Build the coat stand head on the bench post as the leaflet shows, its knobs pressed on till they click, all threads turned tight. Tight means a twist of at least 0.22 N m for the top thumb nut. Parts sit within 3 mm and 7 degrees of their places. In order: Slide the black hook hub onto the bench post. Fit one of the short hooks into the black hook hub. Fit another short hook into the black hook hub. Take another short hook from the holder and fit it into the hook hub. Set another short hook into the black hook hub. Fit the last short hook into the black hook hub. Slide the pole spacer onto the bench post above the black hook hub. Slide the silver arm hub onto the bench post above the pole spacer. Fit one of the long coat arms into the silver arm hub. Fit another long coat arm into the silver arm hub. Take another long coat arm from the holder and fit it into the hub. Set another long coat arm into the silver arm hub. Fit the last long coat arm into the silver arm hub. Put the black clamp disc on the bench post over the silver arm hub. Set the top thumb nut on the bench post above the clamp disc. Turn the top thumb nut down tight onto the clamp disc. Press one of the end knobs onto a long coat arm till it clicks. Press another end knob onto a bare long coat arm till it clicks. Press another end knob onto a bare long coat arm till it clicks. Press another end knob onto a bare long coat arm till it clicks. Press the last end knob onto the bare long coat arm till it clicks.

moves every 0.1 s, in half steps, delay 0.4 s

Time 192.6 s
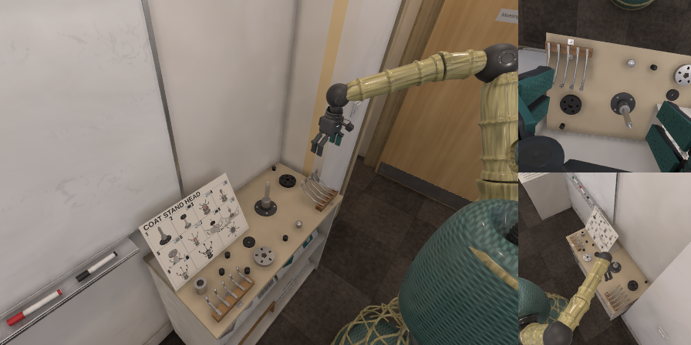C539 R579651485500600500425500434112e692556471

hold
R500496500
R500490500e500490500
R499478498e500478500
R499468498e498466501
R499460498e500460500
R500452500e502456499
R502448499e503456498
R502452499e502456499
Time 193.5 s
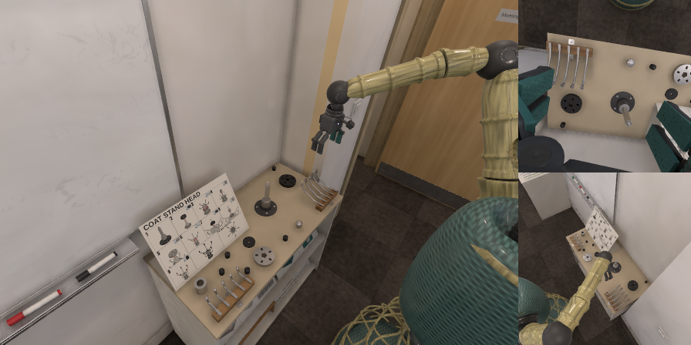C539 R579648485500600500425500434112e692553471

R500456500e499456498
R499458498e499458498
R499460498e500460500
R500460500e500460500
R500460500e500460500
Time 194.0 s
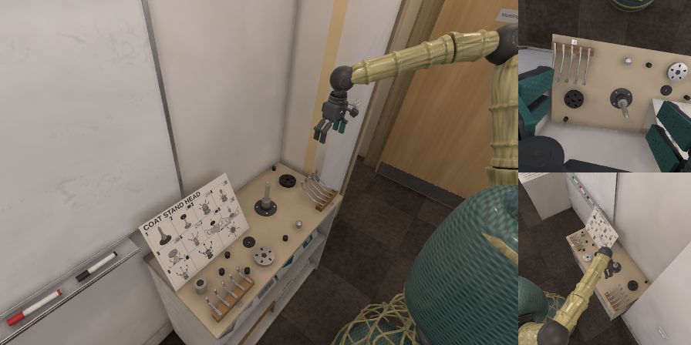C539 R579635485500600500425500434112e692542471

R499458498e500460500
R499460498e500460500
R500460500e500460500
R500462500e500460500
R500460500e500460500
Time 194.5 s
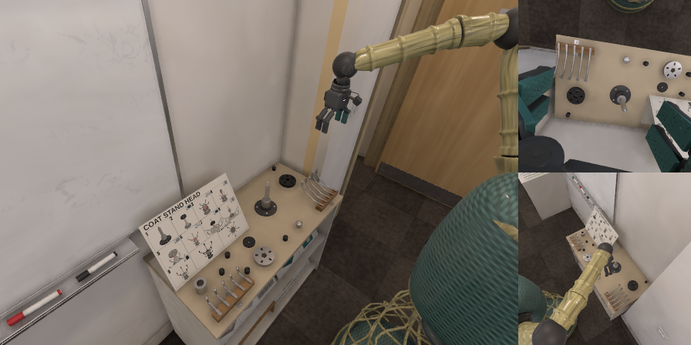C539 R579624485500600500425500434112e692531470

R500460497e500460500
R500460497e500460500
R500460500e500460500
R500460500e500460500
R500460500e500460500
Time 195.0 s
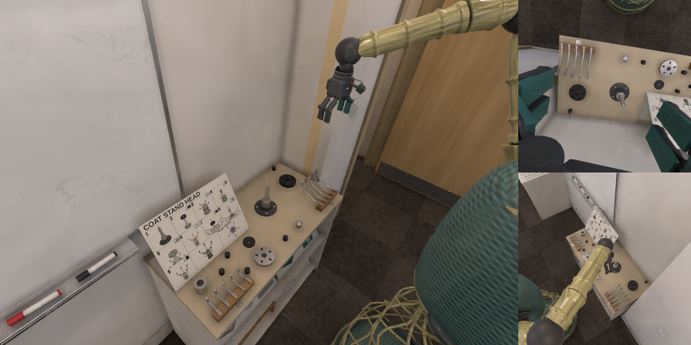C539 R579613485500600500425500434112e692520470

R499462498e498460501
R499464498e500460503
R500472500e498462504
R500482500e497474502
R500492500
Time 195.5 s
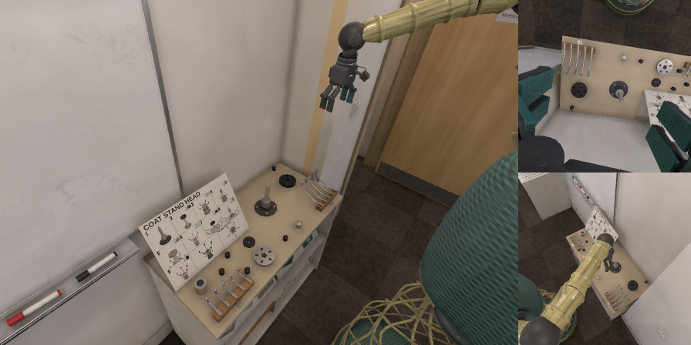C539 R579602485500600500425500434112e692509470

hold
hold
hold
hold
R499498498
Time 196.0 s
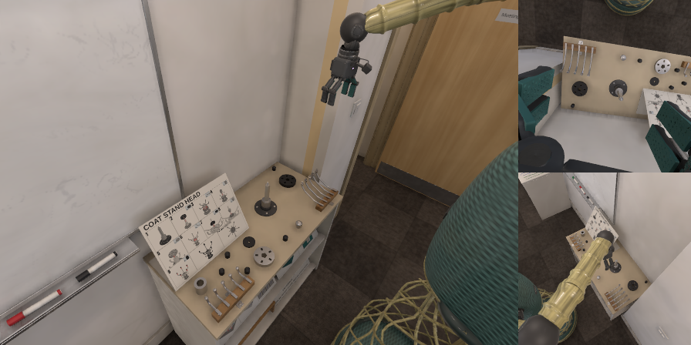C539 R579597485500600500425500434112e692501471

B501500505
B502500516
B504500529
R493500497 B506500540
B508500550
B509500559
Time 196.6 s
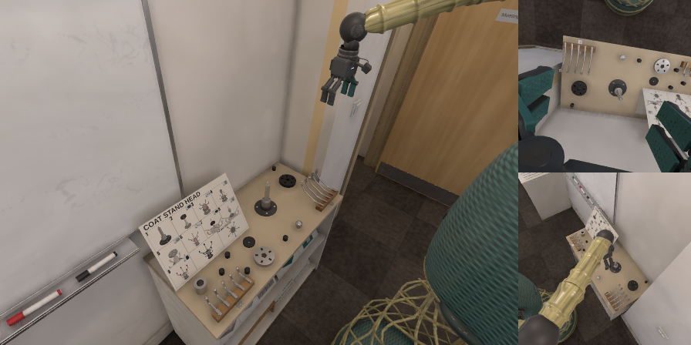C539 R577596484500600500426500433112e691501471

R499500498 B510501567
B510501573
R498500496 B511501575
R499500496 B512501577
B512501577
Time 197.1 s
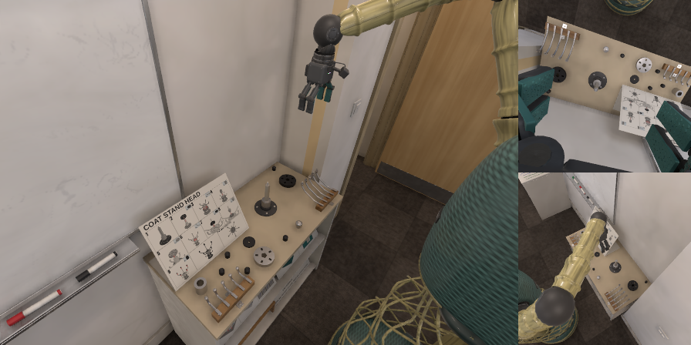C539 R551596466500600500439500421112e669501474

B511501574
B510501569
B509501563
B508501555
B507501545
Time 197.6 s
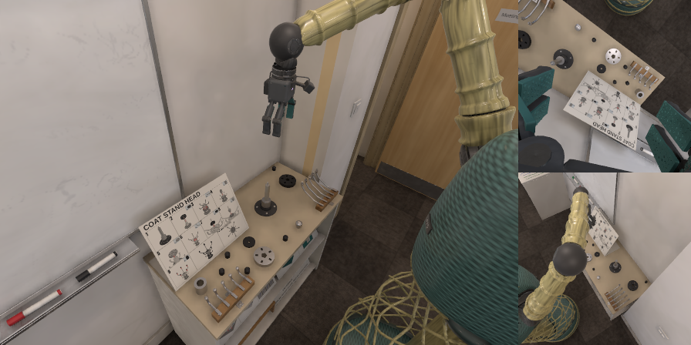C539 R521597432500600500461500408112e630501469

R502498502 B506500534
B504500523
R504498504 B501500511
hold
R504498502
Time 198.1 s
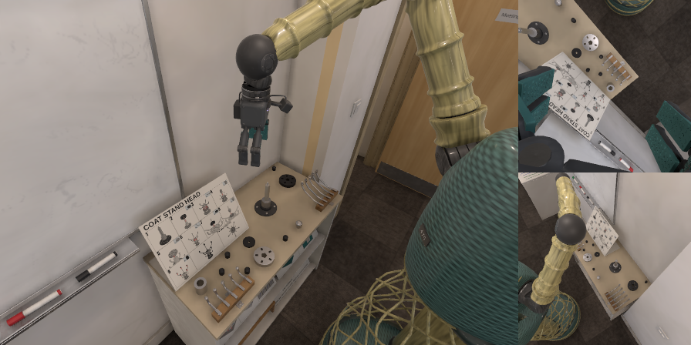C539 R503597398500600500483500401112e601501458

hold
hold
hold
hold
hold
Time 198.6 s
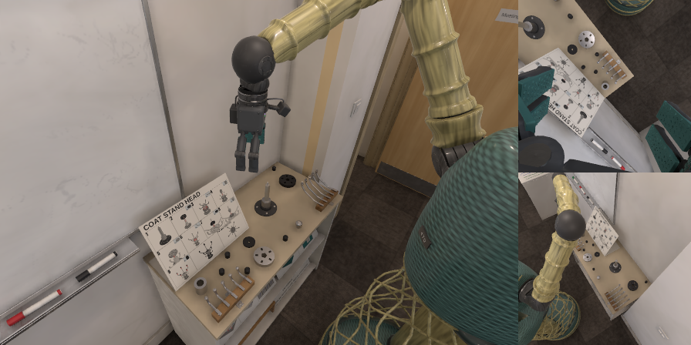C539 R502596392500600500487500401112e596501455

hold
hold
E499500
E486499
E458498
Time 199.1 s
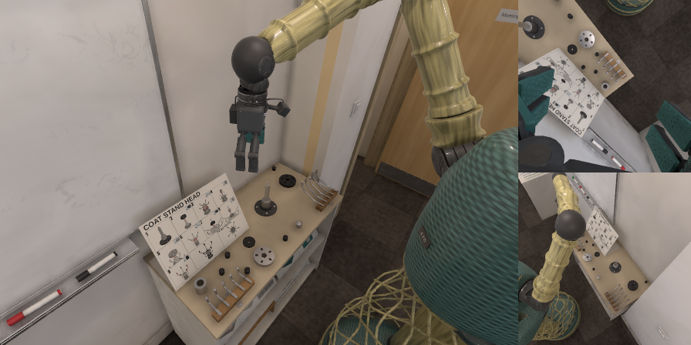C539 R501596392500600500487500401112e596501456

E425496
E397495
E386495
E394495
E421496
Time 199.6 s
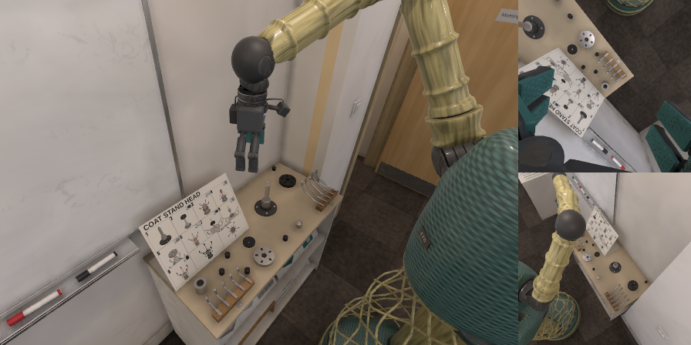C539 R501596392500600500487500401112e596501456

hold
hold
hold
hold
hold
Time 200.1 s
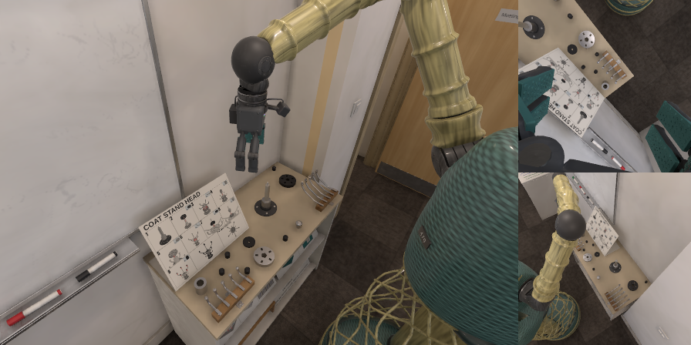C539 R501596392500600500487500401112e596501456

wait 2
R507502510
R514504524
R522516543
R527532559
R531546578e526514560
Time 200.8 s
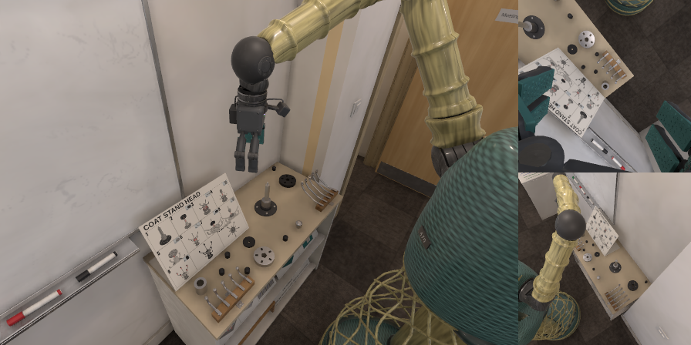C539 R501597392500600500487500401112e596501456

R533556593501500497500e527522573
R535560602499498496500e527528576
R534560605500496493500e523530574
R532558606499494488500e519536572
R531560604500494486500e515540569
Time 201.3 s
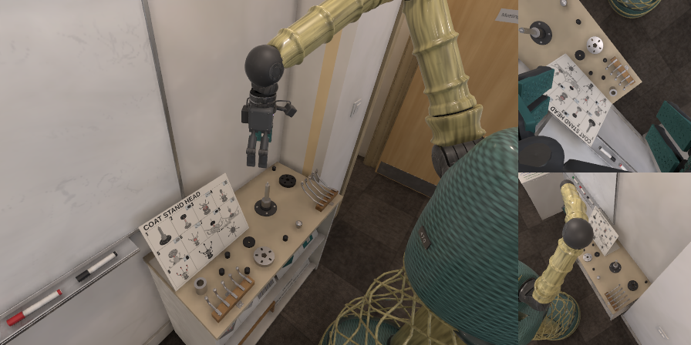C539 R508605407500600500487500401112e602502466

R530560605500494486500e510544565
R528560606502494484500e508544562
R528562606501492483500
R527562605501492483500
R526562603502494484500e504544545
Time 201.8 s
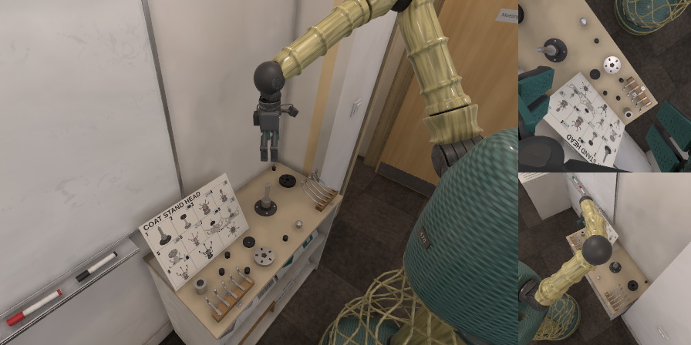C539 R518621436509600498491499400112e608512486

R526564603503494483500e500546543
R527566605502492482500e497546538
R524566604502492484500e493544533
R523568600502492484500e491542530
R525570599503492483500e485544527
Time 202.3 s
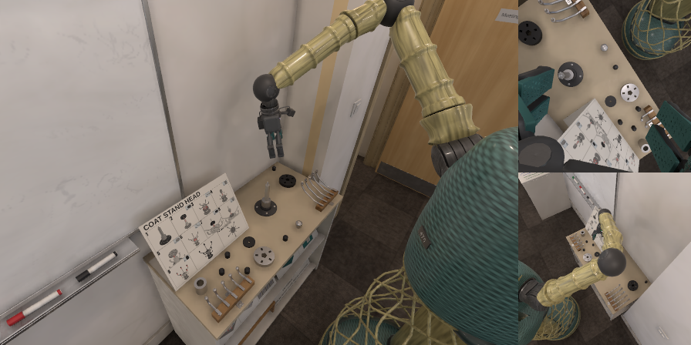C539 R526639465524597499498499400112e611524502

R527574598503492483500e482546524
R526576596503492483500e477546520
R525578594503492483500e473548518
R524580590504492485500e470550516
R525586587504492485500e466554513
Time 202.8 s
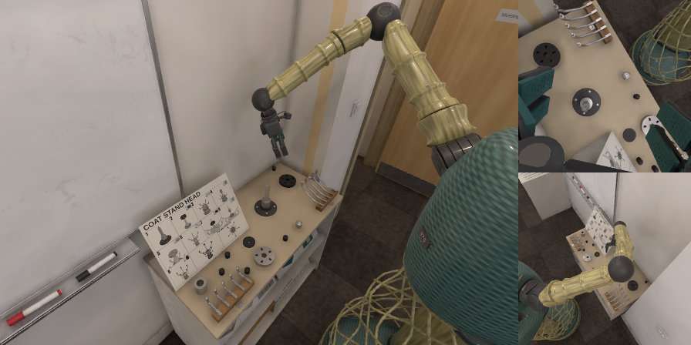C539 R533658493539592501505499400112e610537512

R527588583504492485500e463556510
R527590580504492485500e460558508
R527594576504492485500e456562506
R526598572506492487500e453568502
R527602566506494487500e458572502
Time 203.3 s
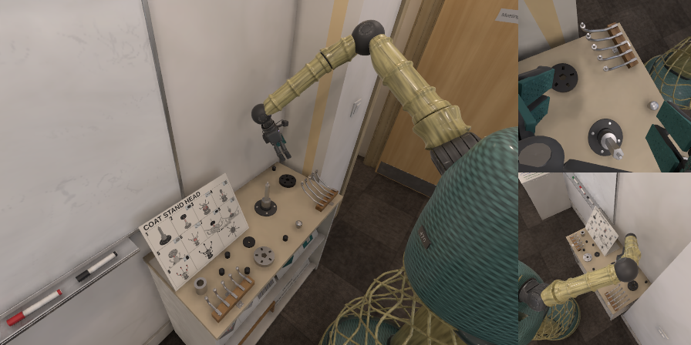C539 R541680518553585505512499401112e603551518

R528602560505494489500e461576502
R529604555503496493500e466576503
R527600544e473572503
R523588535503498501500e481564503
R516566523e487548502
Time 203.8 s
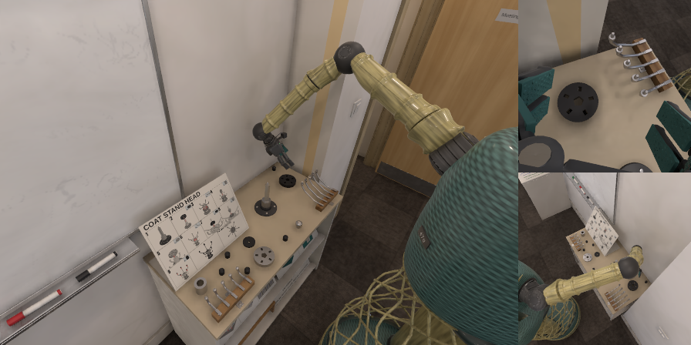C539 R550707537564576511518499402112e592570520

R509542513501498502500e494530502
R503520505
R502504499
hold
hold
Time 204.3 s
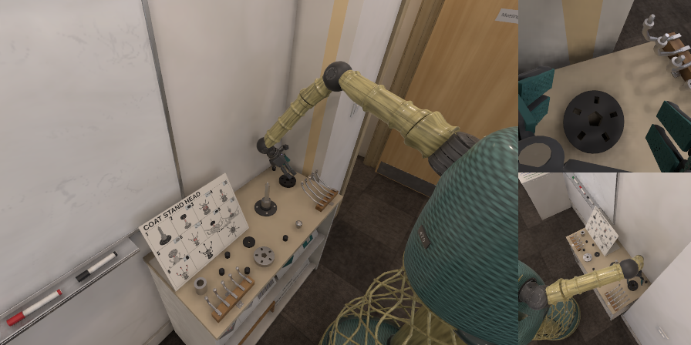C539 R556730548566574513519500402112e586588521

hold
hold
hold
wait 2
R496514493
R492534491
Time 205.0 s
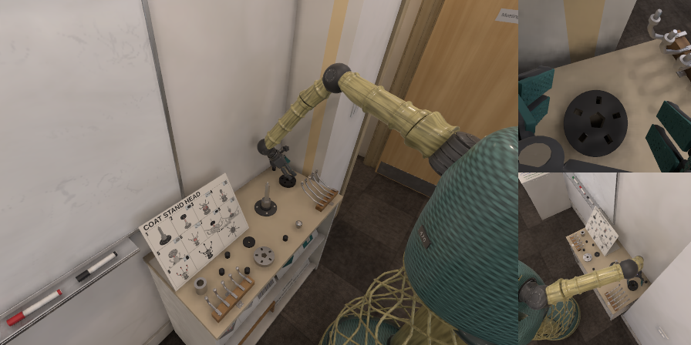C539 R557732548566574513520500402112e585590521

R493550493
R496556498
R501548497e487542494
R501532497e494530499
R502514499
hold
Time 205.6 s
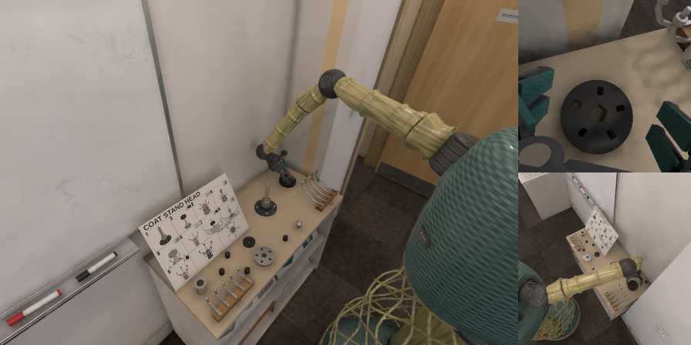C539 R555740547566574513520500402112e581595519

hold
R499498498500500500476
hold
hold
hold
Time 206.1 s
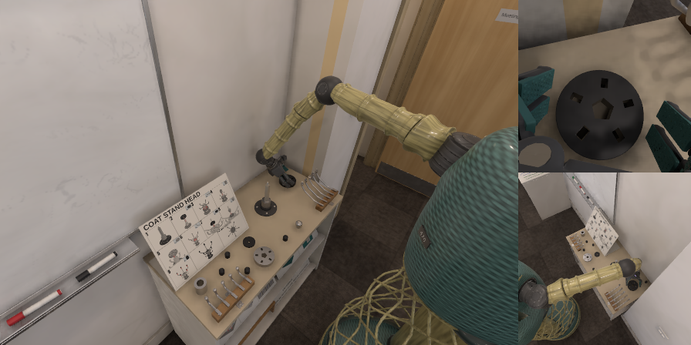C539 R556746547566574513520500402112e579602518

hold
hold
R499488496
R496474491
R490456478500502500500
R484442465500506500500
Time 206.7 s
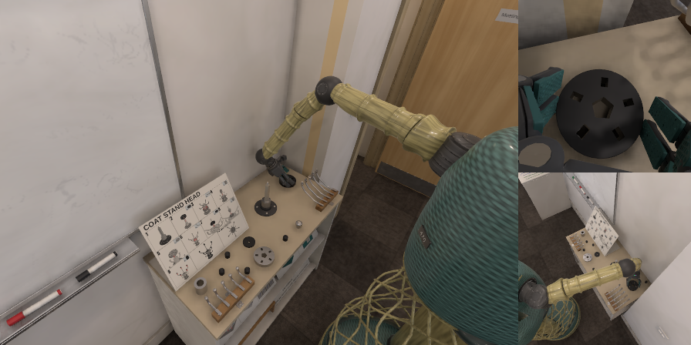C539 R555746547566574513520500402098e579602518

R475426452502510499500e506452498
R469414439502516499500
R467408433499520498500
R466404431499522498500
R467406429499522498500e510446493
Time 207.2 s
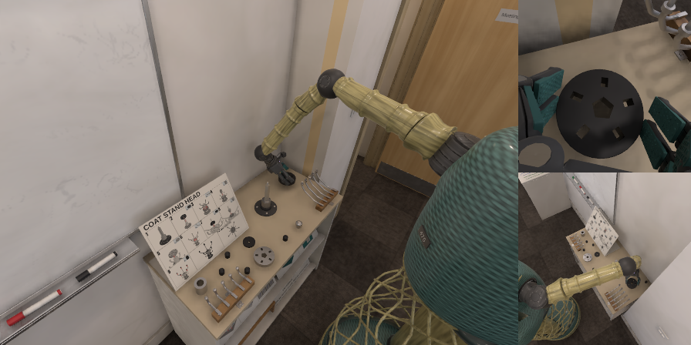C539 R553736542566575511517500401098e580595518

R467408426499522498500e513448494
R466412424499522498500e508452490
R461418420499522498500e500458486
R450432415499522498500
R442448414499522498500
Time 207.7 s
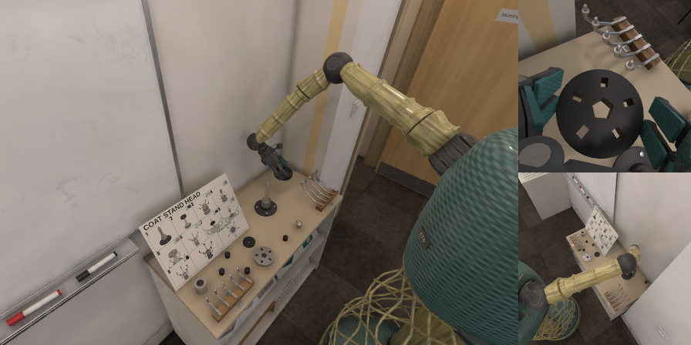C539 R544714526567575501501501400098e582578516

R439474423499518498500
R442498435498512501500e459514472
R464518457e469522482
R486526476e482518491
R499518488500502500500e492514498
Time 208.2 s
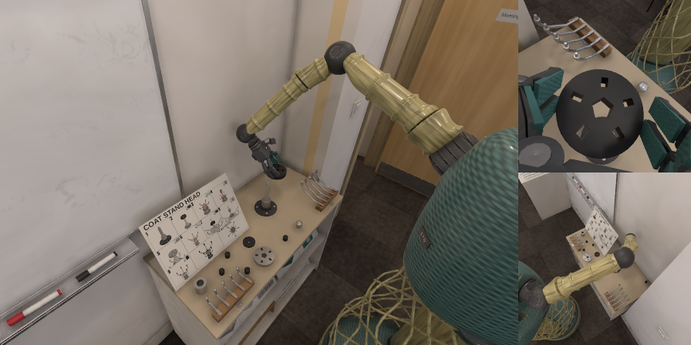C539 R530694502566574487480501402098e580568511

Re498506501
hold
hold
R494510499
R488522501
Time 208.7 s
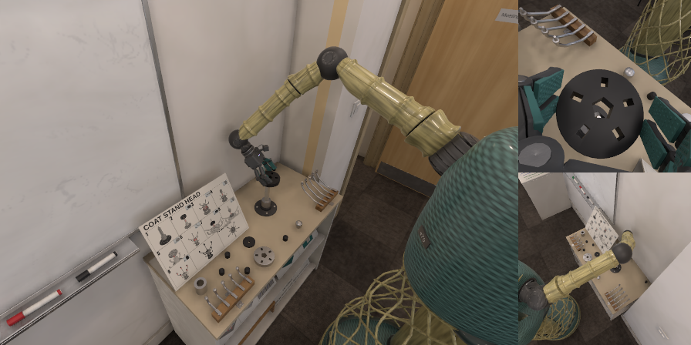C539 R524699494565574484476500403098e573572507

R490528499
R494526499
R499516498
hold
R501496497498500501500
hold
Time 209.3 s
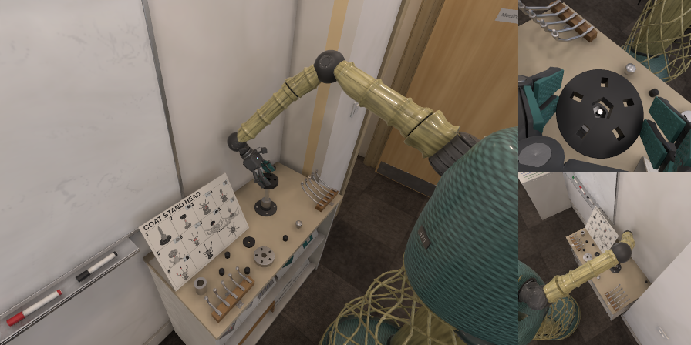C539 R522702494565574484476500403098e571575505

hold
hold
R502498499
R502500499
R502502499
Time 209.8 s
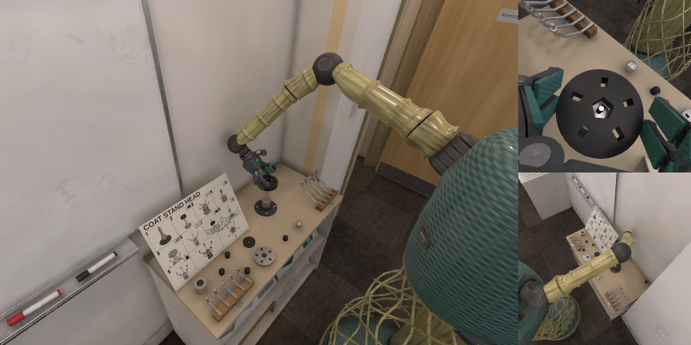C539 R522705494565574483476499403098e570576505

R502506499
R499508498
R499508498
R501508497
R501508497
hold
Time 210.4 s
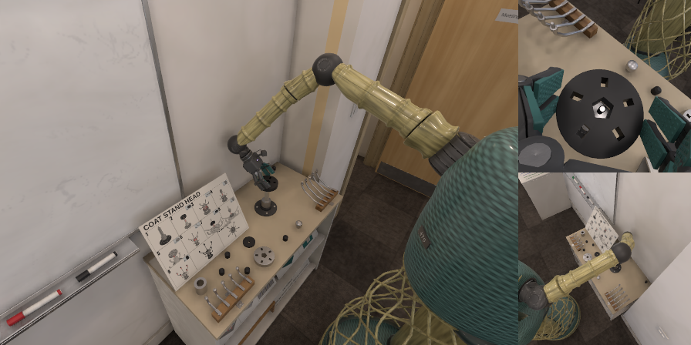C539 R522706494565574483476499403098e570577505

hold
R502498499
hold
hold
hold
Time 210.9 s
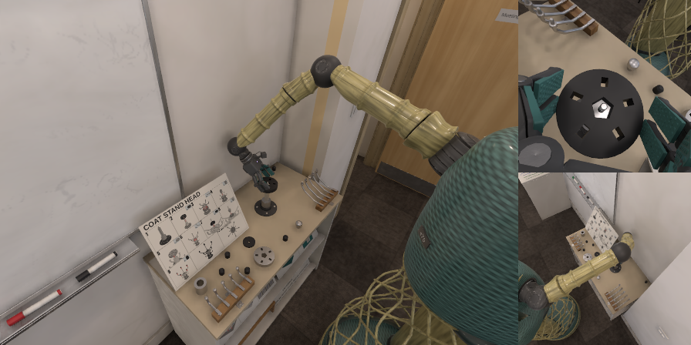C539 R522708494565574483476499403098e569578505

R499512498
R499530498
R499552498e485538496
R501566497e483550497
R501568497e480550492
R499560498e483546492
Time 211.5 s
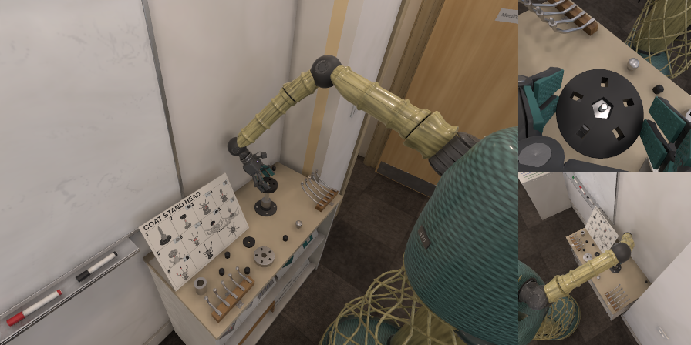C539 R522709494565574483476499403098e568579505

R499544498
R501530497
R501514497
hold
hold
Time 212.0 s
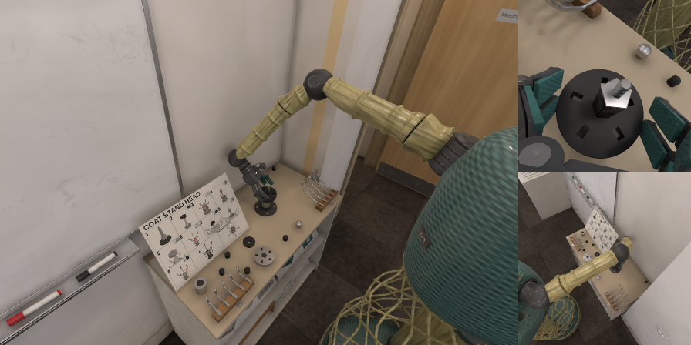C539 R522726494565574483476499403098e563592503

hold
R499498498
R499500498
R499502498
R499504498
R499506498
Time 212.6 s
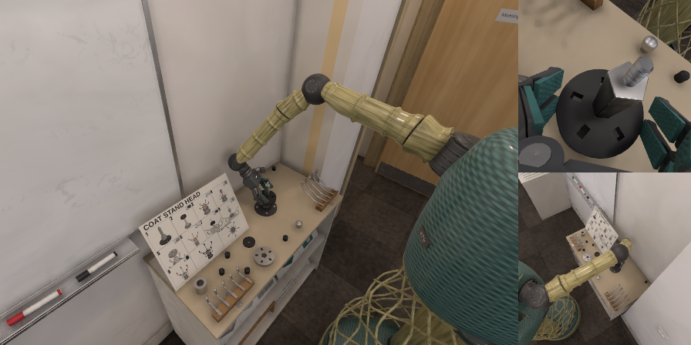C539 R522730494565574483476499403098e562595502

R501506497
R499498498
hold
hold
hold
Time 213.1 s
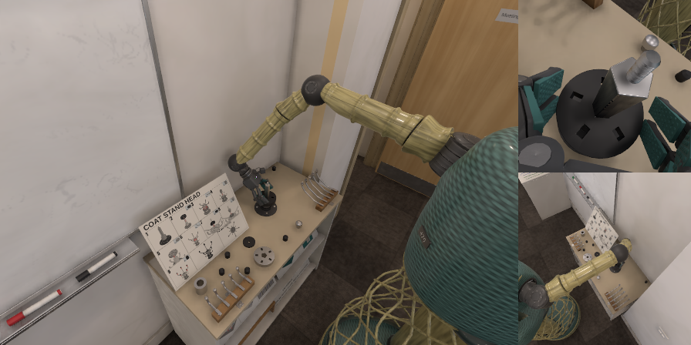C539 R522731494565574483476499403098e562596502

hold
hold
R501498497500500500514
hold
hold
hold
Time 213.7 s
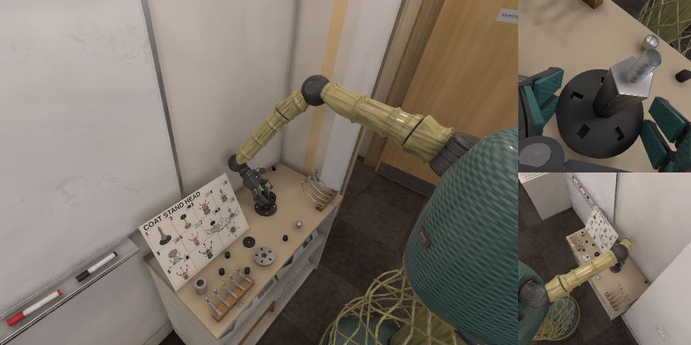C539 R522731494565574483476499403098e562596502

hold
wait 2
R500484500
R500468500
R502454499
R501450497
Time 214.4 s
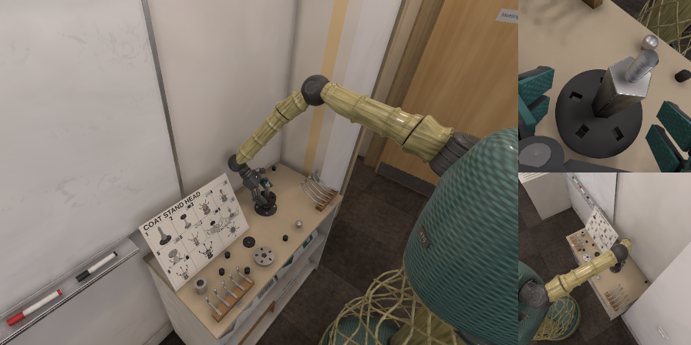C539 R522731494565574483476499403112e562596502

R497444495
R493440490501502502496e517458508
R486424476502504503500e522446507
R481410460503506508469
R477414433504510514500
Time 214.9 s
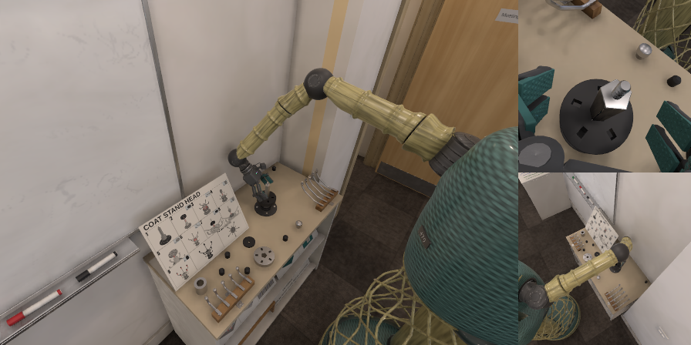C539 R522723494565574483476499403112e564589503

R478430409505512518460
R477458390505514518466e507444481
R477484383506516520460e495460474
R476508381508518519478e483470463
R475520380509518521492e471476452
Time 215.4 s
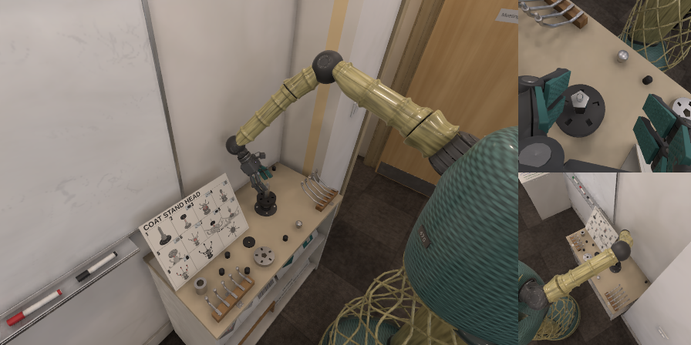C539 R518703486559579482471500404080e569572503

R475528380509516521500e462480443
R474532382509516521500e456482434
R475540384509516521500e449486421
R474544385510516522500e445488407
R472546386512516521500e441490390
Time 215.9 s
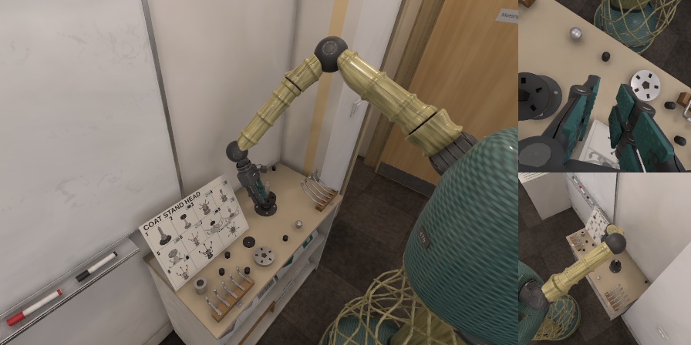C539 R511699455540590482458501409023e566561494

R473548388511516519500
R474552390512516518500
R476552396511516517500
R479552404509512513500
R486552418507506510500e466526388
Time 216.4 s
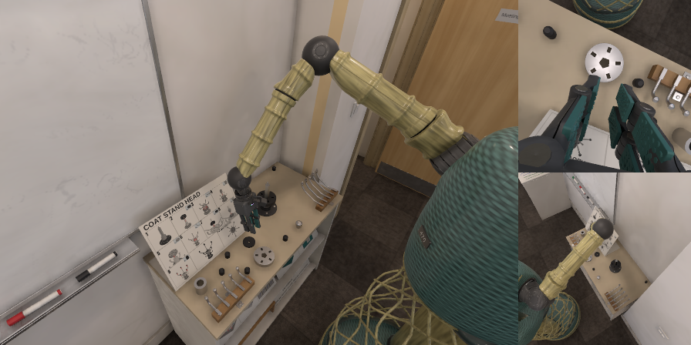C539 R504710424521597487445501417023e552556470

R496546440
R502534463499502503500
R503520483
hold
hold
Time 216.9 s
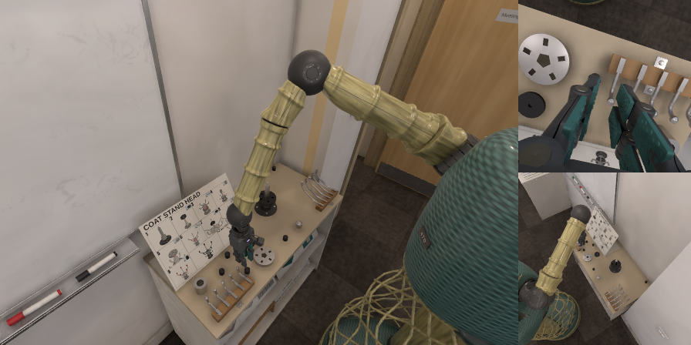C539 R498723398507600495435501424023e538559434

hold
hold
hold
hold
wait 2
R504516502
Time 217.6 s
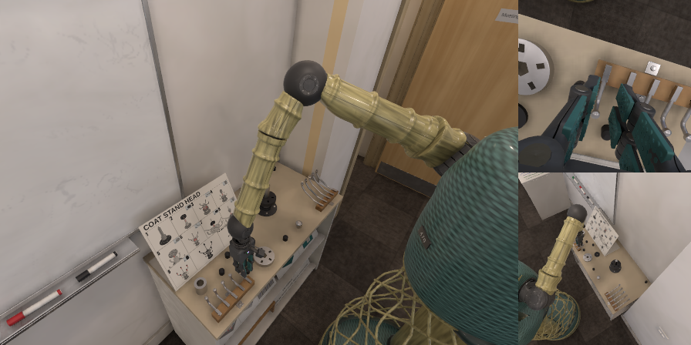C539 R498728393506600495435500424023e536562428

R508532502502498499500
R507544500
R502548499
R500542500
R501530502
R502514499
R502504499
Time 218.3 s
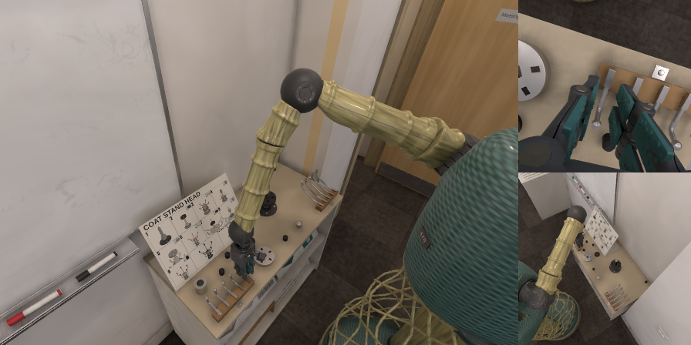C539 R499734393507600495435501424023e534567427

hold
R500498500500500500477
hold
hold
hold
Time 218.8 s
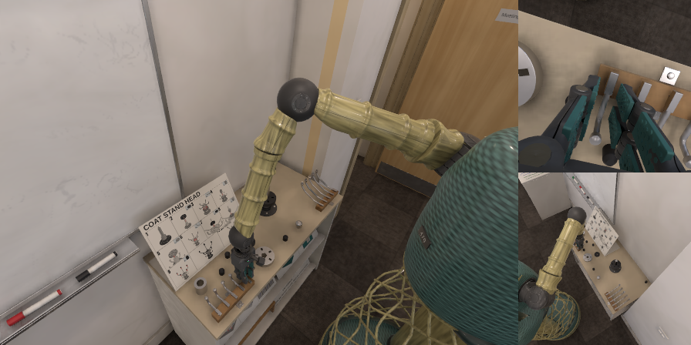C539 R499741393507600495435501424023e532573425

hold
hold
R500500500500500500523
hold
hold
R502500499
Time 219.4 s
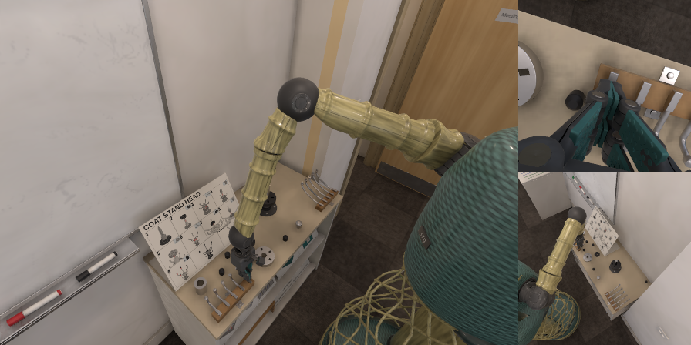C539 R499741393507600495435501424000e532572425

hold
hold
R500504500
R499512498
R499512498
R499506498
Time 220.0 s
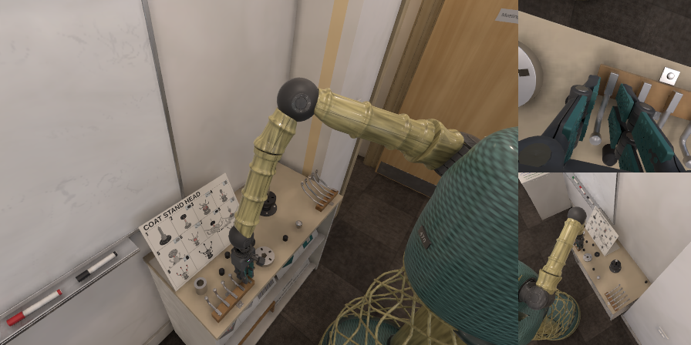C539 R499741393507600495435501424023e532573425

hold
R500500500501502502477
hold
R500500500500500500500
hold
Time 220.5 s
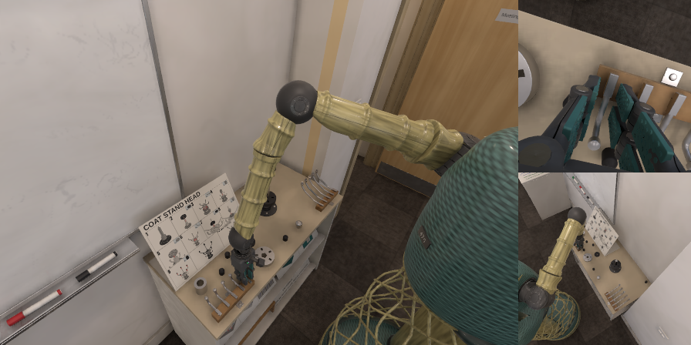C539 R499743393507600495435501424023e532574425

hold
hold
hold
hold
R500484500
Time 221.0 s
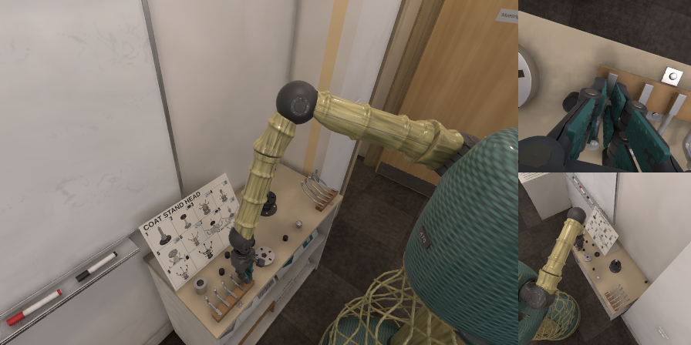C539 R499743393506600495435501424009e532574424

R500468500
R502454503e513462520
R503446512
R501438538
R505436564500500500500
R507442589
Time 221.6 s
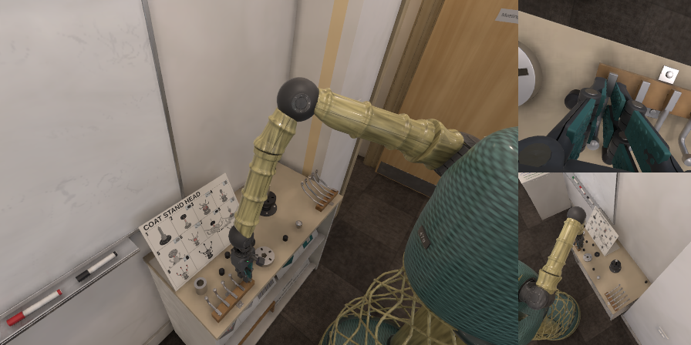C539 R499740393506600495435500424009e533571425

R507452604501500502500
R506462614e535468585
R507470615503500501500e536476586
R509476617504500502500e537482584
R507480618
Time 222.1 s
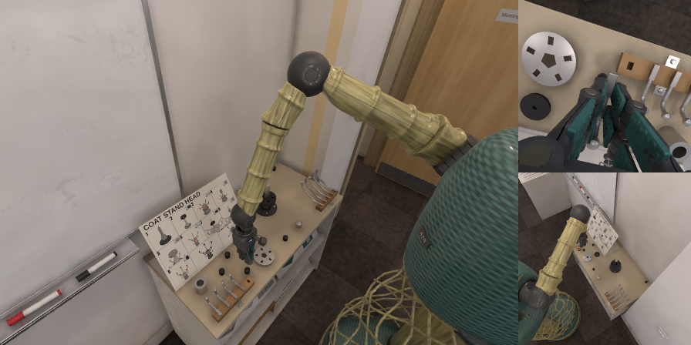C539 R500724406505600496435500424009e540557437

R507484618504500502500
R507488618
R507490618502500503500e542500580
R507494618502500503500e545506581
R508498620e544510576
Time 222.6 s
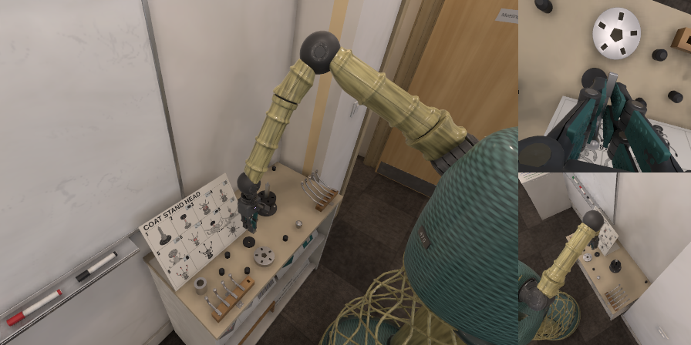C539 R502716438503600497435500424009e550551461

R508500620504500502500e543514572
R507504618
R506512614504500502500
R507520601
R504528582501500502500e525536548
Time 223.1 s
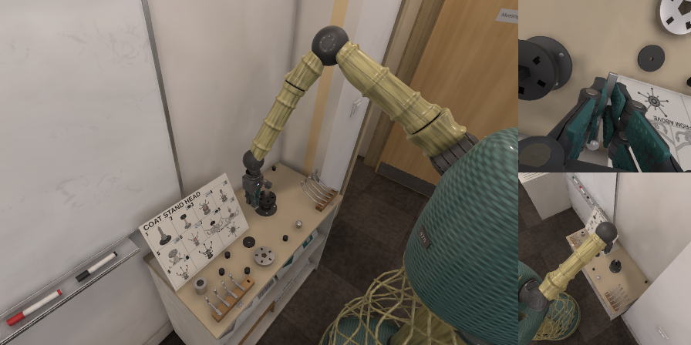C539 R505714470501600498435500424009e562551483

R503532551e512536533
R502530525e497530514
R500516507e494512502
Re496502498
hold
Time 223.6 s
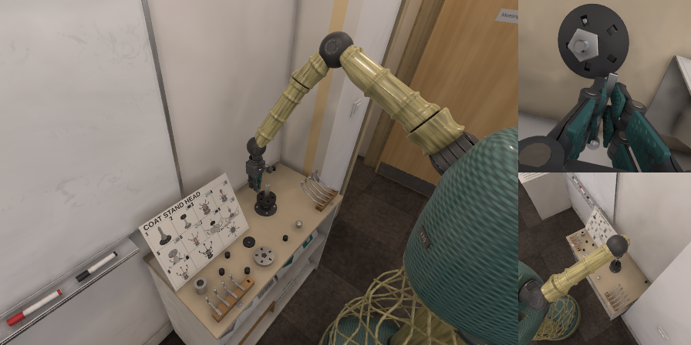C539 R507717497500600500435500424009e572559500

hold
hold
hold
R499498496
R499498496
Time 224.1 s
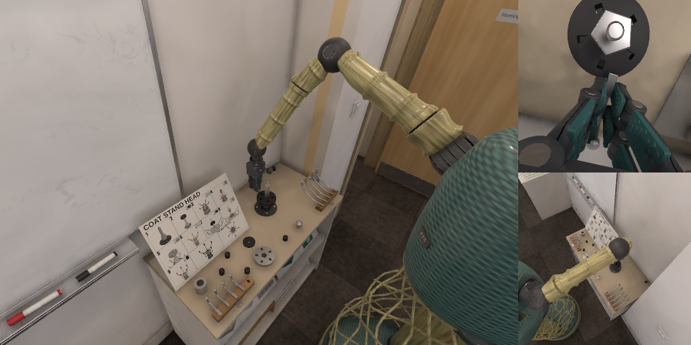C539 R507723502500600500435500424009e572563502

hold
hold
R514500500
R527500501
R527504501
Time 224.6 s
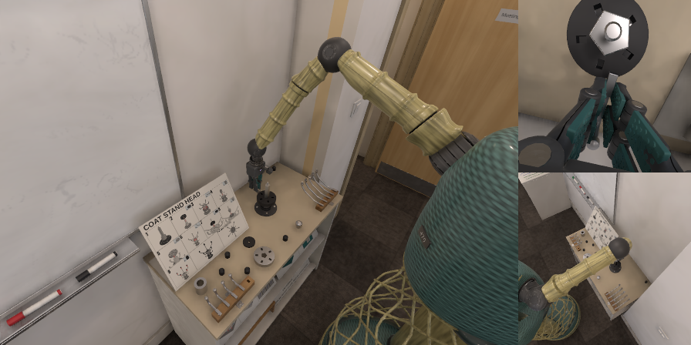C539 R507723502500600500435500424009e572563501

R523506502502500499500
hold
R502502499
R502500499
hold
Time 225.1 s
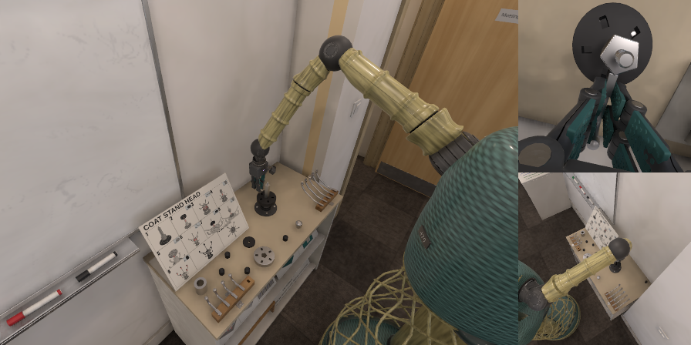C539 R511723502499600500435500424009e573562502

hold
hold
hold
hold
R501500497
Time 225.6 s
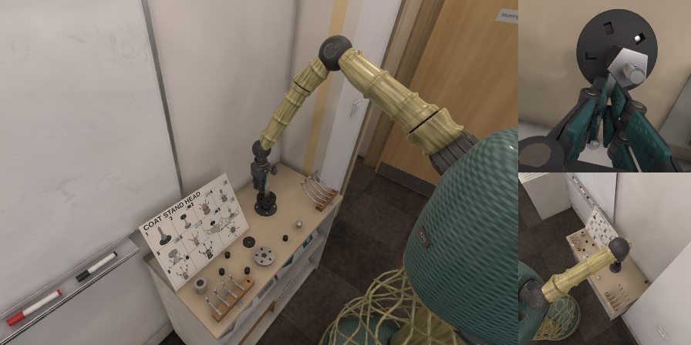C539 R513724503500600501435501424009e573561501

R501506497
R499510498
R500510500
R500508500e501508504
R500510500e501508504
R500508500e498506501
R499508498e496508501
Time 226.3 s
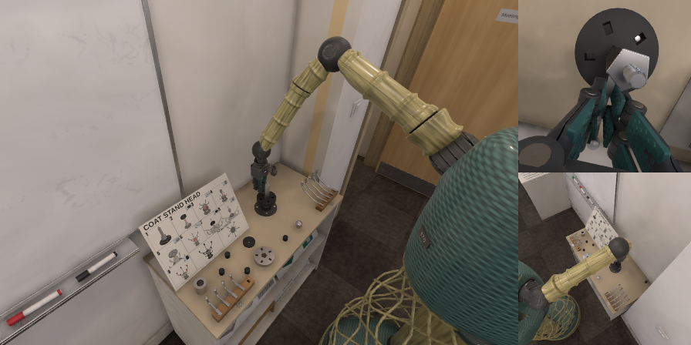C539 R513725503500600501435501424009e572562501

R499510498
R500510500
R500508500
hold
hold
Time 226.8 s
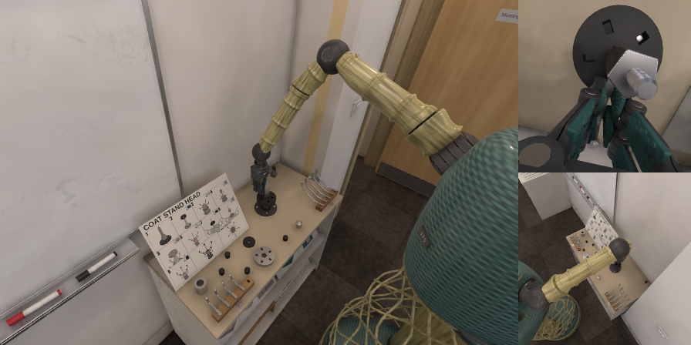C539 R513728503500600501435501424009e571565502

R500498500
hold
hold
hold
R499500498500500500510
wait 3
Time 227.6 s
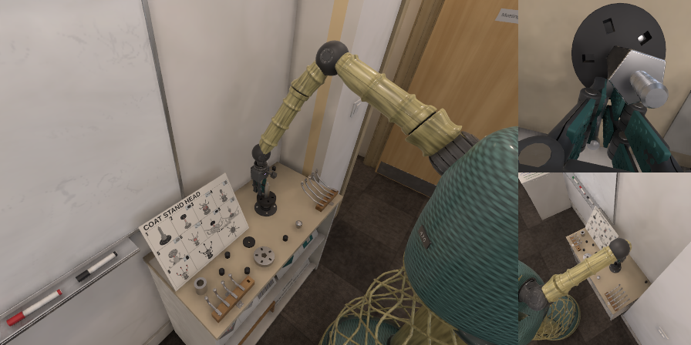C539 R513729503500600501435501424009e571566502

hold
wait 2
R502484499
R502466499
R502440499
R501420497
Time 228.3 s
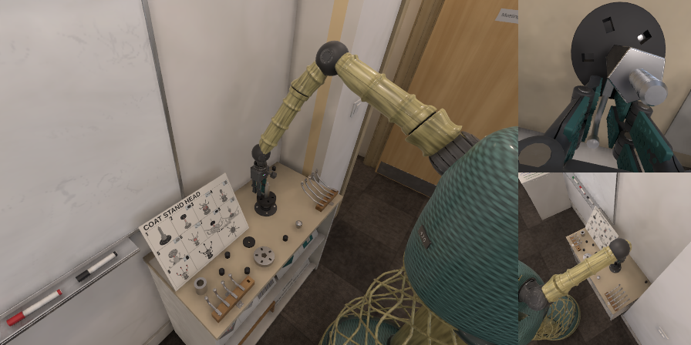C539 R512729503500600501435500424019e571566502

R499412491e536440500
R495418482e532444493
R489430455e512448475
R480442424e493452457
R475456399499500498500e475460445
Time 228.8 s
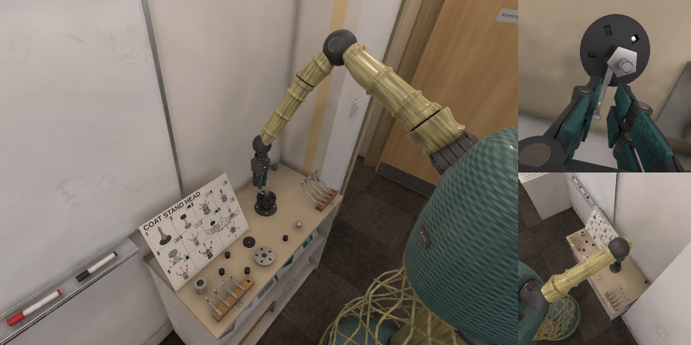C539 R513715502500600501435500424019e576557502

R475470387498500497503e463470438
R474480382e458478434
R474490382498500497503e456488434
R475498380e453496433
R475502380
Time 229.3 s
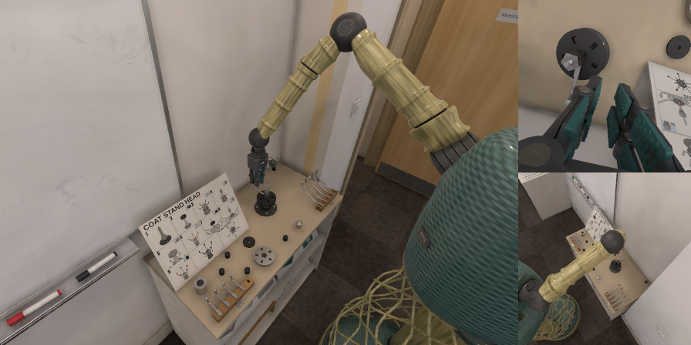C539 R508699484500600500435500424019e577543493

R475508380496500498500
R473512381
R474516382496500498500e454518432
R477520383e456522434
R478528385497500499500e456526431
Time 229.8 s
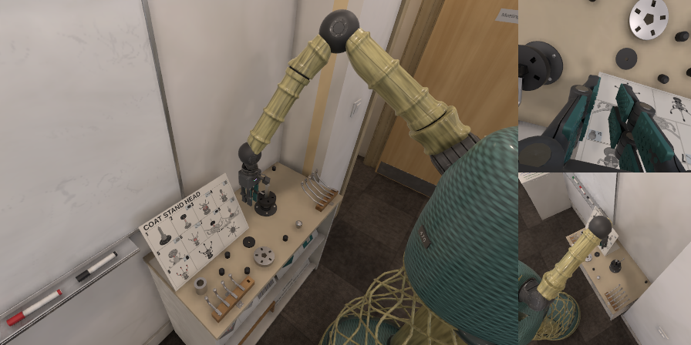C539 R501698456502600500435501424023e564539473

R479532386497500499500e455532426
R483542389498500497500e455540426
R486548389e455546426
R492560397497500499500e458552427
R497566406e461556427
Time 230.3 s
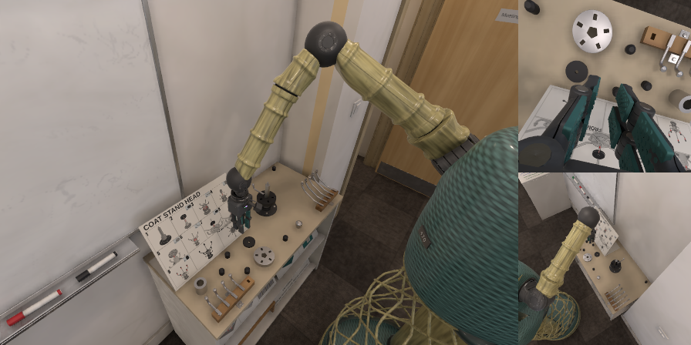C539 R494704421504600497435501424023e551544453

R504570423497500499500e467556436
R508566440e473552446
R509554460e482540462
R509536477e489526476
R504518492e494512492
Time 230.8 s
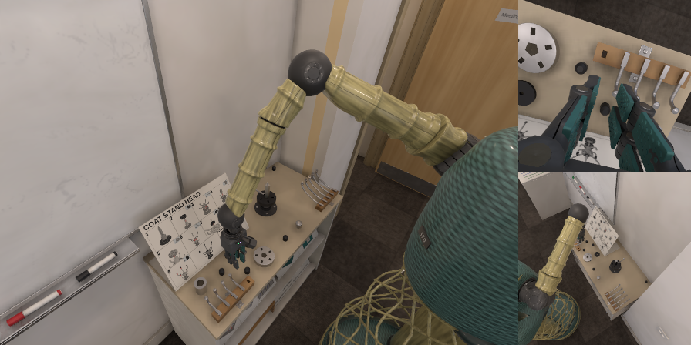C539 R491719393506600496435501424023e539557433

R502504499e499504498
Re500498500
hold
hold
hold
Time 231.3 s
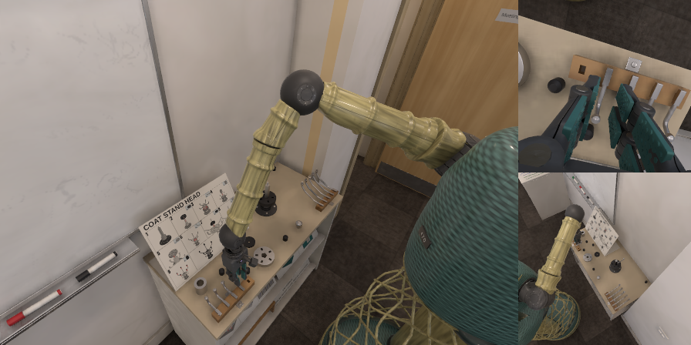C539 R492730385507600495435500424023e534567423

hold
R501500502
hold
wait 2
R500516500
R502534499
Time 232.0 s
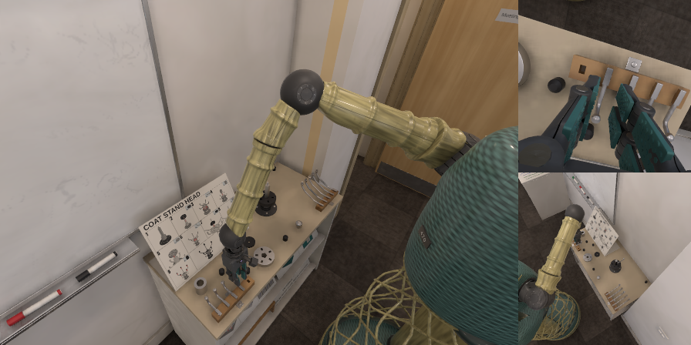C539 R492730385506600495435500424023e534566423

R502546499
R499548498
R500542500
R500530500
R500514500
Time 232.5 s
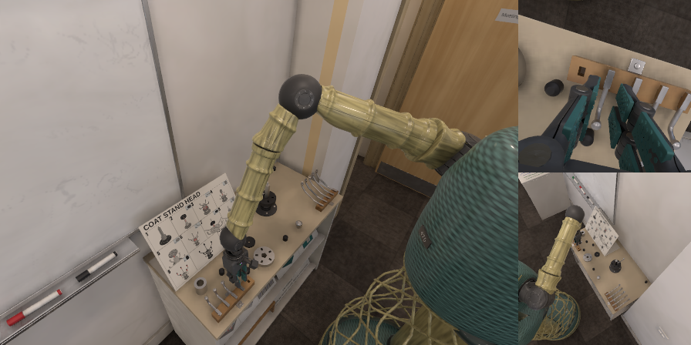C539 R493735385507600495435500424023e533569423

hold
R500500500501500502490
R500500500500500500490
R500500500500500500490
R500500500500500500487
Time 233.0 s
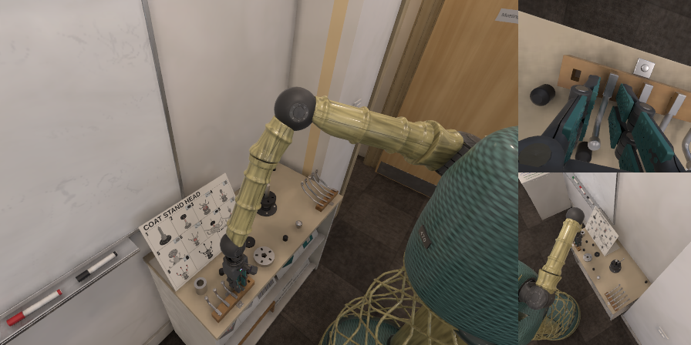C539 R493743385507600495435500424023e531577421

hold
hold
hold
hold
R502482499e504488509
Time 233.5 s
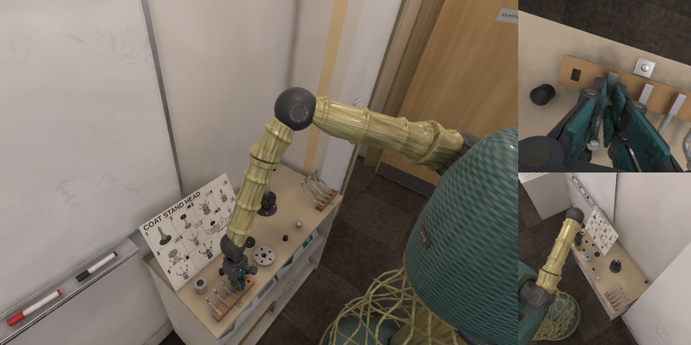C539 R492743385506600495435500424009e531577420

R500464500
R502448506
R505440518500498500500
R510432547500488500500
R511432574501478502500
R516442595501466502500e532450591
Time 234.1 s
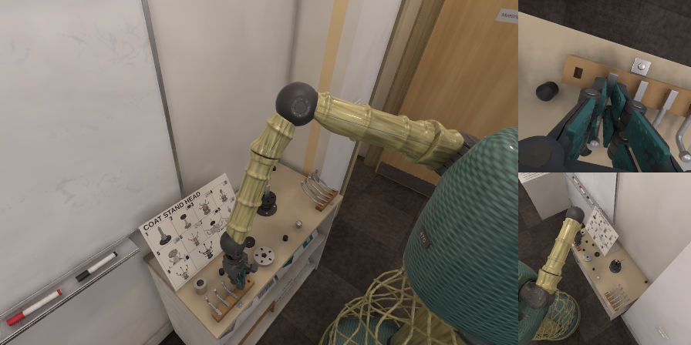C539 R492739385506600495435500424009e532574422

R519454608503456501500e533464603
R520466612503452501500
R520474612501452502500
R520480612502452503500
R519482615502452503500e546490601
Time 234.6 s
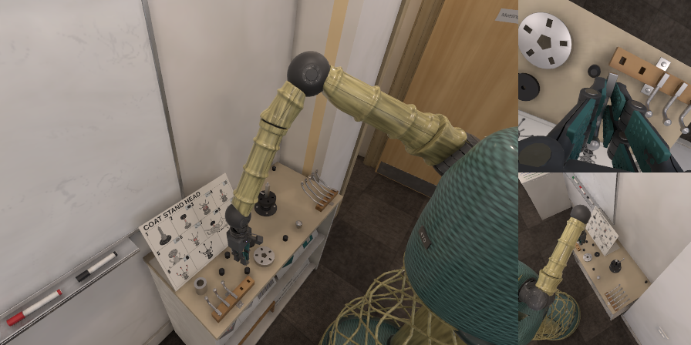C539 R496721403505600497452500412009e539559436

R519486615501452502500e551498608
R519490615499452503500e554504606
R517494616501452504500e557508604
R520498616502452503500e562516603
R521502614501454502500
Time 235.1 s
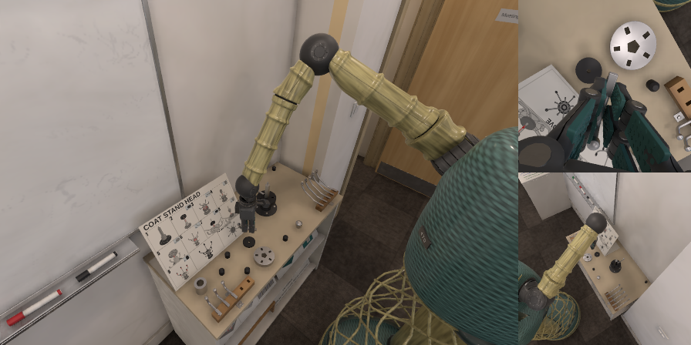C539 R502715434504600500496500400009e550553463

R521510614499456503500
R517520604499466503500
R514528589501480502500e541536561
R510534558503490501500
R504532528
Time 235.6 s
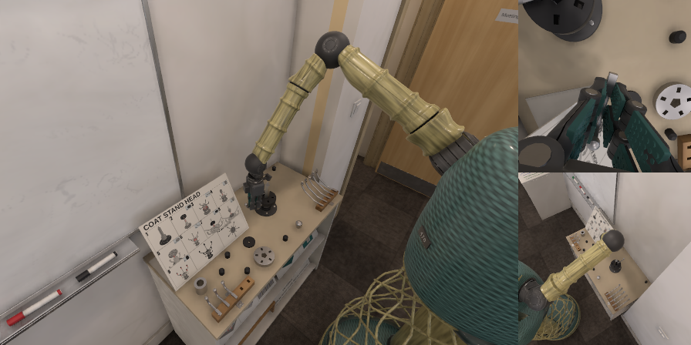C539 R507715466501600500539500408009e567557492

R503520508
R500504500500500500500
hold
hold
hold
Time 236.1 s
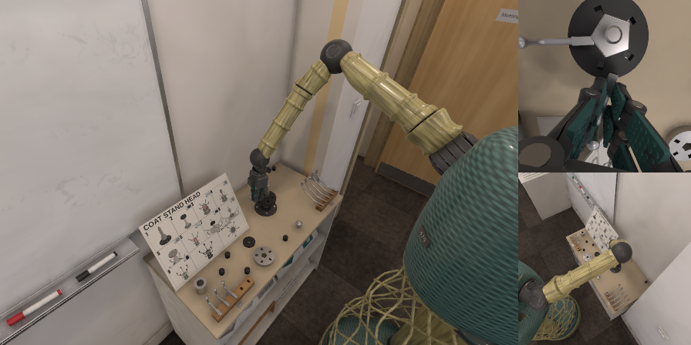C539 R510723483500600500552500415009e575565506

hold
R499498496
R499498496
hold
hold
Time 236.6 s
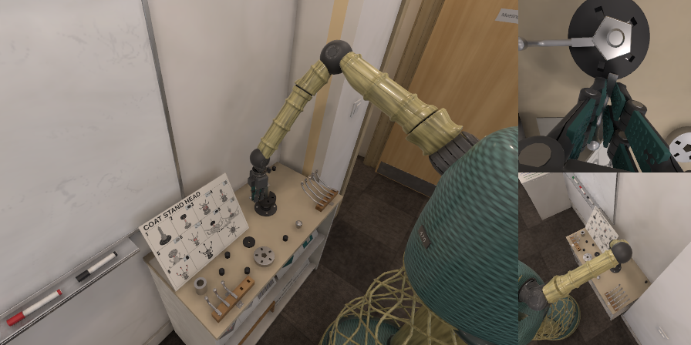C539 R510723483500600500552500415009e575566506

hold
R503498512
R507500524
R507504524
R505508518
hold
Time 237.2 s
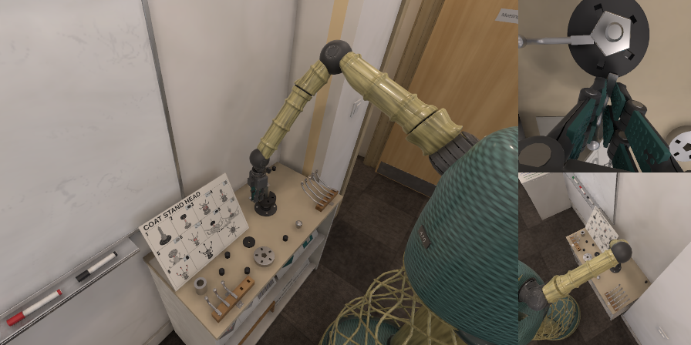C539 R510723483500600500552500415009e575566506

R501500502
hold
hold
hold
hold
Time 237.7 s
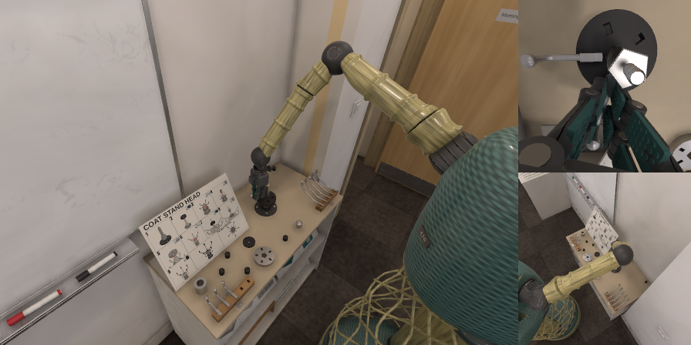C539 R512724488500600500552500415009e577567509

hold
hold
hold
hold
hold
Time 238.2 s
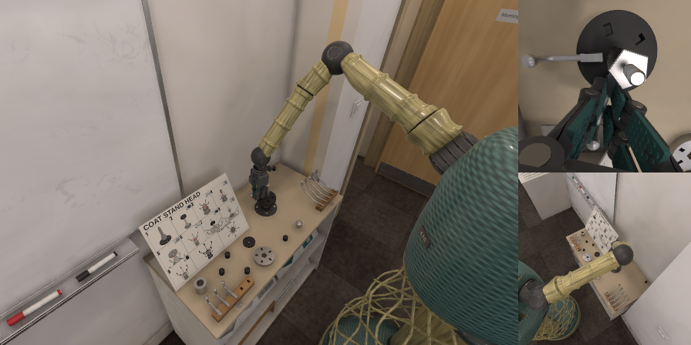C539 R512724488500600500552500415009e577567509

R502502499
R502506499
R502508499
R499510498
R499510498
R500510500
R500508500
R502508499
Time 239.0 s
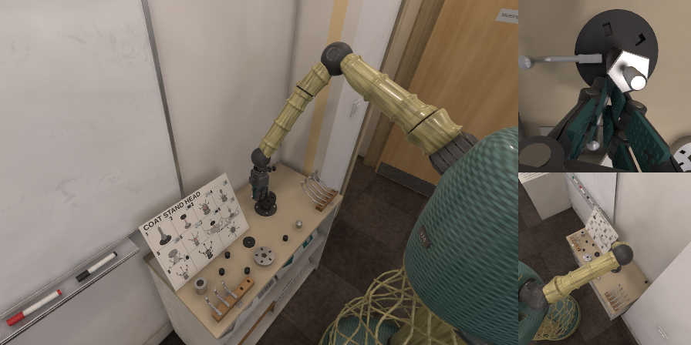C539 R512725488500600500552500415009e577568508

R502510499
R500510500e499508503
R499506498e499508503
R499502498
hold
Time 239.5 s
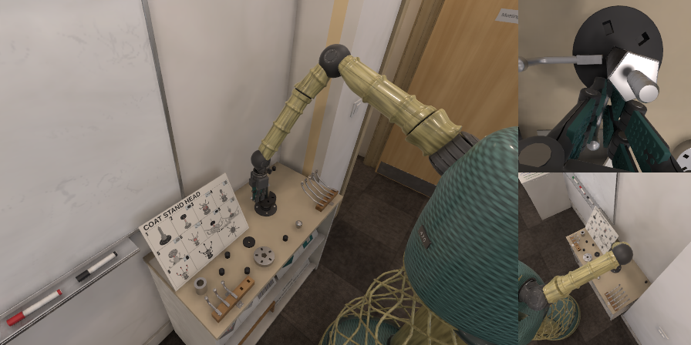C539 R512728488500600500552500415009e575570508

hold
R502502499500500500510
hold
hold
hold
hold
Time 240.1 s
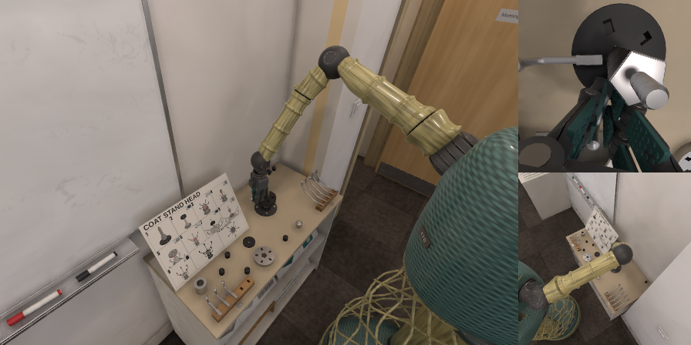C539 R512729488500600500552500415009e575571508

hold
R502486499
R501468494
R504448478
R509436456500502500500e514450488
R508442425500508500500e492446467
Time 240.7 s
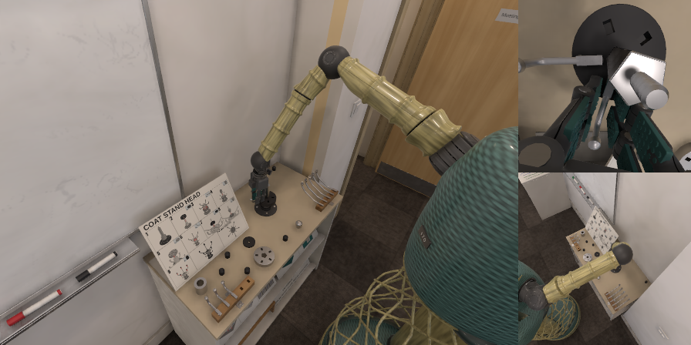C539 R512729488500600500552500415019e575571508

R503458400500516500500e468446442
R497474387501528497500e446456419
R493488385501538494503e436468408
R489496387501542497500e436476404
R486502389501542497504e437486402
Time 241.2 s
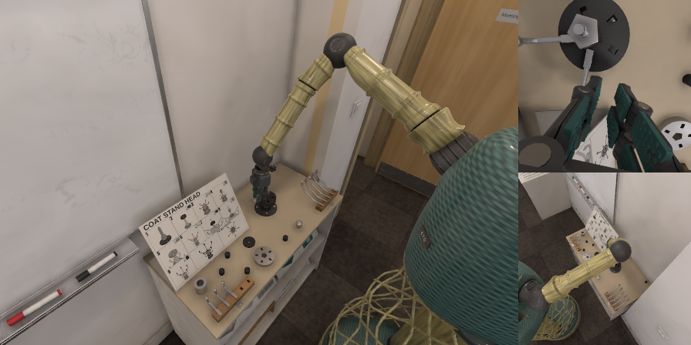C539 R513717479500600500550500413019e577560504

R480506388499542496500e440494403
R478510387498542497500e444504405
R474514390499544498500e449506406
R471514392499544498500e453512409
R469516393499542498500e457518411
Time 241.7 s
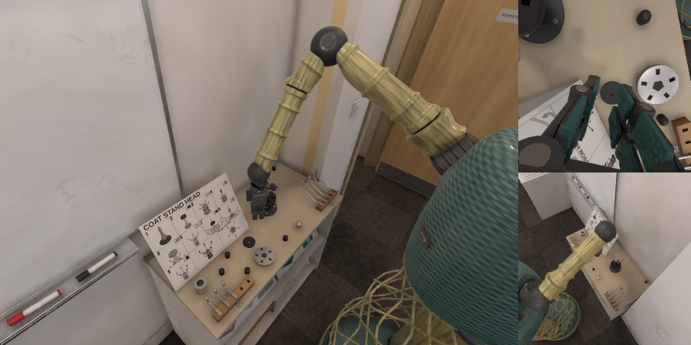C539 R510714446503600501514501401023e560551479

R468518394499542498500
R464520396498542497500
R462522396498542497500
R458524398499542498500e469536425
R459526400497538499500e472540430
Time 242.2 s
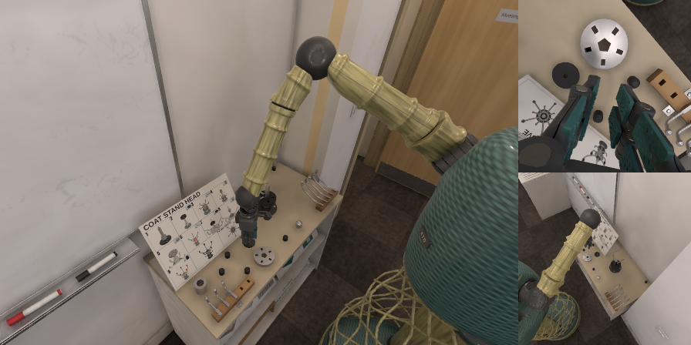C539 R502718416505600499474501404023e546553453

R462528410497528499500e477540436
R468530423498518501500e480540441
R478526442498510501500
R488520465
R496512486
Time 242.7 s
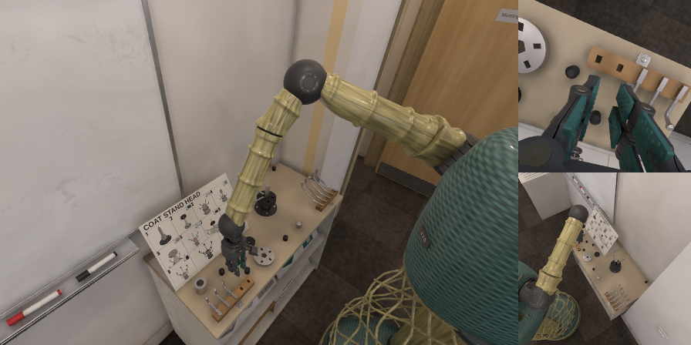C539 R490724388507600496440501420023e536562431

hold
hold
hold
R502500499
hold
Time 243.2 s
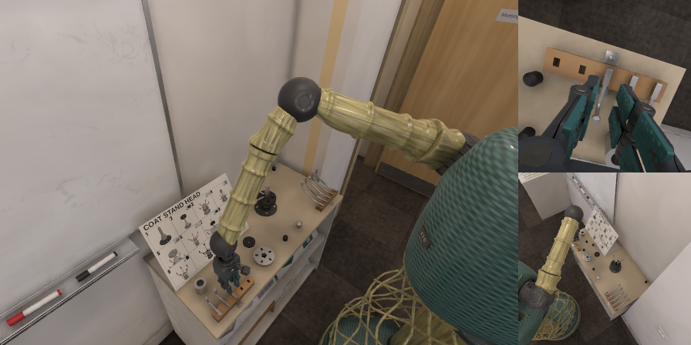C539 R486730377506600495435500424023e533570420

R500508500
R500522500
R500538500
R500548500
R499546498
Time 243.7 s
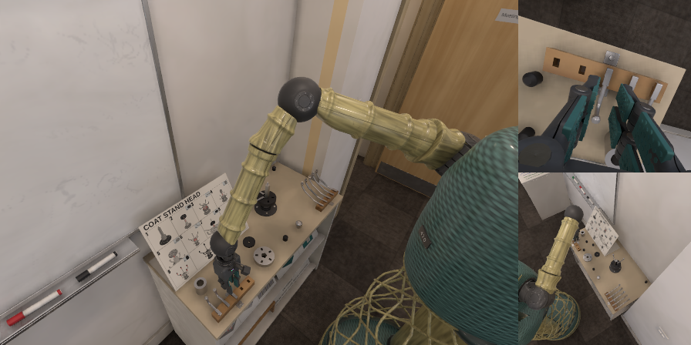C539 R486730377506600495435500424023e533570420

R502536499
R500522500
hold
hold
R500500500500500500490
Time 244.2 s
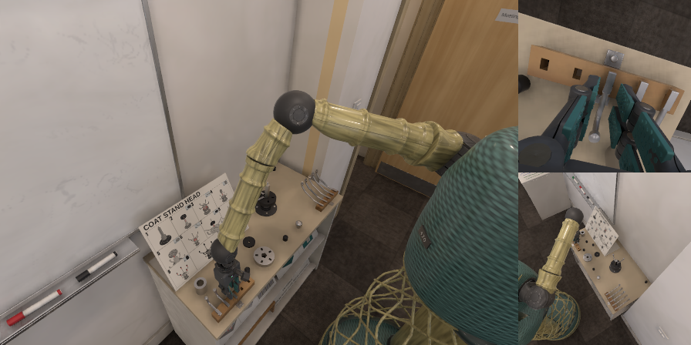C539 R486741377506600495435500424023e530579419

R500500500500500500476
hold
hold
hold
hold
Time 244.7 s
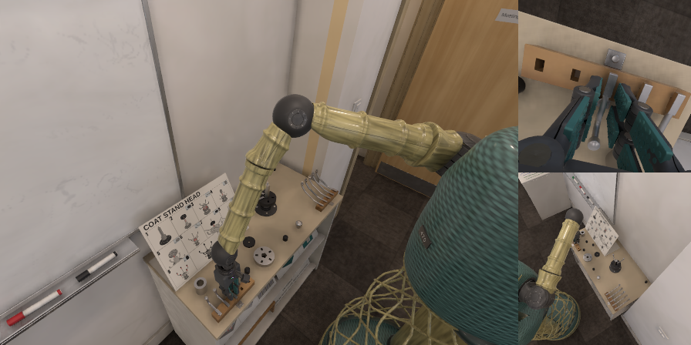C539 R486743377506600495435500424010e530581418

R500484500
R500466500
R500452507e510462515
R502446518500502500500e512456525
R514440539500508500500e519440535
R529436558500514500500e526428538
R549446573502520499500e529426540
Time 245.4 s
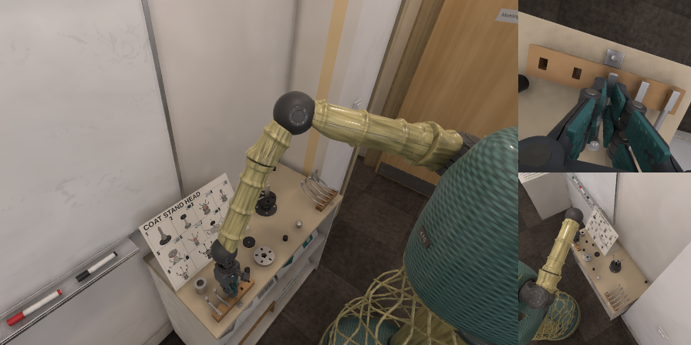C539 R486740378506600495435500424009e530578418

R561460584503528501500e530432538
R564474592503534501500e529442533
R562484596502536499500e527452533
R557490596502538499500e524462532
R554492599503538501500e522468536
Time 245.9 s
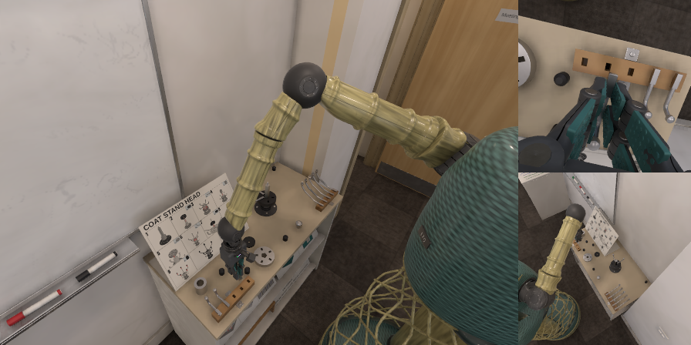C539 R492724390505600495428500431009e536561427

R552494603503536501500
R550496604503536501500
R546498604503536501500
R542498606504536499500
R540498606504538499500
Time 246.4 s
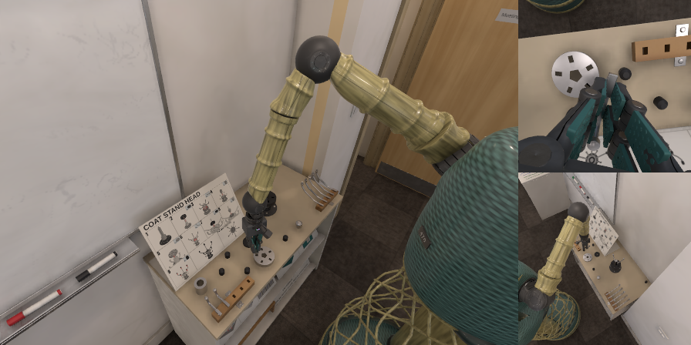C539 R509720415502600495409500459009e544548437

R536498608503538501500
R536498608503536501500
R535500609503536498500
R530500610503536498500e531500568
R528502611504536499500e535504573
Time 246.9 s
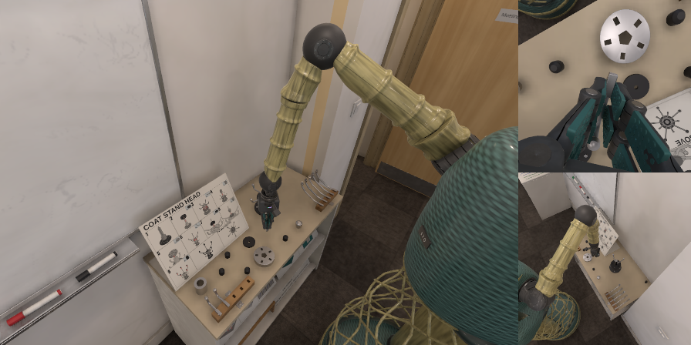C539 R521719444500600497400500493009e550544450

R528502614503530501500e536506572
R527504612502522499500e538510571
R522508601502514499500e537514569
R519510586
R515512562503502501500
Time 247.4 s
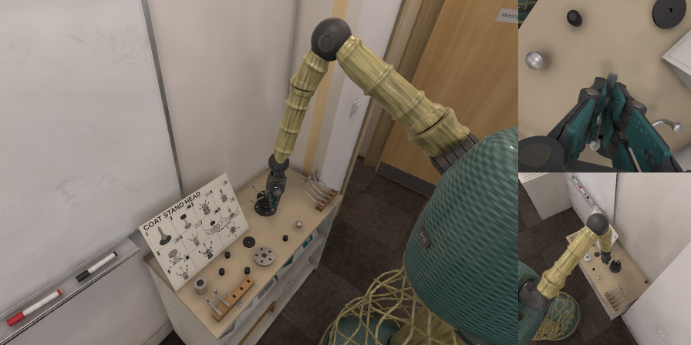C539 R531719474500600499404500527009e559544470

R512514535
R506510516
hold
hold
hold
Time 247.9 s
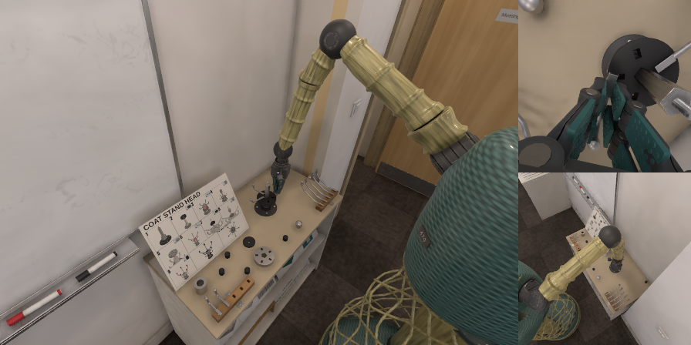C539 R537721499500600499408500538009e568548488

R488498503
R473498511
R461500517
R455502518498498501500
R463504513
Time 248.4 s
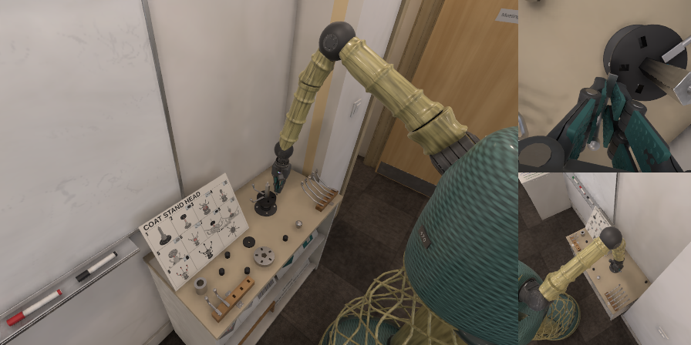C539 R538723502500600500408500538009e568549489

R479506509
R489502502
hold
R501498497
hold
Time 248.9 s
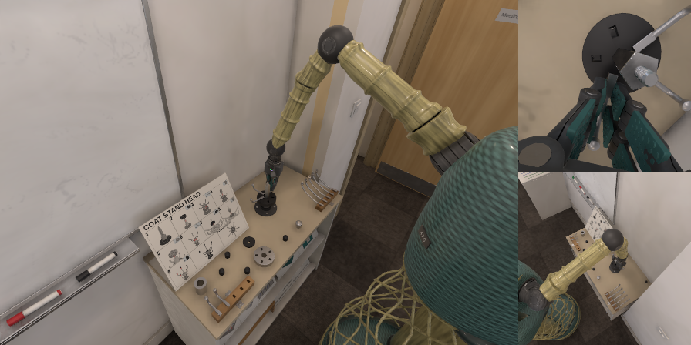C539 R528723506500600499407500537009e568553491

hold
hold
hold
R500502500
R500508500
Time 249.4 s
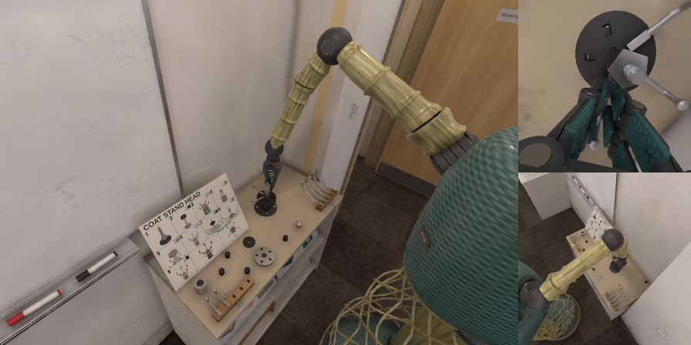C539 R527724506500600500407500537009e568554491

R502510499
R502510499
R502510499
R501510497
R499510498
R500508500
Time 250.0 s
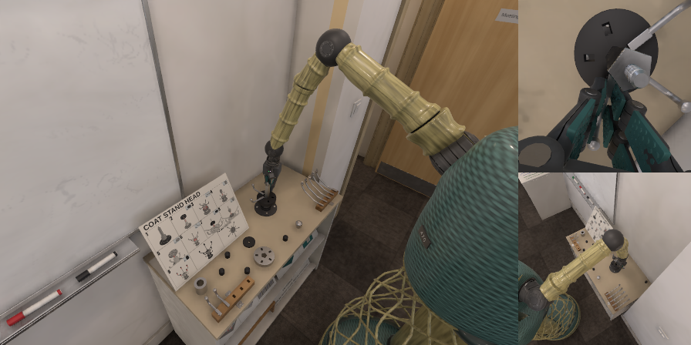C539 R527726506500600500407500537009e567555492

R500508500
R502508499
R502506499
R502502499502500499500
hold
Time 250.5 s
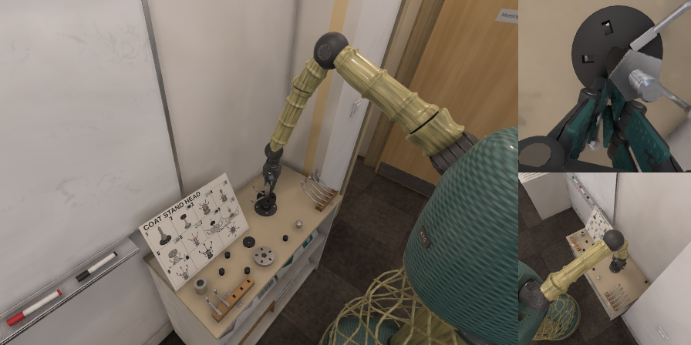C539 R527729506500600500407500537009e566557492

hold
R502500499
R502500499500500500510
hold
hold
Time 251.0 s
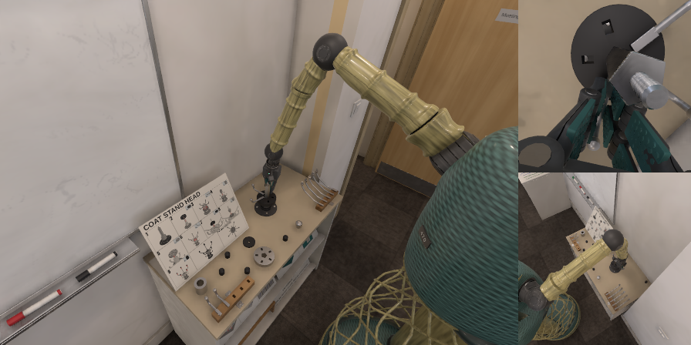C539 R527729506500600500407500537009e565558491

hold
hold
hold
R500482500
R500462500e518470502
R499436498
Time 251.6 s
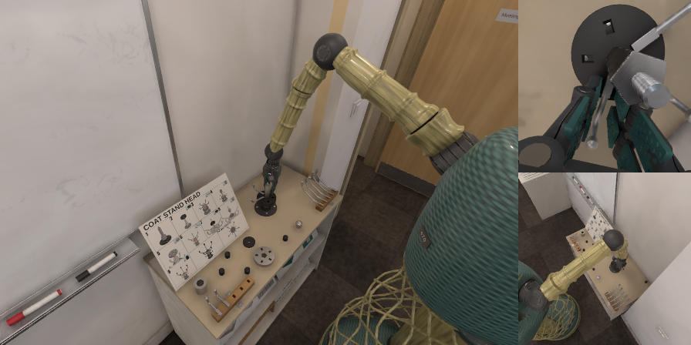C539 R527729506500600500407500537019e565558491

R501418497
R500406493
R501408483
R498422458499496498500
R500442428499494498500e510446454
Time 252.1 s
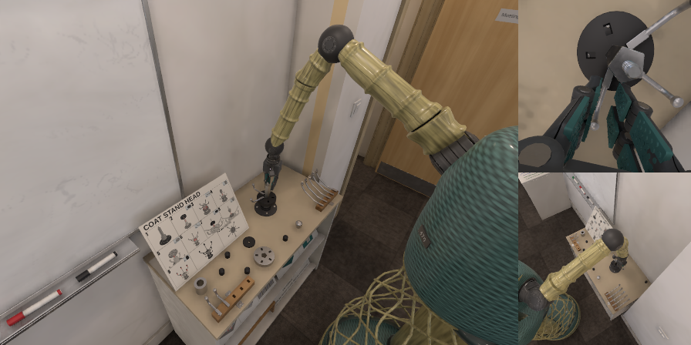C539 R527720506500600500407500537019e569552491

R497464401499488498500e493458442
R494480386500480500500e478470435
R486492382500474500500
R482500382497470499503
R477506386497468499500
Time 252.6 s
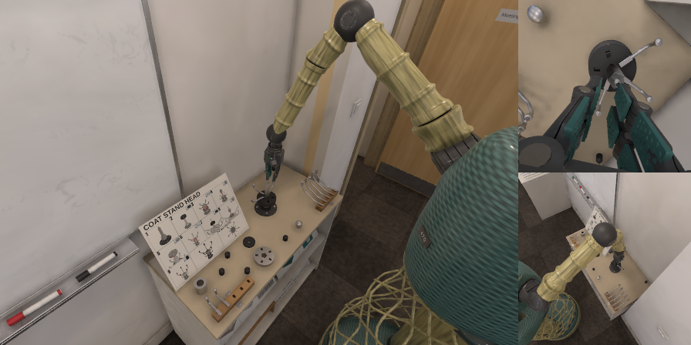C539 R527699495500600499406500534019e576533483

R472510386497466499500e467508450
R468512387496466501500e466514456
R464516389496468501500e463518452
R460518390497468499500e461524452
R458520391497466499500e462528453
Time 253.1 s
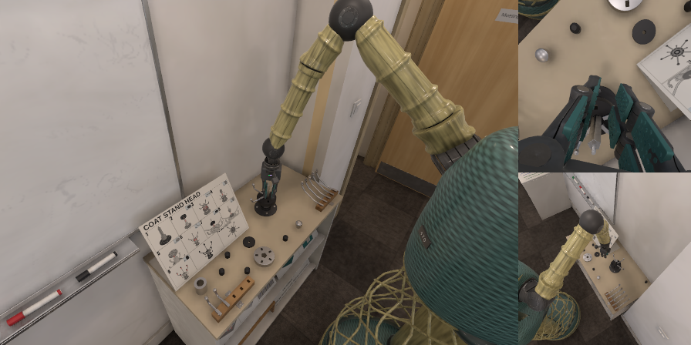C539 R522699464500600499400500508022e567528464

R453520394496466501500
R454522396497466499500
R450522396497468499500
R448524397497468499500
R447528399497466499500e462552468
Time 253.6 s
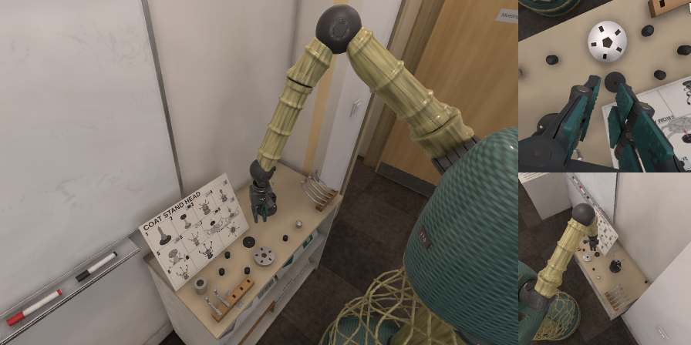C539 R511703434501600497403501477022e556534450

R446530401497466499500e463556470
R445534404496468501500
R447536403497468499500
R449542402497470499500
R453546404498474501500e465574451
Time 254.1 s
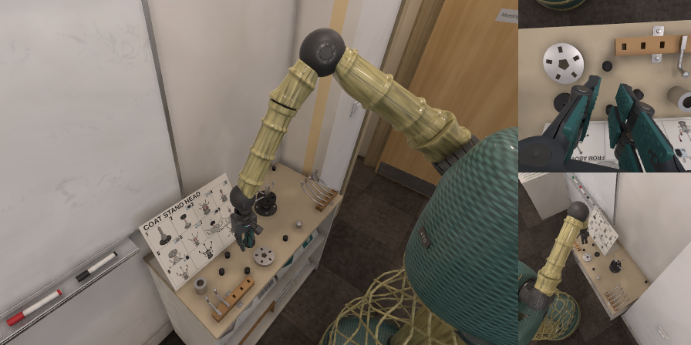C539 R497710406504600496415502447022e545545437

R463550416498482501500
R475550430498490501500
R485542450
R495528467499498503500
R500514486
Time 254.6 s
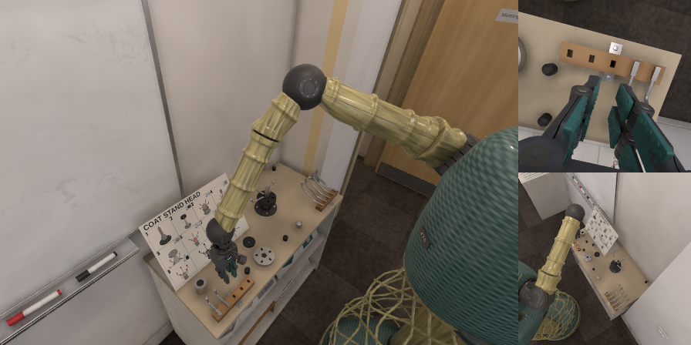C539 R483722380507600496432501426022e535564425

R501504497
hold
hold
hold
R500514500
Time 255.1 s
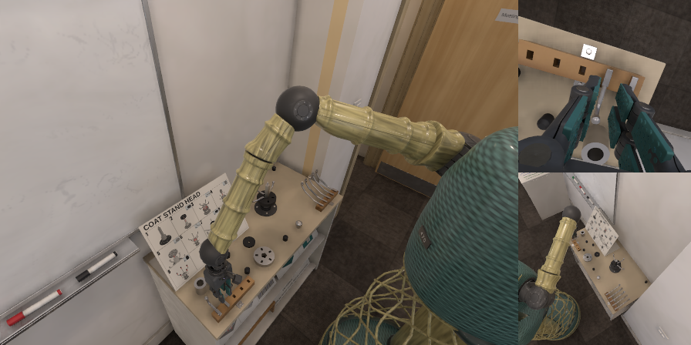C539 R480730370507600495435501424022e531574416

R500532500
R500546500499500498500
R499550498
R500542500e492538498
R502530499e494528499
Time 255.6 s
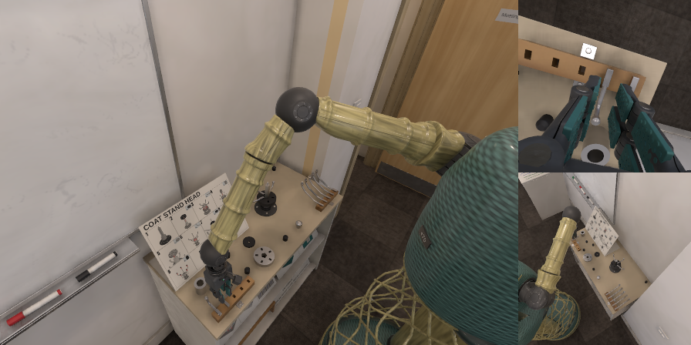C539 R480732370506600495435500424022e531575415

R500514500e498512501
hold
R500500500501500502490
R500500500500500500478
hold
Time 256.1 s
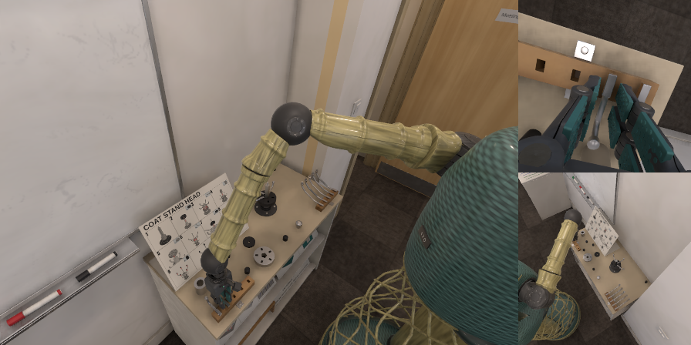C539 R480743370507600495435501424022e529585415

hold
hold
hold
R500482500
R501464502
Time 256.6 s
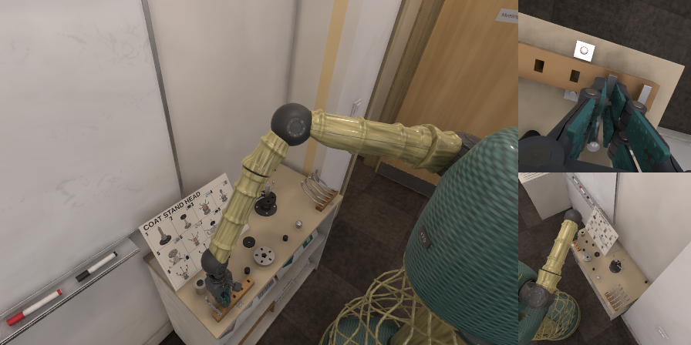C539 R480743370507600495435500424009e529586415

R504448507
R508442516500496500500
R518436541500484500500
R528438568502472499500e521438568
R536448582500456500500e521450582
R536460586501440502500e523460585
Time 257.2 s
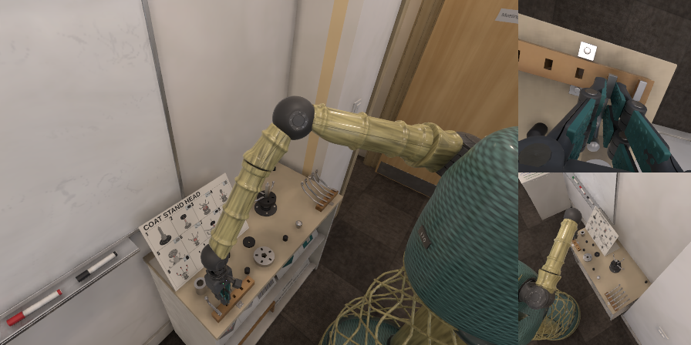C539 R480736370507600495435500424009e530580416

R537470588501432502500
R536476586503432501500
R536480586501432502500
R537482588501432502500e530482588
R539486587500432500500
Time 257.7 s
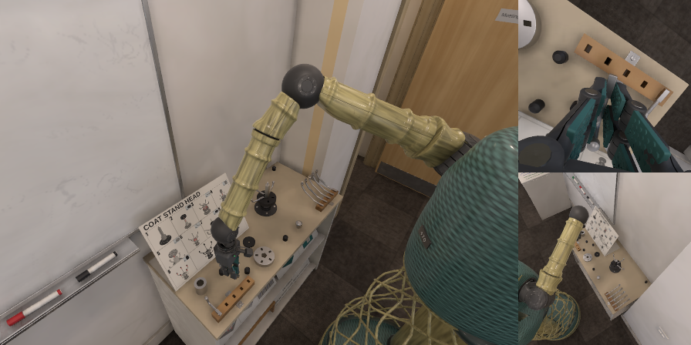C539 R488722388506600497463500407009e536564433

R537488588500430500500
R536490586501430502500
R536490586499432503500e545494588
R537492588498432501500e551500594
R538494590498432501500e555502593
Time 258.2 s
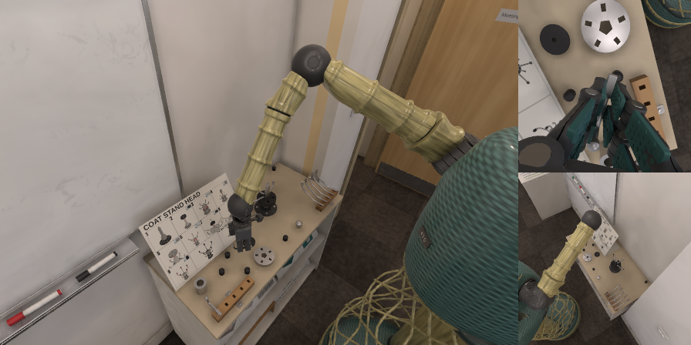C539 R498716411505600501527500404009e544558456

R537496588500432500500e556508590
R536496586500432500500
R538500585498430501500
R539502587498432501500e568514584
R540506591500434500500e573518584
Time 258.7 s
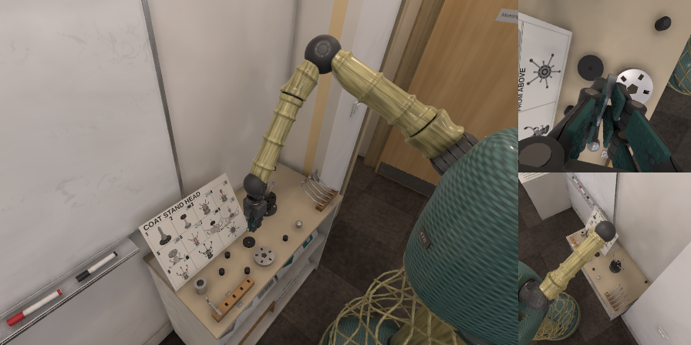C539 R508714436502600502580500440009e558557480

R539510594500440500500e570524576
R537520588500456500500e562524564
R535528578500472500500
R523532552500486500500
R512530528
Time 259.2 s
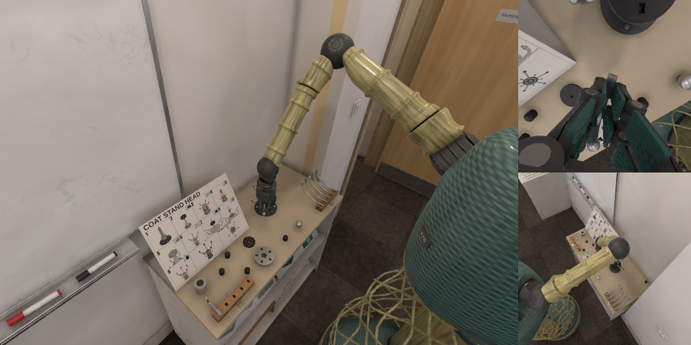C539 R518714457500600501600500494009e576560504

R504518509
R501506502502500499500
hold
hold
R495498511
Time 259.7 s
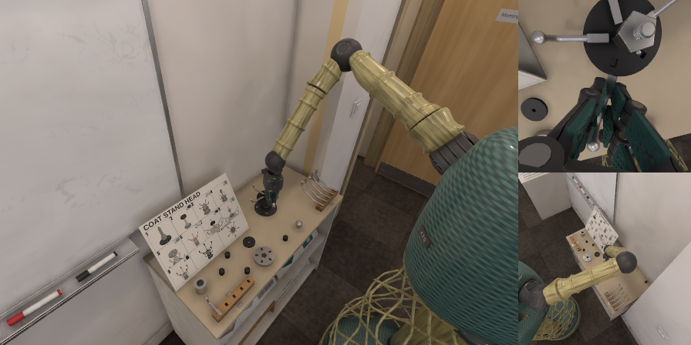C539 R527722477500600500597500524009e587567515

R493500522500502500500
R494504523
R495508518500502500500
hold
R498500501
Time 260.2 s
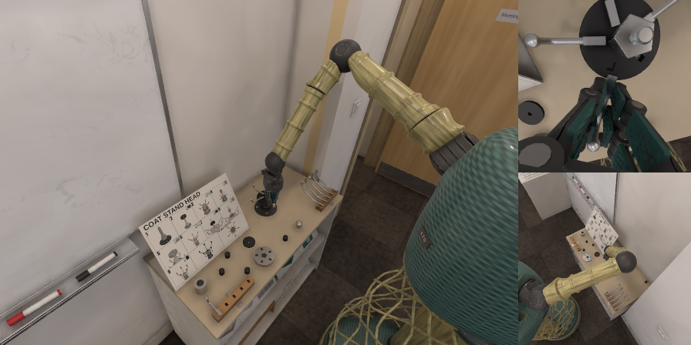C539 R527723478500600501597500524009e586567515

hold
hold
hold
hold
R501500497
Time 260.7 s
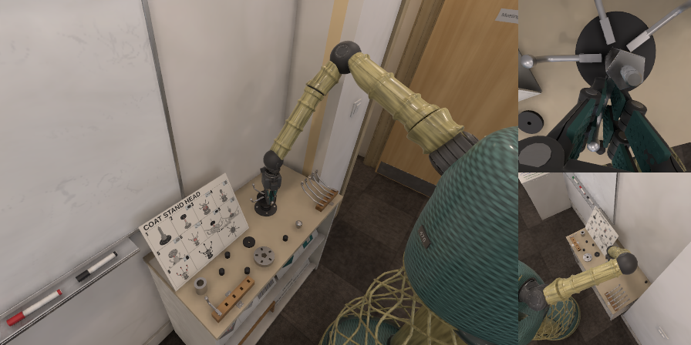C539 R525724483500600500597500523009e587569517

R501504497e499506503
R502508499e499508503
R500510500e498506501
R499510498e494506499
R501510497e493506497
R501508497e493506497
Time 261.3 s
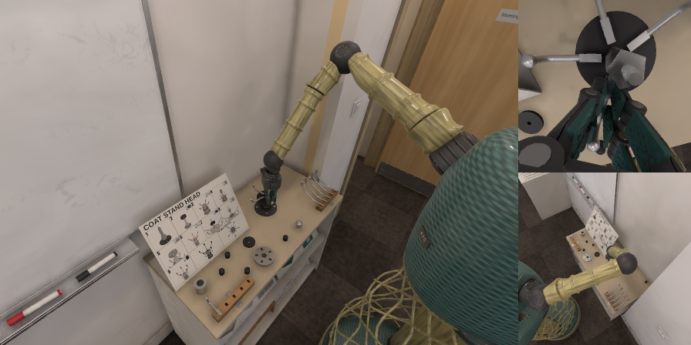C539 R525724482500600501597499523009e587569517

R502508499e498506501
R500510500
R500512500
R502508499
R501504497
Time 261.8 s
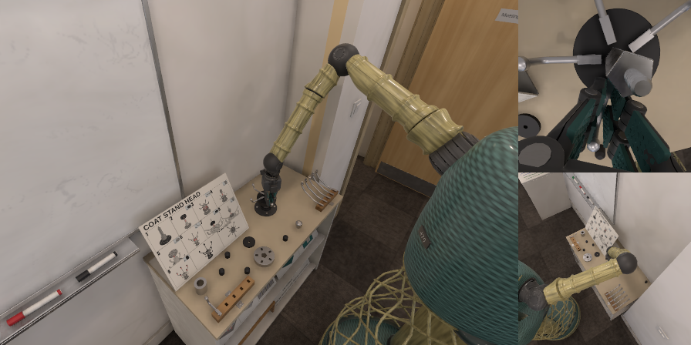C539 R525727482500600501597499523009e586571516

hold
hold
hold
R500500500500500500510
hold
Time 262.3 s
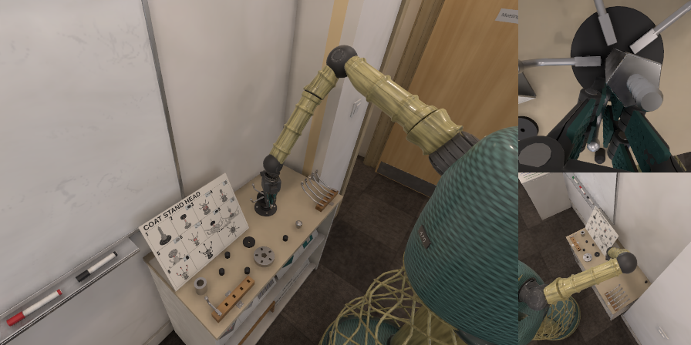C539 R525729483500600501597500523009e585572516

hold
hold
hold
hold
R501484497
R498464494500502500500
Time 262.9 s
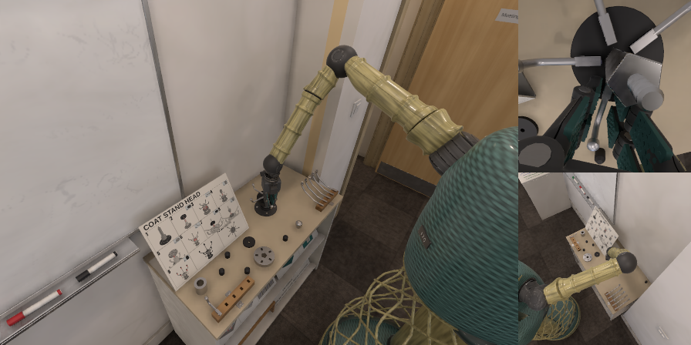C539 R525729483500600501597499523019e584572516

R491440482501506502500e515466497
R481426467501514502500e509458489
R469428439500528500500e483456468
R460442419502542499500e457456447
R455460407502554499500e439462430
R456476402502562499503e431468421
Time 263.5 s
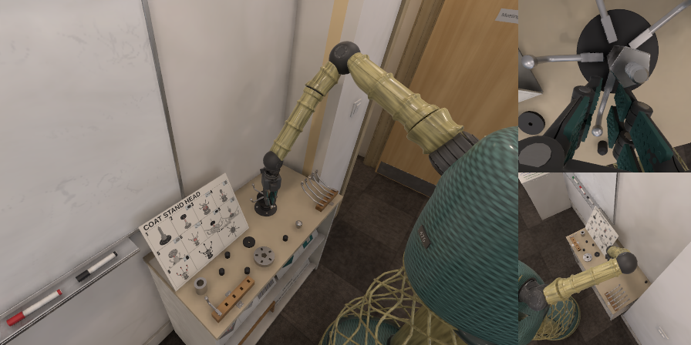C539 R524722481500600501598500521019e587568516

R457486404502564499500e426478415
R457494404500566500500e428480411
R456500402500566500500e430490410
R458504401502564499500e433496408
R459506402502564499500
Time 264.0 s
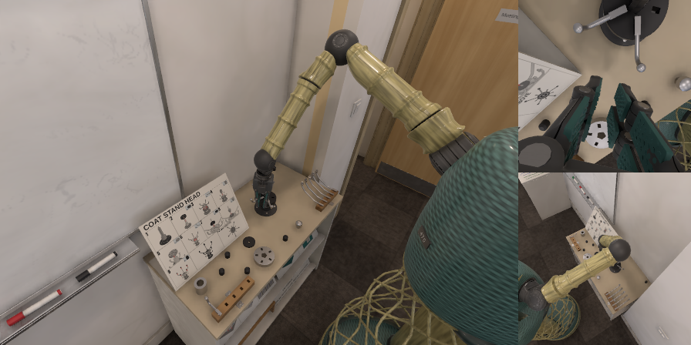C539 R514709460500600502598500479021e575557501

R460510404500566500500
R459512402500566500500
R460514401499564498500e452514410
R462516403499564498500e457520414
R461520406501566497500e460520411
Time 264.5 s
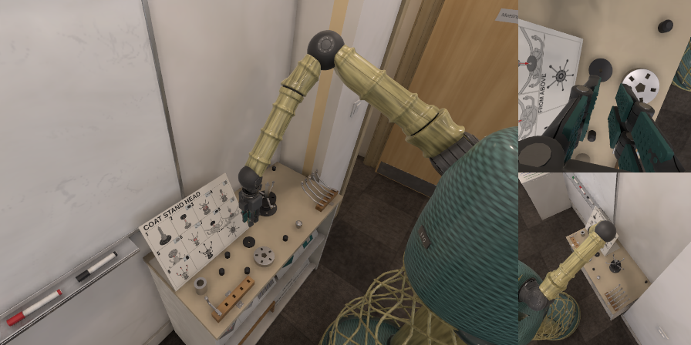C539 R502709434503600503568500427022e556554476

R460520404500564500500e463524412
R460522401500564500500
R462524403499564498500
R463526405499564498500
R463530405500562500500
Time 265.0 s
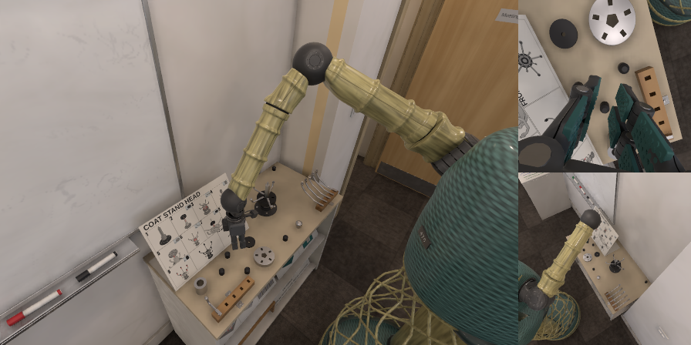C539 R490713408506600501513500401022e543558450

R464532404498556501500e479542418
R468534406498540501500
R473536417498526501500
R483534442498514501500
R491526465
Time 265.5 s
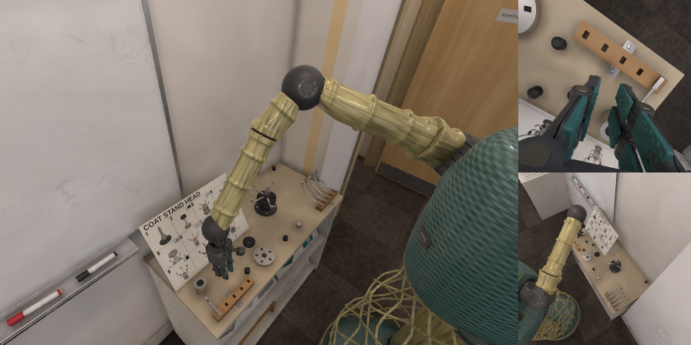C539 R479720382507600498454501411022e534566424

R497514485
R501504497500500500500
hold
hold
hold
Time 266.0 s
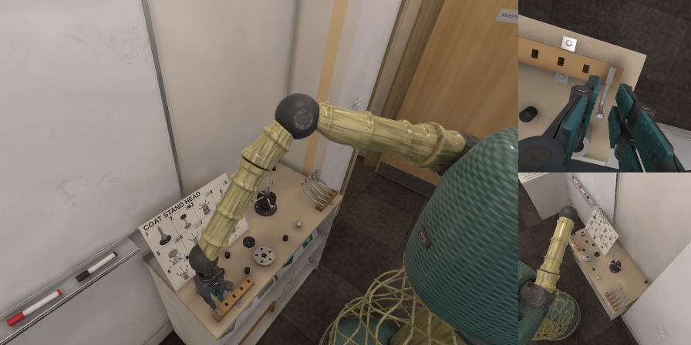C539 R473729363507600495435501424022e531577409

hold
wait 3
R500514500
R499532503
R500546500
R500550500
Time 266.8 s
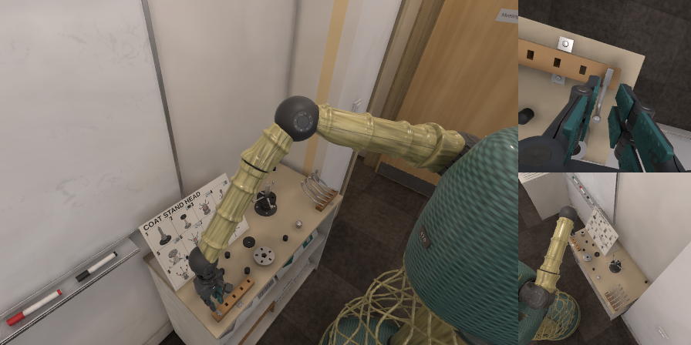C539 R473730362507600495435501424022e530578408

R500542500e494536499
R500530500e497526502
R502514499
R503506501
hold
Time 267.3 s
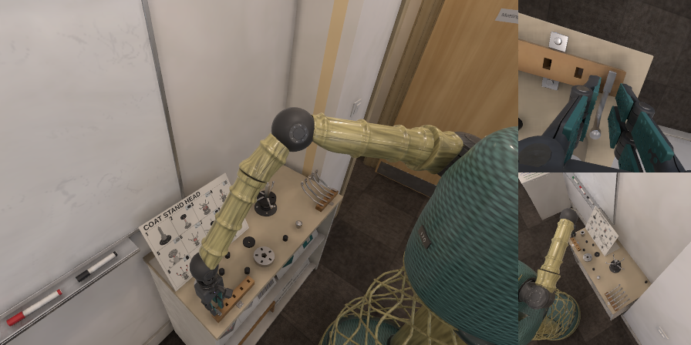C539 R473740362507600495435501424022e529585407

R500498500
R500498500498500501478
hold
hold
hold
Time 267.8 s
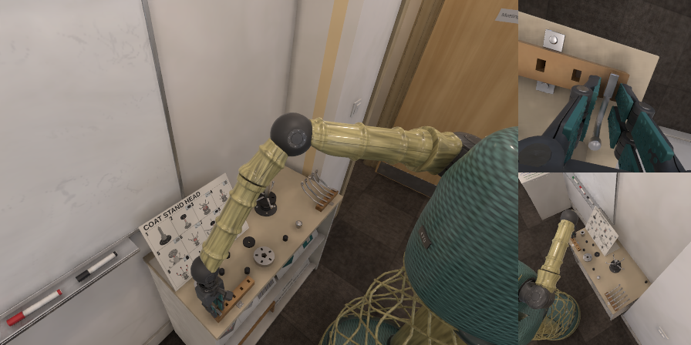C539 R473743362507600495435501424022e528589407

hold
hold
R500482500
R500464500
R502450506
R504444517
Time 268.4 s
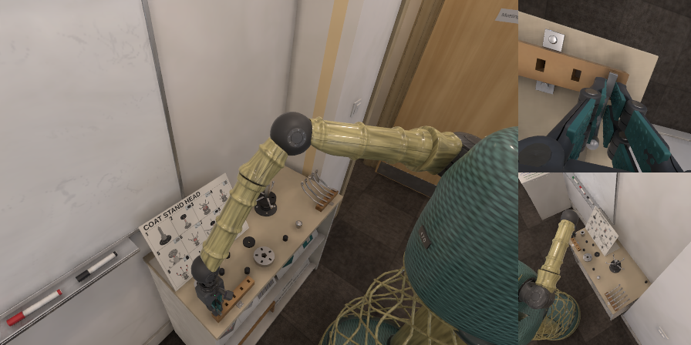C539 R473743362506600494435500424009e528589408

R512438540502508499500
R522438562502518499500e519426543
R535444580500532500500e523422549
R543452589500546500500e526422543
R544460591502558499500e528426532
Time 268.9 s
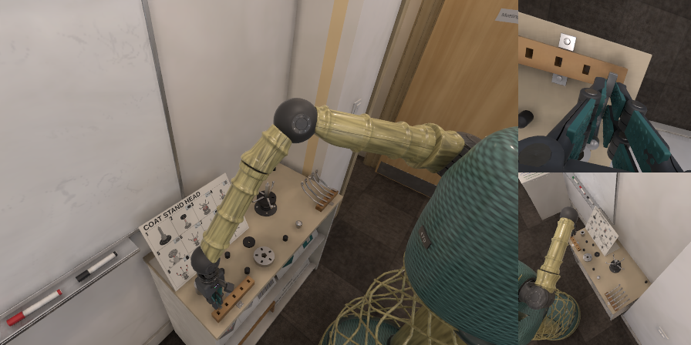C539 R474732365506600495434500425009e530580410

R546466590502564499500e527434523
R546472590503566501500e527440518
R545474593503566501500
R547478591503566498500
R547482591503566498500
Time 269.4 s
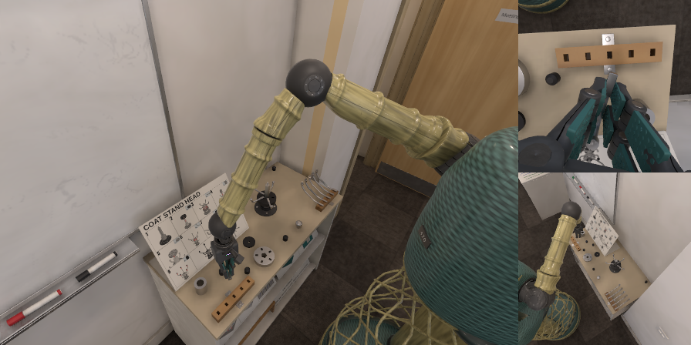C539 R483719385503600494413500451009e537559420

R545484593502566499500
R545484593502564499500
R546486594503564498500
R548490593503566498500
R547490591503566498500e519480535
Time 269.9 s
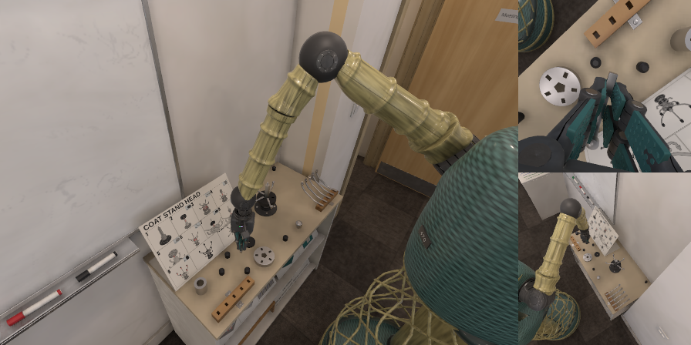C539 R497712413499600495402500518009e544545425

R547492591502566499500e518484541
R546496594502564499500e517490539
R546498597502564496500
R546504594502566496500
R545508593501564497500
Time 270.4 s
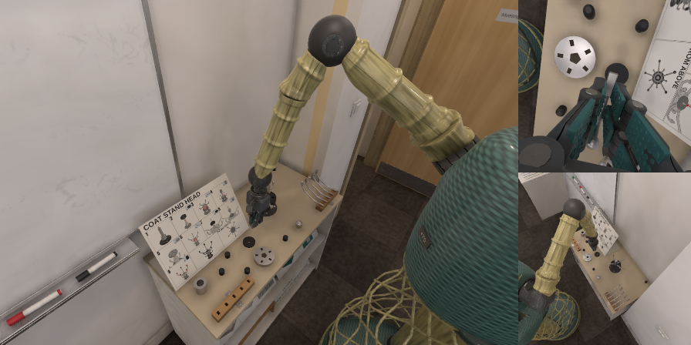C539 R510709438498600498431500572009e549537434

R547516596501558497500
R550524596502550499500
R548538586502536499500
R541548569502520499500
R526548543502508499500
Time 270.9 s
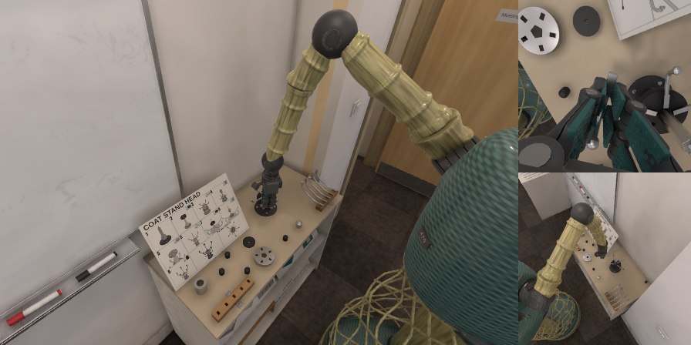C539 R523710464499600499485501599009e554536447

R516538520
R506520506
hold
hold
hold
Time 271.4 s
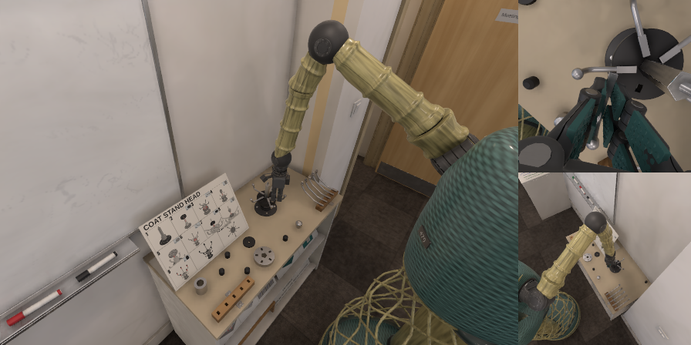C539 R533721482500600500508500600009e555545464

hold
hold
R501498497
hold
hold
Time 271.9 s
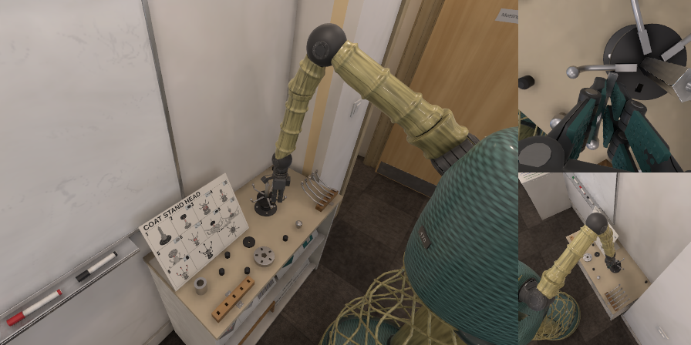C539 R534723482500600500508500600009e554547465

hold
R499500513
R502500528
R505500543e517504539
R505502550e519506543
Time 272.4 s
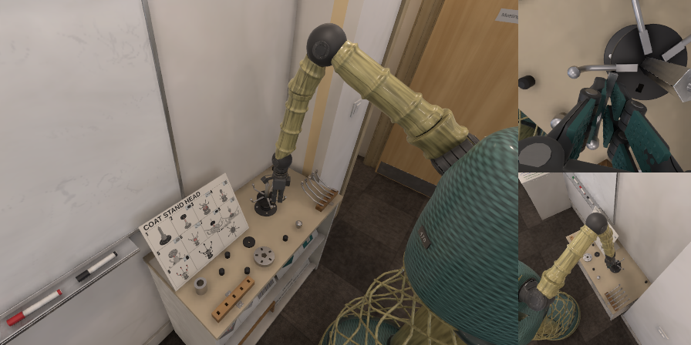C539 R534722482500600500508500600009e554547465

R502504539498500501500e512508533
R501506523e505510518
R501504509e500506507
Re500502500
hold
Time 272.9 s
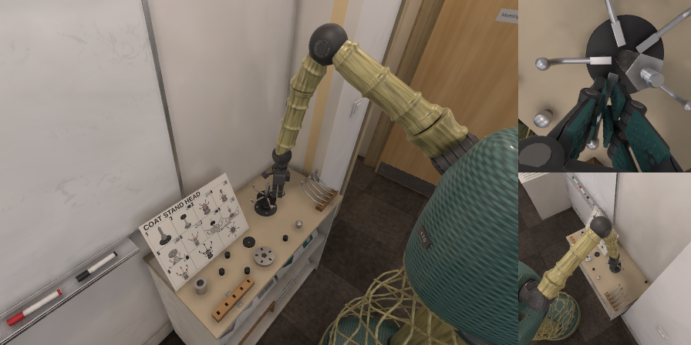C539 R535723492500600500508500600009e557548472

hold
hold
hold
hold
R499502498
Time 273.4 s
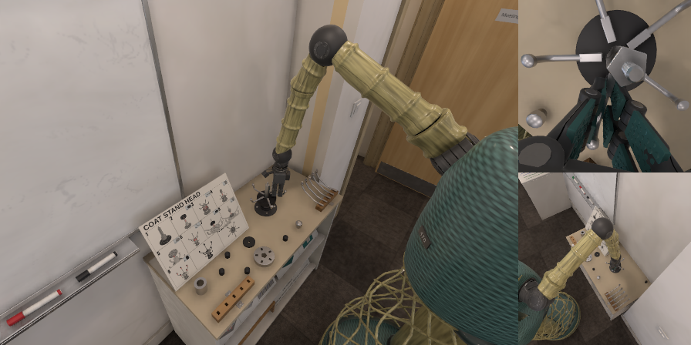C539 R535724494499600499508501600009e558549474

R499508498
R500510500
R500510500
R500510500
R502510499
R502510499
R500510500
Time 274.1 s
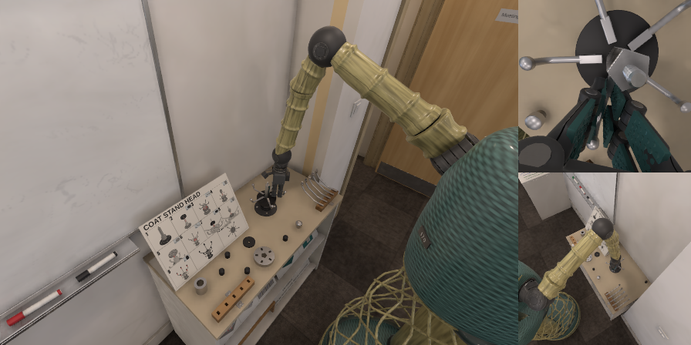C539 R535725494500600499508501600009e557551475

R500510500
R500508500
hold
hold
hold
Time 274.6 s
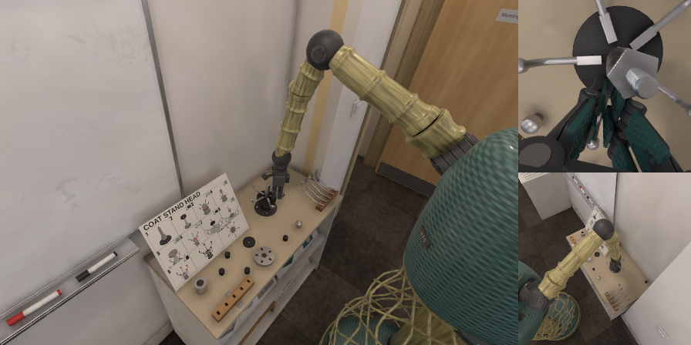C539 R535728494499600499508501600009e556553476

R500500500501500497510
R500500500501500497509
R501500497
hold
hold
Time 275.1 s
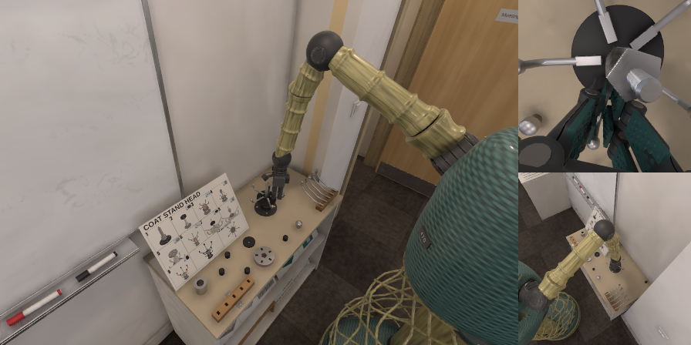C539 R535729494499600499508501600009e557554476

hold
hold
R500482500
R501466497
R501456487
R501454473
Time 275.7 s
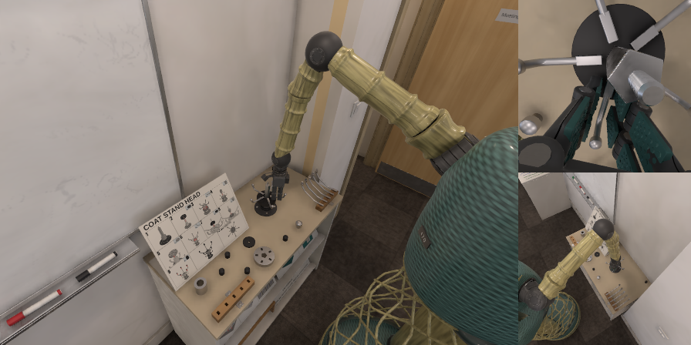C539 R535729494500600500508500600018e556554475

R499456448500498500500
R498460422500494500504
R494466401500484500500e492462433
R487470391500474500513e489468426
R479476389500462500500e484474419
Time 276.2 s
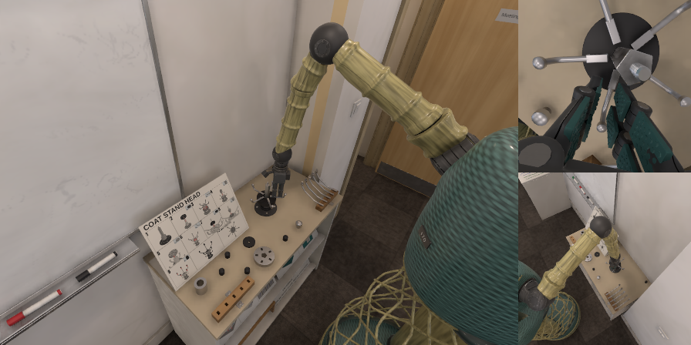C539 R535721491500600500508500600018e558546471

R471482392499454498515e484482419
R463486395499452498500e484488422
R458488398500452500517e485494423
R452492402500450500500e485498428
R445494404500450500510
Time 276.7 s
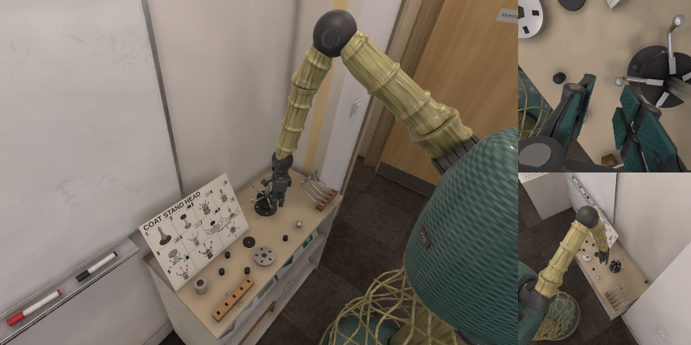C539 R532712465500600500488500599033e555537452

R439498409498450501500
R435500411498450501500
R432504416500452500500
R427504419500452500500
R422508422498450501500
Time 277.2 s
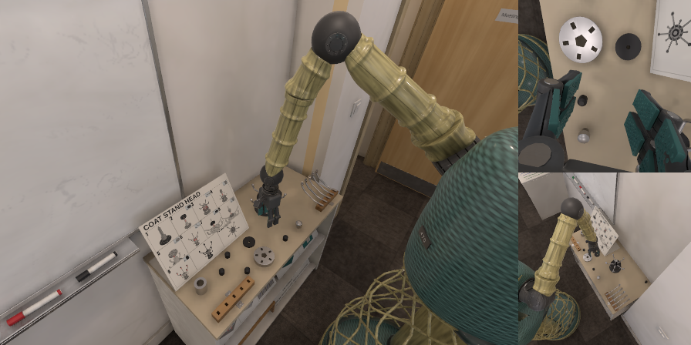C539 R519709438500600500445500583069e550535430

R418512425498450501500e478536481
R417514430498452501500e476542485
R417518433498452501500e474548486
R415520434499450503500e472556490
R412524436499450503500e469564494
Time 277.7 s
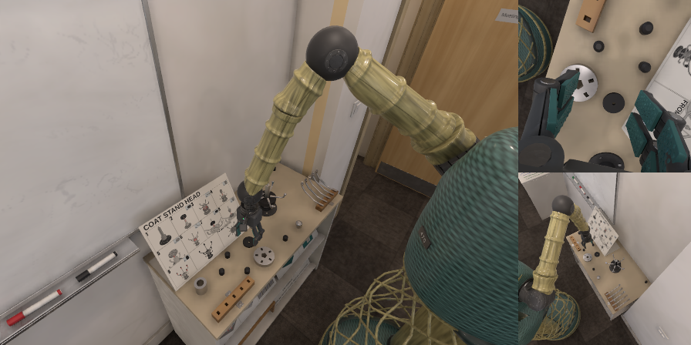C539 R500710415501600500413500549069e545541415

R412532441499456503500e468574492
R413540442498462501500
R424546447500472500500
R438546457501482502500
R461542466499490503500
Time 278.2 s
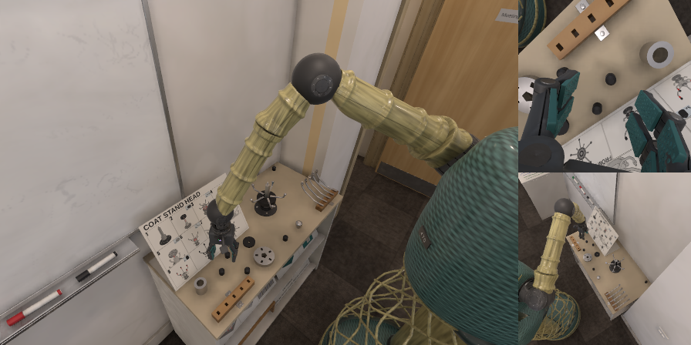C539 R479715399501600500400501509069e538555412

R478532478
R492518491
hold
hold
hold
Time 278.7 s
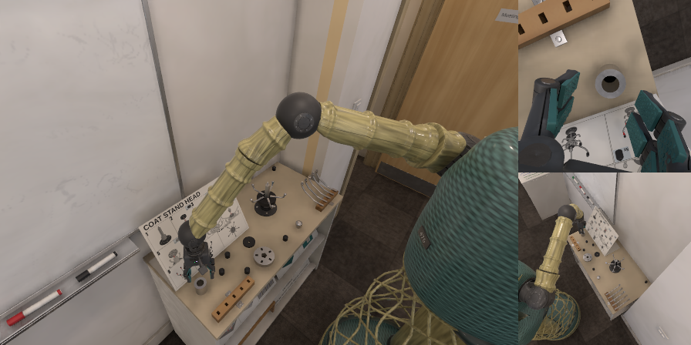C539 R458727385501600500402501480069e531577407

hold
hold
hold
hold
R503516501
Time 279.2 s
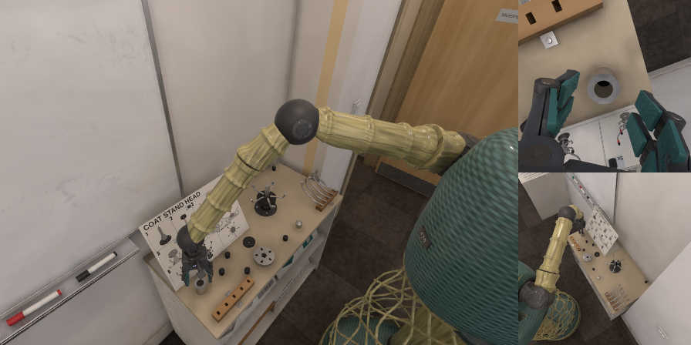C539 R456729384500600500402500480069e530579406

R503536501
R503552501
R500554500
R500544500
R502530499e496526505
R500516500
hold
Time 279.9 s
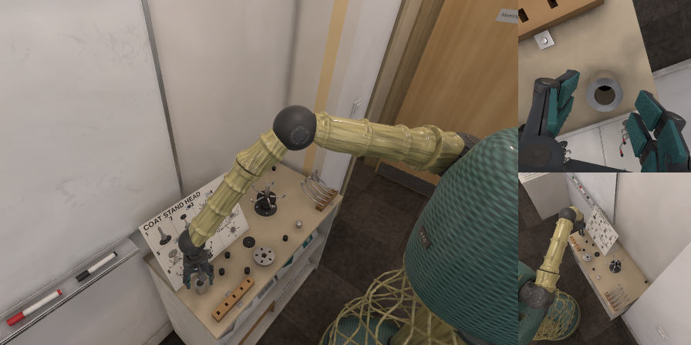C539 R457736384500600500402500481069e529585406

hold
R502498499500500500466
hold
hold
hold
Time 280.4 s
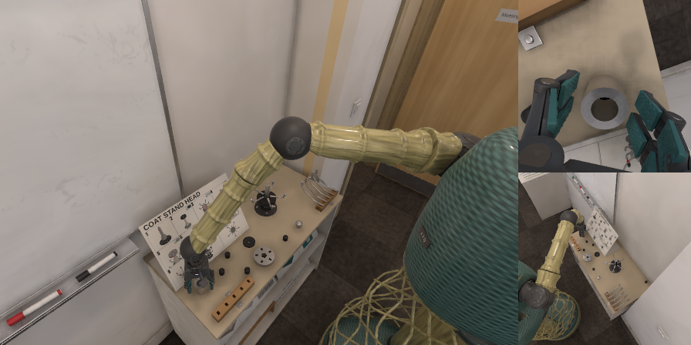C539 R457744384500600500402500480069e528591406

hold
hold
R500484500
R502464503
R506436513
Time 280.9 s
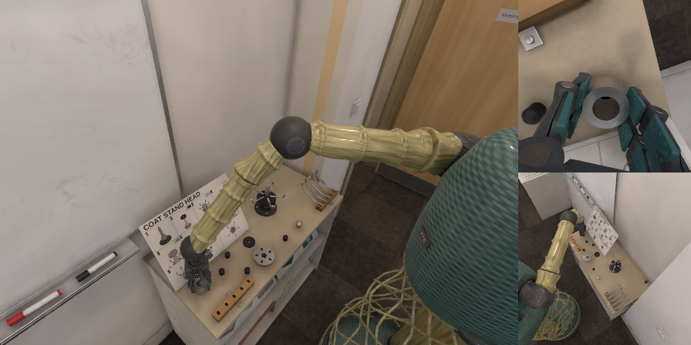C539 R457743384500600500402500480044e528591406

R514416522
R524406544
R537406562
R546414580e531404564
R553426590e533412571
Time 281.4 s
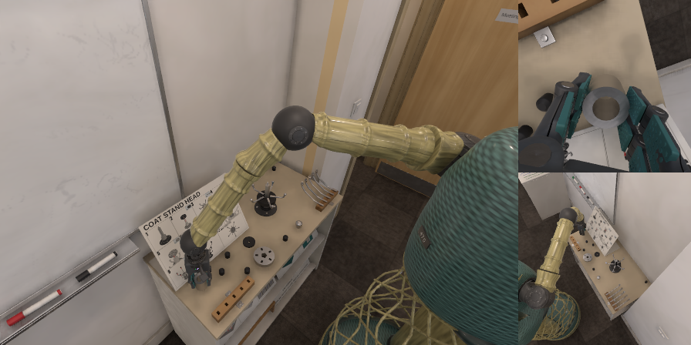C539 R458736385500600500402500480044e529584407

R556436598e536422572
R557444599e539430573
R559452603e540438574
R560456604e542442573
R561460606e543450575
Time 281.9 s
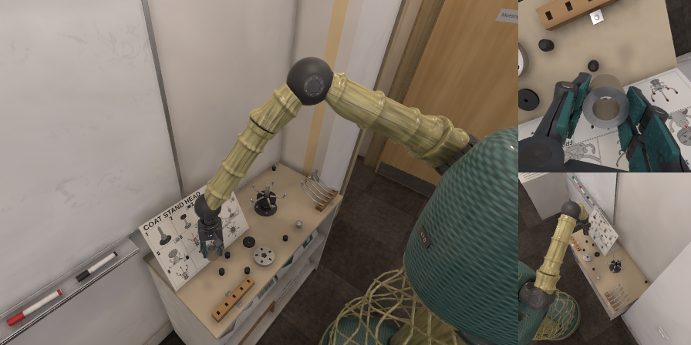C539 R469712405499600500402499481044e537558420

R561466606e546456575
R562470608e547460574
R562472608e550464575
R561474609e551468576
R561478609e553474575
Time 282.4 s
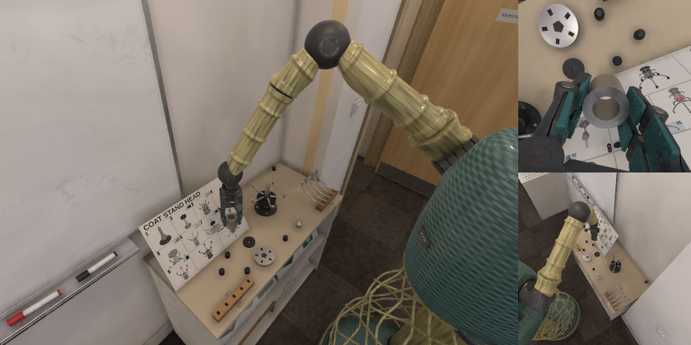C539 R486699432500600500402500481044e548541440

R562482608e554478574
R562484608e556482573
R562488608e556488573
R561496606e553494573
R555506596e544504562
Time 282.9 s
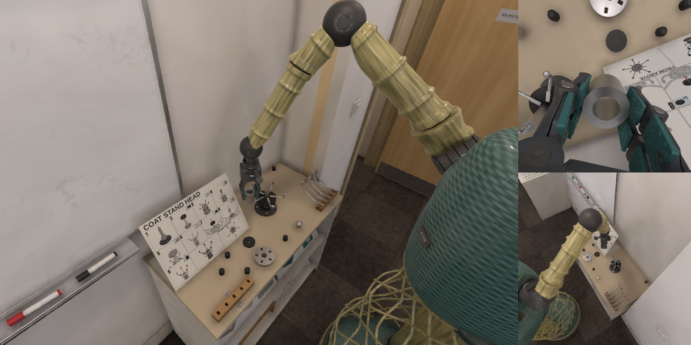C539 R503693462500600499402500481044e563532461

R547516581e532512551
R531524554
R516526528
R504516509
R500504500501500502500
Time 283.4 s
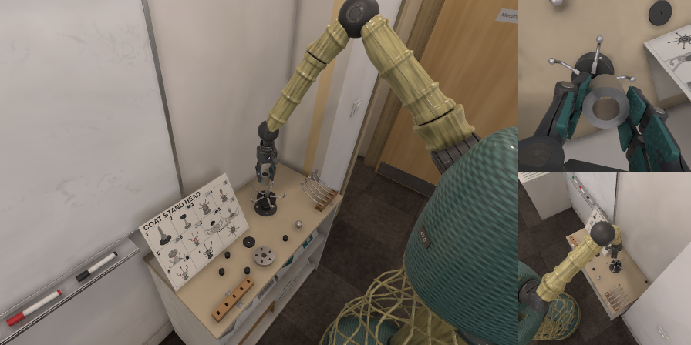C539 R519692489500600499402500481044e578530481

hold
hold
hold
R499498498
R498498497
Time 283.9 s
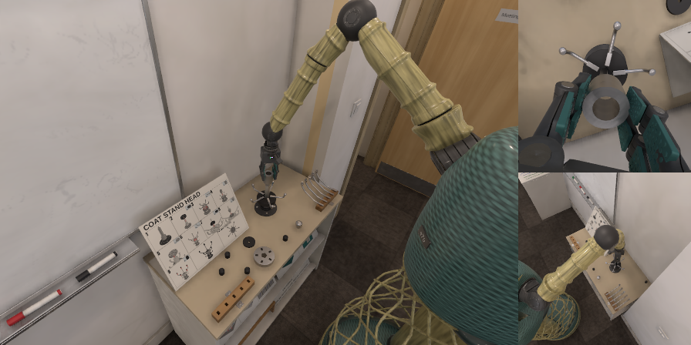C539 R523697495500600500402500480044e579533486

R498496497
hold
hold
hold
R502508499
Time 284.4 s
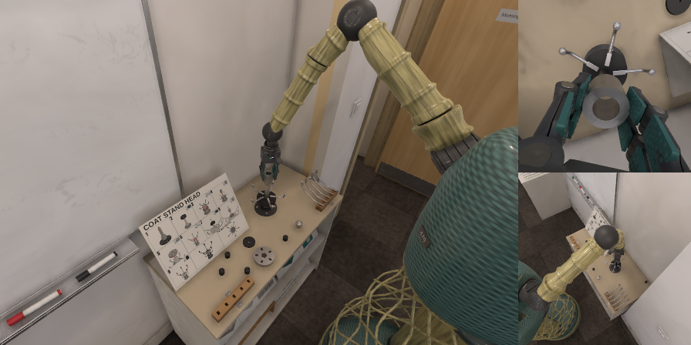C539 R522697495500600500402500481044e579533486

R503518501
R500524500
R500522500
R500512500
R502502499
hold
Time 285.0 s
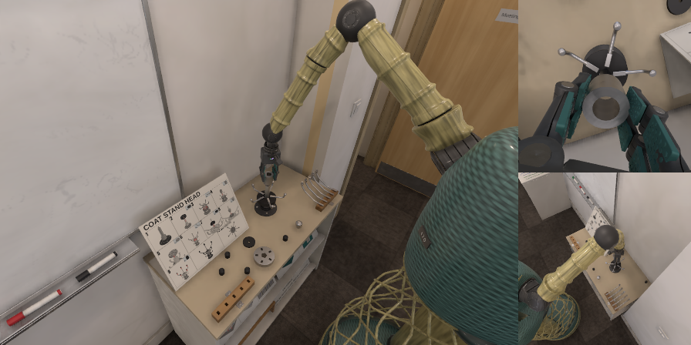C539 R523699495500600500402500481044e578534486

hold
hold
hold
hold
R502498499
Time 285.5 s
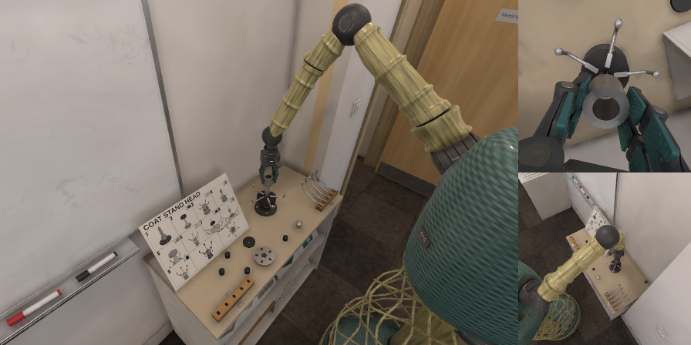C539 R522702495500600500402500481044e576537487

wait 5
R501502497
R501506497
R500508500
R500508500
R502508499
R502508499
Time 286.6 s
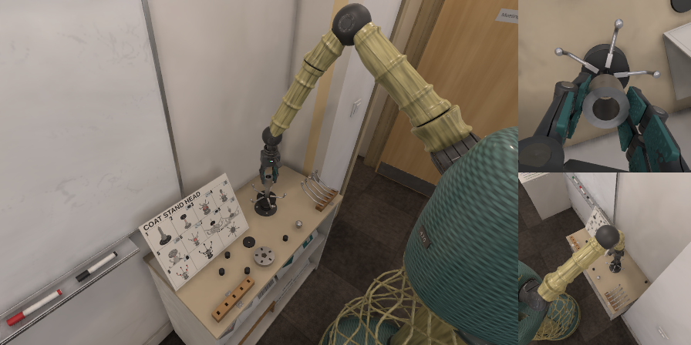C539 R523702495500600500402500481044e576537487

hold
hold
hold
R502514499
R502532499
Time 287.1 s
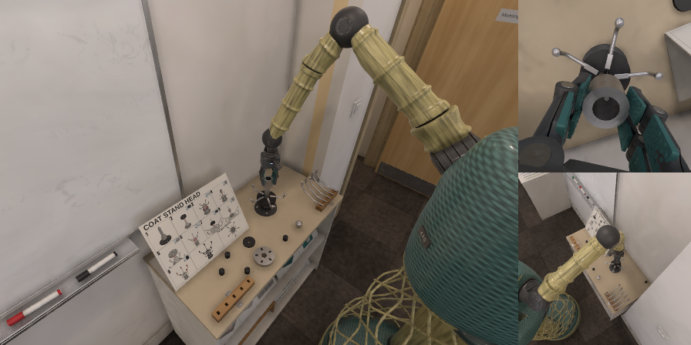C539 R523705495499600500402499481044e574539487

R500550500e477540508
R500558500
R500552500
R502536499
R502516499
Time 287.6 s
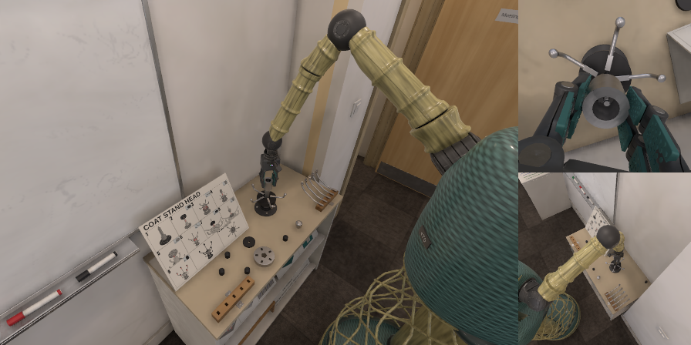C539 R523709495499600500402499481044e572541487

hold
hold
hold
R500498500
R500500500
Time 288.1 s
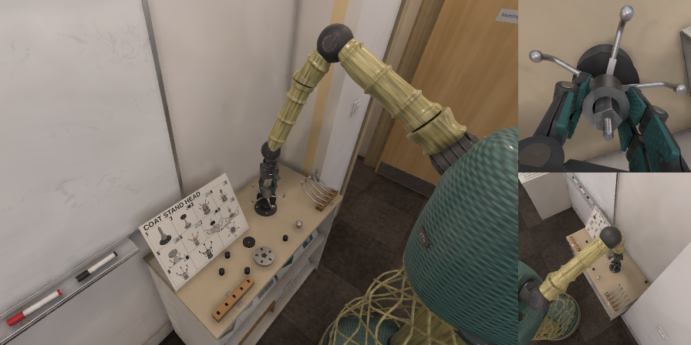C539 R523721495500600500402500481044e567551488

R502502499
R502506499
R502508499
R500498500
hold
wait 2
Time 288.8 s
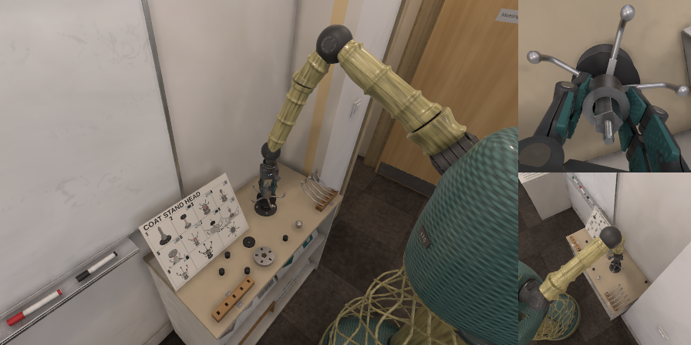C539 R523721495500600500402500480044e566551488

hold
hold
R502498499500500500515
hold
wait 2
R499500498
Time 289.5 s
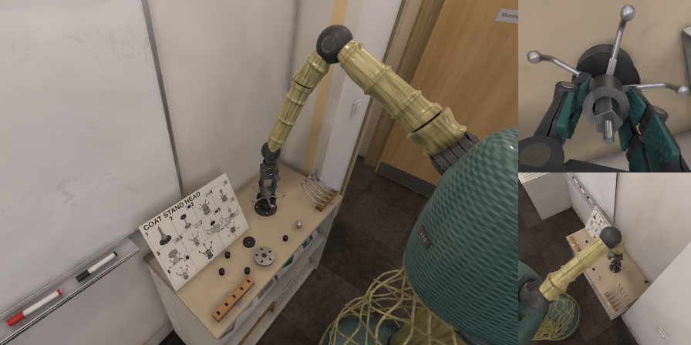C539 R523721495500600500402500480044e566551488

hold
hold
R502496499
R502484499
R501468497
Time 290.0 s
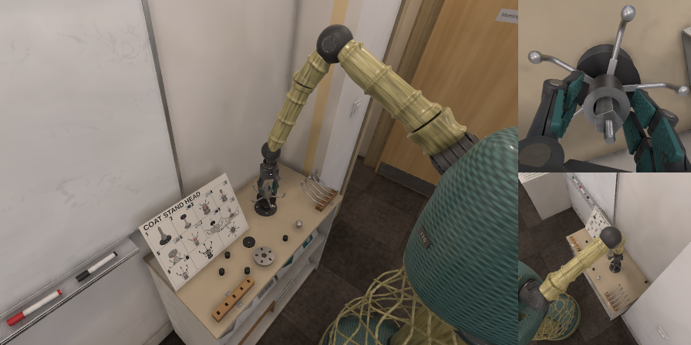C539 R523721495500600500402500480059e566551488

R499458496
R501452490
R507448471499498498500
R514446449496498498518
R522460418489494498500e526464495
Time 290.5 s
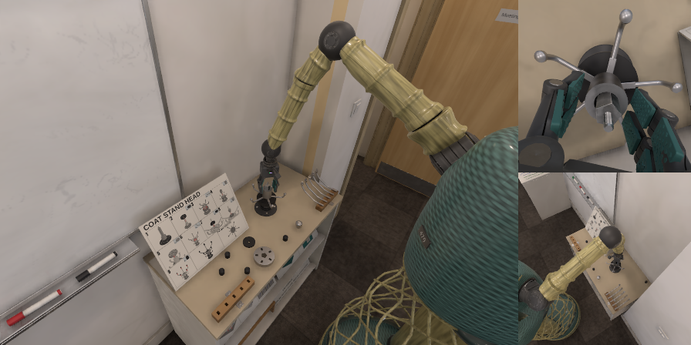C539 R523717495500600500402500480059e568549488

R525480394483490497540e521486510
R517502385479488494529e506512520
R506520383477488491517e491534526
R496534382476488492500e479556526
R487540384476488492500e472570526
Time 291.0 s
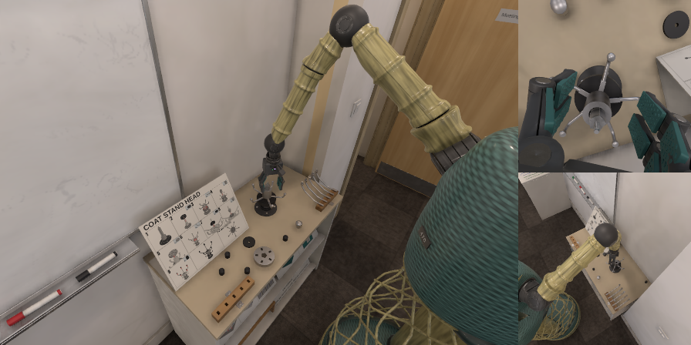C539 R526705481501600494403499477084e574537484

R484546386476486492500e465584526
R482552390477486491500e460592522
R479560396477488491500e458602516
R479564401477490491500
R484562412481492493500
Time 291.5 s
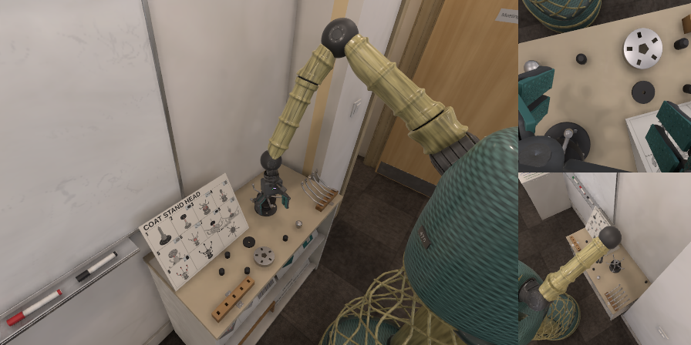C539 R526711453508597477405500467112e570547488

R489558426486494497500
R495548446492496498500
R497534466
R498518482
hold
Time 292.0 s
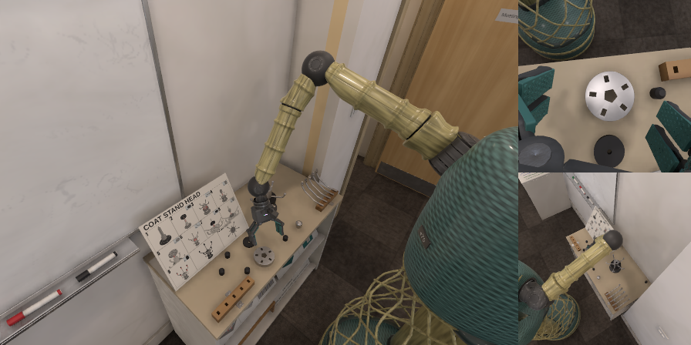C539 R521728424520589460410501456112e557571489

hold
hold
hold
R502518499
R503538501
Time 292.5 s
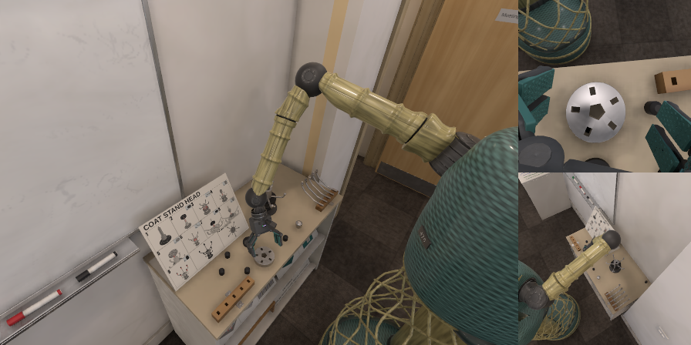C539 R520734418521588458411500455112e552580486

R501554502e491552504
R498558501e491558504
R500550500e492542498
R501534497e492530496
R501516497e496516498
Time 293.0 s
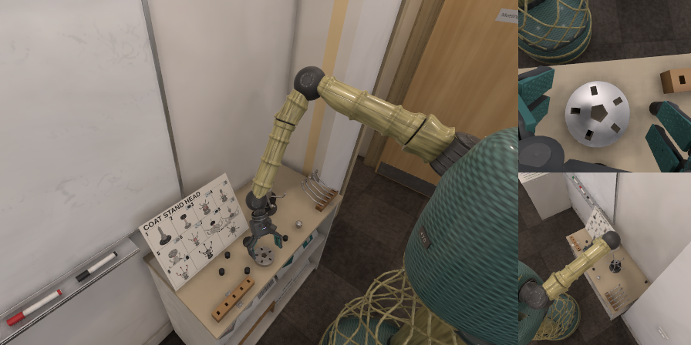C539 R520739418521588458411500455112e551583486

Re500502500
hold
hold
hold
R500500500500500500468
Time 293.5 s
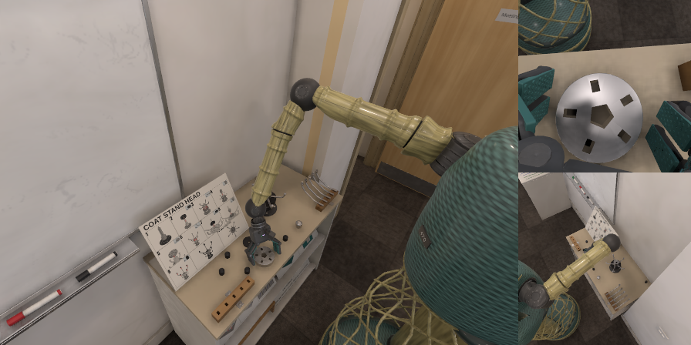C539 R520749418521588458411500455112e549594486

hold
hold
hold
hold
hold
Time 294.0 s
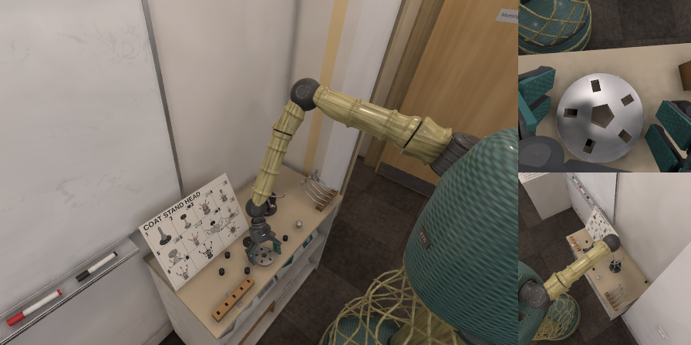C539 R520749418521588458411500455104e549594486

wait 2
R502484499
R500464500
R500438507
R500418514500502500500
R500402529
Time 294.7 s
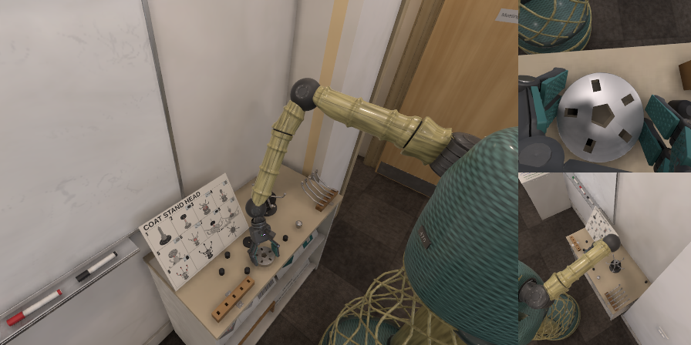C539 R520749418521588458411500455091e549594486

R502396547499502498500
R503400565499502498500
R503410577500502500500e570438554
R502420590502504499500e575452558
R502430597e576458555
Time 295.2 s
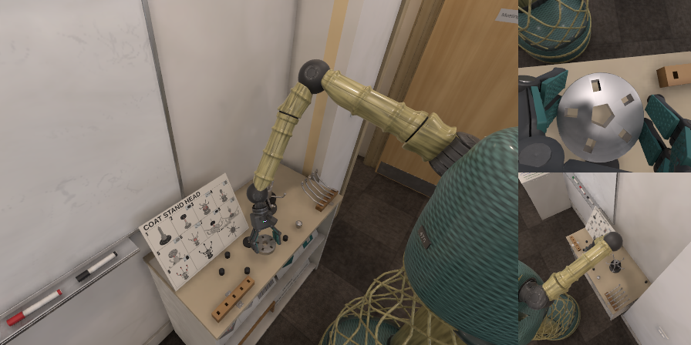C539 R520729423520588458410499457091e555578489

R504440603500502500500
R505446608500502500500
R504454610501504497500
R502462614502504499500e563494544
R501470617e562504545
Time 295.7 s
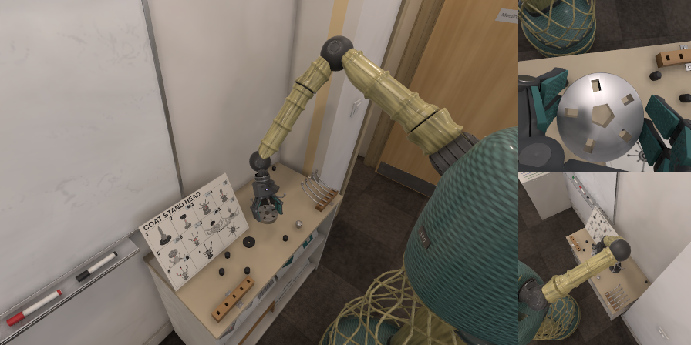C539 R521707446519588457409499459091e575562504

R503480616500502500500e552510538
R505498605e536518529
R503512584502502499500e523524523
R502524554
R501528526
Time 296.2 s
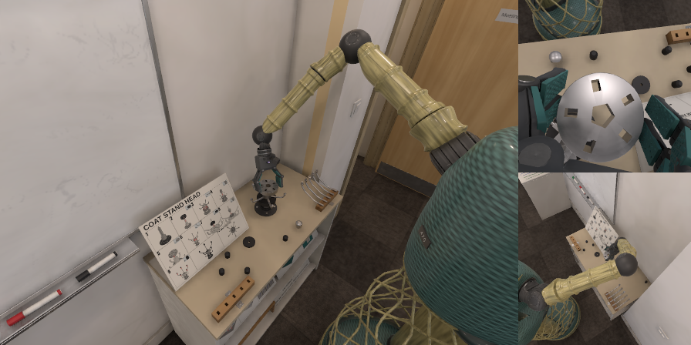C539 R523697476517588456408499462091e593559516

R499518510
hold
hold
hold
R501508497
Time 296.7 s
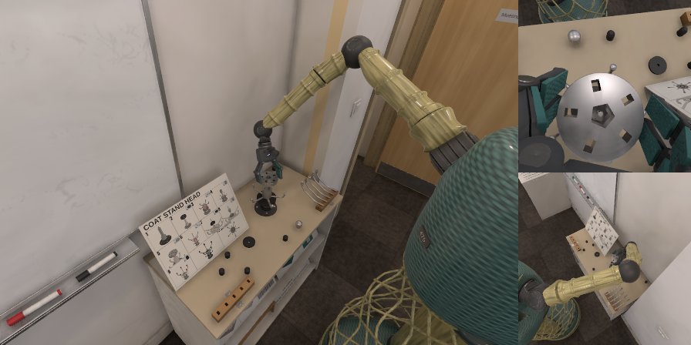C539 R524702492518588456407500463091e598565522

R499518496500498500500
R498522497
R499518498
R502510499
hold
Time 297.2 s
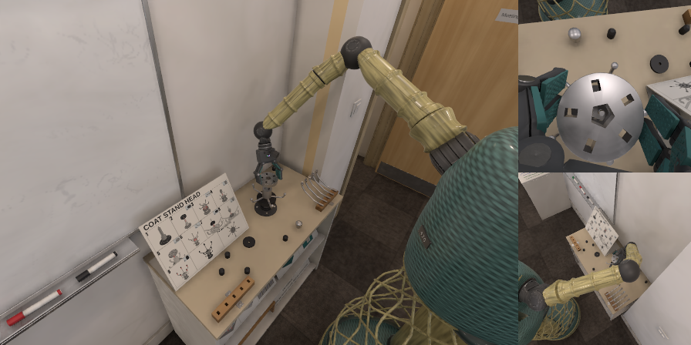C539 R524704492518588456407500463091e598566522

R501496497
hold
hold
hold
hold
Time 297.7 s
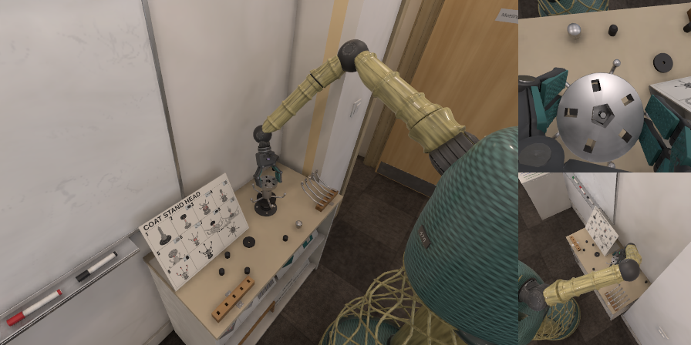C539 R524707492518588456407500462091e595568522

hold
R500500500
R500504500
R501506497
R501506497501500502500
R499506498
R500506500
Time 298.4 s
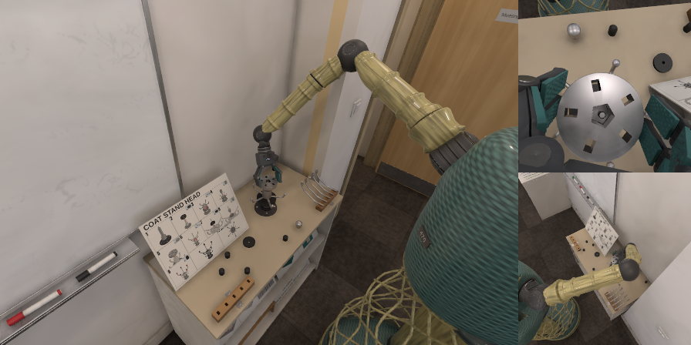C539 R523707492518588456407500462091e595568521

R502506499
hold
hold
hold
hold
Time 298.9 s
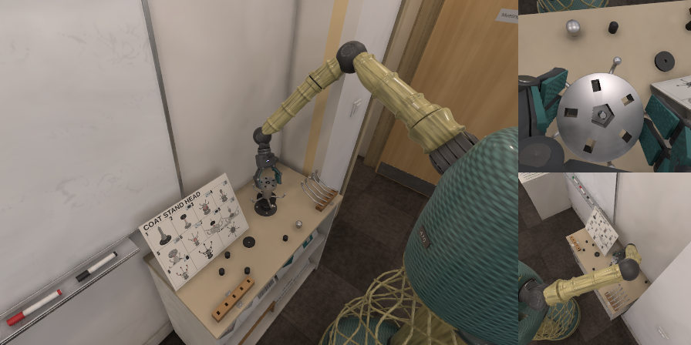C539 R523710492517588457407500462091e594570521

R501506497
R501514497
R500510500
hold
R502496499
hold
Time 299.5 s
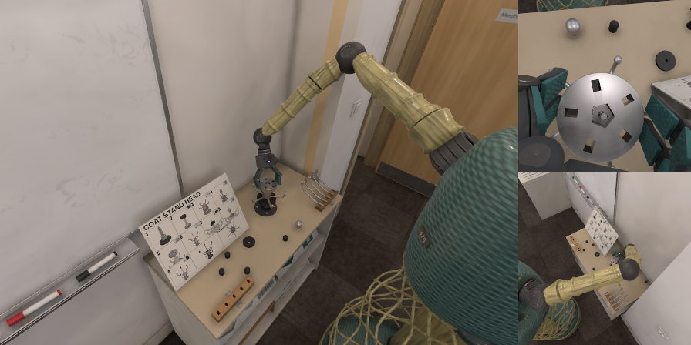C539 R523711492517588457407500462091e594570521

hold
hold
hold
R501498497
R501500497e503508505
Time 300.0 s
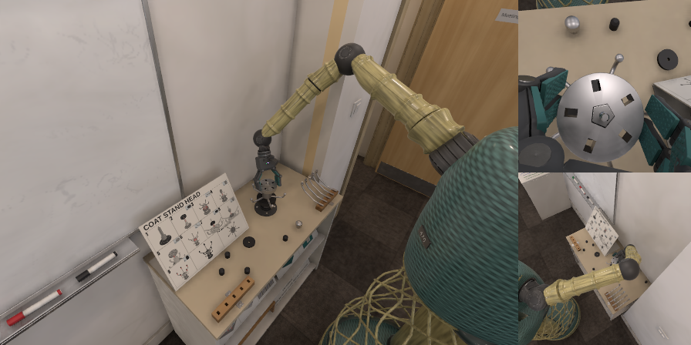C539 R523713492517588457407500462091e593571521

R500504500e501510504
R500506500
R502506499
R501502497
R502496499
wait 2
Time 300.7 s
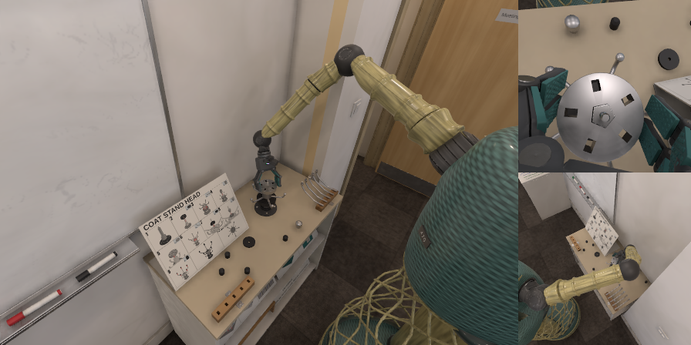C539 R523714492517588456407500462091e593573522

hold
hold
hold
R501498497500500500513
hold
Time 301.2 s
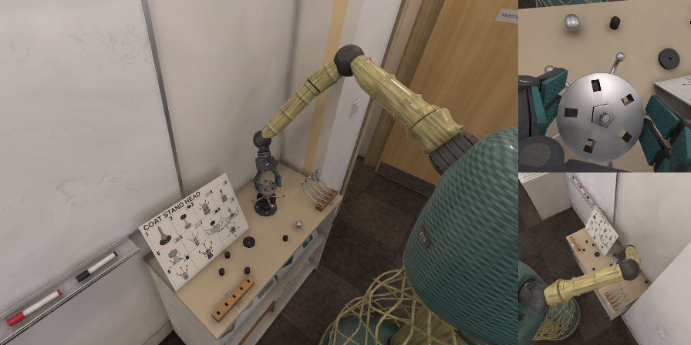C539 R523714492517588457407500462091e593573522

hold
hold
R500500500
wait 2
R501496497
R501484497
R501468497
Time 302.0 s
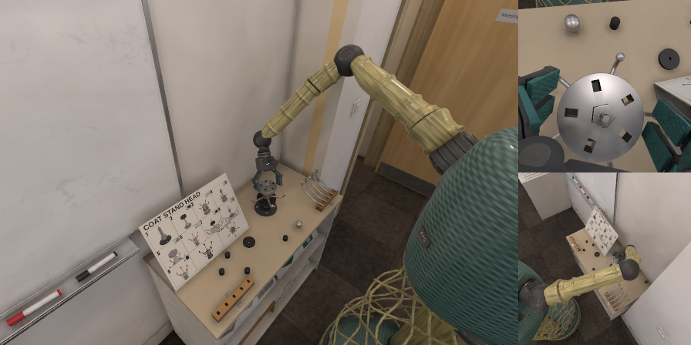C539 R523714492517588457407500462104e593573522

R501458490
R506452479502498499494
R522444471503496501500
R542438465507492503464e538440496
R575452472511486505500
R603472484513480506460
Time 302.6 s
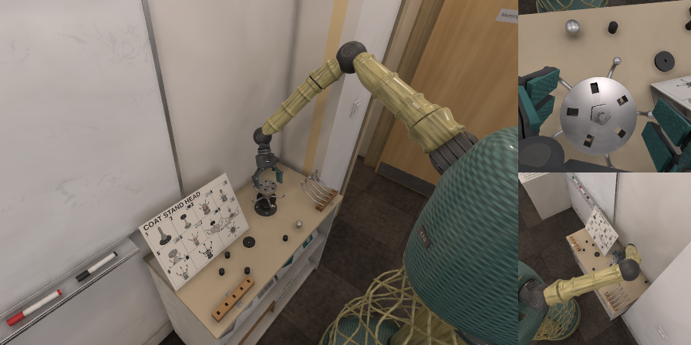C539 R523709492517588456407499463104e595569521

R614494501514478507463e554438495
R615512514517478508475e550448495
R615526524517478508500
R612536531516476509500
R605546535515476512500e506472484
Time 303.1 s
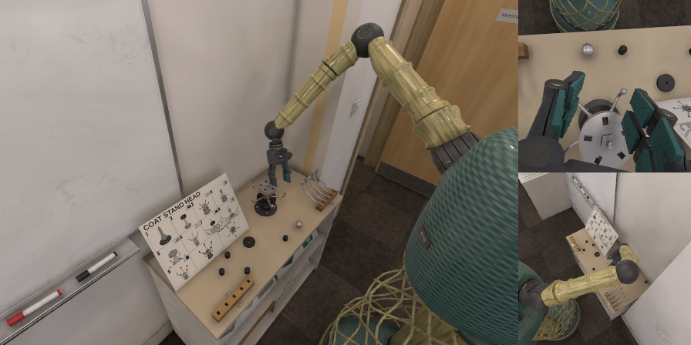C539 R539697485518592465412499453048e606552520

R597556536515478512500e482484481
R587568536514478510500e445496472
R573576533514480510500e408510460
R553570522510486508500e393522456
R537558509505492504500e383528444
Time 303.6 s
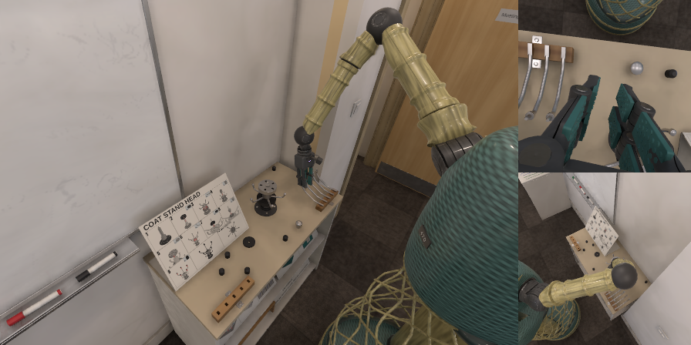C539 R569704491513598482423499436023e615541517

R531550506504494502500e361536422
R524544503e366544419
R517538501e396546435
R512526499e441536462
R506512501e474516483
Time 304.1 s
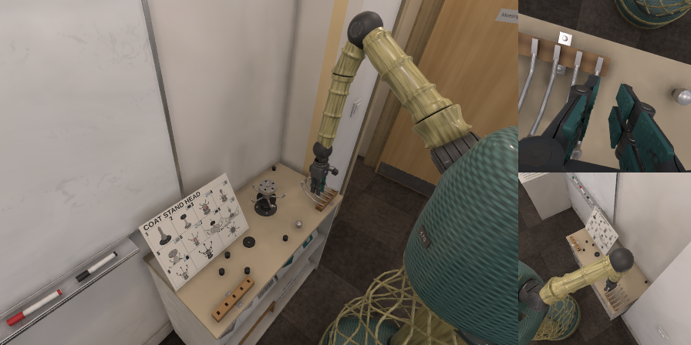C539 R586722498507599493434499425023e593545508

Re491502494
Re499498498
Re500498500
Re500498500
hold
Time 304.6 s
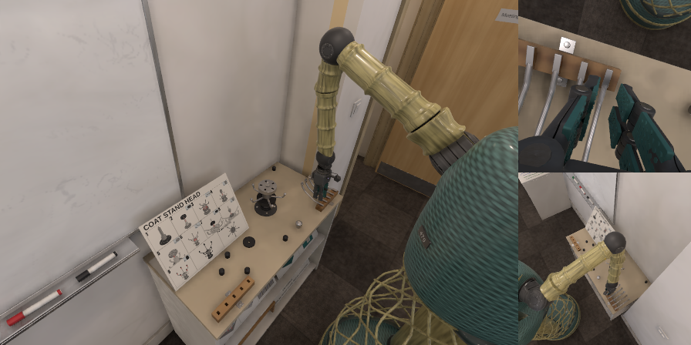C539 R591731499507600494435500424023e570554495

R500508500
R502522499503502501500
R502534499
R499542498
R500538500
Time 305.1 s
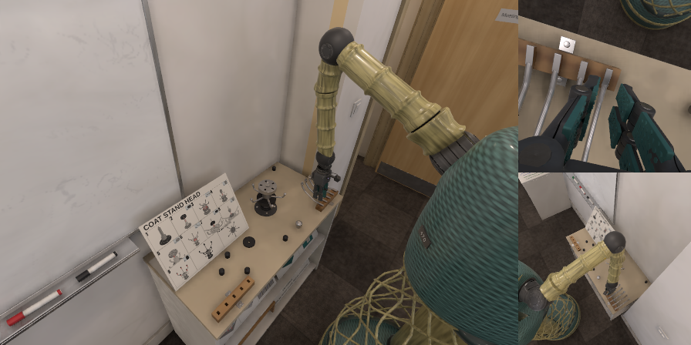C539 R591731499507600494435500424023e570554495

R503530501
R500518500
hold
hold
R502498499500500500477
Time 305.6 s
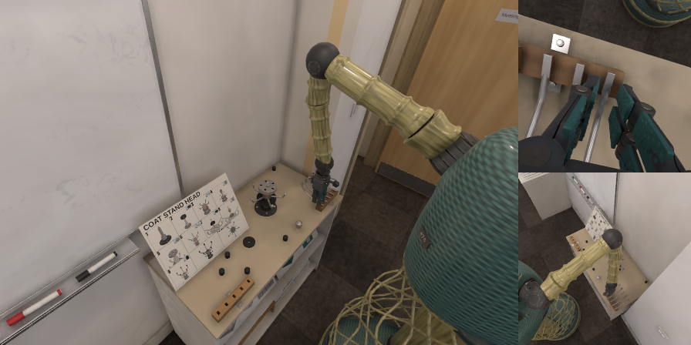C539 R591740499507600495434501425023e560566489

hold
hold
hold
hold
hold
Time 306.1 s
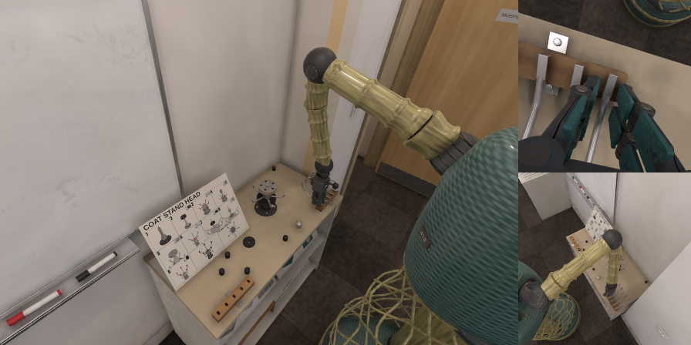C539 R591742499507600495434501425023e558568489

hold
hold
R500482500
R499466498
R491458497e530450509
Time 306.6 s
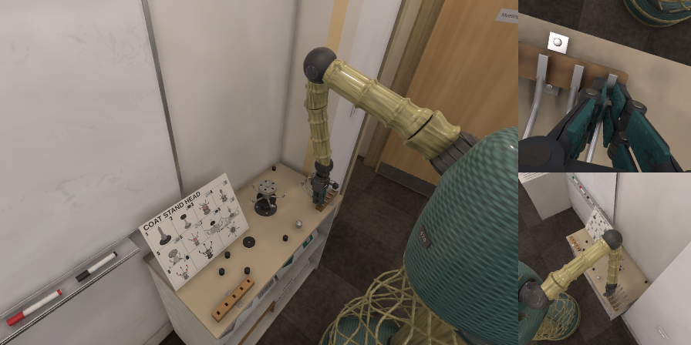C539 R591742499507600495434501425009e558568489

R477456494500498500500e541444514
R460446491500494500500e569428535
R447438490501490502500
R431428491501484502500e639428585
R417422491502476503500e646444585
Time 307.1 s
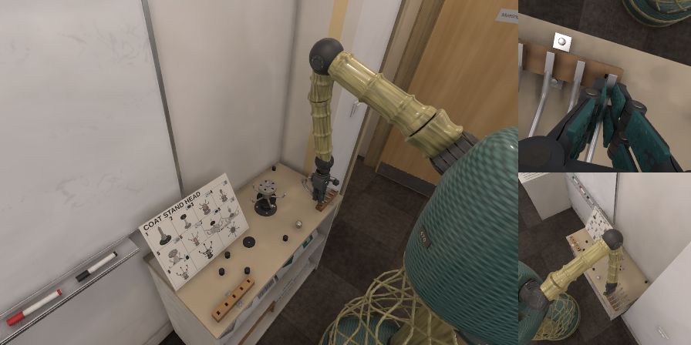C539 R589735499506600495434501425009e562561490

R404422490501472504500e615464560
R395428491502470503500e573480533
R388434488502470503500
R388442488501472504500
R388448488501472504500e507508510
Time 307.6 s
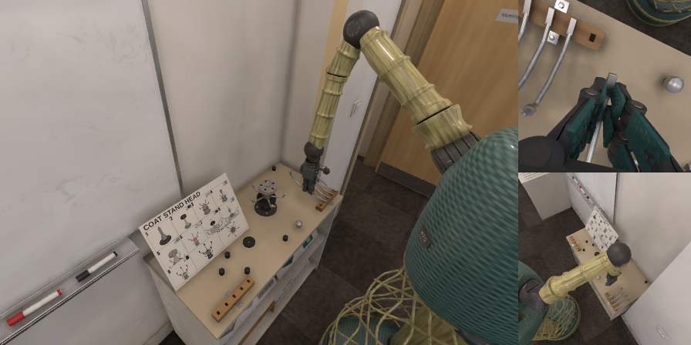C539 R571717497505600497447501415009e591543505

R387454489501470504500e494516509
R381462491501470504500e477522501
R378470490502472506500e467528498
R390490494501478504500
R407512502501486504500
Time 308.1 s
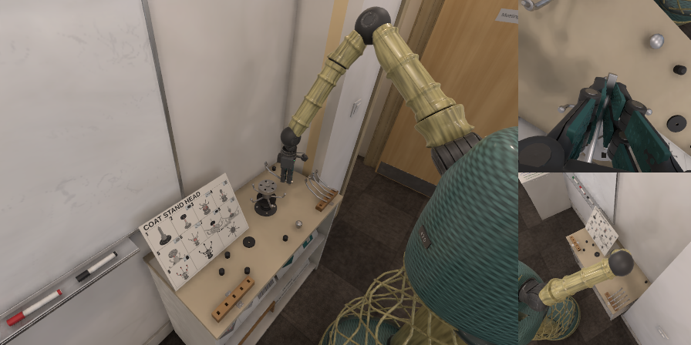C539 R541701494503600500472500404009e602541511

R439530510
R472536512499498503500
R493526512
R501510504
hold
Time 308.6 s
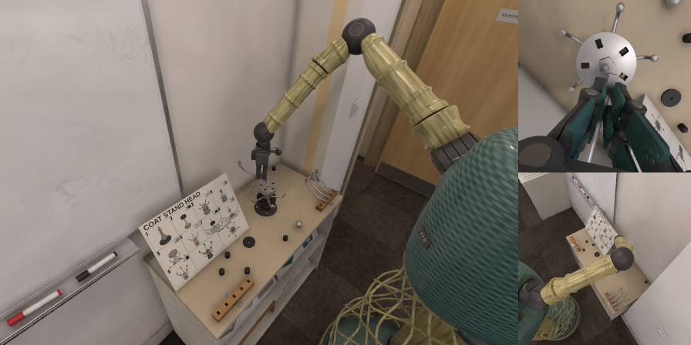C539 R512698494501600500492500400009e592549510

hold
hold
R502504499e502504503
R502508499e497508502
R502510499e497506502
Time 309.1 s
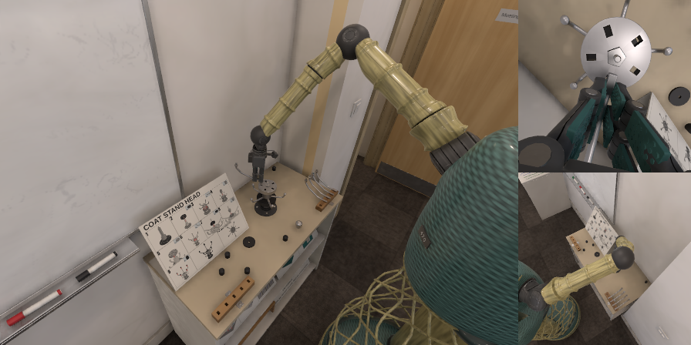C539 R510703495500600500492500400009e588554510

R499508498e496506501
R501510497e494506499
R502510499e494506499
R502510499e496506501
R499508498
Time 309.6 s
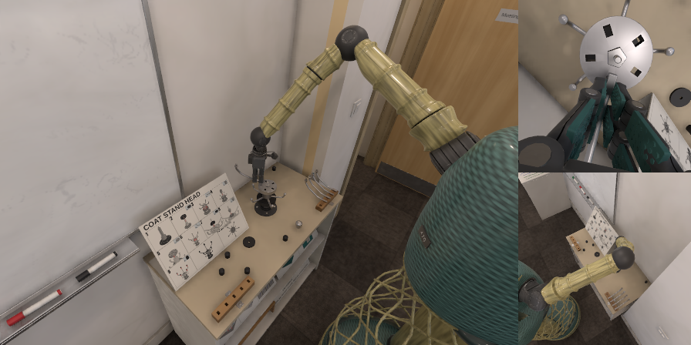C539 R510704495500600500492500400009e588555510

R499508498
R502508499
R502510499
R502510499
R501508497
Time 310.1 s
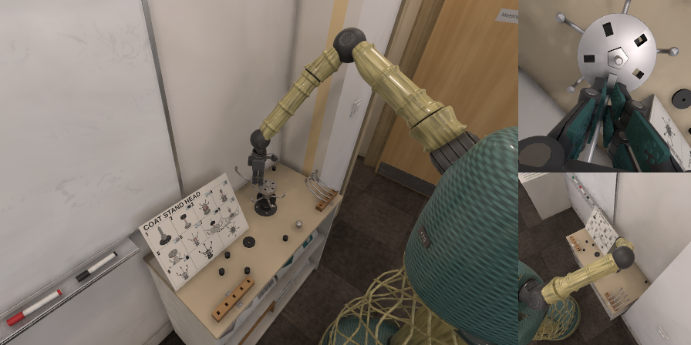C539 R510707495500600500492500400009e586557510

hold
hold
hold
R500502500500500500510
R500502500500500500509
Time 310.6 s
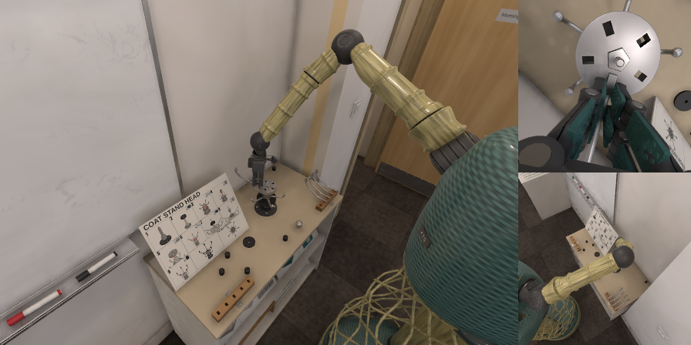C539 R510710495500600500492500400009e585558510

hold
hold
R502498499
hold
hold
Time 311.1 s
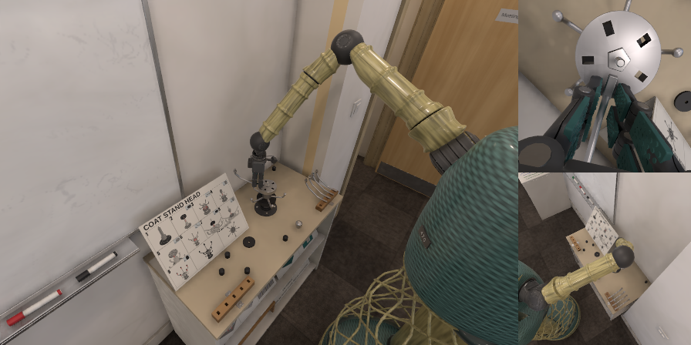C539 R510710495500600500493500400018e584558510

R502484499
R506468498
R527458501500502500500e537468509
R552458506500504500500e552464516
R583468509500510500500e562458517
R604482512501518497504e564454513
R617496516499524496500e560460510
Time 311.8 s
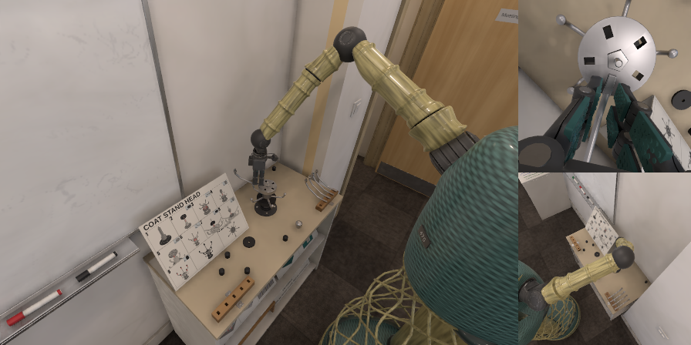C539 R511707496500600500492500400018e586556510

R618502515499526496505e553464508
R620510514499528496500e547468505
R621516515498528494500e539472500
R619522516498528494500e529478497
R617528516499528496500e519482497
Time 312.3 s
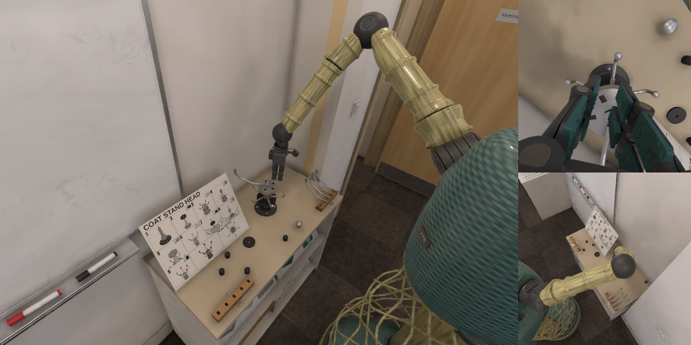C539 R537700499501600500478500403023e602545514

R613534514499526496500e508490497
R613542514498526494500e492500496
R607552513498526494500e469512494
R595560513499526496500e446526491
R568558508499518498500e432534488
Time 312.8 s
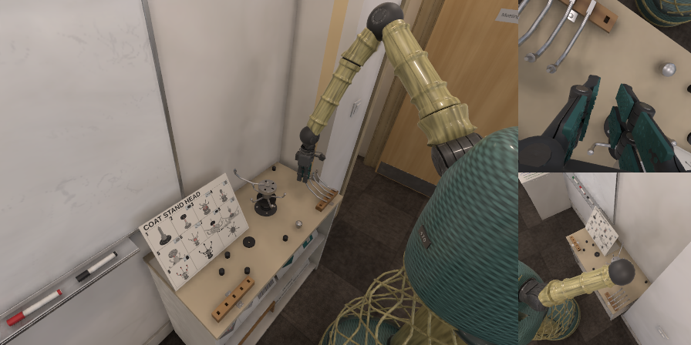C539 R566705502503600498455499411023e613537514

R539550505499508498500e426536482
R526546502501504497500
R519544499501504497500
R509540496500502500500
R504526499
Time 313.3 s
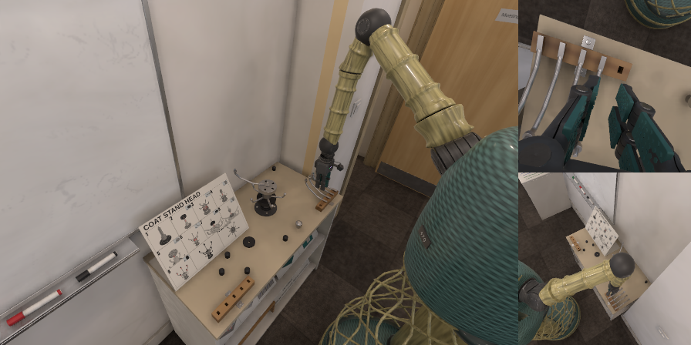C539 R593720505505600495436499423023e603542512

R503510501
hold
hold
hold
hold
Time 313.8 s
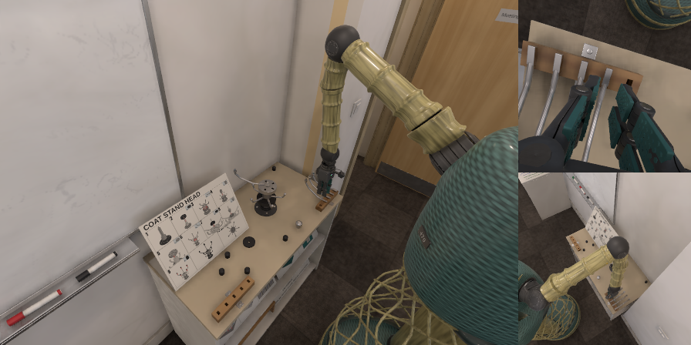C539 R597730506506600495434500425023e577553501

R500514500
R500530500501500497500
R500542500
R499544498500500500500
R500538500
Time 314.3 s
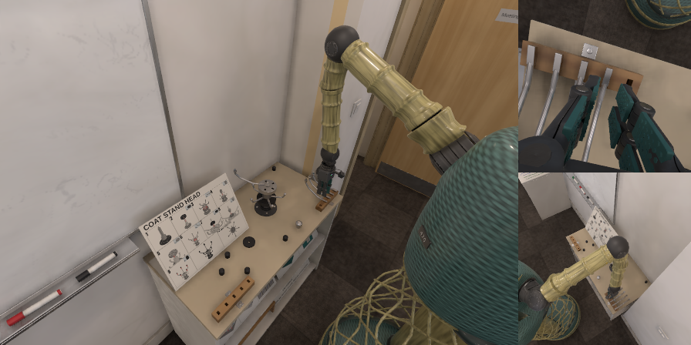C539 R597730506506600495435500424023e576554500

R502528499
R502514499
hold
R499498498
R499498498500500500477
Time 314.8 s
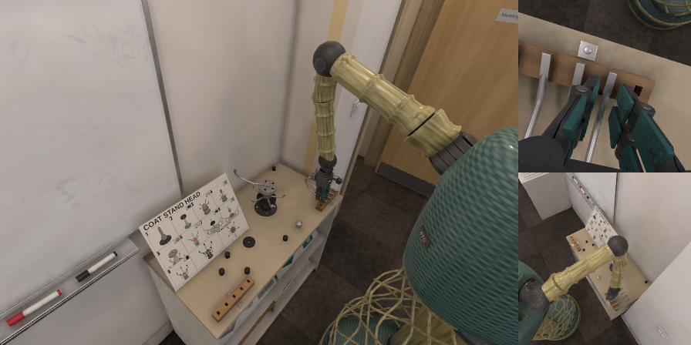C539 R597741506507600495434501424023e568565499

hold
hold
R502500499
hold
hold
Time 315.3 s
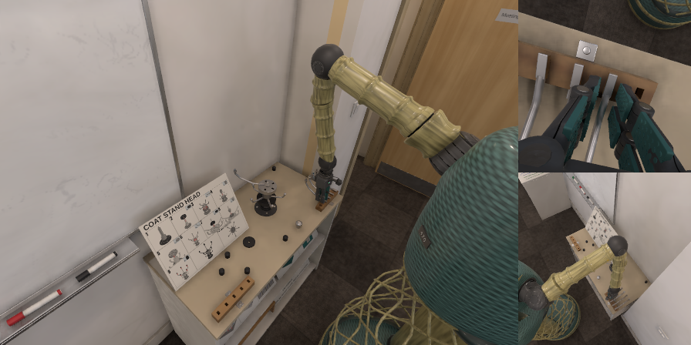C539 R597742506507600495435501424015e566568498

hold
hold
R500484500
R500466500
R499452498e534446508
R498446497500498500500e542438508
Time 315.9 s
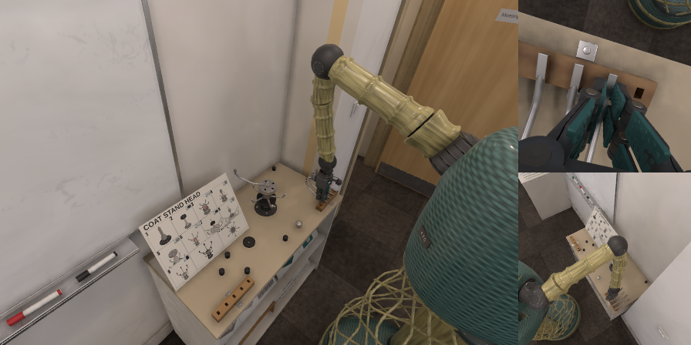C539 R597742506507600495435500424009e566568498

R492452496500494500500e546444510
R489464495500492500500e537458509
R489470495500490500500e528466503
R489470495500490500500e552464523
R489470498503490501500e599466559
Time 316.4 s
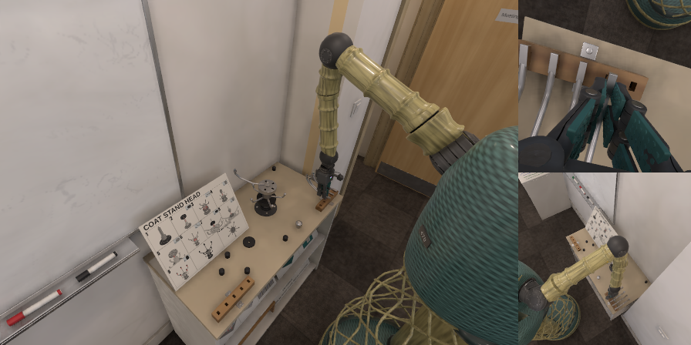C539 R597735506507600495435500424009e573557500

R487468499501490502500e639472582
R473456492501472502500e626472562
R451440480499450503500e576460516
R430436475501438502500e539460493
R422440470503436501500e535472498
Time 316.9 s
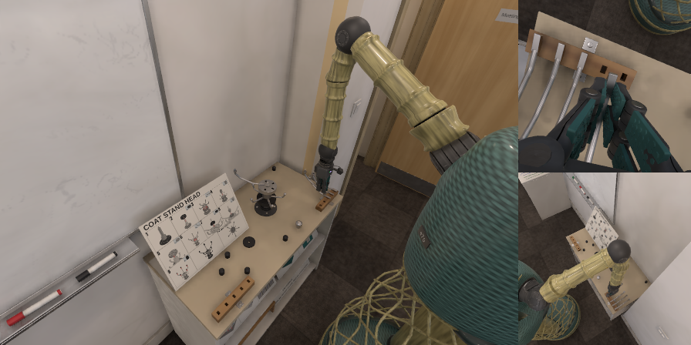C539 R594725505507600496441501419009e589546506

R420446467501436502500e532488508
R420454470499436503500e525502512
R416464475499436506500e517510515
R412472480498436504500e508516516
R411476478498436504500e497522514
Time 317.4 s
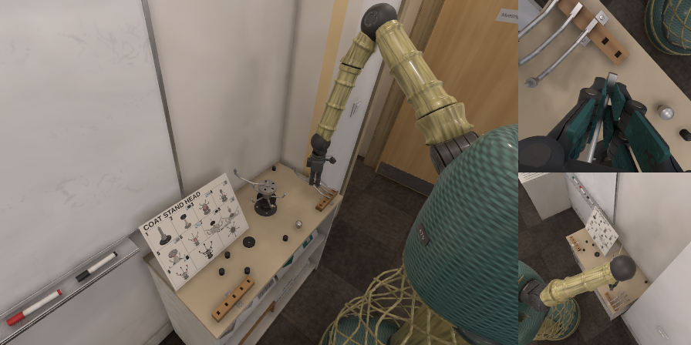C539 R579710502506600499483501402009e609537512

R410476474498434504500e491524511
R410476469498434504500e482528509
R409480465499436503500e475532509
R407488466499438503500
R406496471498440504500
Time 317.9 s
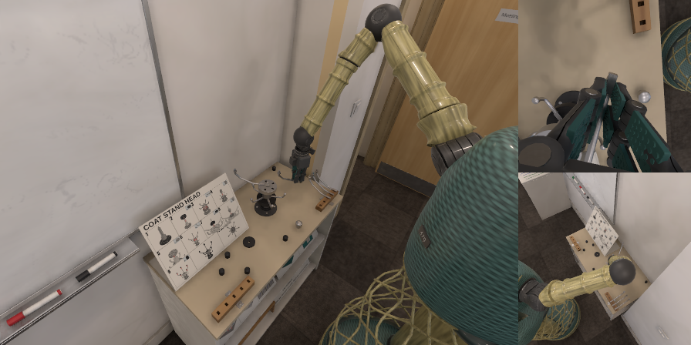C539 R556701495504600501542500409009e612539515

R412510477497454502500e453540498
R422520477497470502500e447542492
R444528482498484501500e454530490
R471530488499494503500e466524492
R491520494
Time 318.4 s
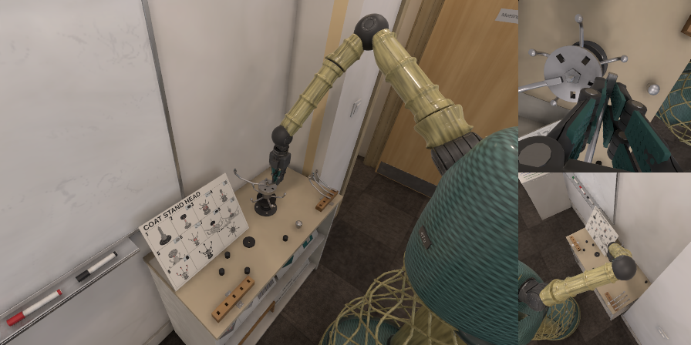C539 R530696486501600501586500449009e602547516

R499506498
hold
hold
hold
R502504499
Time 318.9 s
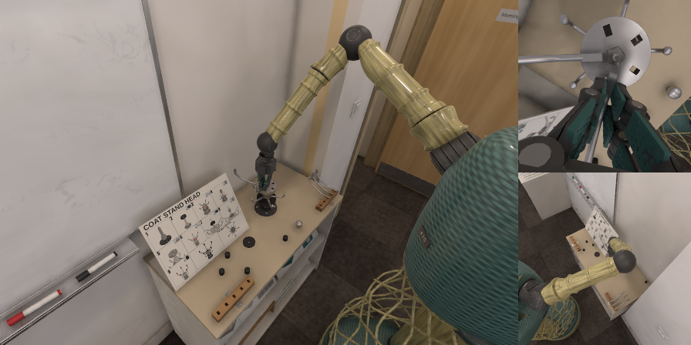C539 R518703483500600500593500462009e592555514

R502508499
R500510500
R499510498
R501510497
R502508499
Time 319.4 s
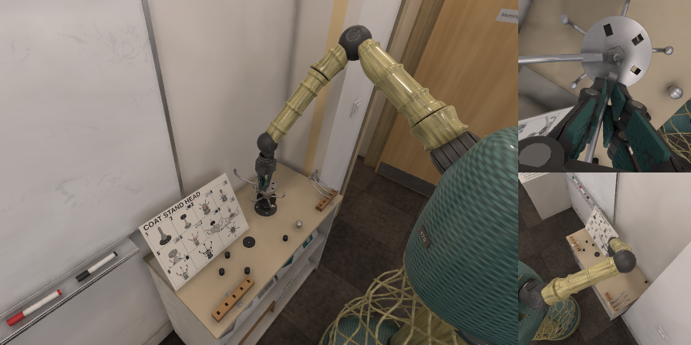C539 R518703483500600500592500462009e591555513

R502508499
R502510499
R499510498
R499510498
R502508499
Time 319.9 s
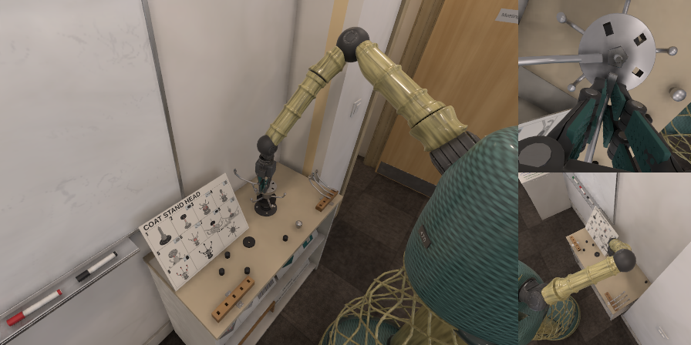C539 R518706483500600500592500462009e590557513

R502508499
hold
R499502498
hold
hold
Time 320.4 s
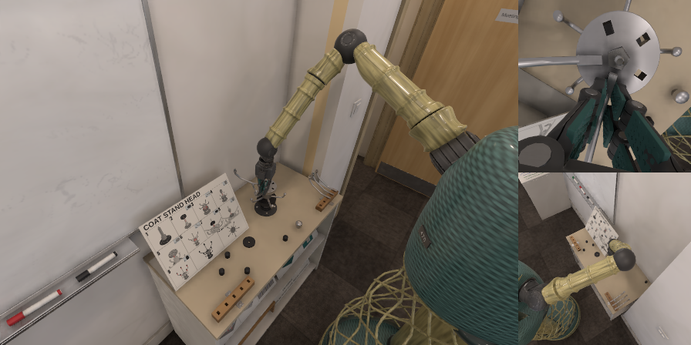C539 R518709483500600500592500462009e588558513

hold
R502500499500500500510
R502500499500500500509
hold
hold
hold
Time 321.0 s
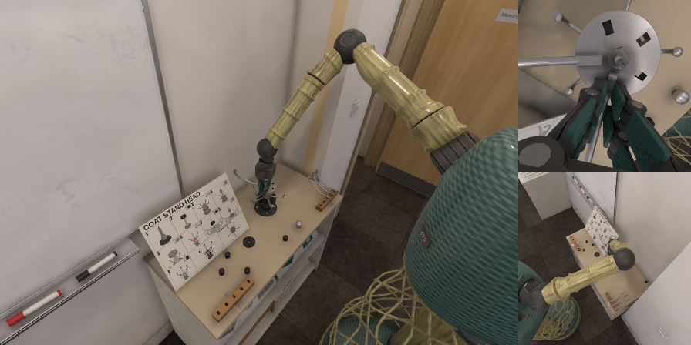C539 R518710483500600500592500462009e587558512

hold
R502482499
R506466501e527486511
R528458510500504500500
R556460518500514500500
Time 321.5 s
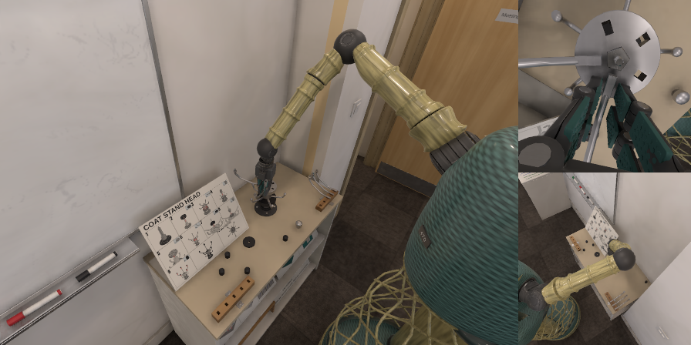C539 R518710483500600500592500462018e587558512

R578470527502530499500
R593482534502548499503e565460514
R598494535502560499500e560464510
R600502534502566496500e547466502
R598506535502568496500e538466496
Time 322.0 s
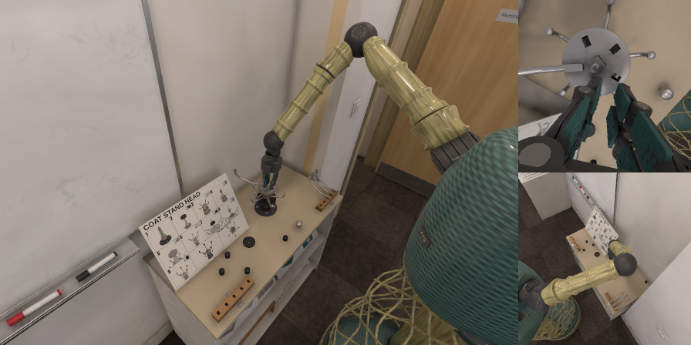C539 R526701486500600500589500455018e596553515

R598510535502568496500e534466494
R598514535501568494500e526472492
R598518535501570494500e519476492
R595522535501570494500e513482494
R594526533501568494500e508488494
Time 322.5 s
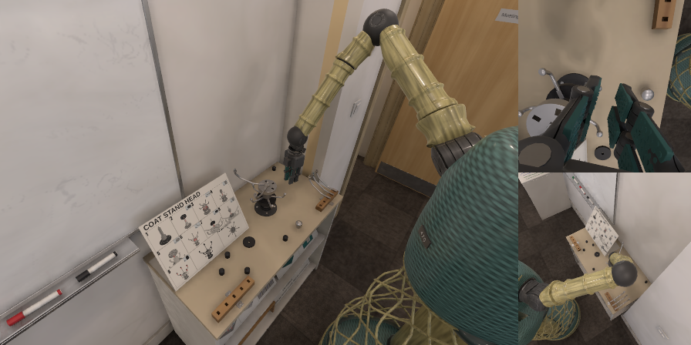C539 R550701494501600501555500417021e612543517

R593532534501568494500e501496497
R592538533499568496500e493504500
R588546530501566497500e483516504
R579556529501562497500e471530507
R566568523498548497500e447546507
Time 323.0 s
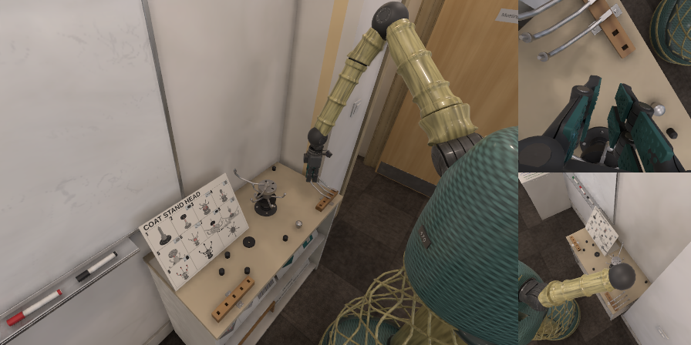C539 R579707505506600499487500401021e618537516

R550572517499530498500e422556499
R528562510502514499500e412552487
R511544502502506499500e416542479
R503520498e448522484
R501504497500500500500e481506493
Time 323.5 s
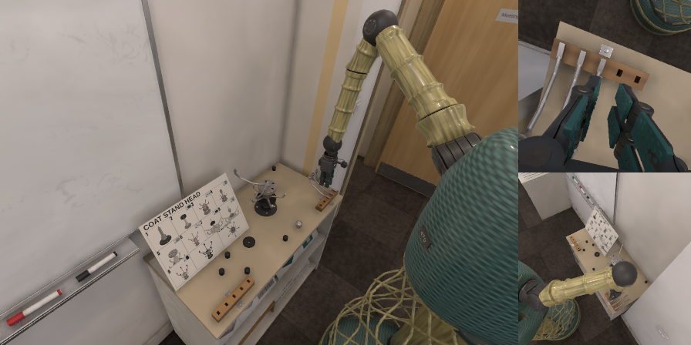C539 R600722512506600494438500422021e612543517

hold
hold
hold
hold
R500498500
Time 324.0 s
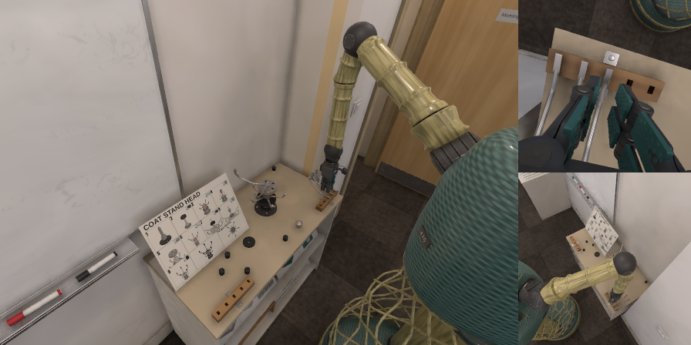C539 R603730513507600494435500424021e596552514

Re504498502
R500498500e504498502
Re503500501
Re502500499
Re500500500
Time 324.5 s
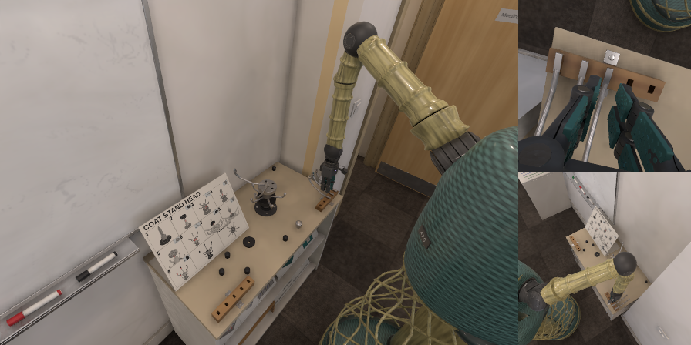C539 R603730513506600495435500424021e596552515

hold
hold
R497500499
R493498500 B497500500
R487498499 B494500500
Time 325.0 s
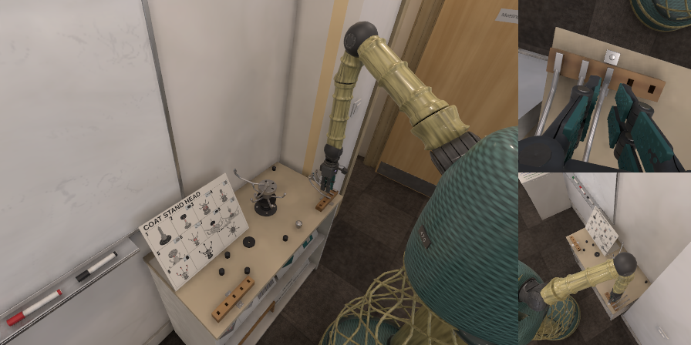C539 R603730513506600495435500424021e596552515

R484498498 B492500500
R481498501 B489500500
R475498502 B487500500
R473500503 B486500500
R472500502e452510460 B486500500
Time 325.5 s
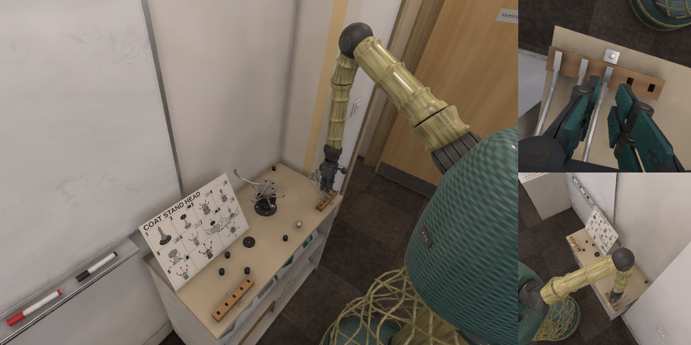C539 R602730513506600495435500424021e591552511

R472498502e459508465 B486500500
R472498502e465506466 B486500500
R477500501e467508469 B487500500
R479498502e476506475 B489500500
R482498502e484502484 B492500500
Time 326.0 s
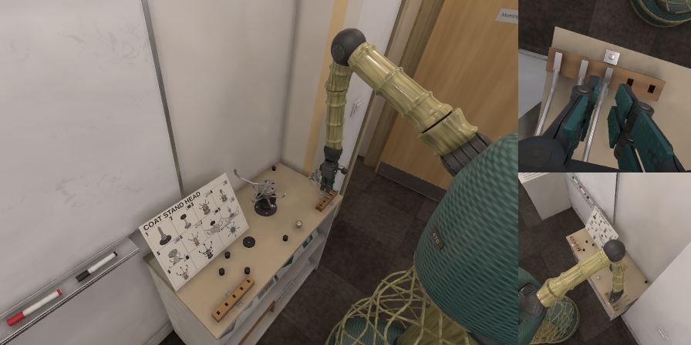C539 R602730513506600495435500424021e581555498

R491500501 B495500500
R496500501
hold
hold
hold
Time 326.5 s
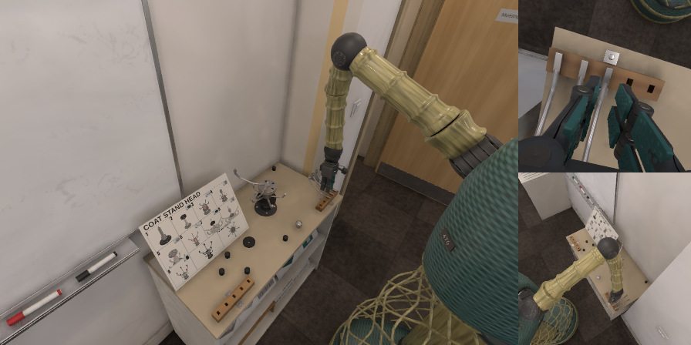C539 R602730513506600495435500424021e579557489

R503514498
R503530498502500499500
R503542498
R500544500e511536534
R500538500e510532529
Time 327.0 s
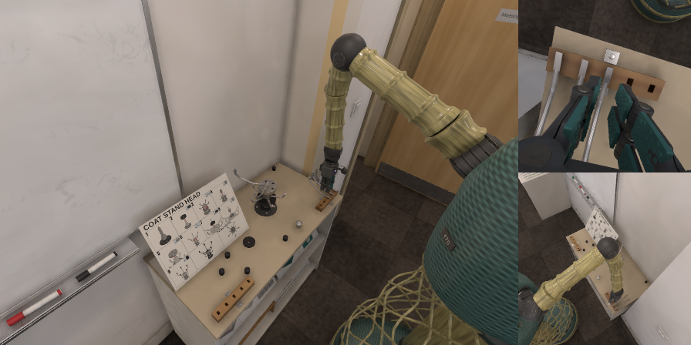C539 R602730513506600495435500424021e579557488

R499526498e511522524
R501512497e511512517
R502502499e507502507
Re504500502
Re501500502
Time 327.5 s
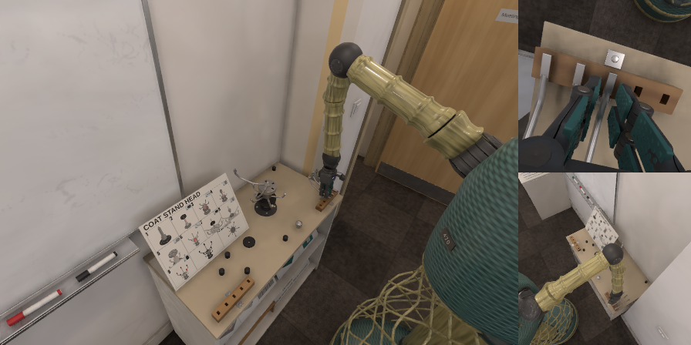C539 R603741513507600495435501424021e581565496

Re501500502
R499500498500500500479e500500500
Re500500500
Re500500500
Re500500500
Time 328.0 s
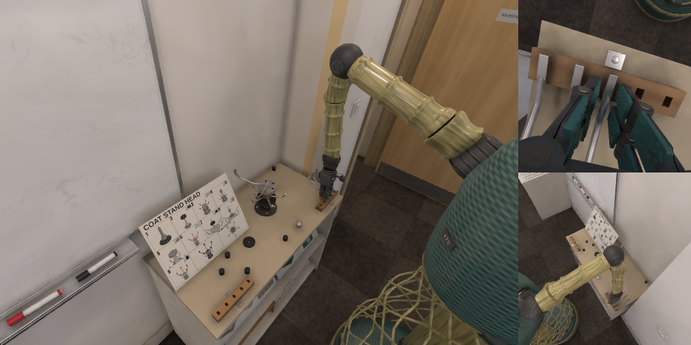C539 R603742513507600495435501424021e583567498

Re500500500
Re500500500
Re500500500
Re500500500
Re500500500
Re499500498
Re499500498
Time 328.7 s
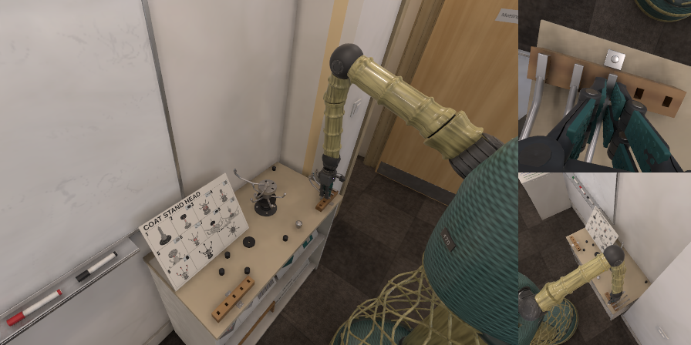C539 R603742513507600495435501424009e583567498

Re500500500
Re500500500
R502498499e501500502
Re501500502
R502500499e501500502
Re500502500
Re500500500
Re500500500
Re500500500
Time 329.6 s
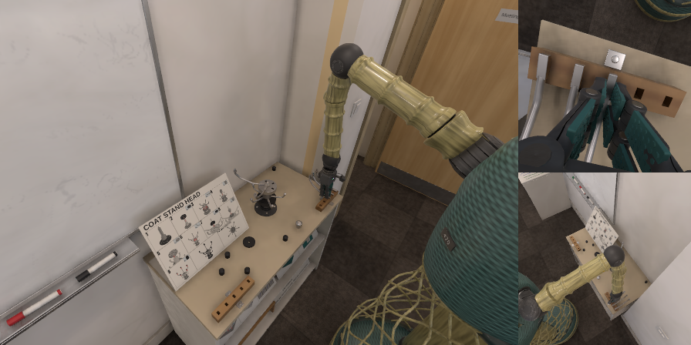C539 R603742513507600495435501424009e583566498

R502496499
R502484499
R501468497
R501454490500502500500
R502446477502506499500e487454458
R508442454500516500500e508440473
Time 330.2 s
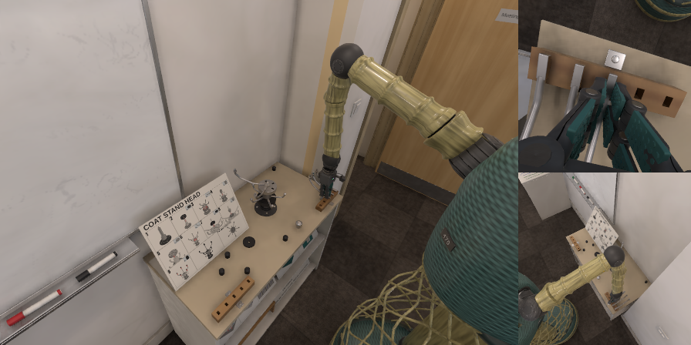C539 R603742513507600495435501424009e583566498

R515438432500530500500e535430491
R510440421501546502500e529430483
R499442419501558502500e510438462
R472444425502562499500e527438475
R445446436502562499500e560436508
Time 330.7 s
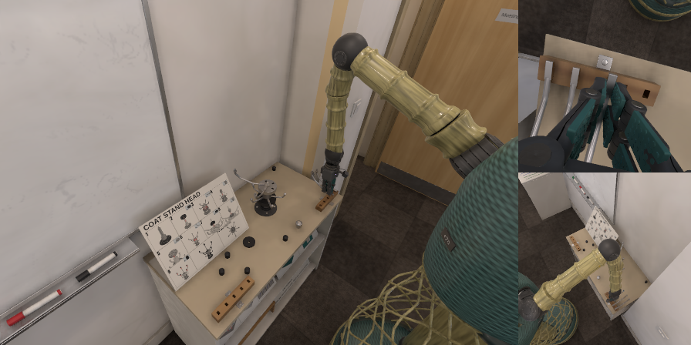C539 R603730508506600495430501428009e582555491

R429452459501562502500e586446541
R417460481502564503500e584464550
R406466496501564502500e563480540
R401468504501562502500e534488518
R400470509503562501500e511494505
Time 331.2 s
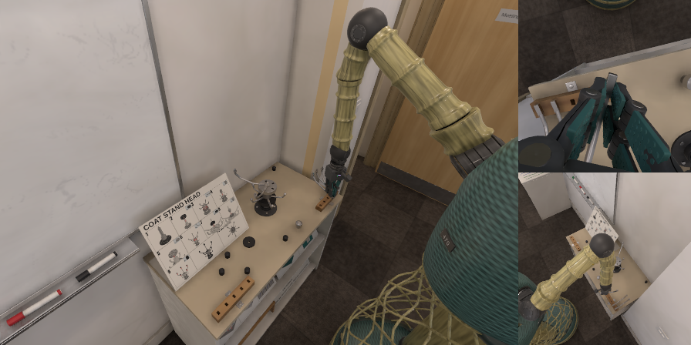C539 R598714488503600495404502473009e590537485

R404476514503562501500e494500494
R404480521503562501500e482504488
R404482526503562501500e474506483
R402486527504560499500e470512484
R402488530504556499500e466518485
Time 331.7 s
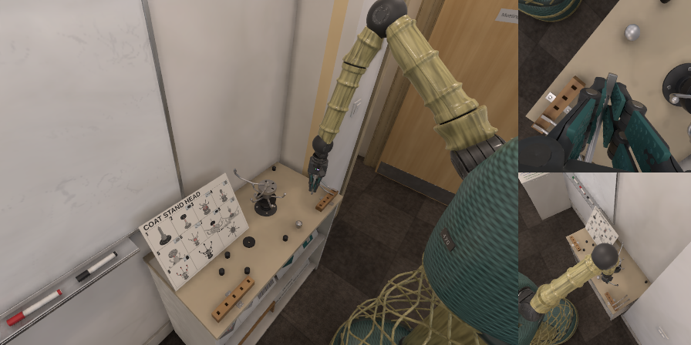C539 R573705488500600497405501532009e604531492

R407494531502540499500e467524491
R419500530500524500500e473530499
R443510523501512502500e478530503
R464514515
R486510507
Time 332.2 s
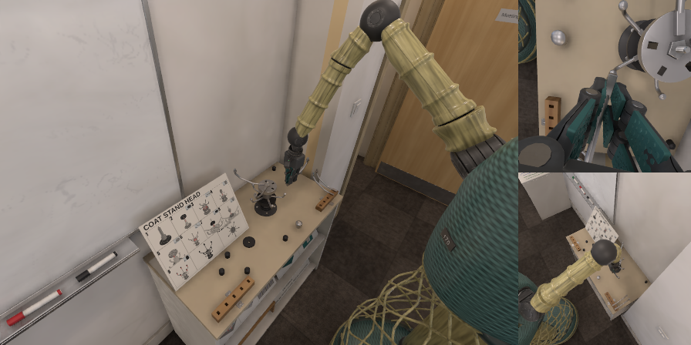C539 R547701495500600500438500578009e597534489

hold
R502498499
hold
hold
R500504500500502500500
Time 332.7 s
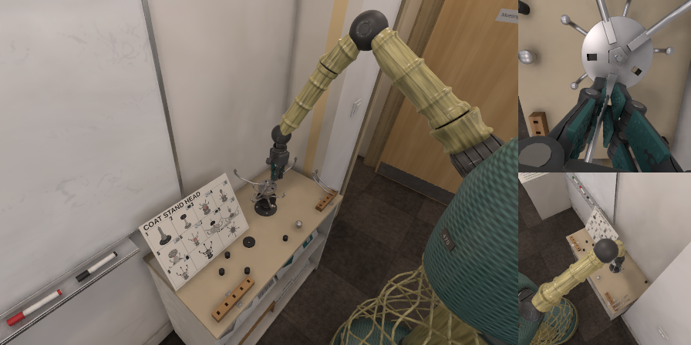C539 R533703501500600500448500585009e592541490

R500508500
R500510500500502500500
R499510498
R499508498
R499508498
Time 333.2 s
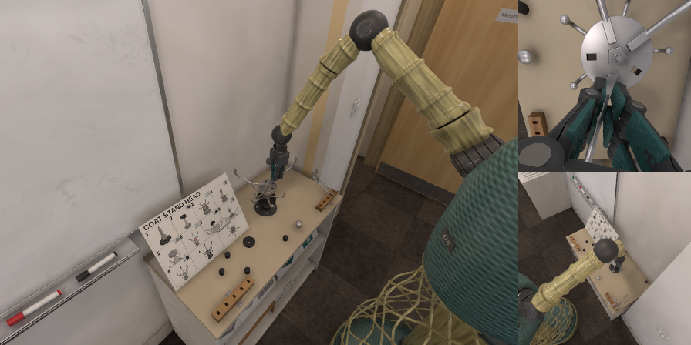C539 R533704501500600500448500585009e592541490

R502508499
R502510499
R502510499
R502510499
R500510500
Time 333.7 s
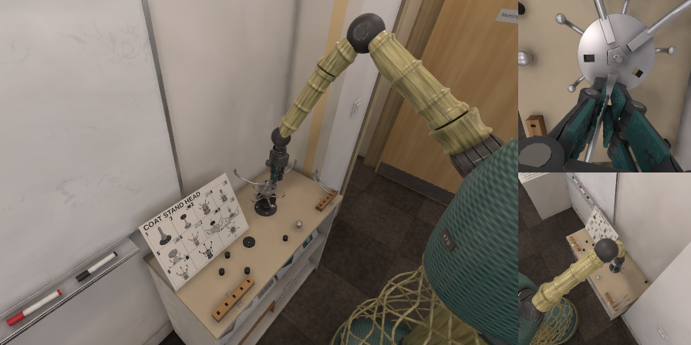C539 R533706501500600500449500586009e590543490

R499508498
R501504497
hold
hold
R502500499
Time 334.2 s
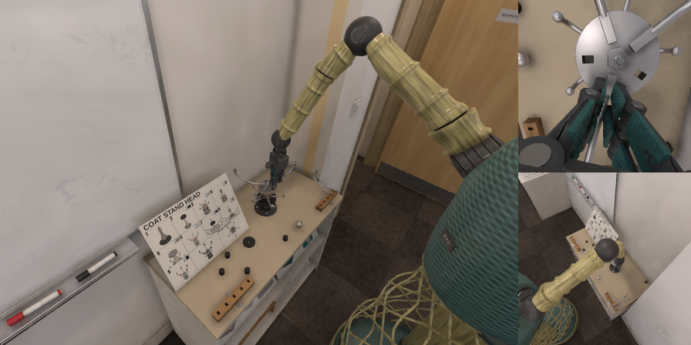C539 R533710501500600500449500586009e589545490

R502500499500500500510
R500498500500500500509
R499498498
hold
hold
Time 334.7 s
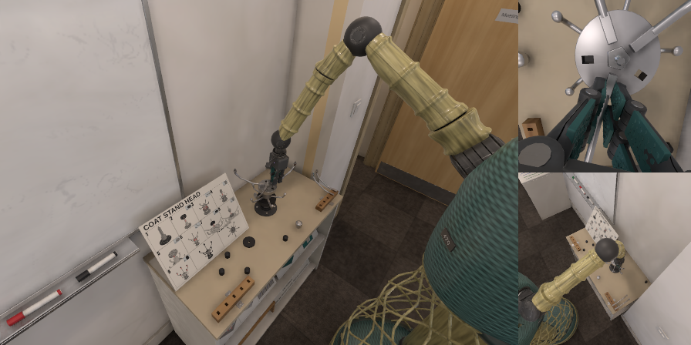C539 R533710501500600500449500586009e588545490

hold
R502482499
R504464499e520474501
R515442497500492500500e537458504
R533434495500482500500e553448508
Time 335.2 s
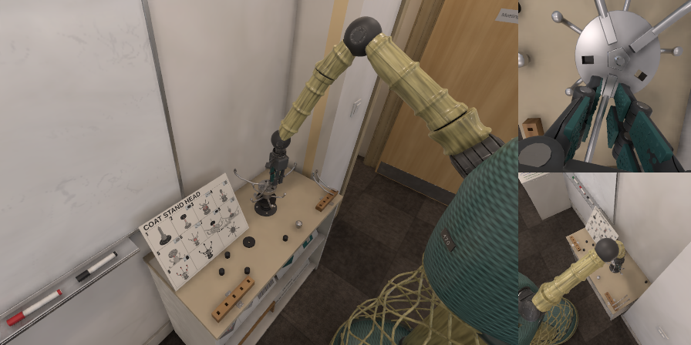C539 R533710501500600500449500586018e588545490

R557442488500466500500e565446514
R579460481498450501503e572456524
R591484482498440501500e570470533
R596506486498436501504e566488540
R598522495497434499500
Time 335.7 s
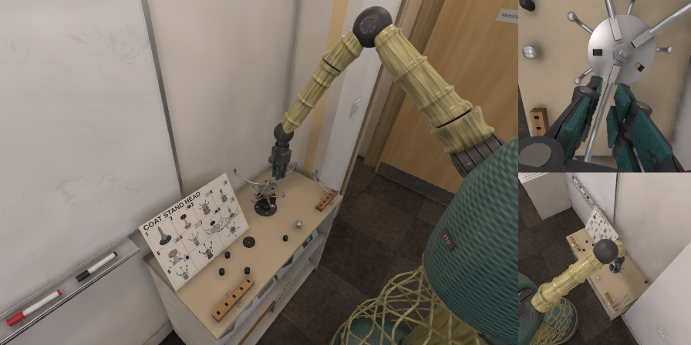C539 R536699500500600500443500582018e596537490

R596530503497434499500
R594536514497434499500e561524558
R589540525497434499500e568536565
R586542534497434499500e572544567
R581546542498434497500e571548566
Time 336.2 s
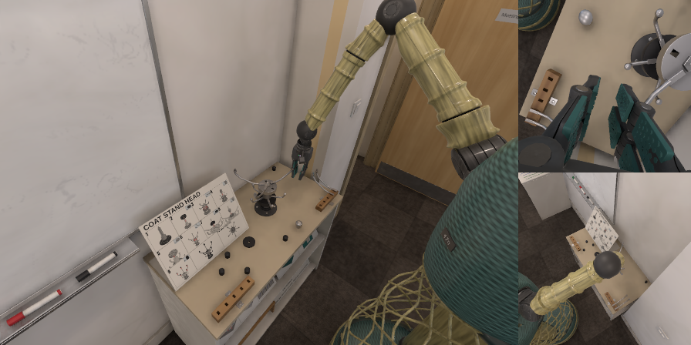C539 R560696497499600498408500540023e614530499

R574548546498436497500e571554563
R571550551499436498500e569556557
R566552555499434498500
R563554554499438498500
R557558546499452498500e534552533
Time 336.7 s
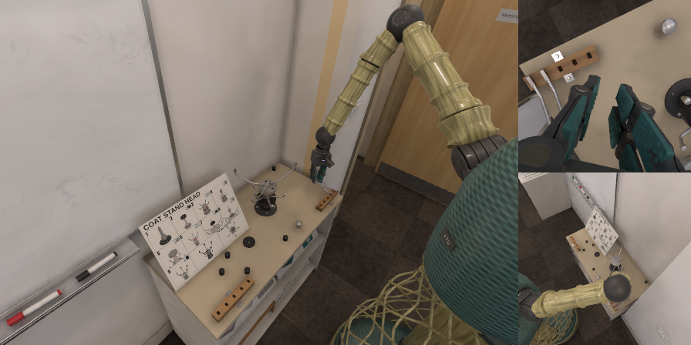C539 R584707504501600495402500479023e633540516

R552558535501466497500e517548525
R541548518502480499500e500536514
R525532505e493522507
R512516499502498499500e492510503
hold
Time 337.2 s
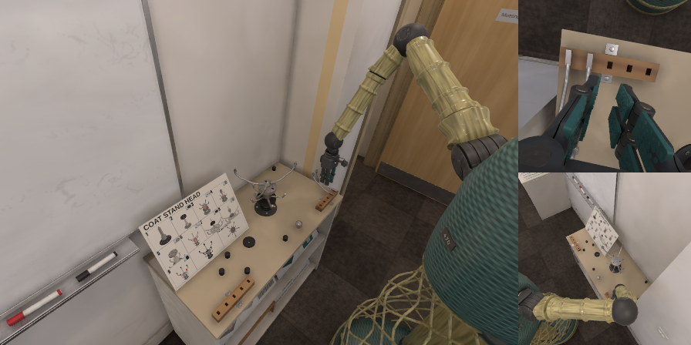C539 R602722518505600494429499430023e649555529

hold
hold
hold
hold
R502516499500502500500
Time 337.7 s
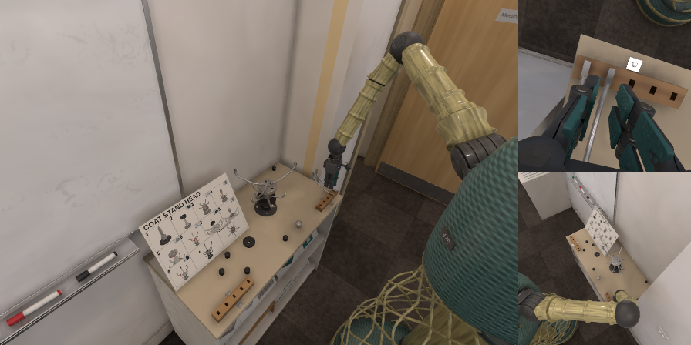C539 R609731520507600495436500423023e649561531

R501532497500504500500
R501542497e494540513
R501544497
R501538497
R501528497
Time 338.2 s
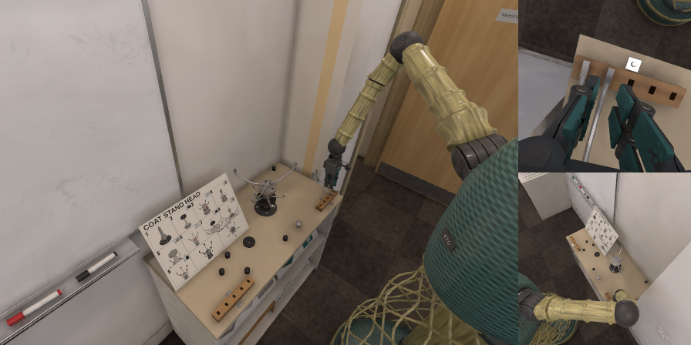C539 R609731520507600495435501424023e648562532

R500514500
hold
hold
R501498497
R501498497500500500477
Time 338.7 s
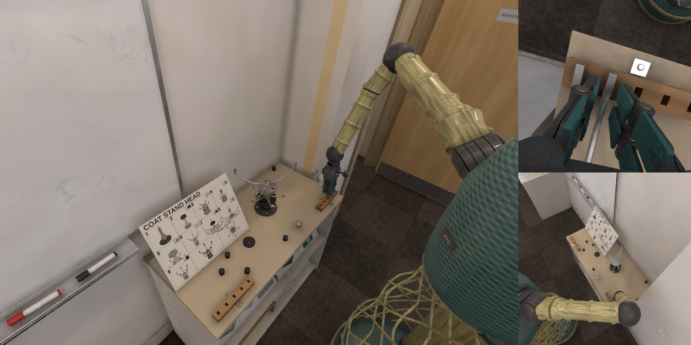C539 R609742520507600495434501424023e646572535

hold
hold
hold
hold
hold
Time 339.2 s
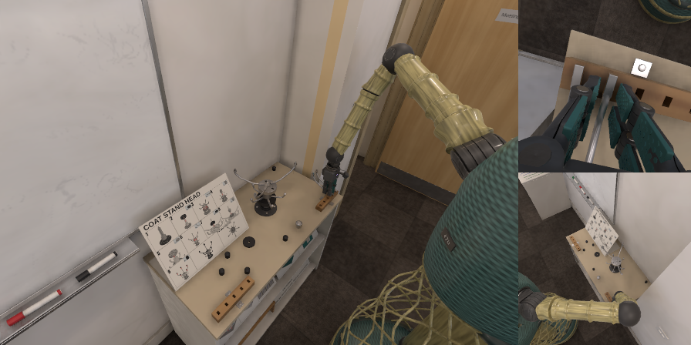C539 R609743520507600495434501425017e646572535

R499482498e505486497
R499464498e506468491
R499450498e506454487
R497442495500494500500e505446482
R483428489500480500500e507440478
R473420485500462500500e509440477
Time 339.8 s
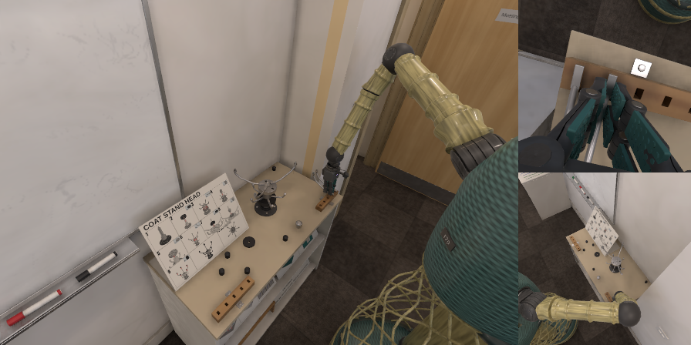C539 R609741520507600495434501425009e647571535

R466428482503446501500e508450480
R462442480501436502500e507466486
R459452482501434502500e502478489
R457458483501434502500e503484493
R453466481499432503500e499490496
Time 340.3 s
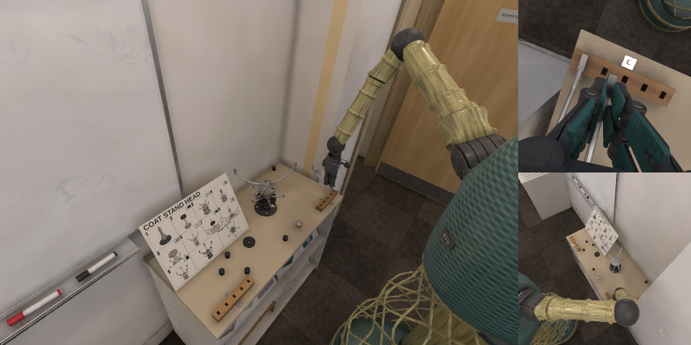C539 R606724519507600496446500416009e648556529

R452466479499432503500e497494495
R450468476501432502500e495496496
R450470476501432502500e493500497
R447472475498432501500e493502500
R447474475497432502500e491506501
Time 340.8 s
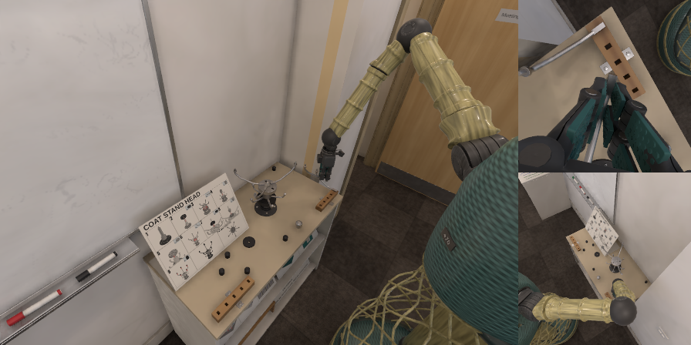C539 R594712514506600501506500400009e649549526

R448478477498432501500e489508502
R446480476499432503500e488512503
R444480475498432501500e485514503
R446482474498432501500e482514502
R446484473497432502500e482516502
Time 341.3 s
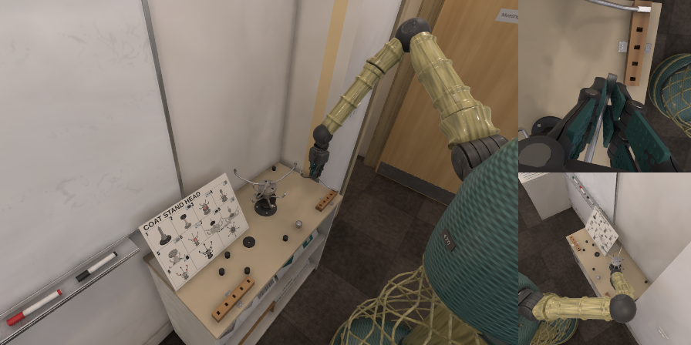C539 R580704507504600503565500424009e646549526

R444486475497434502500e479516502
R444488475498434501500e474518501
R444488475498432501500e470518498
R443490473497432499500e467518498
R445492472497432499500e463518496
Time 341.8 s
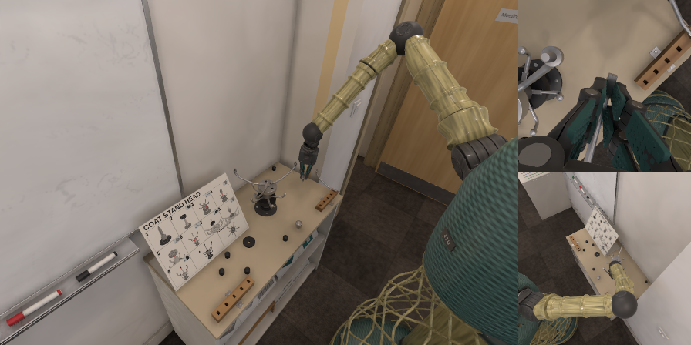C539 R565699501501600503598500478009e641552526

R441496472498432501500e456518491
R434498470498434501500e448518487
R430508467498446501500e437520482
R433520468500460500500e432522478
R453528476500478500500
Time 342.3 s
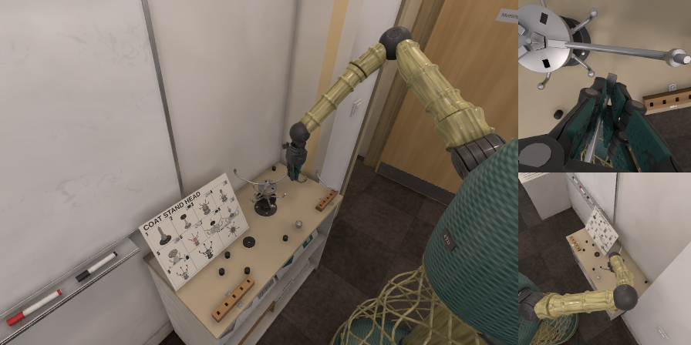C539 R550697495500600501591499540009e632557525

R477530487
R492518496
R499504498499500503500
R502498499
hold
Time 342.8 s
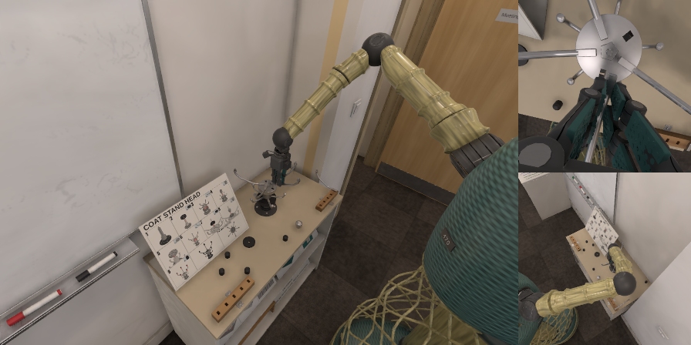C539 R533701487501600501565499576009e616562520

hold
R500504500
R500508500499498498500
R501510497
R501510497
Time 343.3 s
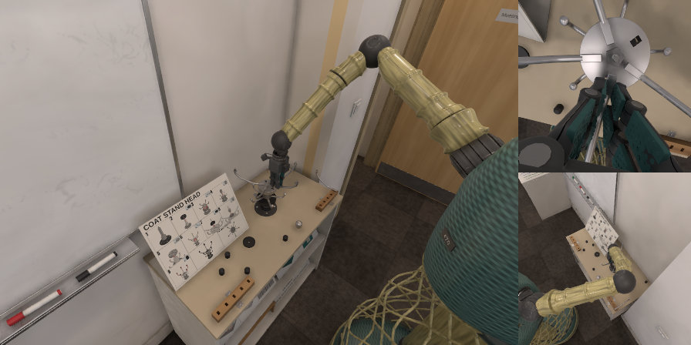C539 R532703487499600500565500576009e614563520

R499510498
R500508500
R502508499
R502510499
R502510499
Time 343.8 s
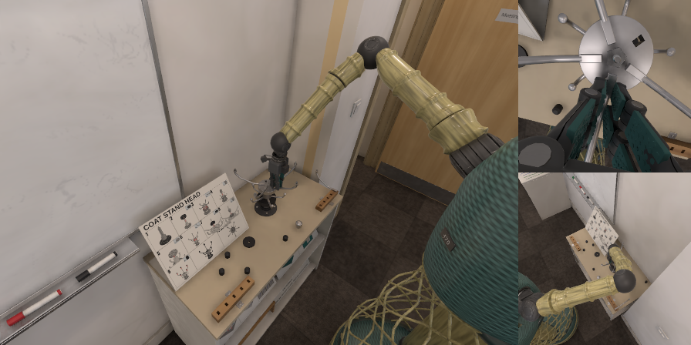C539 R532705487500600499564500577009e613564520

R502510499
R501510497
R499508498
R499504498
hold
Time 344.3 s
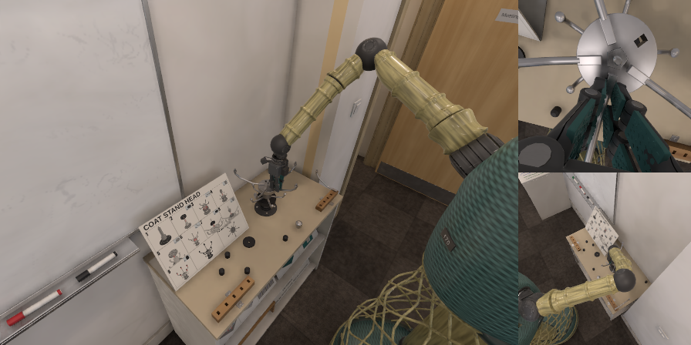C539 R532708487500600499564500577009e611566519

R502502499
hold
hold
R502500499
R502498499500500500510
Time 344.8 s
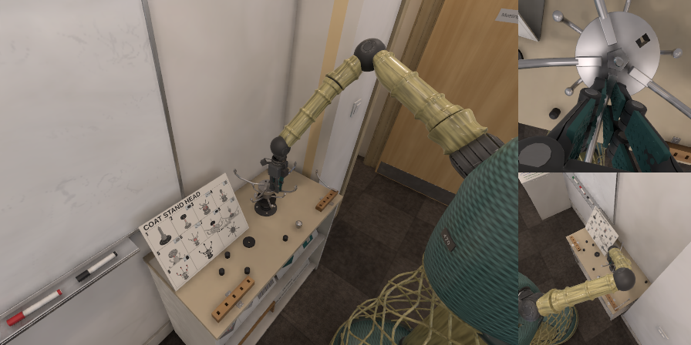C539 R532710487500600500564500576009e610566519

R500498500500500500509
hold
hold
R501500497
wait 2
R502482499
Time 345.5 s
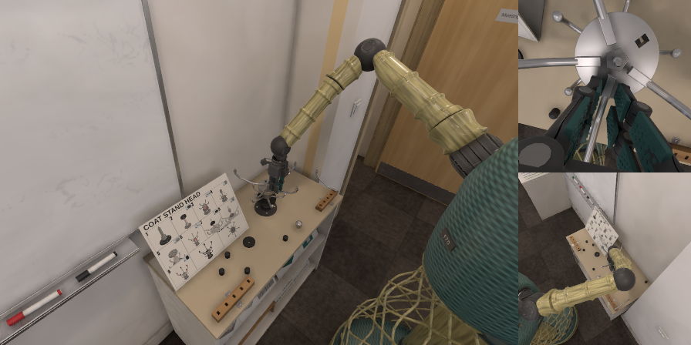C539 R532710487500600500564500576018e610566519

R499464498e519488507
R489442491500506500500e518478502
R484428484500516500500e514466493
R483410482500530500500e521448488
R494400484502546499500e530440487
R520406494503558501500e542438491
R545428506503564501503e557444498
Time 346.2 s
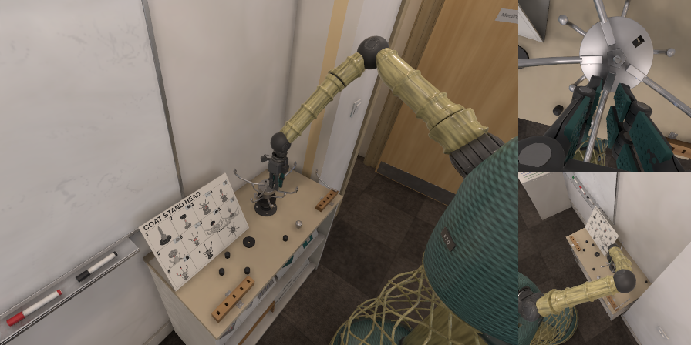C539 R531703486500600500566500575018e613563520

R563454518500568500500
R574478525502568499500
R581498530502568499500e557468503
R580512533502568499500e551476504
R578520534502568499500e542478501
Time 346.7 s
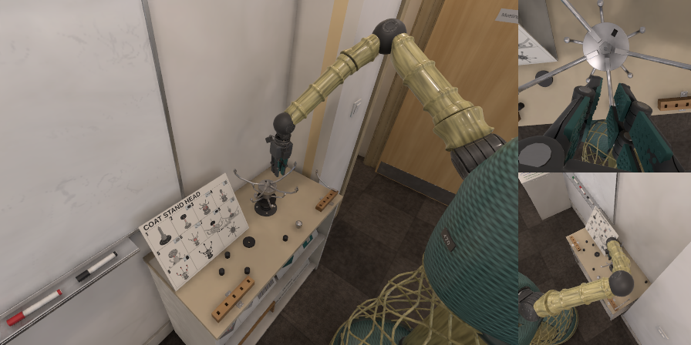C539 R533679484499600501592501540021e623548517

R577526535503568498503e531478496
R576530534502568496500
R573534533501568497500
R569536535502566499500e511484491
R569538535503566498500e504488492
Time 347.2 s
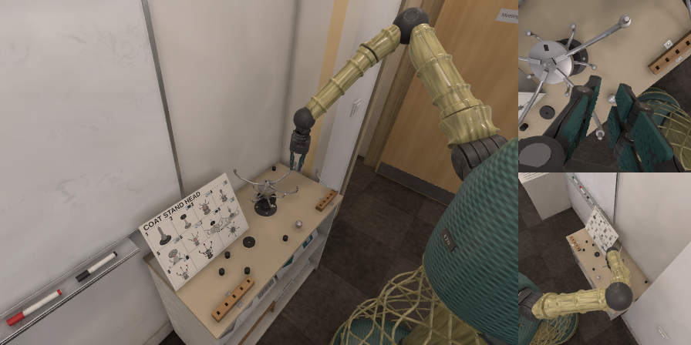C539 R554679492500600503597501477021e639540518

R567540535502568496500e498492494
R565542536501568497500e494494494
R565546536501568497500e491500497
R562546535501566497500e488504501
R561548536501566497500e485512503
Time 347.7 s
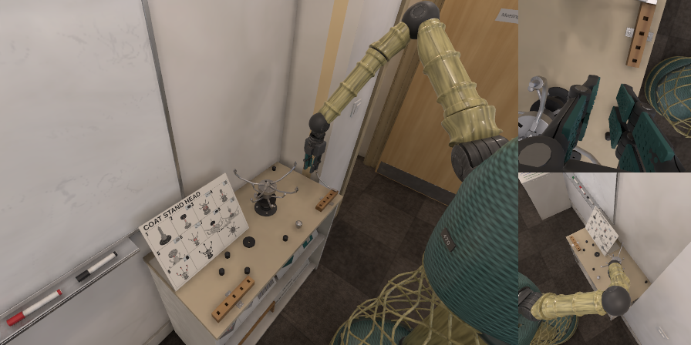C539 R574688502503600503564501423024e644535517

R561550536501568497500e484514506
R558552536501568497500e487520509
R556554537501566497500e487526513
R559562538501564497500e489536519
R558566540499560498500e492544524
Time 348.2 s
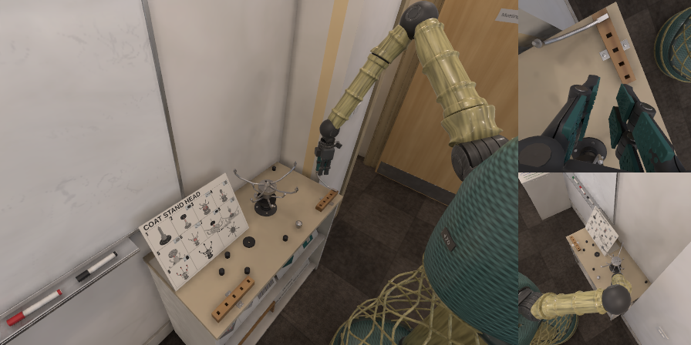C539 R592701512506600500506500400024e642536517

R553570536499544498500e495550528
R543566532502530499500e493552526
R531554518502516499500e488542518
R519538507e482530509
R507518500501500502500
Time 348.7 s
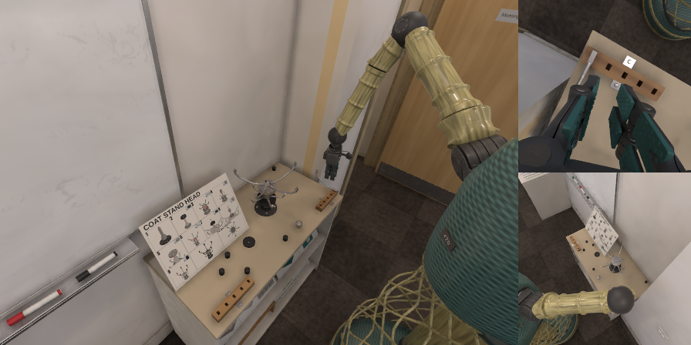C539 R608717522507600495447500415024e640545522

R501504497
hold
hold
hold
hold
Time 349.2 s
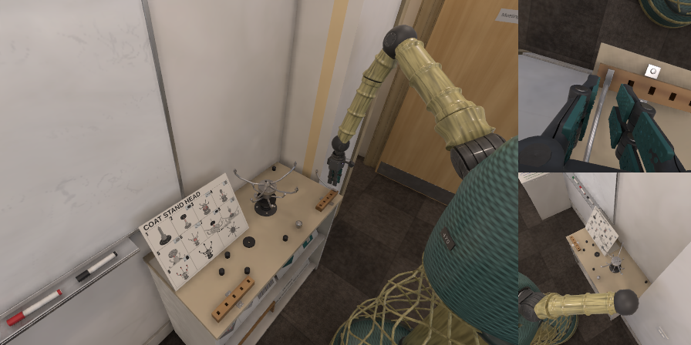C539 R615731527507600494435500424024e638555526

R500514500499502498500
R500532500
R500544500
R499544498
R499536498
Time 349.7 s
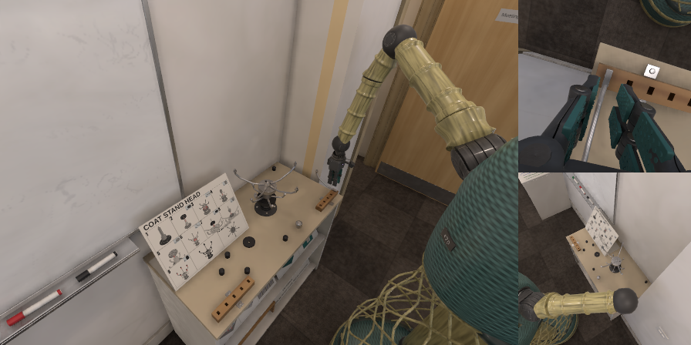C539 R615730526507600495435500424024e637555526

R502524496
R501510494
hold
hold
hold
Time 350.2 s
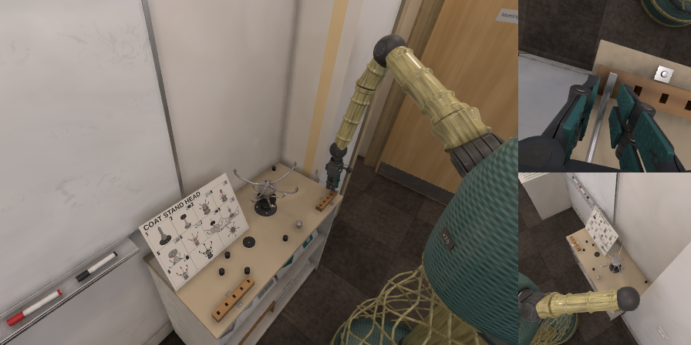C539 R615740527508600494434500425024e632564528

R500500500502500499476
hold
hold
hold
hold
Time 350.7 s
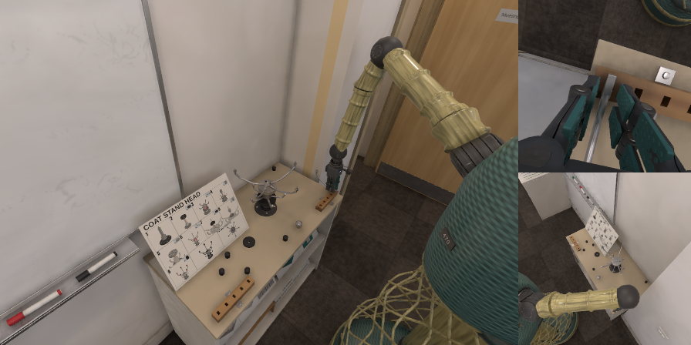C539 R615742526507600494434500424024e630566528

hold
hold
hold
R500486500
R500470500e526474499
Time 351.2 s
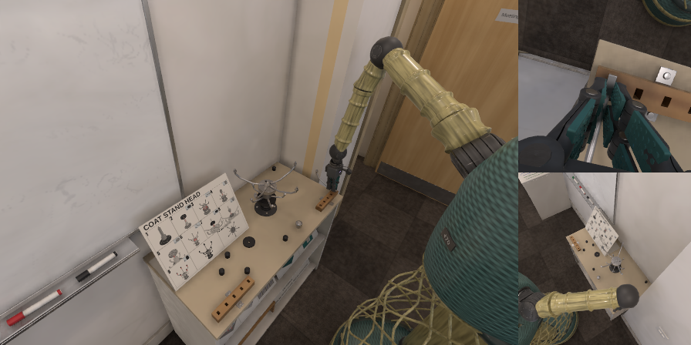C539 R615742527508600495434501424009e629566528

R494456499e535464498
R491446497e525456491
R481432486500502500500e518442481
R472420473500506500500e515432473
R463410460501510502500e503422462
R456408445501514502500e496420455
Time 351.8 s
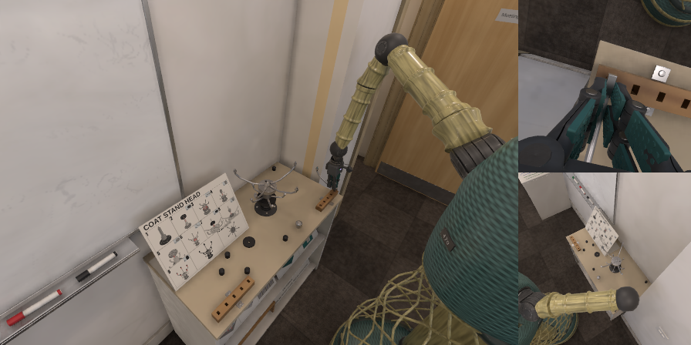C539 R615737527507600494434501425009e634561528

R447412439501518502500e490426449
R438418440501520502500e488436450
R429426444501520502500e486446454
R423436450501520502500e481456457
R413446457501520502500
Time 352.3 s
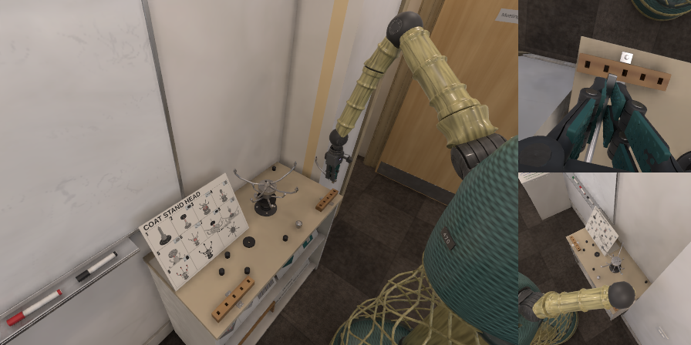C539 R606715519506600495429501430009e634541518

R403452464501520502500
R396460471501520502500
R393468478502520503500e463500477
R390478487502520503500e457510483
R387488496501520502500
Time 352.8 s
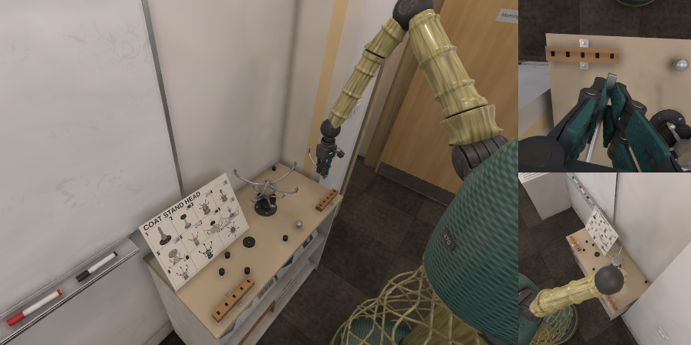C539 R586696505504600496417501444009e627526504

R382498504501520502500
R384508510502520503500
R388520520502518503500e437548492
R395530527502516503500e438560501
R413542532502510503500e445564508
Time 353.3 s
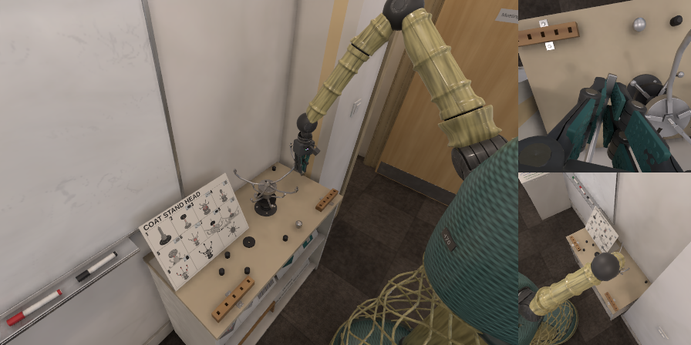C539 R557689501502600498408501461009e615527497

R434550535502506503500e455564511
R463546527
R485534520
R497516509
hold
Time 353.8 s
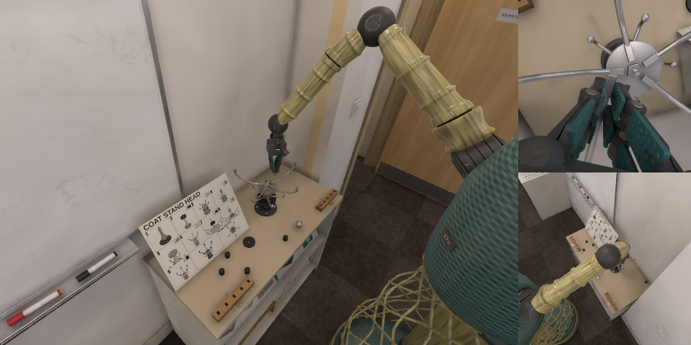C539 R530694505502600499403501475009e598540495

hold
hold
R492500488
R487502477500498500500
R486504476
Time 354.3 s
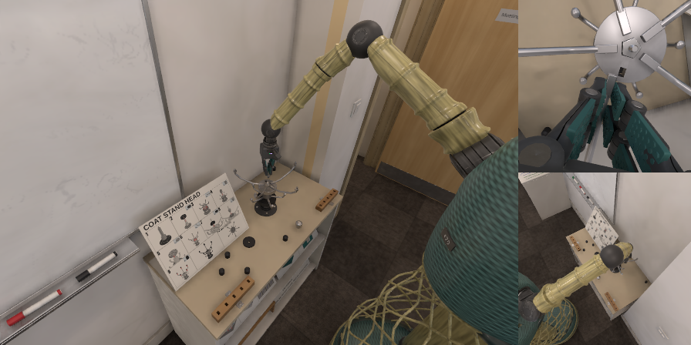C539 R522703511500600499403500477009e593549497

R491506479
R495504489
hold
hold
hold
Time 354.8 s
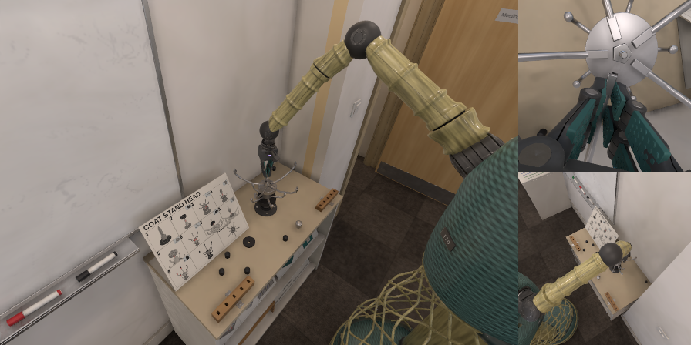C539 R520704508501600499403500476009e591549495

hold
R501498497
hold
R501502497
R501508497
R499510498
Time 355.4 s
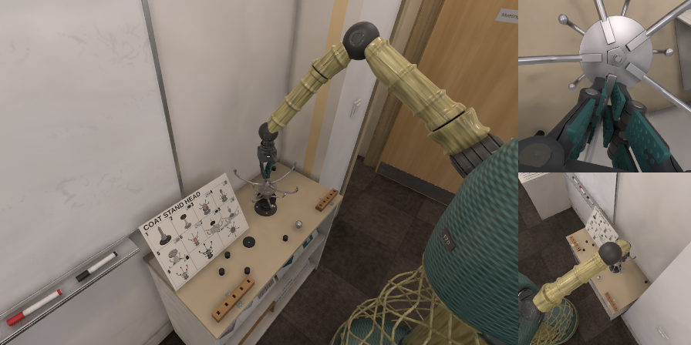C539 R519704506500600499403500476009e590549494

R500508500
R500508500
R502510499
R501510497
R501510497
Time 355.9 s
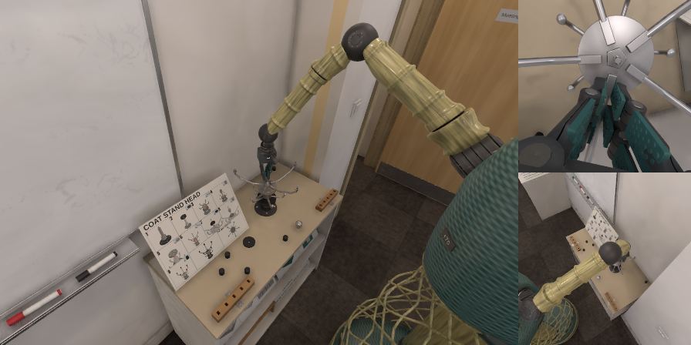C539 R519706506500600499403500476009e589550494

R500508500
R500506500
R502504499
R502502499501500502500
hold
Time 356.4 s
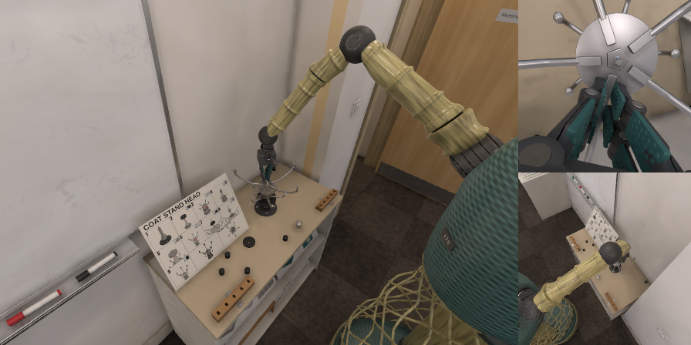C539 R519709506500600499403500476009e587552494

hold
hold
R501500497500500500510
R501498497500500500509
hold
R500498500
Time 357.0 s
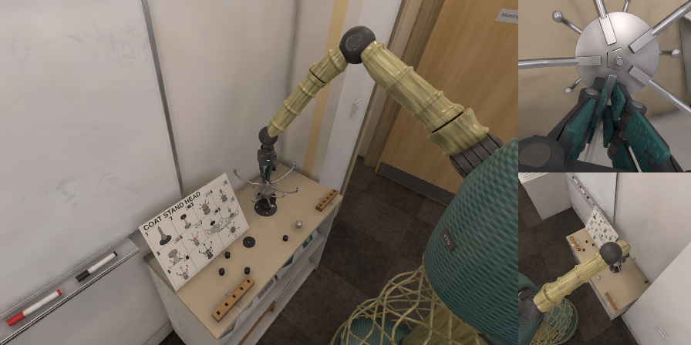C539 R519709506500600499403500476009e587553495

hold
hold
R498486497
R492472496e510484501
R481456489e508480494
R471446478500498500504e503474483
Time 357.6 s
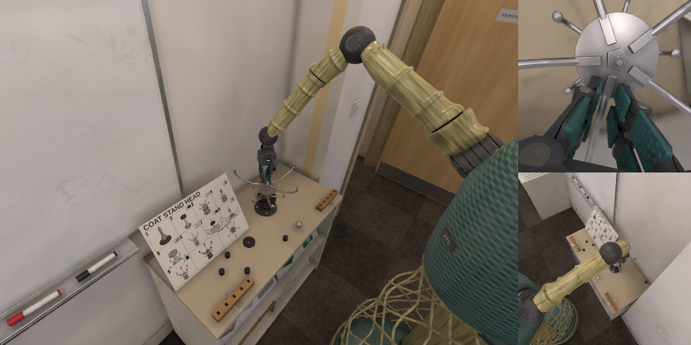C539 R519709506500600499403500476018e587553495

R459434460e498466472
R452424443502496499521e496458462
R460426423502494499500
R470434405500494500531
R483450391500494500500
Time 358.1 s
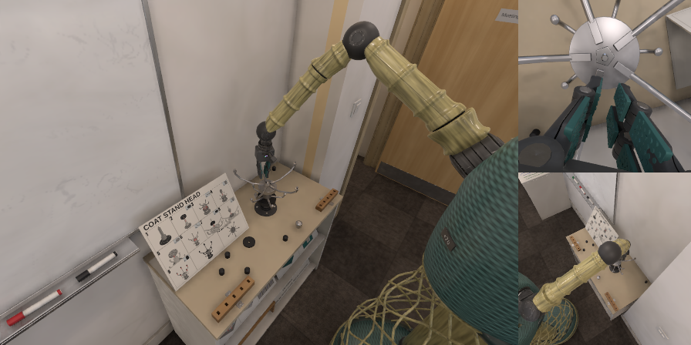C539 R515701504500600499403499475020e589548493

R493468385500494500528e485462438
R505490381500492500500e482472440
R510506382500492500506e475480437
R514524385499492498500
R516542388499492498500
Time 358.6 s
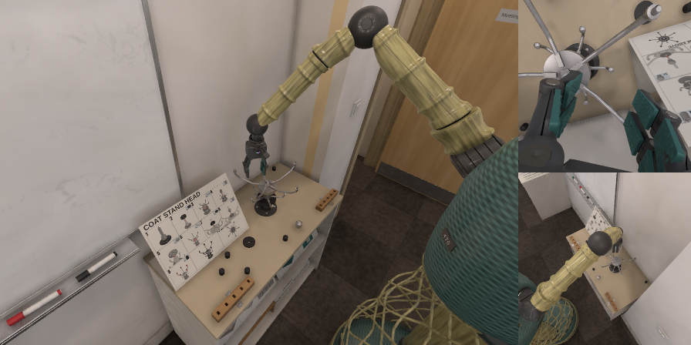C539 R506683482500600500404500471065e586536479

R513562397498492501500
R511578413498494501500
R504594435500494500500e440558454
R496608455500492500500
R487614480498492501500
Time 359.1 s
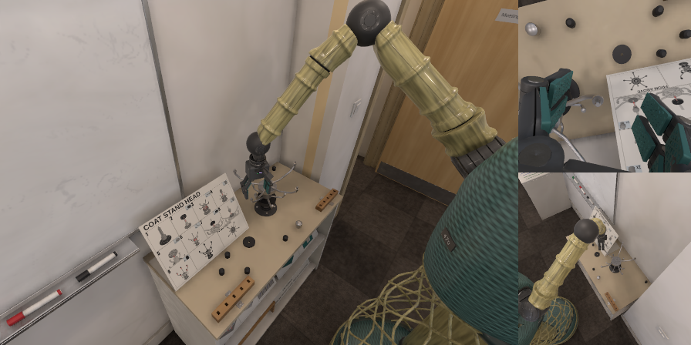C539 R508687451500600500407500464082e578531460

R478614500498494501500
R474600515500496500500
R474584522
R480560521e482560517
R487538516
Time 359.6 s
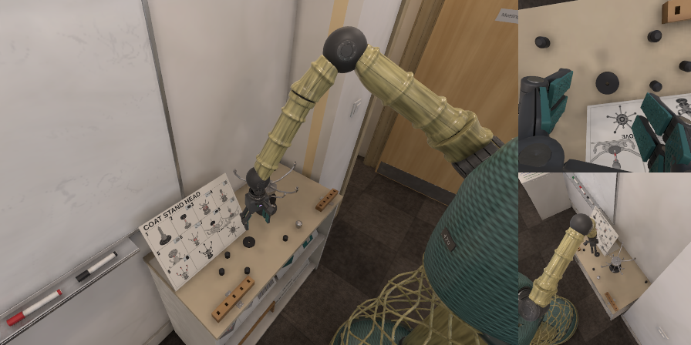C539 R508713435500600500409500458082e561548448

R492518510
hold
hold
hold
R502518499
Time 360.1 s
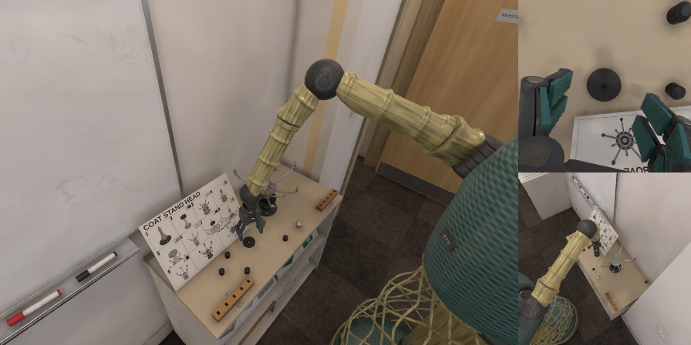C539 R502734439501600500410501456082e554568450

R503538501
R503554501500498500500
R500556500
R500550500
R500534500
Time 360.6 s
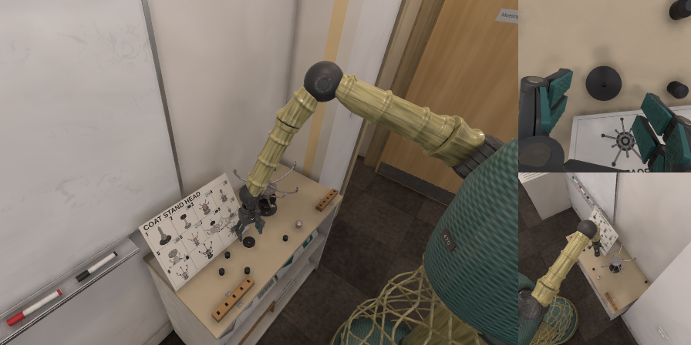C539 R502735439500600500410500456082e553569450

R500516500
hold
hold
R500498500500500500464
hold
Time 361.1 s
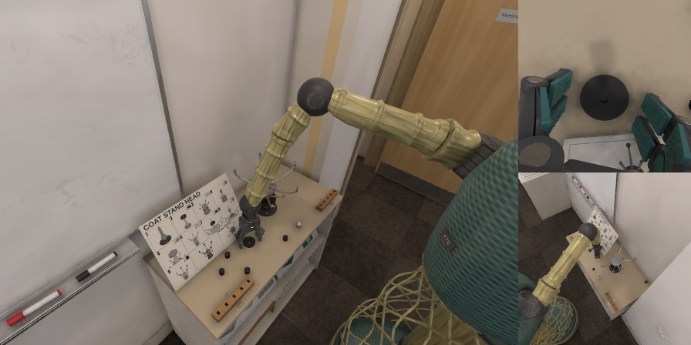C539 R502749440500600500411500455082e550581449

hold
hold
hold
hold
hold
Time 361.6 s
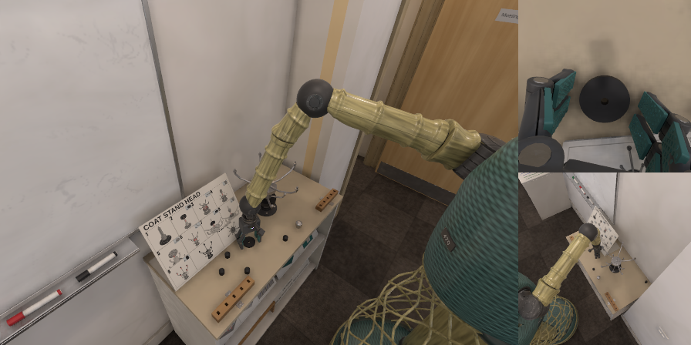C539 R502749440500600500411500455067e550581449

hold
R502482499
R502462499
R500434500e517446511
R500410500e526426514
R499392498500500500500e532412512
R501384497e539406512
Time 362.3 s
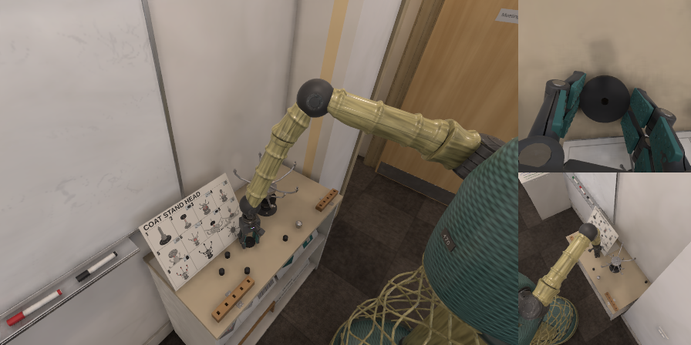C539 R502748440500600500411500455055e550580449

R496378498e544408512
R492378498e548412514
R487376506e551418522
R485376517e555426528
R485380534e559434538
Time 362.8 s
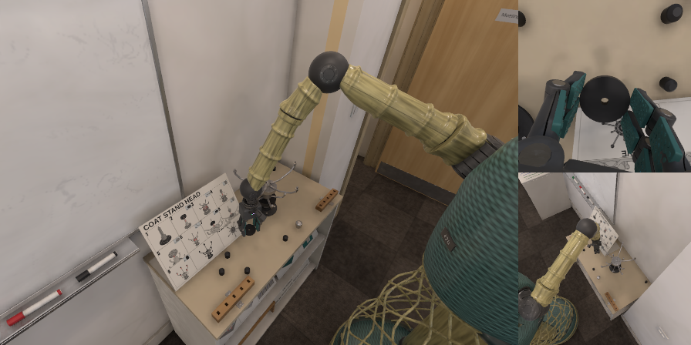C539 R502724440499600500411499455055e557559451

R488388554e560446546
R495404575e559458556
R506424595e560470564
R522454608e556482569
R537484613e550494570
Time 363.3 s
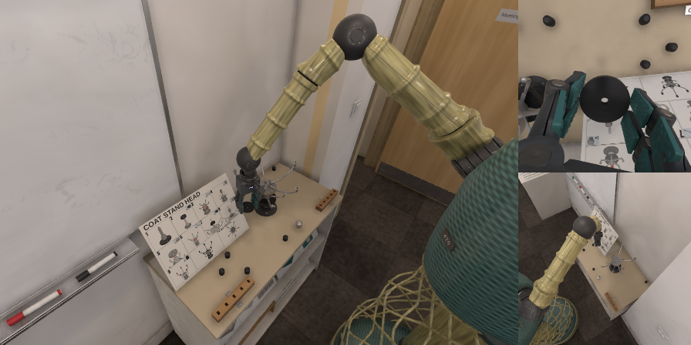C539 R499690443500600500411500455055e572538457

R550520606e539508565
R556548595e527520559
R559572581e513532549
R556584569e502540542
R548586554e493542533
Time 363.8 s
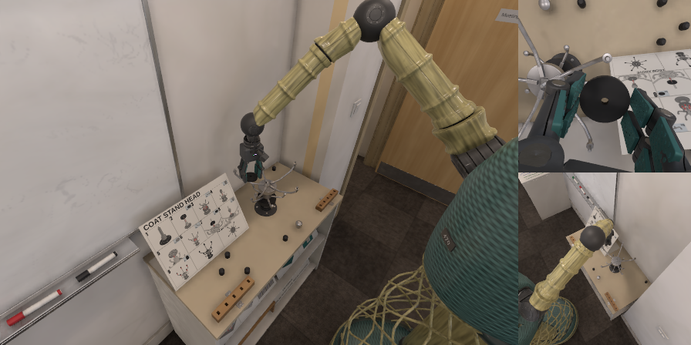C539 R502673466500600500411500455055e588530475

R539578541e491540526
R528558527e491532518
R519538514
R509518506
hold
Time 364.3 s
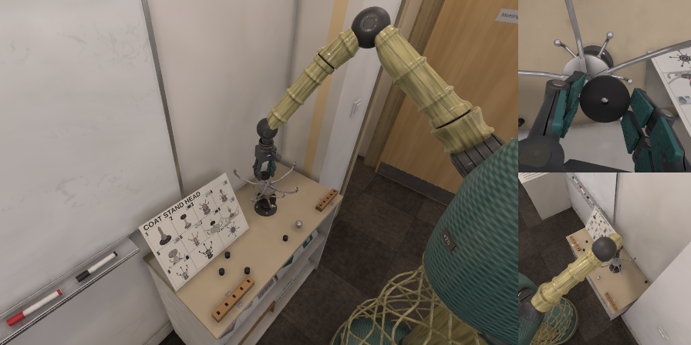C539 R518692490500600500411500455055e592539489

hold
hold
hold
R500502500
R500508500
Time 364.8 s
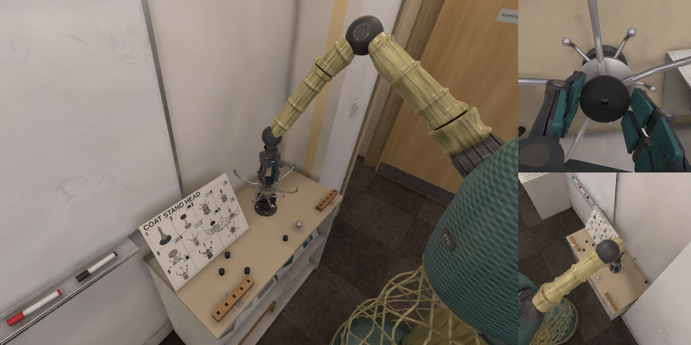C539 R522702495500600500411500455055e590545491

R500510500
R499510498
R499510498
R502510499
R502508499
R502510499
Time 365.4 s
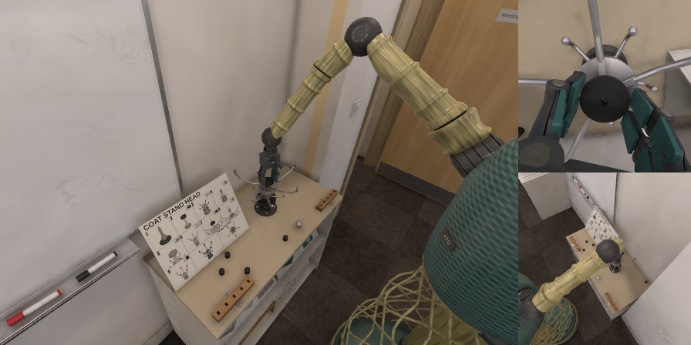C539 R522704495500600500411500455055e589546491

R499510498
R499508498
R501504497
R502502499
hold
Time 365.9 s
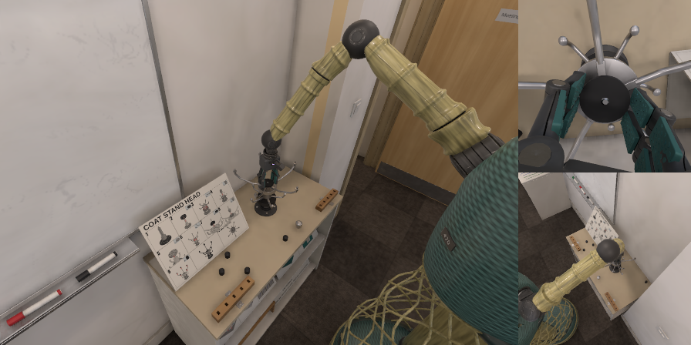C539 R522707495500600500411500455055e588548491

hold
hold
R502498499500500500514
hold
hold
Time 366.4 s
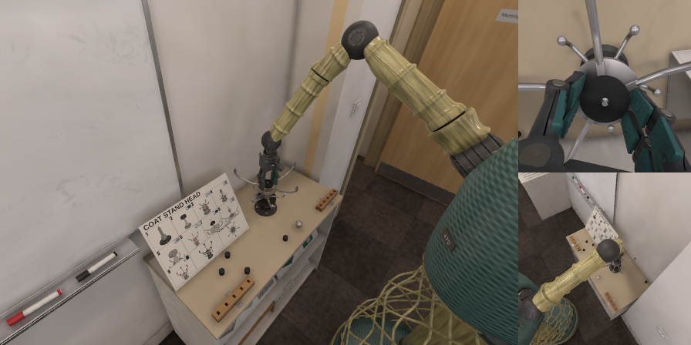C539 R522708495500600500411500455055e587548491

hold
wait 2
R496484498
R491466494
R487448480e515470490
R488440460e514460481
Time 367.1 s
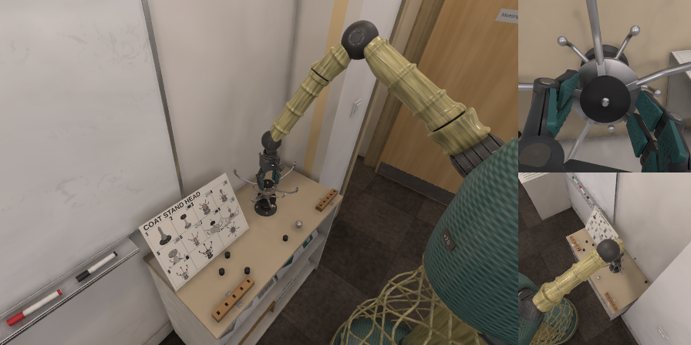C539 R522708495500600500411500455070e587548491

R498436432e509446463
R516442405498500501497
R535456390498500504500
R548468388496500505492
R559482391496500505500e505446436
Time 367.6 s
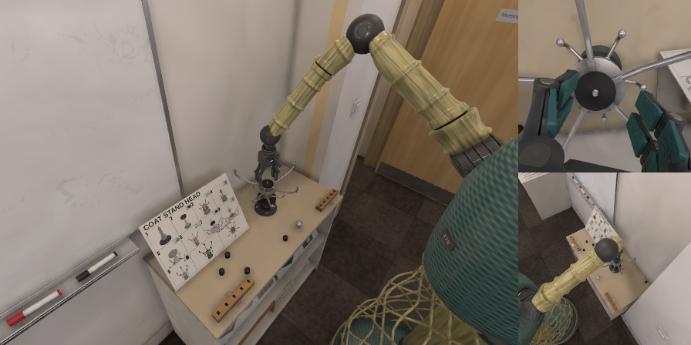C539 R520698491500600500411500455070e590542489

R566492393494500506495e500452432
R576504398494500506500e494460427
R584512406496500508500e487466420
R592526419496500508500
R596538438494500506500
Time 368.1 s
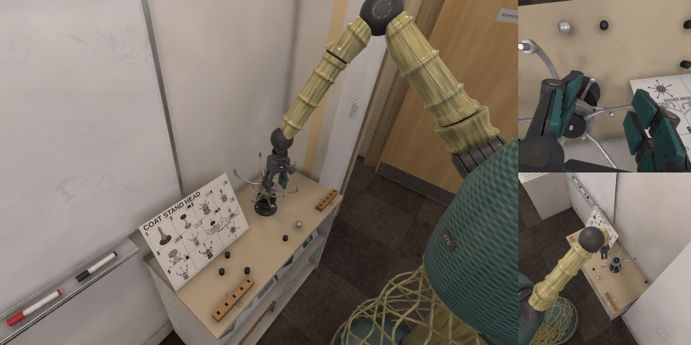C539 R528687466496600499411496455061e591525471

R595554473496500505500
R586568510496500505497
R564578546496500505500
R543586572
R521590585498500501500e456592571
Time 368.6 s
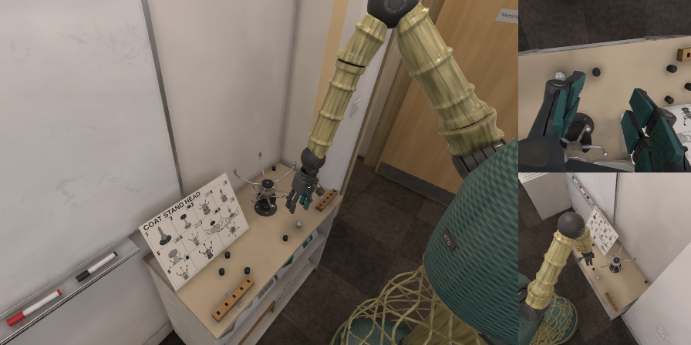C539 R552692439488599495411487456056e585517447

R505590583e466592576
R491582573e475584567
R484574559e480576552
R482556538e483558533
R487538521e487540516
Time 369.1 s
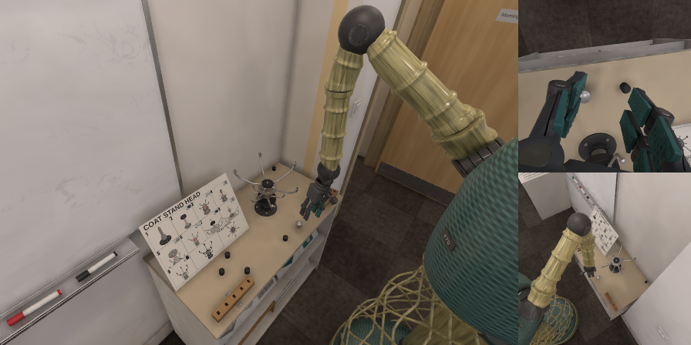C539 R568713452485598492412483456053e571536452

R493518507e491520504
Re495506496
hold
hold
R498518497
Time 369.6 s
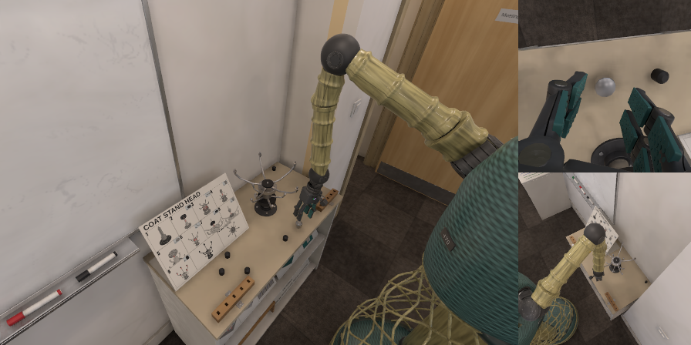C539 R565731465485598492412483456053e566554466

R496536493
R492550491
R488554493
R492546496
R495532496e482536488
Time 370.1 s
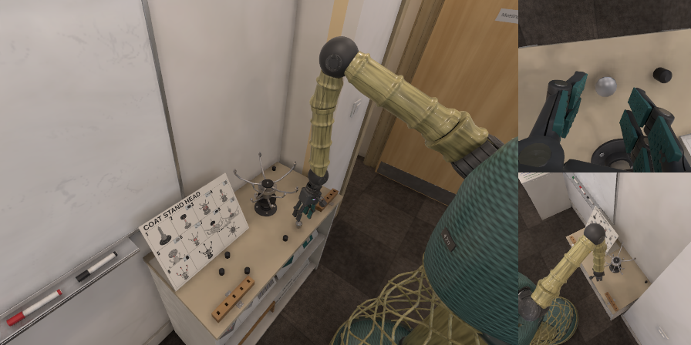C539 R564733466485599492412483456053e565556466

R499516498
R499504498
hold
R500500500500502500469
hold
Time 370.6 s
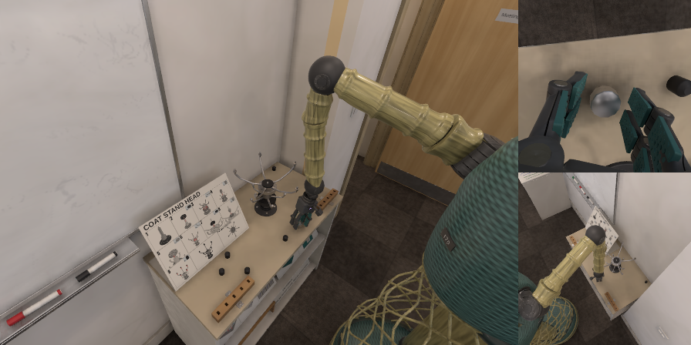C539 R562746464485599492412483456053e558569463

hold
R502498499
hold
hold
hold
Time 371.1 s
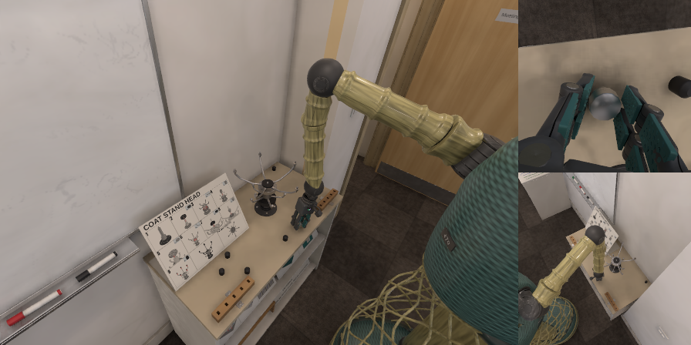C539 R562747464485599492412483457032e558570463

R505484497
R513464494
R525438491
R537418487e528422488
R544398487e542400487
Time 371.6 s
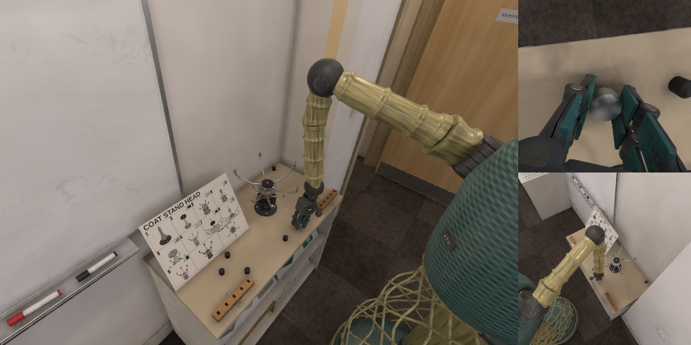C539 R562747464485599492412483457031e558570463

R545386489e559386494
R539380493e578376505
R531380499e595376516
R516386506e608384524
R503394512e623394540
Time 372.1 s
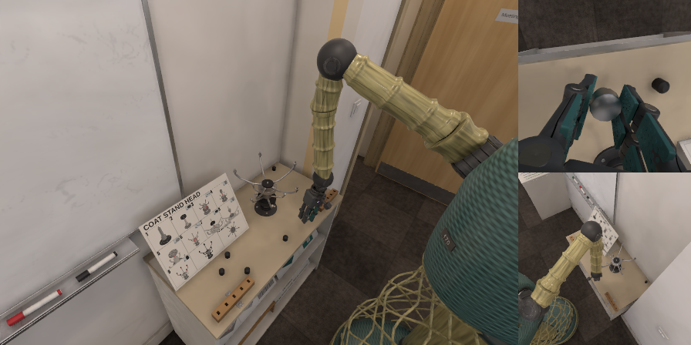C539 R569729462484598493412483457031e564552460

R492400520e643410566
R475402531
R461406538
R440412547e639482590
R421418555502500499500e606502576
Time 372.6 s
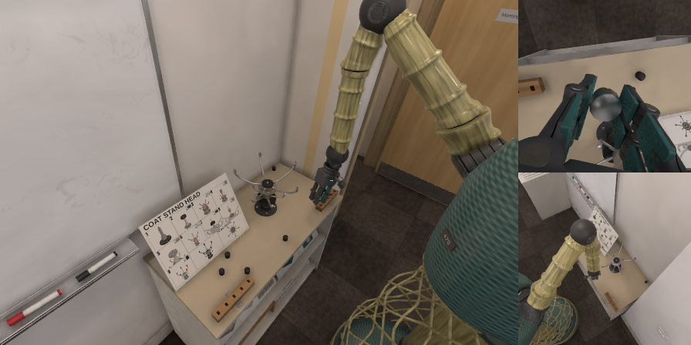C539 R576697462484598493412483457031e590520464

R408432557
R400448562
R394468564
R391486563e473552542
R392516558e445564537
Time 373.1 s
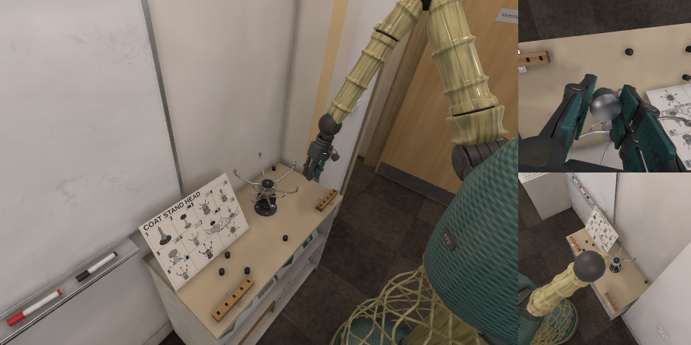C539 R563673474485599492412483457031e629510487

R398548549501500502500e424570527
R420582535e413576517
R443606519e415574509
R471610503501500502500e423566501
R491600494e435554496
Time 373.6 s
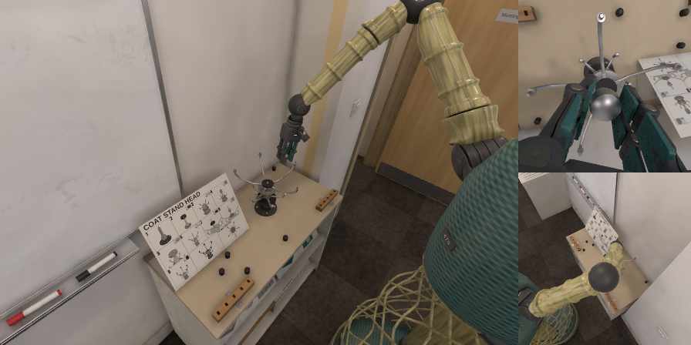C539 R535666491486599492411484456031e627523500

R502576489e453538495
R505550489e469524494
R504526492e485512496
Re494504499
hold
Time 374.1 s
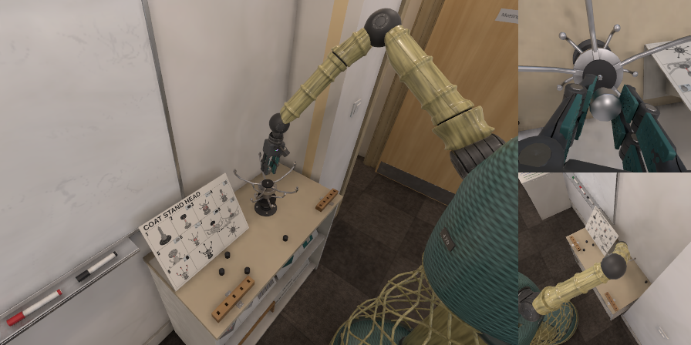C539 R522692496487599493411485456031e607542503

hold
R501500497
R501504497502500499500
R501508497504500495500
R501510497503500493500
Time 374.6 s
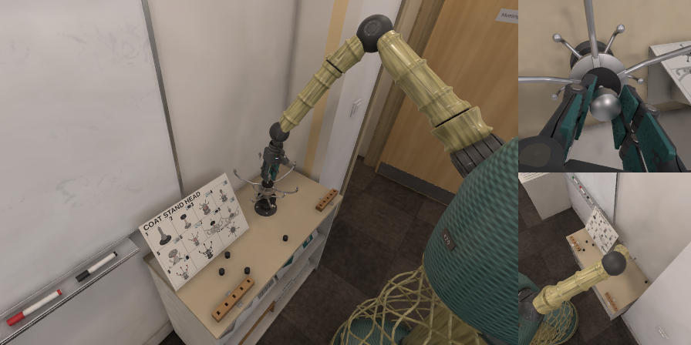C539 R522699495486599493411484456031e602545503

R499510496501500494500
R502510499
R501510502
R500510500
hold
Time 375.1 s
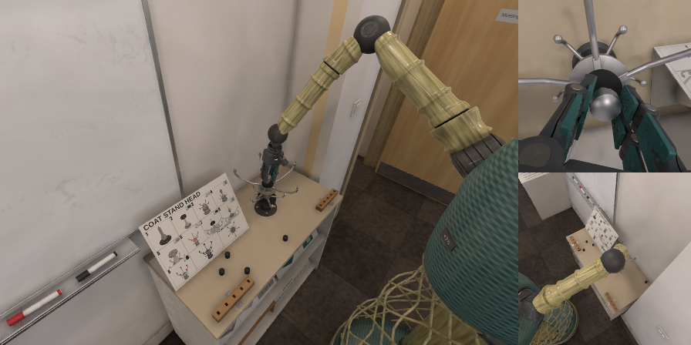C539 R522701495489599494411488456031e599545501

R499498498
R500498500
hold
hold
hold
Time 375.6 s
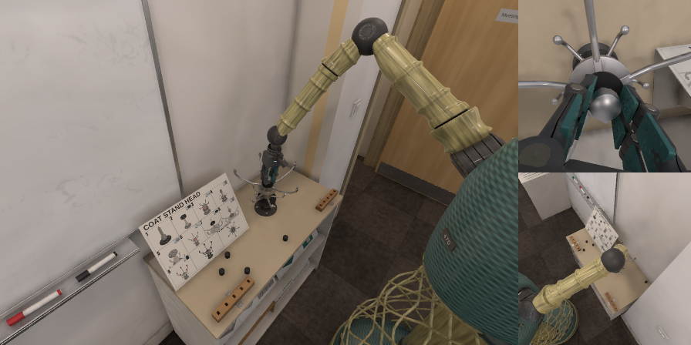C539 R522703495490599494411489456031e598547501

hold
R500500500501522502500
R502502499501550502500
R501502497500574500500
R501502497500588500500
R501502497500596500500e440474407
R501502497500598500500
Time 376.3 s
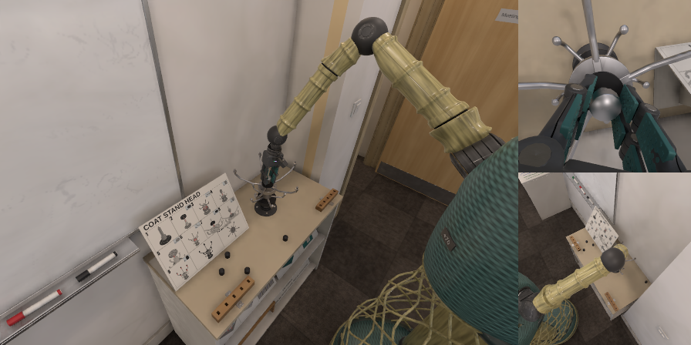C539 R522703495490599495408489462031e596546499

R501502497500598500500
R501502497500598500500
R499502498500598500500e454502417
R500504500500596500500
R500504500500596500500
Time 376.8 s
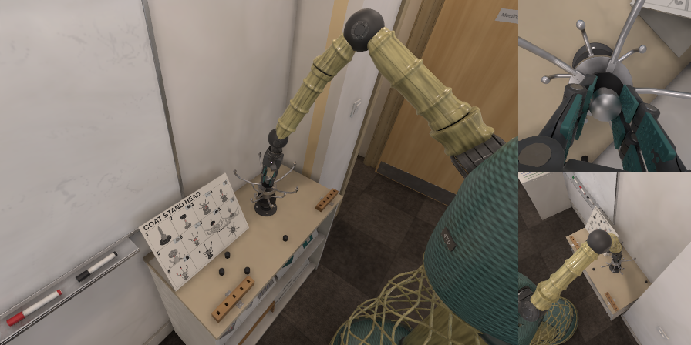C539 R523703495489599504409488540031e582538477

R500504500500598500500
R499504498500598500500e461520427
R500504500500594500500
R500504500500578500500e465528430
R500504500501560502500e468528430
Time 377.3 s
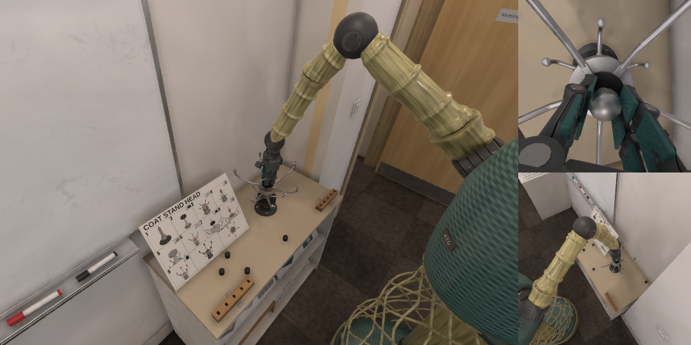C539 R522703494497599511476488596031e570539454

R500504500503534501500
hold
R502502499e494506487
R502500499e493506483
R502498499e494506480
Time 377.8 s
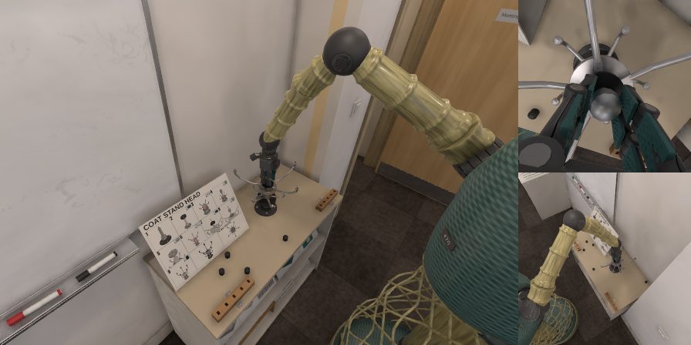C539 R522703494505599510551489585030e560545436

R502496499e494506480
Re494504484
R502496499502500499500
hold
hold
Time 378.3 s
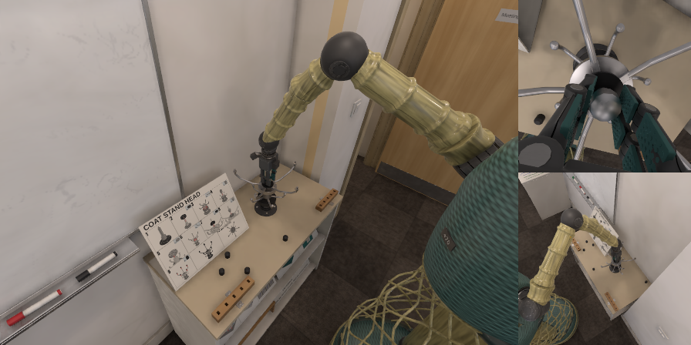C539 R522703494505599510555489583030e559546432

R502496499502476499500e499500491
R502496499502450499500
R502496499502428499500
R503496501502412499500
R501494502502404499500
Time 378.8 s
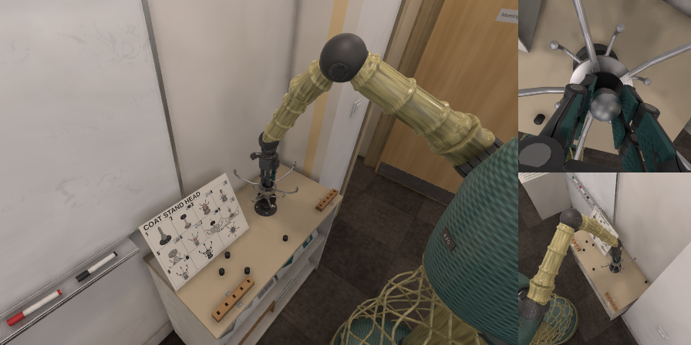C539 R522703494505599510554489584030e558546431

R501494502502402499500
R501494502502402499500
R500494500502402499500
R500494500502402499500
R498494501503402501500
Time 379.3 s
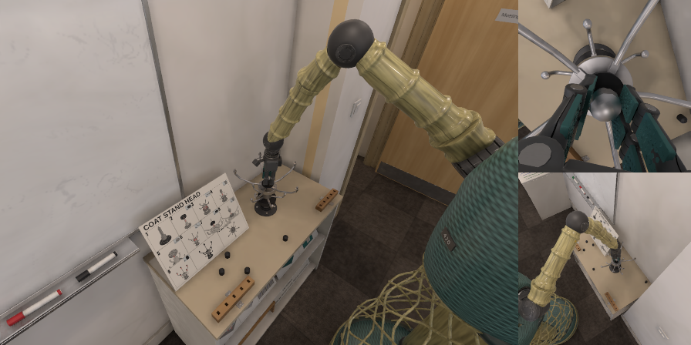C539 R522703494497599511481489598030e564541444

R498494501503402501500e550500589
R498494501501404502500
R498494501500404500500
R498494501500406500500
R497494499501420502500
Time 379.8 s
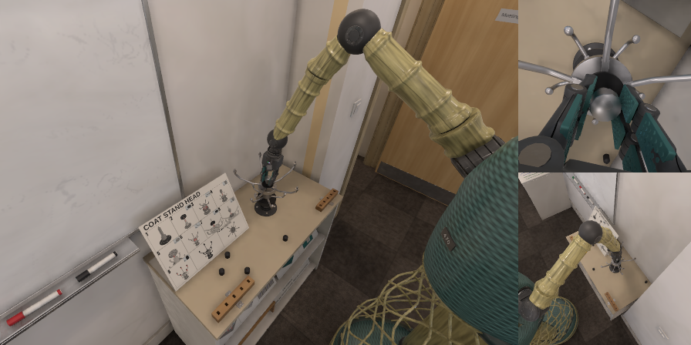C539 R523703495490599506415489552030e576537465

R497494499501440502500
R497494499501468502500
R497494499501490502500
hold
hold
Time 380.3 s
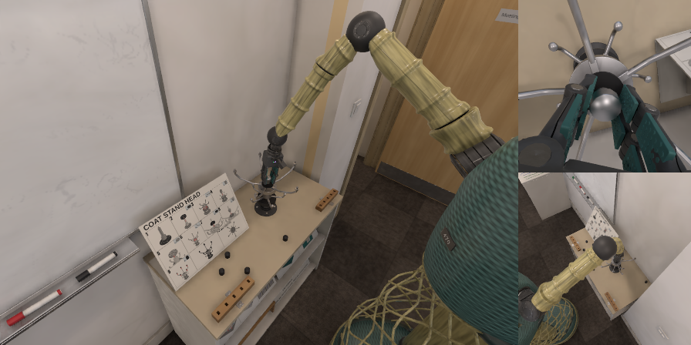C539 R522703495490599496407490464030e589541487

hold
R502502499
R502504499
hold
R502506499499500498500
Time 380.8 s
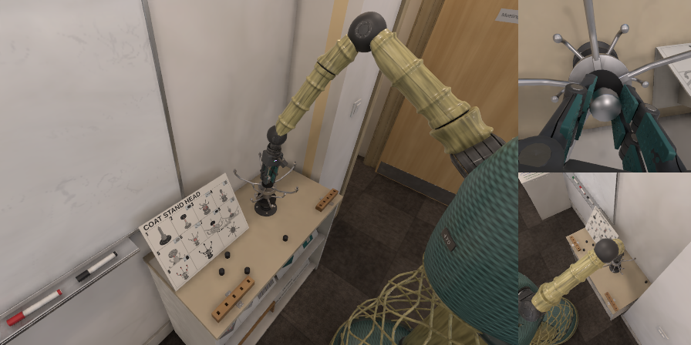C539 R522702495490599496411489456030e591542490

hold
hold
R503506501
R503506498
hold
R502506496
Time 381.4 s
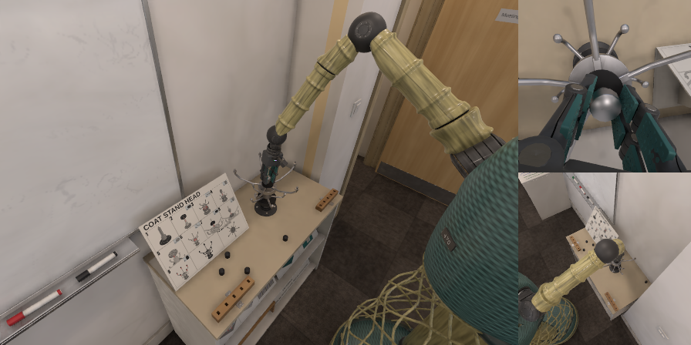C539 R522702495490599495411489456030e591542491

R501506497
hold
R499506498
R500506500
R501506502
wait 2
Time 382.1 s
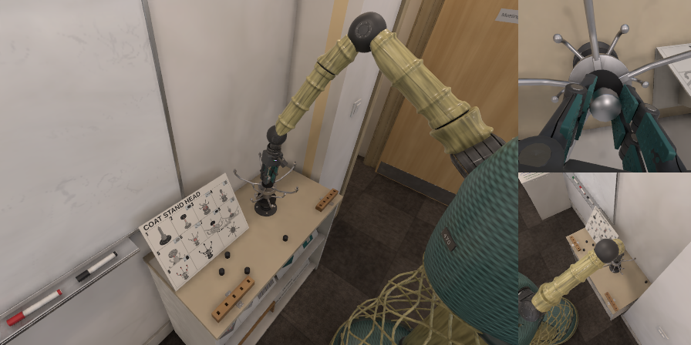C539 R522702495490599496411489456030e591542491

R504506502
R506506501
hold
R503506498
R505506497
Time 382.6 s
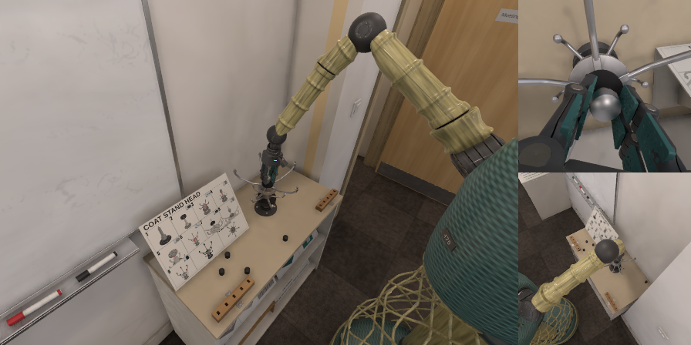C539 R522702495490599495411489456030e591542491

hold
R501504494
R501502497
R501504497
hold
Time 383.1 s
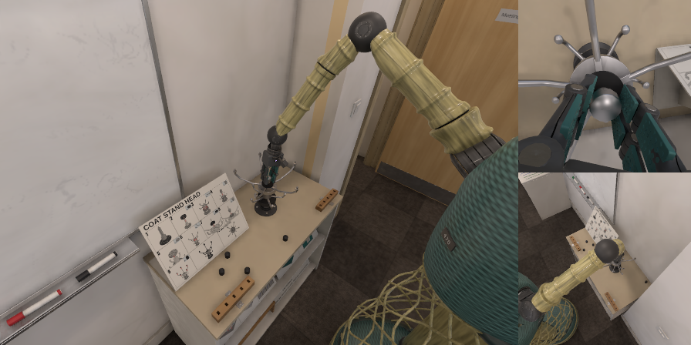C539 R523702495490599495411489456030e591542491

R502506499500500500500
R502508499
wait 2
R500508500
hold
R501506497
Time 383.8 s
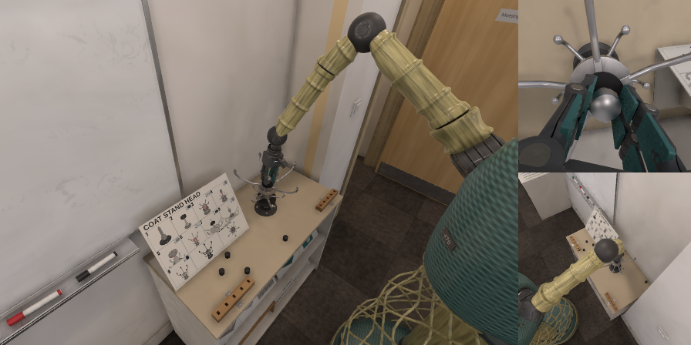C539 R523703495490599496411489456030e590542490

R500506500
R501506502
R503506501
R503506498
R502506496502500499500
R501506497
hold
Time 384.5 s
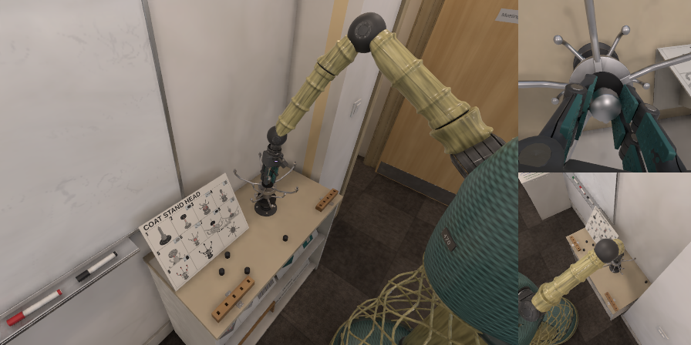C539 R523703495490599496411489456030e591542490

R499506496
R499506498
R497506499
hold
R498506501
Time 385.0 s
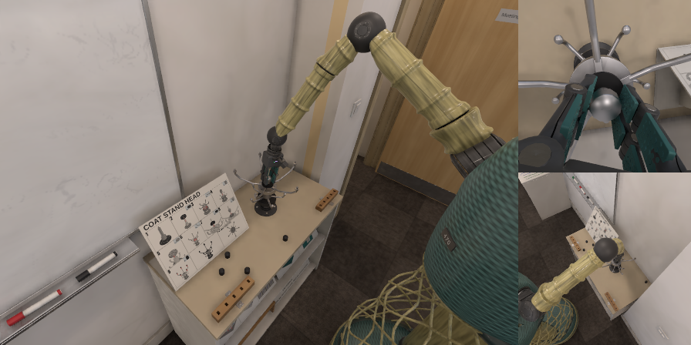C539 R523703495490599496411490455030e590542489

R499506503
hold
R502506503
hold
R504506502
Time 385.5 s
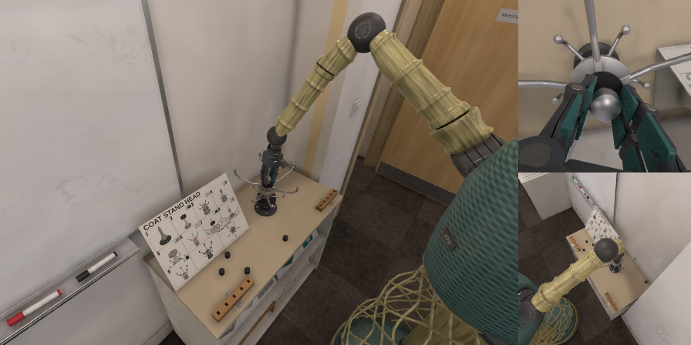C539 R522703495491599496411490455030e590542490

R506506501
R506506498
hold
R506506498
R508506497
R508506494
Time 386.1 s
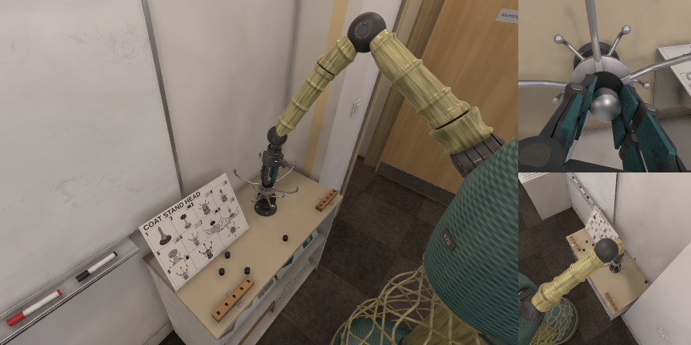C539 R523703495490599496411489455030e590542490

R506506494
R504506492
R506506491
R506506491
R502506492
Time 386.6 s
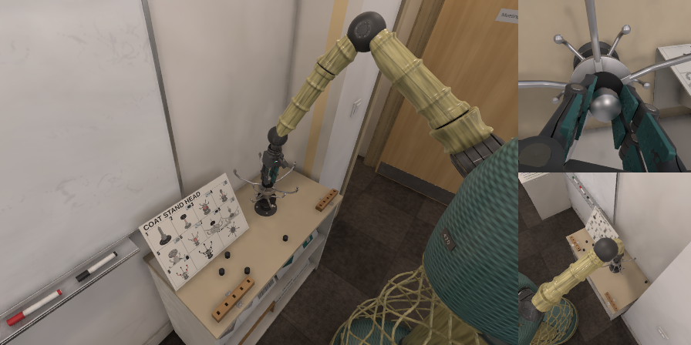C539 R523703495490599497411489455030e590542489

R500506493
R499506496
R499506498
R498506501
R499506503
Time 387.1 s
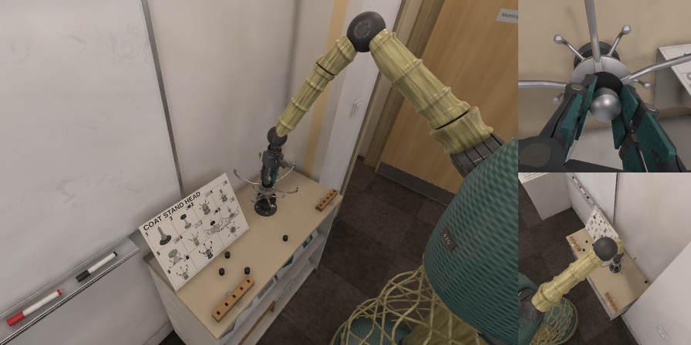C539 R523703494490599497411490455030e589541488

R499506503
hold
hold
R497506502
hold
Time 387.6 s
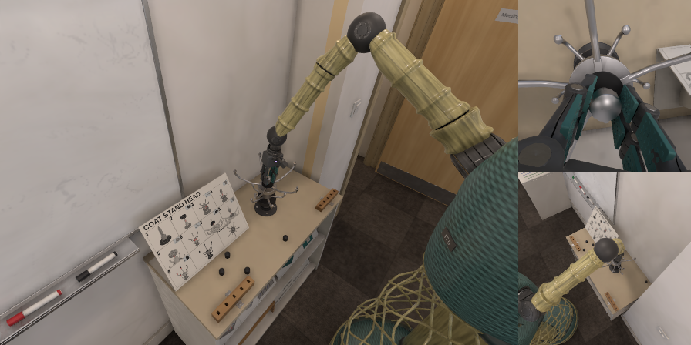C539 R522703495491599496411490455030e590542490

R496506505
R496506508
hold
R494506509
R498502501500500500500
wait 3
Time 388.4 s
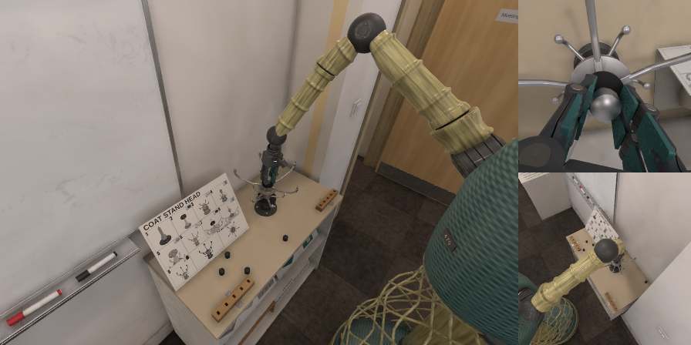C539 R522703495491599495411490455030e590543491

hold
R498502501500524500500
R498502501500550500500
R498502501502574499500
R500504500502590499500
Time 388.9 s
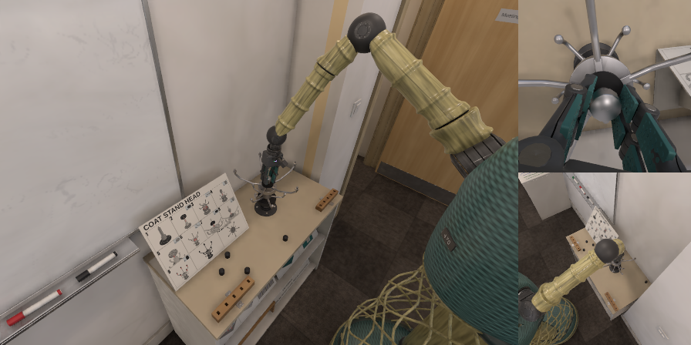C539 R522703495491599495411490455030e591543491

R498502501503596501500
R498504501500598500500
R498504501500600500500e454498420
R499504503502600499500
R499504503502598499500
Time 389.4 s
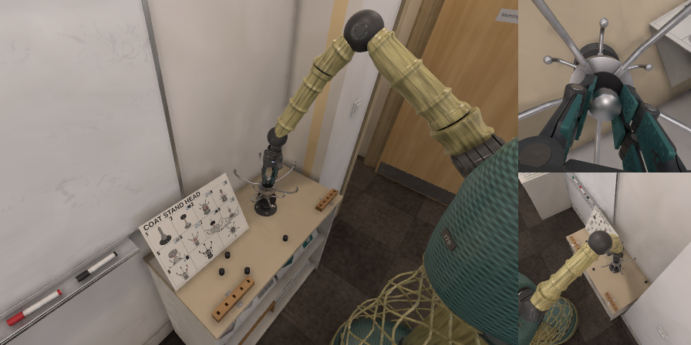C539 R523703495490599500401490503030e583539478

R498504501501598502500
R499504503501600502500
R499504503502600499500e459526417
R499504503502600499500
R499504503503596501500
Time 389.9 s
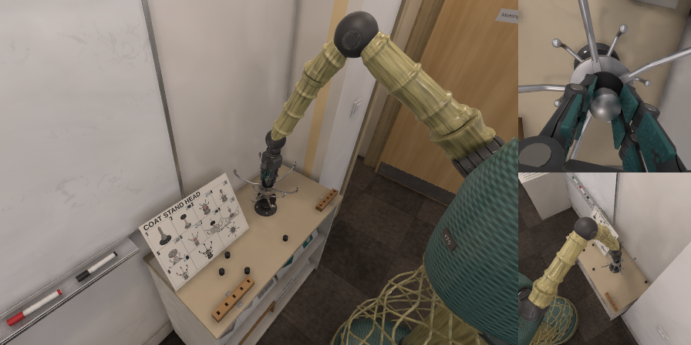C539 R522703494494600507435490575030e570538456

R499504503503580501500
R499504503503562501500e472534444
R499504503503536501500e480526460
hold
R499502503e493510486
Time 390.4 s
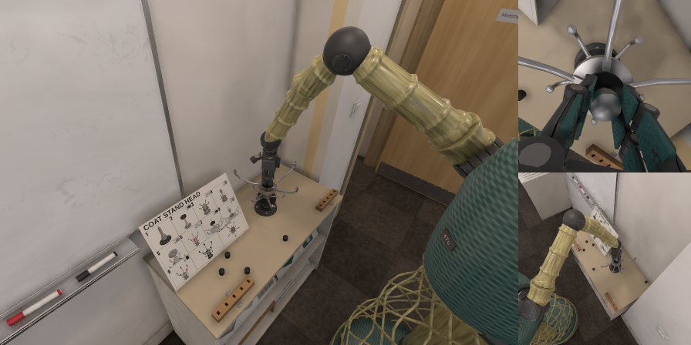C539 R522703494503599510528490595030e560545435

R501500504e493510483
R499498503e496506486
R499496503e499502491
Re498502494
hold
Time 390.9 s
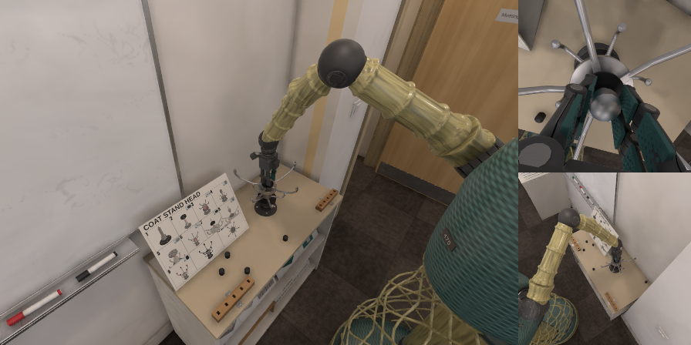C539 R522703494505599509554490583030e556549427

hold
R499498503
R499502503500500500514
hold
hold
hold
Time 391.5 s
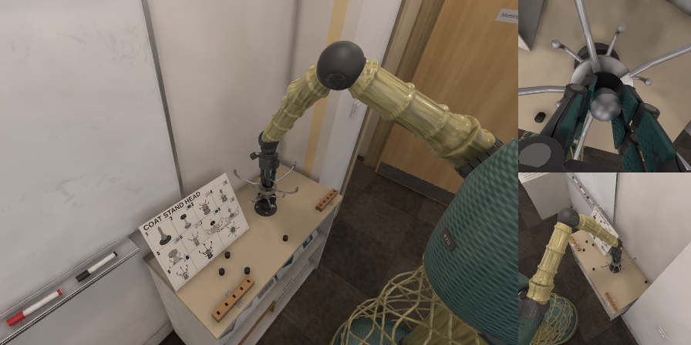C539 R522703494505599509554490583030e556549426

hold
R502496499497500502500
R500496500492500506500
R500496500488500508500
R500496500488500508500
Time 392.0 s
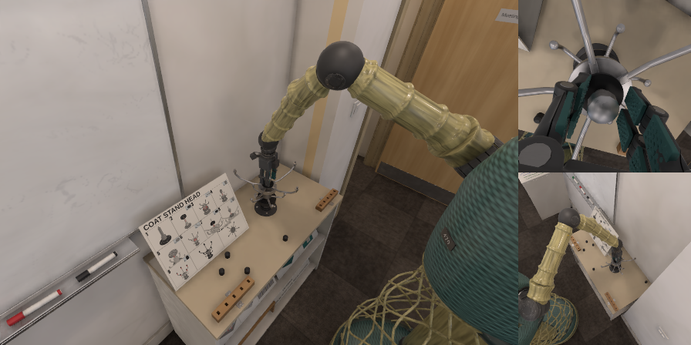C539 R522703495506600508554490583045e556550426

R499496498
hold
hold
hold
hold
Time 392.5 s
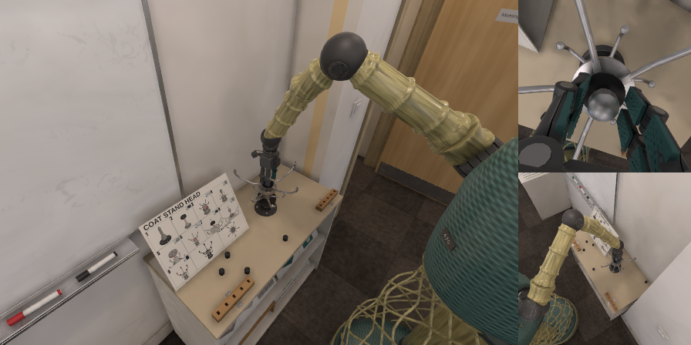C539 R522702495501600501554498584044e559546435

hold
R503498501
R504498499500498500500
R504498499500478500500
R502500499500452500500
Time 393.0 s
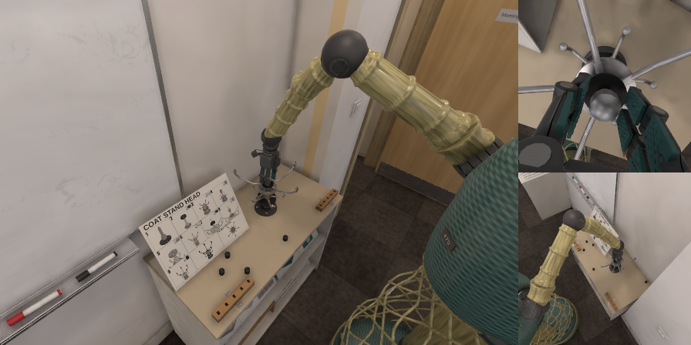C539 R522702495500600501554499584044e560545436

R500500500500424500500
R500500500500402500500
R500498500500392500500
R502498499500392500500
R502498499500392500500
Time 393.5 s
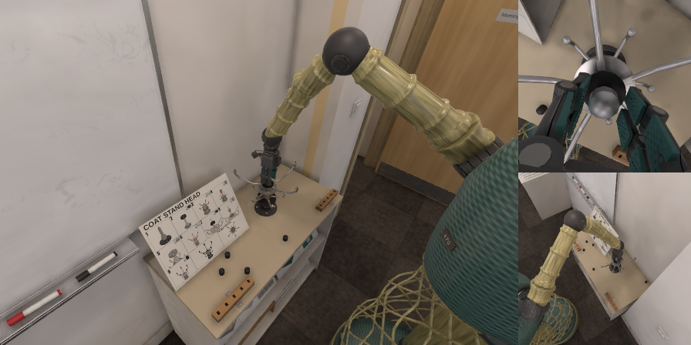C539 R523702495500600501539499592044e561544440

R499498498499392498500
R499500498500392500500e532496565
R500500500500392500500
R501498502500392500500
R500498500500392500500
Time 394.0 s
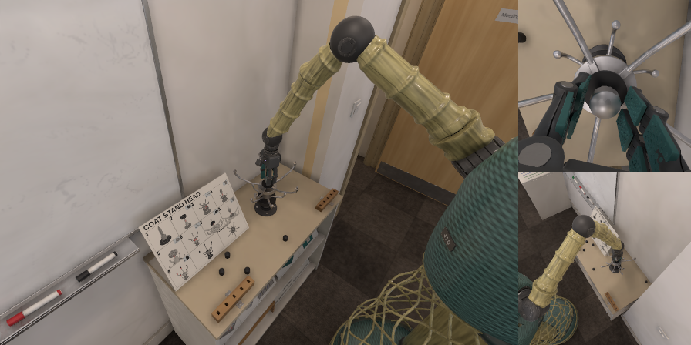C539 R523702495500600501445499583044e569540455

R501498497500392500500
R501498497500390500500e538508564
R500498500500392500500
R501500502500392500500
R500500500500392500500
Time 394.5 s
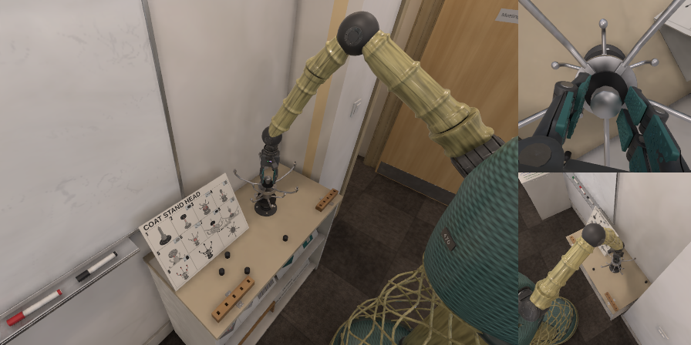C539 R523702495500600500400500496044e578539471

R501498497500392500500e540522563
R501498497500392500500
R502500499500392500500
R500500500500392500500e538534561
R499500498500392500500
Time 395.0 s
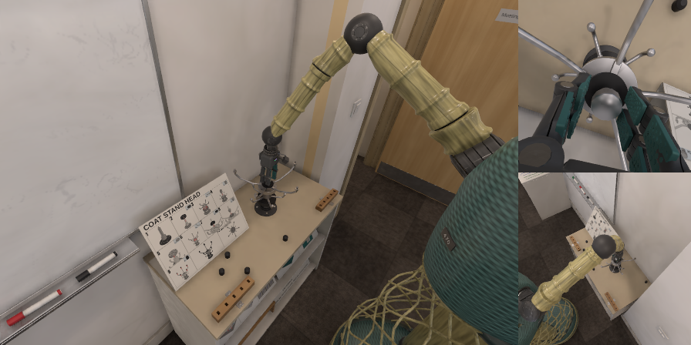C539 R523702495500600500452500412044e587543487

R500498500500392500500
R502498499500390500500e539536551
R501498497500390500500
R501500497500392500500
R499500498500392500500e530536538
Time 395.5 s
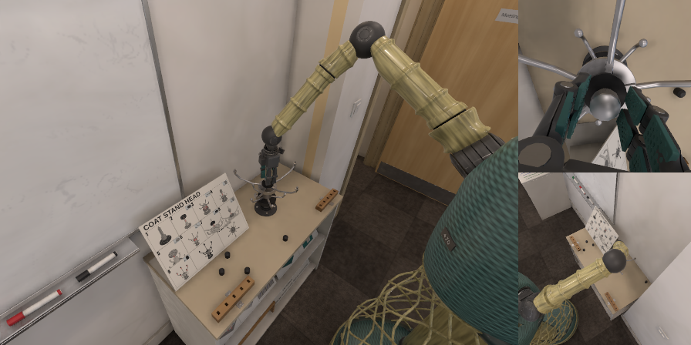C539 R522702495500600500541500409044e598551503

R499500498500396500500
R500500500500414500500
R502498499500436500500
R501498497498466501500
hold
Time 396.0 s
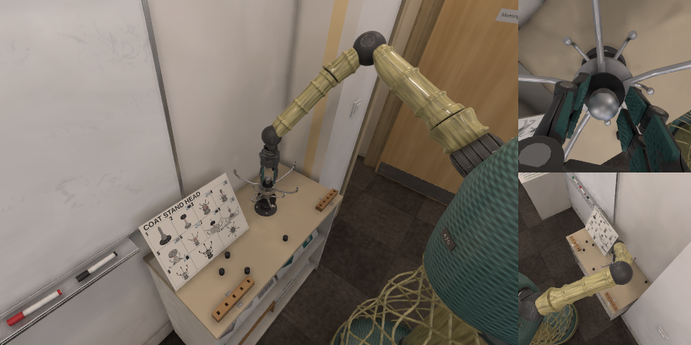C539 R522702495501600500600499499044e607560515

hold
R500500500500500500483
hold
hold
hold
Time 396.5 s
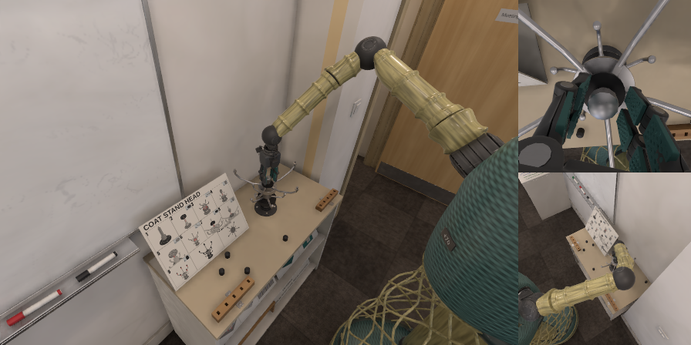C539 R523702495500600500589500546044e610564518

R504498499502506499500
R504498499502524499500e498494497
R503498498500548500500
R503498498500576500500
R503500498500598500500e479470473
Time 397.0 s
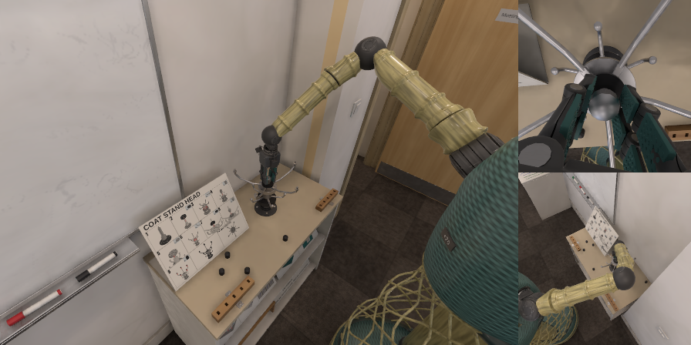C539 R522702495500600500589500546032e610565518

R502500499502610499500
R502500499501612497500e471466464
R502500499499610498500
R502500499500608500500
R502500499502608499500e464464450
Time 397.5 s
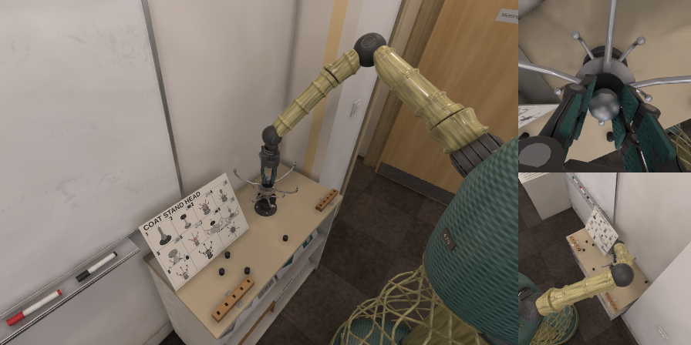C539 R522702495500600500600500505031e607560515

R500500500501610497500
R500500500499610498500
R500500500500610500500
R500500500502610499500
R498500501502608499500
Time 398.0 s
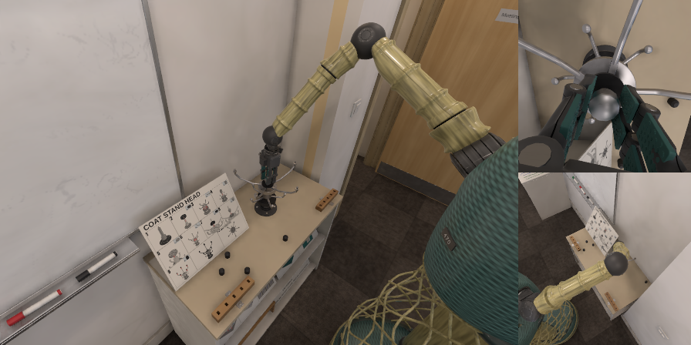C539 R523702495499600500546500411031e598551504

R499500503502608499500e463482441
R499500503502610499500
R499500503502610499500
R499500503502610499500
R501500502502608499500
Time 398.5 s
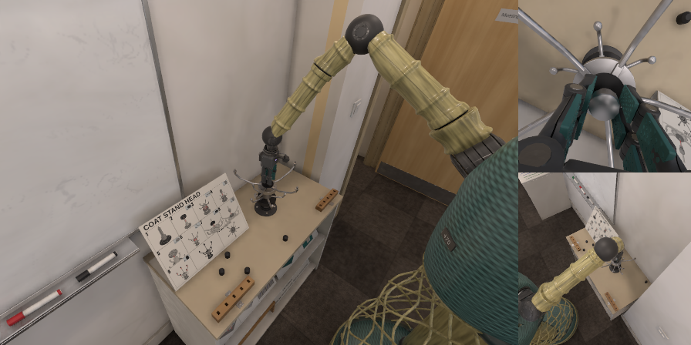C539 R523702494500600500448500415031e588543488

R502500503502608499500
R502500503502610499500e467498440
R502500503502610499500
R504502502502608499500
R504502502502608499500
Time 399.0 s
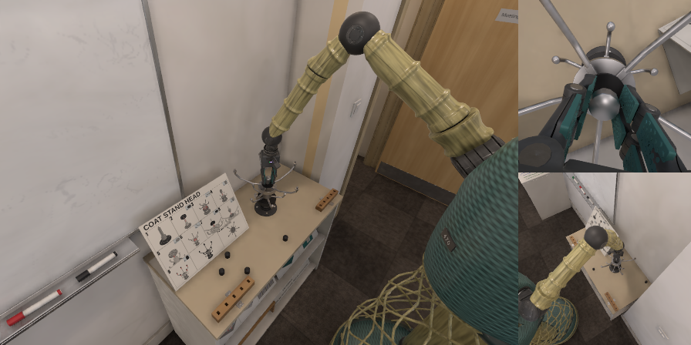C539 R522702494500600499400500501031e578540472

R504502502501610497500
R504502502501610497500e468514437
R506502501502608499500
R506502501500604500500
R504502499500588500500
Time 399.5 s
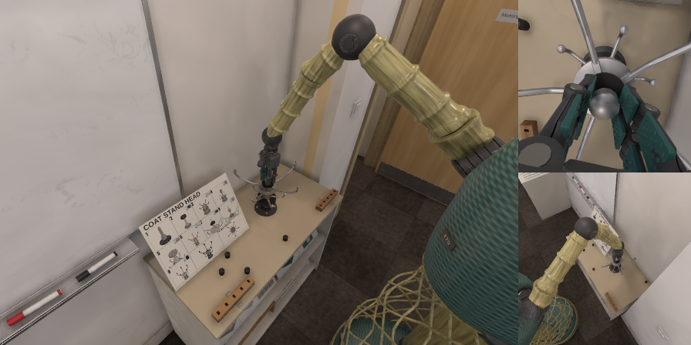C539 R522702494499600500449500586031e570540456

R503502501501564497500
R503502501501534497500
hold
hold
R500500500500500500500
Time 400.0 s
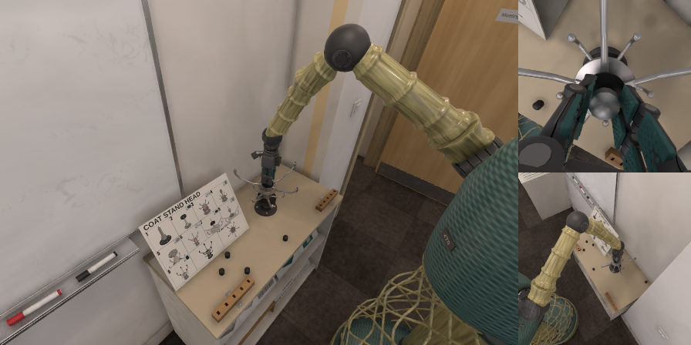C539 R522702495499600500542501591031e562543442

hold
hold
hold
R500500500500500500500
hold
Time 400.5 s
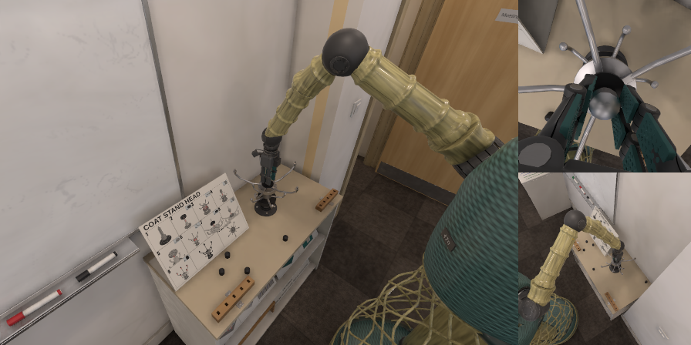C539 R522702495500600499556501583031e561545438

hold
hold
R500500500500498500513
hold
hold
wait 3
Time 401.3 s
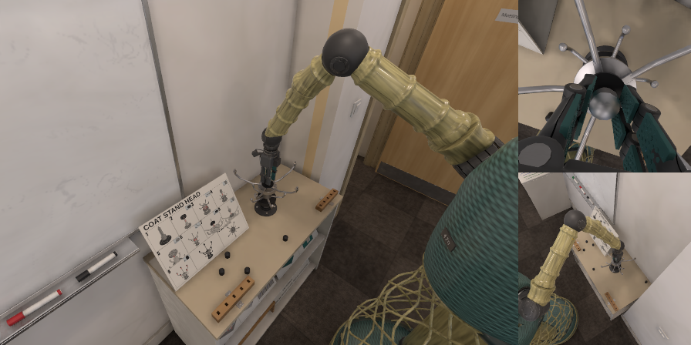C539 R522702495500600500556501583037e561545438

R503500498502498499500
R503500498502484499500
R502500499502462499500
R500500500500434500500
R500500500500408500500
R500498500500396500500
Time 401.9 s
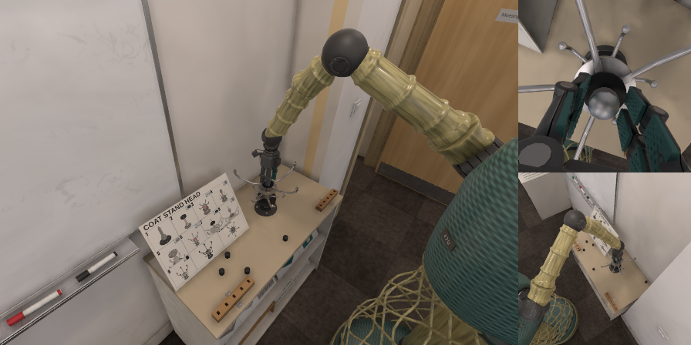C539 R522702495500600500555500583044e560545438

R499498498500392500500e533484567
R501498497500390500500
R500498500500392500500
R500498500500392500500
R500500500500392500500
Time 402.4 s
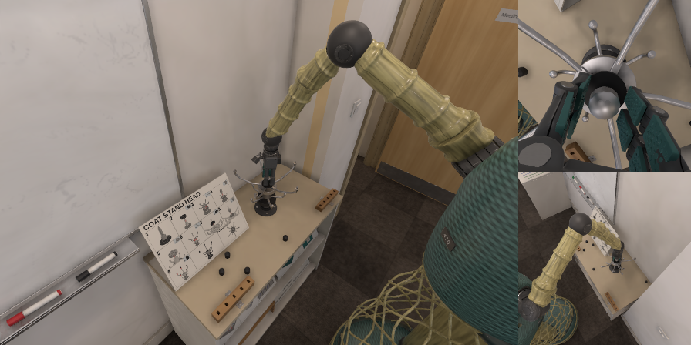C539 R522702495500600501481500598044e565542448

R499498498500392500500
R499498498500392500500e535502566
R502498499500392500500
R503500501500392500500
R500500500500392500500
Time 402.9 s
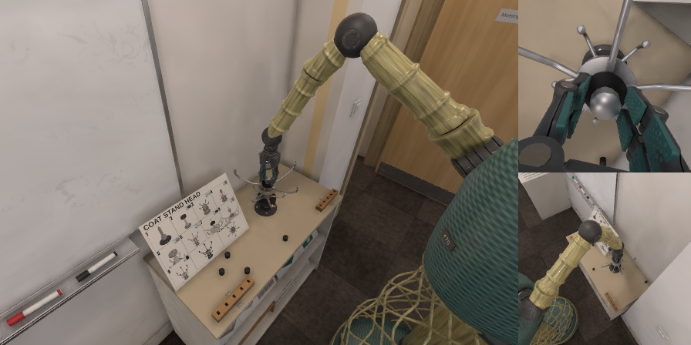C539 R522702495500600501406500534044e574540464

R499498498500392500500
R502498499500392500500
R502498499500392500500e541522564
R500500500500392500500
R500500500502392499500
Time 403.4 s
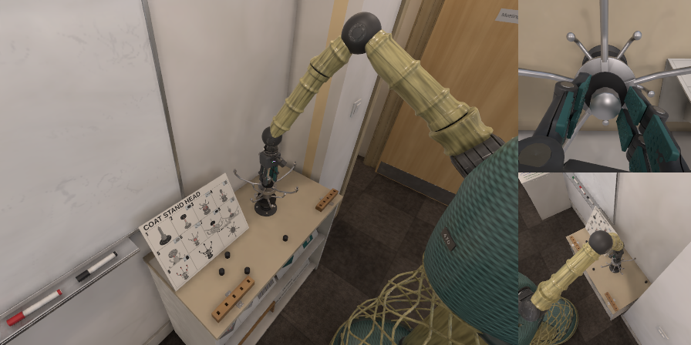C539 R522702495500600500422500437044e583541480

R499500498502392499500e539532558
R501498497500392500500
R502498499500392500500
R500498500500392500500
R499500498500392500500e534538547
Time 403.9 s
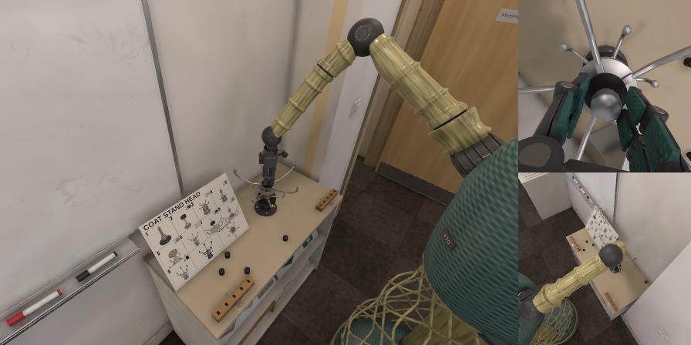C539 R522702495500600501514501401044e593547496

R501500497500390500500
R502500499500390500500
R502498499500392500500e528536534
R499498498500406500500
R501500497500426500500
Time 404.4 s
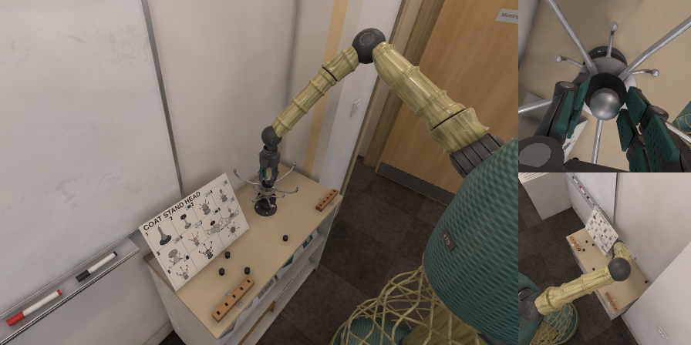C539 R522702495500600501592500460044e603556510

R501500497500454500500
hold
hold
R500498500500500500484
hold
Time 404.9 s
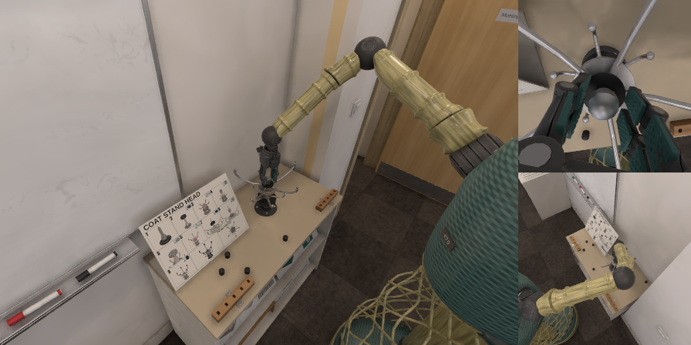C539 R522702495500600500590500543044e609564518

hold
hold
R502500499
R502500499500516500500
R502500499500538500500e498494497
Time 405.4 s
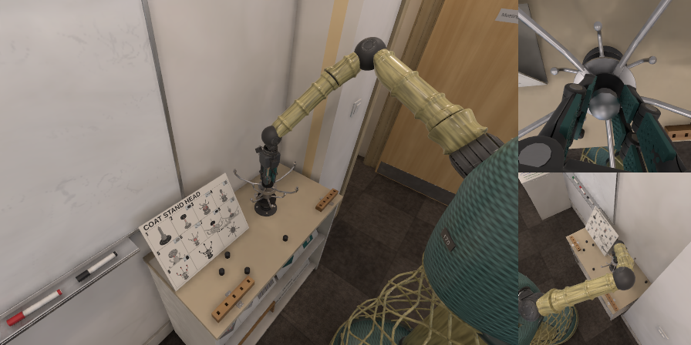C539 R522702495500600500589500546032e610565518

R502500499500566500500
R502500499500592500500
R502500499500606500500e476470471
R502500499500608500500
R502500499500608500500
R502500499501610497500e466464456
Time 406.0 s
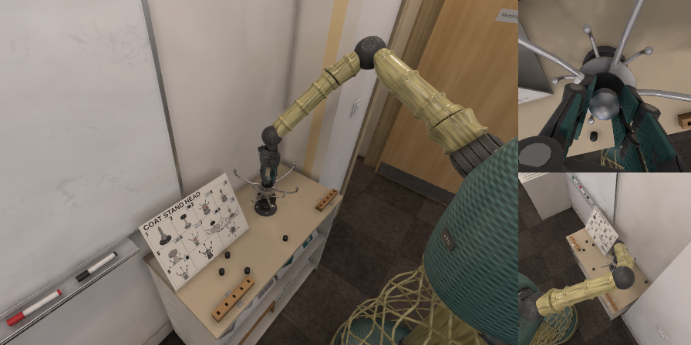C539 R522702495500600500598500520032e609563517

R499500498501610497500
R499500498499608498500
R500500500500610500500e463468448
R500500500502610499500
R500500500502610499500
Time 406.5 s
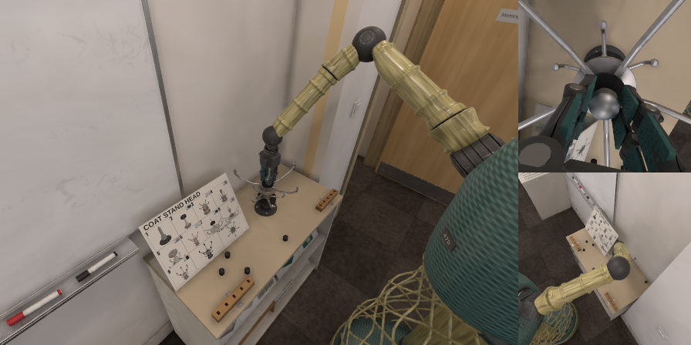C539 R522702495499600500569500428032e601554508

R500500500500608500500
R500502500500608500500e463480441
R500502500502608499500
R500502500502610499500
R500502500502610499500e463488441
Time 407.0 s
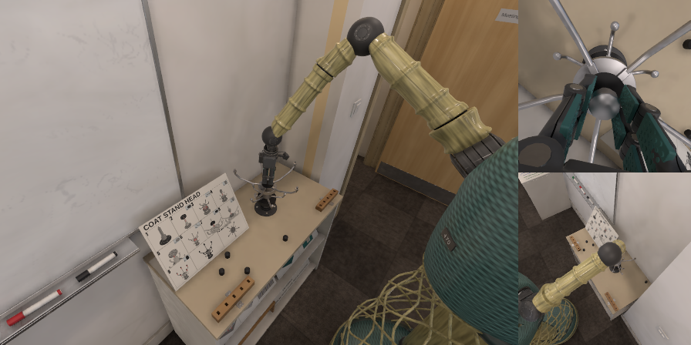C539 R523702494500600500474500404031e591545493

R500502500499608498500
R501502502499608498500
R501502502502608499500
R501502502502610499500
R502502499502610499500
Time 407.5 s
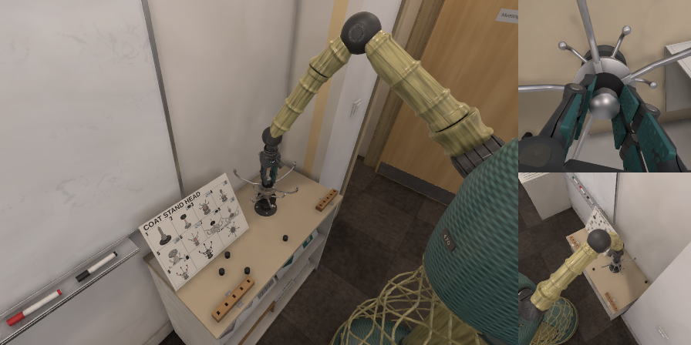C539 R522702494500600500404500473031e581540477

R503502501502608499500
R503502501499608498500e469508439
R503502501499610498500
R503502501501608497500e468516437
R503502501502608499500
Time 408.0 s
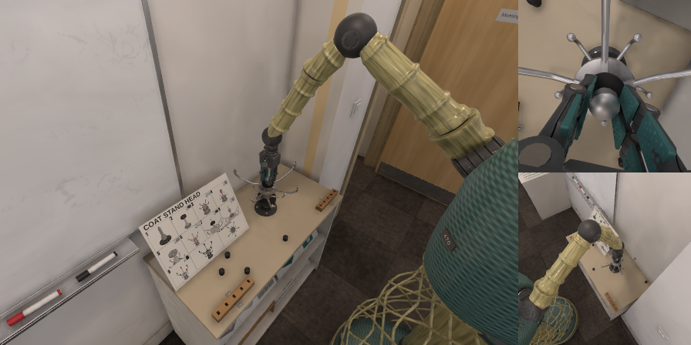C539 R522702494499600500421500561031e572540462

R502502499502596499500
R502502499502574499500
R502502499502544499500
R503502501502518499500
hold
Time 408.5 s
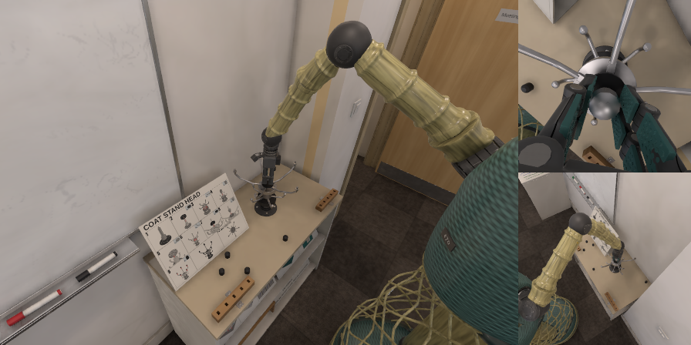C539 R522702495500600500521500598031e564542446

hold
R502502499502498499513
hold
hold
hold
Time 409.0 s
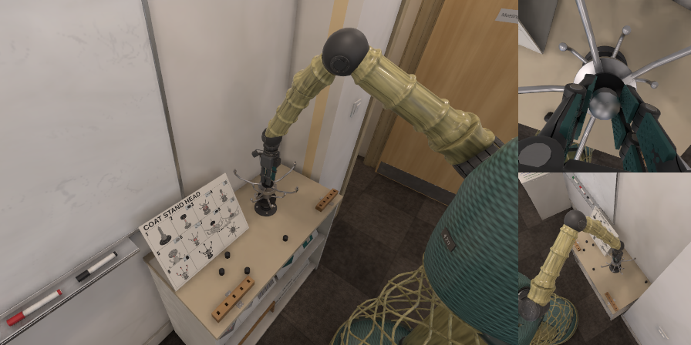C539 R522702495499600500555500583031e561545439

hold
hold
R502500499500494500500
R502500499500474500500
R500498500500450500500
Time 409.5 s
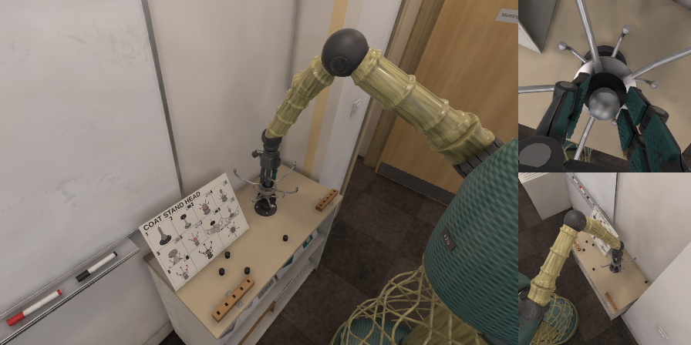C539 R522703495500600501555500584045e561545438

R500498500499422498500
R500498500500402500500
R500500500500392500500e533484571
R502500499500390500500
R500498500500392500500
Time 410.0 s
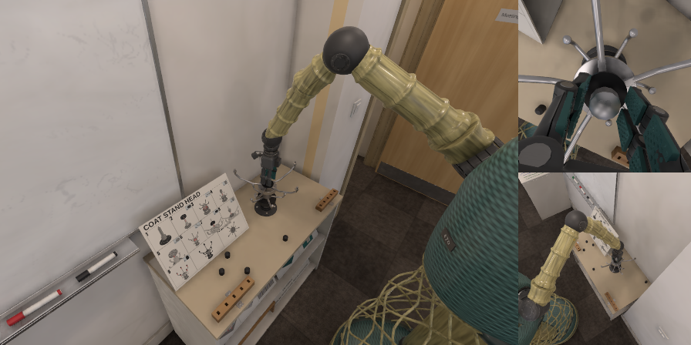C539 R522703494500600501537499593045e562544441

R499498498500392500500
R499498498500392500500
R500498500500392500500
R500498500500392500500e535502563
R502500499500392500500
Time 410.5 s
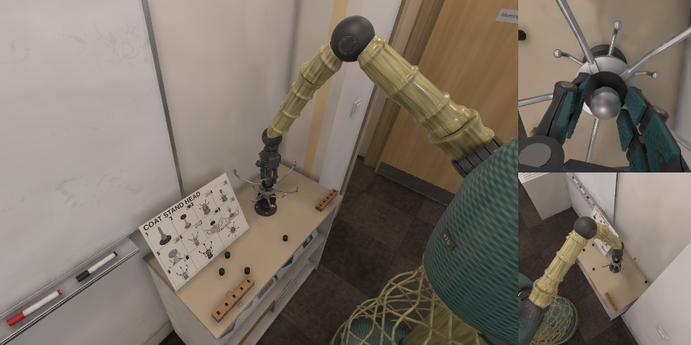C539 R523703495500600501443500582045e570540458

R502500499500392500500
R500498500500392500500
R500498500500392500500
R502498499500392500500e538518564
R502500499500392500500
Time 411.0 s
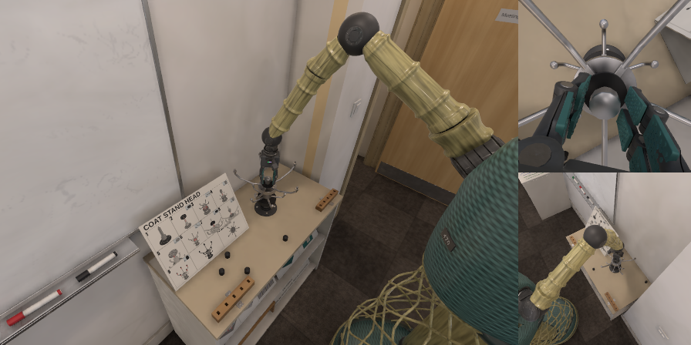C539 R522703495500600500400500494045e579540473

R500500500500392500500
R499500498500392500500e538528561
R499498498500392500500
R502498499500392500500e539534558
R502498499500392500500
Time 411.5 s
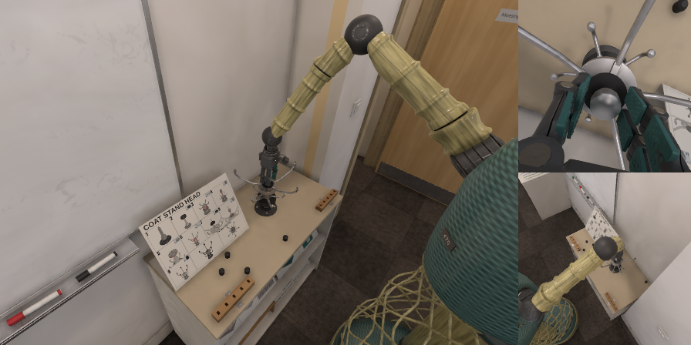C539 R523703495500600500454500411045e589544490

R502500499501392502500e536536550
R499500498501392502500
R501500497500390500500
R501500497500390500500e528538539
R500500500500392500500
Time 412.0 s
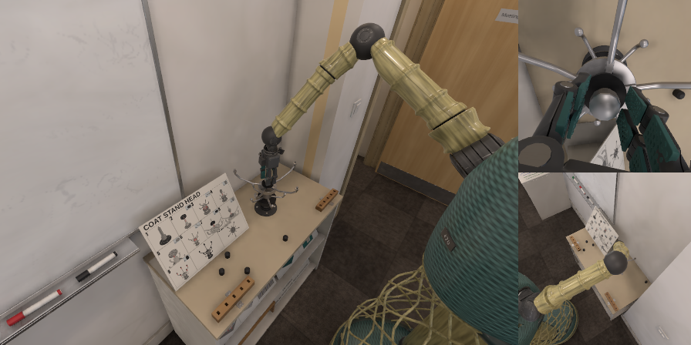C539 R522702495500600500543500410045e599552505

R500498500500398500500e524532529
R501498497500416500500
R501498497500440500500
R499498498500468500500
hold
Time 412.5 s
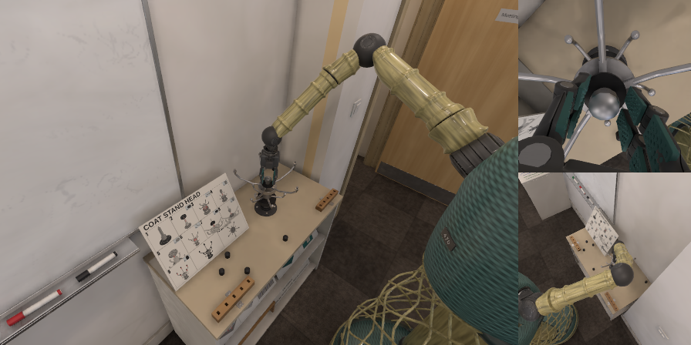C539 R522703495500600500600500491045e607562516

R502500499
R502500499500502500483
hold
hold
hold
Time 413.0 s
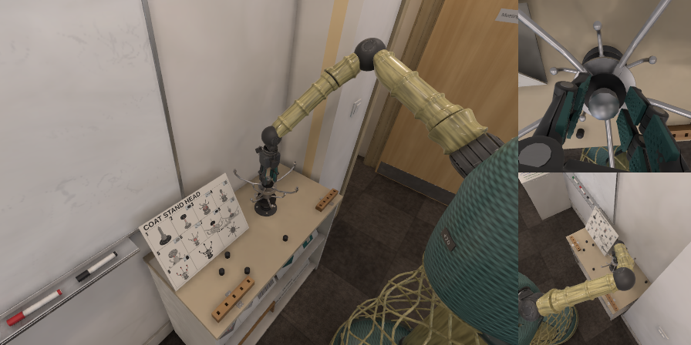C539 R522702495500600500589500546045e610566519

R502500499500504500500
R502500499500524500500e498496497
R502500499500552500500
R502500499500580500500e486480483
R502500499502600499500
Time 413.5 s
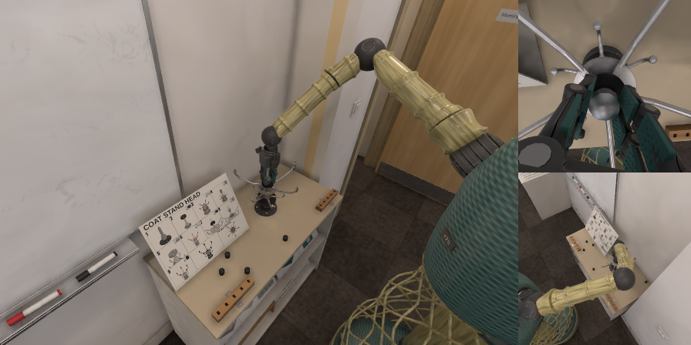C539 R522703495500600500589500546031e610566519

R502500499502608499500e474468469
R502500499502608499500
R502500499500608500500
R500500500500610500500e468468459
R500500500499610498500
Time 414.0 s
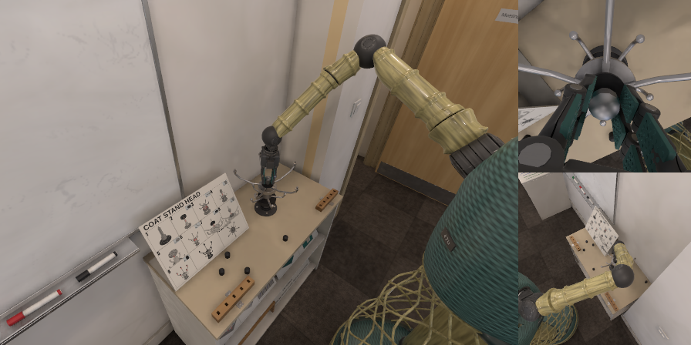C539 R522703495500600500600500491031e607561515

R500500500499610498500
R500500500499610498500
R500500500502610499500e460468440
R500500500502608499500
R500500500502608499500
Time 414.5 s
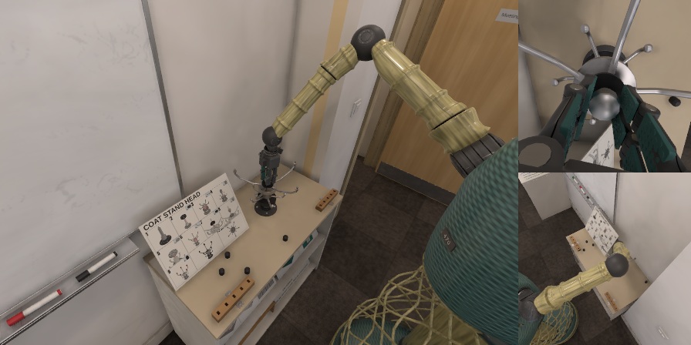C539 R523703495500600500544500410031e599552505

R500500500502610499500
R500500500502610499500
R500500500502608499500e460486437
R500500500502608499500
R501500502501608497500
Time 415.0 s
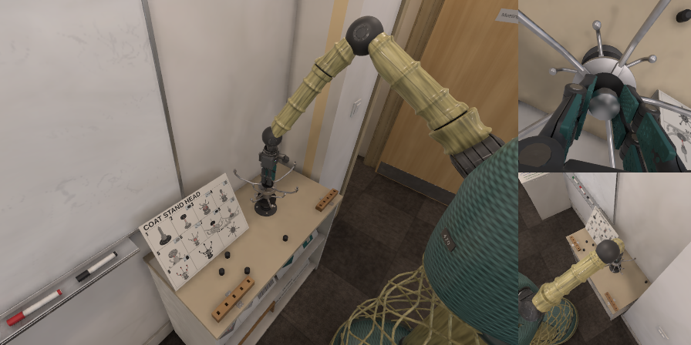C539 R522703494500600499446499416031e589544490

R501500502501608497500
R501502502502610499500
R502502499502610499500e467500440
R502502499502610499500
R503502501500608500500
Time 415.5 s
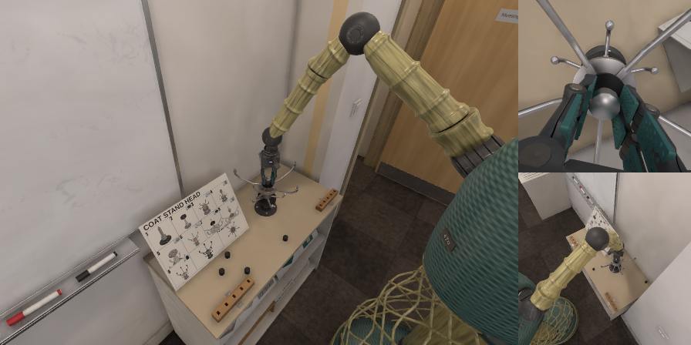C539 R522703494500600500400500503031e579540474

R503502501500608500500
R503502501501608497500
R502502499501608497500
R502502499502604499500e469518436
R502502499502586499500
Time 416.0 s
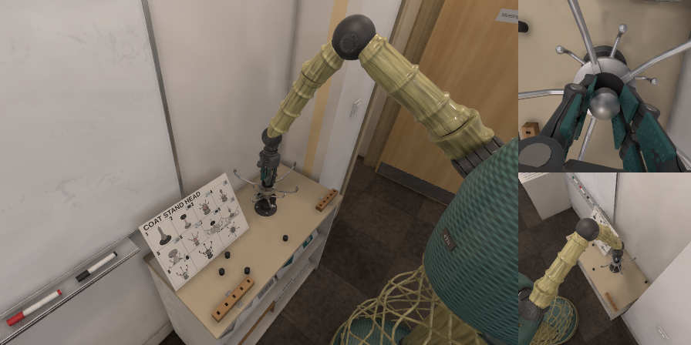C539 R522703495500600500443500582031e570540458

R503502501502560499500
R503502501502530499500
hold
hold
R502502499500500500513
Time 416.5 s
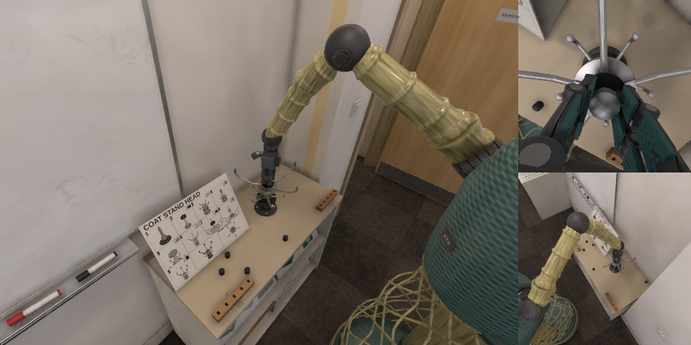C539 R522703495500600500543500590031e563544443

hold
hold
hold
hold
hold
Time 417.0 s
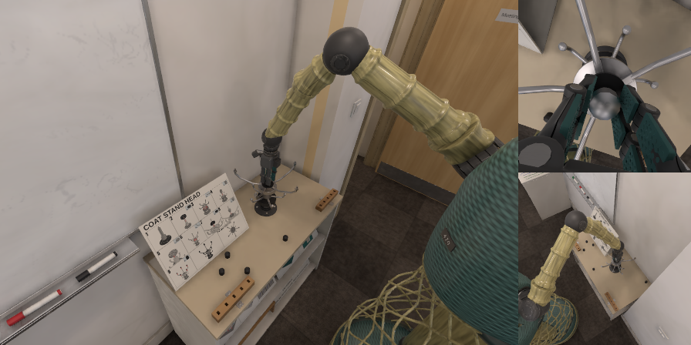C539 R522703495499600500555500583032e561544440

R502500499500494500500
R502500499500474500500
R500498500500448500500
R500498500502420499500
R500498500502402499500
R500498500500394500500
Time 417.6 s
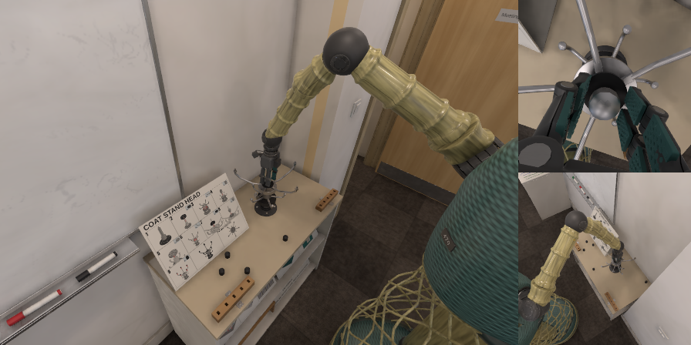C539 R522703495500600500554500584044e562545440

R500500500500392500500e532488570
R500500500500392500500
R500498500500392500500
R501498497499392498500
R501498497500390500500
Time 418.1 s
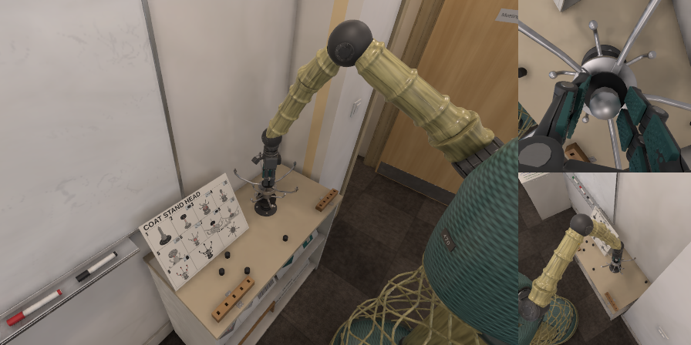C539 R522703495500600501481499598044e567541452

R500498500500392500500e535502563
R500498500500392500500
R500500500500392500500
R501500497500392500500
R501500497500392500500
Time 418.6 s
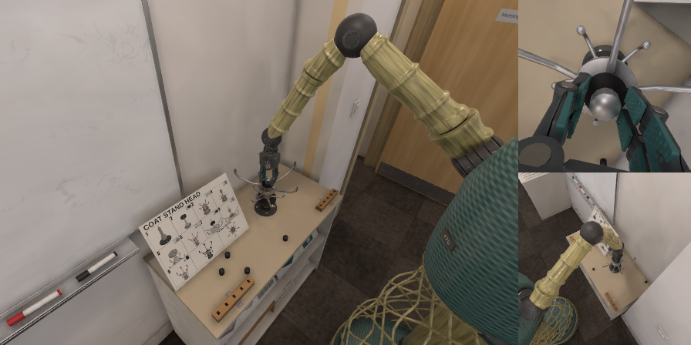C539 R522703494500600500410500544044e575540468

R500498500500392500500e539518565
R500498500500392500500
R500498500500392500500
R502500499500392500500e541530561
R501500497500392500500
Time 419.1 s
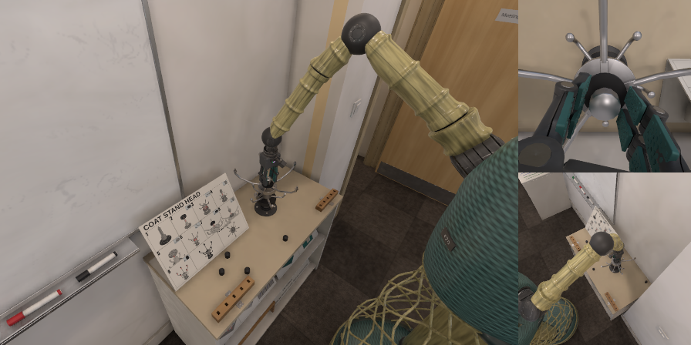C539 R522703494500600500416500446044e585542484

R502498499500392500500
R500498500500392500500e538536554
R499500498500390500500
R499500498500390500500
R502500499500392500500e532536541
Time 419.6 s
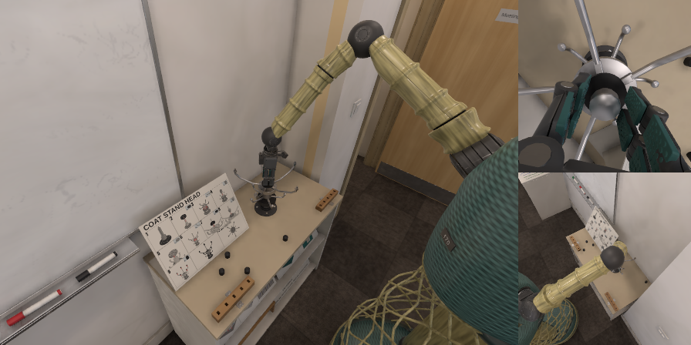C539 R523703495500600500514500401044e595550500

R502498499500392500500
R502498499500392500500
R499500498500396500500e524530529
R499500498500416500500
R500500500500440500500
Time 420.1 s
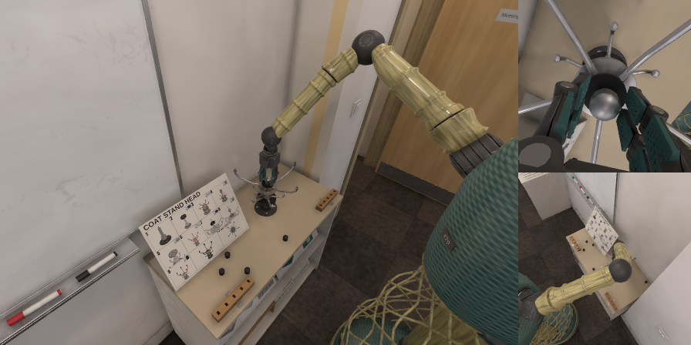C539 R522703495501600500592499461044e605559513

R501500497498468501500
hold
R501498497
R502498499500502500484
hold
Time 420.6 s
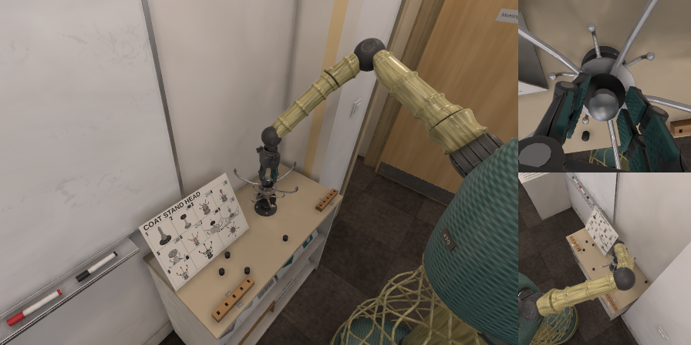C539 R522703495501600500591499542044e610566519

hold
hold
R502500499502506499500
R502500499502526499500
R502500499500550500500e492490491
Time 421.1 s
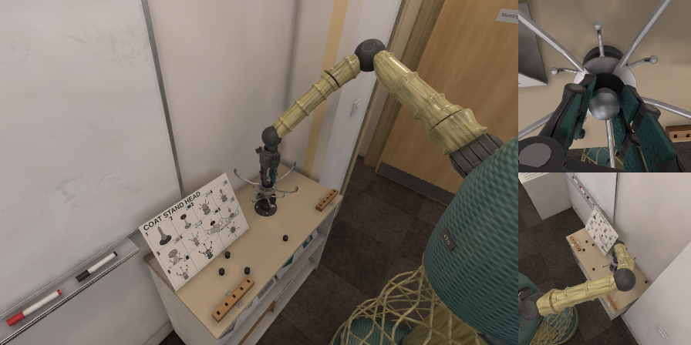C539 R522703495500600500589500546031e610567519

R502500499500578500500
R502500499500600500500e479474476
R500500500500608500500
R500500500502610499500e473468467
R500500500501610497500
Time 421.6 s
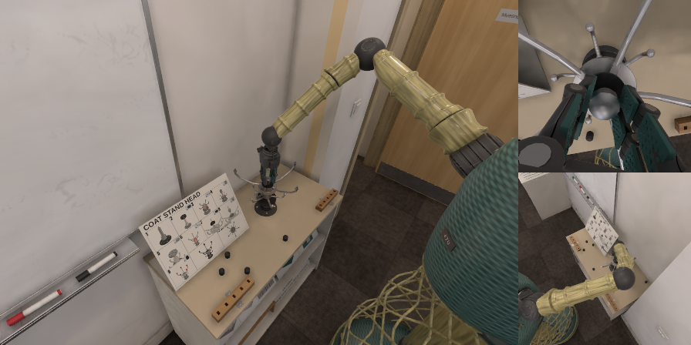C539 R522703495500600500596500528031e609565518

R500500500499608498500
R500500500500608500500
R500500500502610499500e463464448
R500500500502610499500
R500500500500610500500
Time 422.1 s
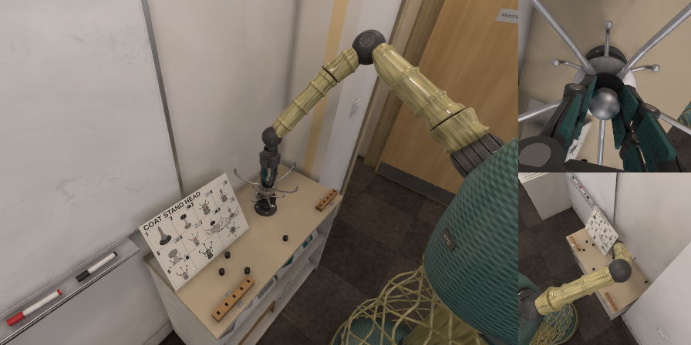C539 R522703495500600500576500435031e603557510

R500500500500610500500
R500500500502608499500e459474439
R500500500502608499500
R500500500502610499500
R500500500501610497500
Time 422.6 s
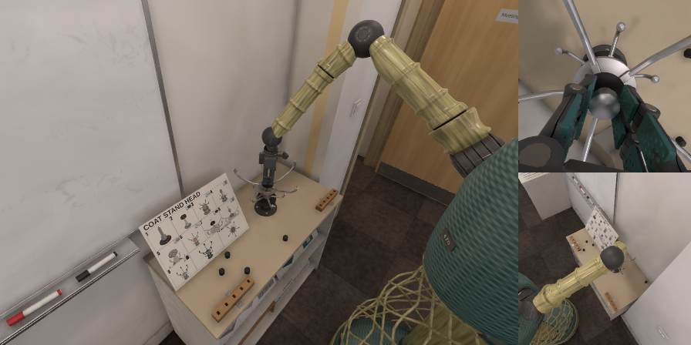C539 R522703494500600500484499401031e593548497

R500500500501608497500
R502502499502608499500e463490438
R502502499502610499500
R503502501502610499500
R502502499500610500500
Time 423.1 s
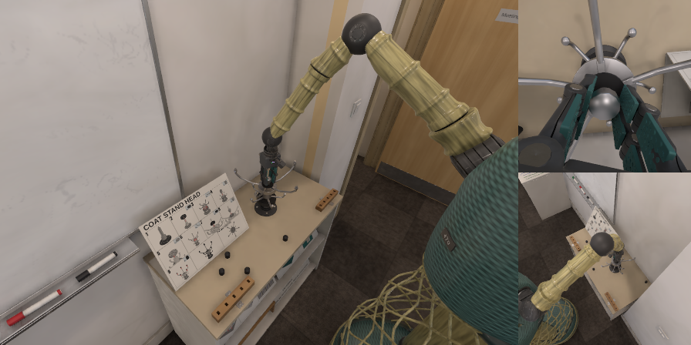C539 R522703494500600500407500463031e583542481

R502502499499608498500
R502502499499608498500e467506440
R502502499501608497500
R502502499502608499500e468512437
R502502499502608499500
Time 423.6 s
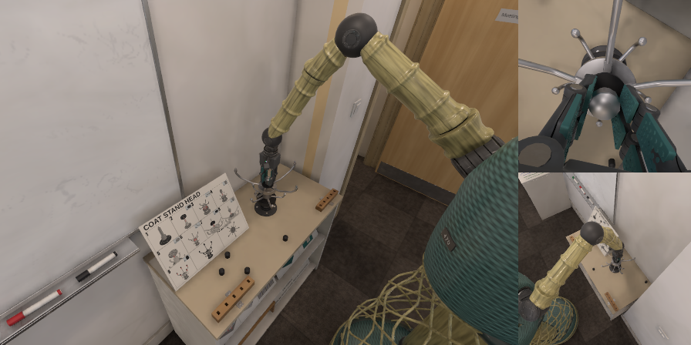C539 R522703495500600500415500552031e574540465

R502502499502604499500
R502502499502586499500
R502502499502560499500
R502502499500530500500
R503502501500510500500
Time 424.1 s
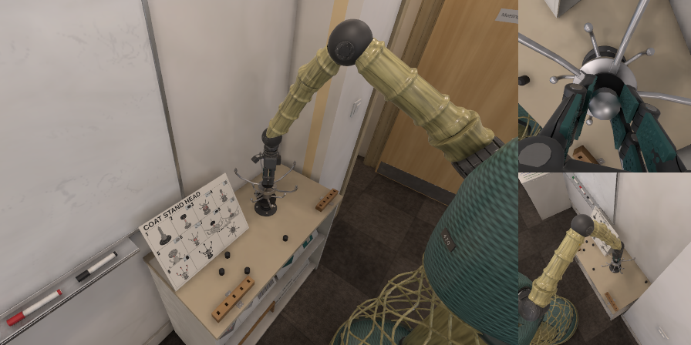C539 R522703495500600500500500600031e566542450

hold
hold
R502502499499500498490
hold
hold
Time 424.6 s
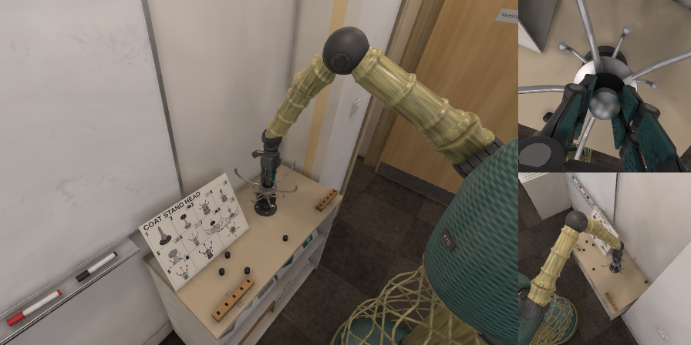C539 R522703495499600500555500584031e562544441

hold
R502502499500504500500
R502502499500524500500e485514467
R503502501500544500500e471528435
R502502499502554499500e465540420
R502502499502552499500e467544421
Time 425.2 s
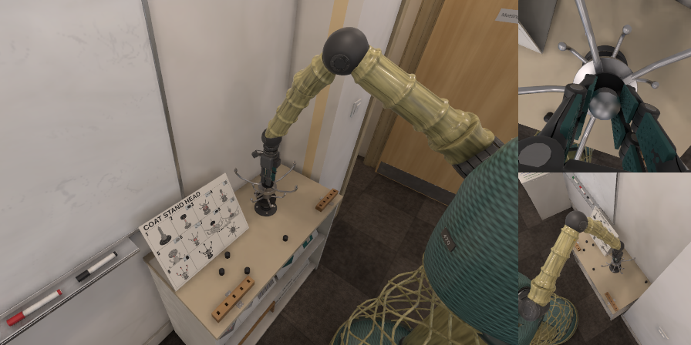C539 R522703495500600500555500583031e561545441

R502502499502530499500
R502502499502510499500
R503502501
hold
R500500500500500500500
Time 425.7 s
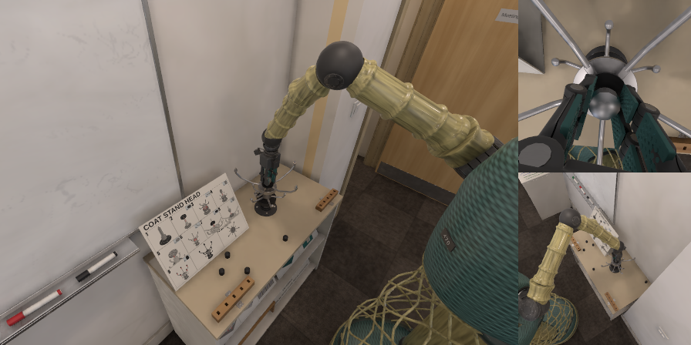C539 R522703495499600500582501558030e555551426

hold
hold
hold
R499500498500500500514
hold
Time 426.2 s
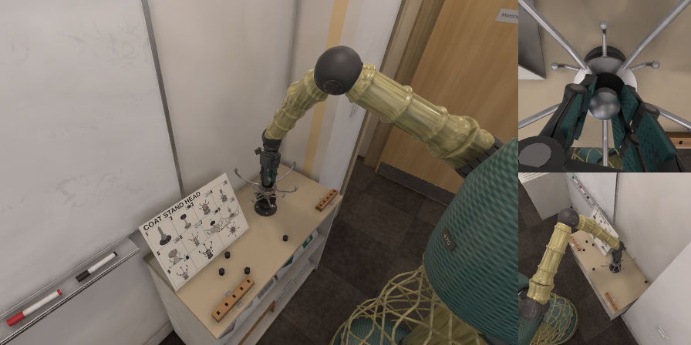C539 R522703495499600500584501554030e555552425

hold
hold
hold
hold
R500498500500498500500
R503500501501480497500
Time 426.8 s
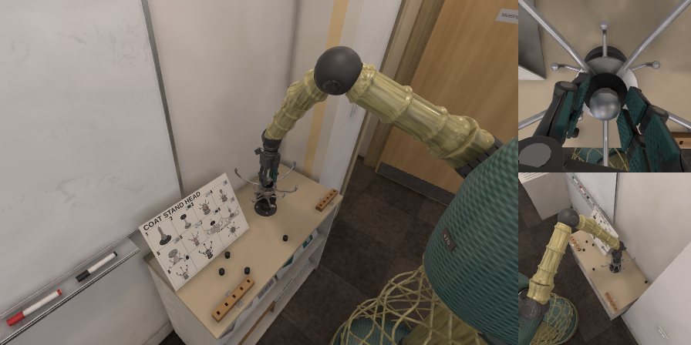C539 R522703494499600500584501554045e554552425

R503502501501456497500
R502502499500430500500
R502500499500412500500
R502498499500406500500
R500498500500406500500
R500498500500404500500
R499498498500404500500
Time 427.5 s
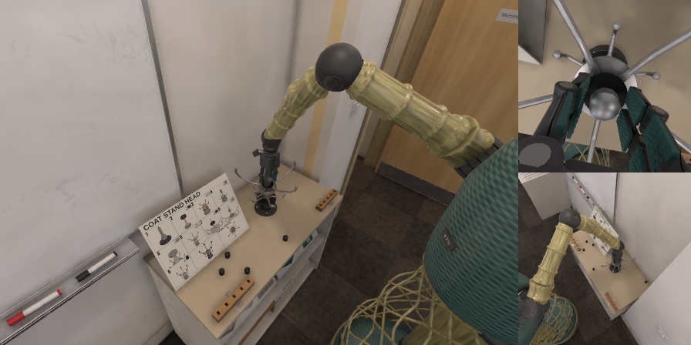C539 R522703495500600500563500578045e556550429

R499500498500404500500
R500500500500404500500
R500498500500404500500
R502498499500404500500
R502498499500404500500e531490561
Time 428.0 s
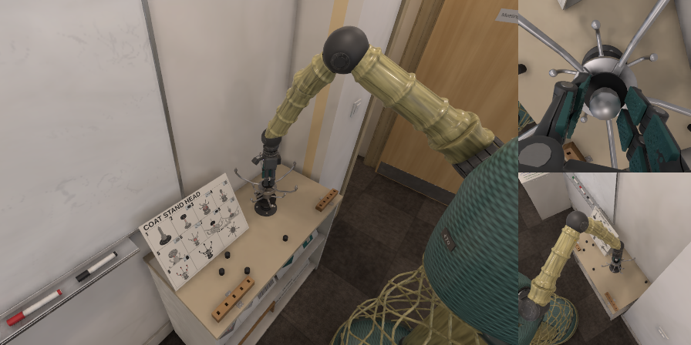C539 R522703495501600500478500598045e562544443

R500498500500404500500
R500500500500406500500
R500500500499408498500
R499498498499420498500
R499498498500438500500
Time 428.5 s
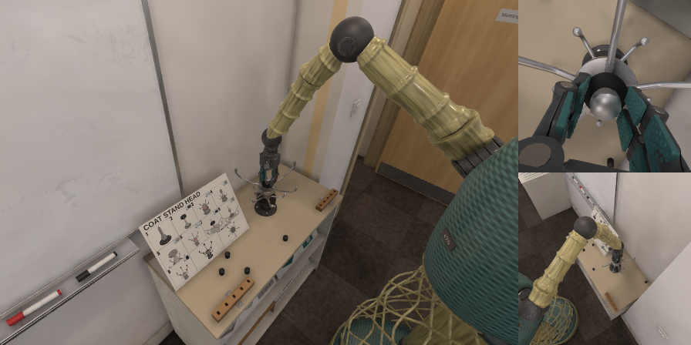C539 R523703495500600501414500550045e570541458

R502498499501464502500
hold
hold
R501500497499502498477
hold
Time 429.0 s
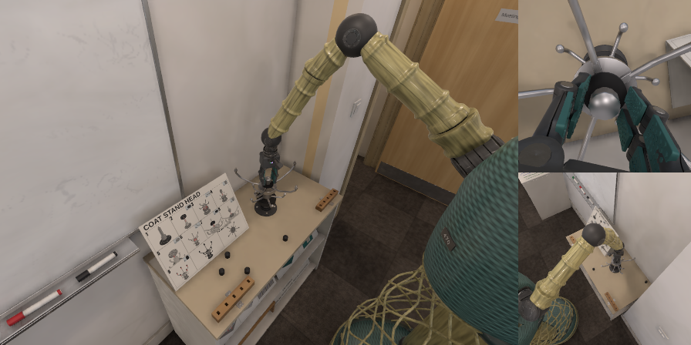C539 R522703495500600500406501466045e576541470

hold
hold
hold
hold
R500500500500524500500
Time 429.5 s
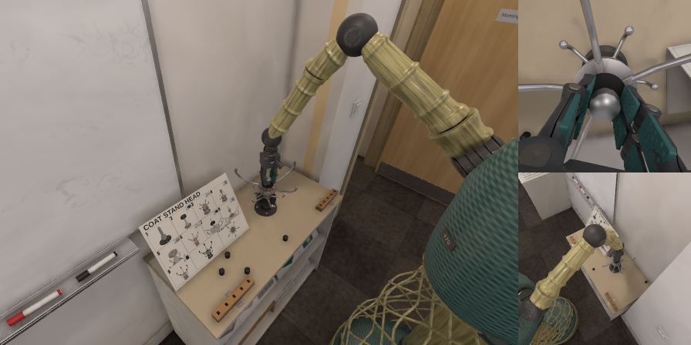C539 R522703494501600500408501461031e577541471

R500500500500546500500
R500500500501556502500
R500500500501552502500
R500500500500534500500
hold
hold
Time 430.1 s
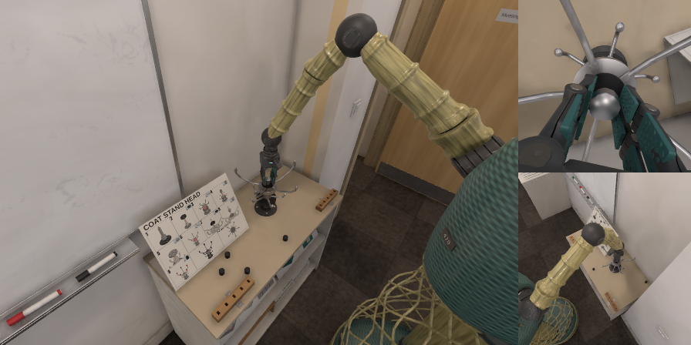C539 R522703494500600500402500482031e575540468

R503500501500524500500
R503500501500548500500e489500481
R502500499500556500500
R502500499500552500500
R502500499502534499500
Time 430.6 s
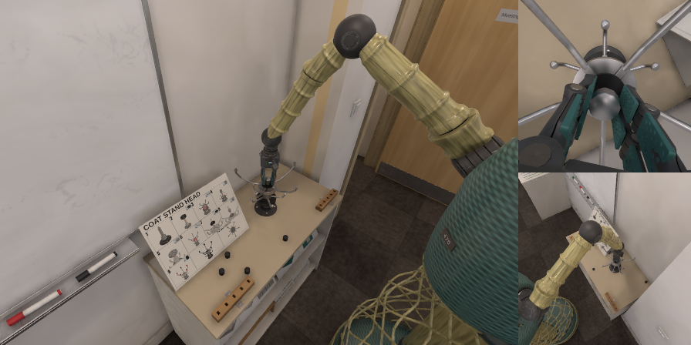C539 R522703494500600500400500504031e573540465

hold
hold
R503500501500524500500
R503500501500548500500
R502500499500558500500
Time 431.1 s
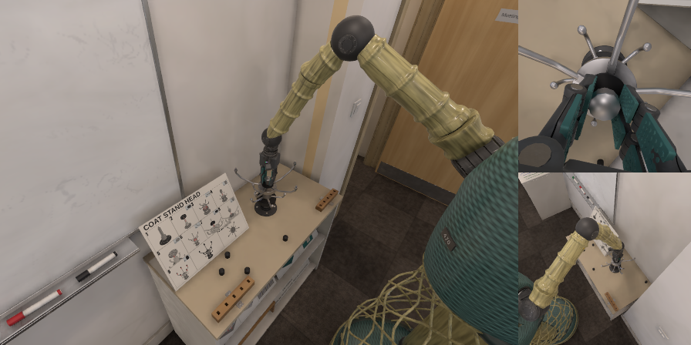C539 R522703494500600500409500542031e570541459

R502500499502554499500
R502500499502534499500
hold
R503500501500504500500
hold
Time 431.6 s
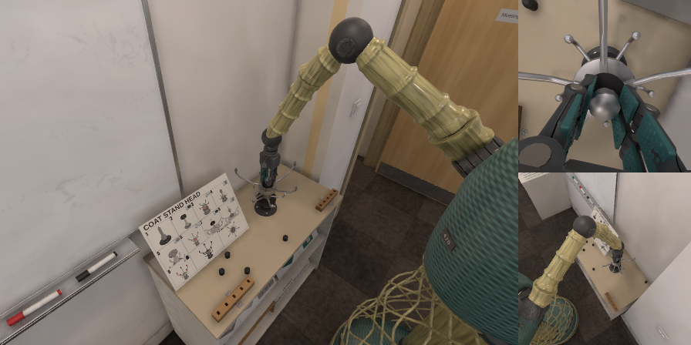C539 R522703495500600500427500569031e568541455

R503500501500504500500
R502500499500518500500
R502500499500532500500
R502500499500538500500
R502500499500538500500
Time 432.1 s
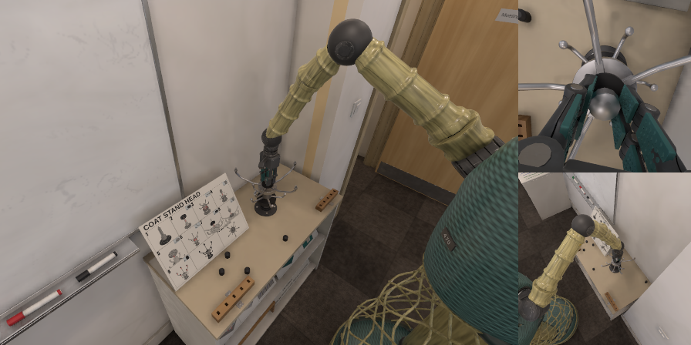C539 R522703495500600500434500575031e567542452

R502500499502524499500
hold
R502500499500504500500
hold
R502500499499504498500e502500503
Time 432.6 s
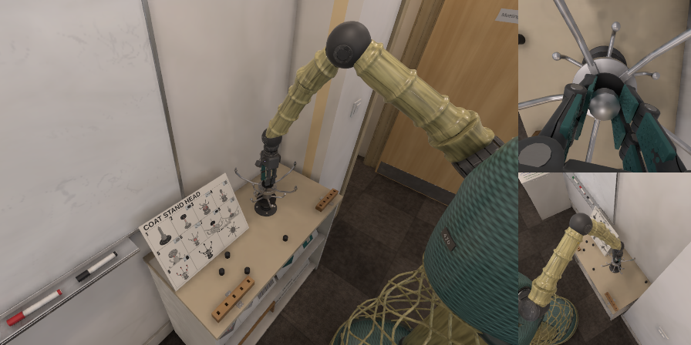C539 R522703495500600500456500590031e565542448

R502500499499524498500
R502500499500546500500
R502500499500556500500
R502500499500554500500
R502500499500536500500
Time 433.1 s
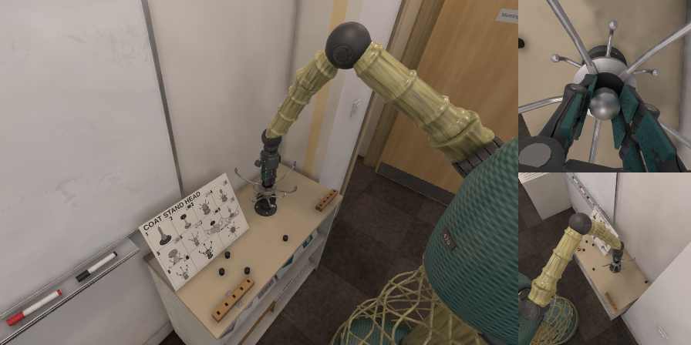C539 R522703495500600500461500592031e564543447

hold
hold
R502500499502504499515
hold
hold
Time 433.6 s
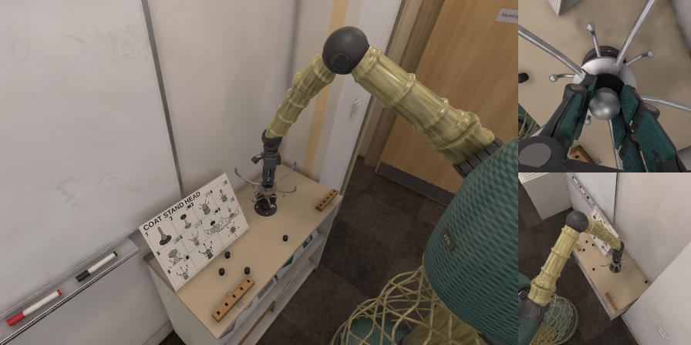C539 R522703495500600500497500600031e562544441

hold
R500500500500500500500
hold
hold
hold
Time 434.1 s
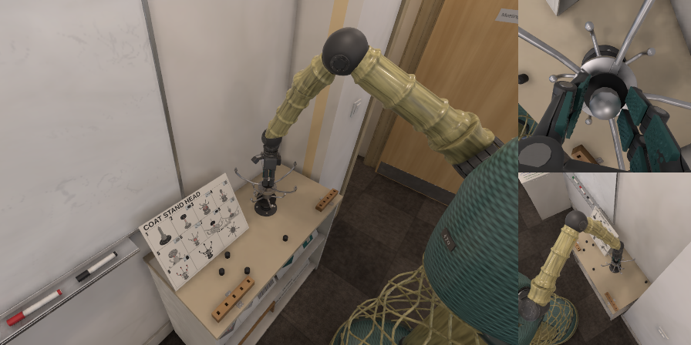C539 R522703495500600501499499600046e561545440

R502482499
R500466500
R498452501
R497446507500496500500
R503446529499488498500
R513450556501478497500
R525466580501460494500
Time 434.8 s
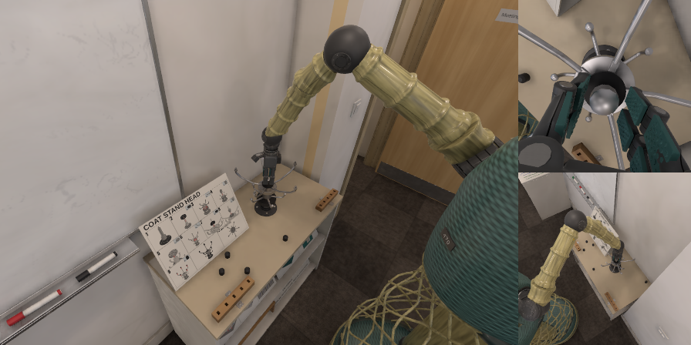C539 R522700495500600501499499600046e562542439

R531482593501444494500
R533500596501436494500
R535510595503432493500
R534520593506432494500
R532524591507432496500
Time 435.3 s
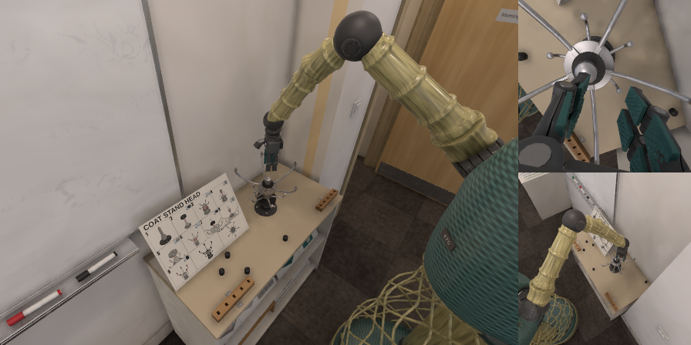C539 R525687506502600501481499598046e568535444

R531532590507432496500e529526586
R527538588507432496500e531532585
R523548585508432497500
R520556580508432497500
R515564572507432500500
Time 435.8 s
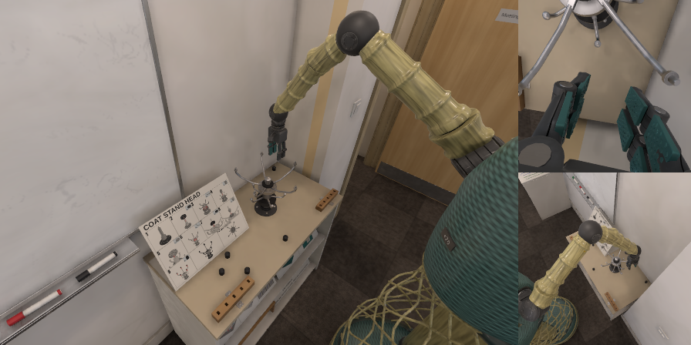C539 R534690532506600506426500568046e576539467

R513570566508432502500
R508578559508434502500
R503586551507438503500
R498588537507450503500
R497582528505466504500
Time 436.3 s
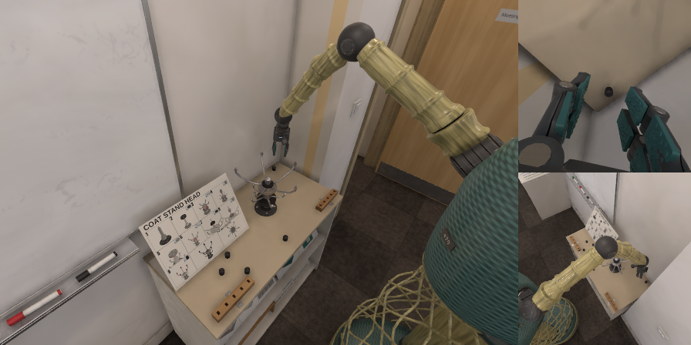C539 R540702552503599513401501516046e584550490

R496564515502482503500
R497544507501492502500
R497520499
hold
hold
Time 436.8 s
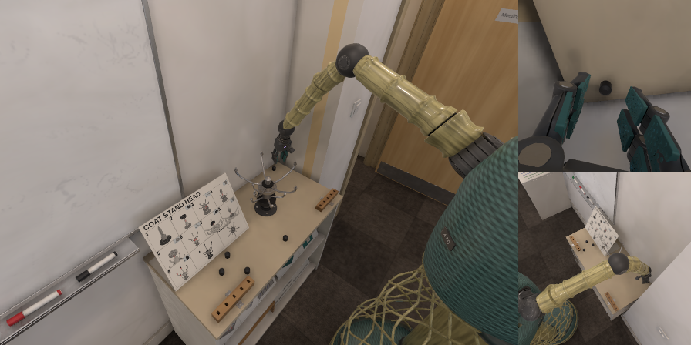C539 R542727568493598518408501460046e591570507

hold
hold
hold
R500502500
hold
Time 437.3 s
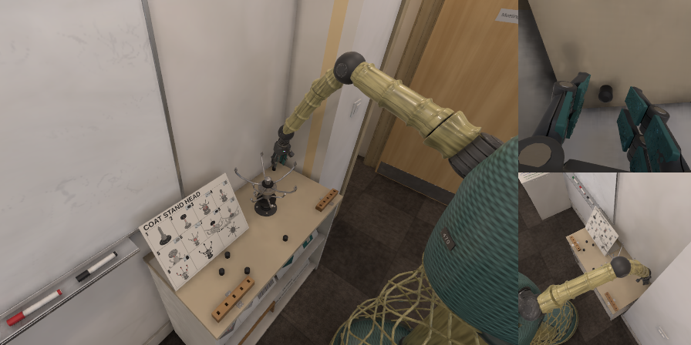C539 R542733569492598518410501457046e591576510

hold
hold
R496514501
R491534504
R491550508500498500500
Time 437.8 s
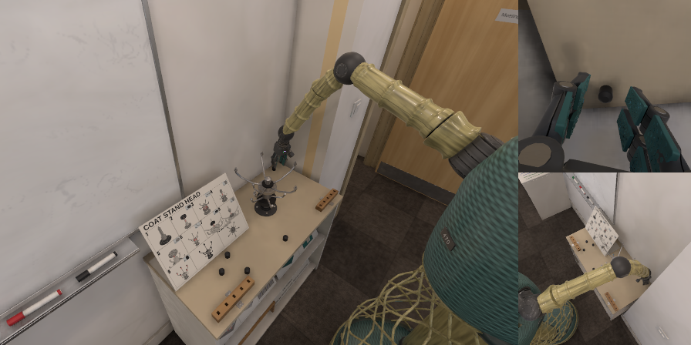C539 R541734569492598518410501457046e591576510

R493554507
R497546507
R498530504
R498514501
hold
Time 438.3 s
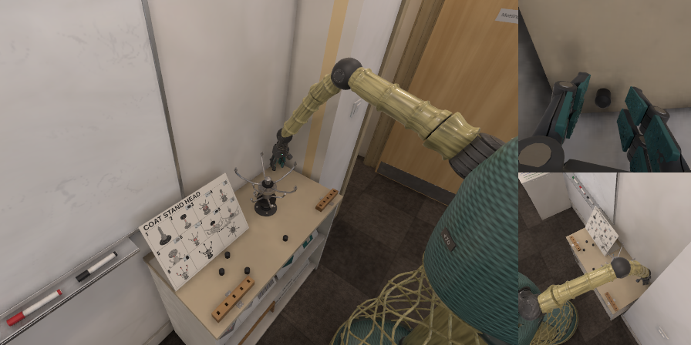C539 R540739570492598518410501457046e590583511

hold
R502496499501500502466
hold
hold
hold
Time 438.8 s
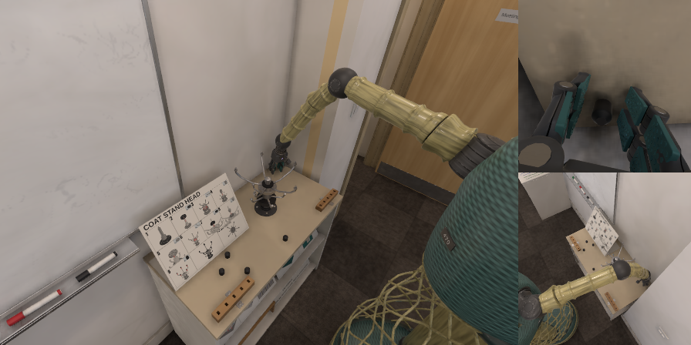C539 R539748571492598518410501456046e589591512

hold
hold
hold
hold
R501496497
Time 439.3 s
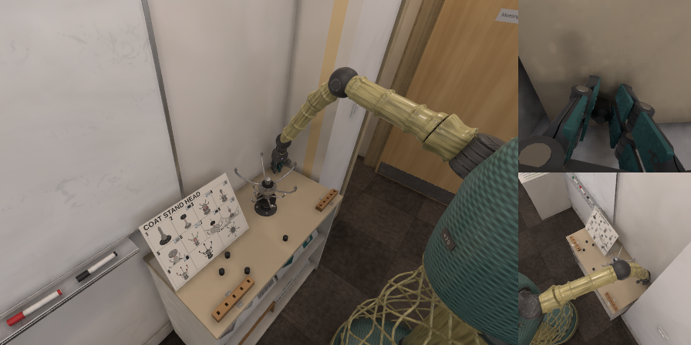C539 R539748571491598518410500456022e590591512

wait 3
R501482497
R501460497
R498432497e514444500
R496410493e516426494
R491390487
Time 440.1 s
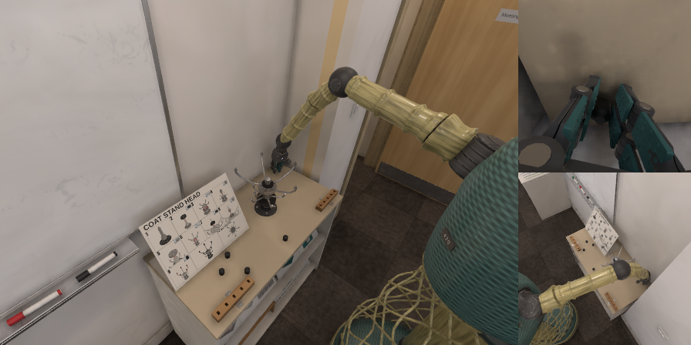C539 R539747571491598518410500456022e590590512

R487380480
R481376472
R476378468
R469382458
R461388449
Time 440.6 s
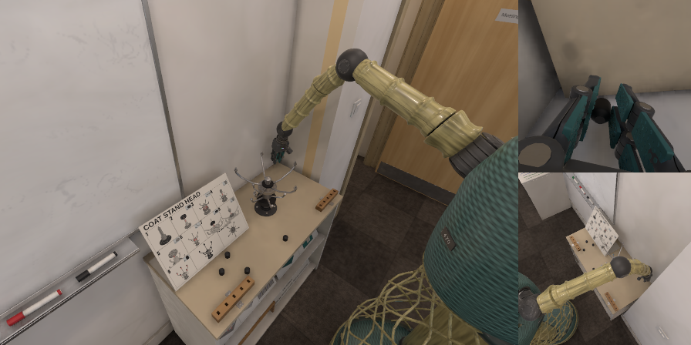C539 R538725569490598518410500456022e593573510

R454396442
R448404434
R444414427e488444438
R441428426e484456441
R448458434e478476450
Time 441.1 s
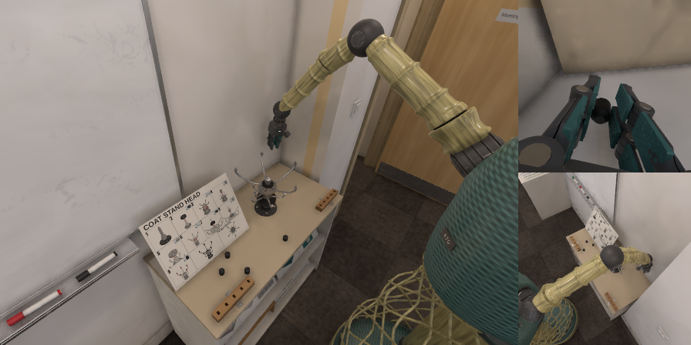C539 R531697560490598519410500456022e594548498

R455486444e474494462
R471514464
R487524485
R497520495
hold
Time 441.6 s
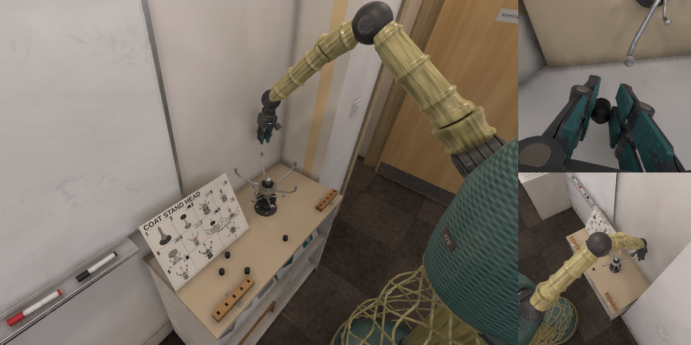C539 R515676541491598519410500456022e590534481

hold
hold
hold
R507500486
R516504470
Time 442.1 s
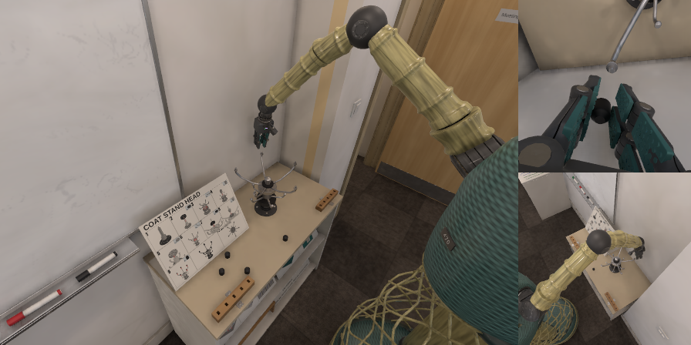C539 R512680538491598518410500456022e585537479

R523506456
R525510452
R518514466
R507518486
R503522498
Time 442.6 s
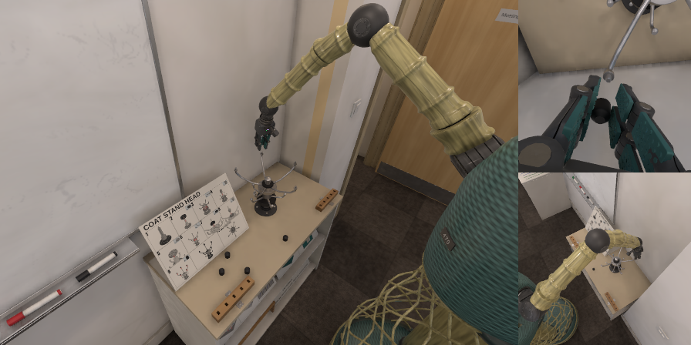C539 R514681533491598518410500456022e585535477

R500520500
hold
R502512499
hold
hold
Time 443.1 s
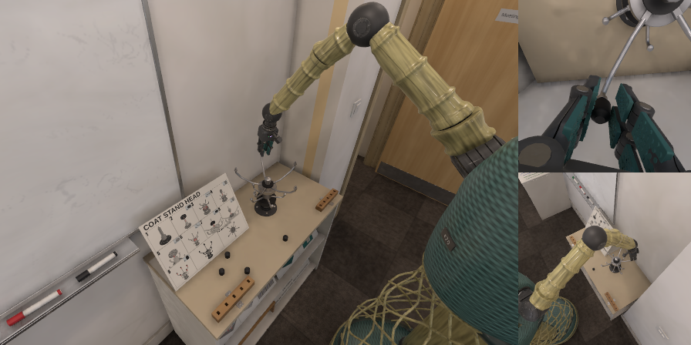C539 R517685528491598519410500456022e584534473

R502506499
R502502499
hold
hold
hold
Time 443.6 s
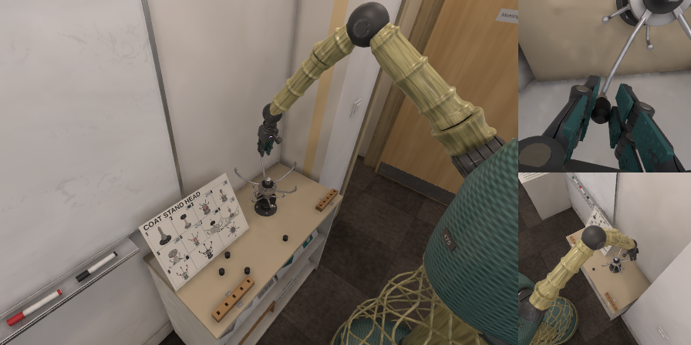C539 R517685527490598519410500456022e583534473

R500506500
R502506499499500498500
R502506499
R500506500
R503506501
R504506499
R503506498
R502508496
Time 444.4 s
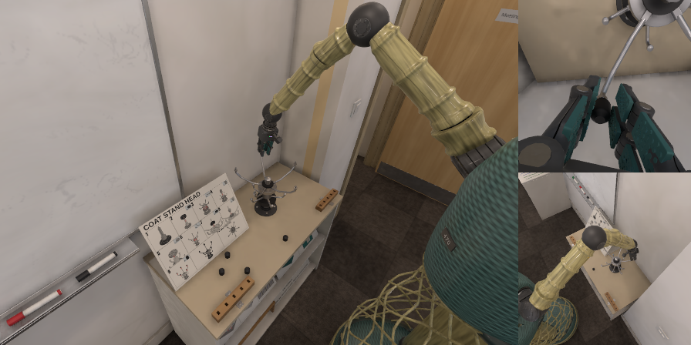C539 R517685527491598519410500456022e583534473

R501508497
R499506496
R499506498
hold
R498506501
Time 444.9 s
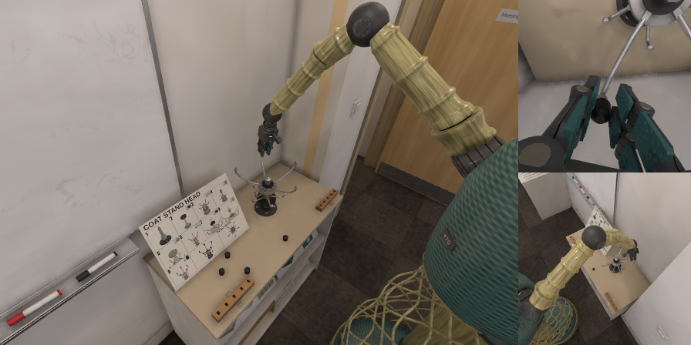C539 R517685527491598519410500456022e583534473

hold
R501506502
R502508503
R503508505
R503506505
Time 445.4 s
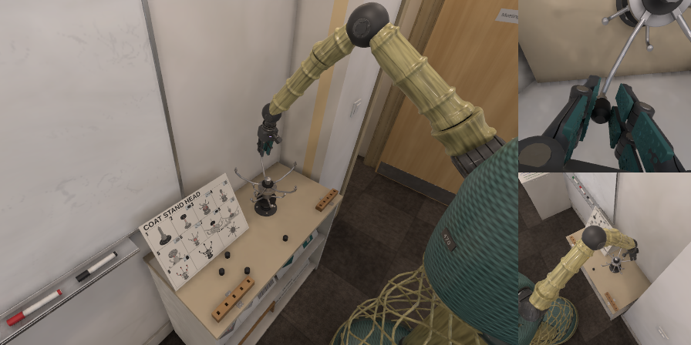C539 R517685527491598519410500456022e583534473

R505506504
R507508503
hold
R504506499
R505508497
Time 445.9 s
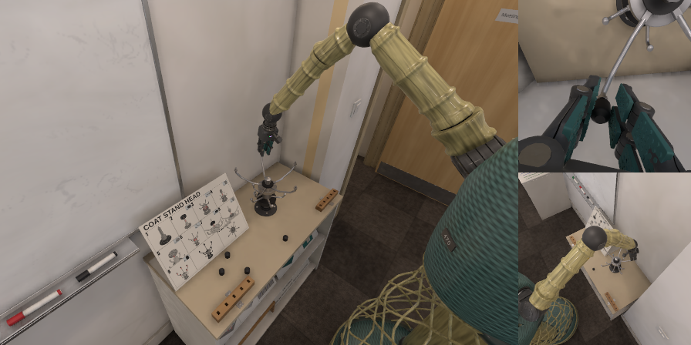C539 R517685528491598518410500456022e584534474

hold
R501506494
R500506493
hold
R501506497
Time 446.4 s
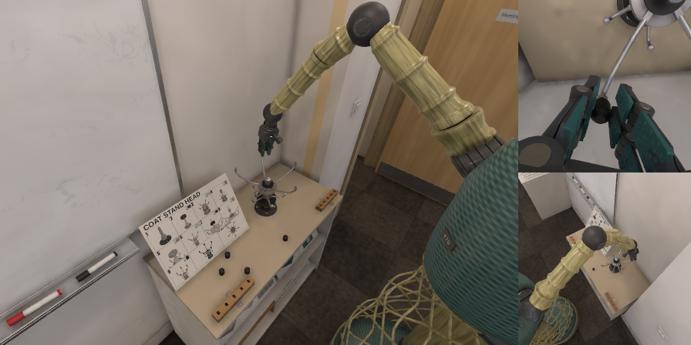C539 R518685528490598519410500456022e584534473

R500506500
R500508500
hold
R500508500499502498500
hold
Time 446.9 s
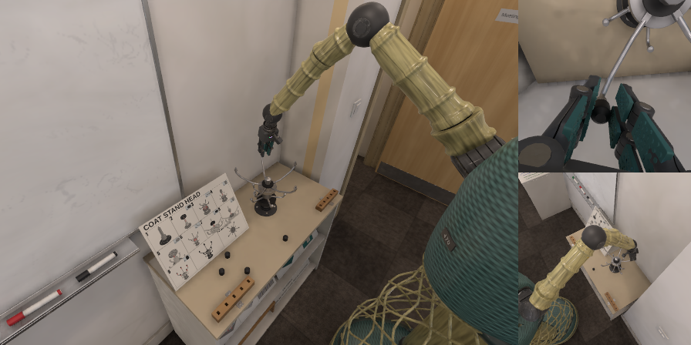C539 R517685527491598519410500456022e583534472

hold
R503508501500500500500
hold
hold
R500506500
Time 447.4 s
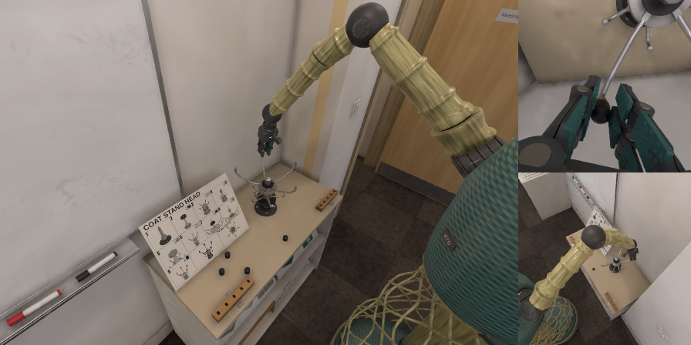C539 R517685527491598519410501457022e582534472

R501506502
hold
R503506501
R502508499
hold
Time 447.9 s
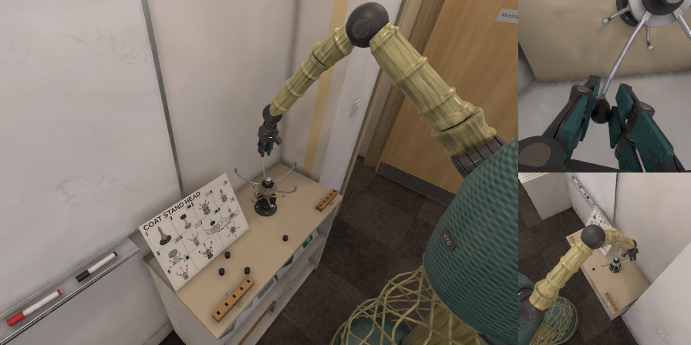C539 R517685527491598520410500457022e582534472

R499506498
hold
R498506501
R499506503
hold
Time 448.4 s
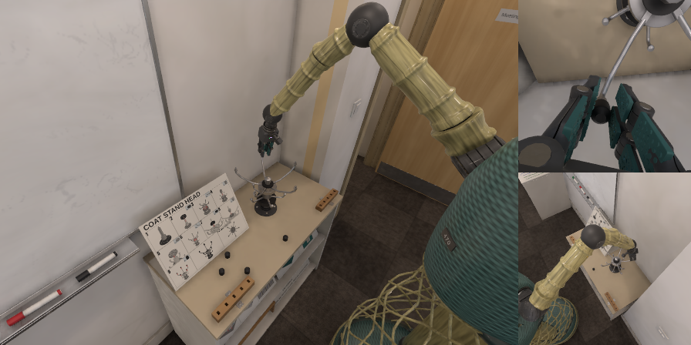C539 R517685527491598520410500457022e582534471

R501506504
R503508505
hold
R502506503
R505506504
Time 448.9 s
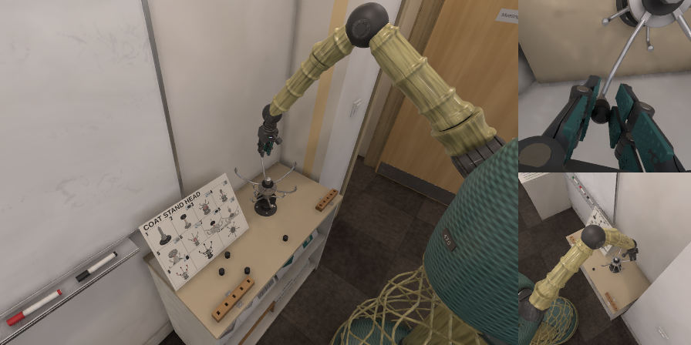C539 R517685527491598520410500457022e582534472

R506506501
R503508501
R503508501
R503506498
R501506497
R499508496
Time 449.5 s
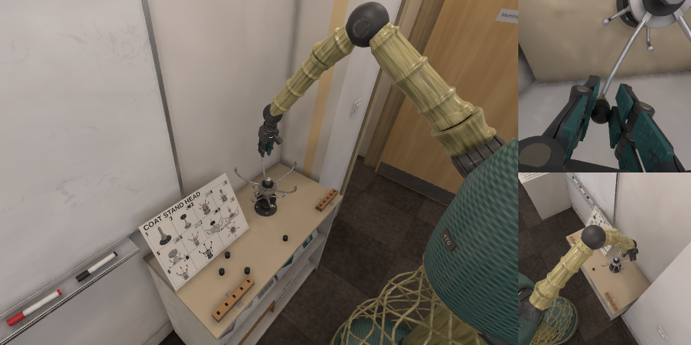C539 R518685527490598520410500457022e583534472

R498508497
R498506497
hold
R500506500
hold
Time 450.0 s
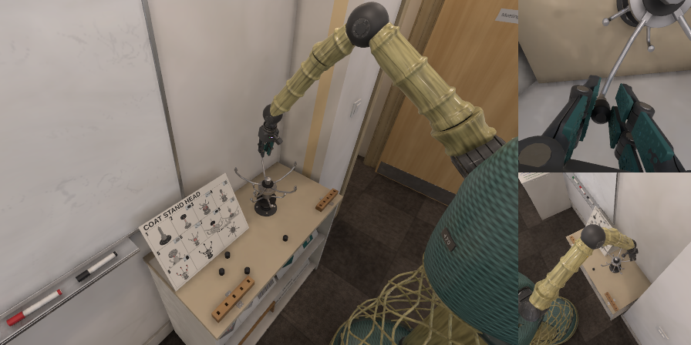C539 R518685527491598520410500457022e582534471

R502506499497502499500
hold
hold
R500506500
hold
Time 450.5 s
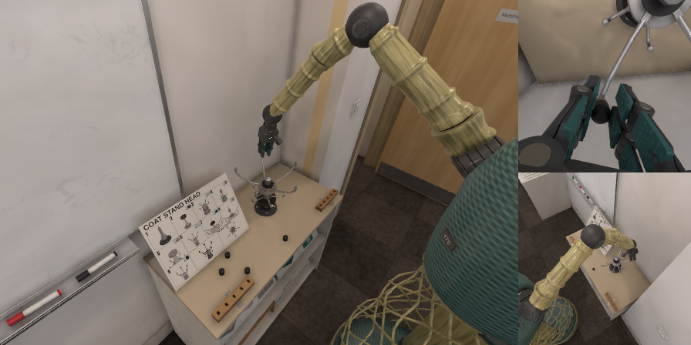C539 R517686527491598520410500457022e582534471

hold
R498506501
R496506501
R495506503
R496506505
R496506505
R498504504
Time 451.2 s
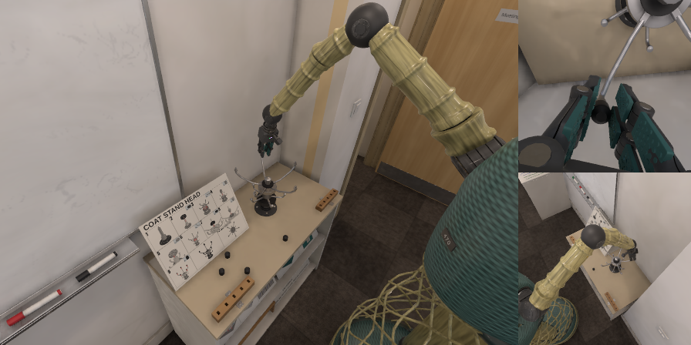C539 R517686527491598520409500458022e582534472

R501506504
R501506502
R501508502499502498500
hold
hold
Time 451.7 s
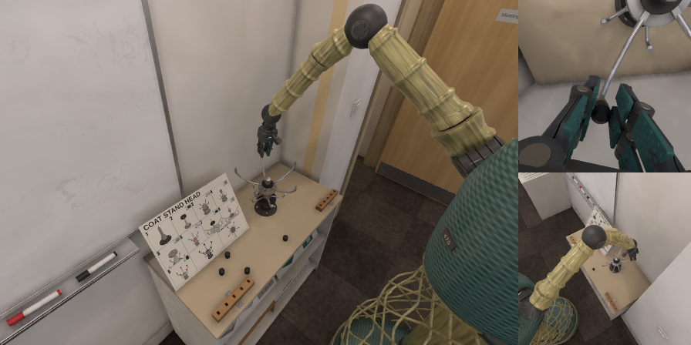C539 R517686527492598519409500458022e582535472

R500500500
hold
R498502501500500500500
hold
hold
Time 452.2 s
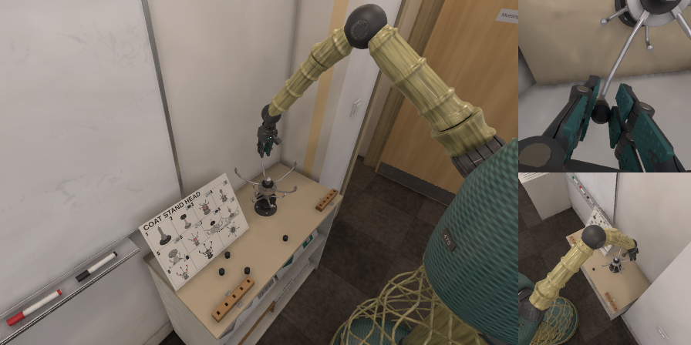C539 R517686527492598519409500459022e582535472

R498504501500496500500
R496508501501494502500
R497510499501494502500
R497514499
R498518501
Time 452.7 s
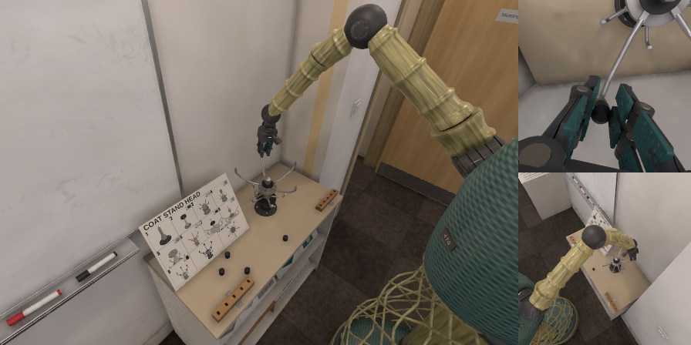C539 R517686527492598519409501459022e582535472

R498520501497500499500
R498522501
R498524501
R498524501
hold
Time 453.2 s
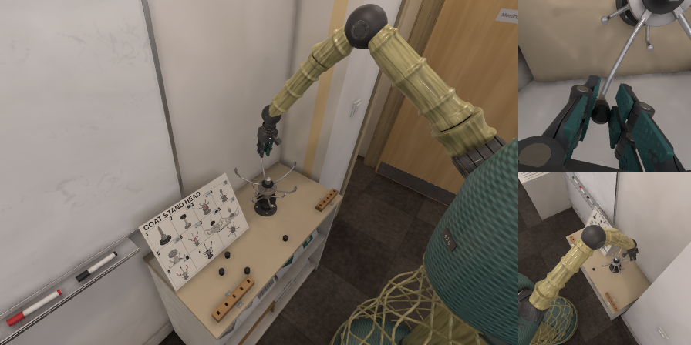C539 R516686527491598520410500456022e582535472

hold
R501528502
R501530502
hold
hold
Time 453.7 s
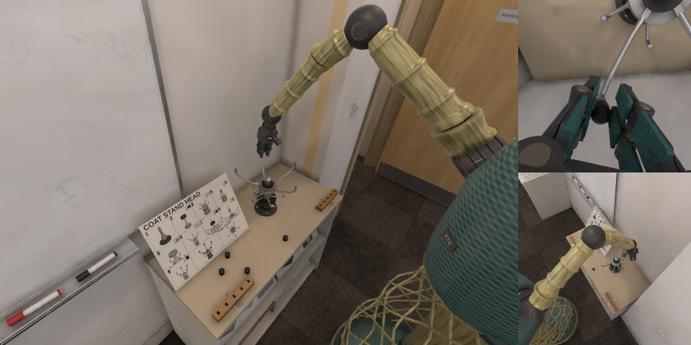C539 R516687527490597520410500456022e581536472

hold
hold
R500520500
R500514500
R502510499
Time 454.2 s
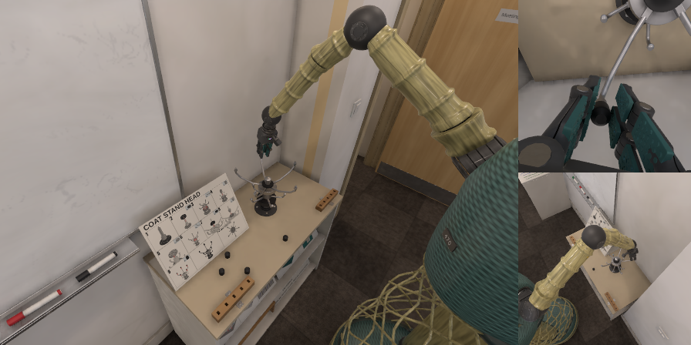C539 R516687527490597520410500456022e581536472

R502504499
R502498499
R502496499
R500496500
hold
hold
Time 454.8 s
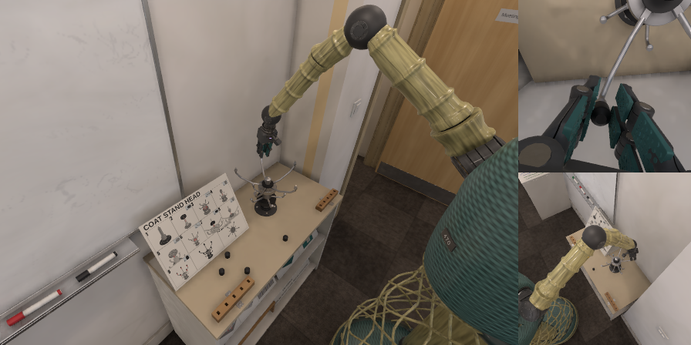C539 R516687527490598519410500456022e582536473

R500498500503500501514
R500498500
R501498497500500500500
R501498497
hold
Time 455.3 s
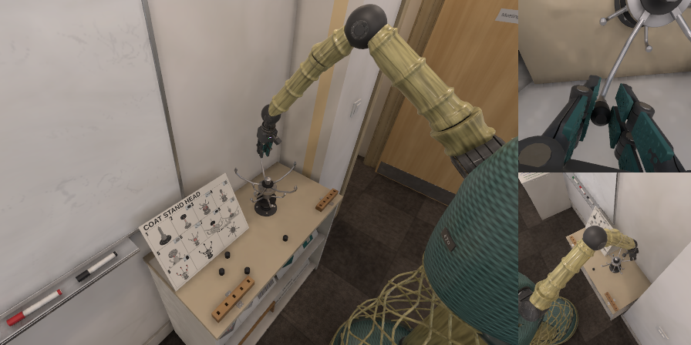C539 R516687527491598518410500456022e583535474

hold
hold
hold
hold
R499502498
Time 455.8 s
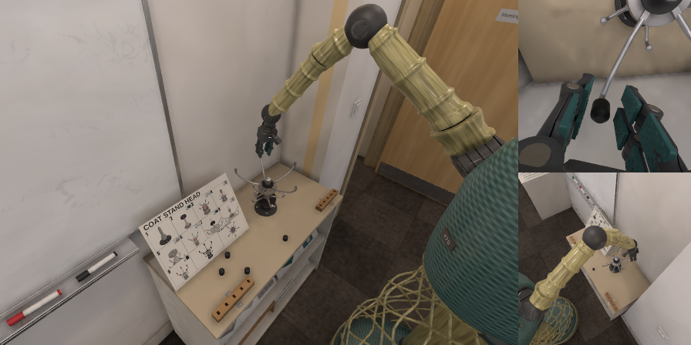C539 R516686527491598518410500456036e582535473

hold
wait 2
R502498499
R502490499
R502480499
R500468500499500498496
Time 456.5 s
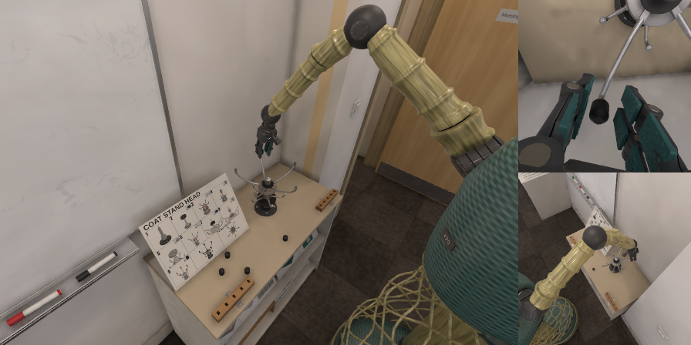C539 R516687527491598518410500456036e582535473

R500462500496500498500
R496464508489500495477
R492472520479500490500
R489490527475500488500
R492508524481500489500
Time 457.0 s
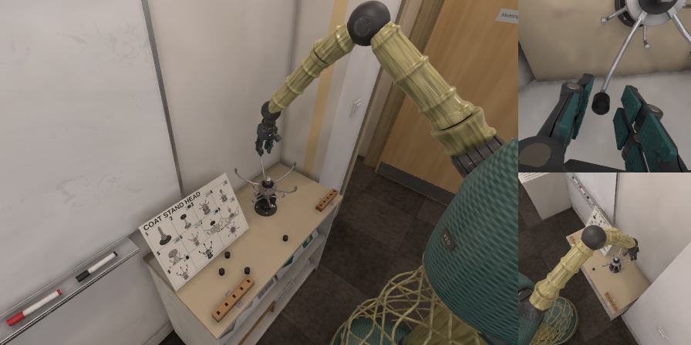C539 R516682527491598518410500456032e584533473

R496512512489500495500
hold
R501496494500500500500
hold
hold
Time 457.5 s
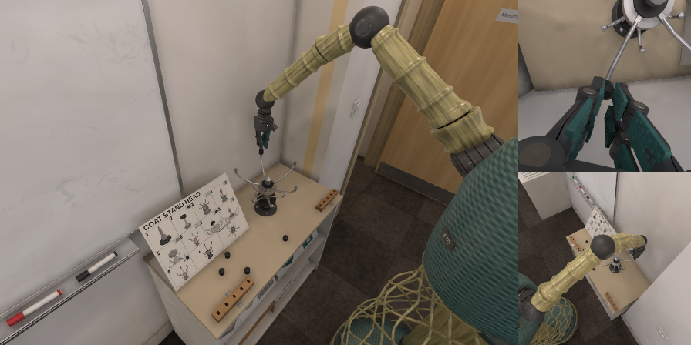C539 R514679533500600501410500456013e590537485

hold
hold
R500500500
R502500499
hold
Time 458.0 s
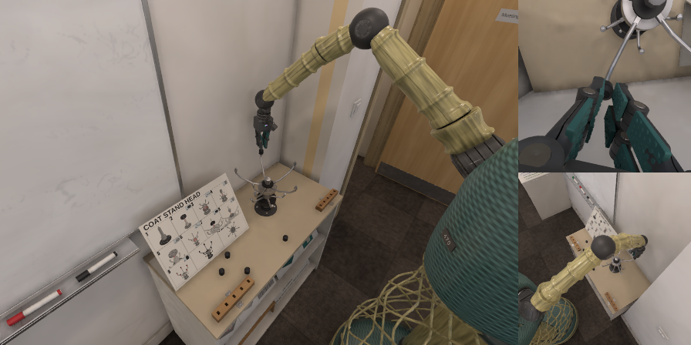C539 R514679532500600500410500456013e590539486

R500500500
hold
hold
R499506496
R498516497
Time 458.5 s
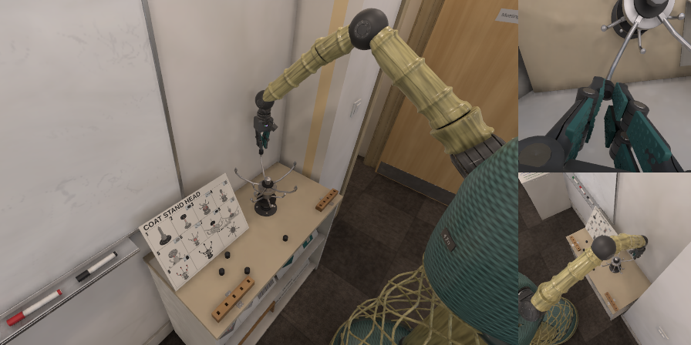C539 R514679533500600500410500456013e590539487

R498520497
R499516498
R500514500
R500514500
R500518500
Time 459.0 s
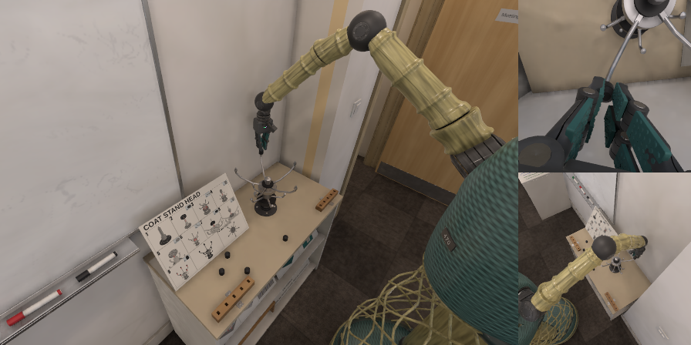C539 R514682533500600500410500456013e589540487

R501524502
R501524502
hold
hold
R501514502499500498500
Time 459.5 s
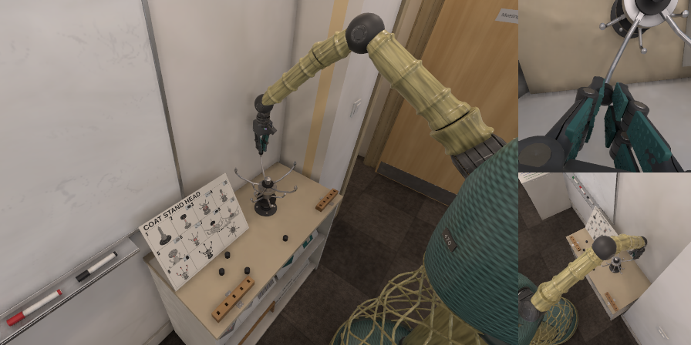C539 R513684532500600501410500456013e588543487

R500506500
R502498499
R502492499
R502492499
hold
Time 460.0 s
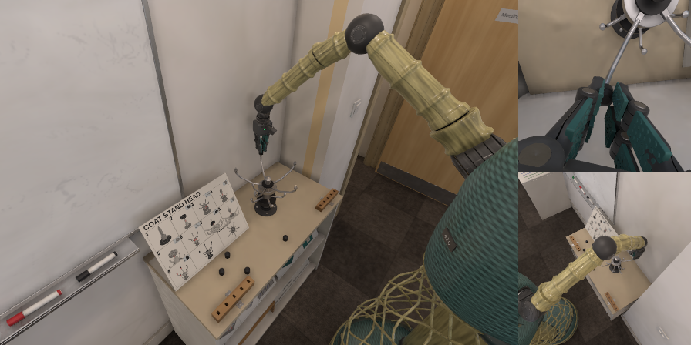C539 R513684533500600500410500456013e588543487

hold
hold
hold
hold
R501496497
R501494494e506498506
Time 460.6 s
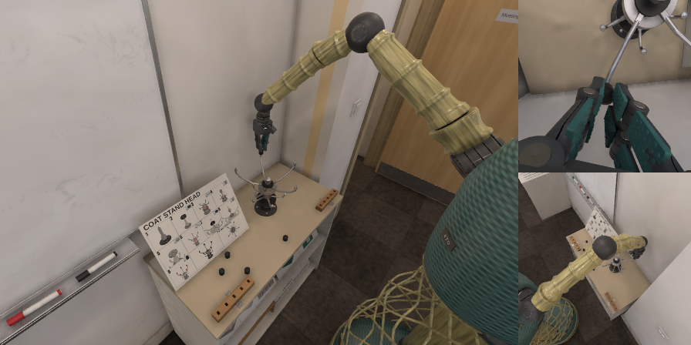C539 R514683532500600500410500456013e588542487

Re506498506
hold
hold
R497486492
R494474484
R487472463
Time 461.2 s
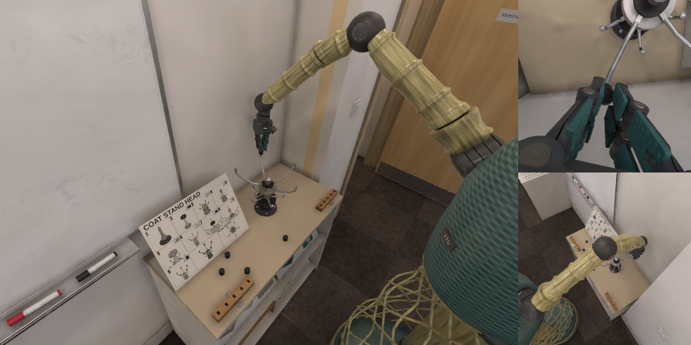C539 R514682532500600500410500456013e589541488

R480478438
R470488412
R464498392500500500506
R461504384
R460510382500500500512
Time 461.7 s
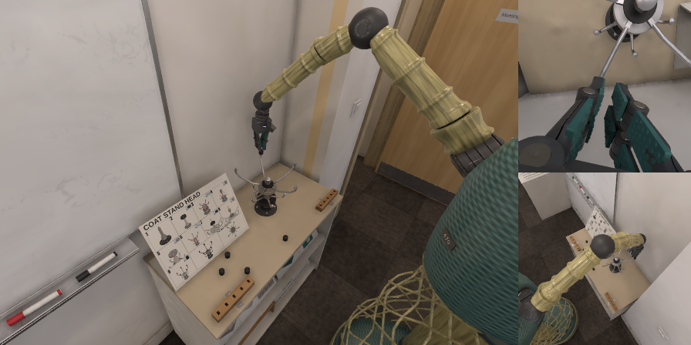C539 R512678527500600500410500456013e589538485

R458514384
R459518385498500501509e463506438
R458520384e464508440
R461524384500500500506e462514436
R459526385e462518432
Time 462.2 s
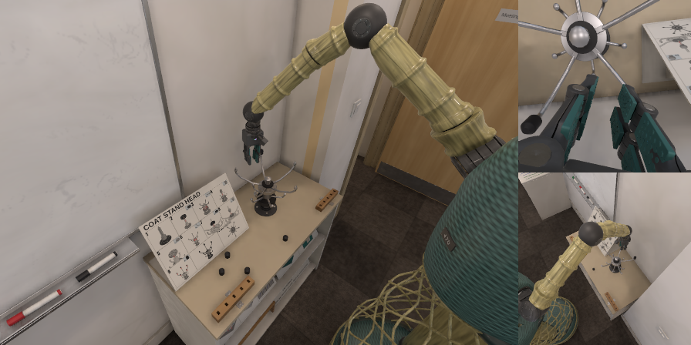C539 R501679498500600500410500456028e580534467

R460528387
R461532389
R463536387
R464542389
R465546391498498501500
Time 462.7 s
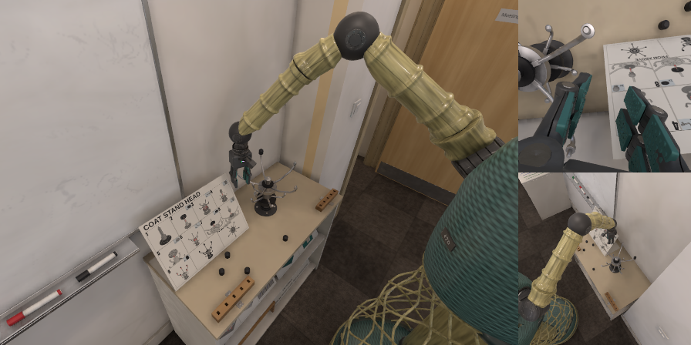C539 R489685467500600501410500456043e569537449

R469552393
R471558396
R475566399
R479572404
R487582412
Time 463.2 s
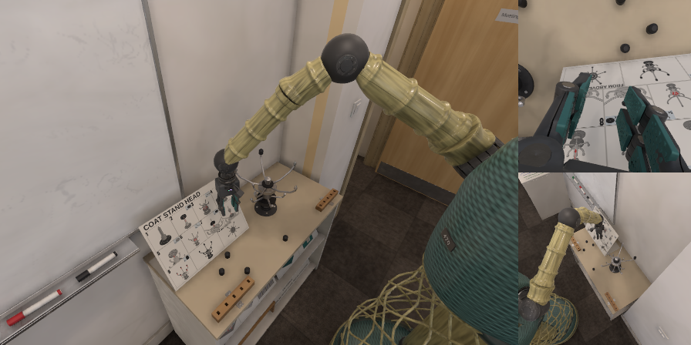C539 R479696437500600500410500455043e558546429

R497588420
R503586436
R505578451e483560475
R510560469
R508540483
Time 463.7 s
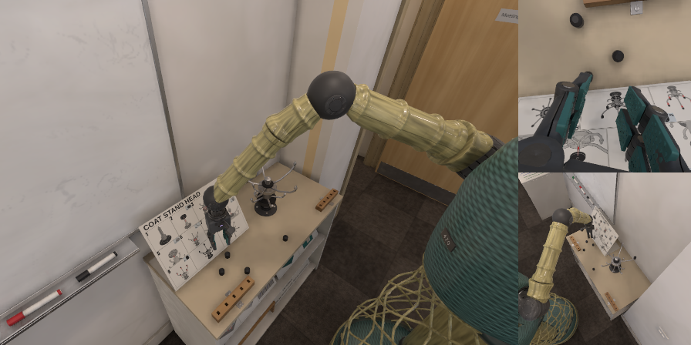C539 R474716411500600500411500455043e550563411

R504520492
hold
hold
hold
hold
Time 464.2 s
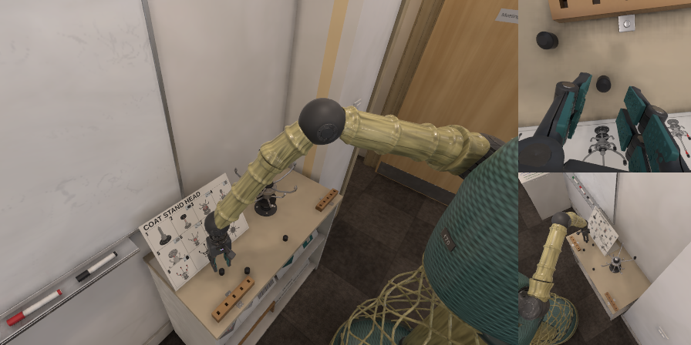C539 R475733401500600500411500455043e545577404

hold
hold
R501500502
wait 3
R498516501
R499536503
R501554502
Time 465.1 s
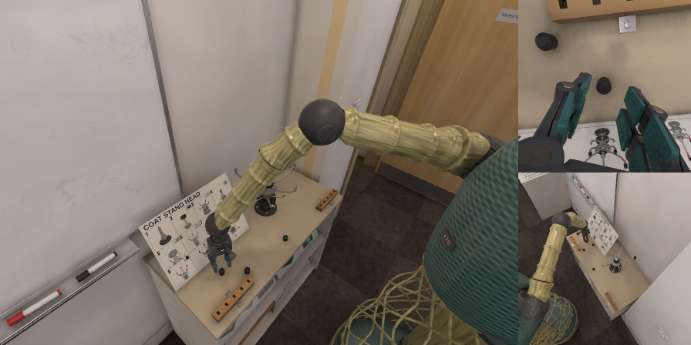C539 R475733401500600500411500455043e545578404

R500558500
R500548500
R500532500
R502516499
hold
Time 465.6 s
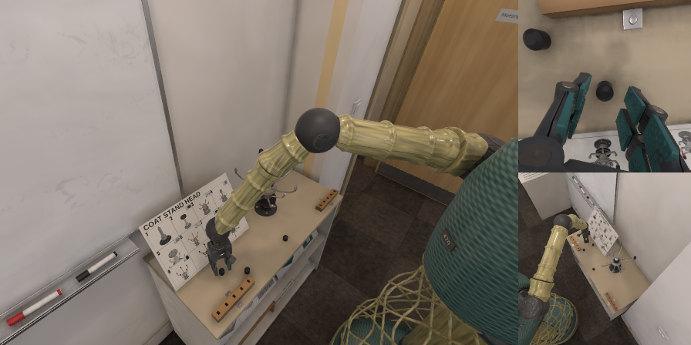C539 R475742401500600500411500455043e544584404

hold
R500498500500500500469
R500500500
hold
hold
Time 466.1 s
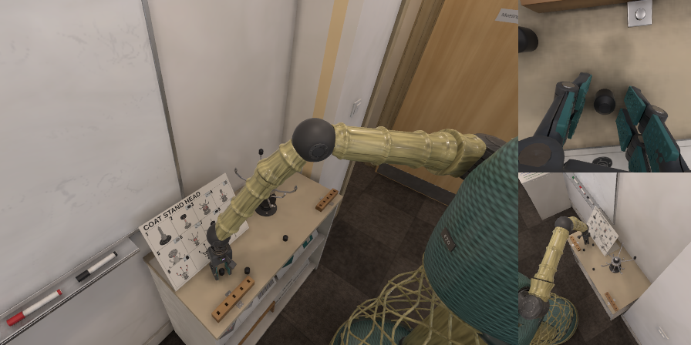C539 R475748401500600500411500455043e543591404

hold
hold
R500482500
R501462502
R502434503
R506416508
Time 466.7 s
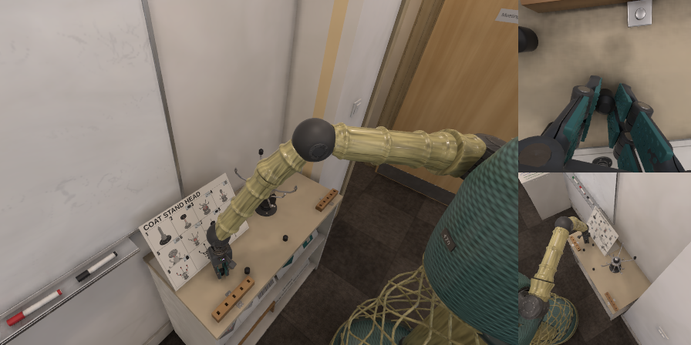C539 R475748401500600500411500455020e543591404

R505394518
R509384528
R513382542
R518388553e535404542
R523394564e538408549
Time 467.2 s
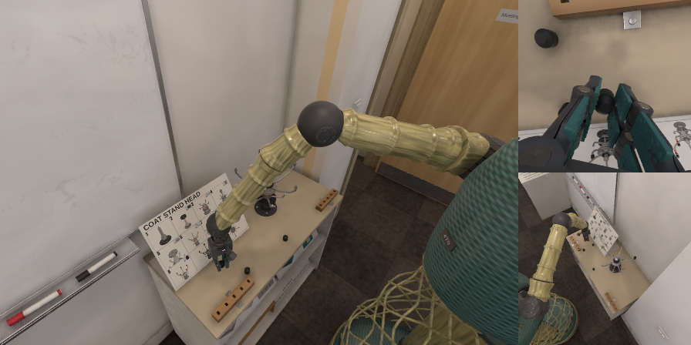C539 R475733403499600500411499455020e545579404

R526402574e539416551
R527408583e541424557
R528416589e543432560
R533424596e542440563
R534434600e542446566
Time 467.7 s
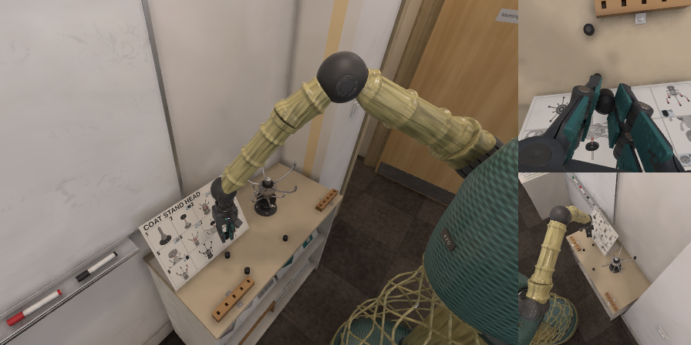C539 R480702416499600500411499455020e554552413

R535444606e541456569
R535454606e540466567
R531474597e530480559
R527496580e517494551
R517516551e502508532
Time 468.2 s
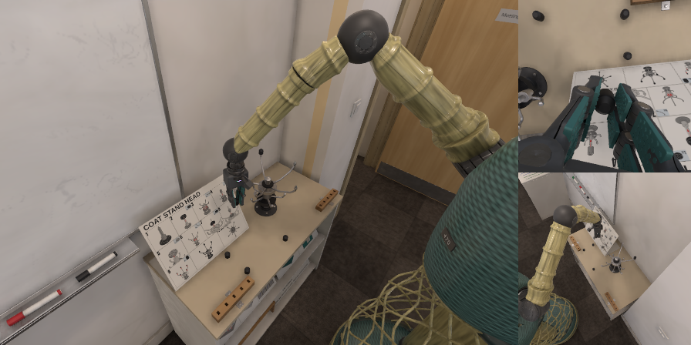C539 R489682441499600499411499455020e566534429

R507526524e494516516
R502520506e492512503
Re497504499
hold
hold
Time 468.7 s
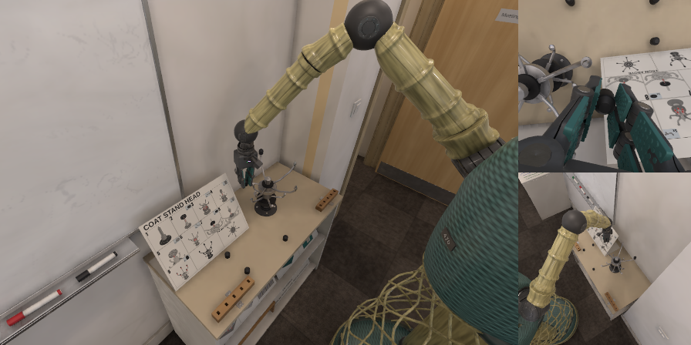C539 R496678462500600499411499455020e573529445

R516500494
R532504490
R546506486
R551510483
R535516488
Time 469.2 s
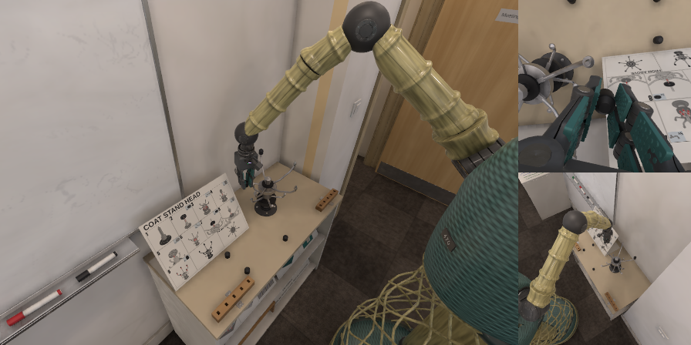C539 R497681463500600500411500455020e572531445

R517518496
R504520499
R500518500
R500510500
hold
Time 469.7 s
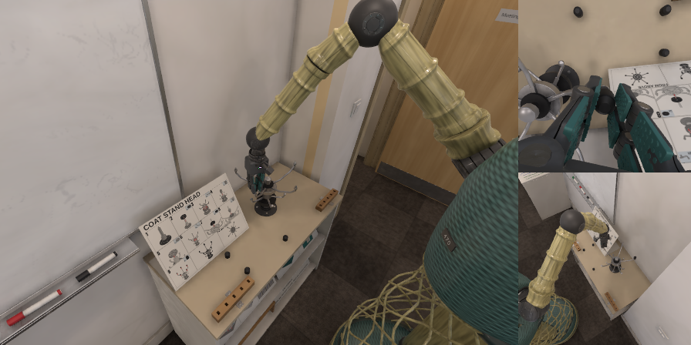C539 R507684459500600500411500455020e574527444

hold
R502504499
R502508499
R502508499
R502510499
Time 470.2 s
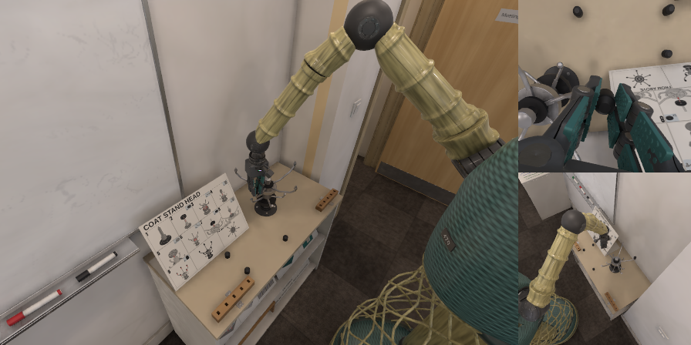C539 R507687459500600500411500455020e573529444

R501514497
R501516497
R501518497
R500522500
hold
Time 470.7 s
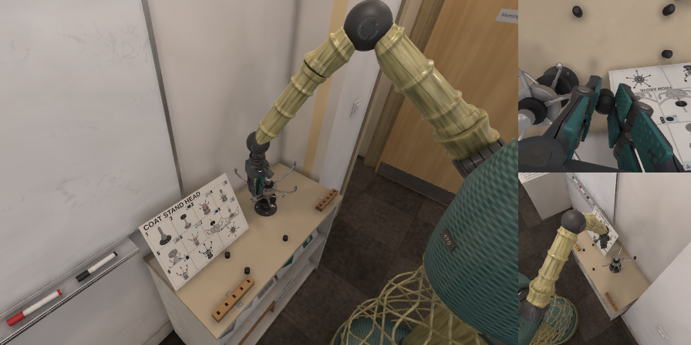C539 R507688459500600500411500455020e573530444

hold
R503512501
R501504502
R501498502
R501494502
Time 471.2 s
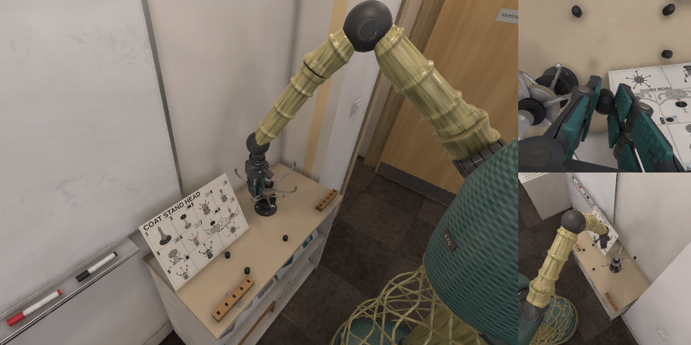C539 R507688459500600500411499455020e572530444

R503492501
R502494499
hold
hold
R502498499500500500500
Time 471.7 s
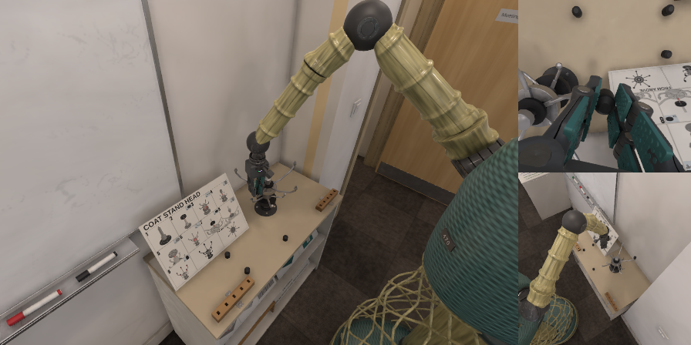C539 R507688459499600499411499455020e573530445

hold
hold
hold
hold
hold
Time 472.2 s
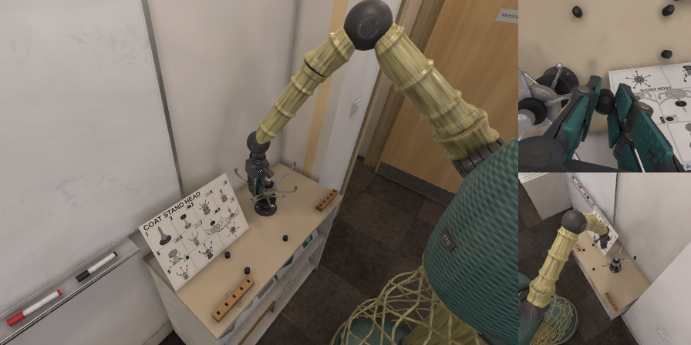C539 R507688459499600499411499455020e573529445

hold
hold
R500498500500500500516
hold
hold
R502500499
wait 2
R499498498
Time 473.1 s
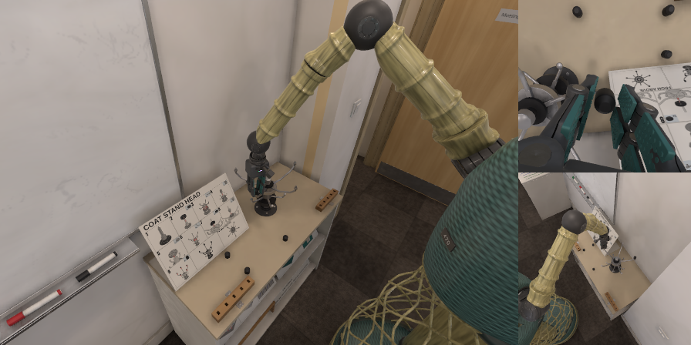C539 R507687459499600499411499455036e573529445

R499484498
R499468498502500499500
R499454498
R496452491
R483462475500498500500
R469480458500496500503
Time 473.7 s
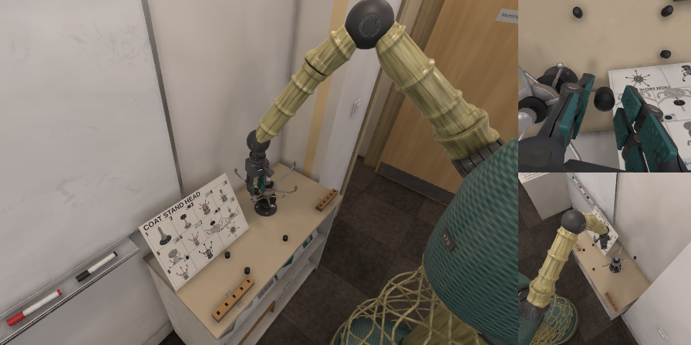C539 R507685459500600499411499455036e574529444

R454506439500490500500
R447530425500482500504
R443548422500476500500
R444562424500474500500
R449576428500474500500
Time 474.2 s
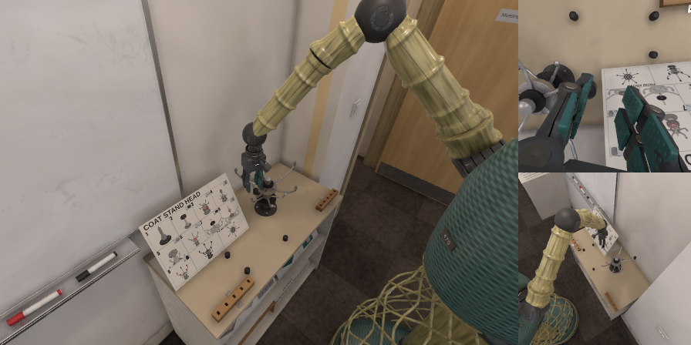C539 R502676453500600500412500453039e576523439

R453586433500474500500
R458594441499474503500
R465600451499476503500e454588492
R473606463498476501500
R479608473498476501500
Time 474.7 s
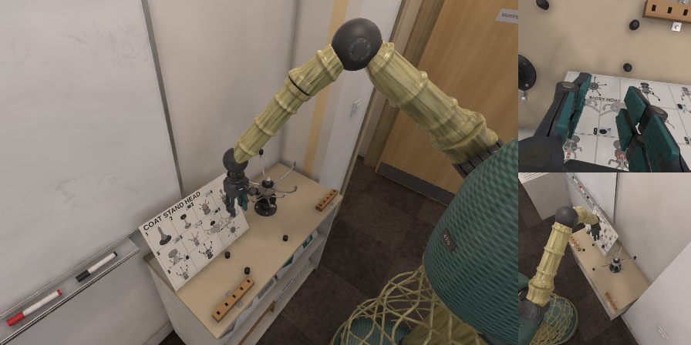C539 R488692433501600500425501434043e563538429

R486602483499480503500
R493588490501488502500
R498564497501494502500
R500542500
R501522502
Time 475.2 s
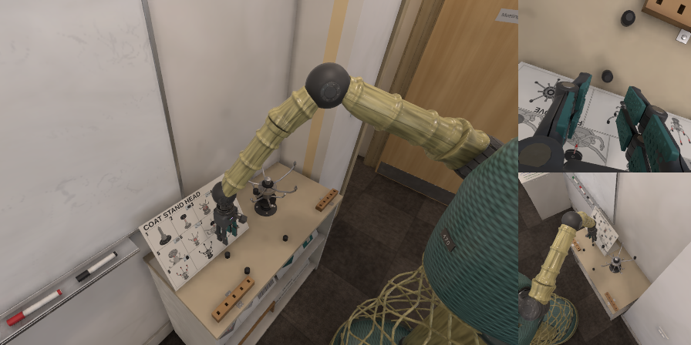C539 R479720422501600500441500419043e551563426

hold
hold
R502498499
hold
hold
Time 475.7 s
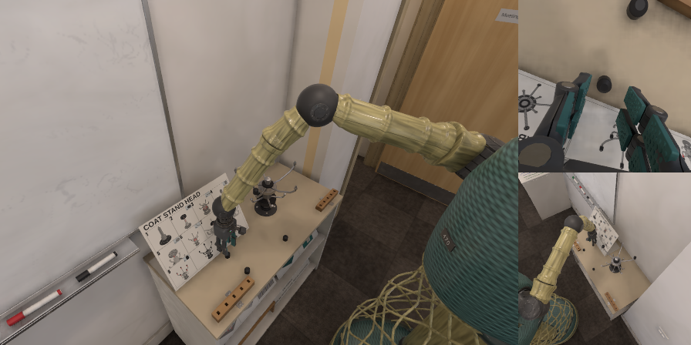C539 R479734421500600500445500417043e546576425

R500518500
R501538502
R503554501
R500556500
R502548499
R500532500
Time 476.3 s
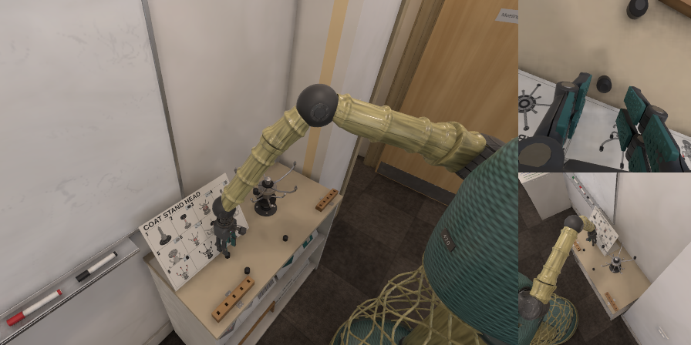C539 R479735421500600500445500417043e546577425

R499514498
hold
R502500499
R500500500500500500469
R500500500
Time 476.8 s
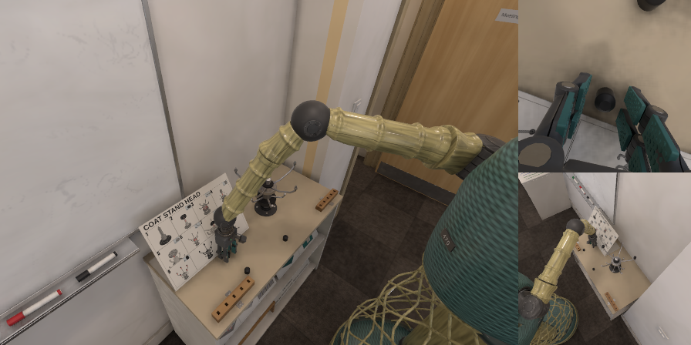C539 R479748421500600500445500417043e544588425

hold
hold
hold
hold
R500482500
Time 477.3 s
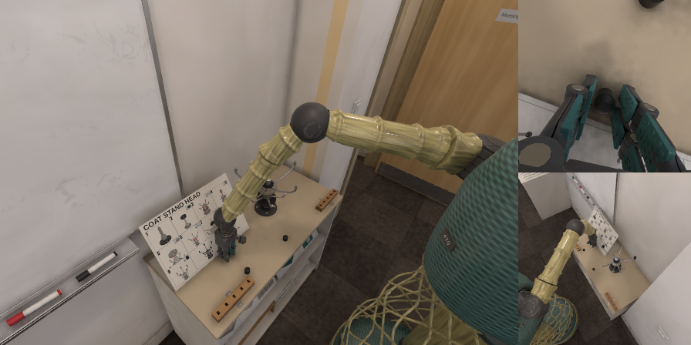C539 R479748421500600500445500417021e544589424

R500462500
R501436504
R501416509
R501396519
R500386529e530408530
R500384543
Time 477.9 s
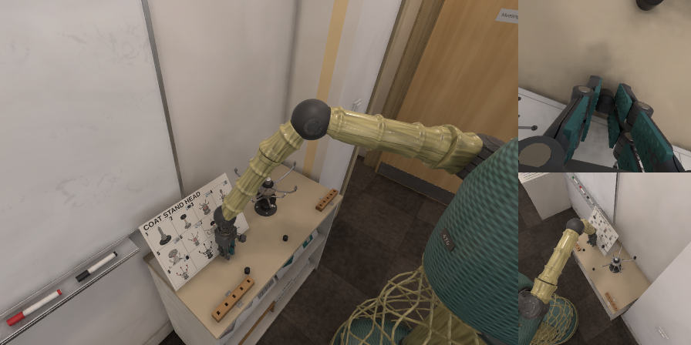C539 R479745421500600500445500417020e544585424

R500388553
R498394566
R500402575
R498410583
R498416590
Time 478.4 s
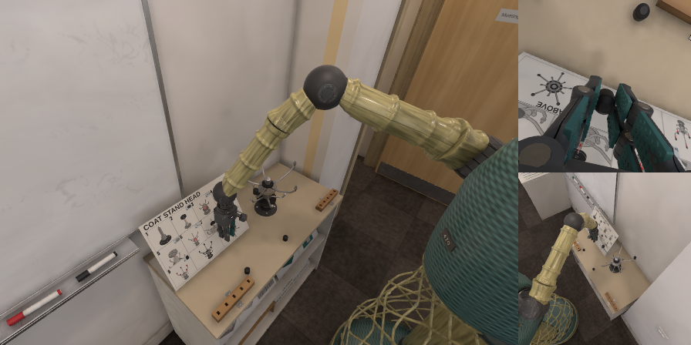C539 R479720426500600500445500417020e551563430

R500422597
R497428600
R497436603e535482566
R499444609
R499450614
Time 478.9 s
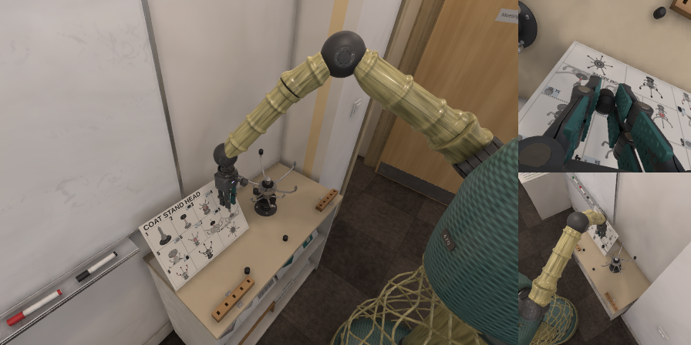C539 R479693446500600500445500417020e562546444

R498460612
R497478600
R499496585
R499516556
R499524527
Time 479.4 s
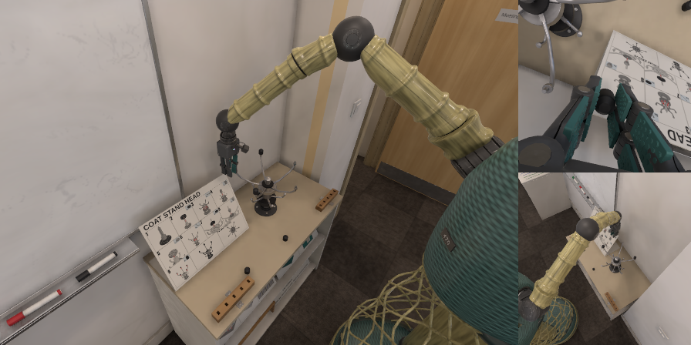C539 R479674478500600500445500417020e571541461

R500516507
R500504500
hold
hold
R512510499
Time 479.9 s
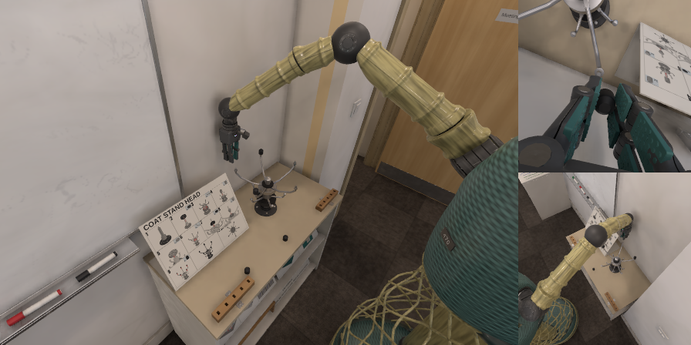C539 R479675497501600500445500417020e573547471

R523522499
R526534499
R519540499
R512536499
R504526499
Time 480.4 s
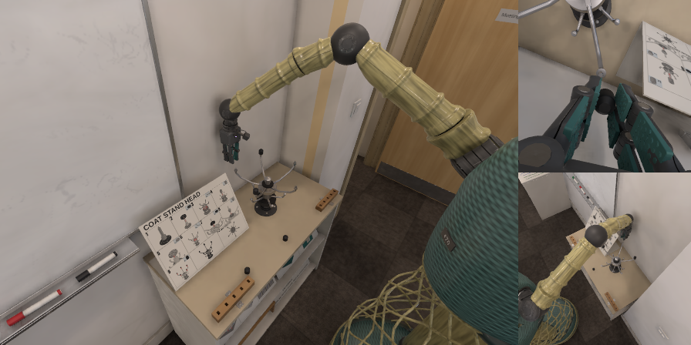C539 R479676498500600500445500417020e573547471

R502518499
R501516497
hold
hold
hold
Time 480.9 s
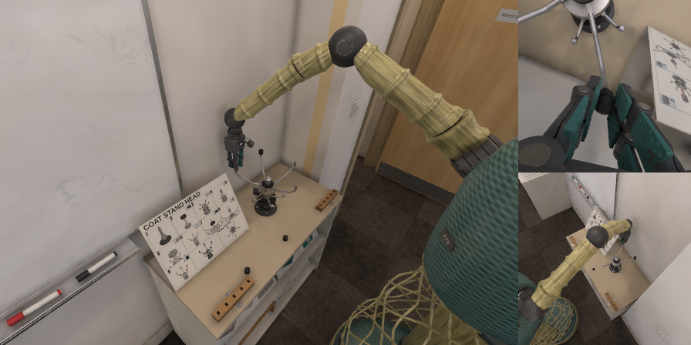C539 R484685498500600500445500417020e572549472

hold
hold
hold
hold
hold
R501502497
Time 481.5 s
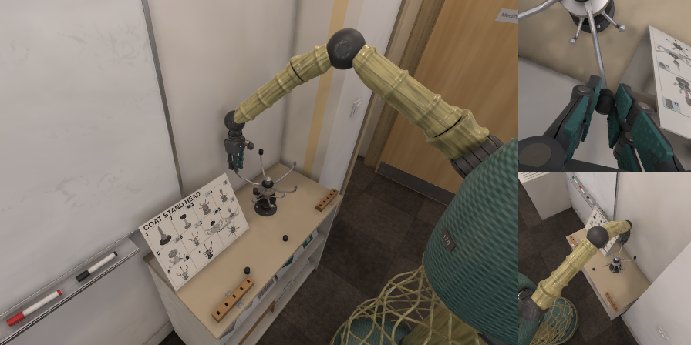C539 R484687498500600500445500417020e571551472

R499506498
R500508500
R500510500
R500514500
R500516500
R500520500e498512508
R500522500
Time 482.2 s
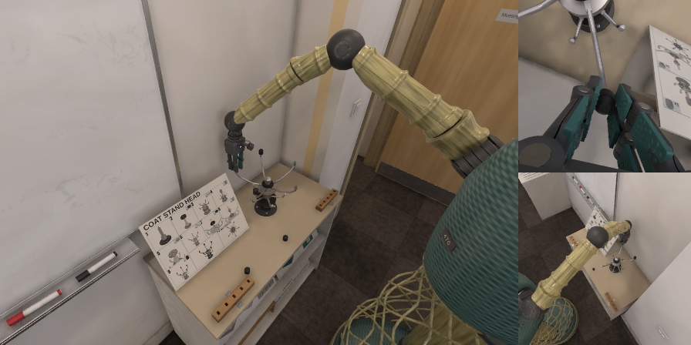C539 R484688497500600500445500417020e571551472

hold
R500520500
hold
hold
R500512500
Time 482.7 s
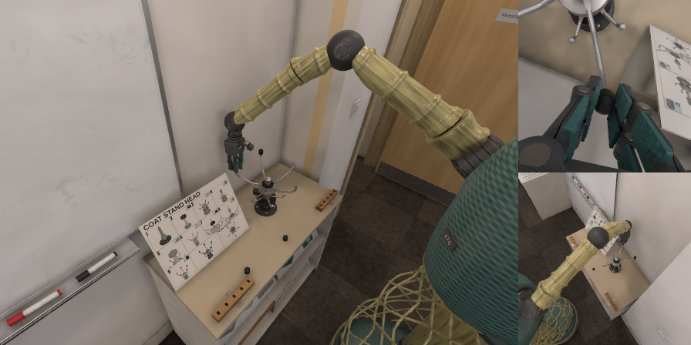C539 R483688497500600500445500417020e571552473

R503506501
R503500501
R503494501
R502494499
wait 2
R500496500500500500516
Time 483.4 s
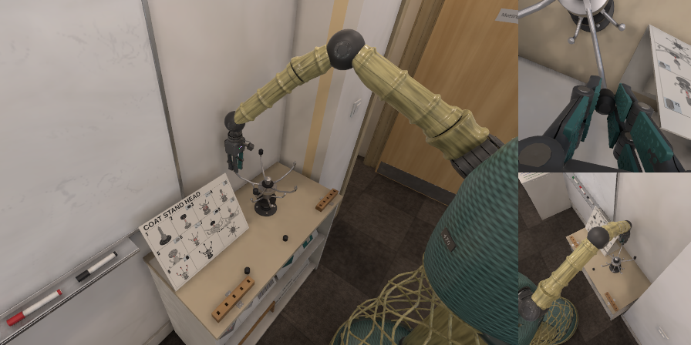C539 R484688497500600500445500417020e572551473

hold
hold
R501500497
hold
hold
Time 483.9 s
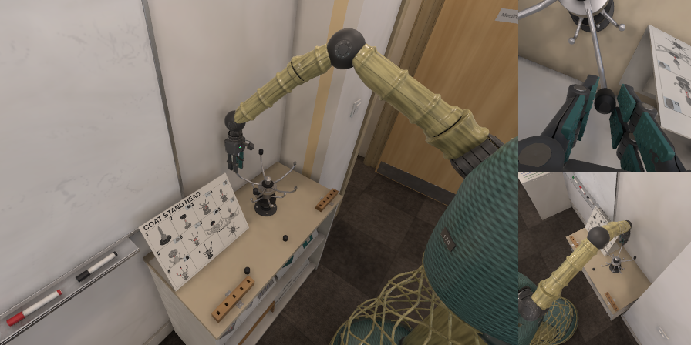C539 R484688498500600500444500417035e572551474

hold
R502482499
R501466497
R498458494
R499460484
R502470463
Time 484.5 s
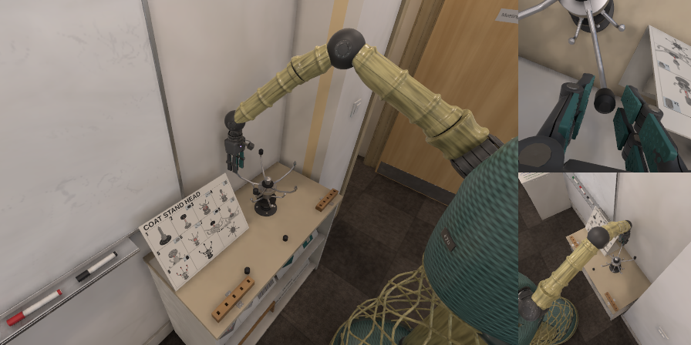C539 R484688498500600500445500417036e572551473

R506484441502502499500
R513496412502508499500
R518504387500512500504
R521512377500514500500
R521516377499518498507e485478428
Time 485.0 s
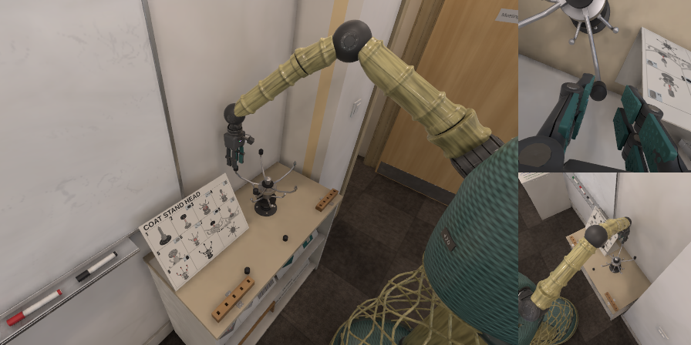C539 R484679494500600500445500417036e574544471

R521526377499520498500
R520534378498520501500
R519542381498518501500
R517548385499518498500
R513560390499520498500
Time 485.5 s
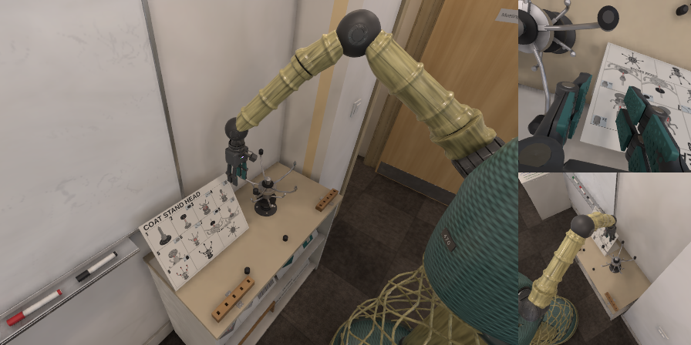C539 R488680465500600501435501424044e571536452

R512572396500520500500
R514584406500520500500
R515592415498518501500
R519600425498518501500
R521602435500518500500
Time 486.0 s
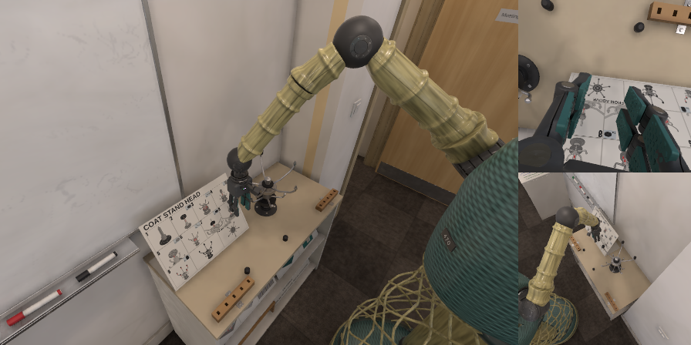C539 R492693433500600500422500437043e563538429

R524596446500514500500
R524584453498508501500
R521562467498504501500
R514540478
R508520490
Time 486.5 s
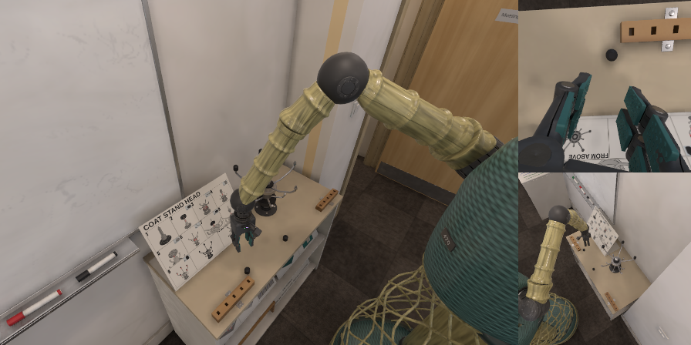C539 R497718411501600500412501452043e553554409

R504506495
hold
hold
hold
hold
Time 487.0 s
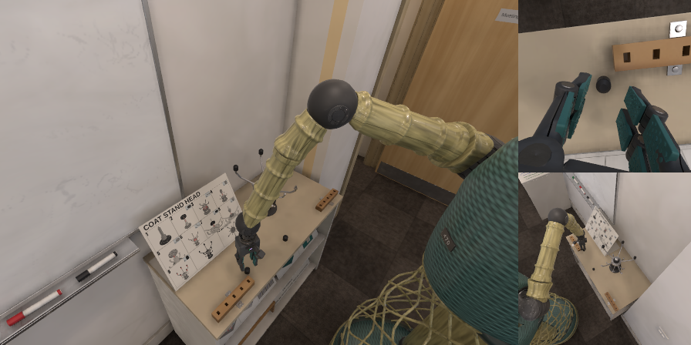C539 R501733403500600500410500456043e549565403

R500500500
R501500502
hold
R500500500
hold
R500500500
R500510500e498506504
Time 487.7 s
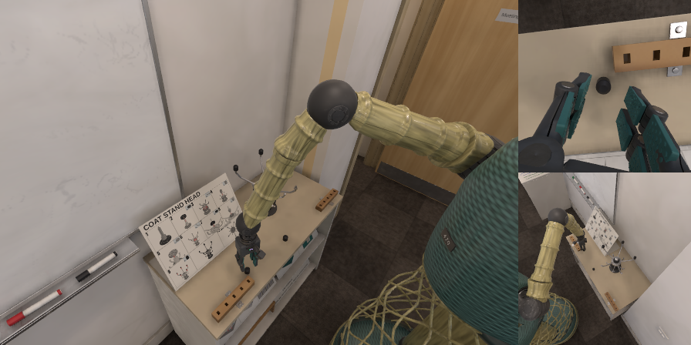C539 R501733403500600500410500455043e549565403

R501526502e492524503
R501544502e488538503
R498556501e486548500
R498554501501500502500e487546499
R500542500e490538499
R500522500
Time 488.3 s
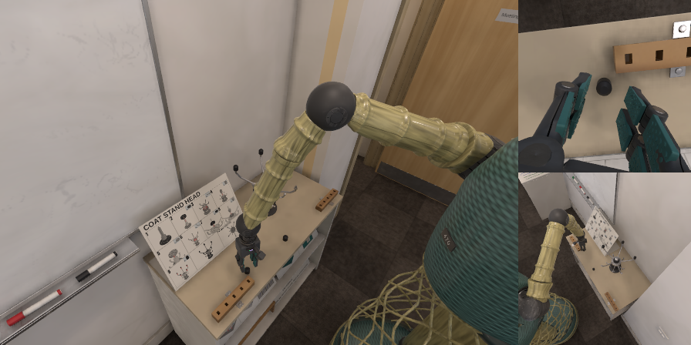C539 R501736403500600500410500456043e548568404

R502508499
hold
R501500497500500500468
R502500499
hold
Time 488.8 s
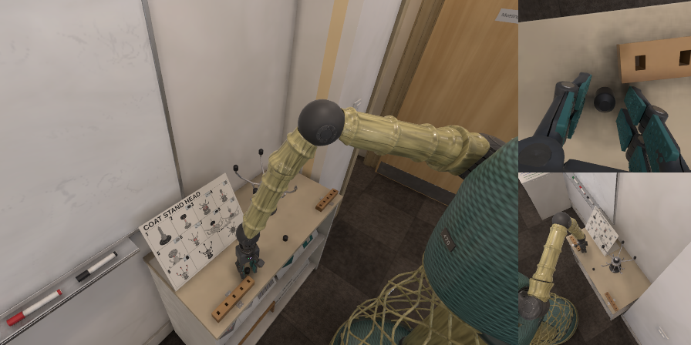C539 R501748403500600500410500455043e545578404

hold
hold
hold
R500482500
R500462500
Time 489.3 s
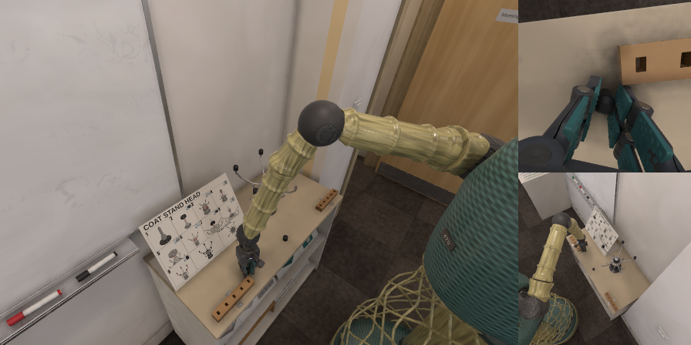C539 R501748403500600500410500455020e545578404

R502438503
R506420508
R511400519
R518388531
R525388544
R531394554
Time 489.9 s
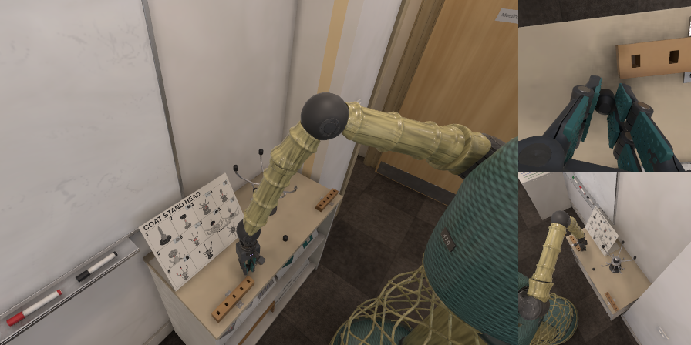C539 R501741404499600500410500455020e547571404

R535402563
R539408573e552416556
R545416581e552424564
R547424584e555430564
R549432588e555438564
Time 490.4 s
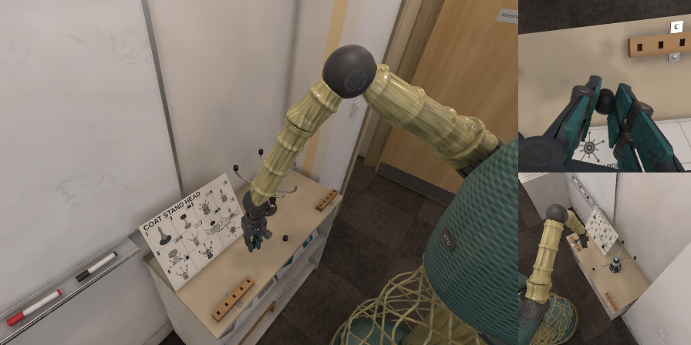C539 R507712413499600500410499456020e557545411

R552438593e558444565
R552444595e558450565
R554450599e559456566
R556458602e556464566
R555468600e553472565
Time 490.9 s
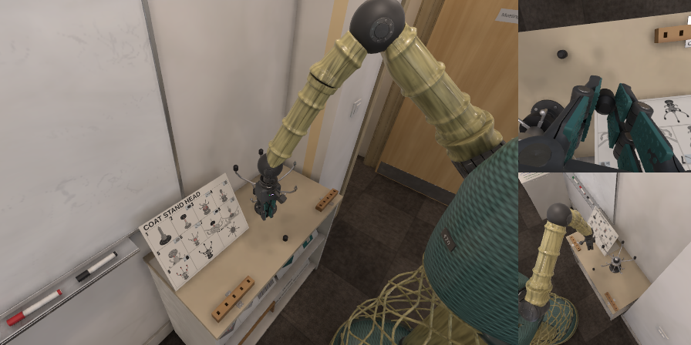C539 R517692432499600500410499455020e573525427

R551484591e541484561
R542502578e526498553
R526518550e505510533
R511526524e489516517
R503518508e488512503
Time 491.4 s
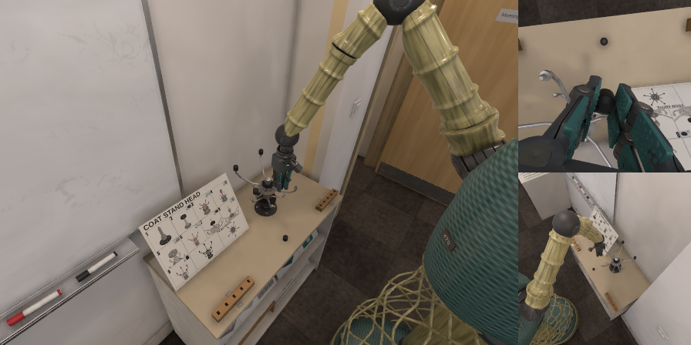C539 R534678461499600499410499455020e589513447

R501506502e496504501
Re499500498
hold
R503500498
R514502493
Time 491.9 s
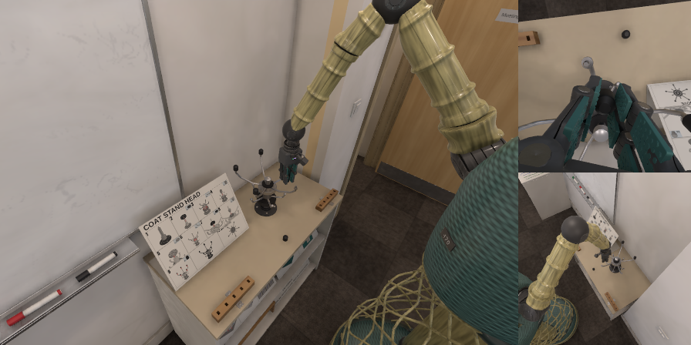C539 R540681473500600500410500456020e591515455

R529504490
R544506487
R550510485
R537514490
R517518496
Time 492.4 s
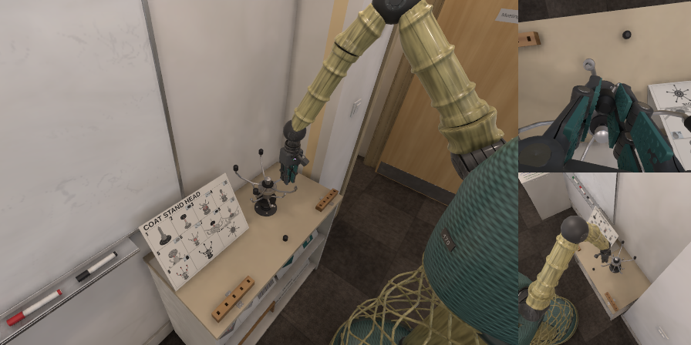C539 R542682472500600500410500456020e591515455

R503520498
R499518498
R500510500
hold
R502500499
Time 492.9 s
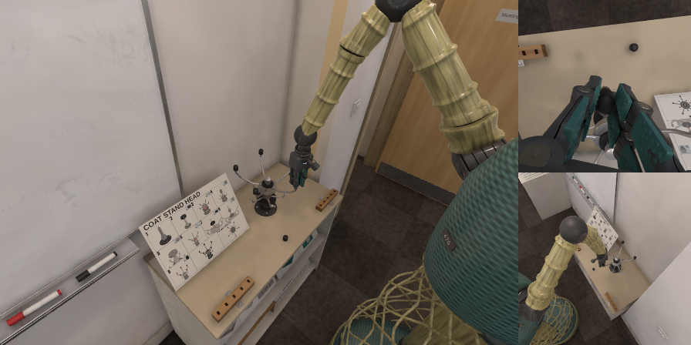C539 R552685469500600500410500456020e592514455

hold
hold
hold
R502502499
R502506499
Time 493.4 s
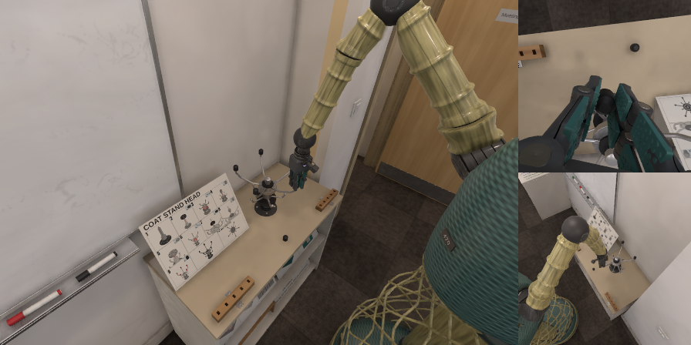C539 R551687470500600500410500456020e590516456

R502508499
R502510499
R502514499
R502516499
R502520499
R502522499
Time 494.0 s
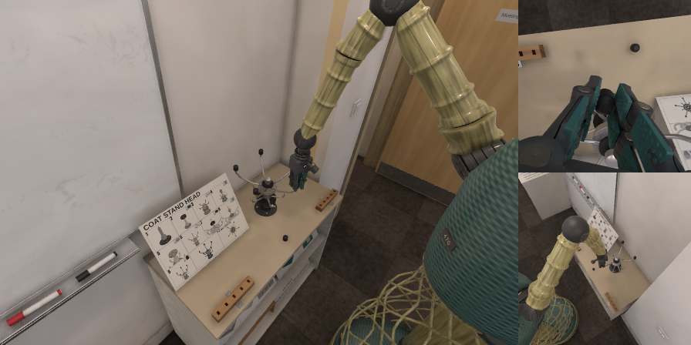C539 R552688469500600500410500456020e590517456

hold
hold
R501514502
R501508502
R499502503
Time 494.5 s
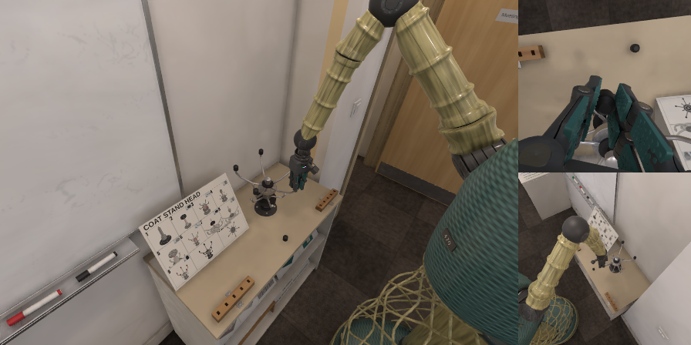C539 R552689469500600500410500456020e589517456

R498498501
R500494500
R500490500
hold
hold
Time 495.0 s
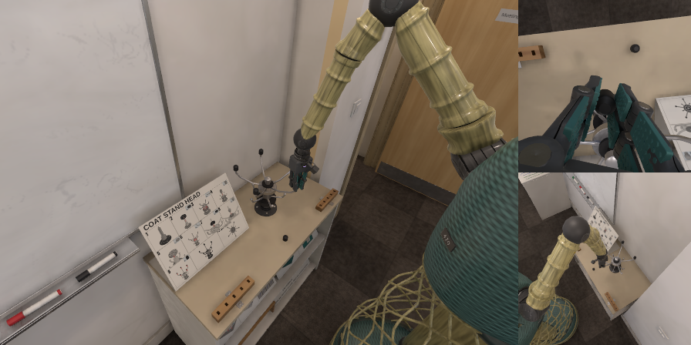C539 R552688469500600499410500455020e590517456

hold
R502498499500500500500
hold
hold
hold
R502498499
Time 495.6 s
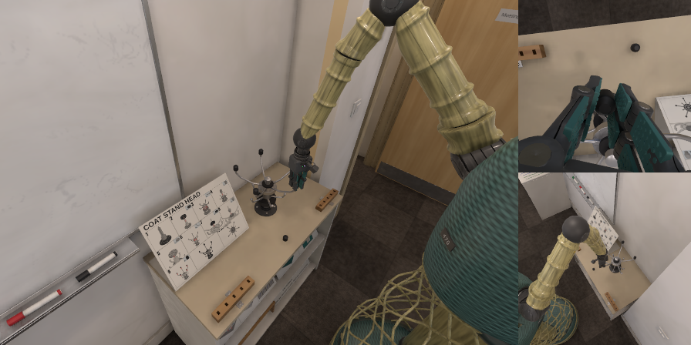C539 R551688470500600500410500455020e590516456

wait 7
R502498499500500500516
hold
hold
R499500498
hold
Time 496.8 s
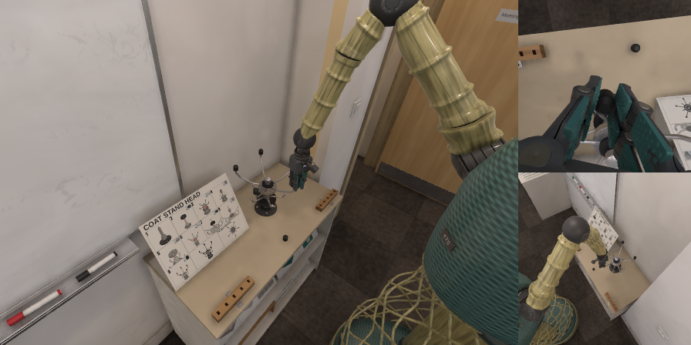C539 R552688470500600500410500455020e590517456

hold
hold
R500482500501500502500
R499464498
R501454494
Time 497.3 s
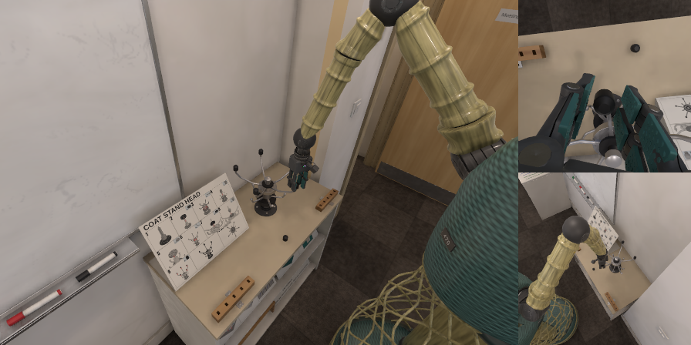C539 R552688470500600500410500455036e590517456

R501458490
R503472472
R504492449500500500504
R497522430
R487548422500500500505
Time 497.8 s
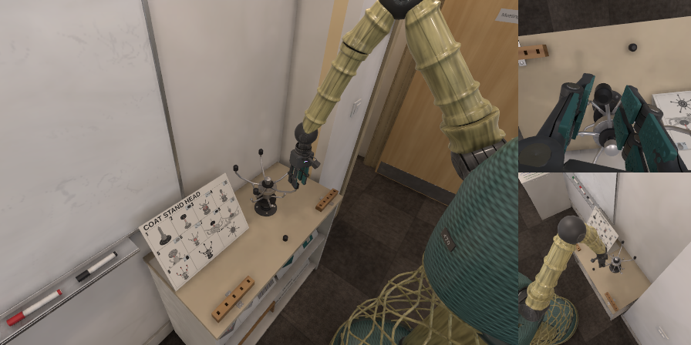C539 R552681469499600500411499455036e594512454

R476576432
R471596450
R474608465
R479612476500500500500
R487614485
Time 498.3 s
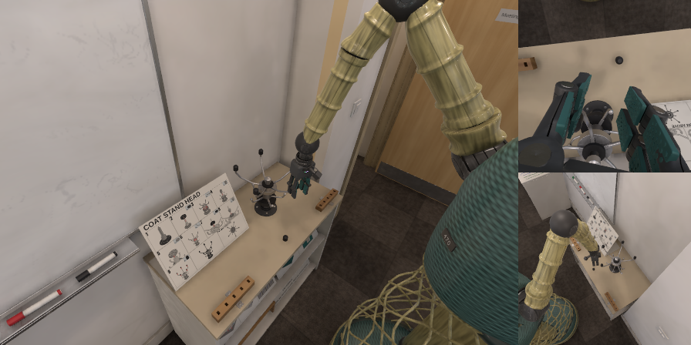C539 R550685453499600501410500455044e589512444

R492612488
R496602493
R497586499
R500562500
R502540499
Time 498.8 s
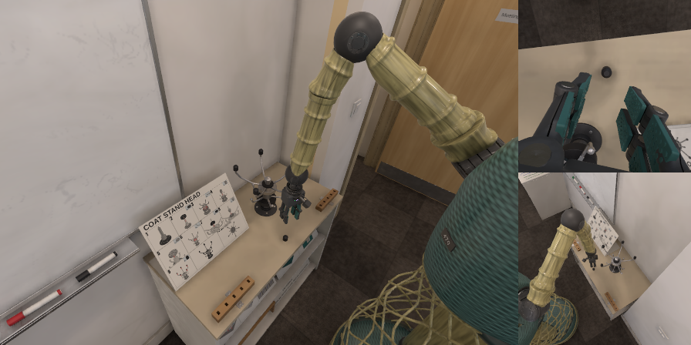C539 R544715446500600501410501455044e567536439

R502520499
hold
hold
hold
R500518500
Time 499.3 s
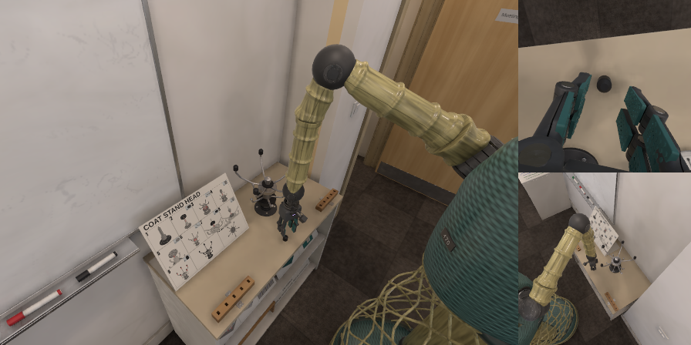C539 R544733445500600501411500455044e556555441

R500536500
R501552502499500498500
R498556501
R500548500
R502532499
R502514499
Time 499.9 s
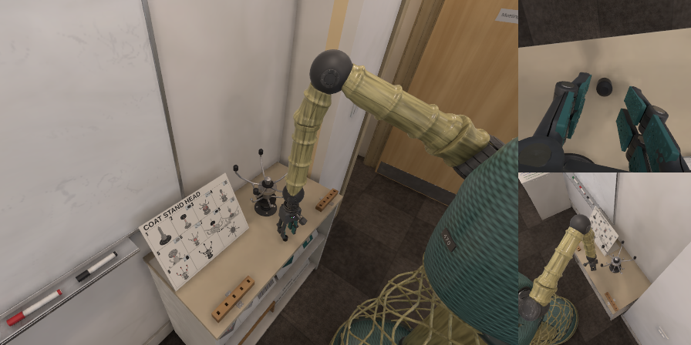C539 R544738445500600501411500455044e554560441

R502504499
hold
R500500500500500500468
hold
hold
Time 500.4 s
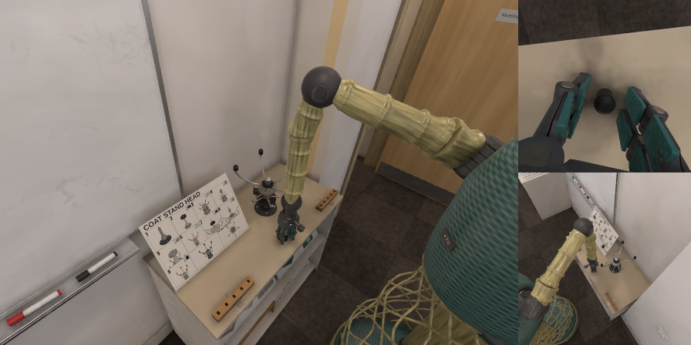C539 R544748445500600500411500455044e551570443

hold
hold
hold
hold
hold
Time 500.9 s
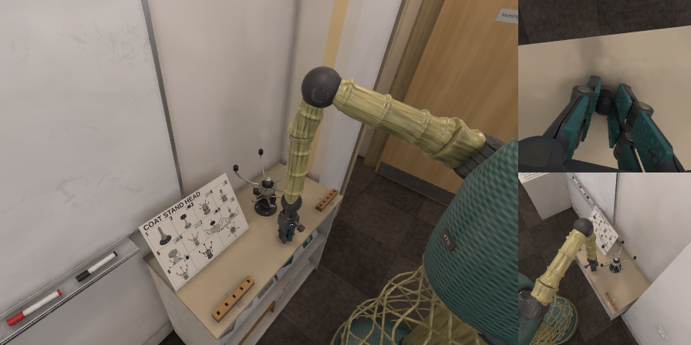C539 R544748445500600500411500455020e551570443

R497484502
R492468506
R481450515
R472436523
R463418532
R458404538
R458394542e549416523
R461394543
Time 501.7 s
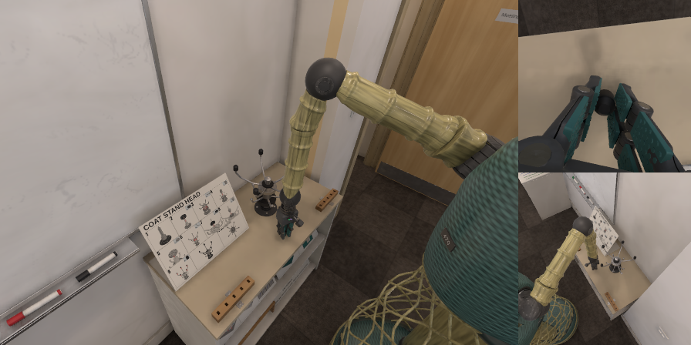C539 R541740448500600500411500455020e553564444

R463394546
R467394548
R472394552
R479394555
R490396560
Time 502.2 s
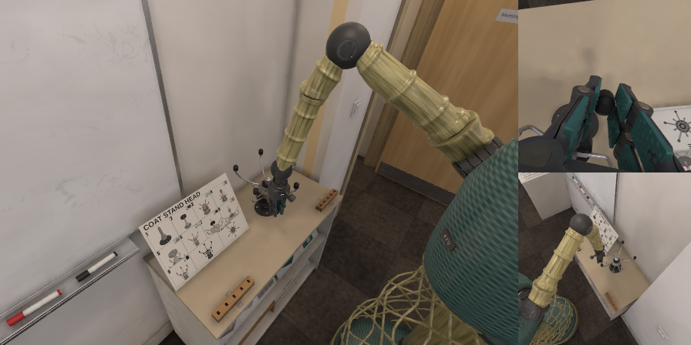C539 R531713459500600500411500455020e565543449

R500400568
R516410574
R533424581
R550448589e567470554
R560470597
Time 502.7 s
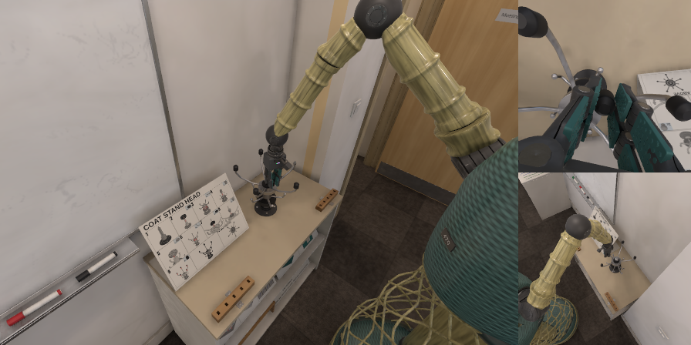C539 R525685474500600500410500455020e581524454

R561498601
R555520600
R539540587
R523546571
R510544547
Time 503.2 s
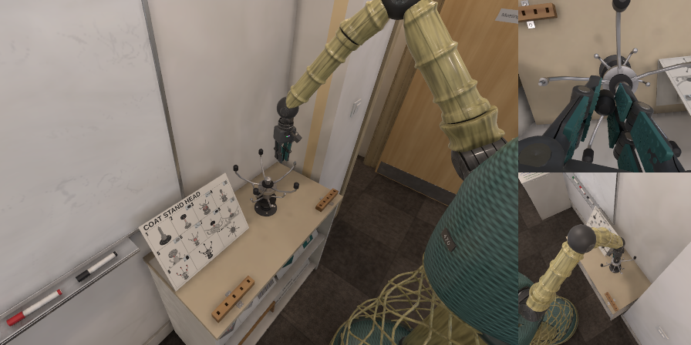C539 R537669498500600499410500455020e600514467

R501534523
R499518506
hold
R501498497
hold
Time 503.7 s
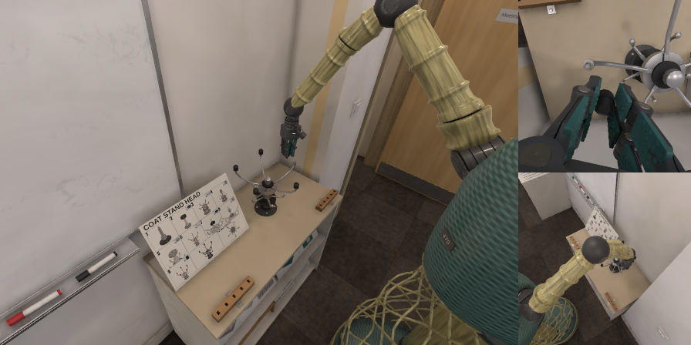C539 R545679517501600499410500455020e604522482

R503500498
R516500494
R529502490
R542508484
R547514483
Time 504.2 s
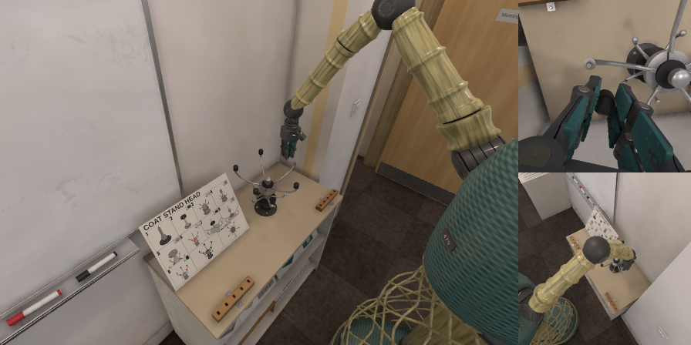C539 R545682518500600500410500455020e602524483

R534518489
R516518494
R503518498
R500518500
R500512500
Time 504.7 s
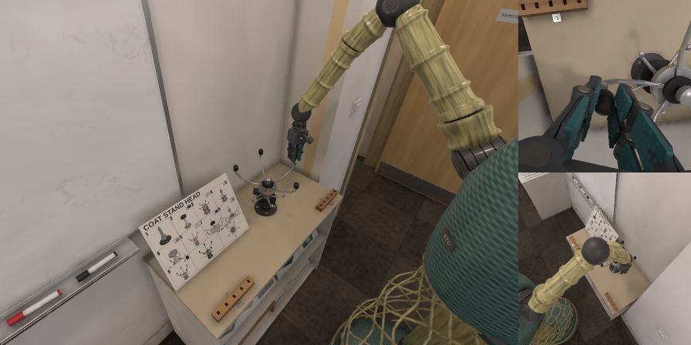C539 R554684515500600500410500455020e605522483

hold
hold
hold
R500504500
R500508500
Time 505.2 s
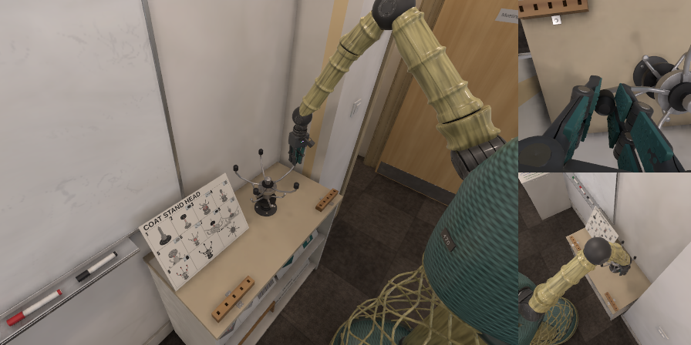C539 R555688515500600500410500455020e603524484

R500512500
R500514500
R500518500
R503520501
R503522501
R503524501
hold
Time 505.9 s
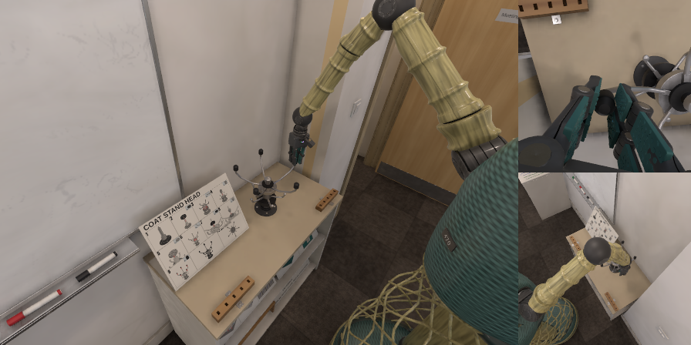C539 R555688515500600500410500455020e603524484

hold
R500518500e498512511
R500512500
R500506500
R499500498
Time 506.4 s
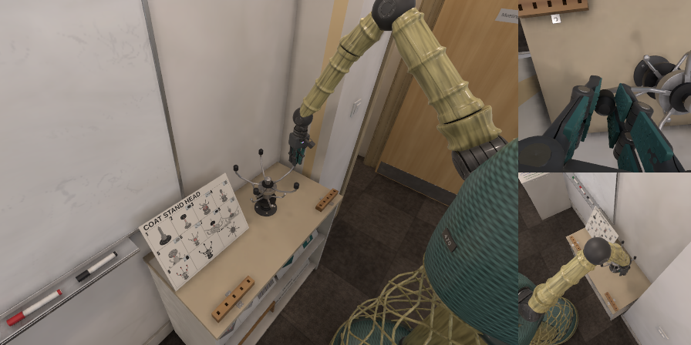C539 R556689515500600500411500455020e603525485

R499496498
R500492500
R500492500
hold
R502492499
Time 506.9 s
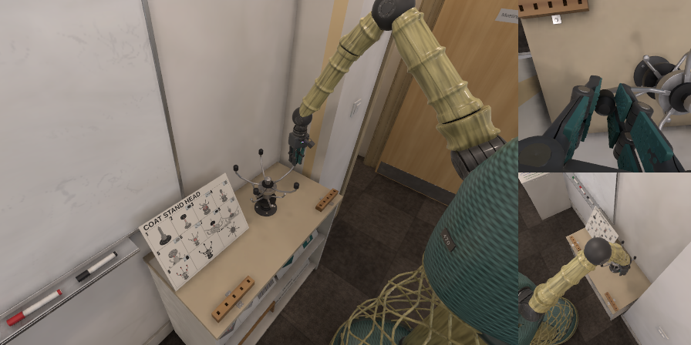C539 R555688515501600500411501455020e603524485

hold
R502498499500500500500
hold
hold
hold
R502498499
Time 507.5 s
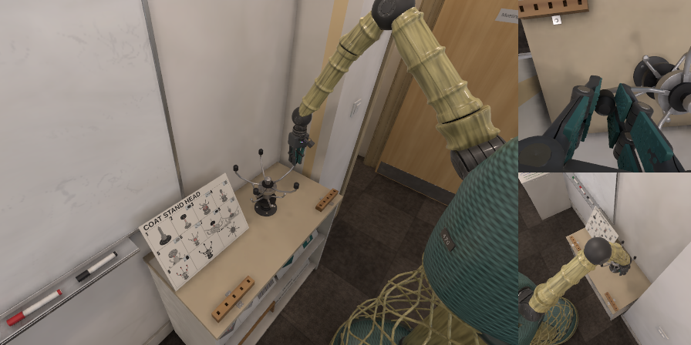C539 R555688514501600500411501455020e603524484

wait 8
R502498499500500500516
hold
hold
R499500498
R499500498
hold
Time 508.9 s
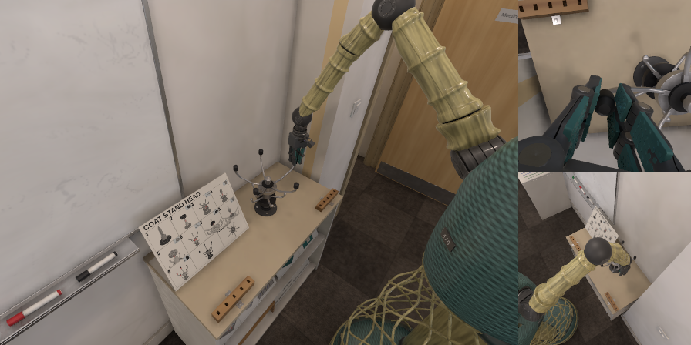C539 R555688515501600500410501455023e603524485

hold
R502480499
R500462500
R501452497
R501448494501502502503
R497436485
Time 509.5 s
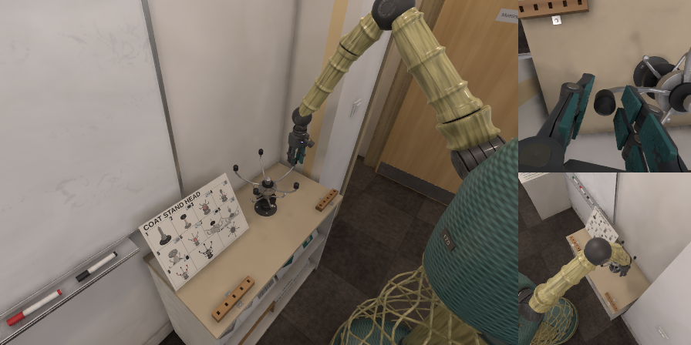C539 R555688515501600500411501455036e603524485

R494424470500504500527
R489418445499508498500
R485420421499512498540
R484432405500514500531e512448417
R479444396500516500526e506456416
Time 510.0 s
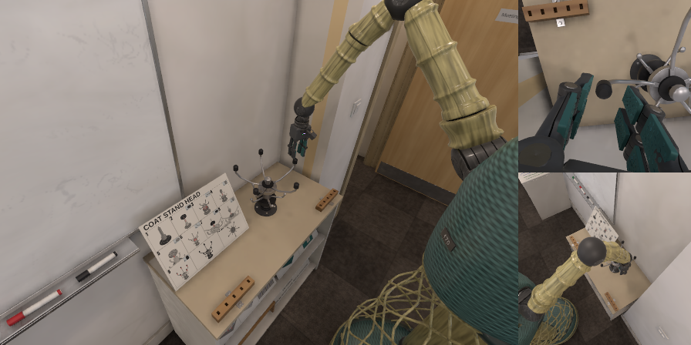C539 R555675513500600500410500456039e610515480

R479456394499516498500
R479466389499514498500
R476474386498514501500
R477480383498514501500
R478490385498514501500
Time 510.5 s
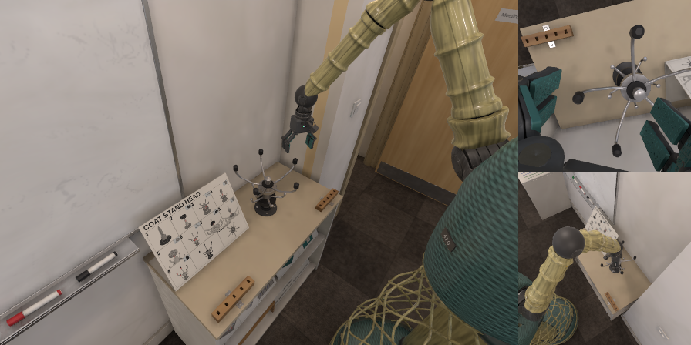C539 R551656492500600501406500467104e614501459

R479500386499514498500
R479514401499510498500e476504439
R482528419498506501500
R490534449
R497532478
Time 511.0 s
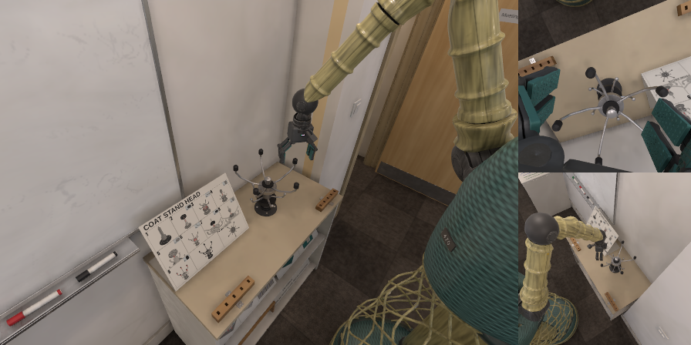C539 R544649462500600501402500480104e611495433

R498520494
hold
hold
hold
hold
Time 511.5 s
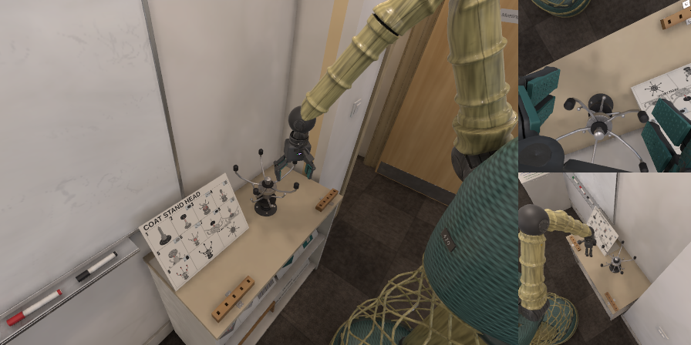C539 R541655444500600501401500486104e604497422

hold
hold
R502500499
hold
hold
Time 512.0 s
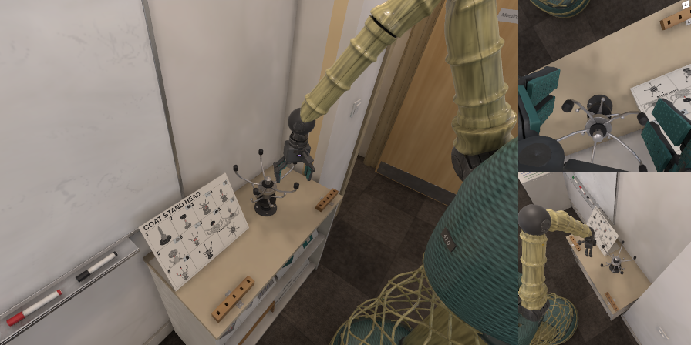C539 R540656444500600500401500485104e603498423

hold
hold
hold
hold
hold
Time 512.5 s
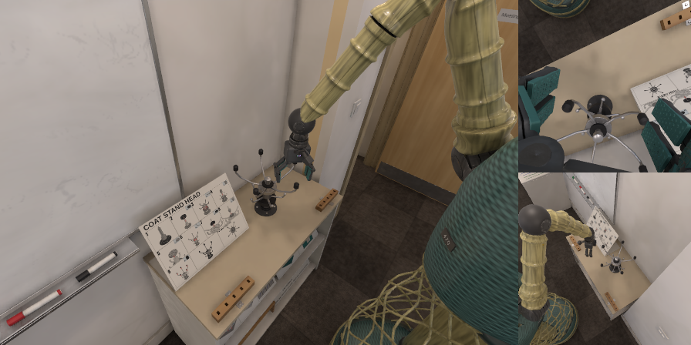C539 R541656444500600500401500485104e603498423

hold
hold
hold
hold
hold
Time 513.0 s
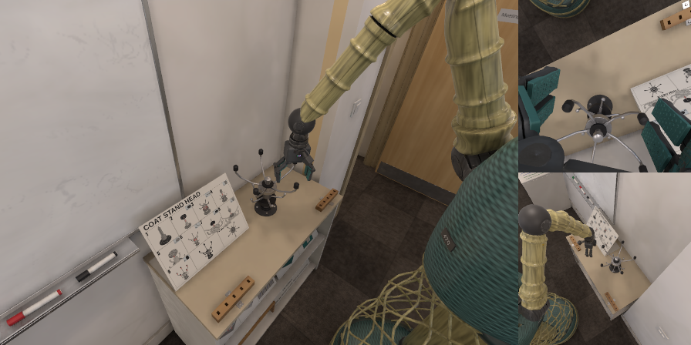C539 R541656444500600500401500485104e603498423

done
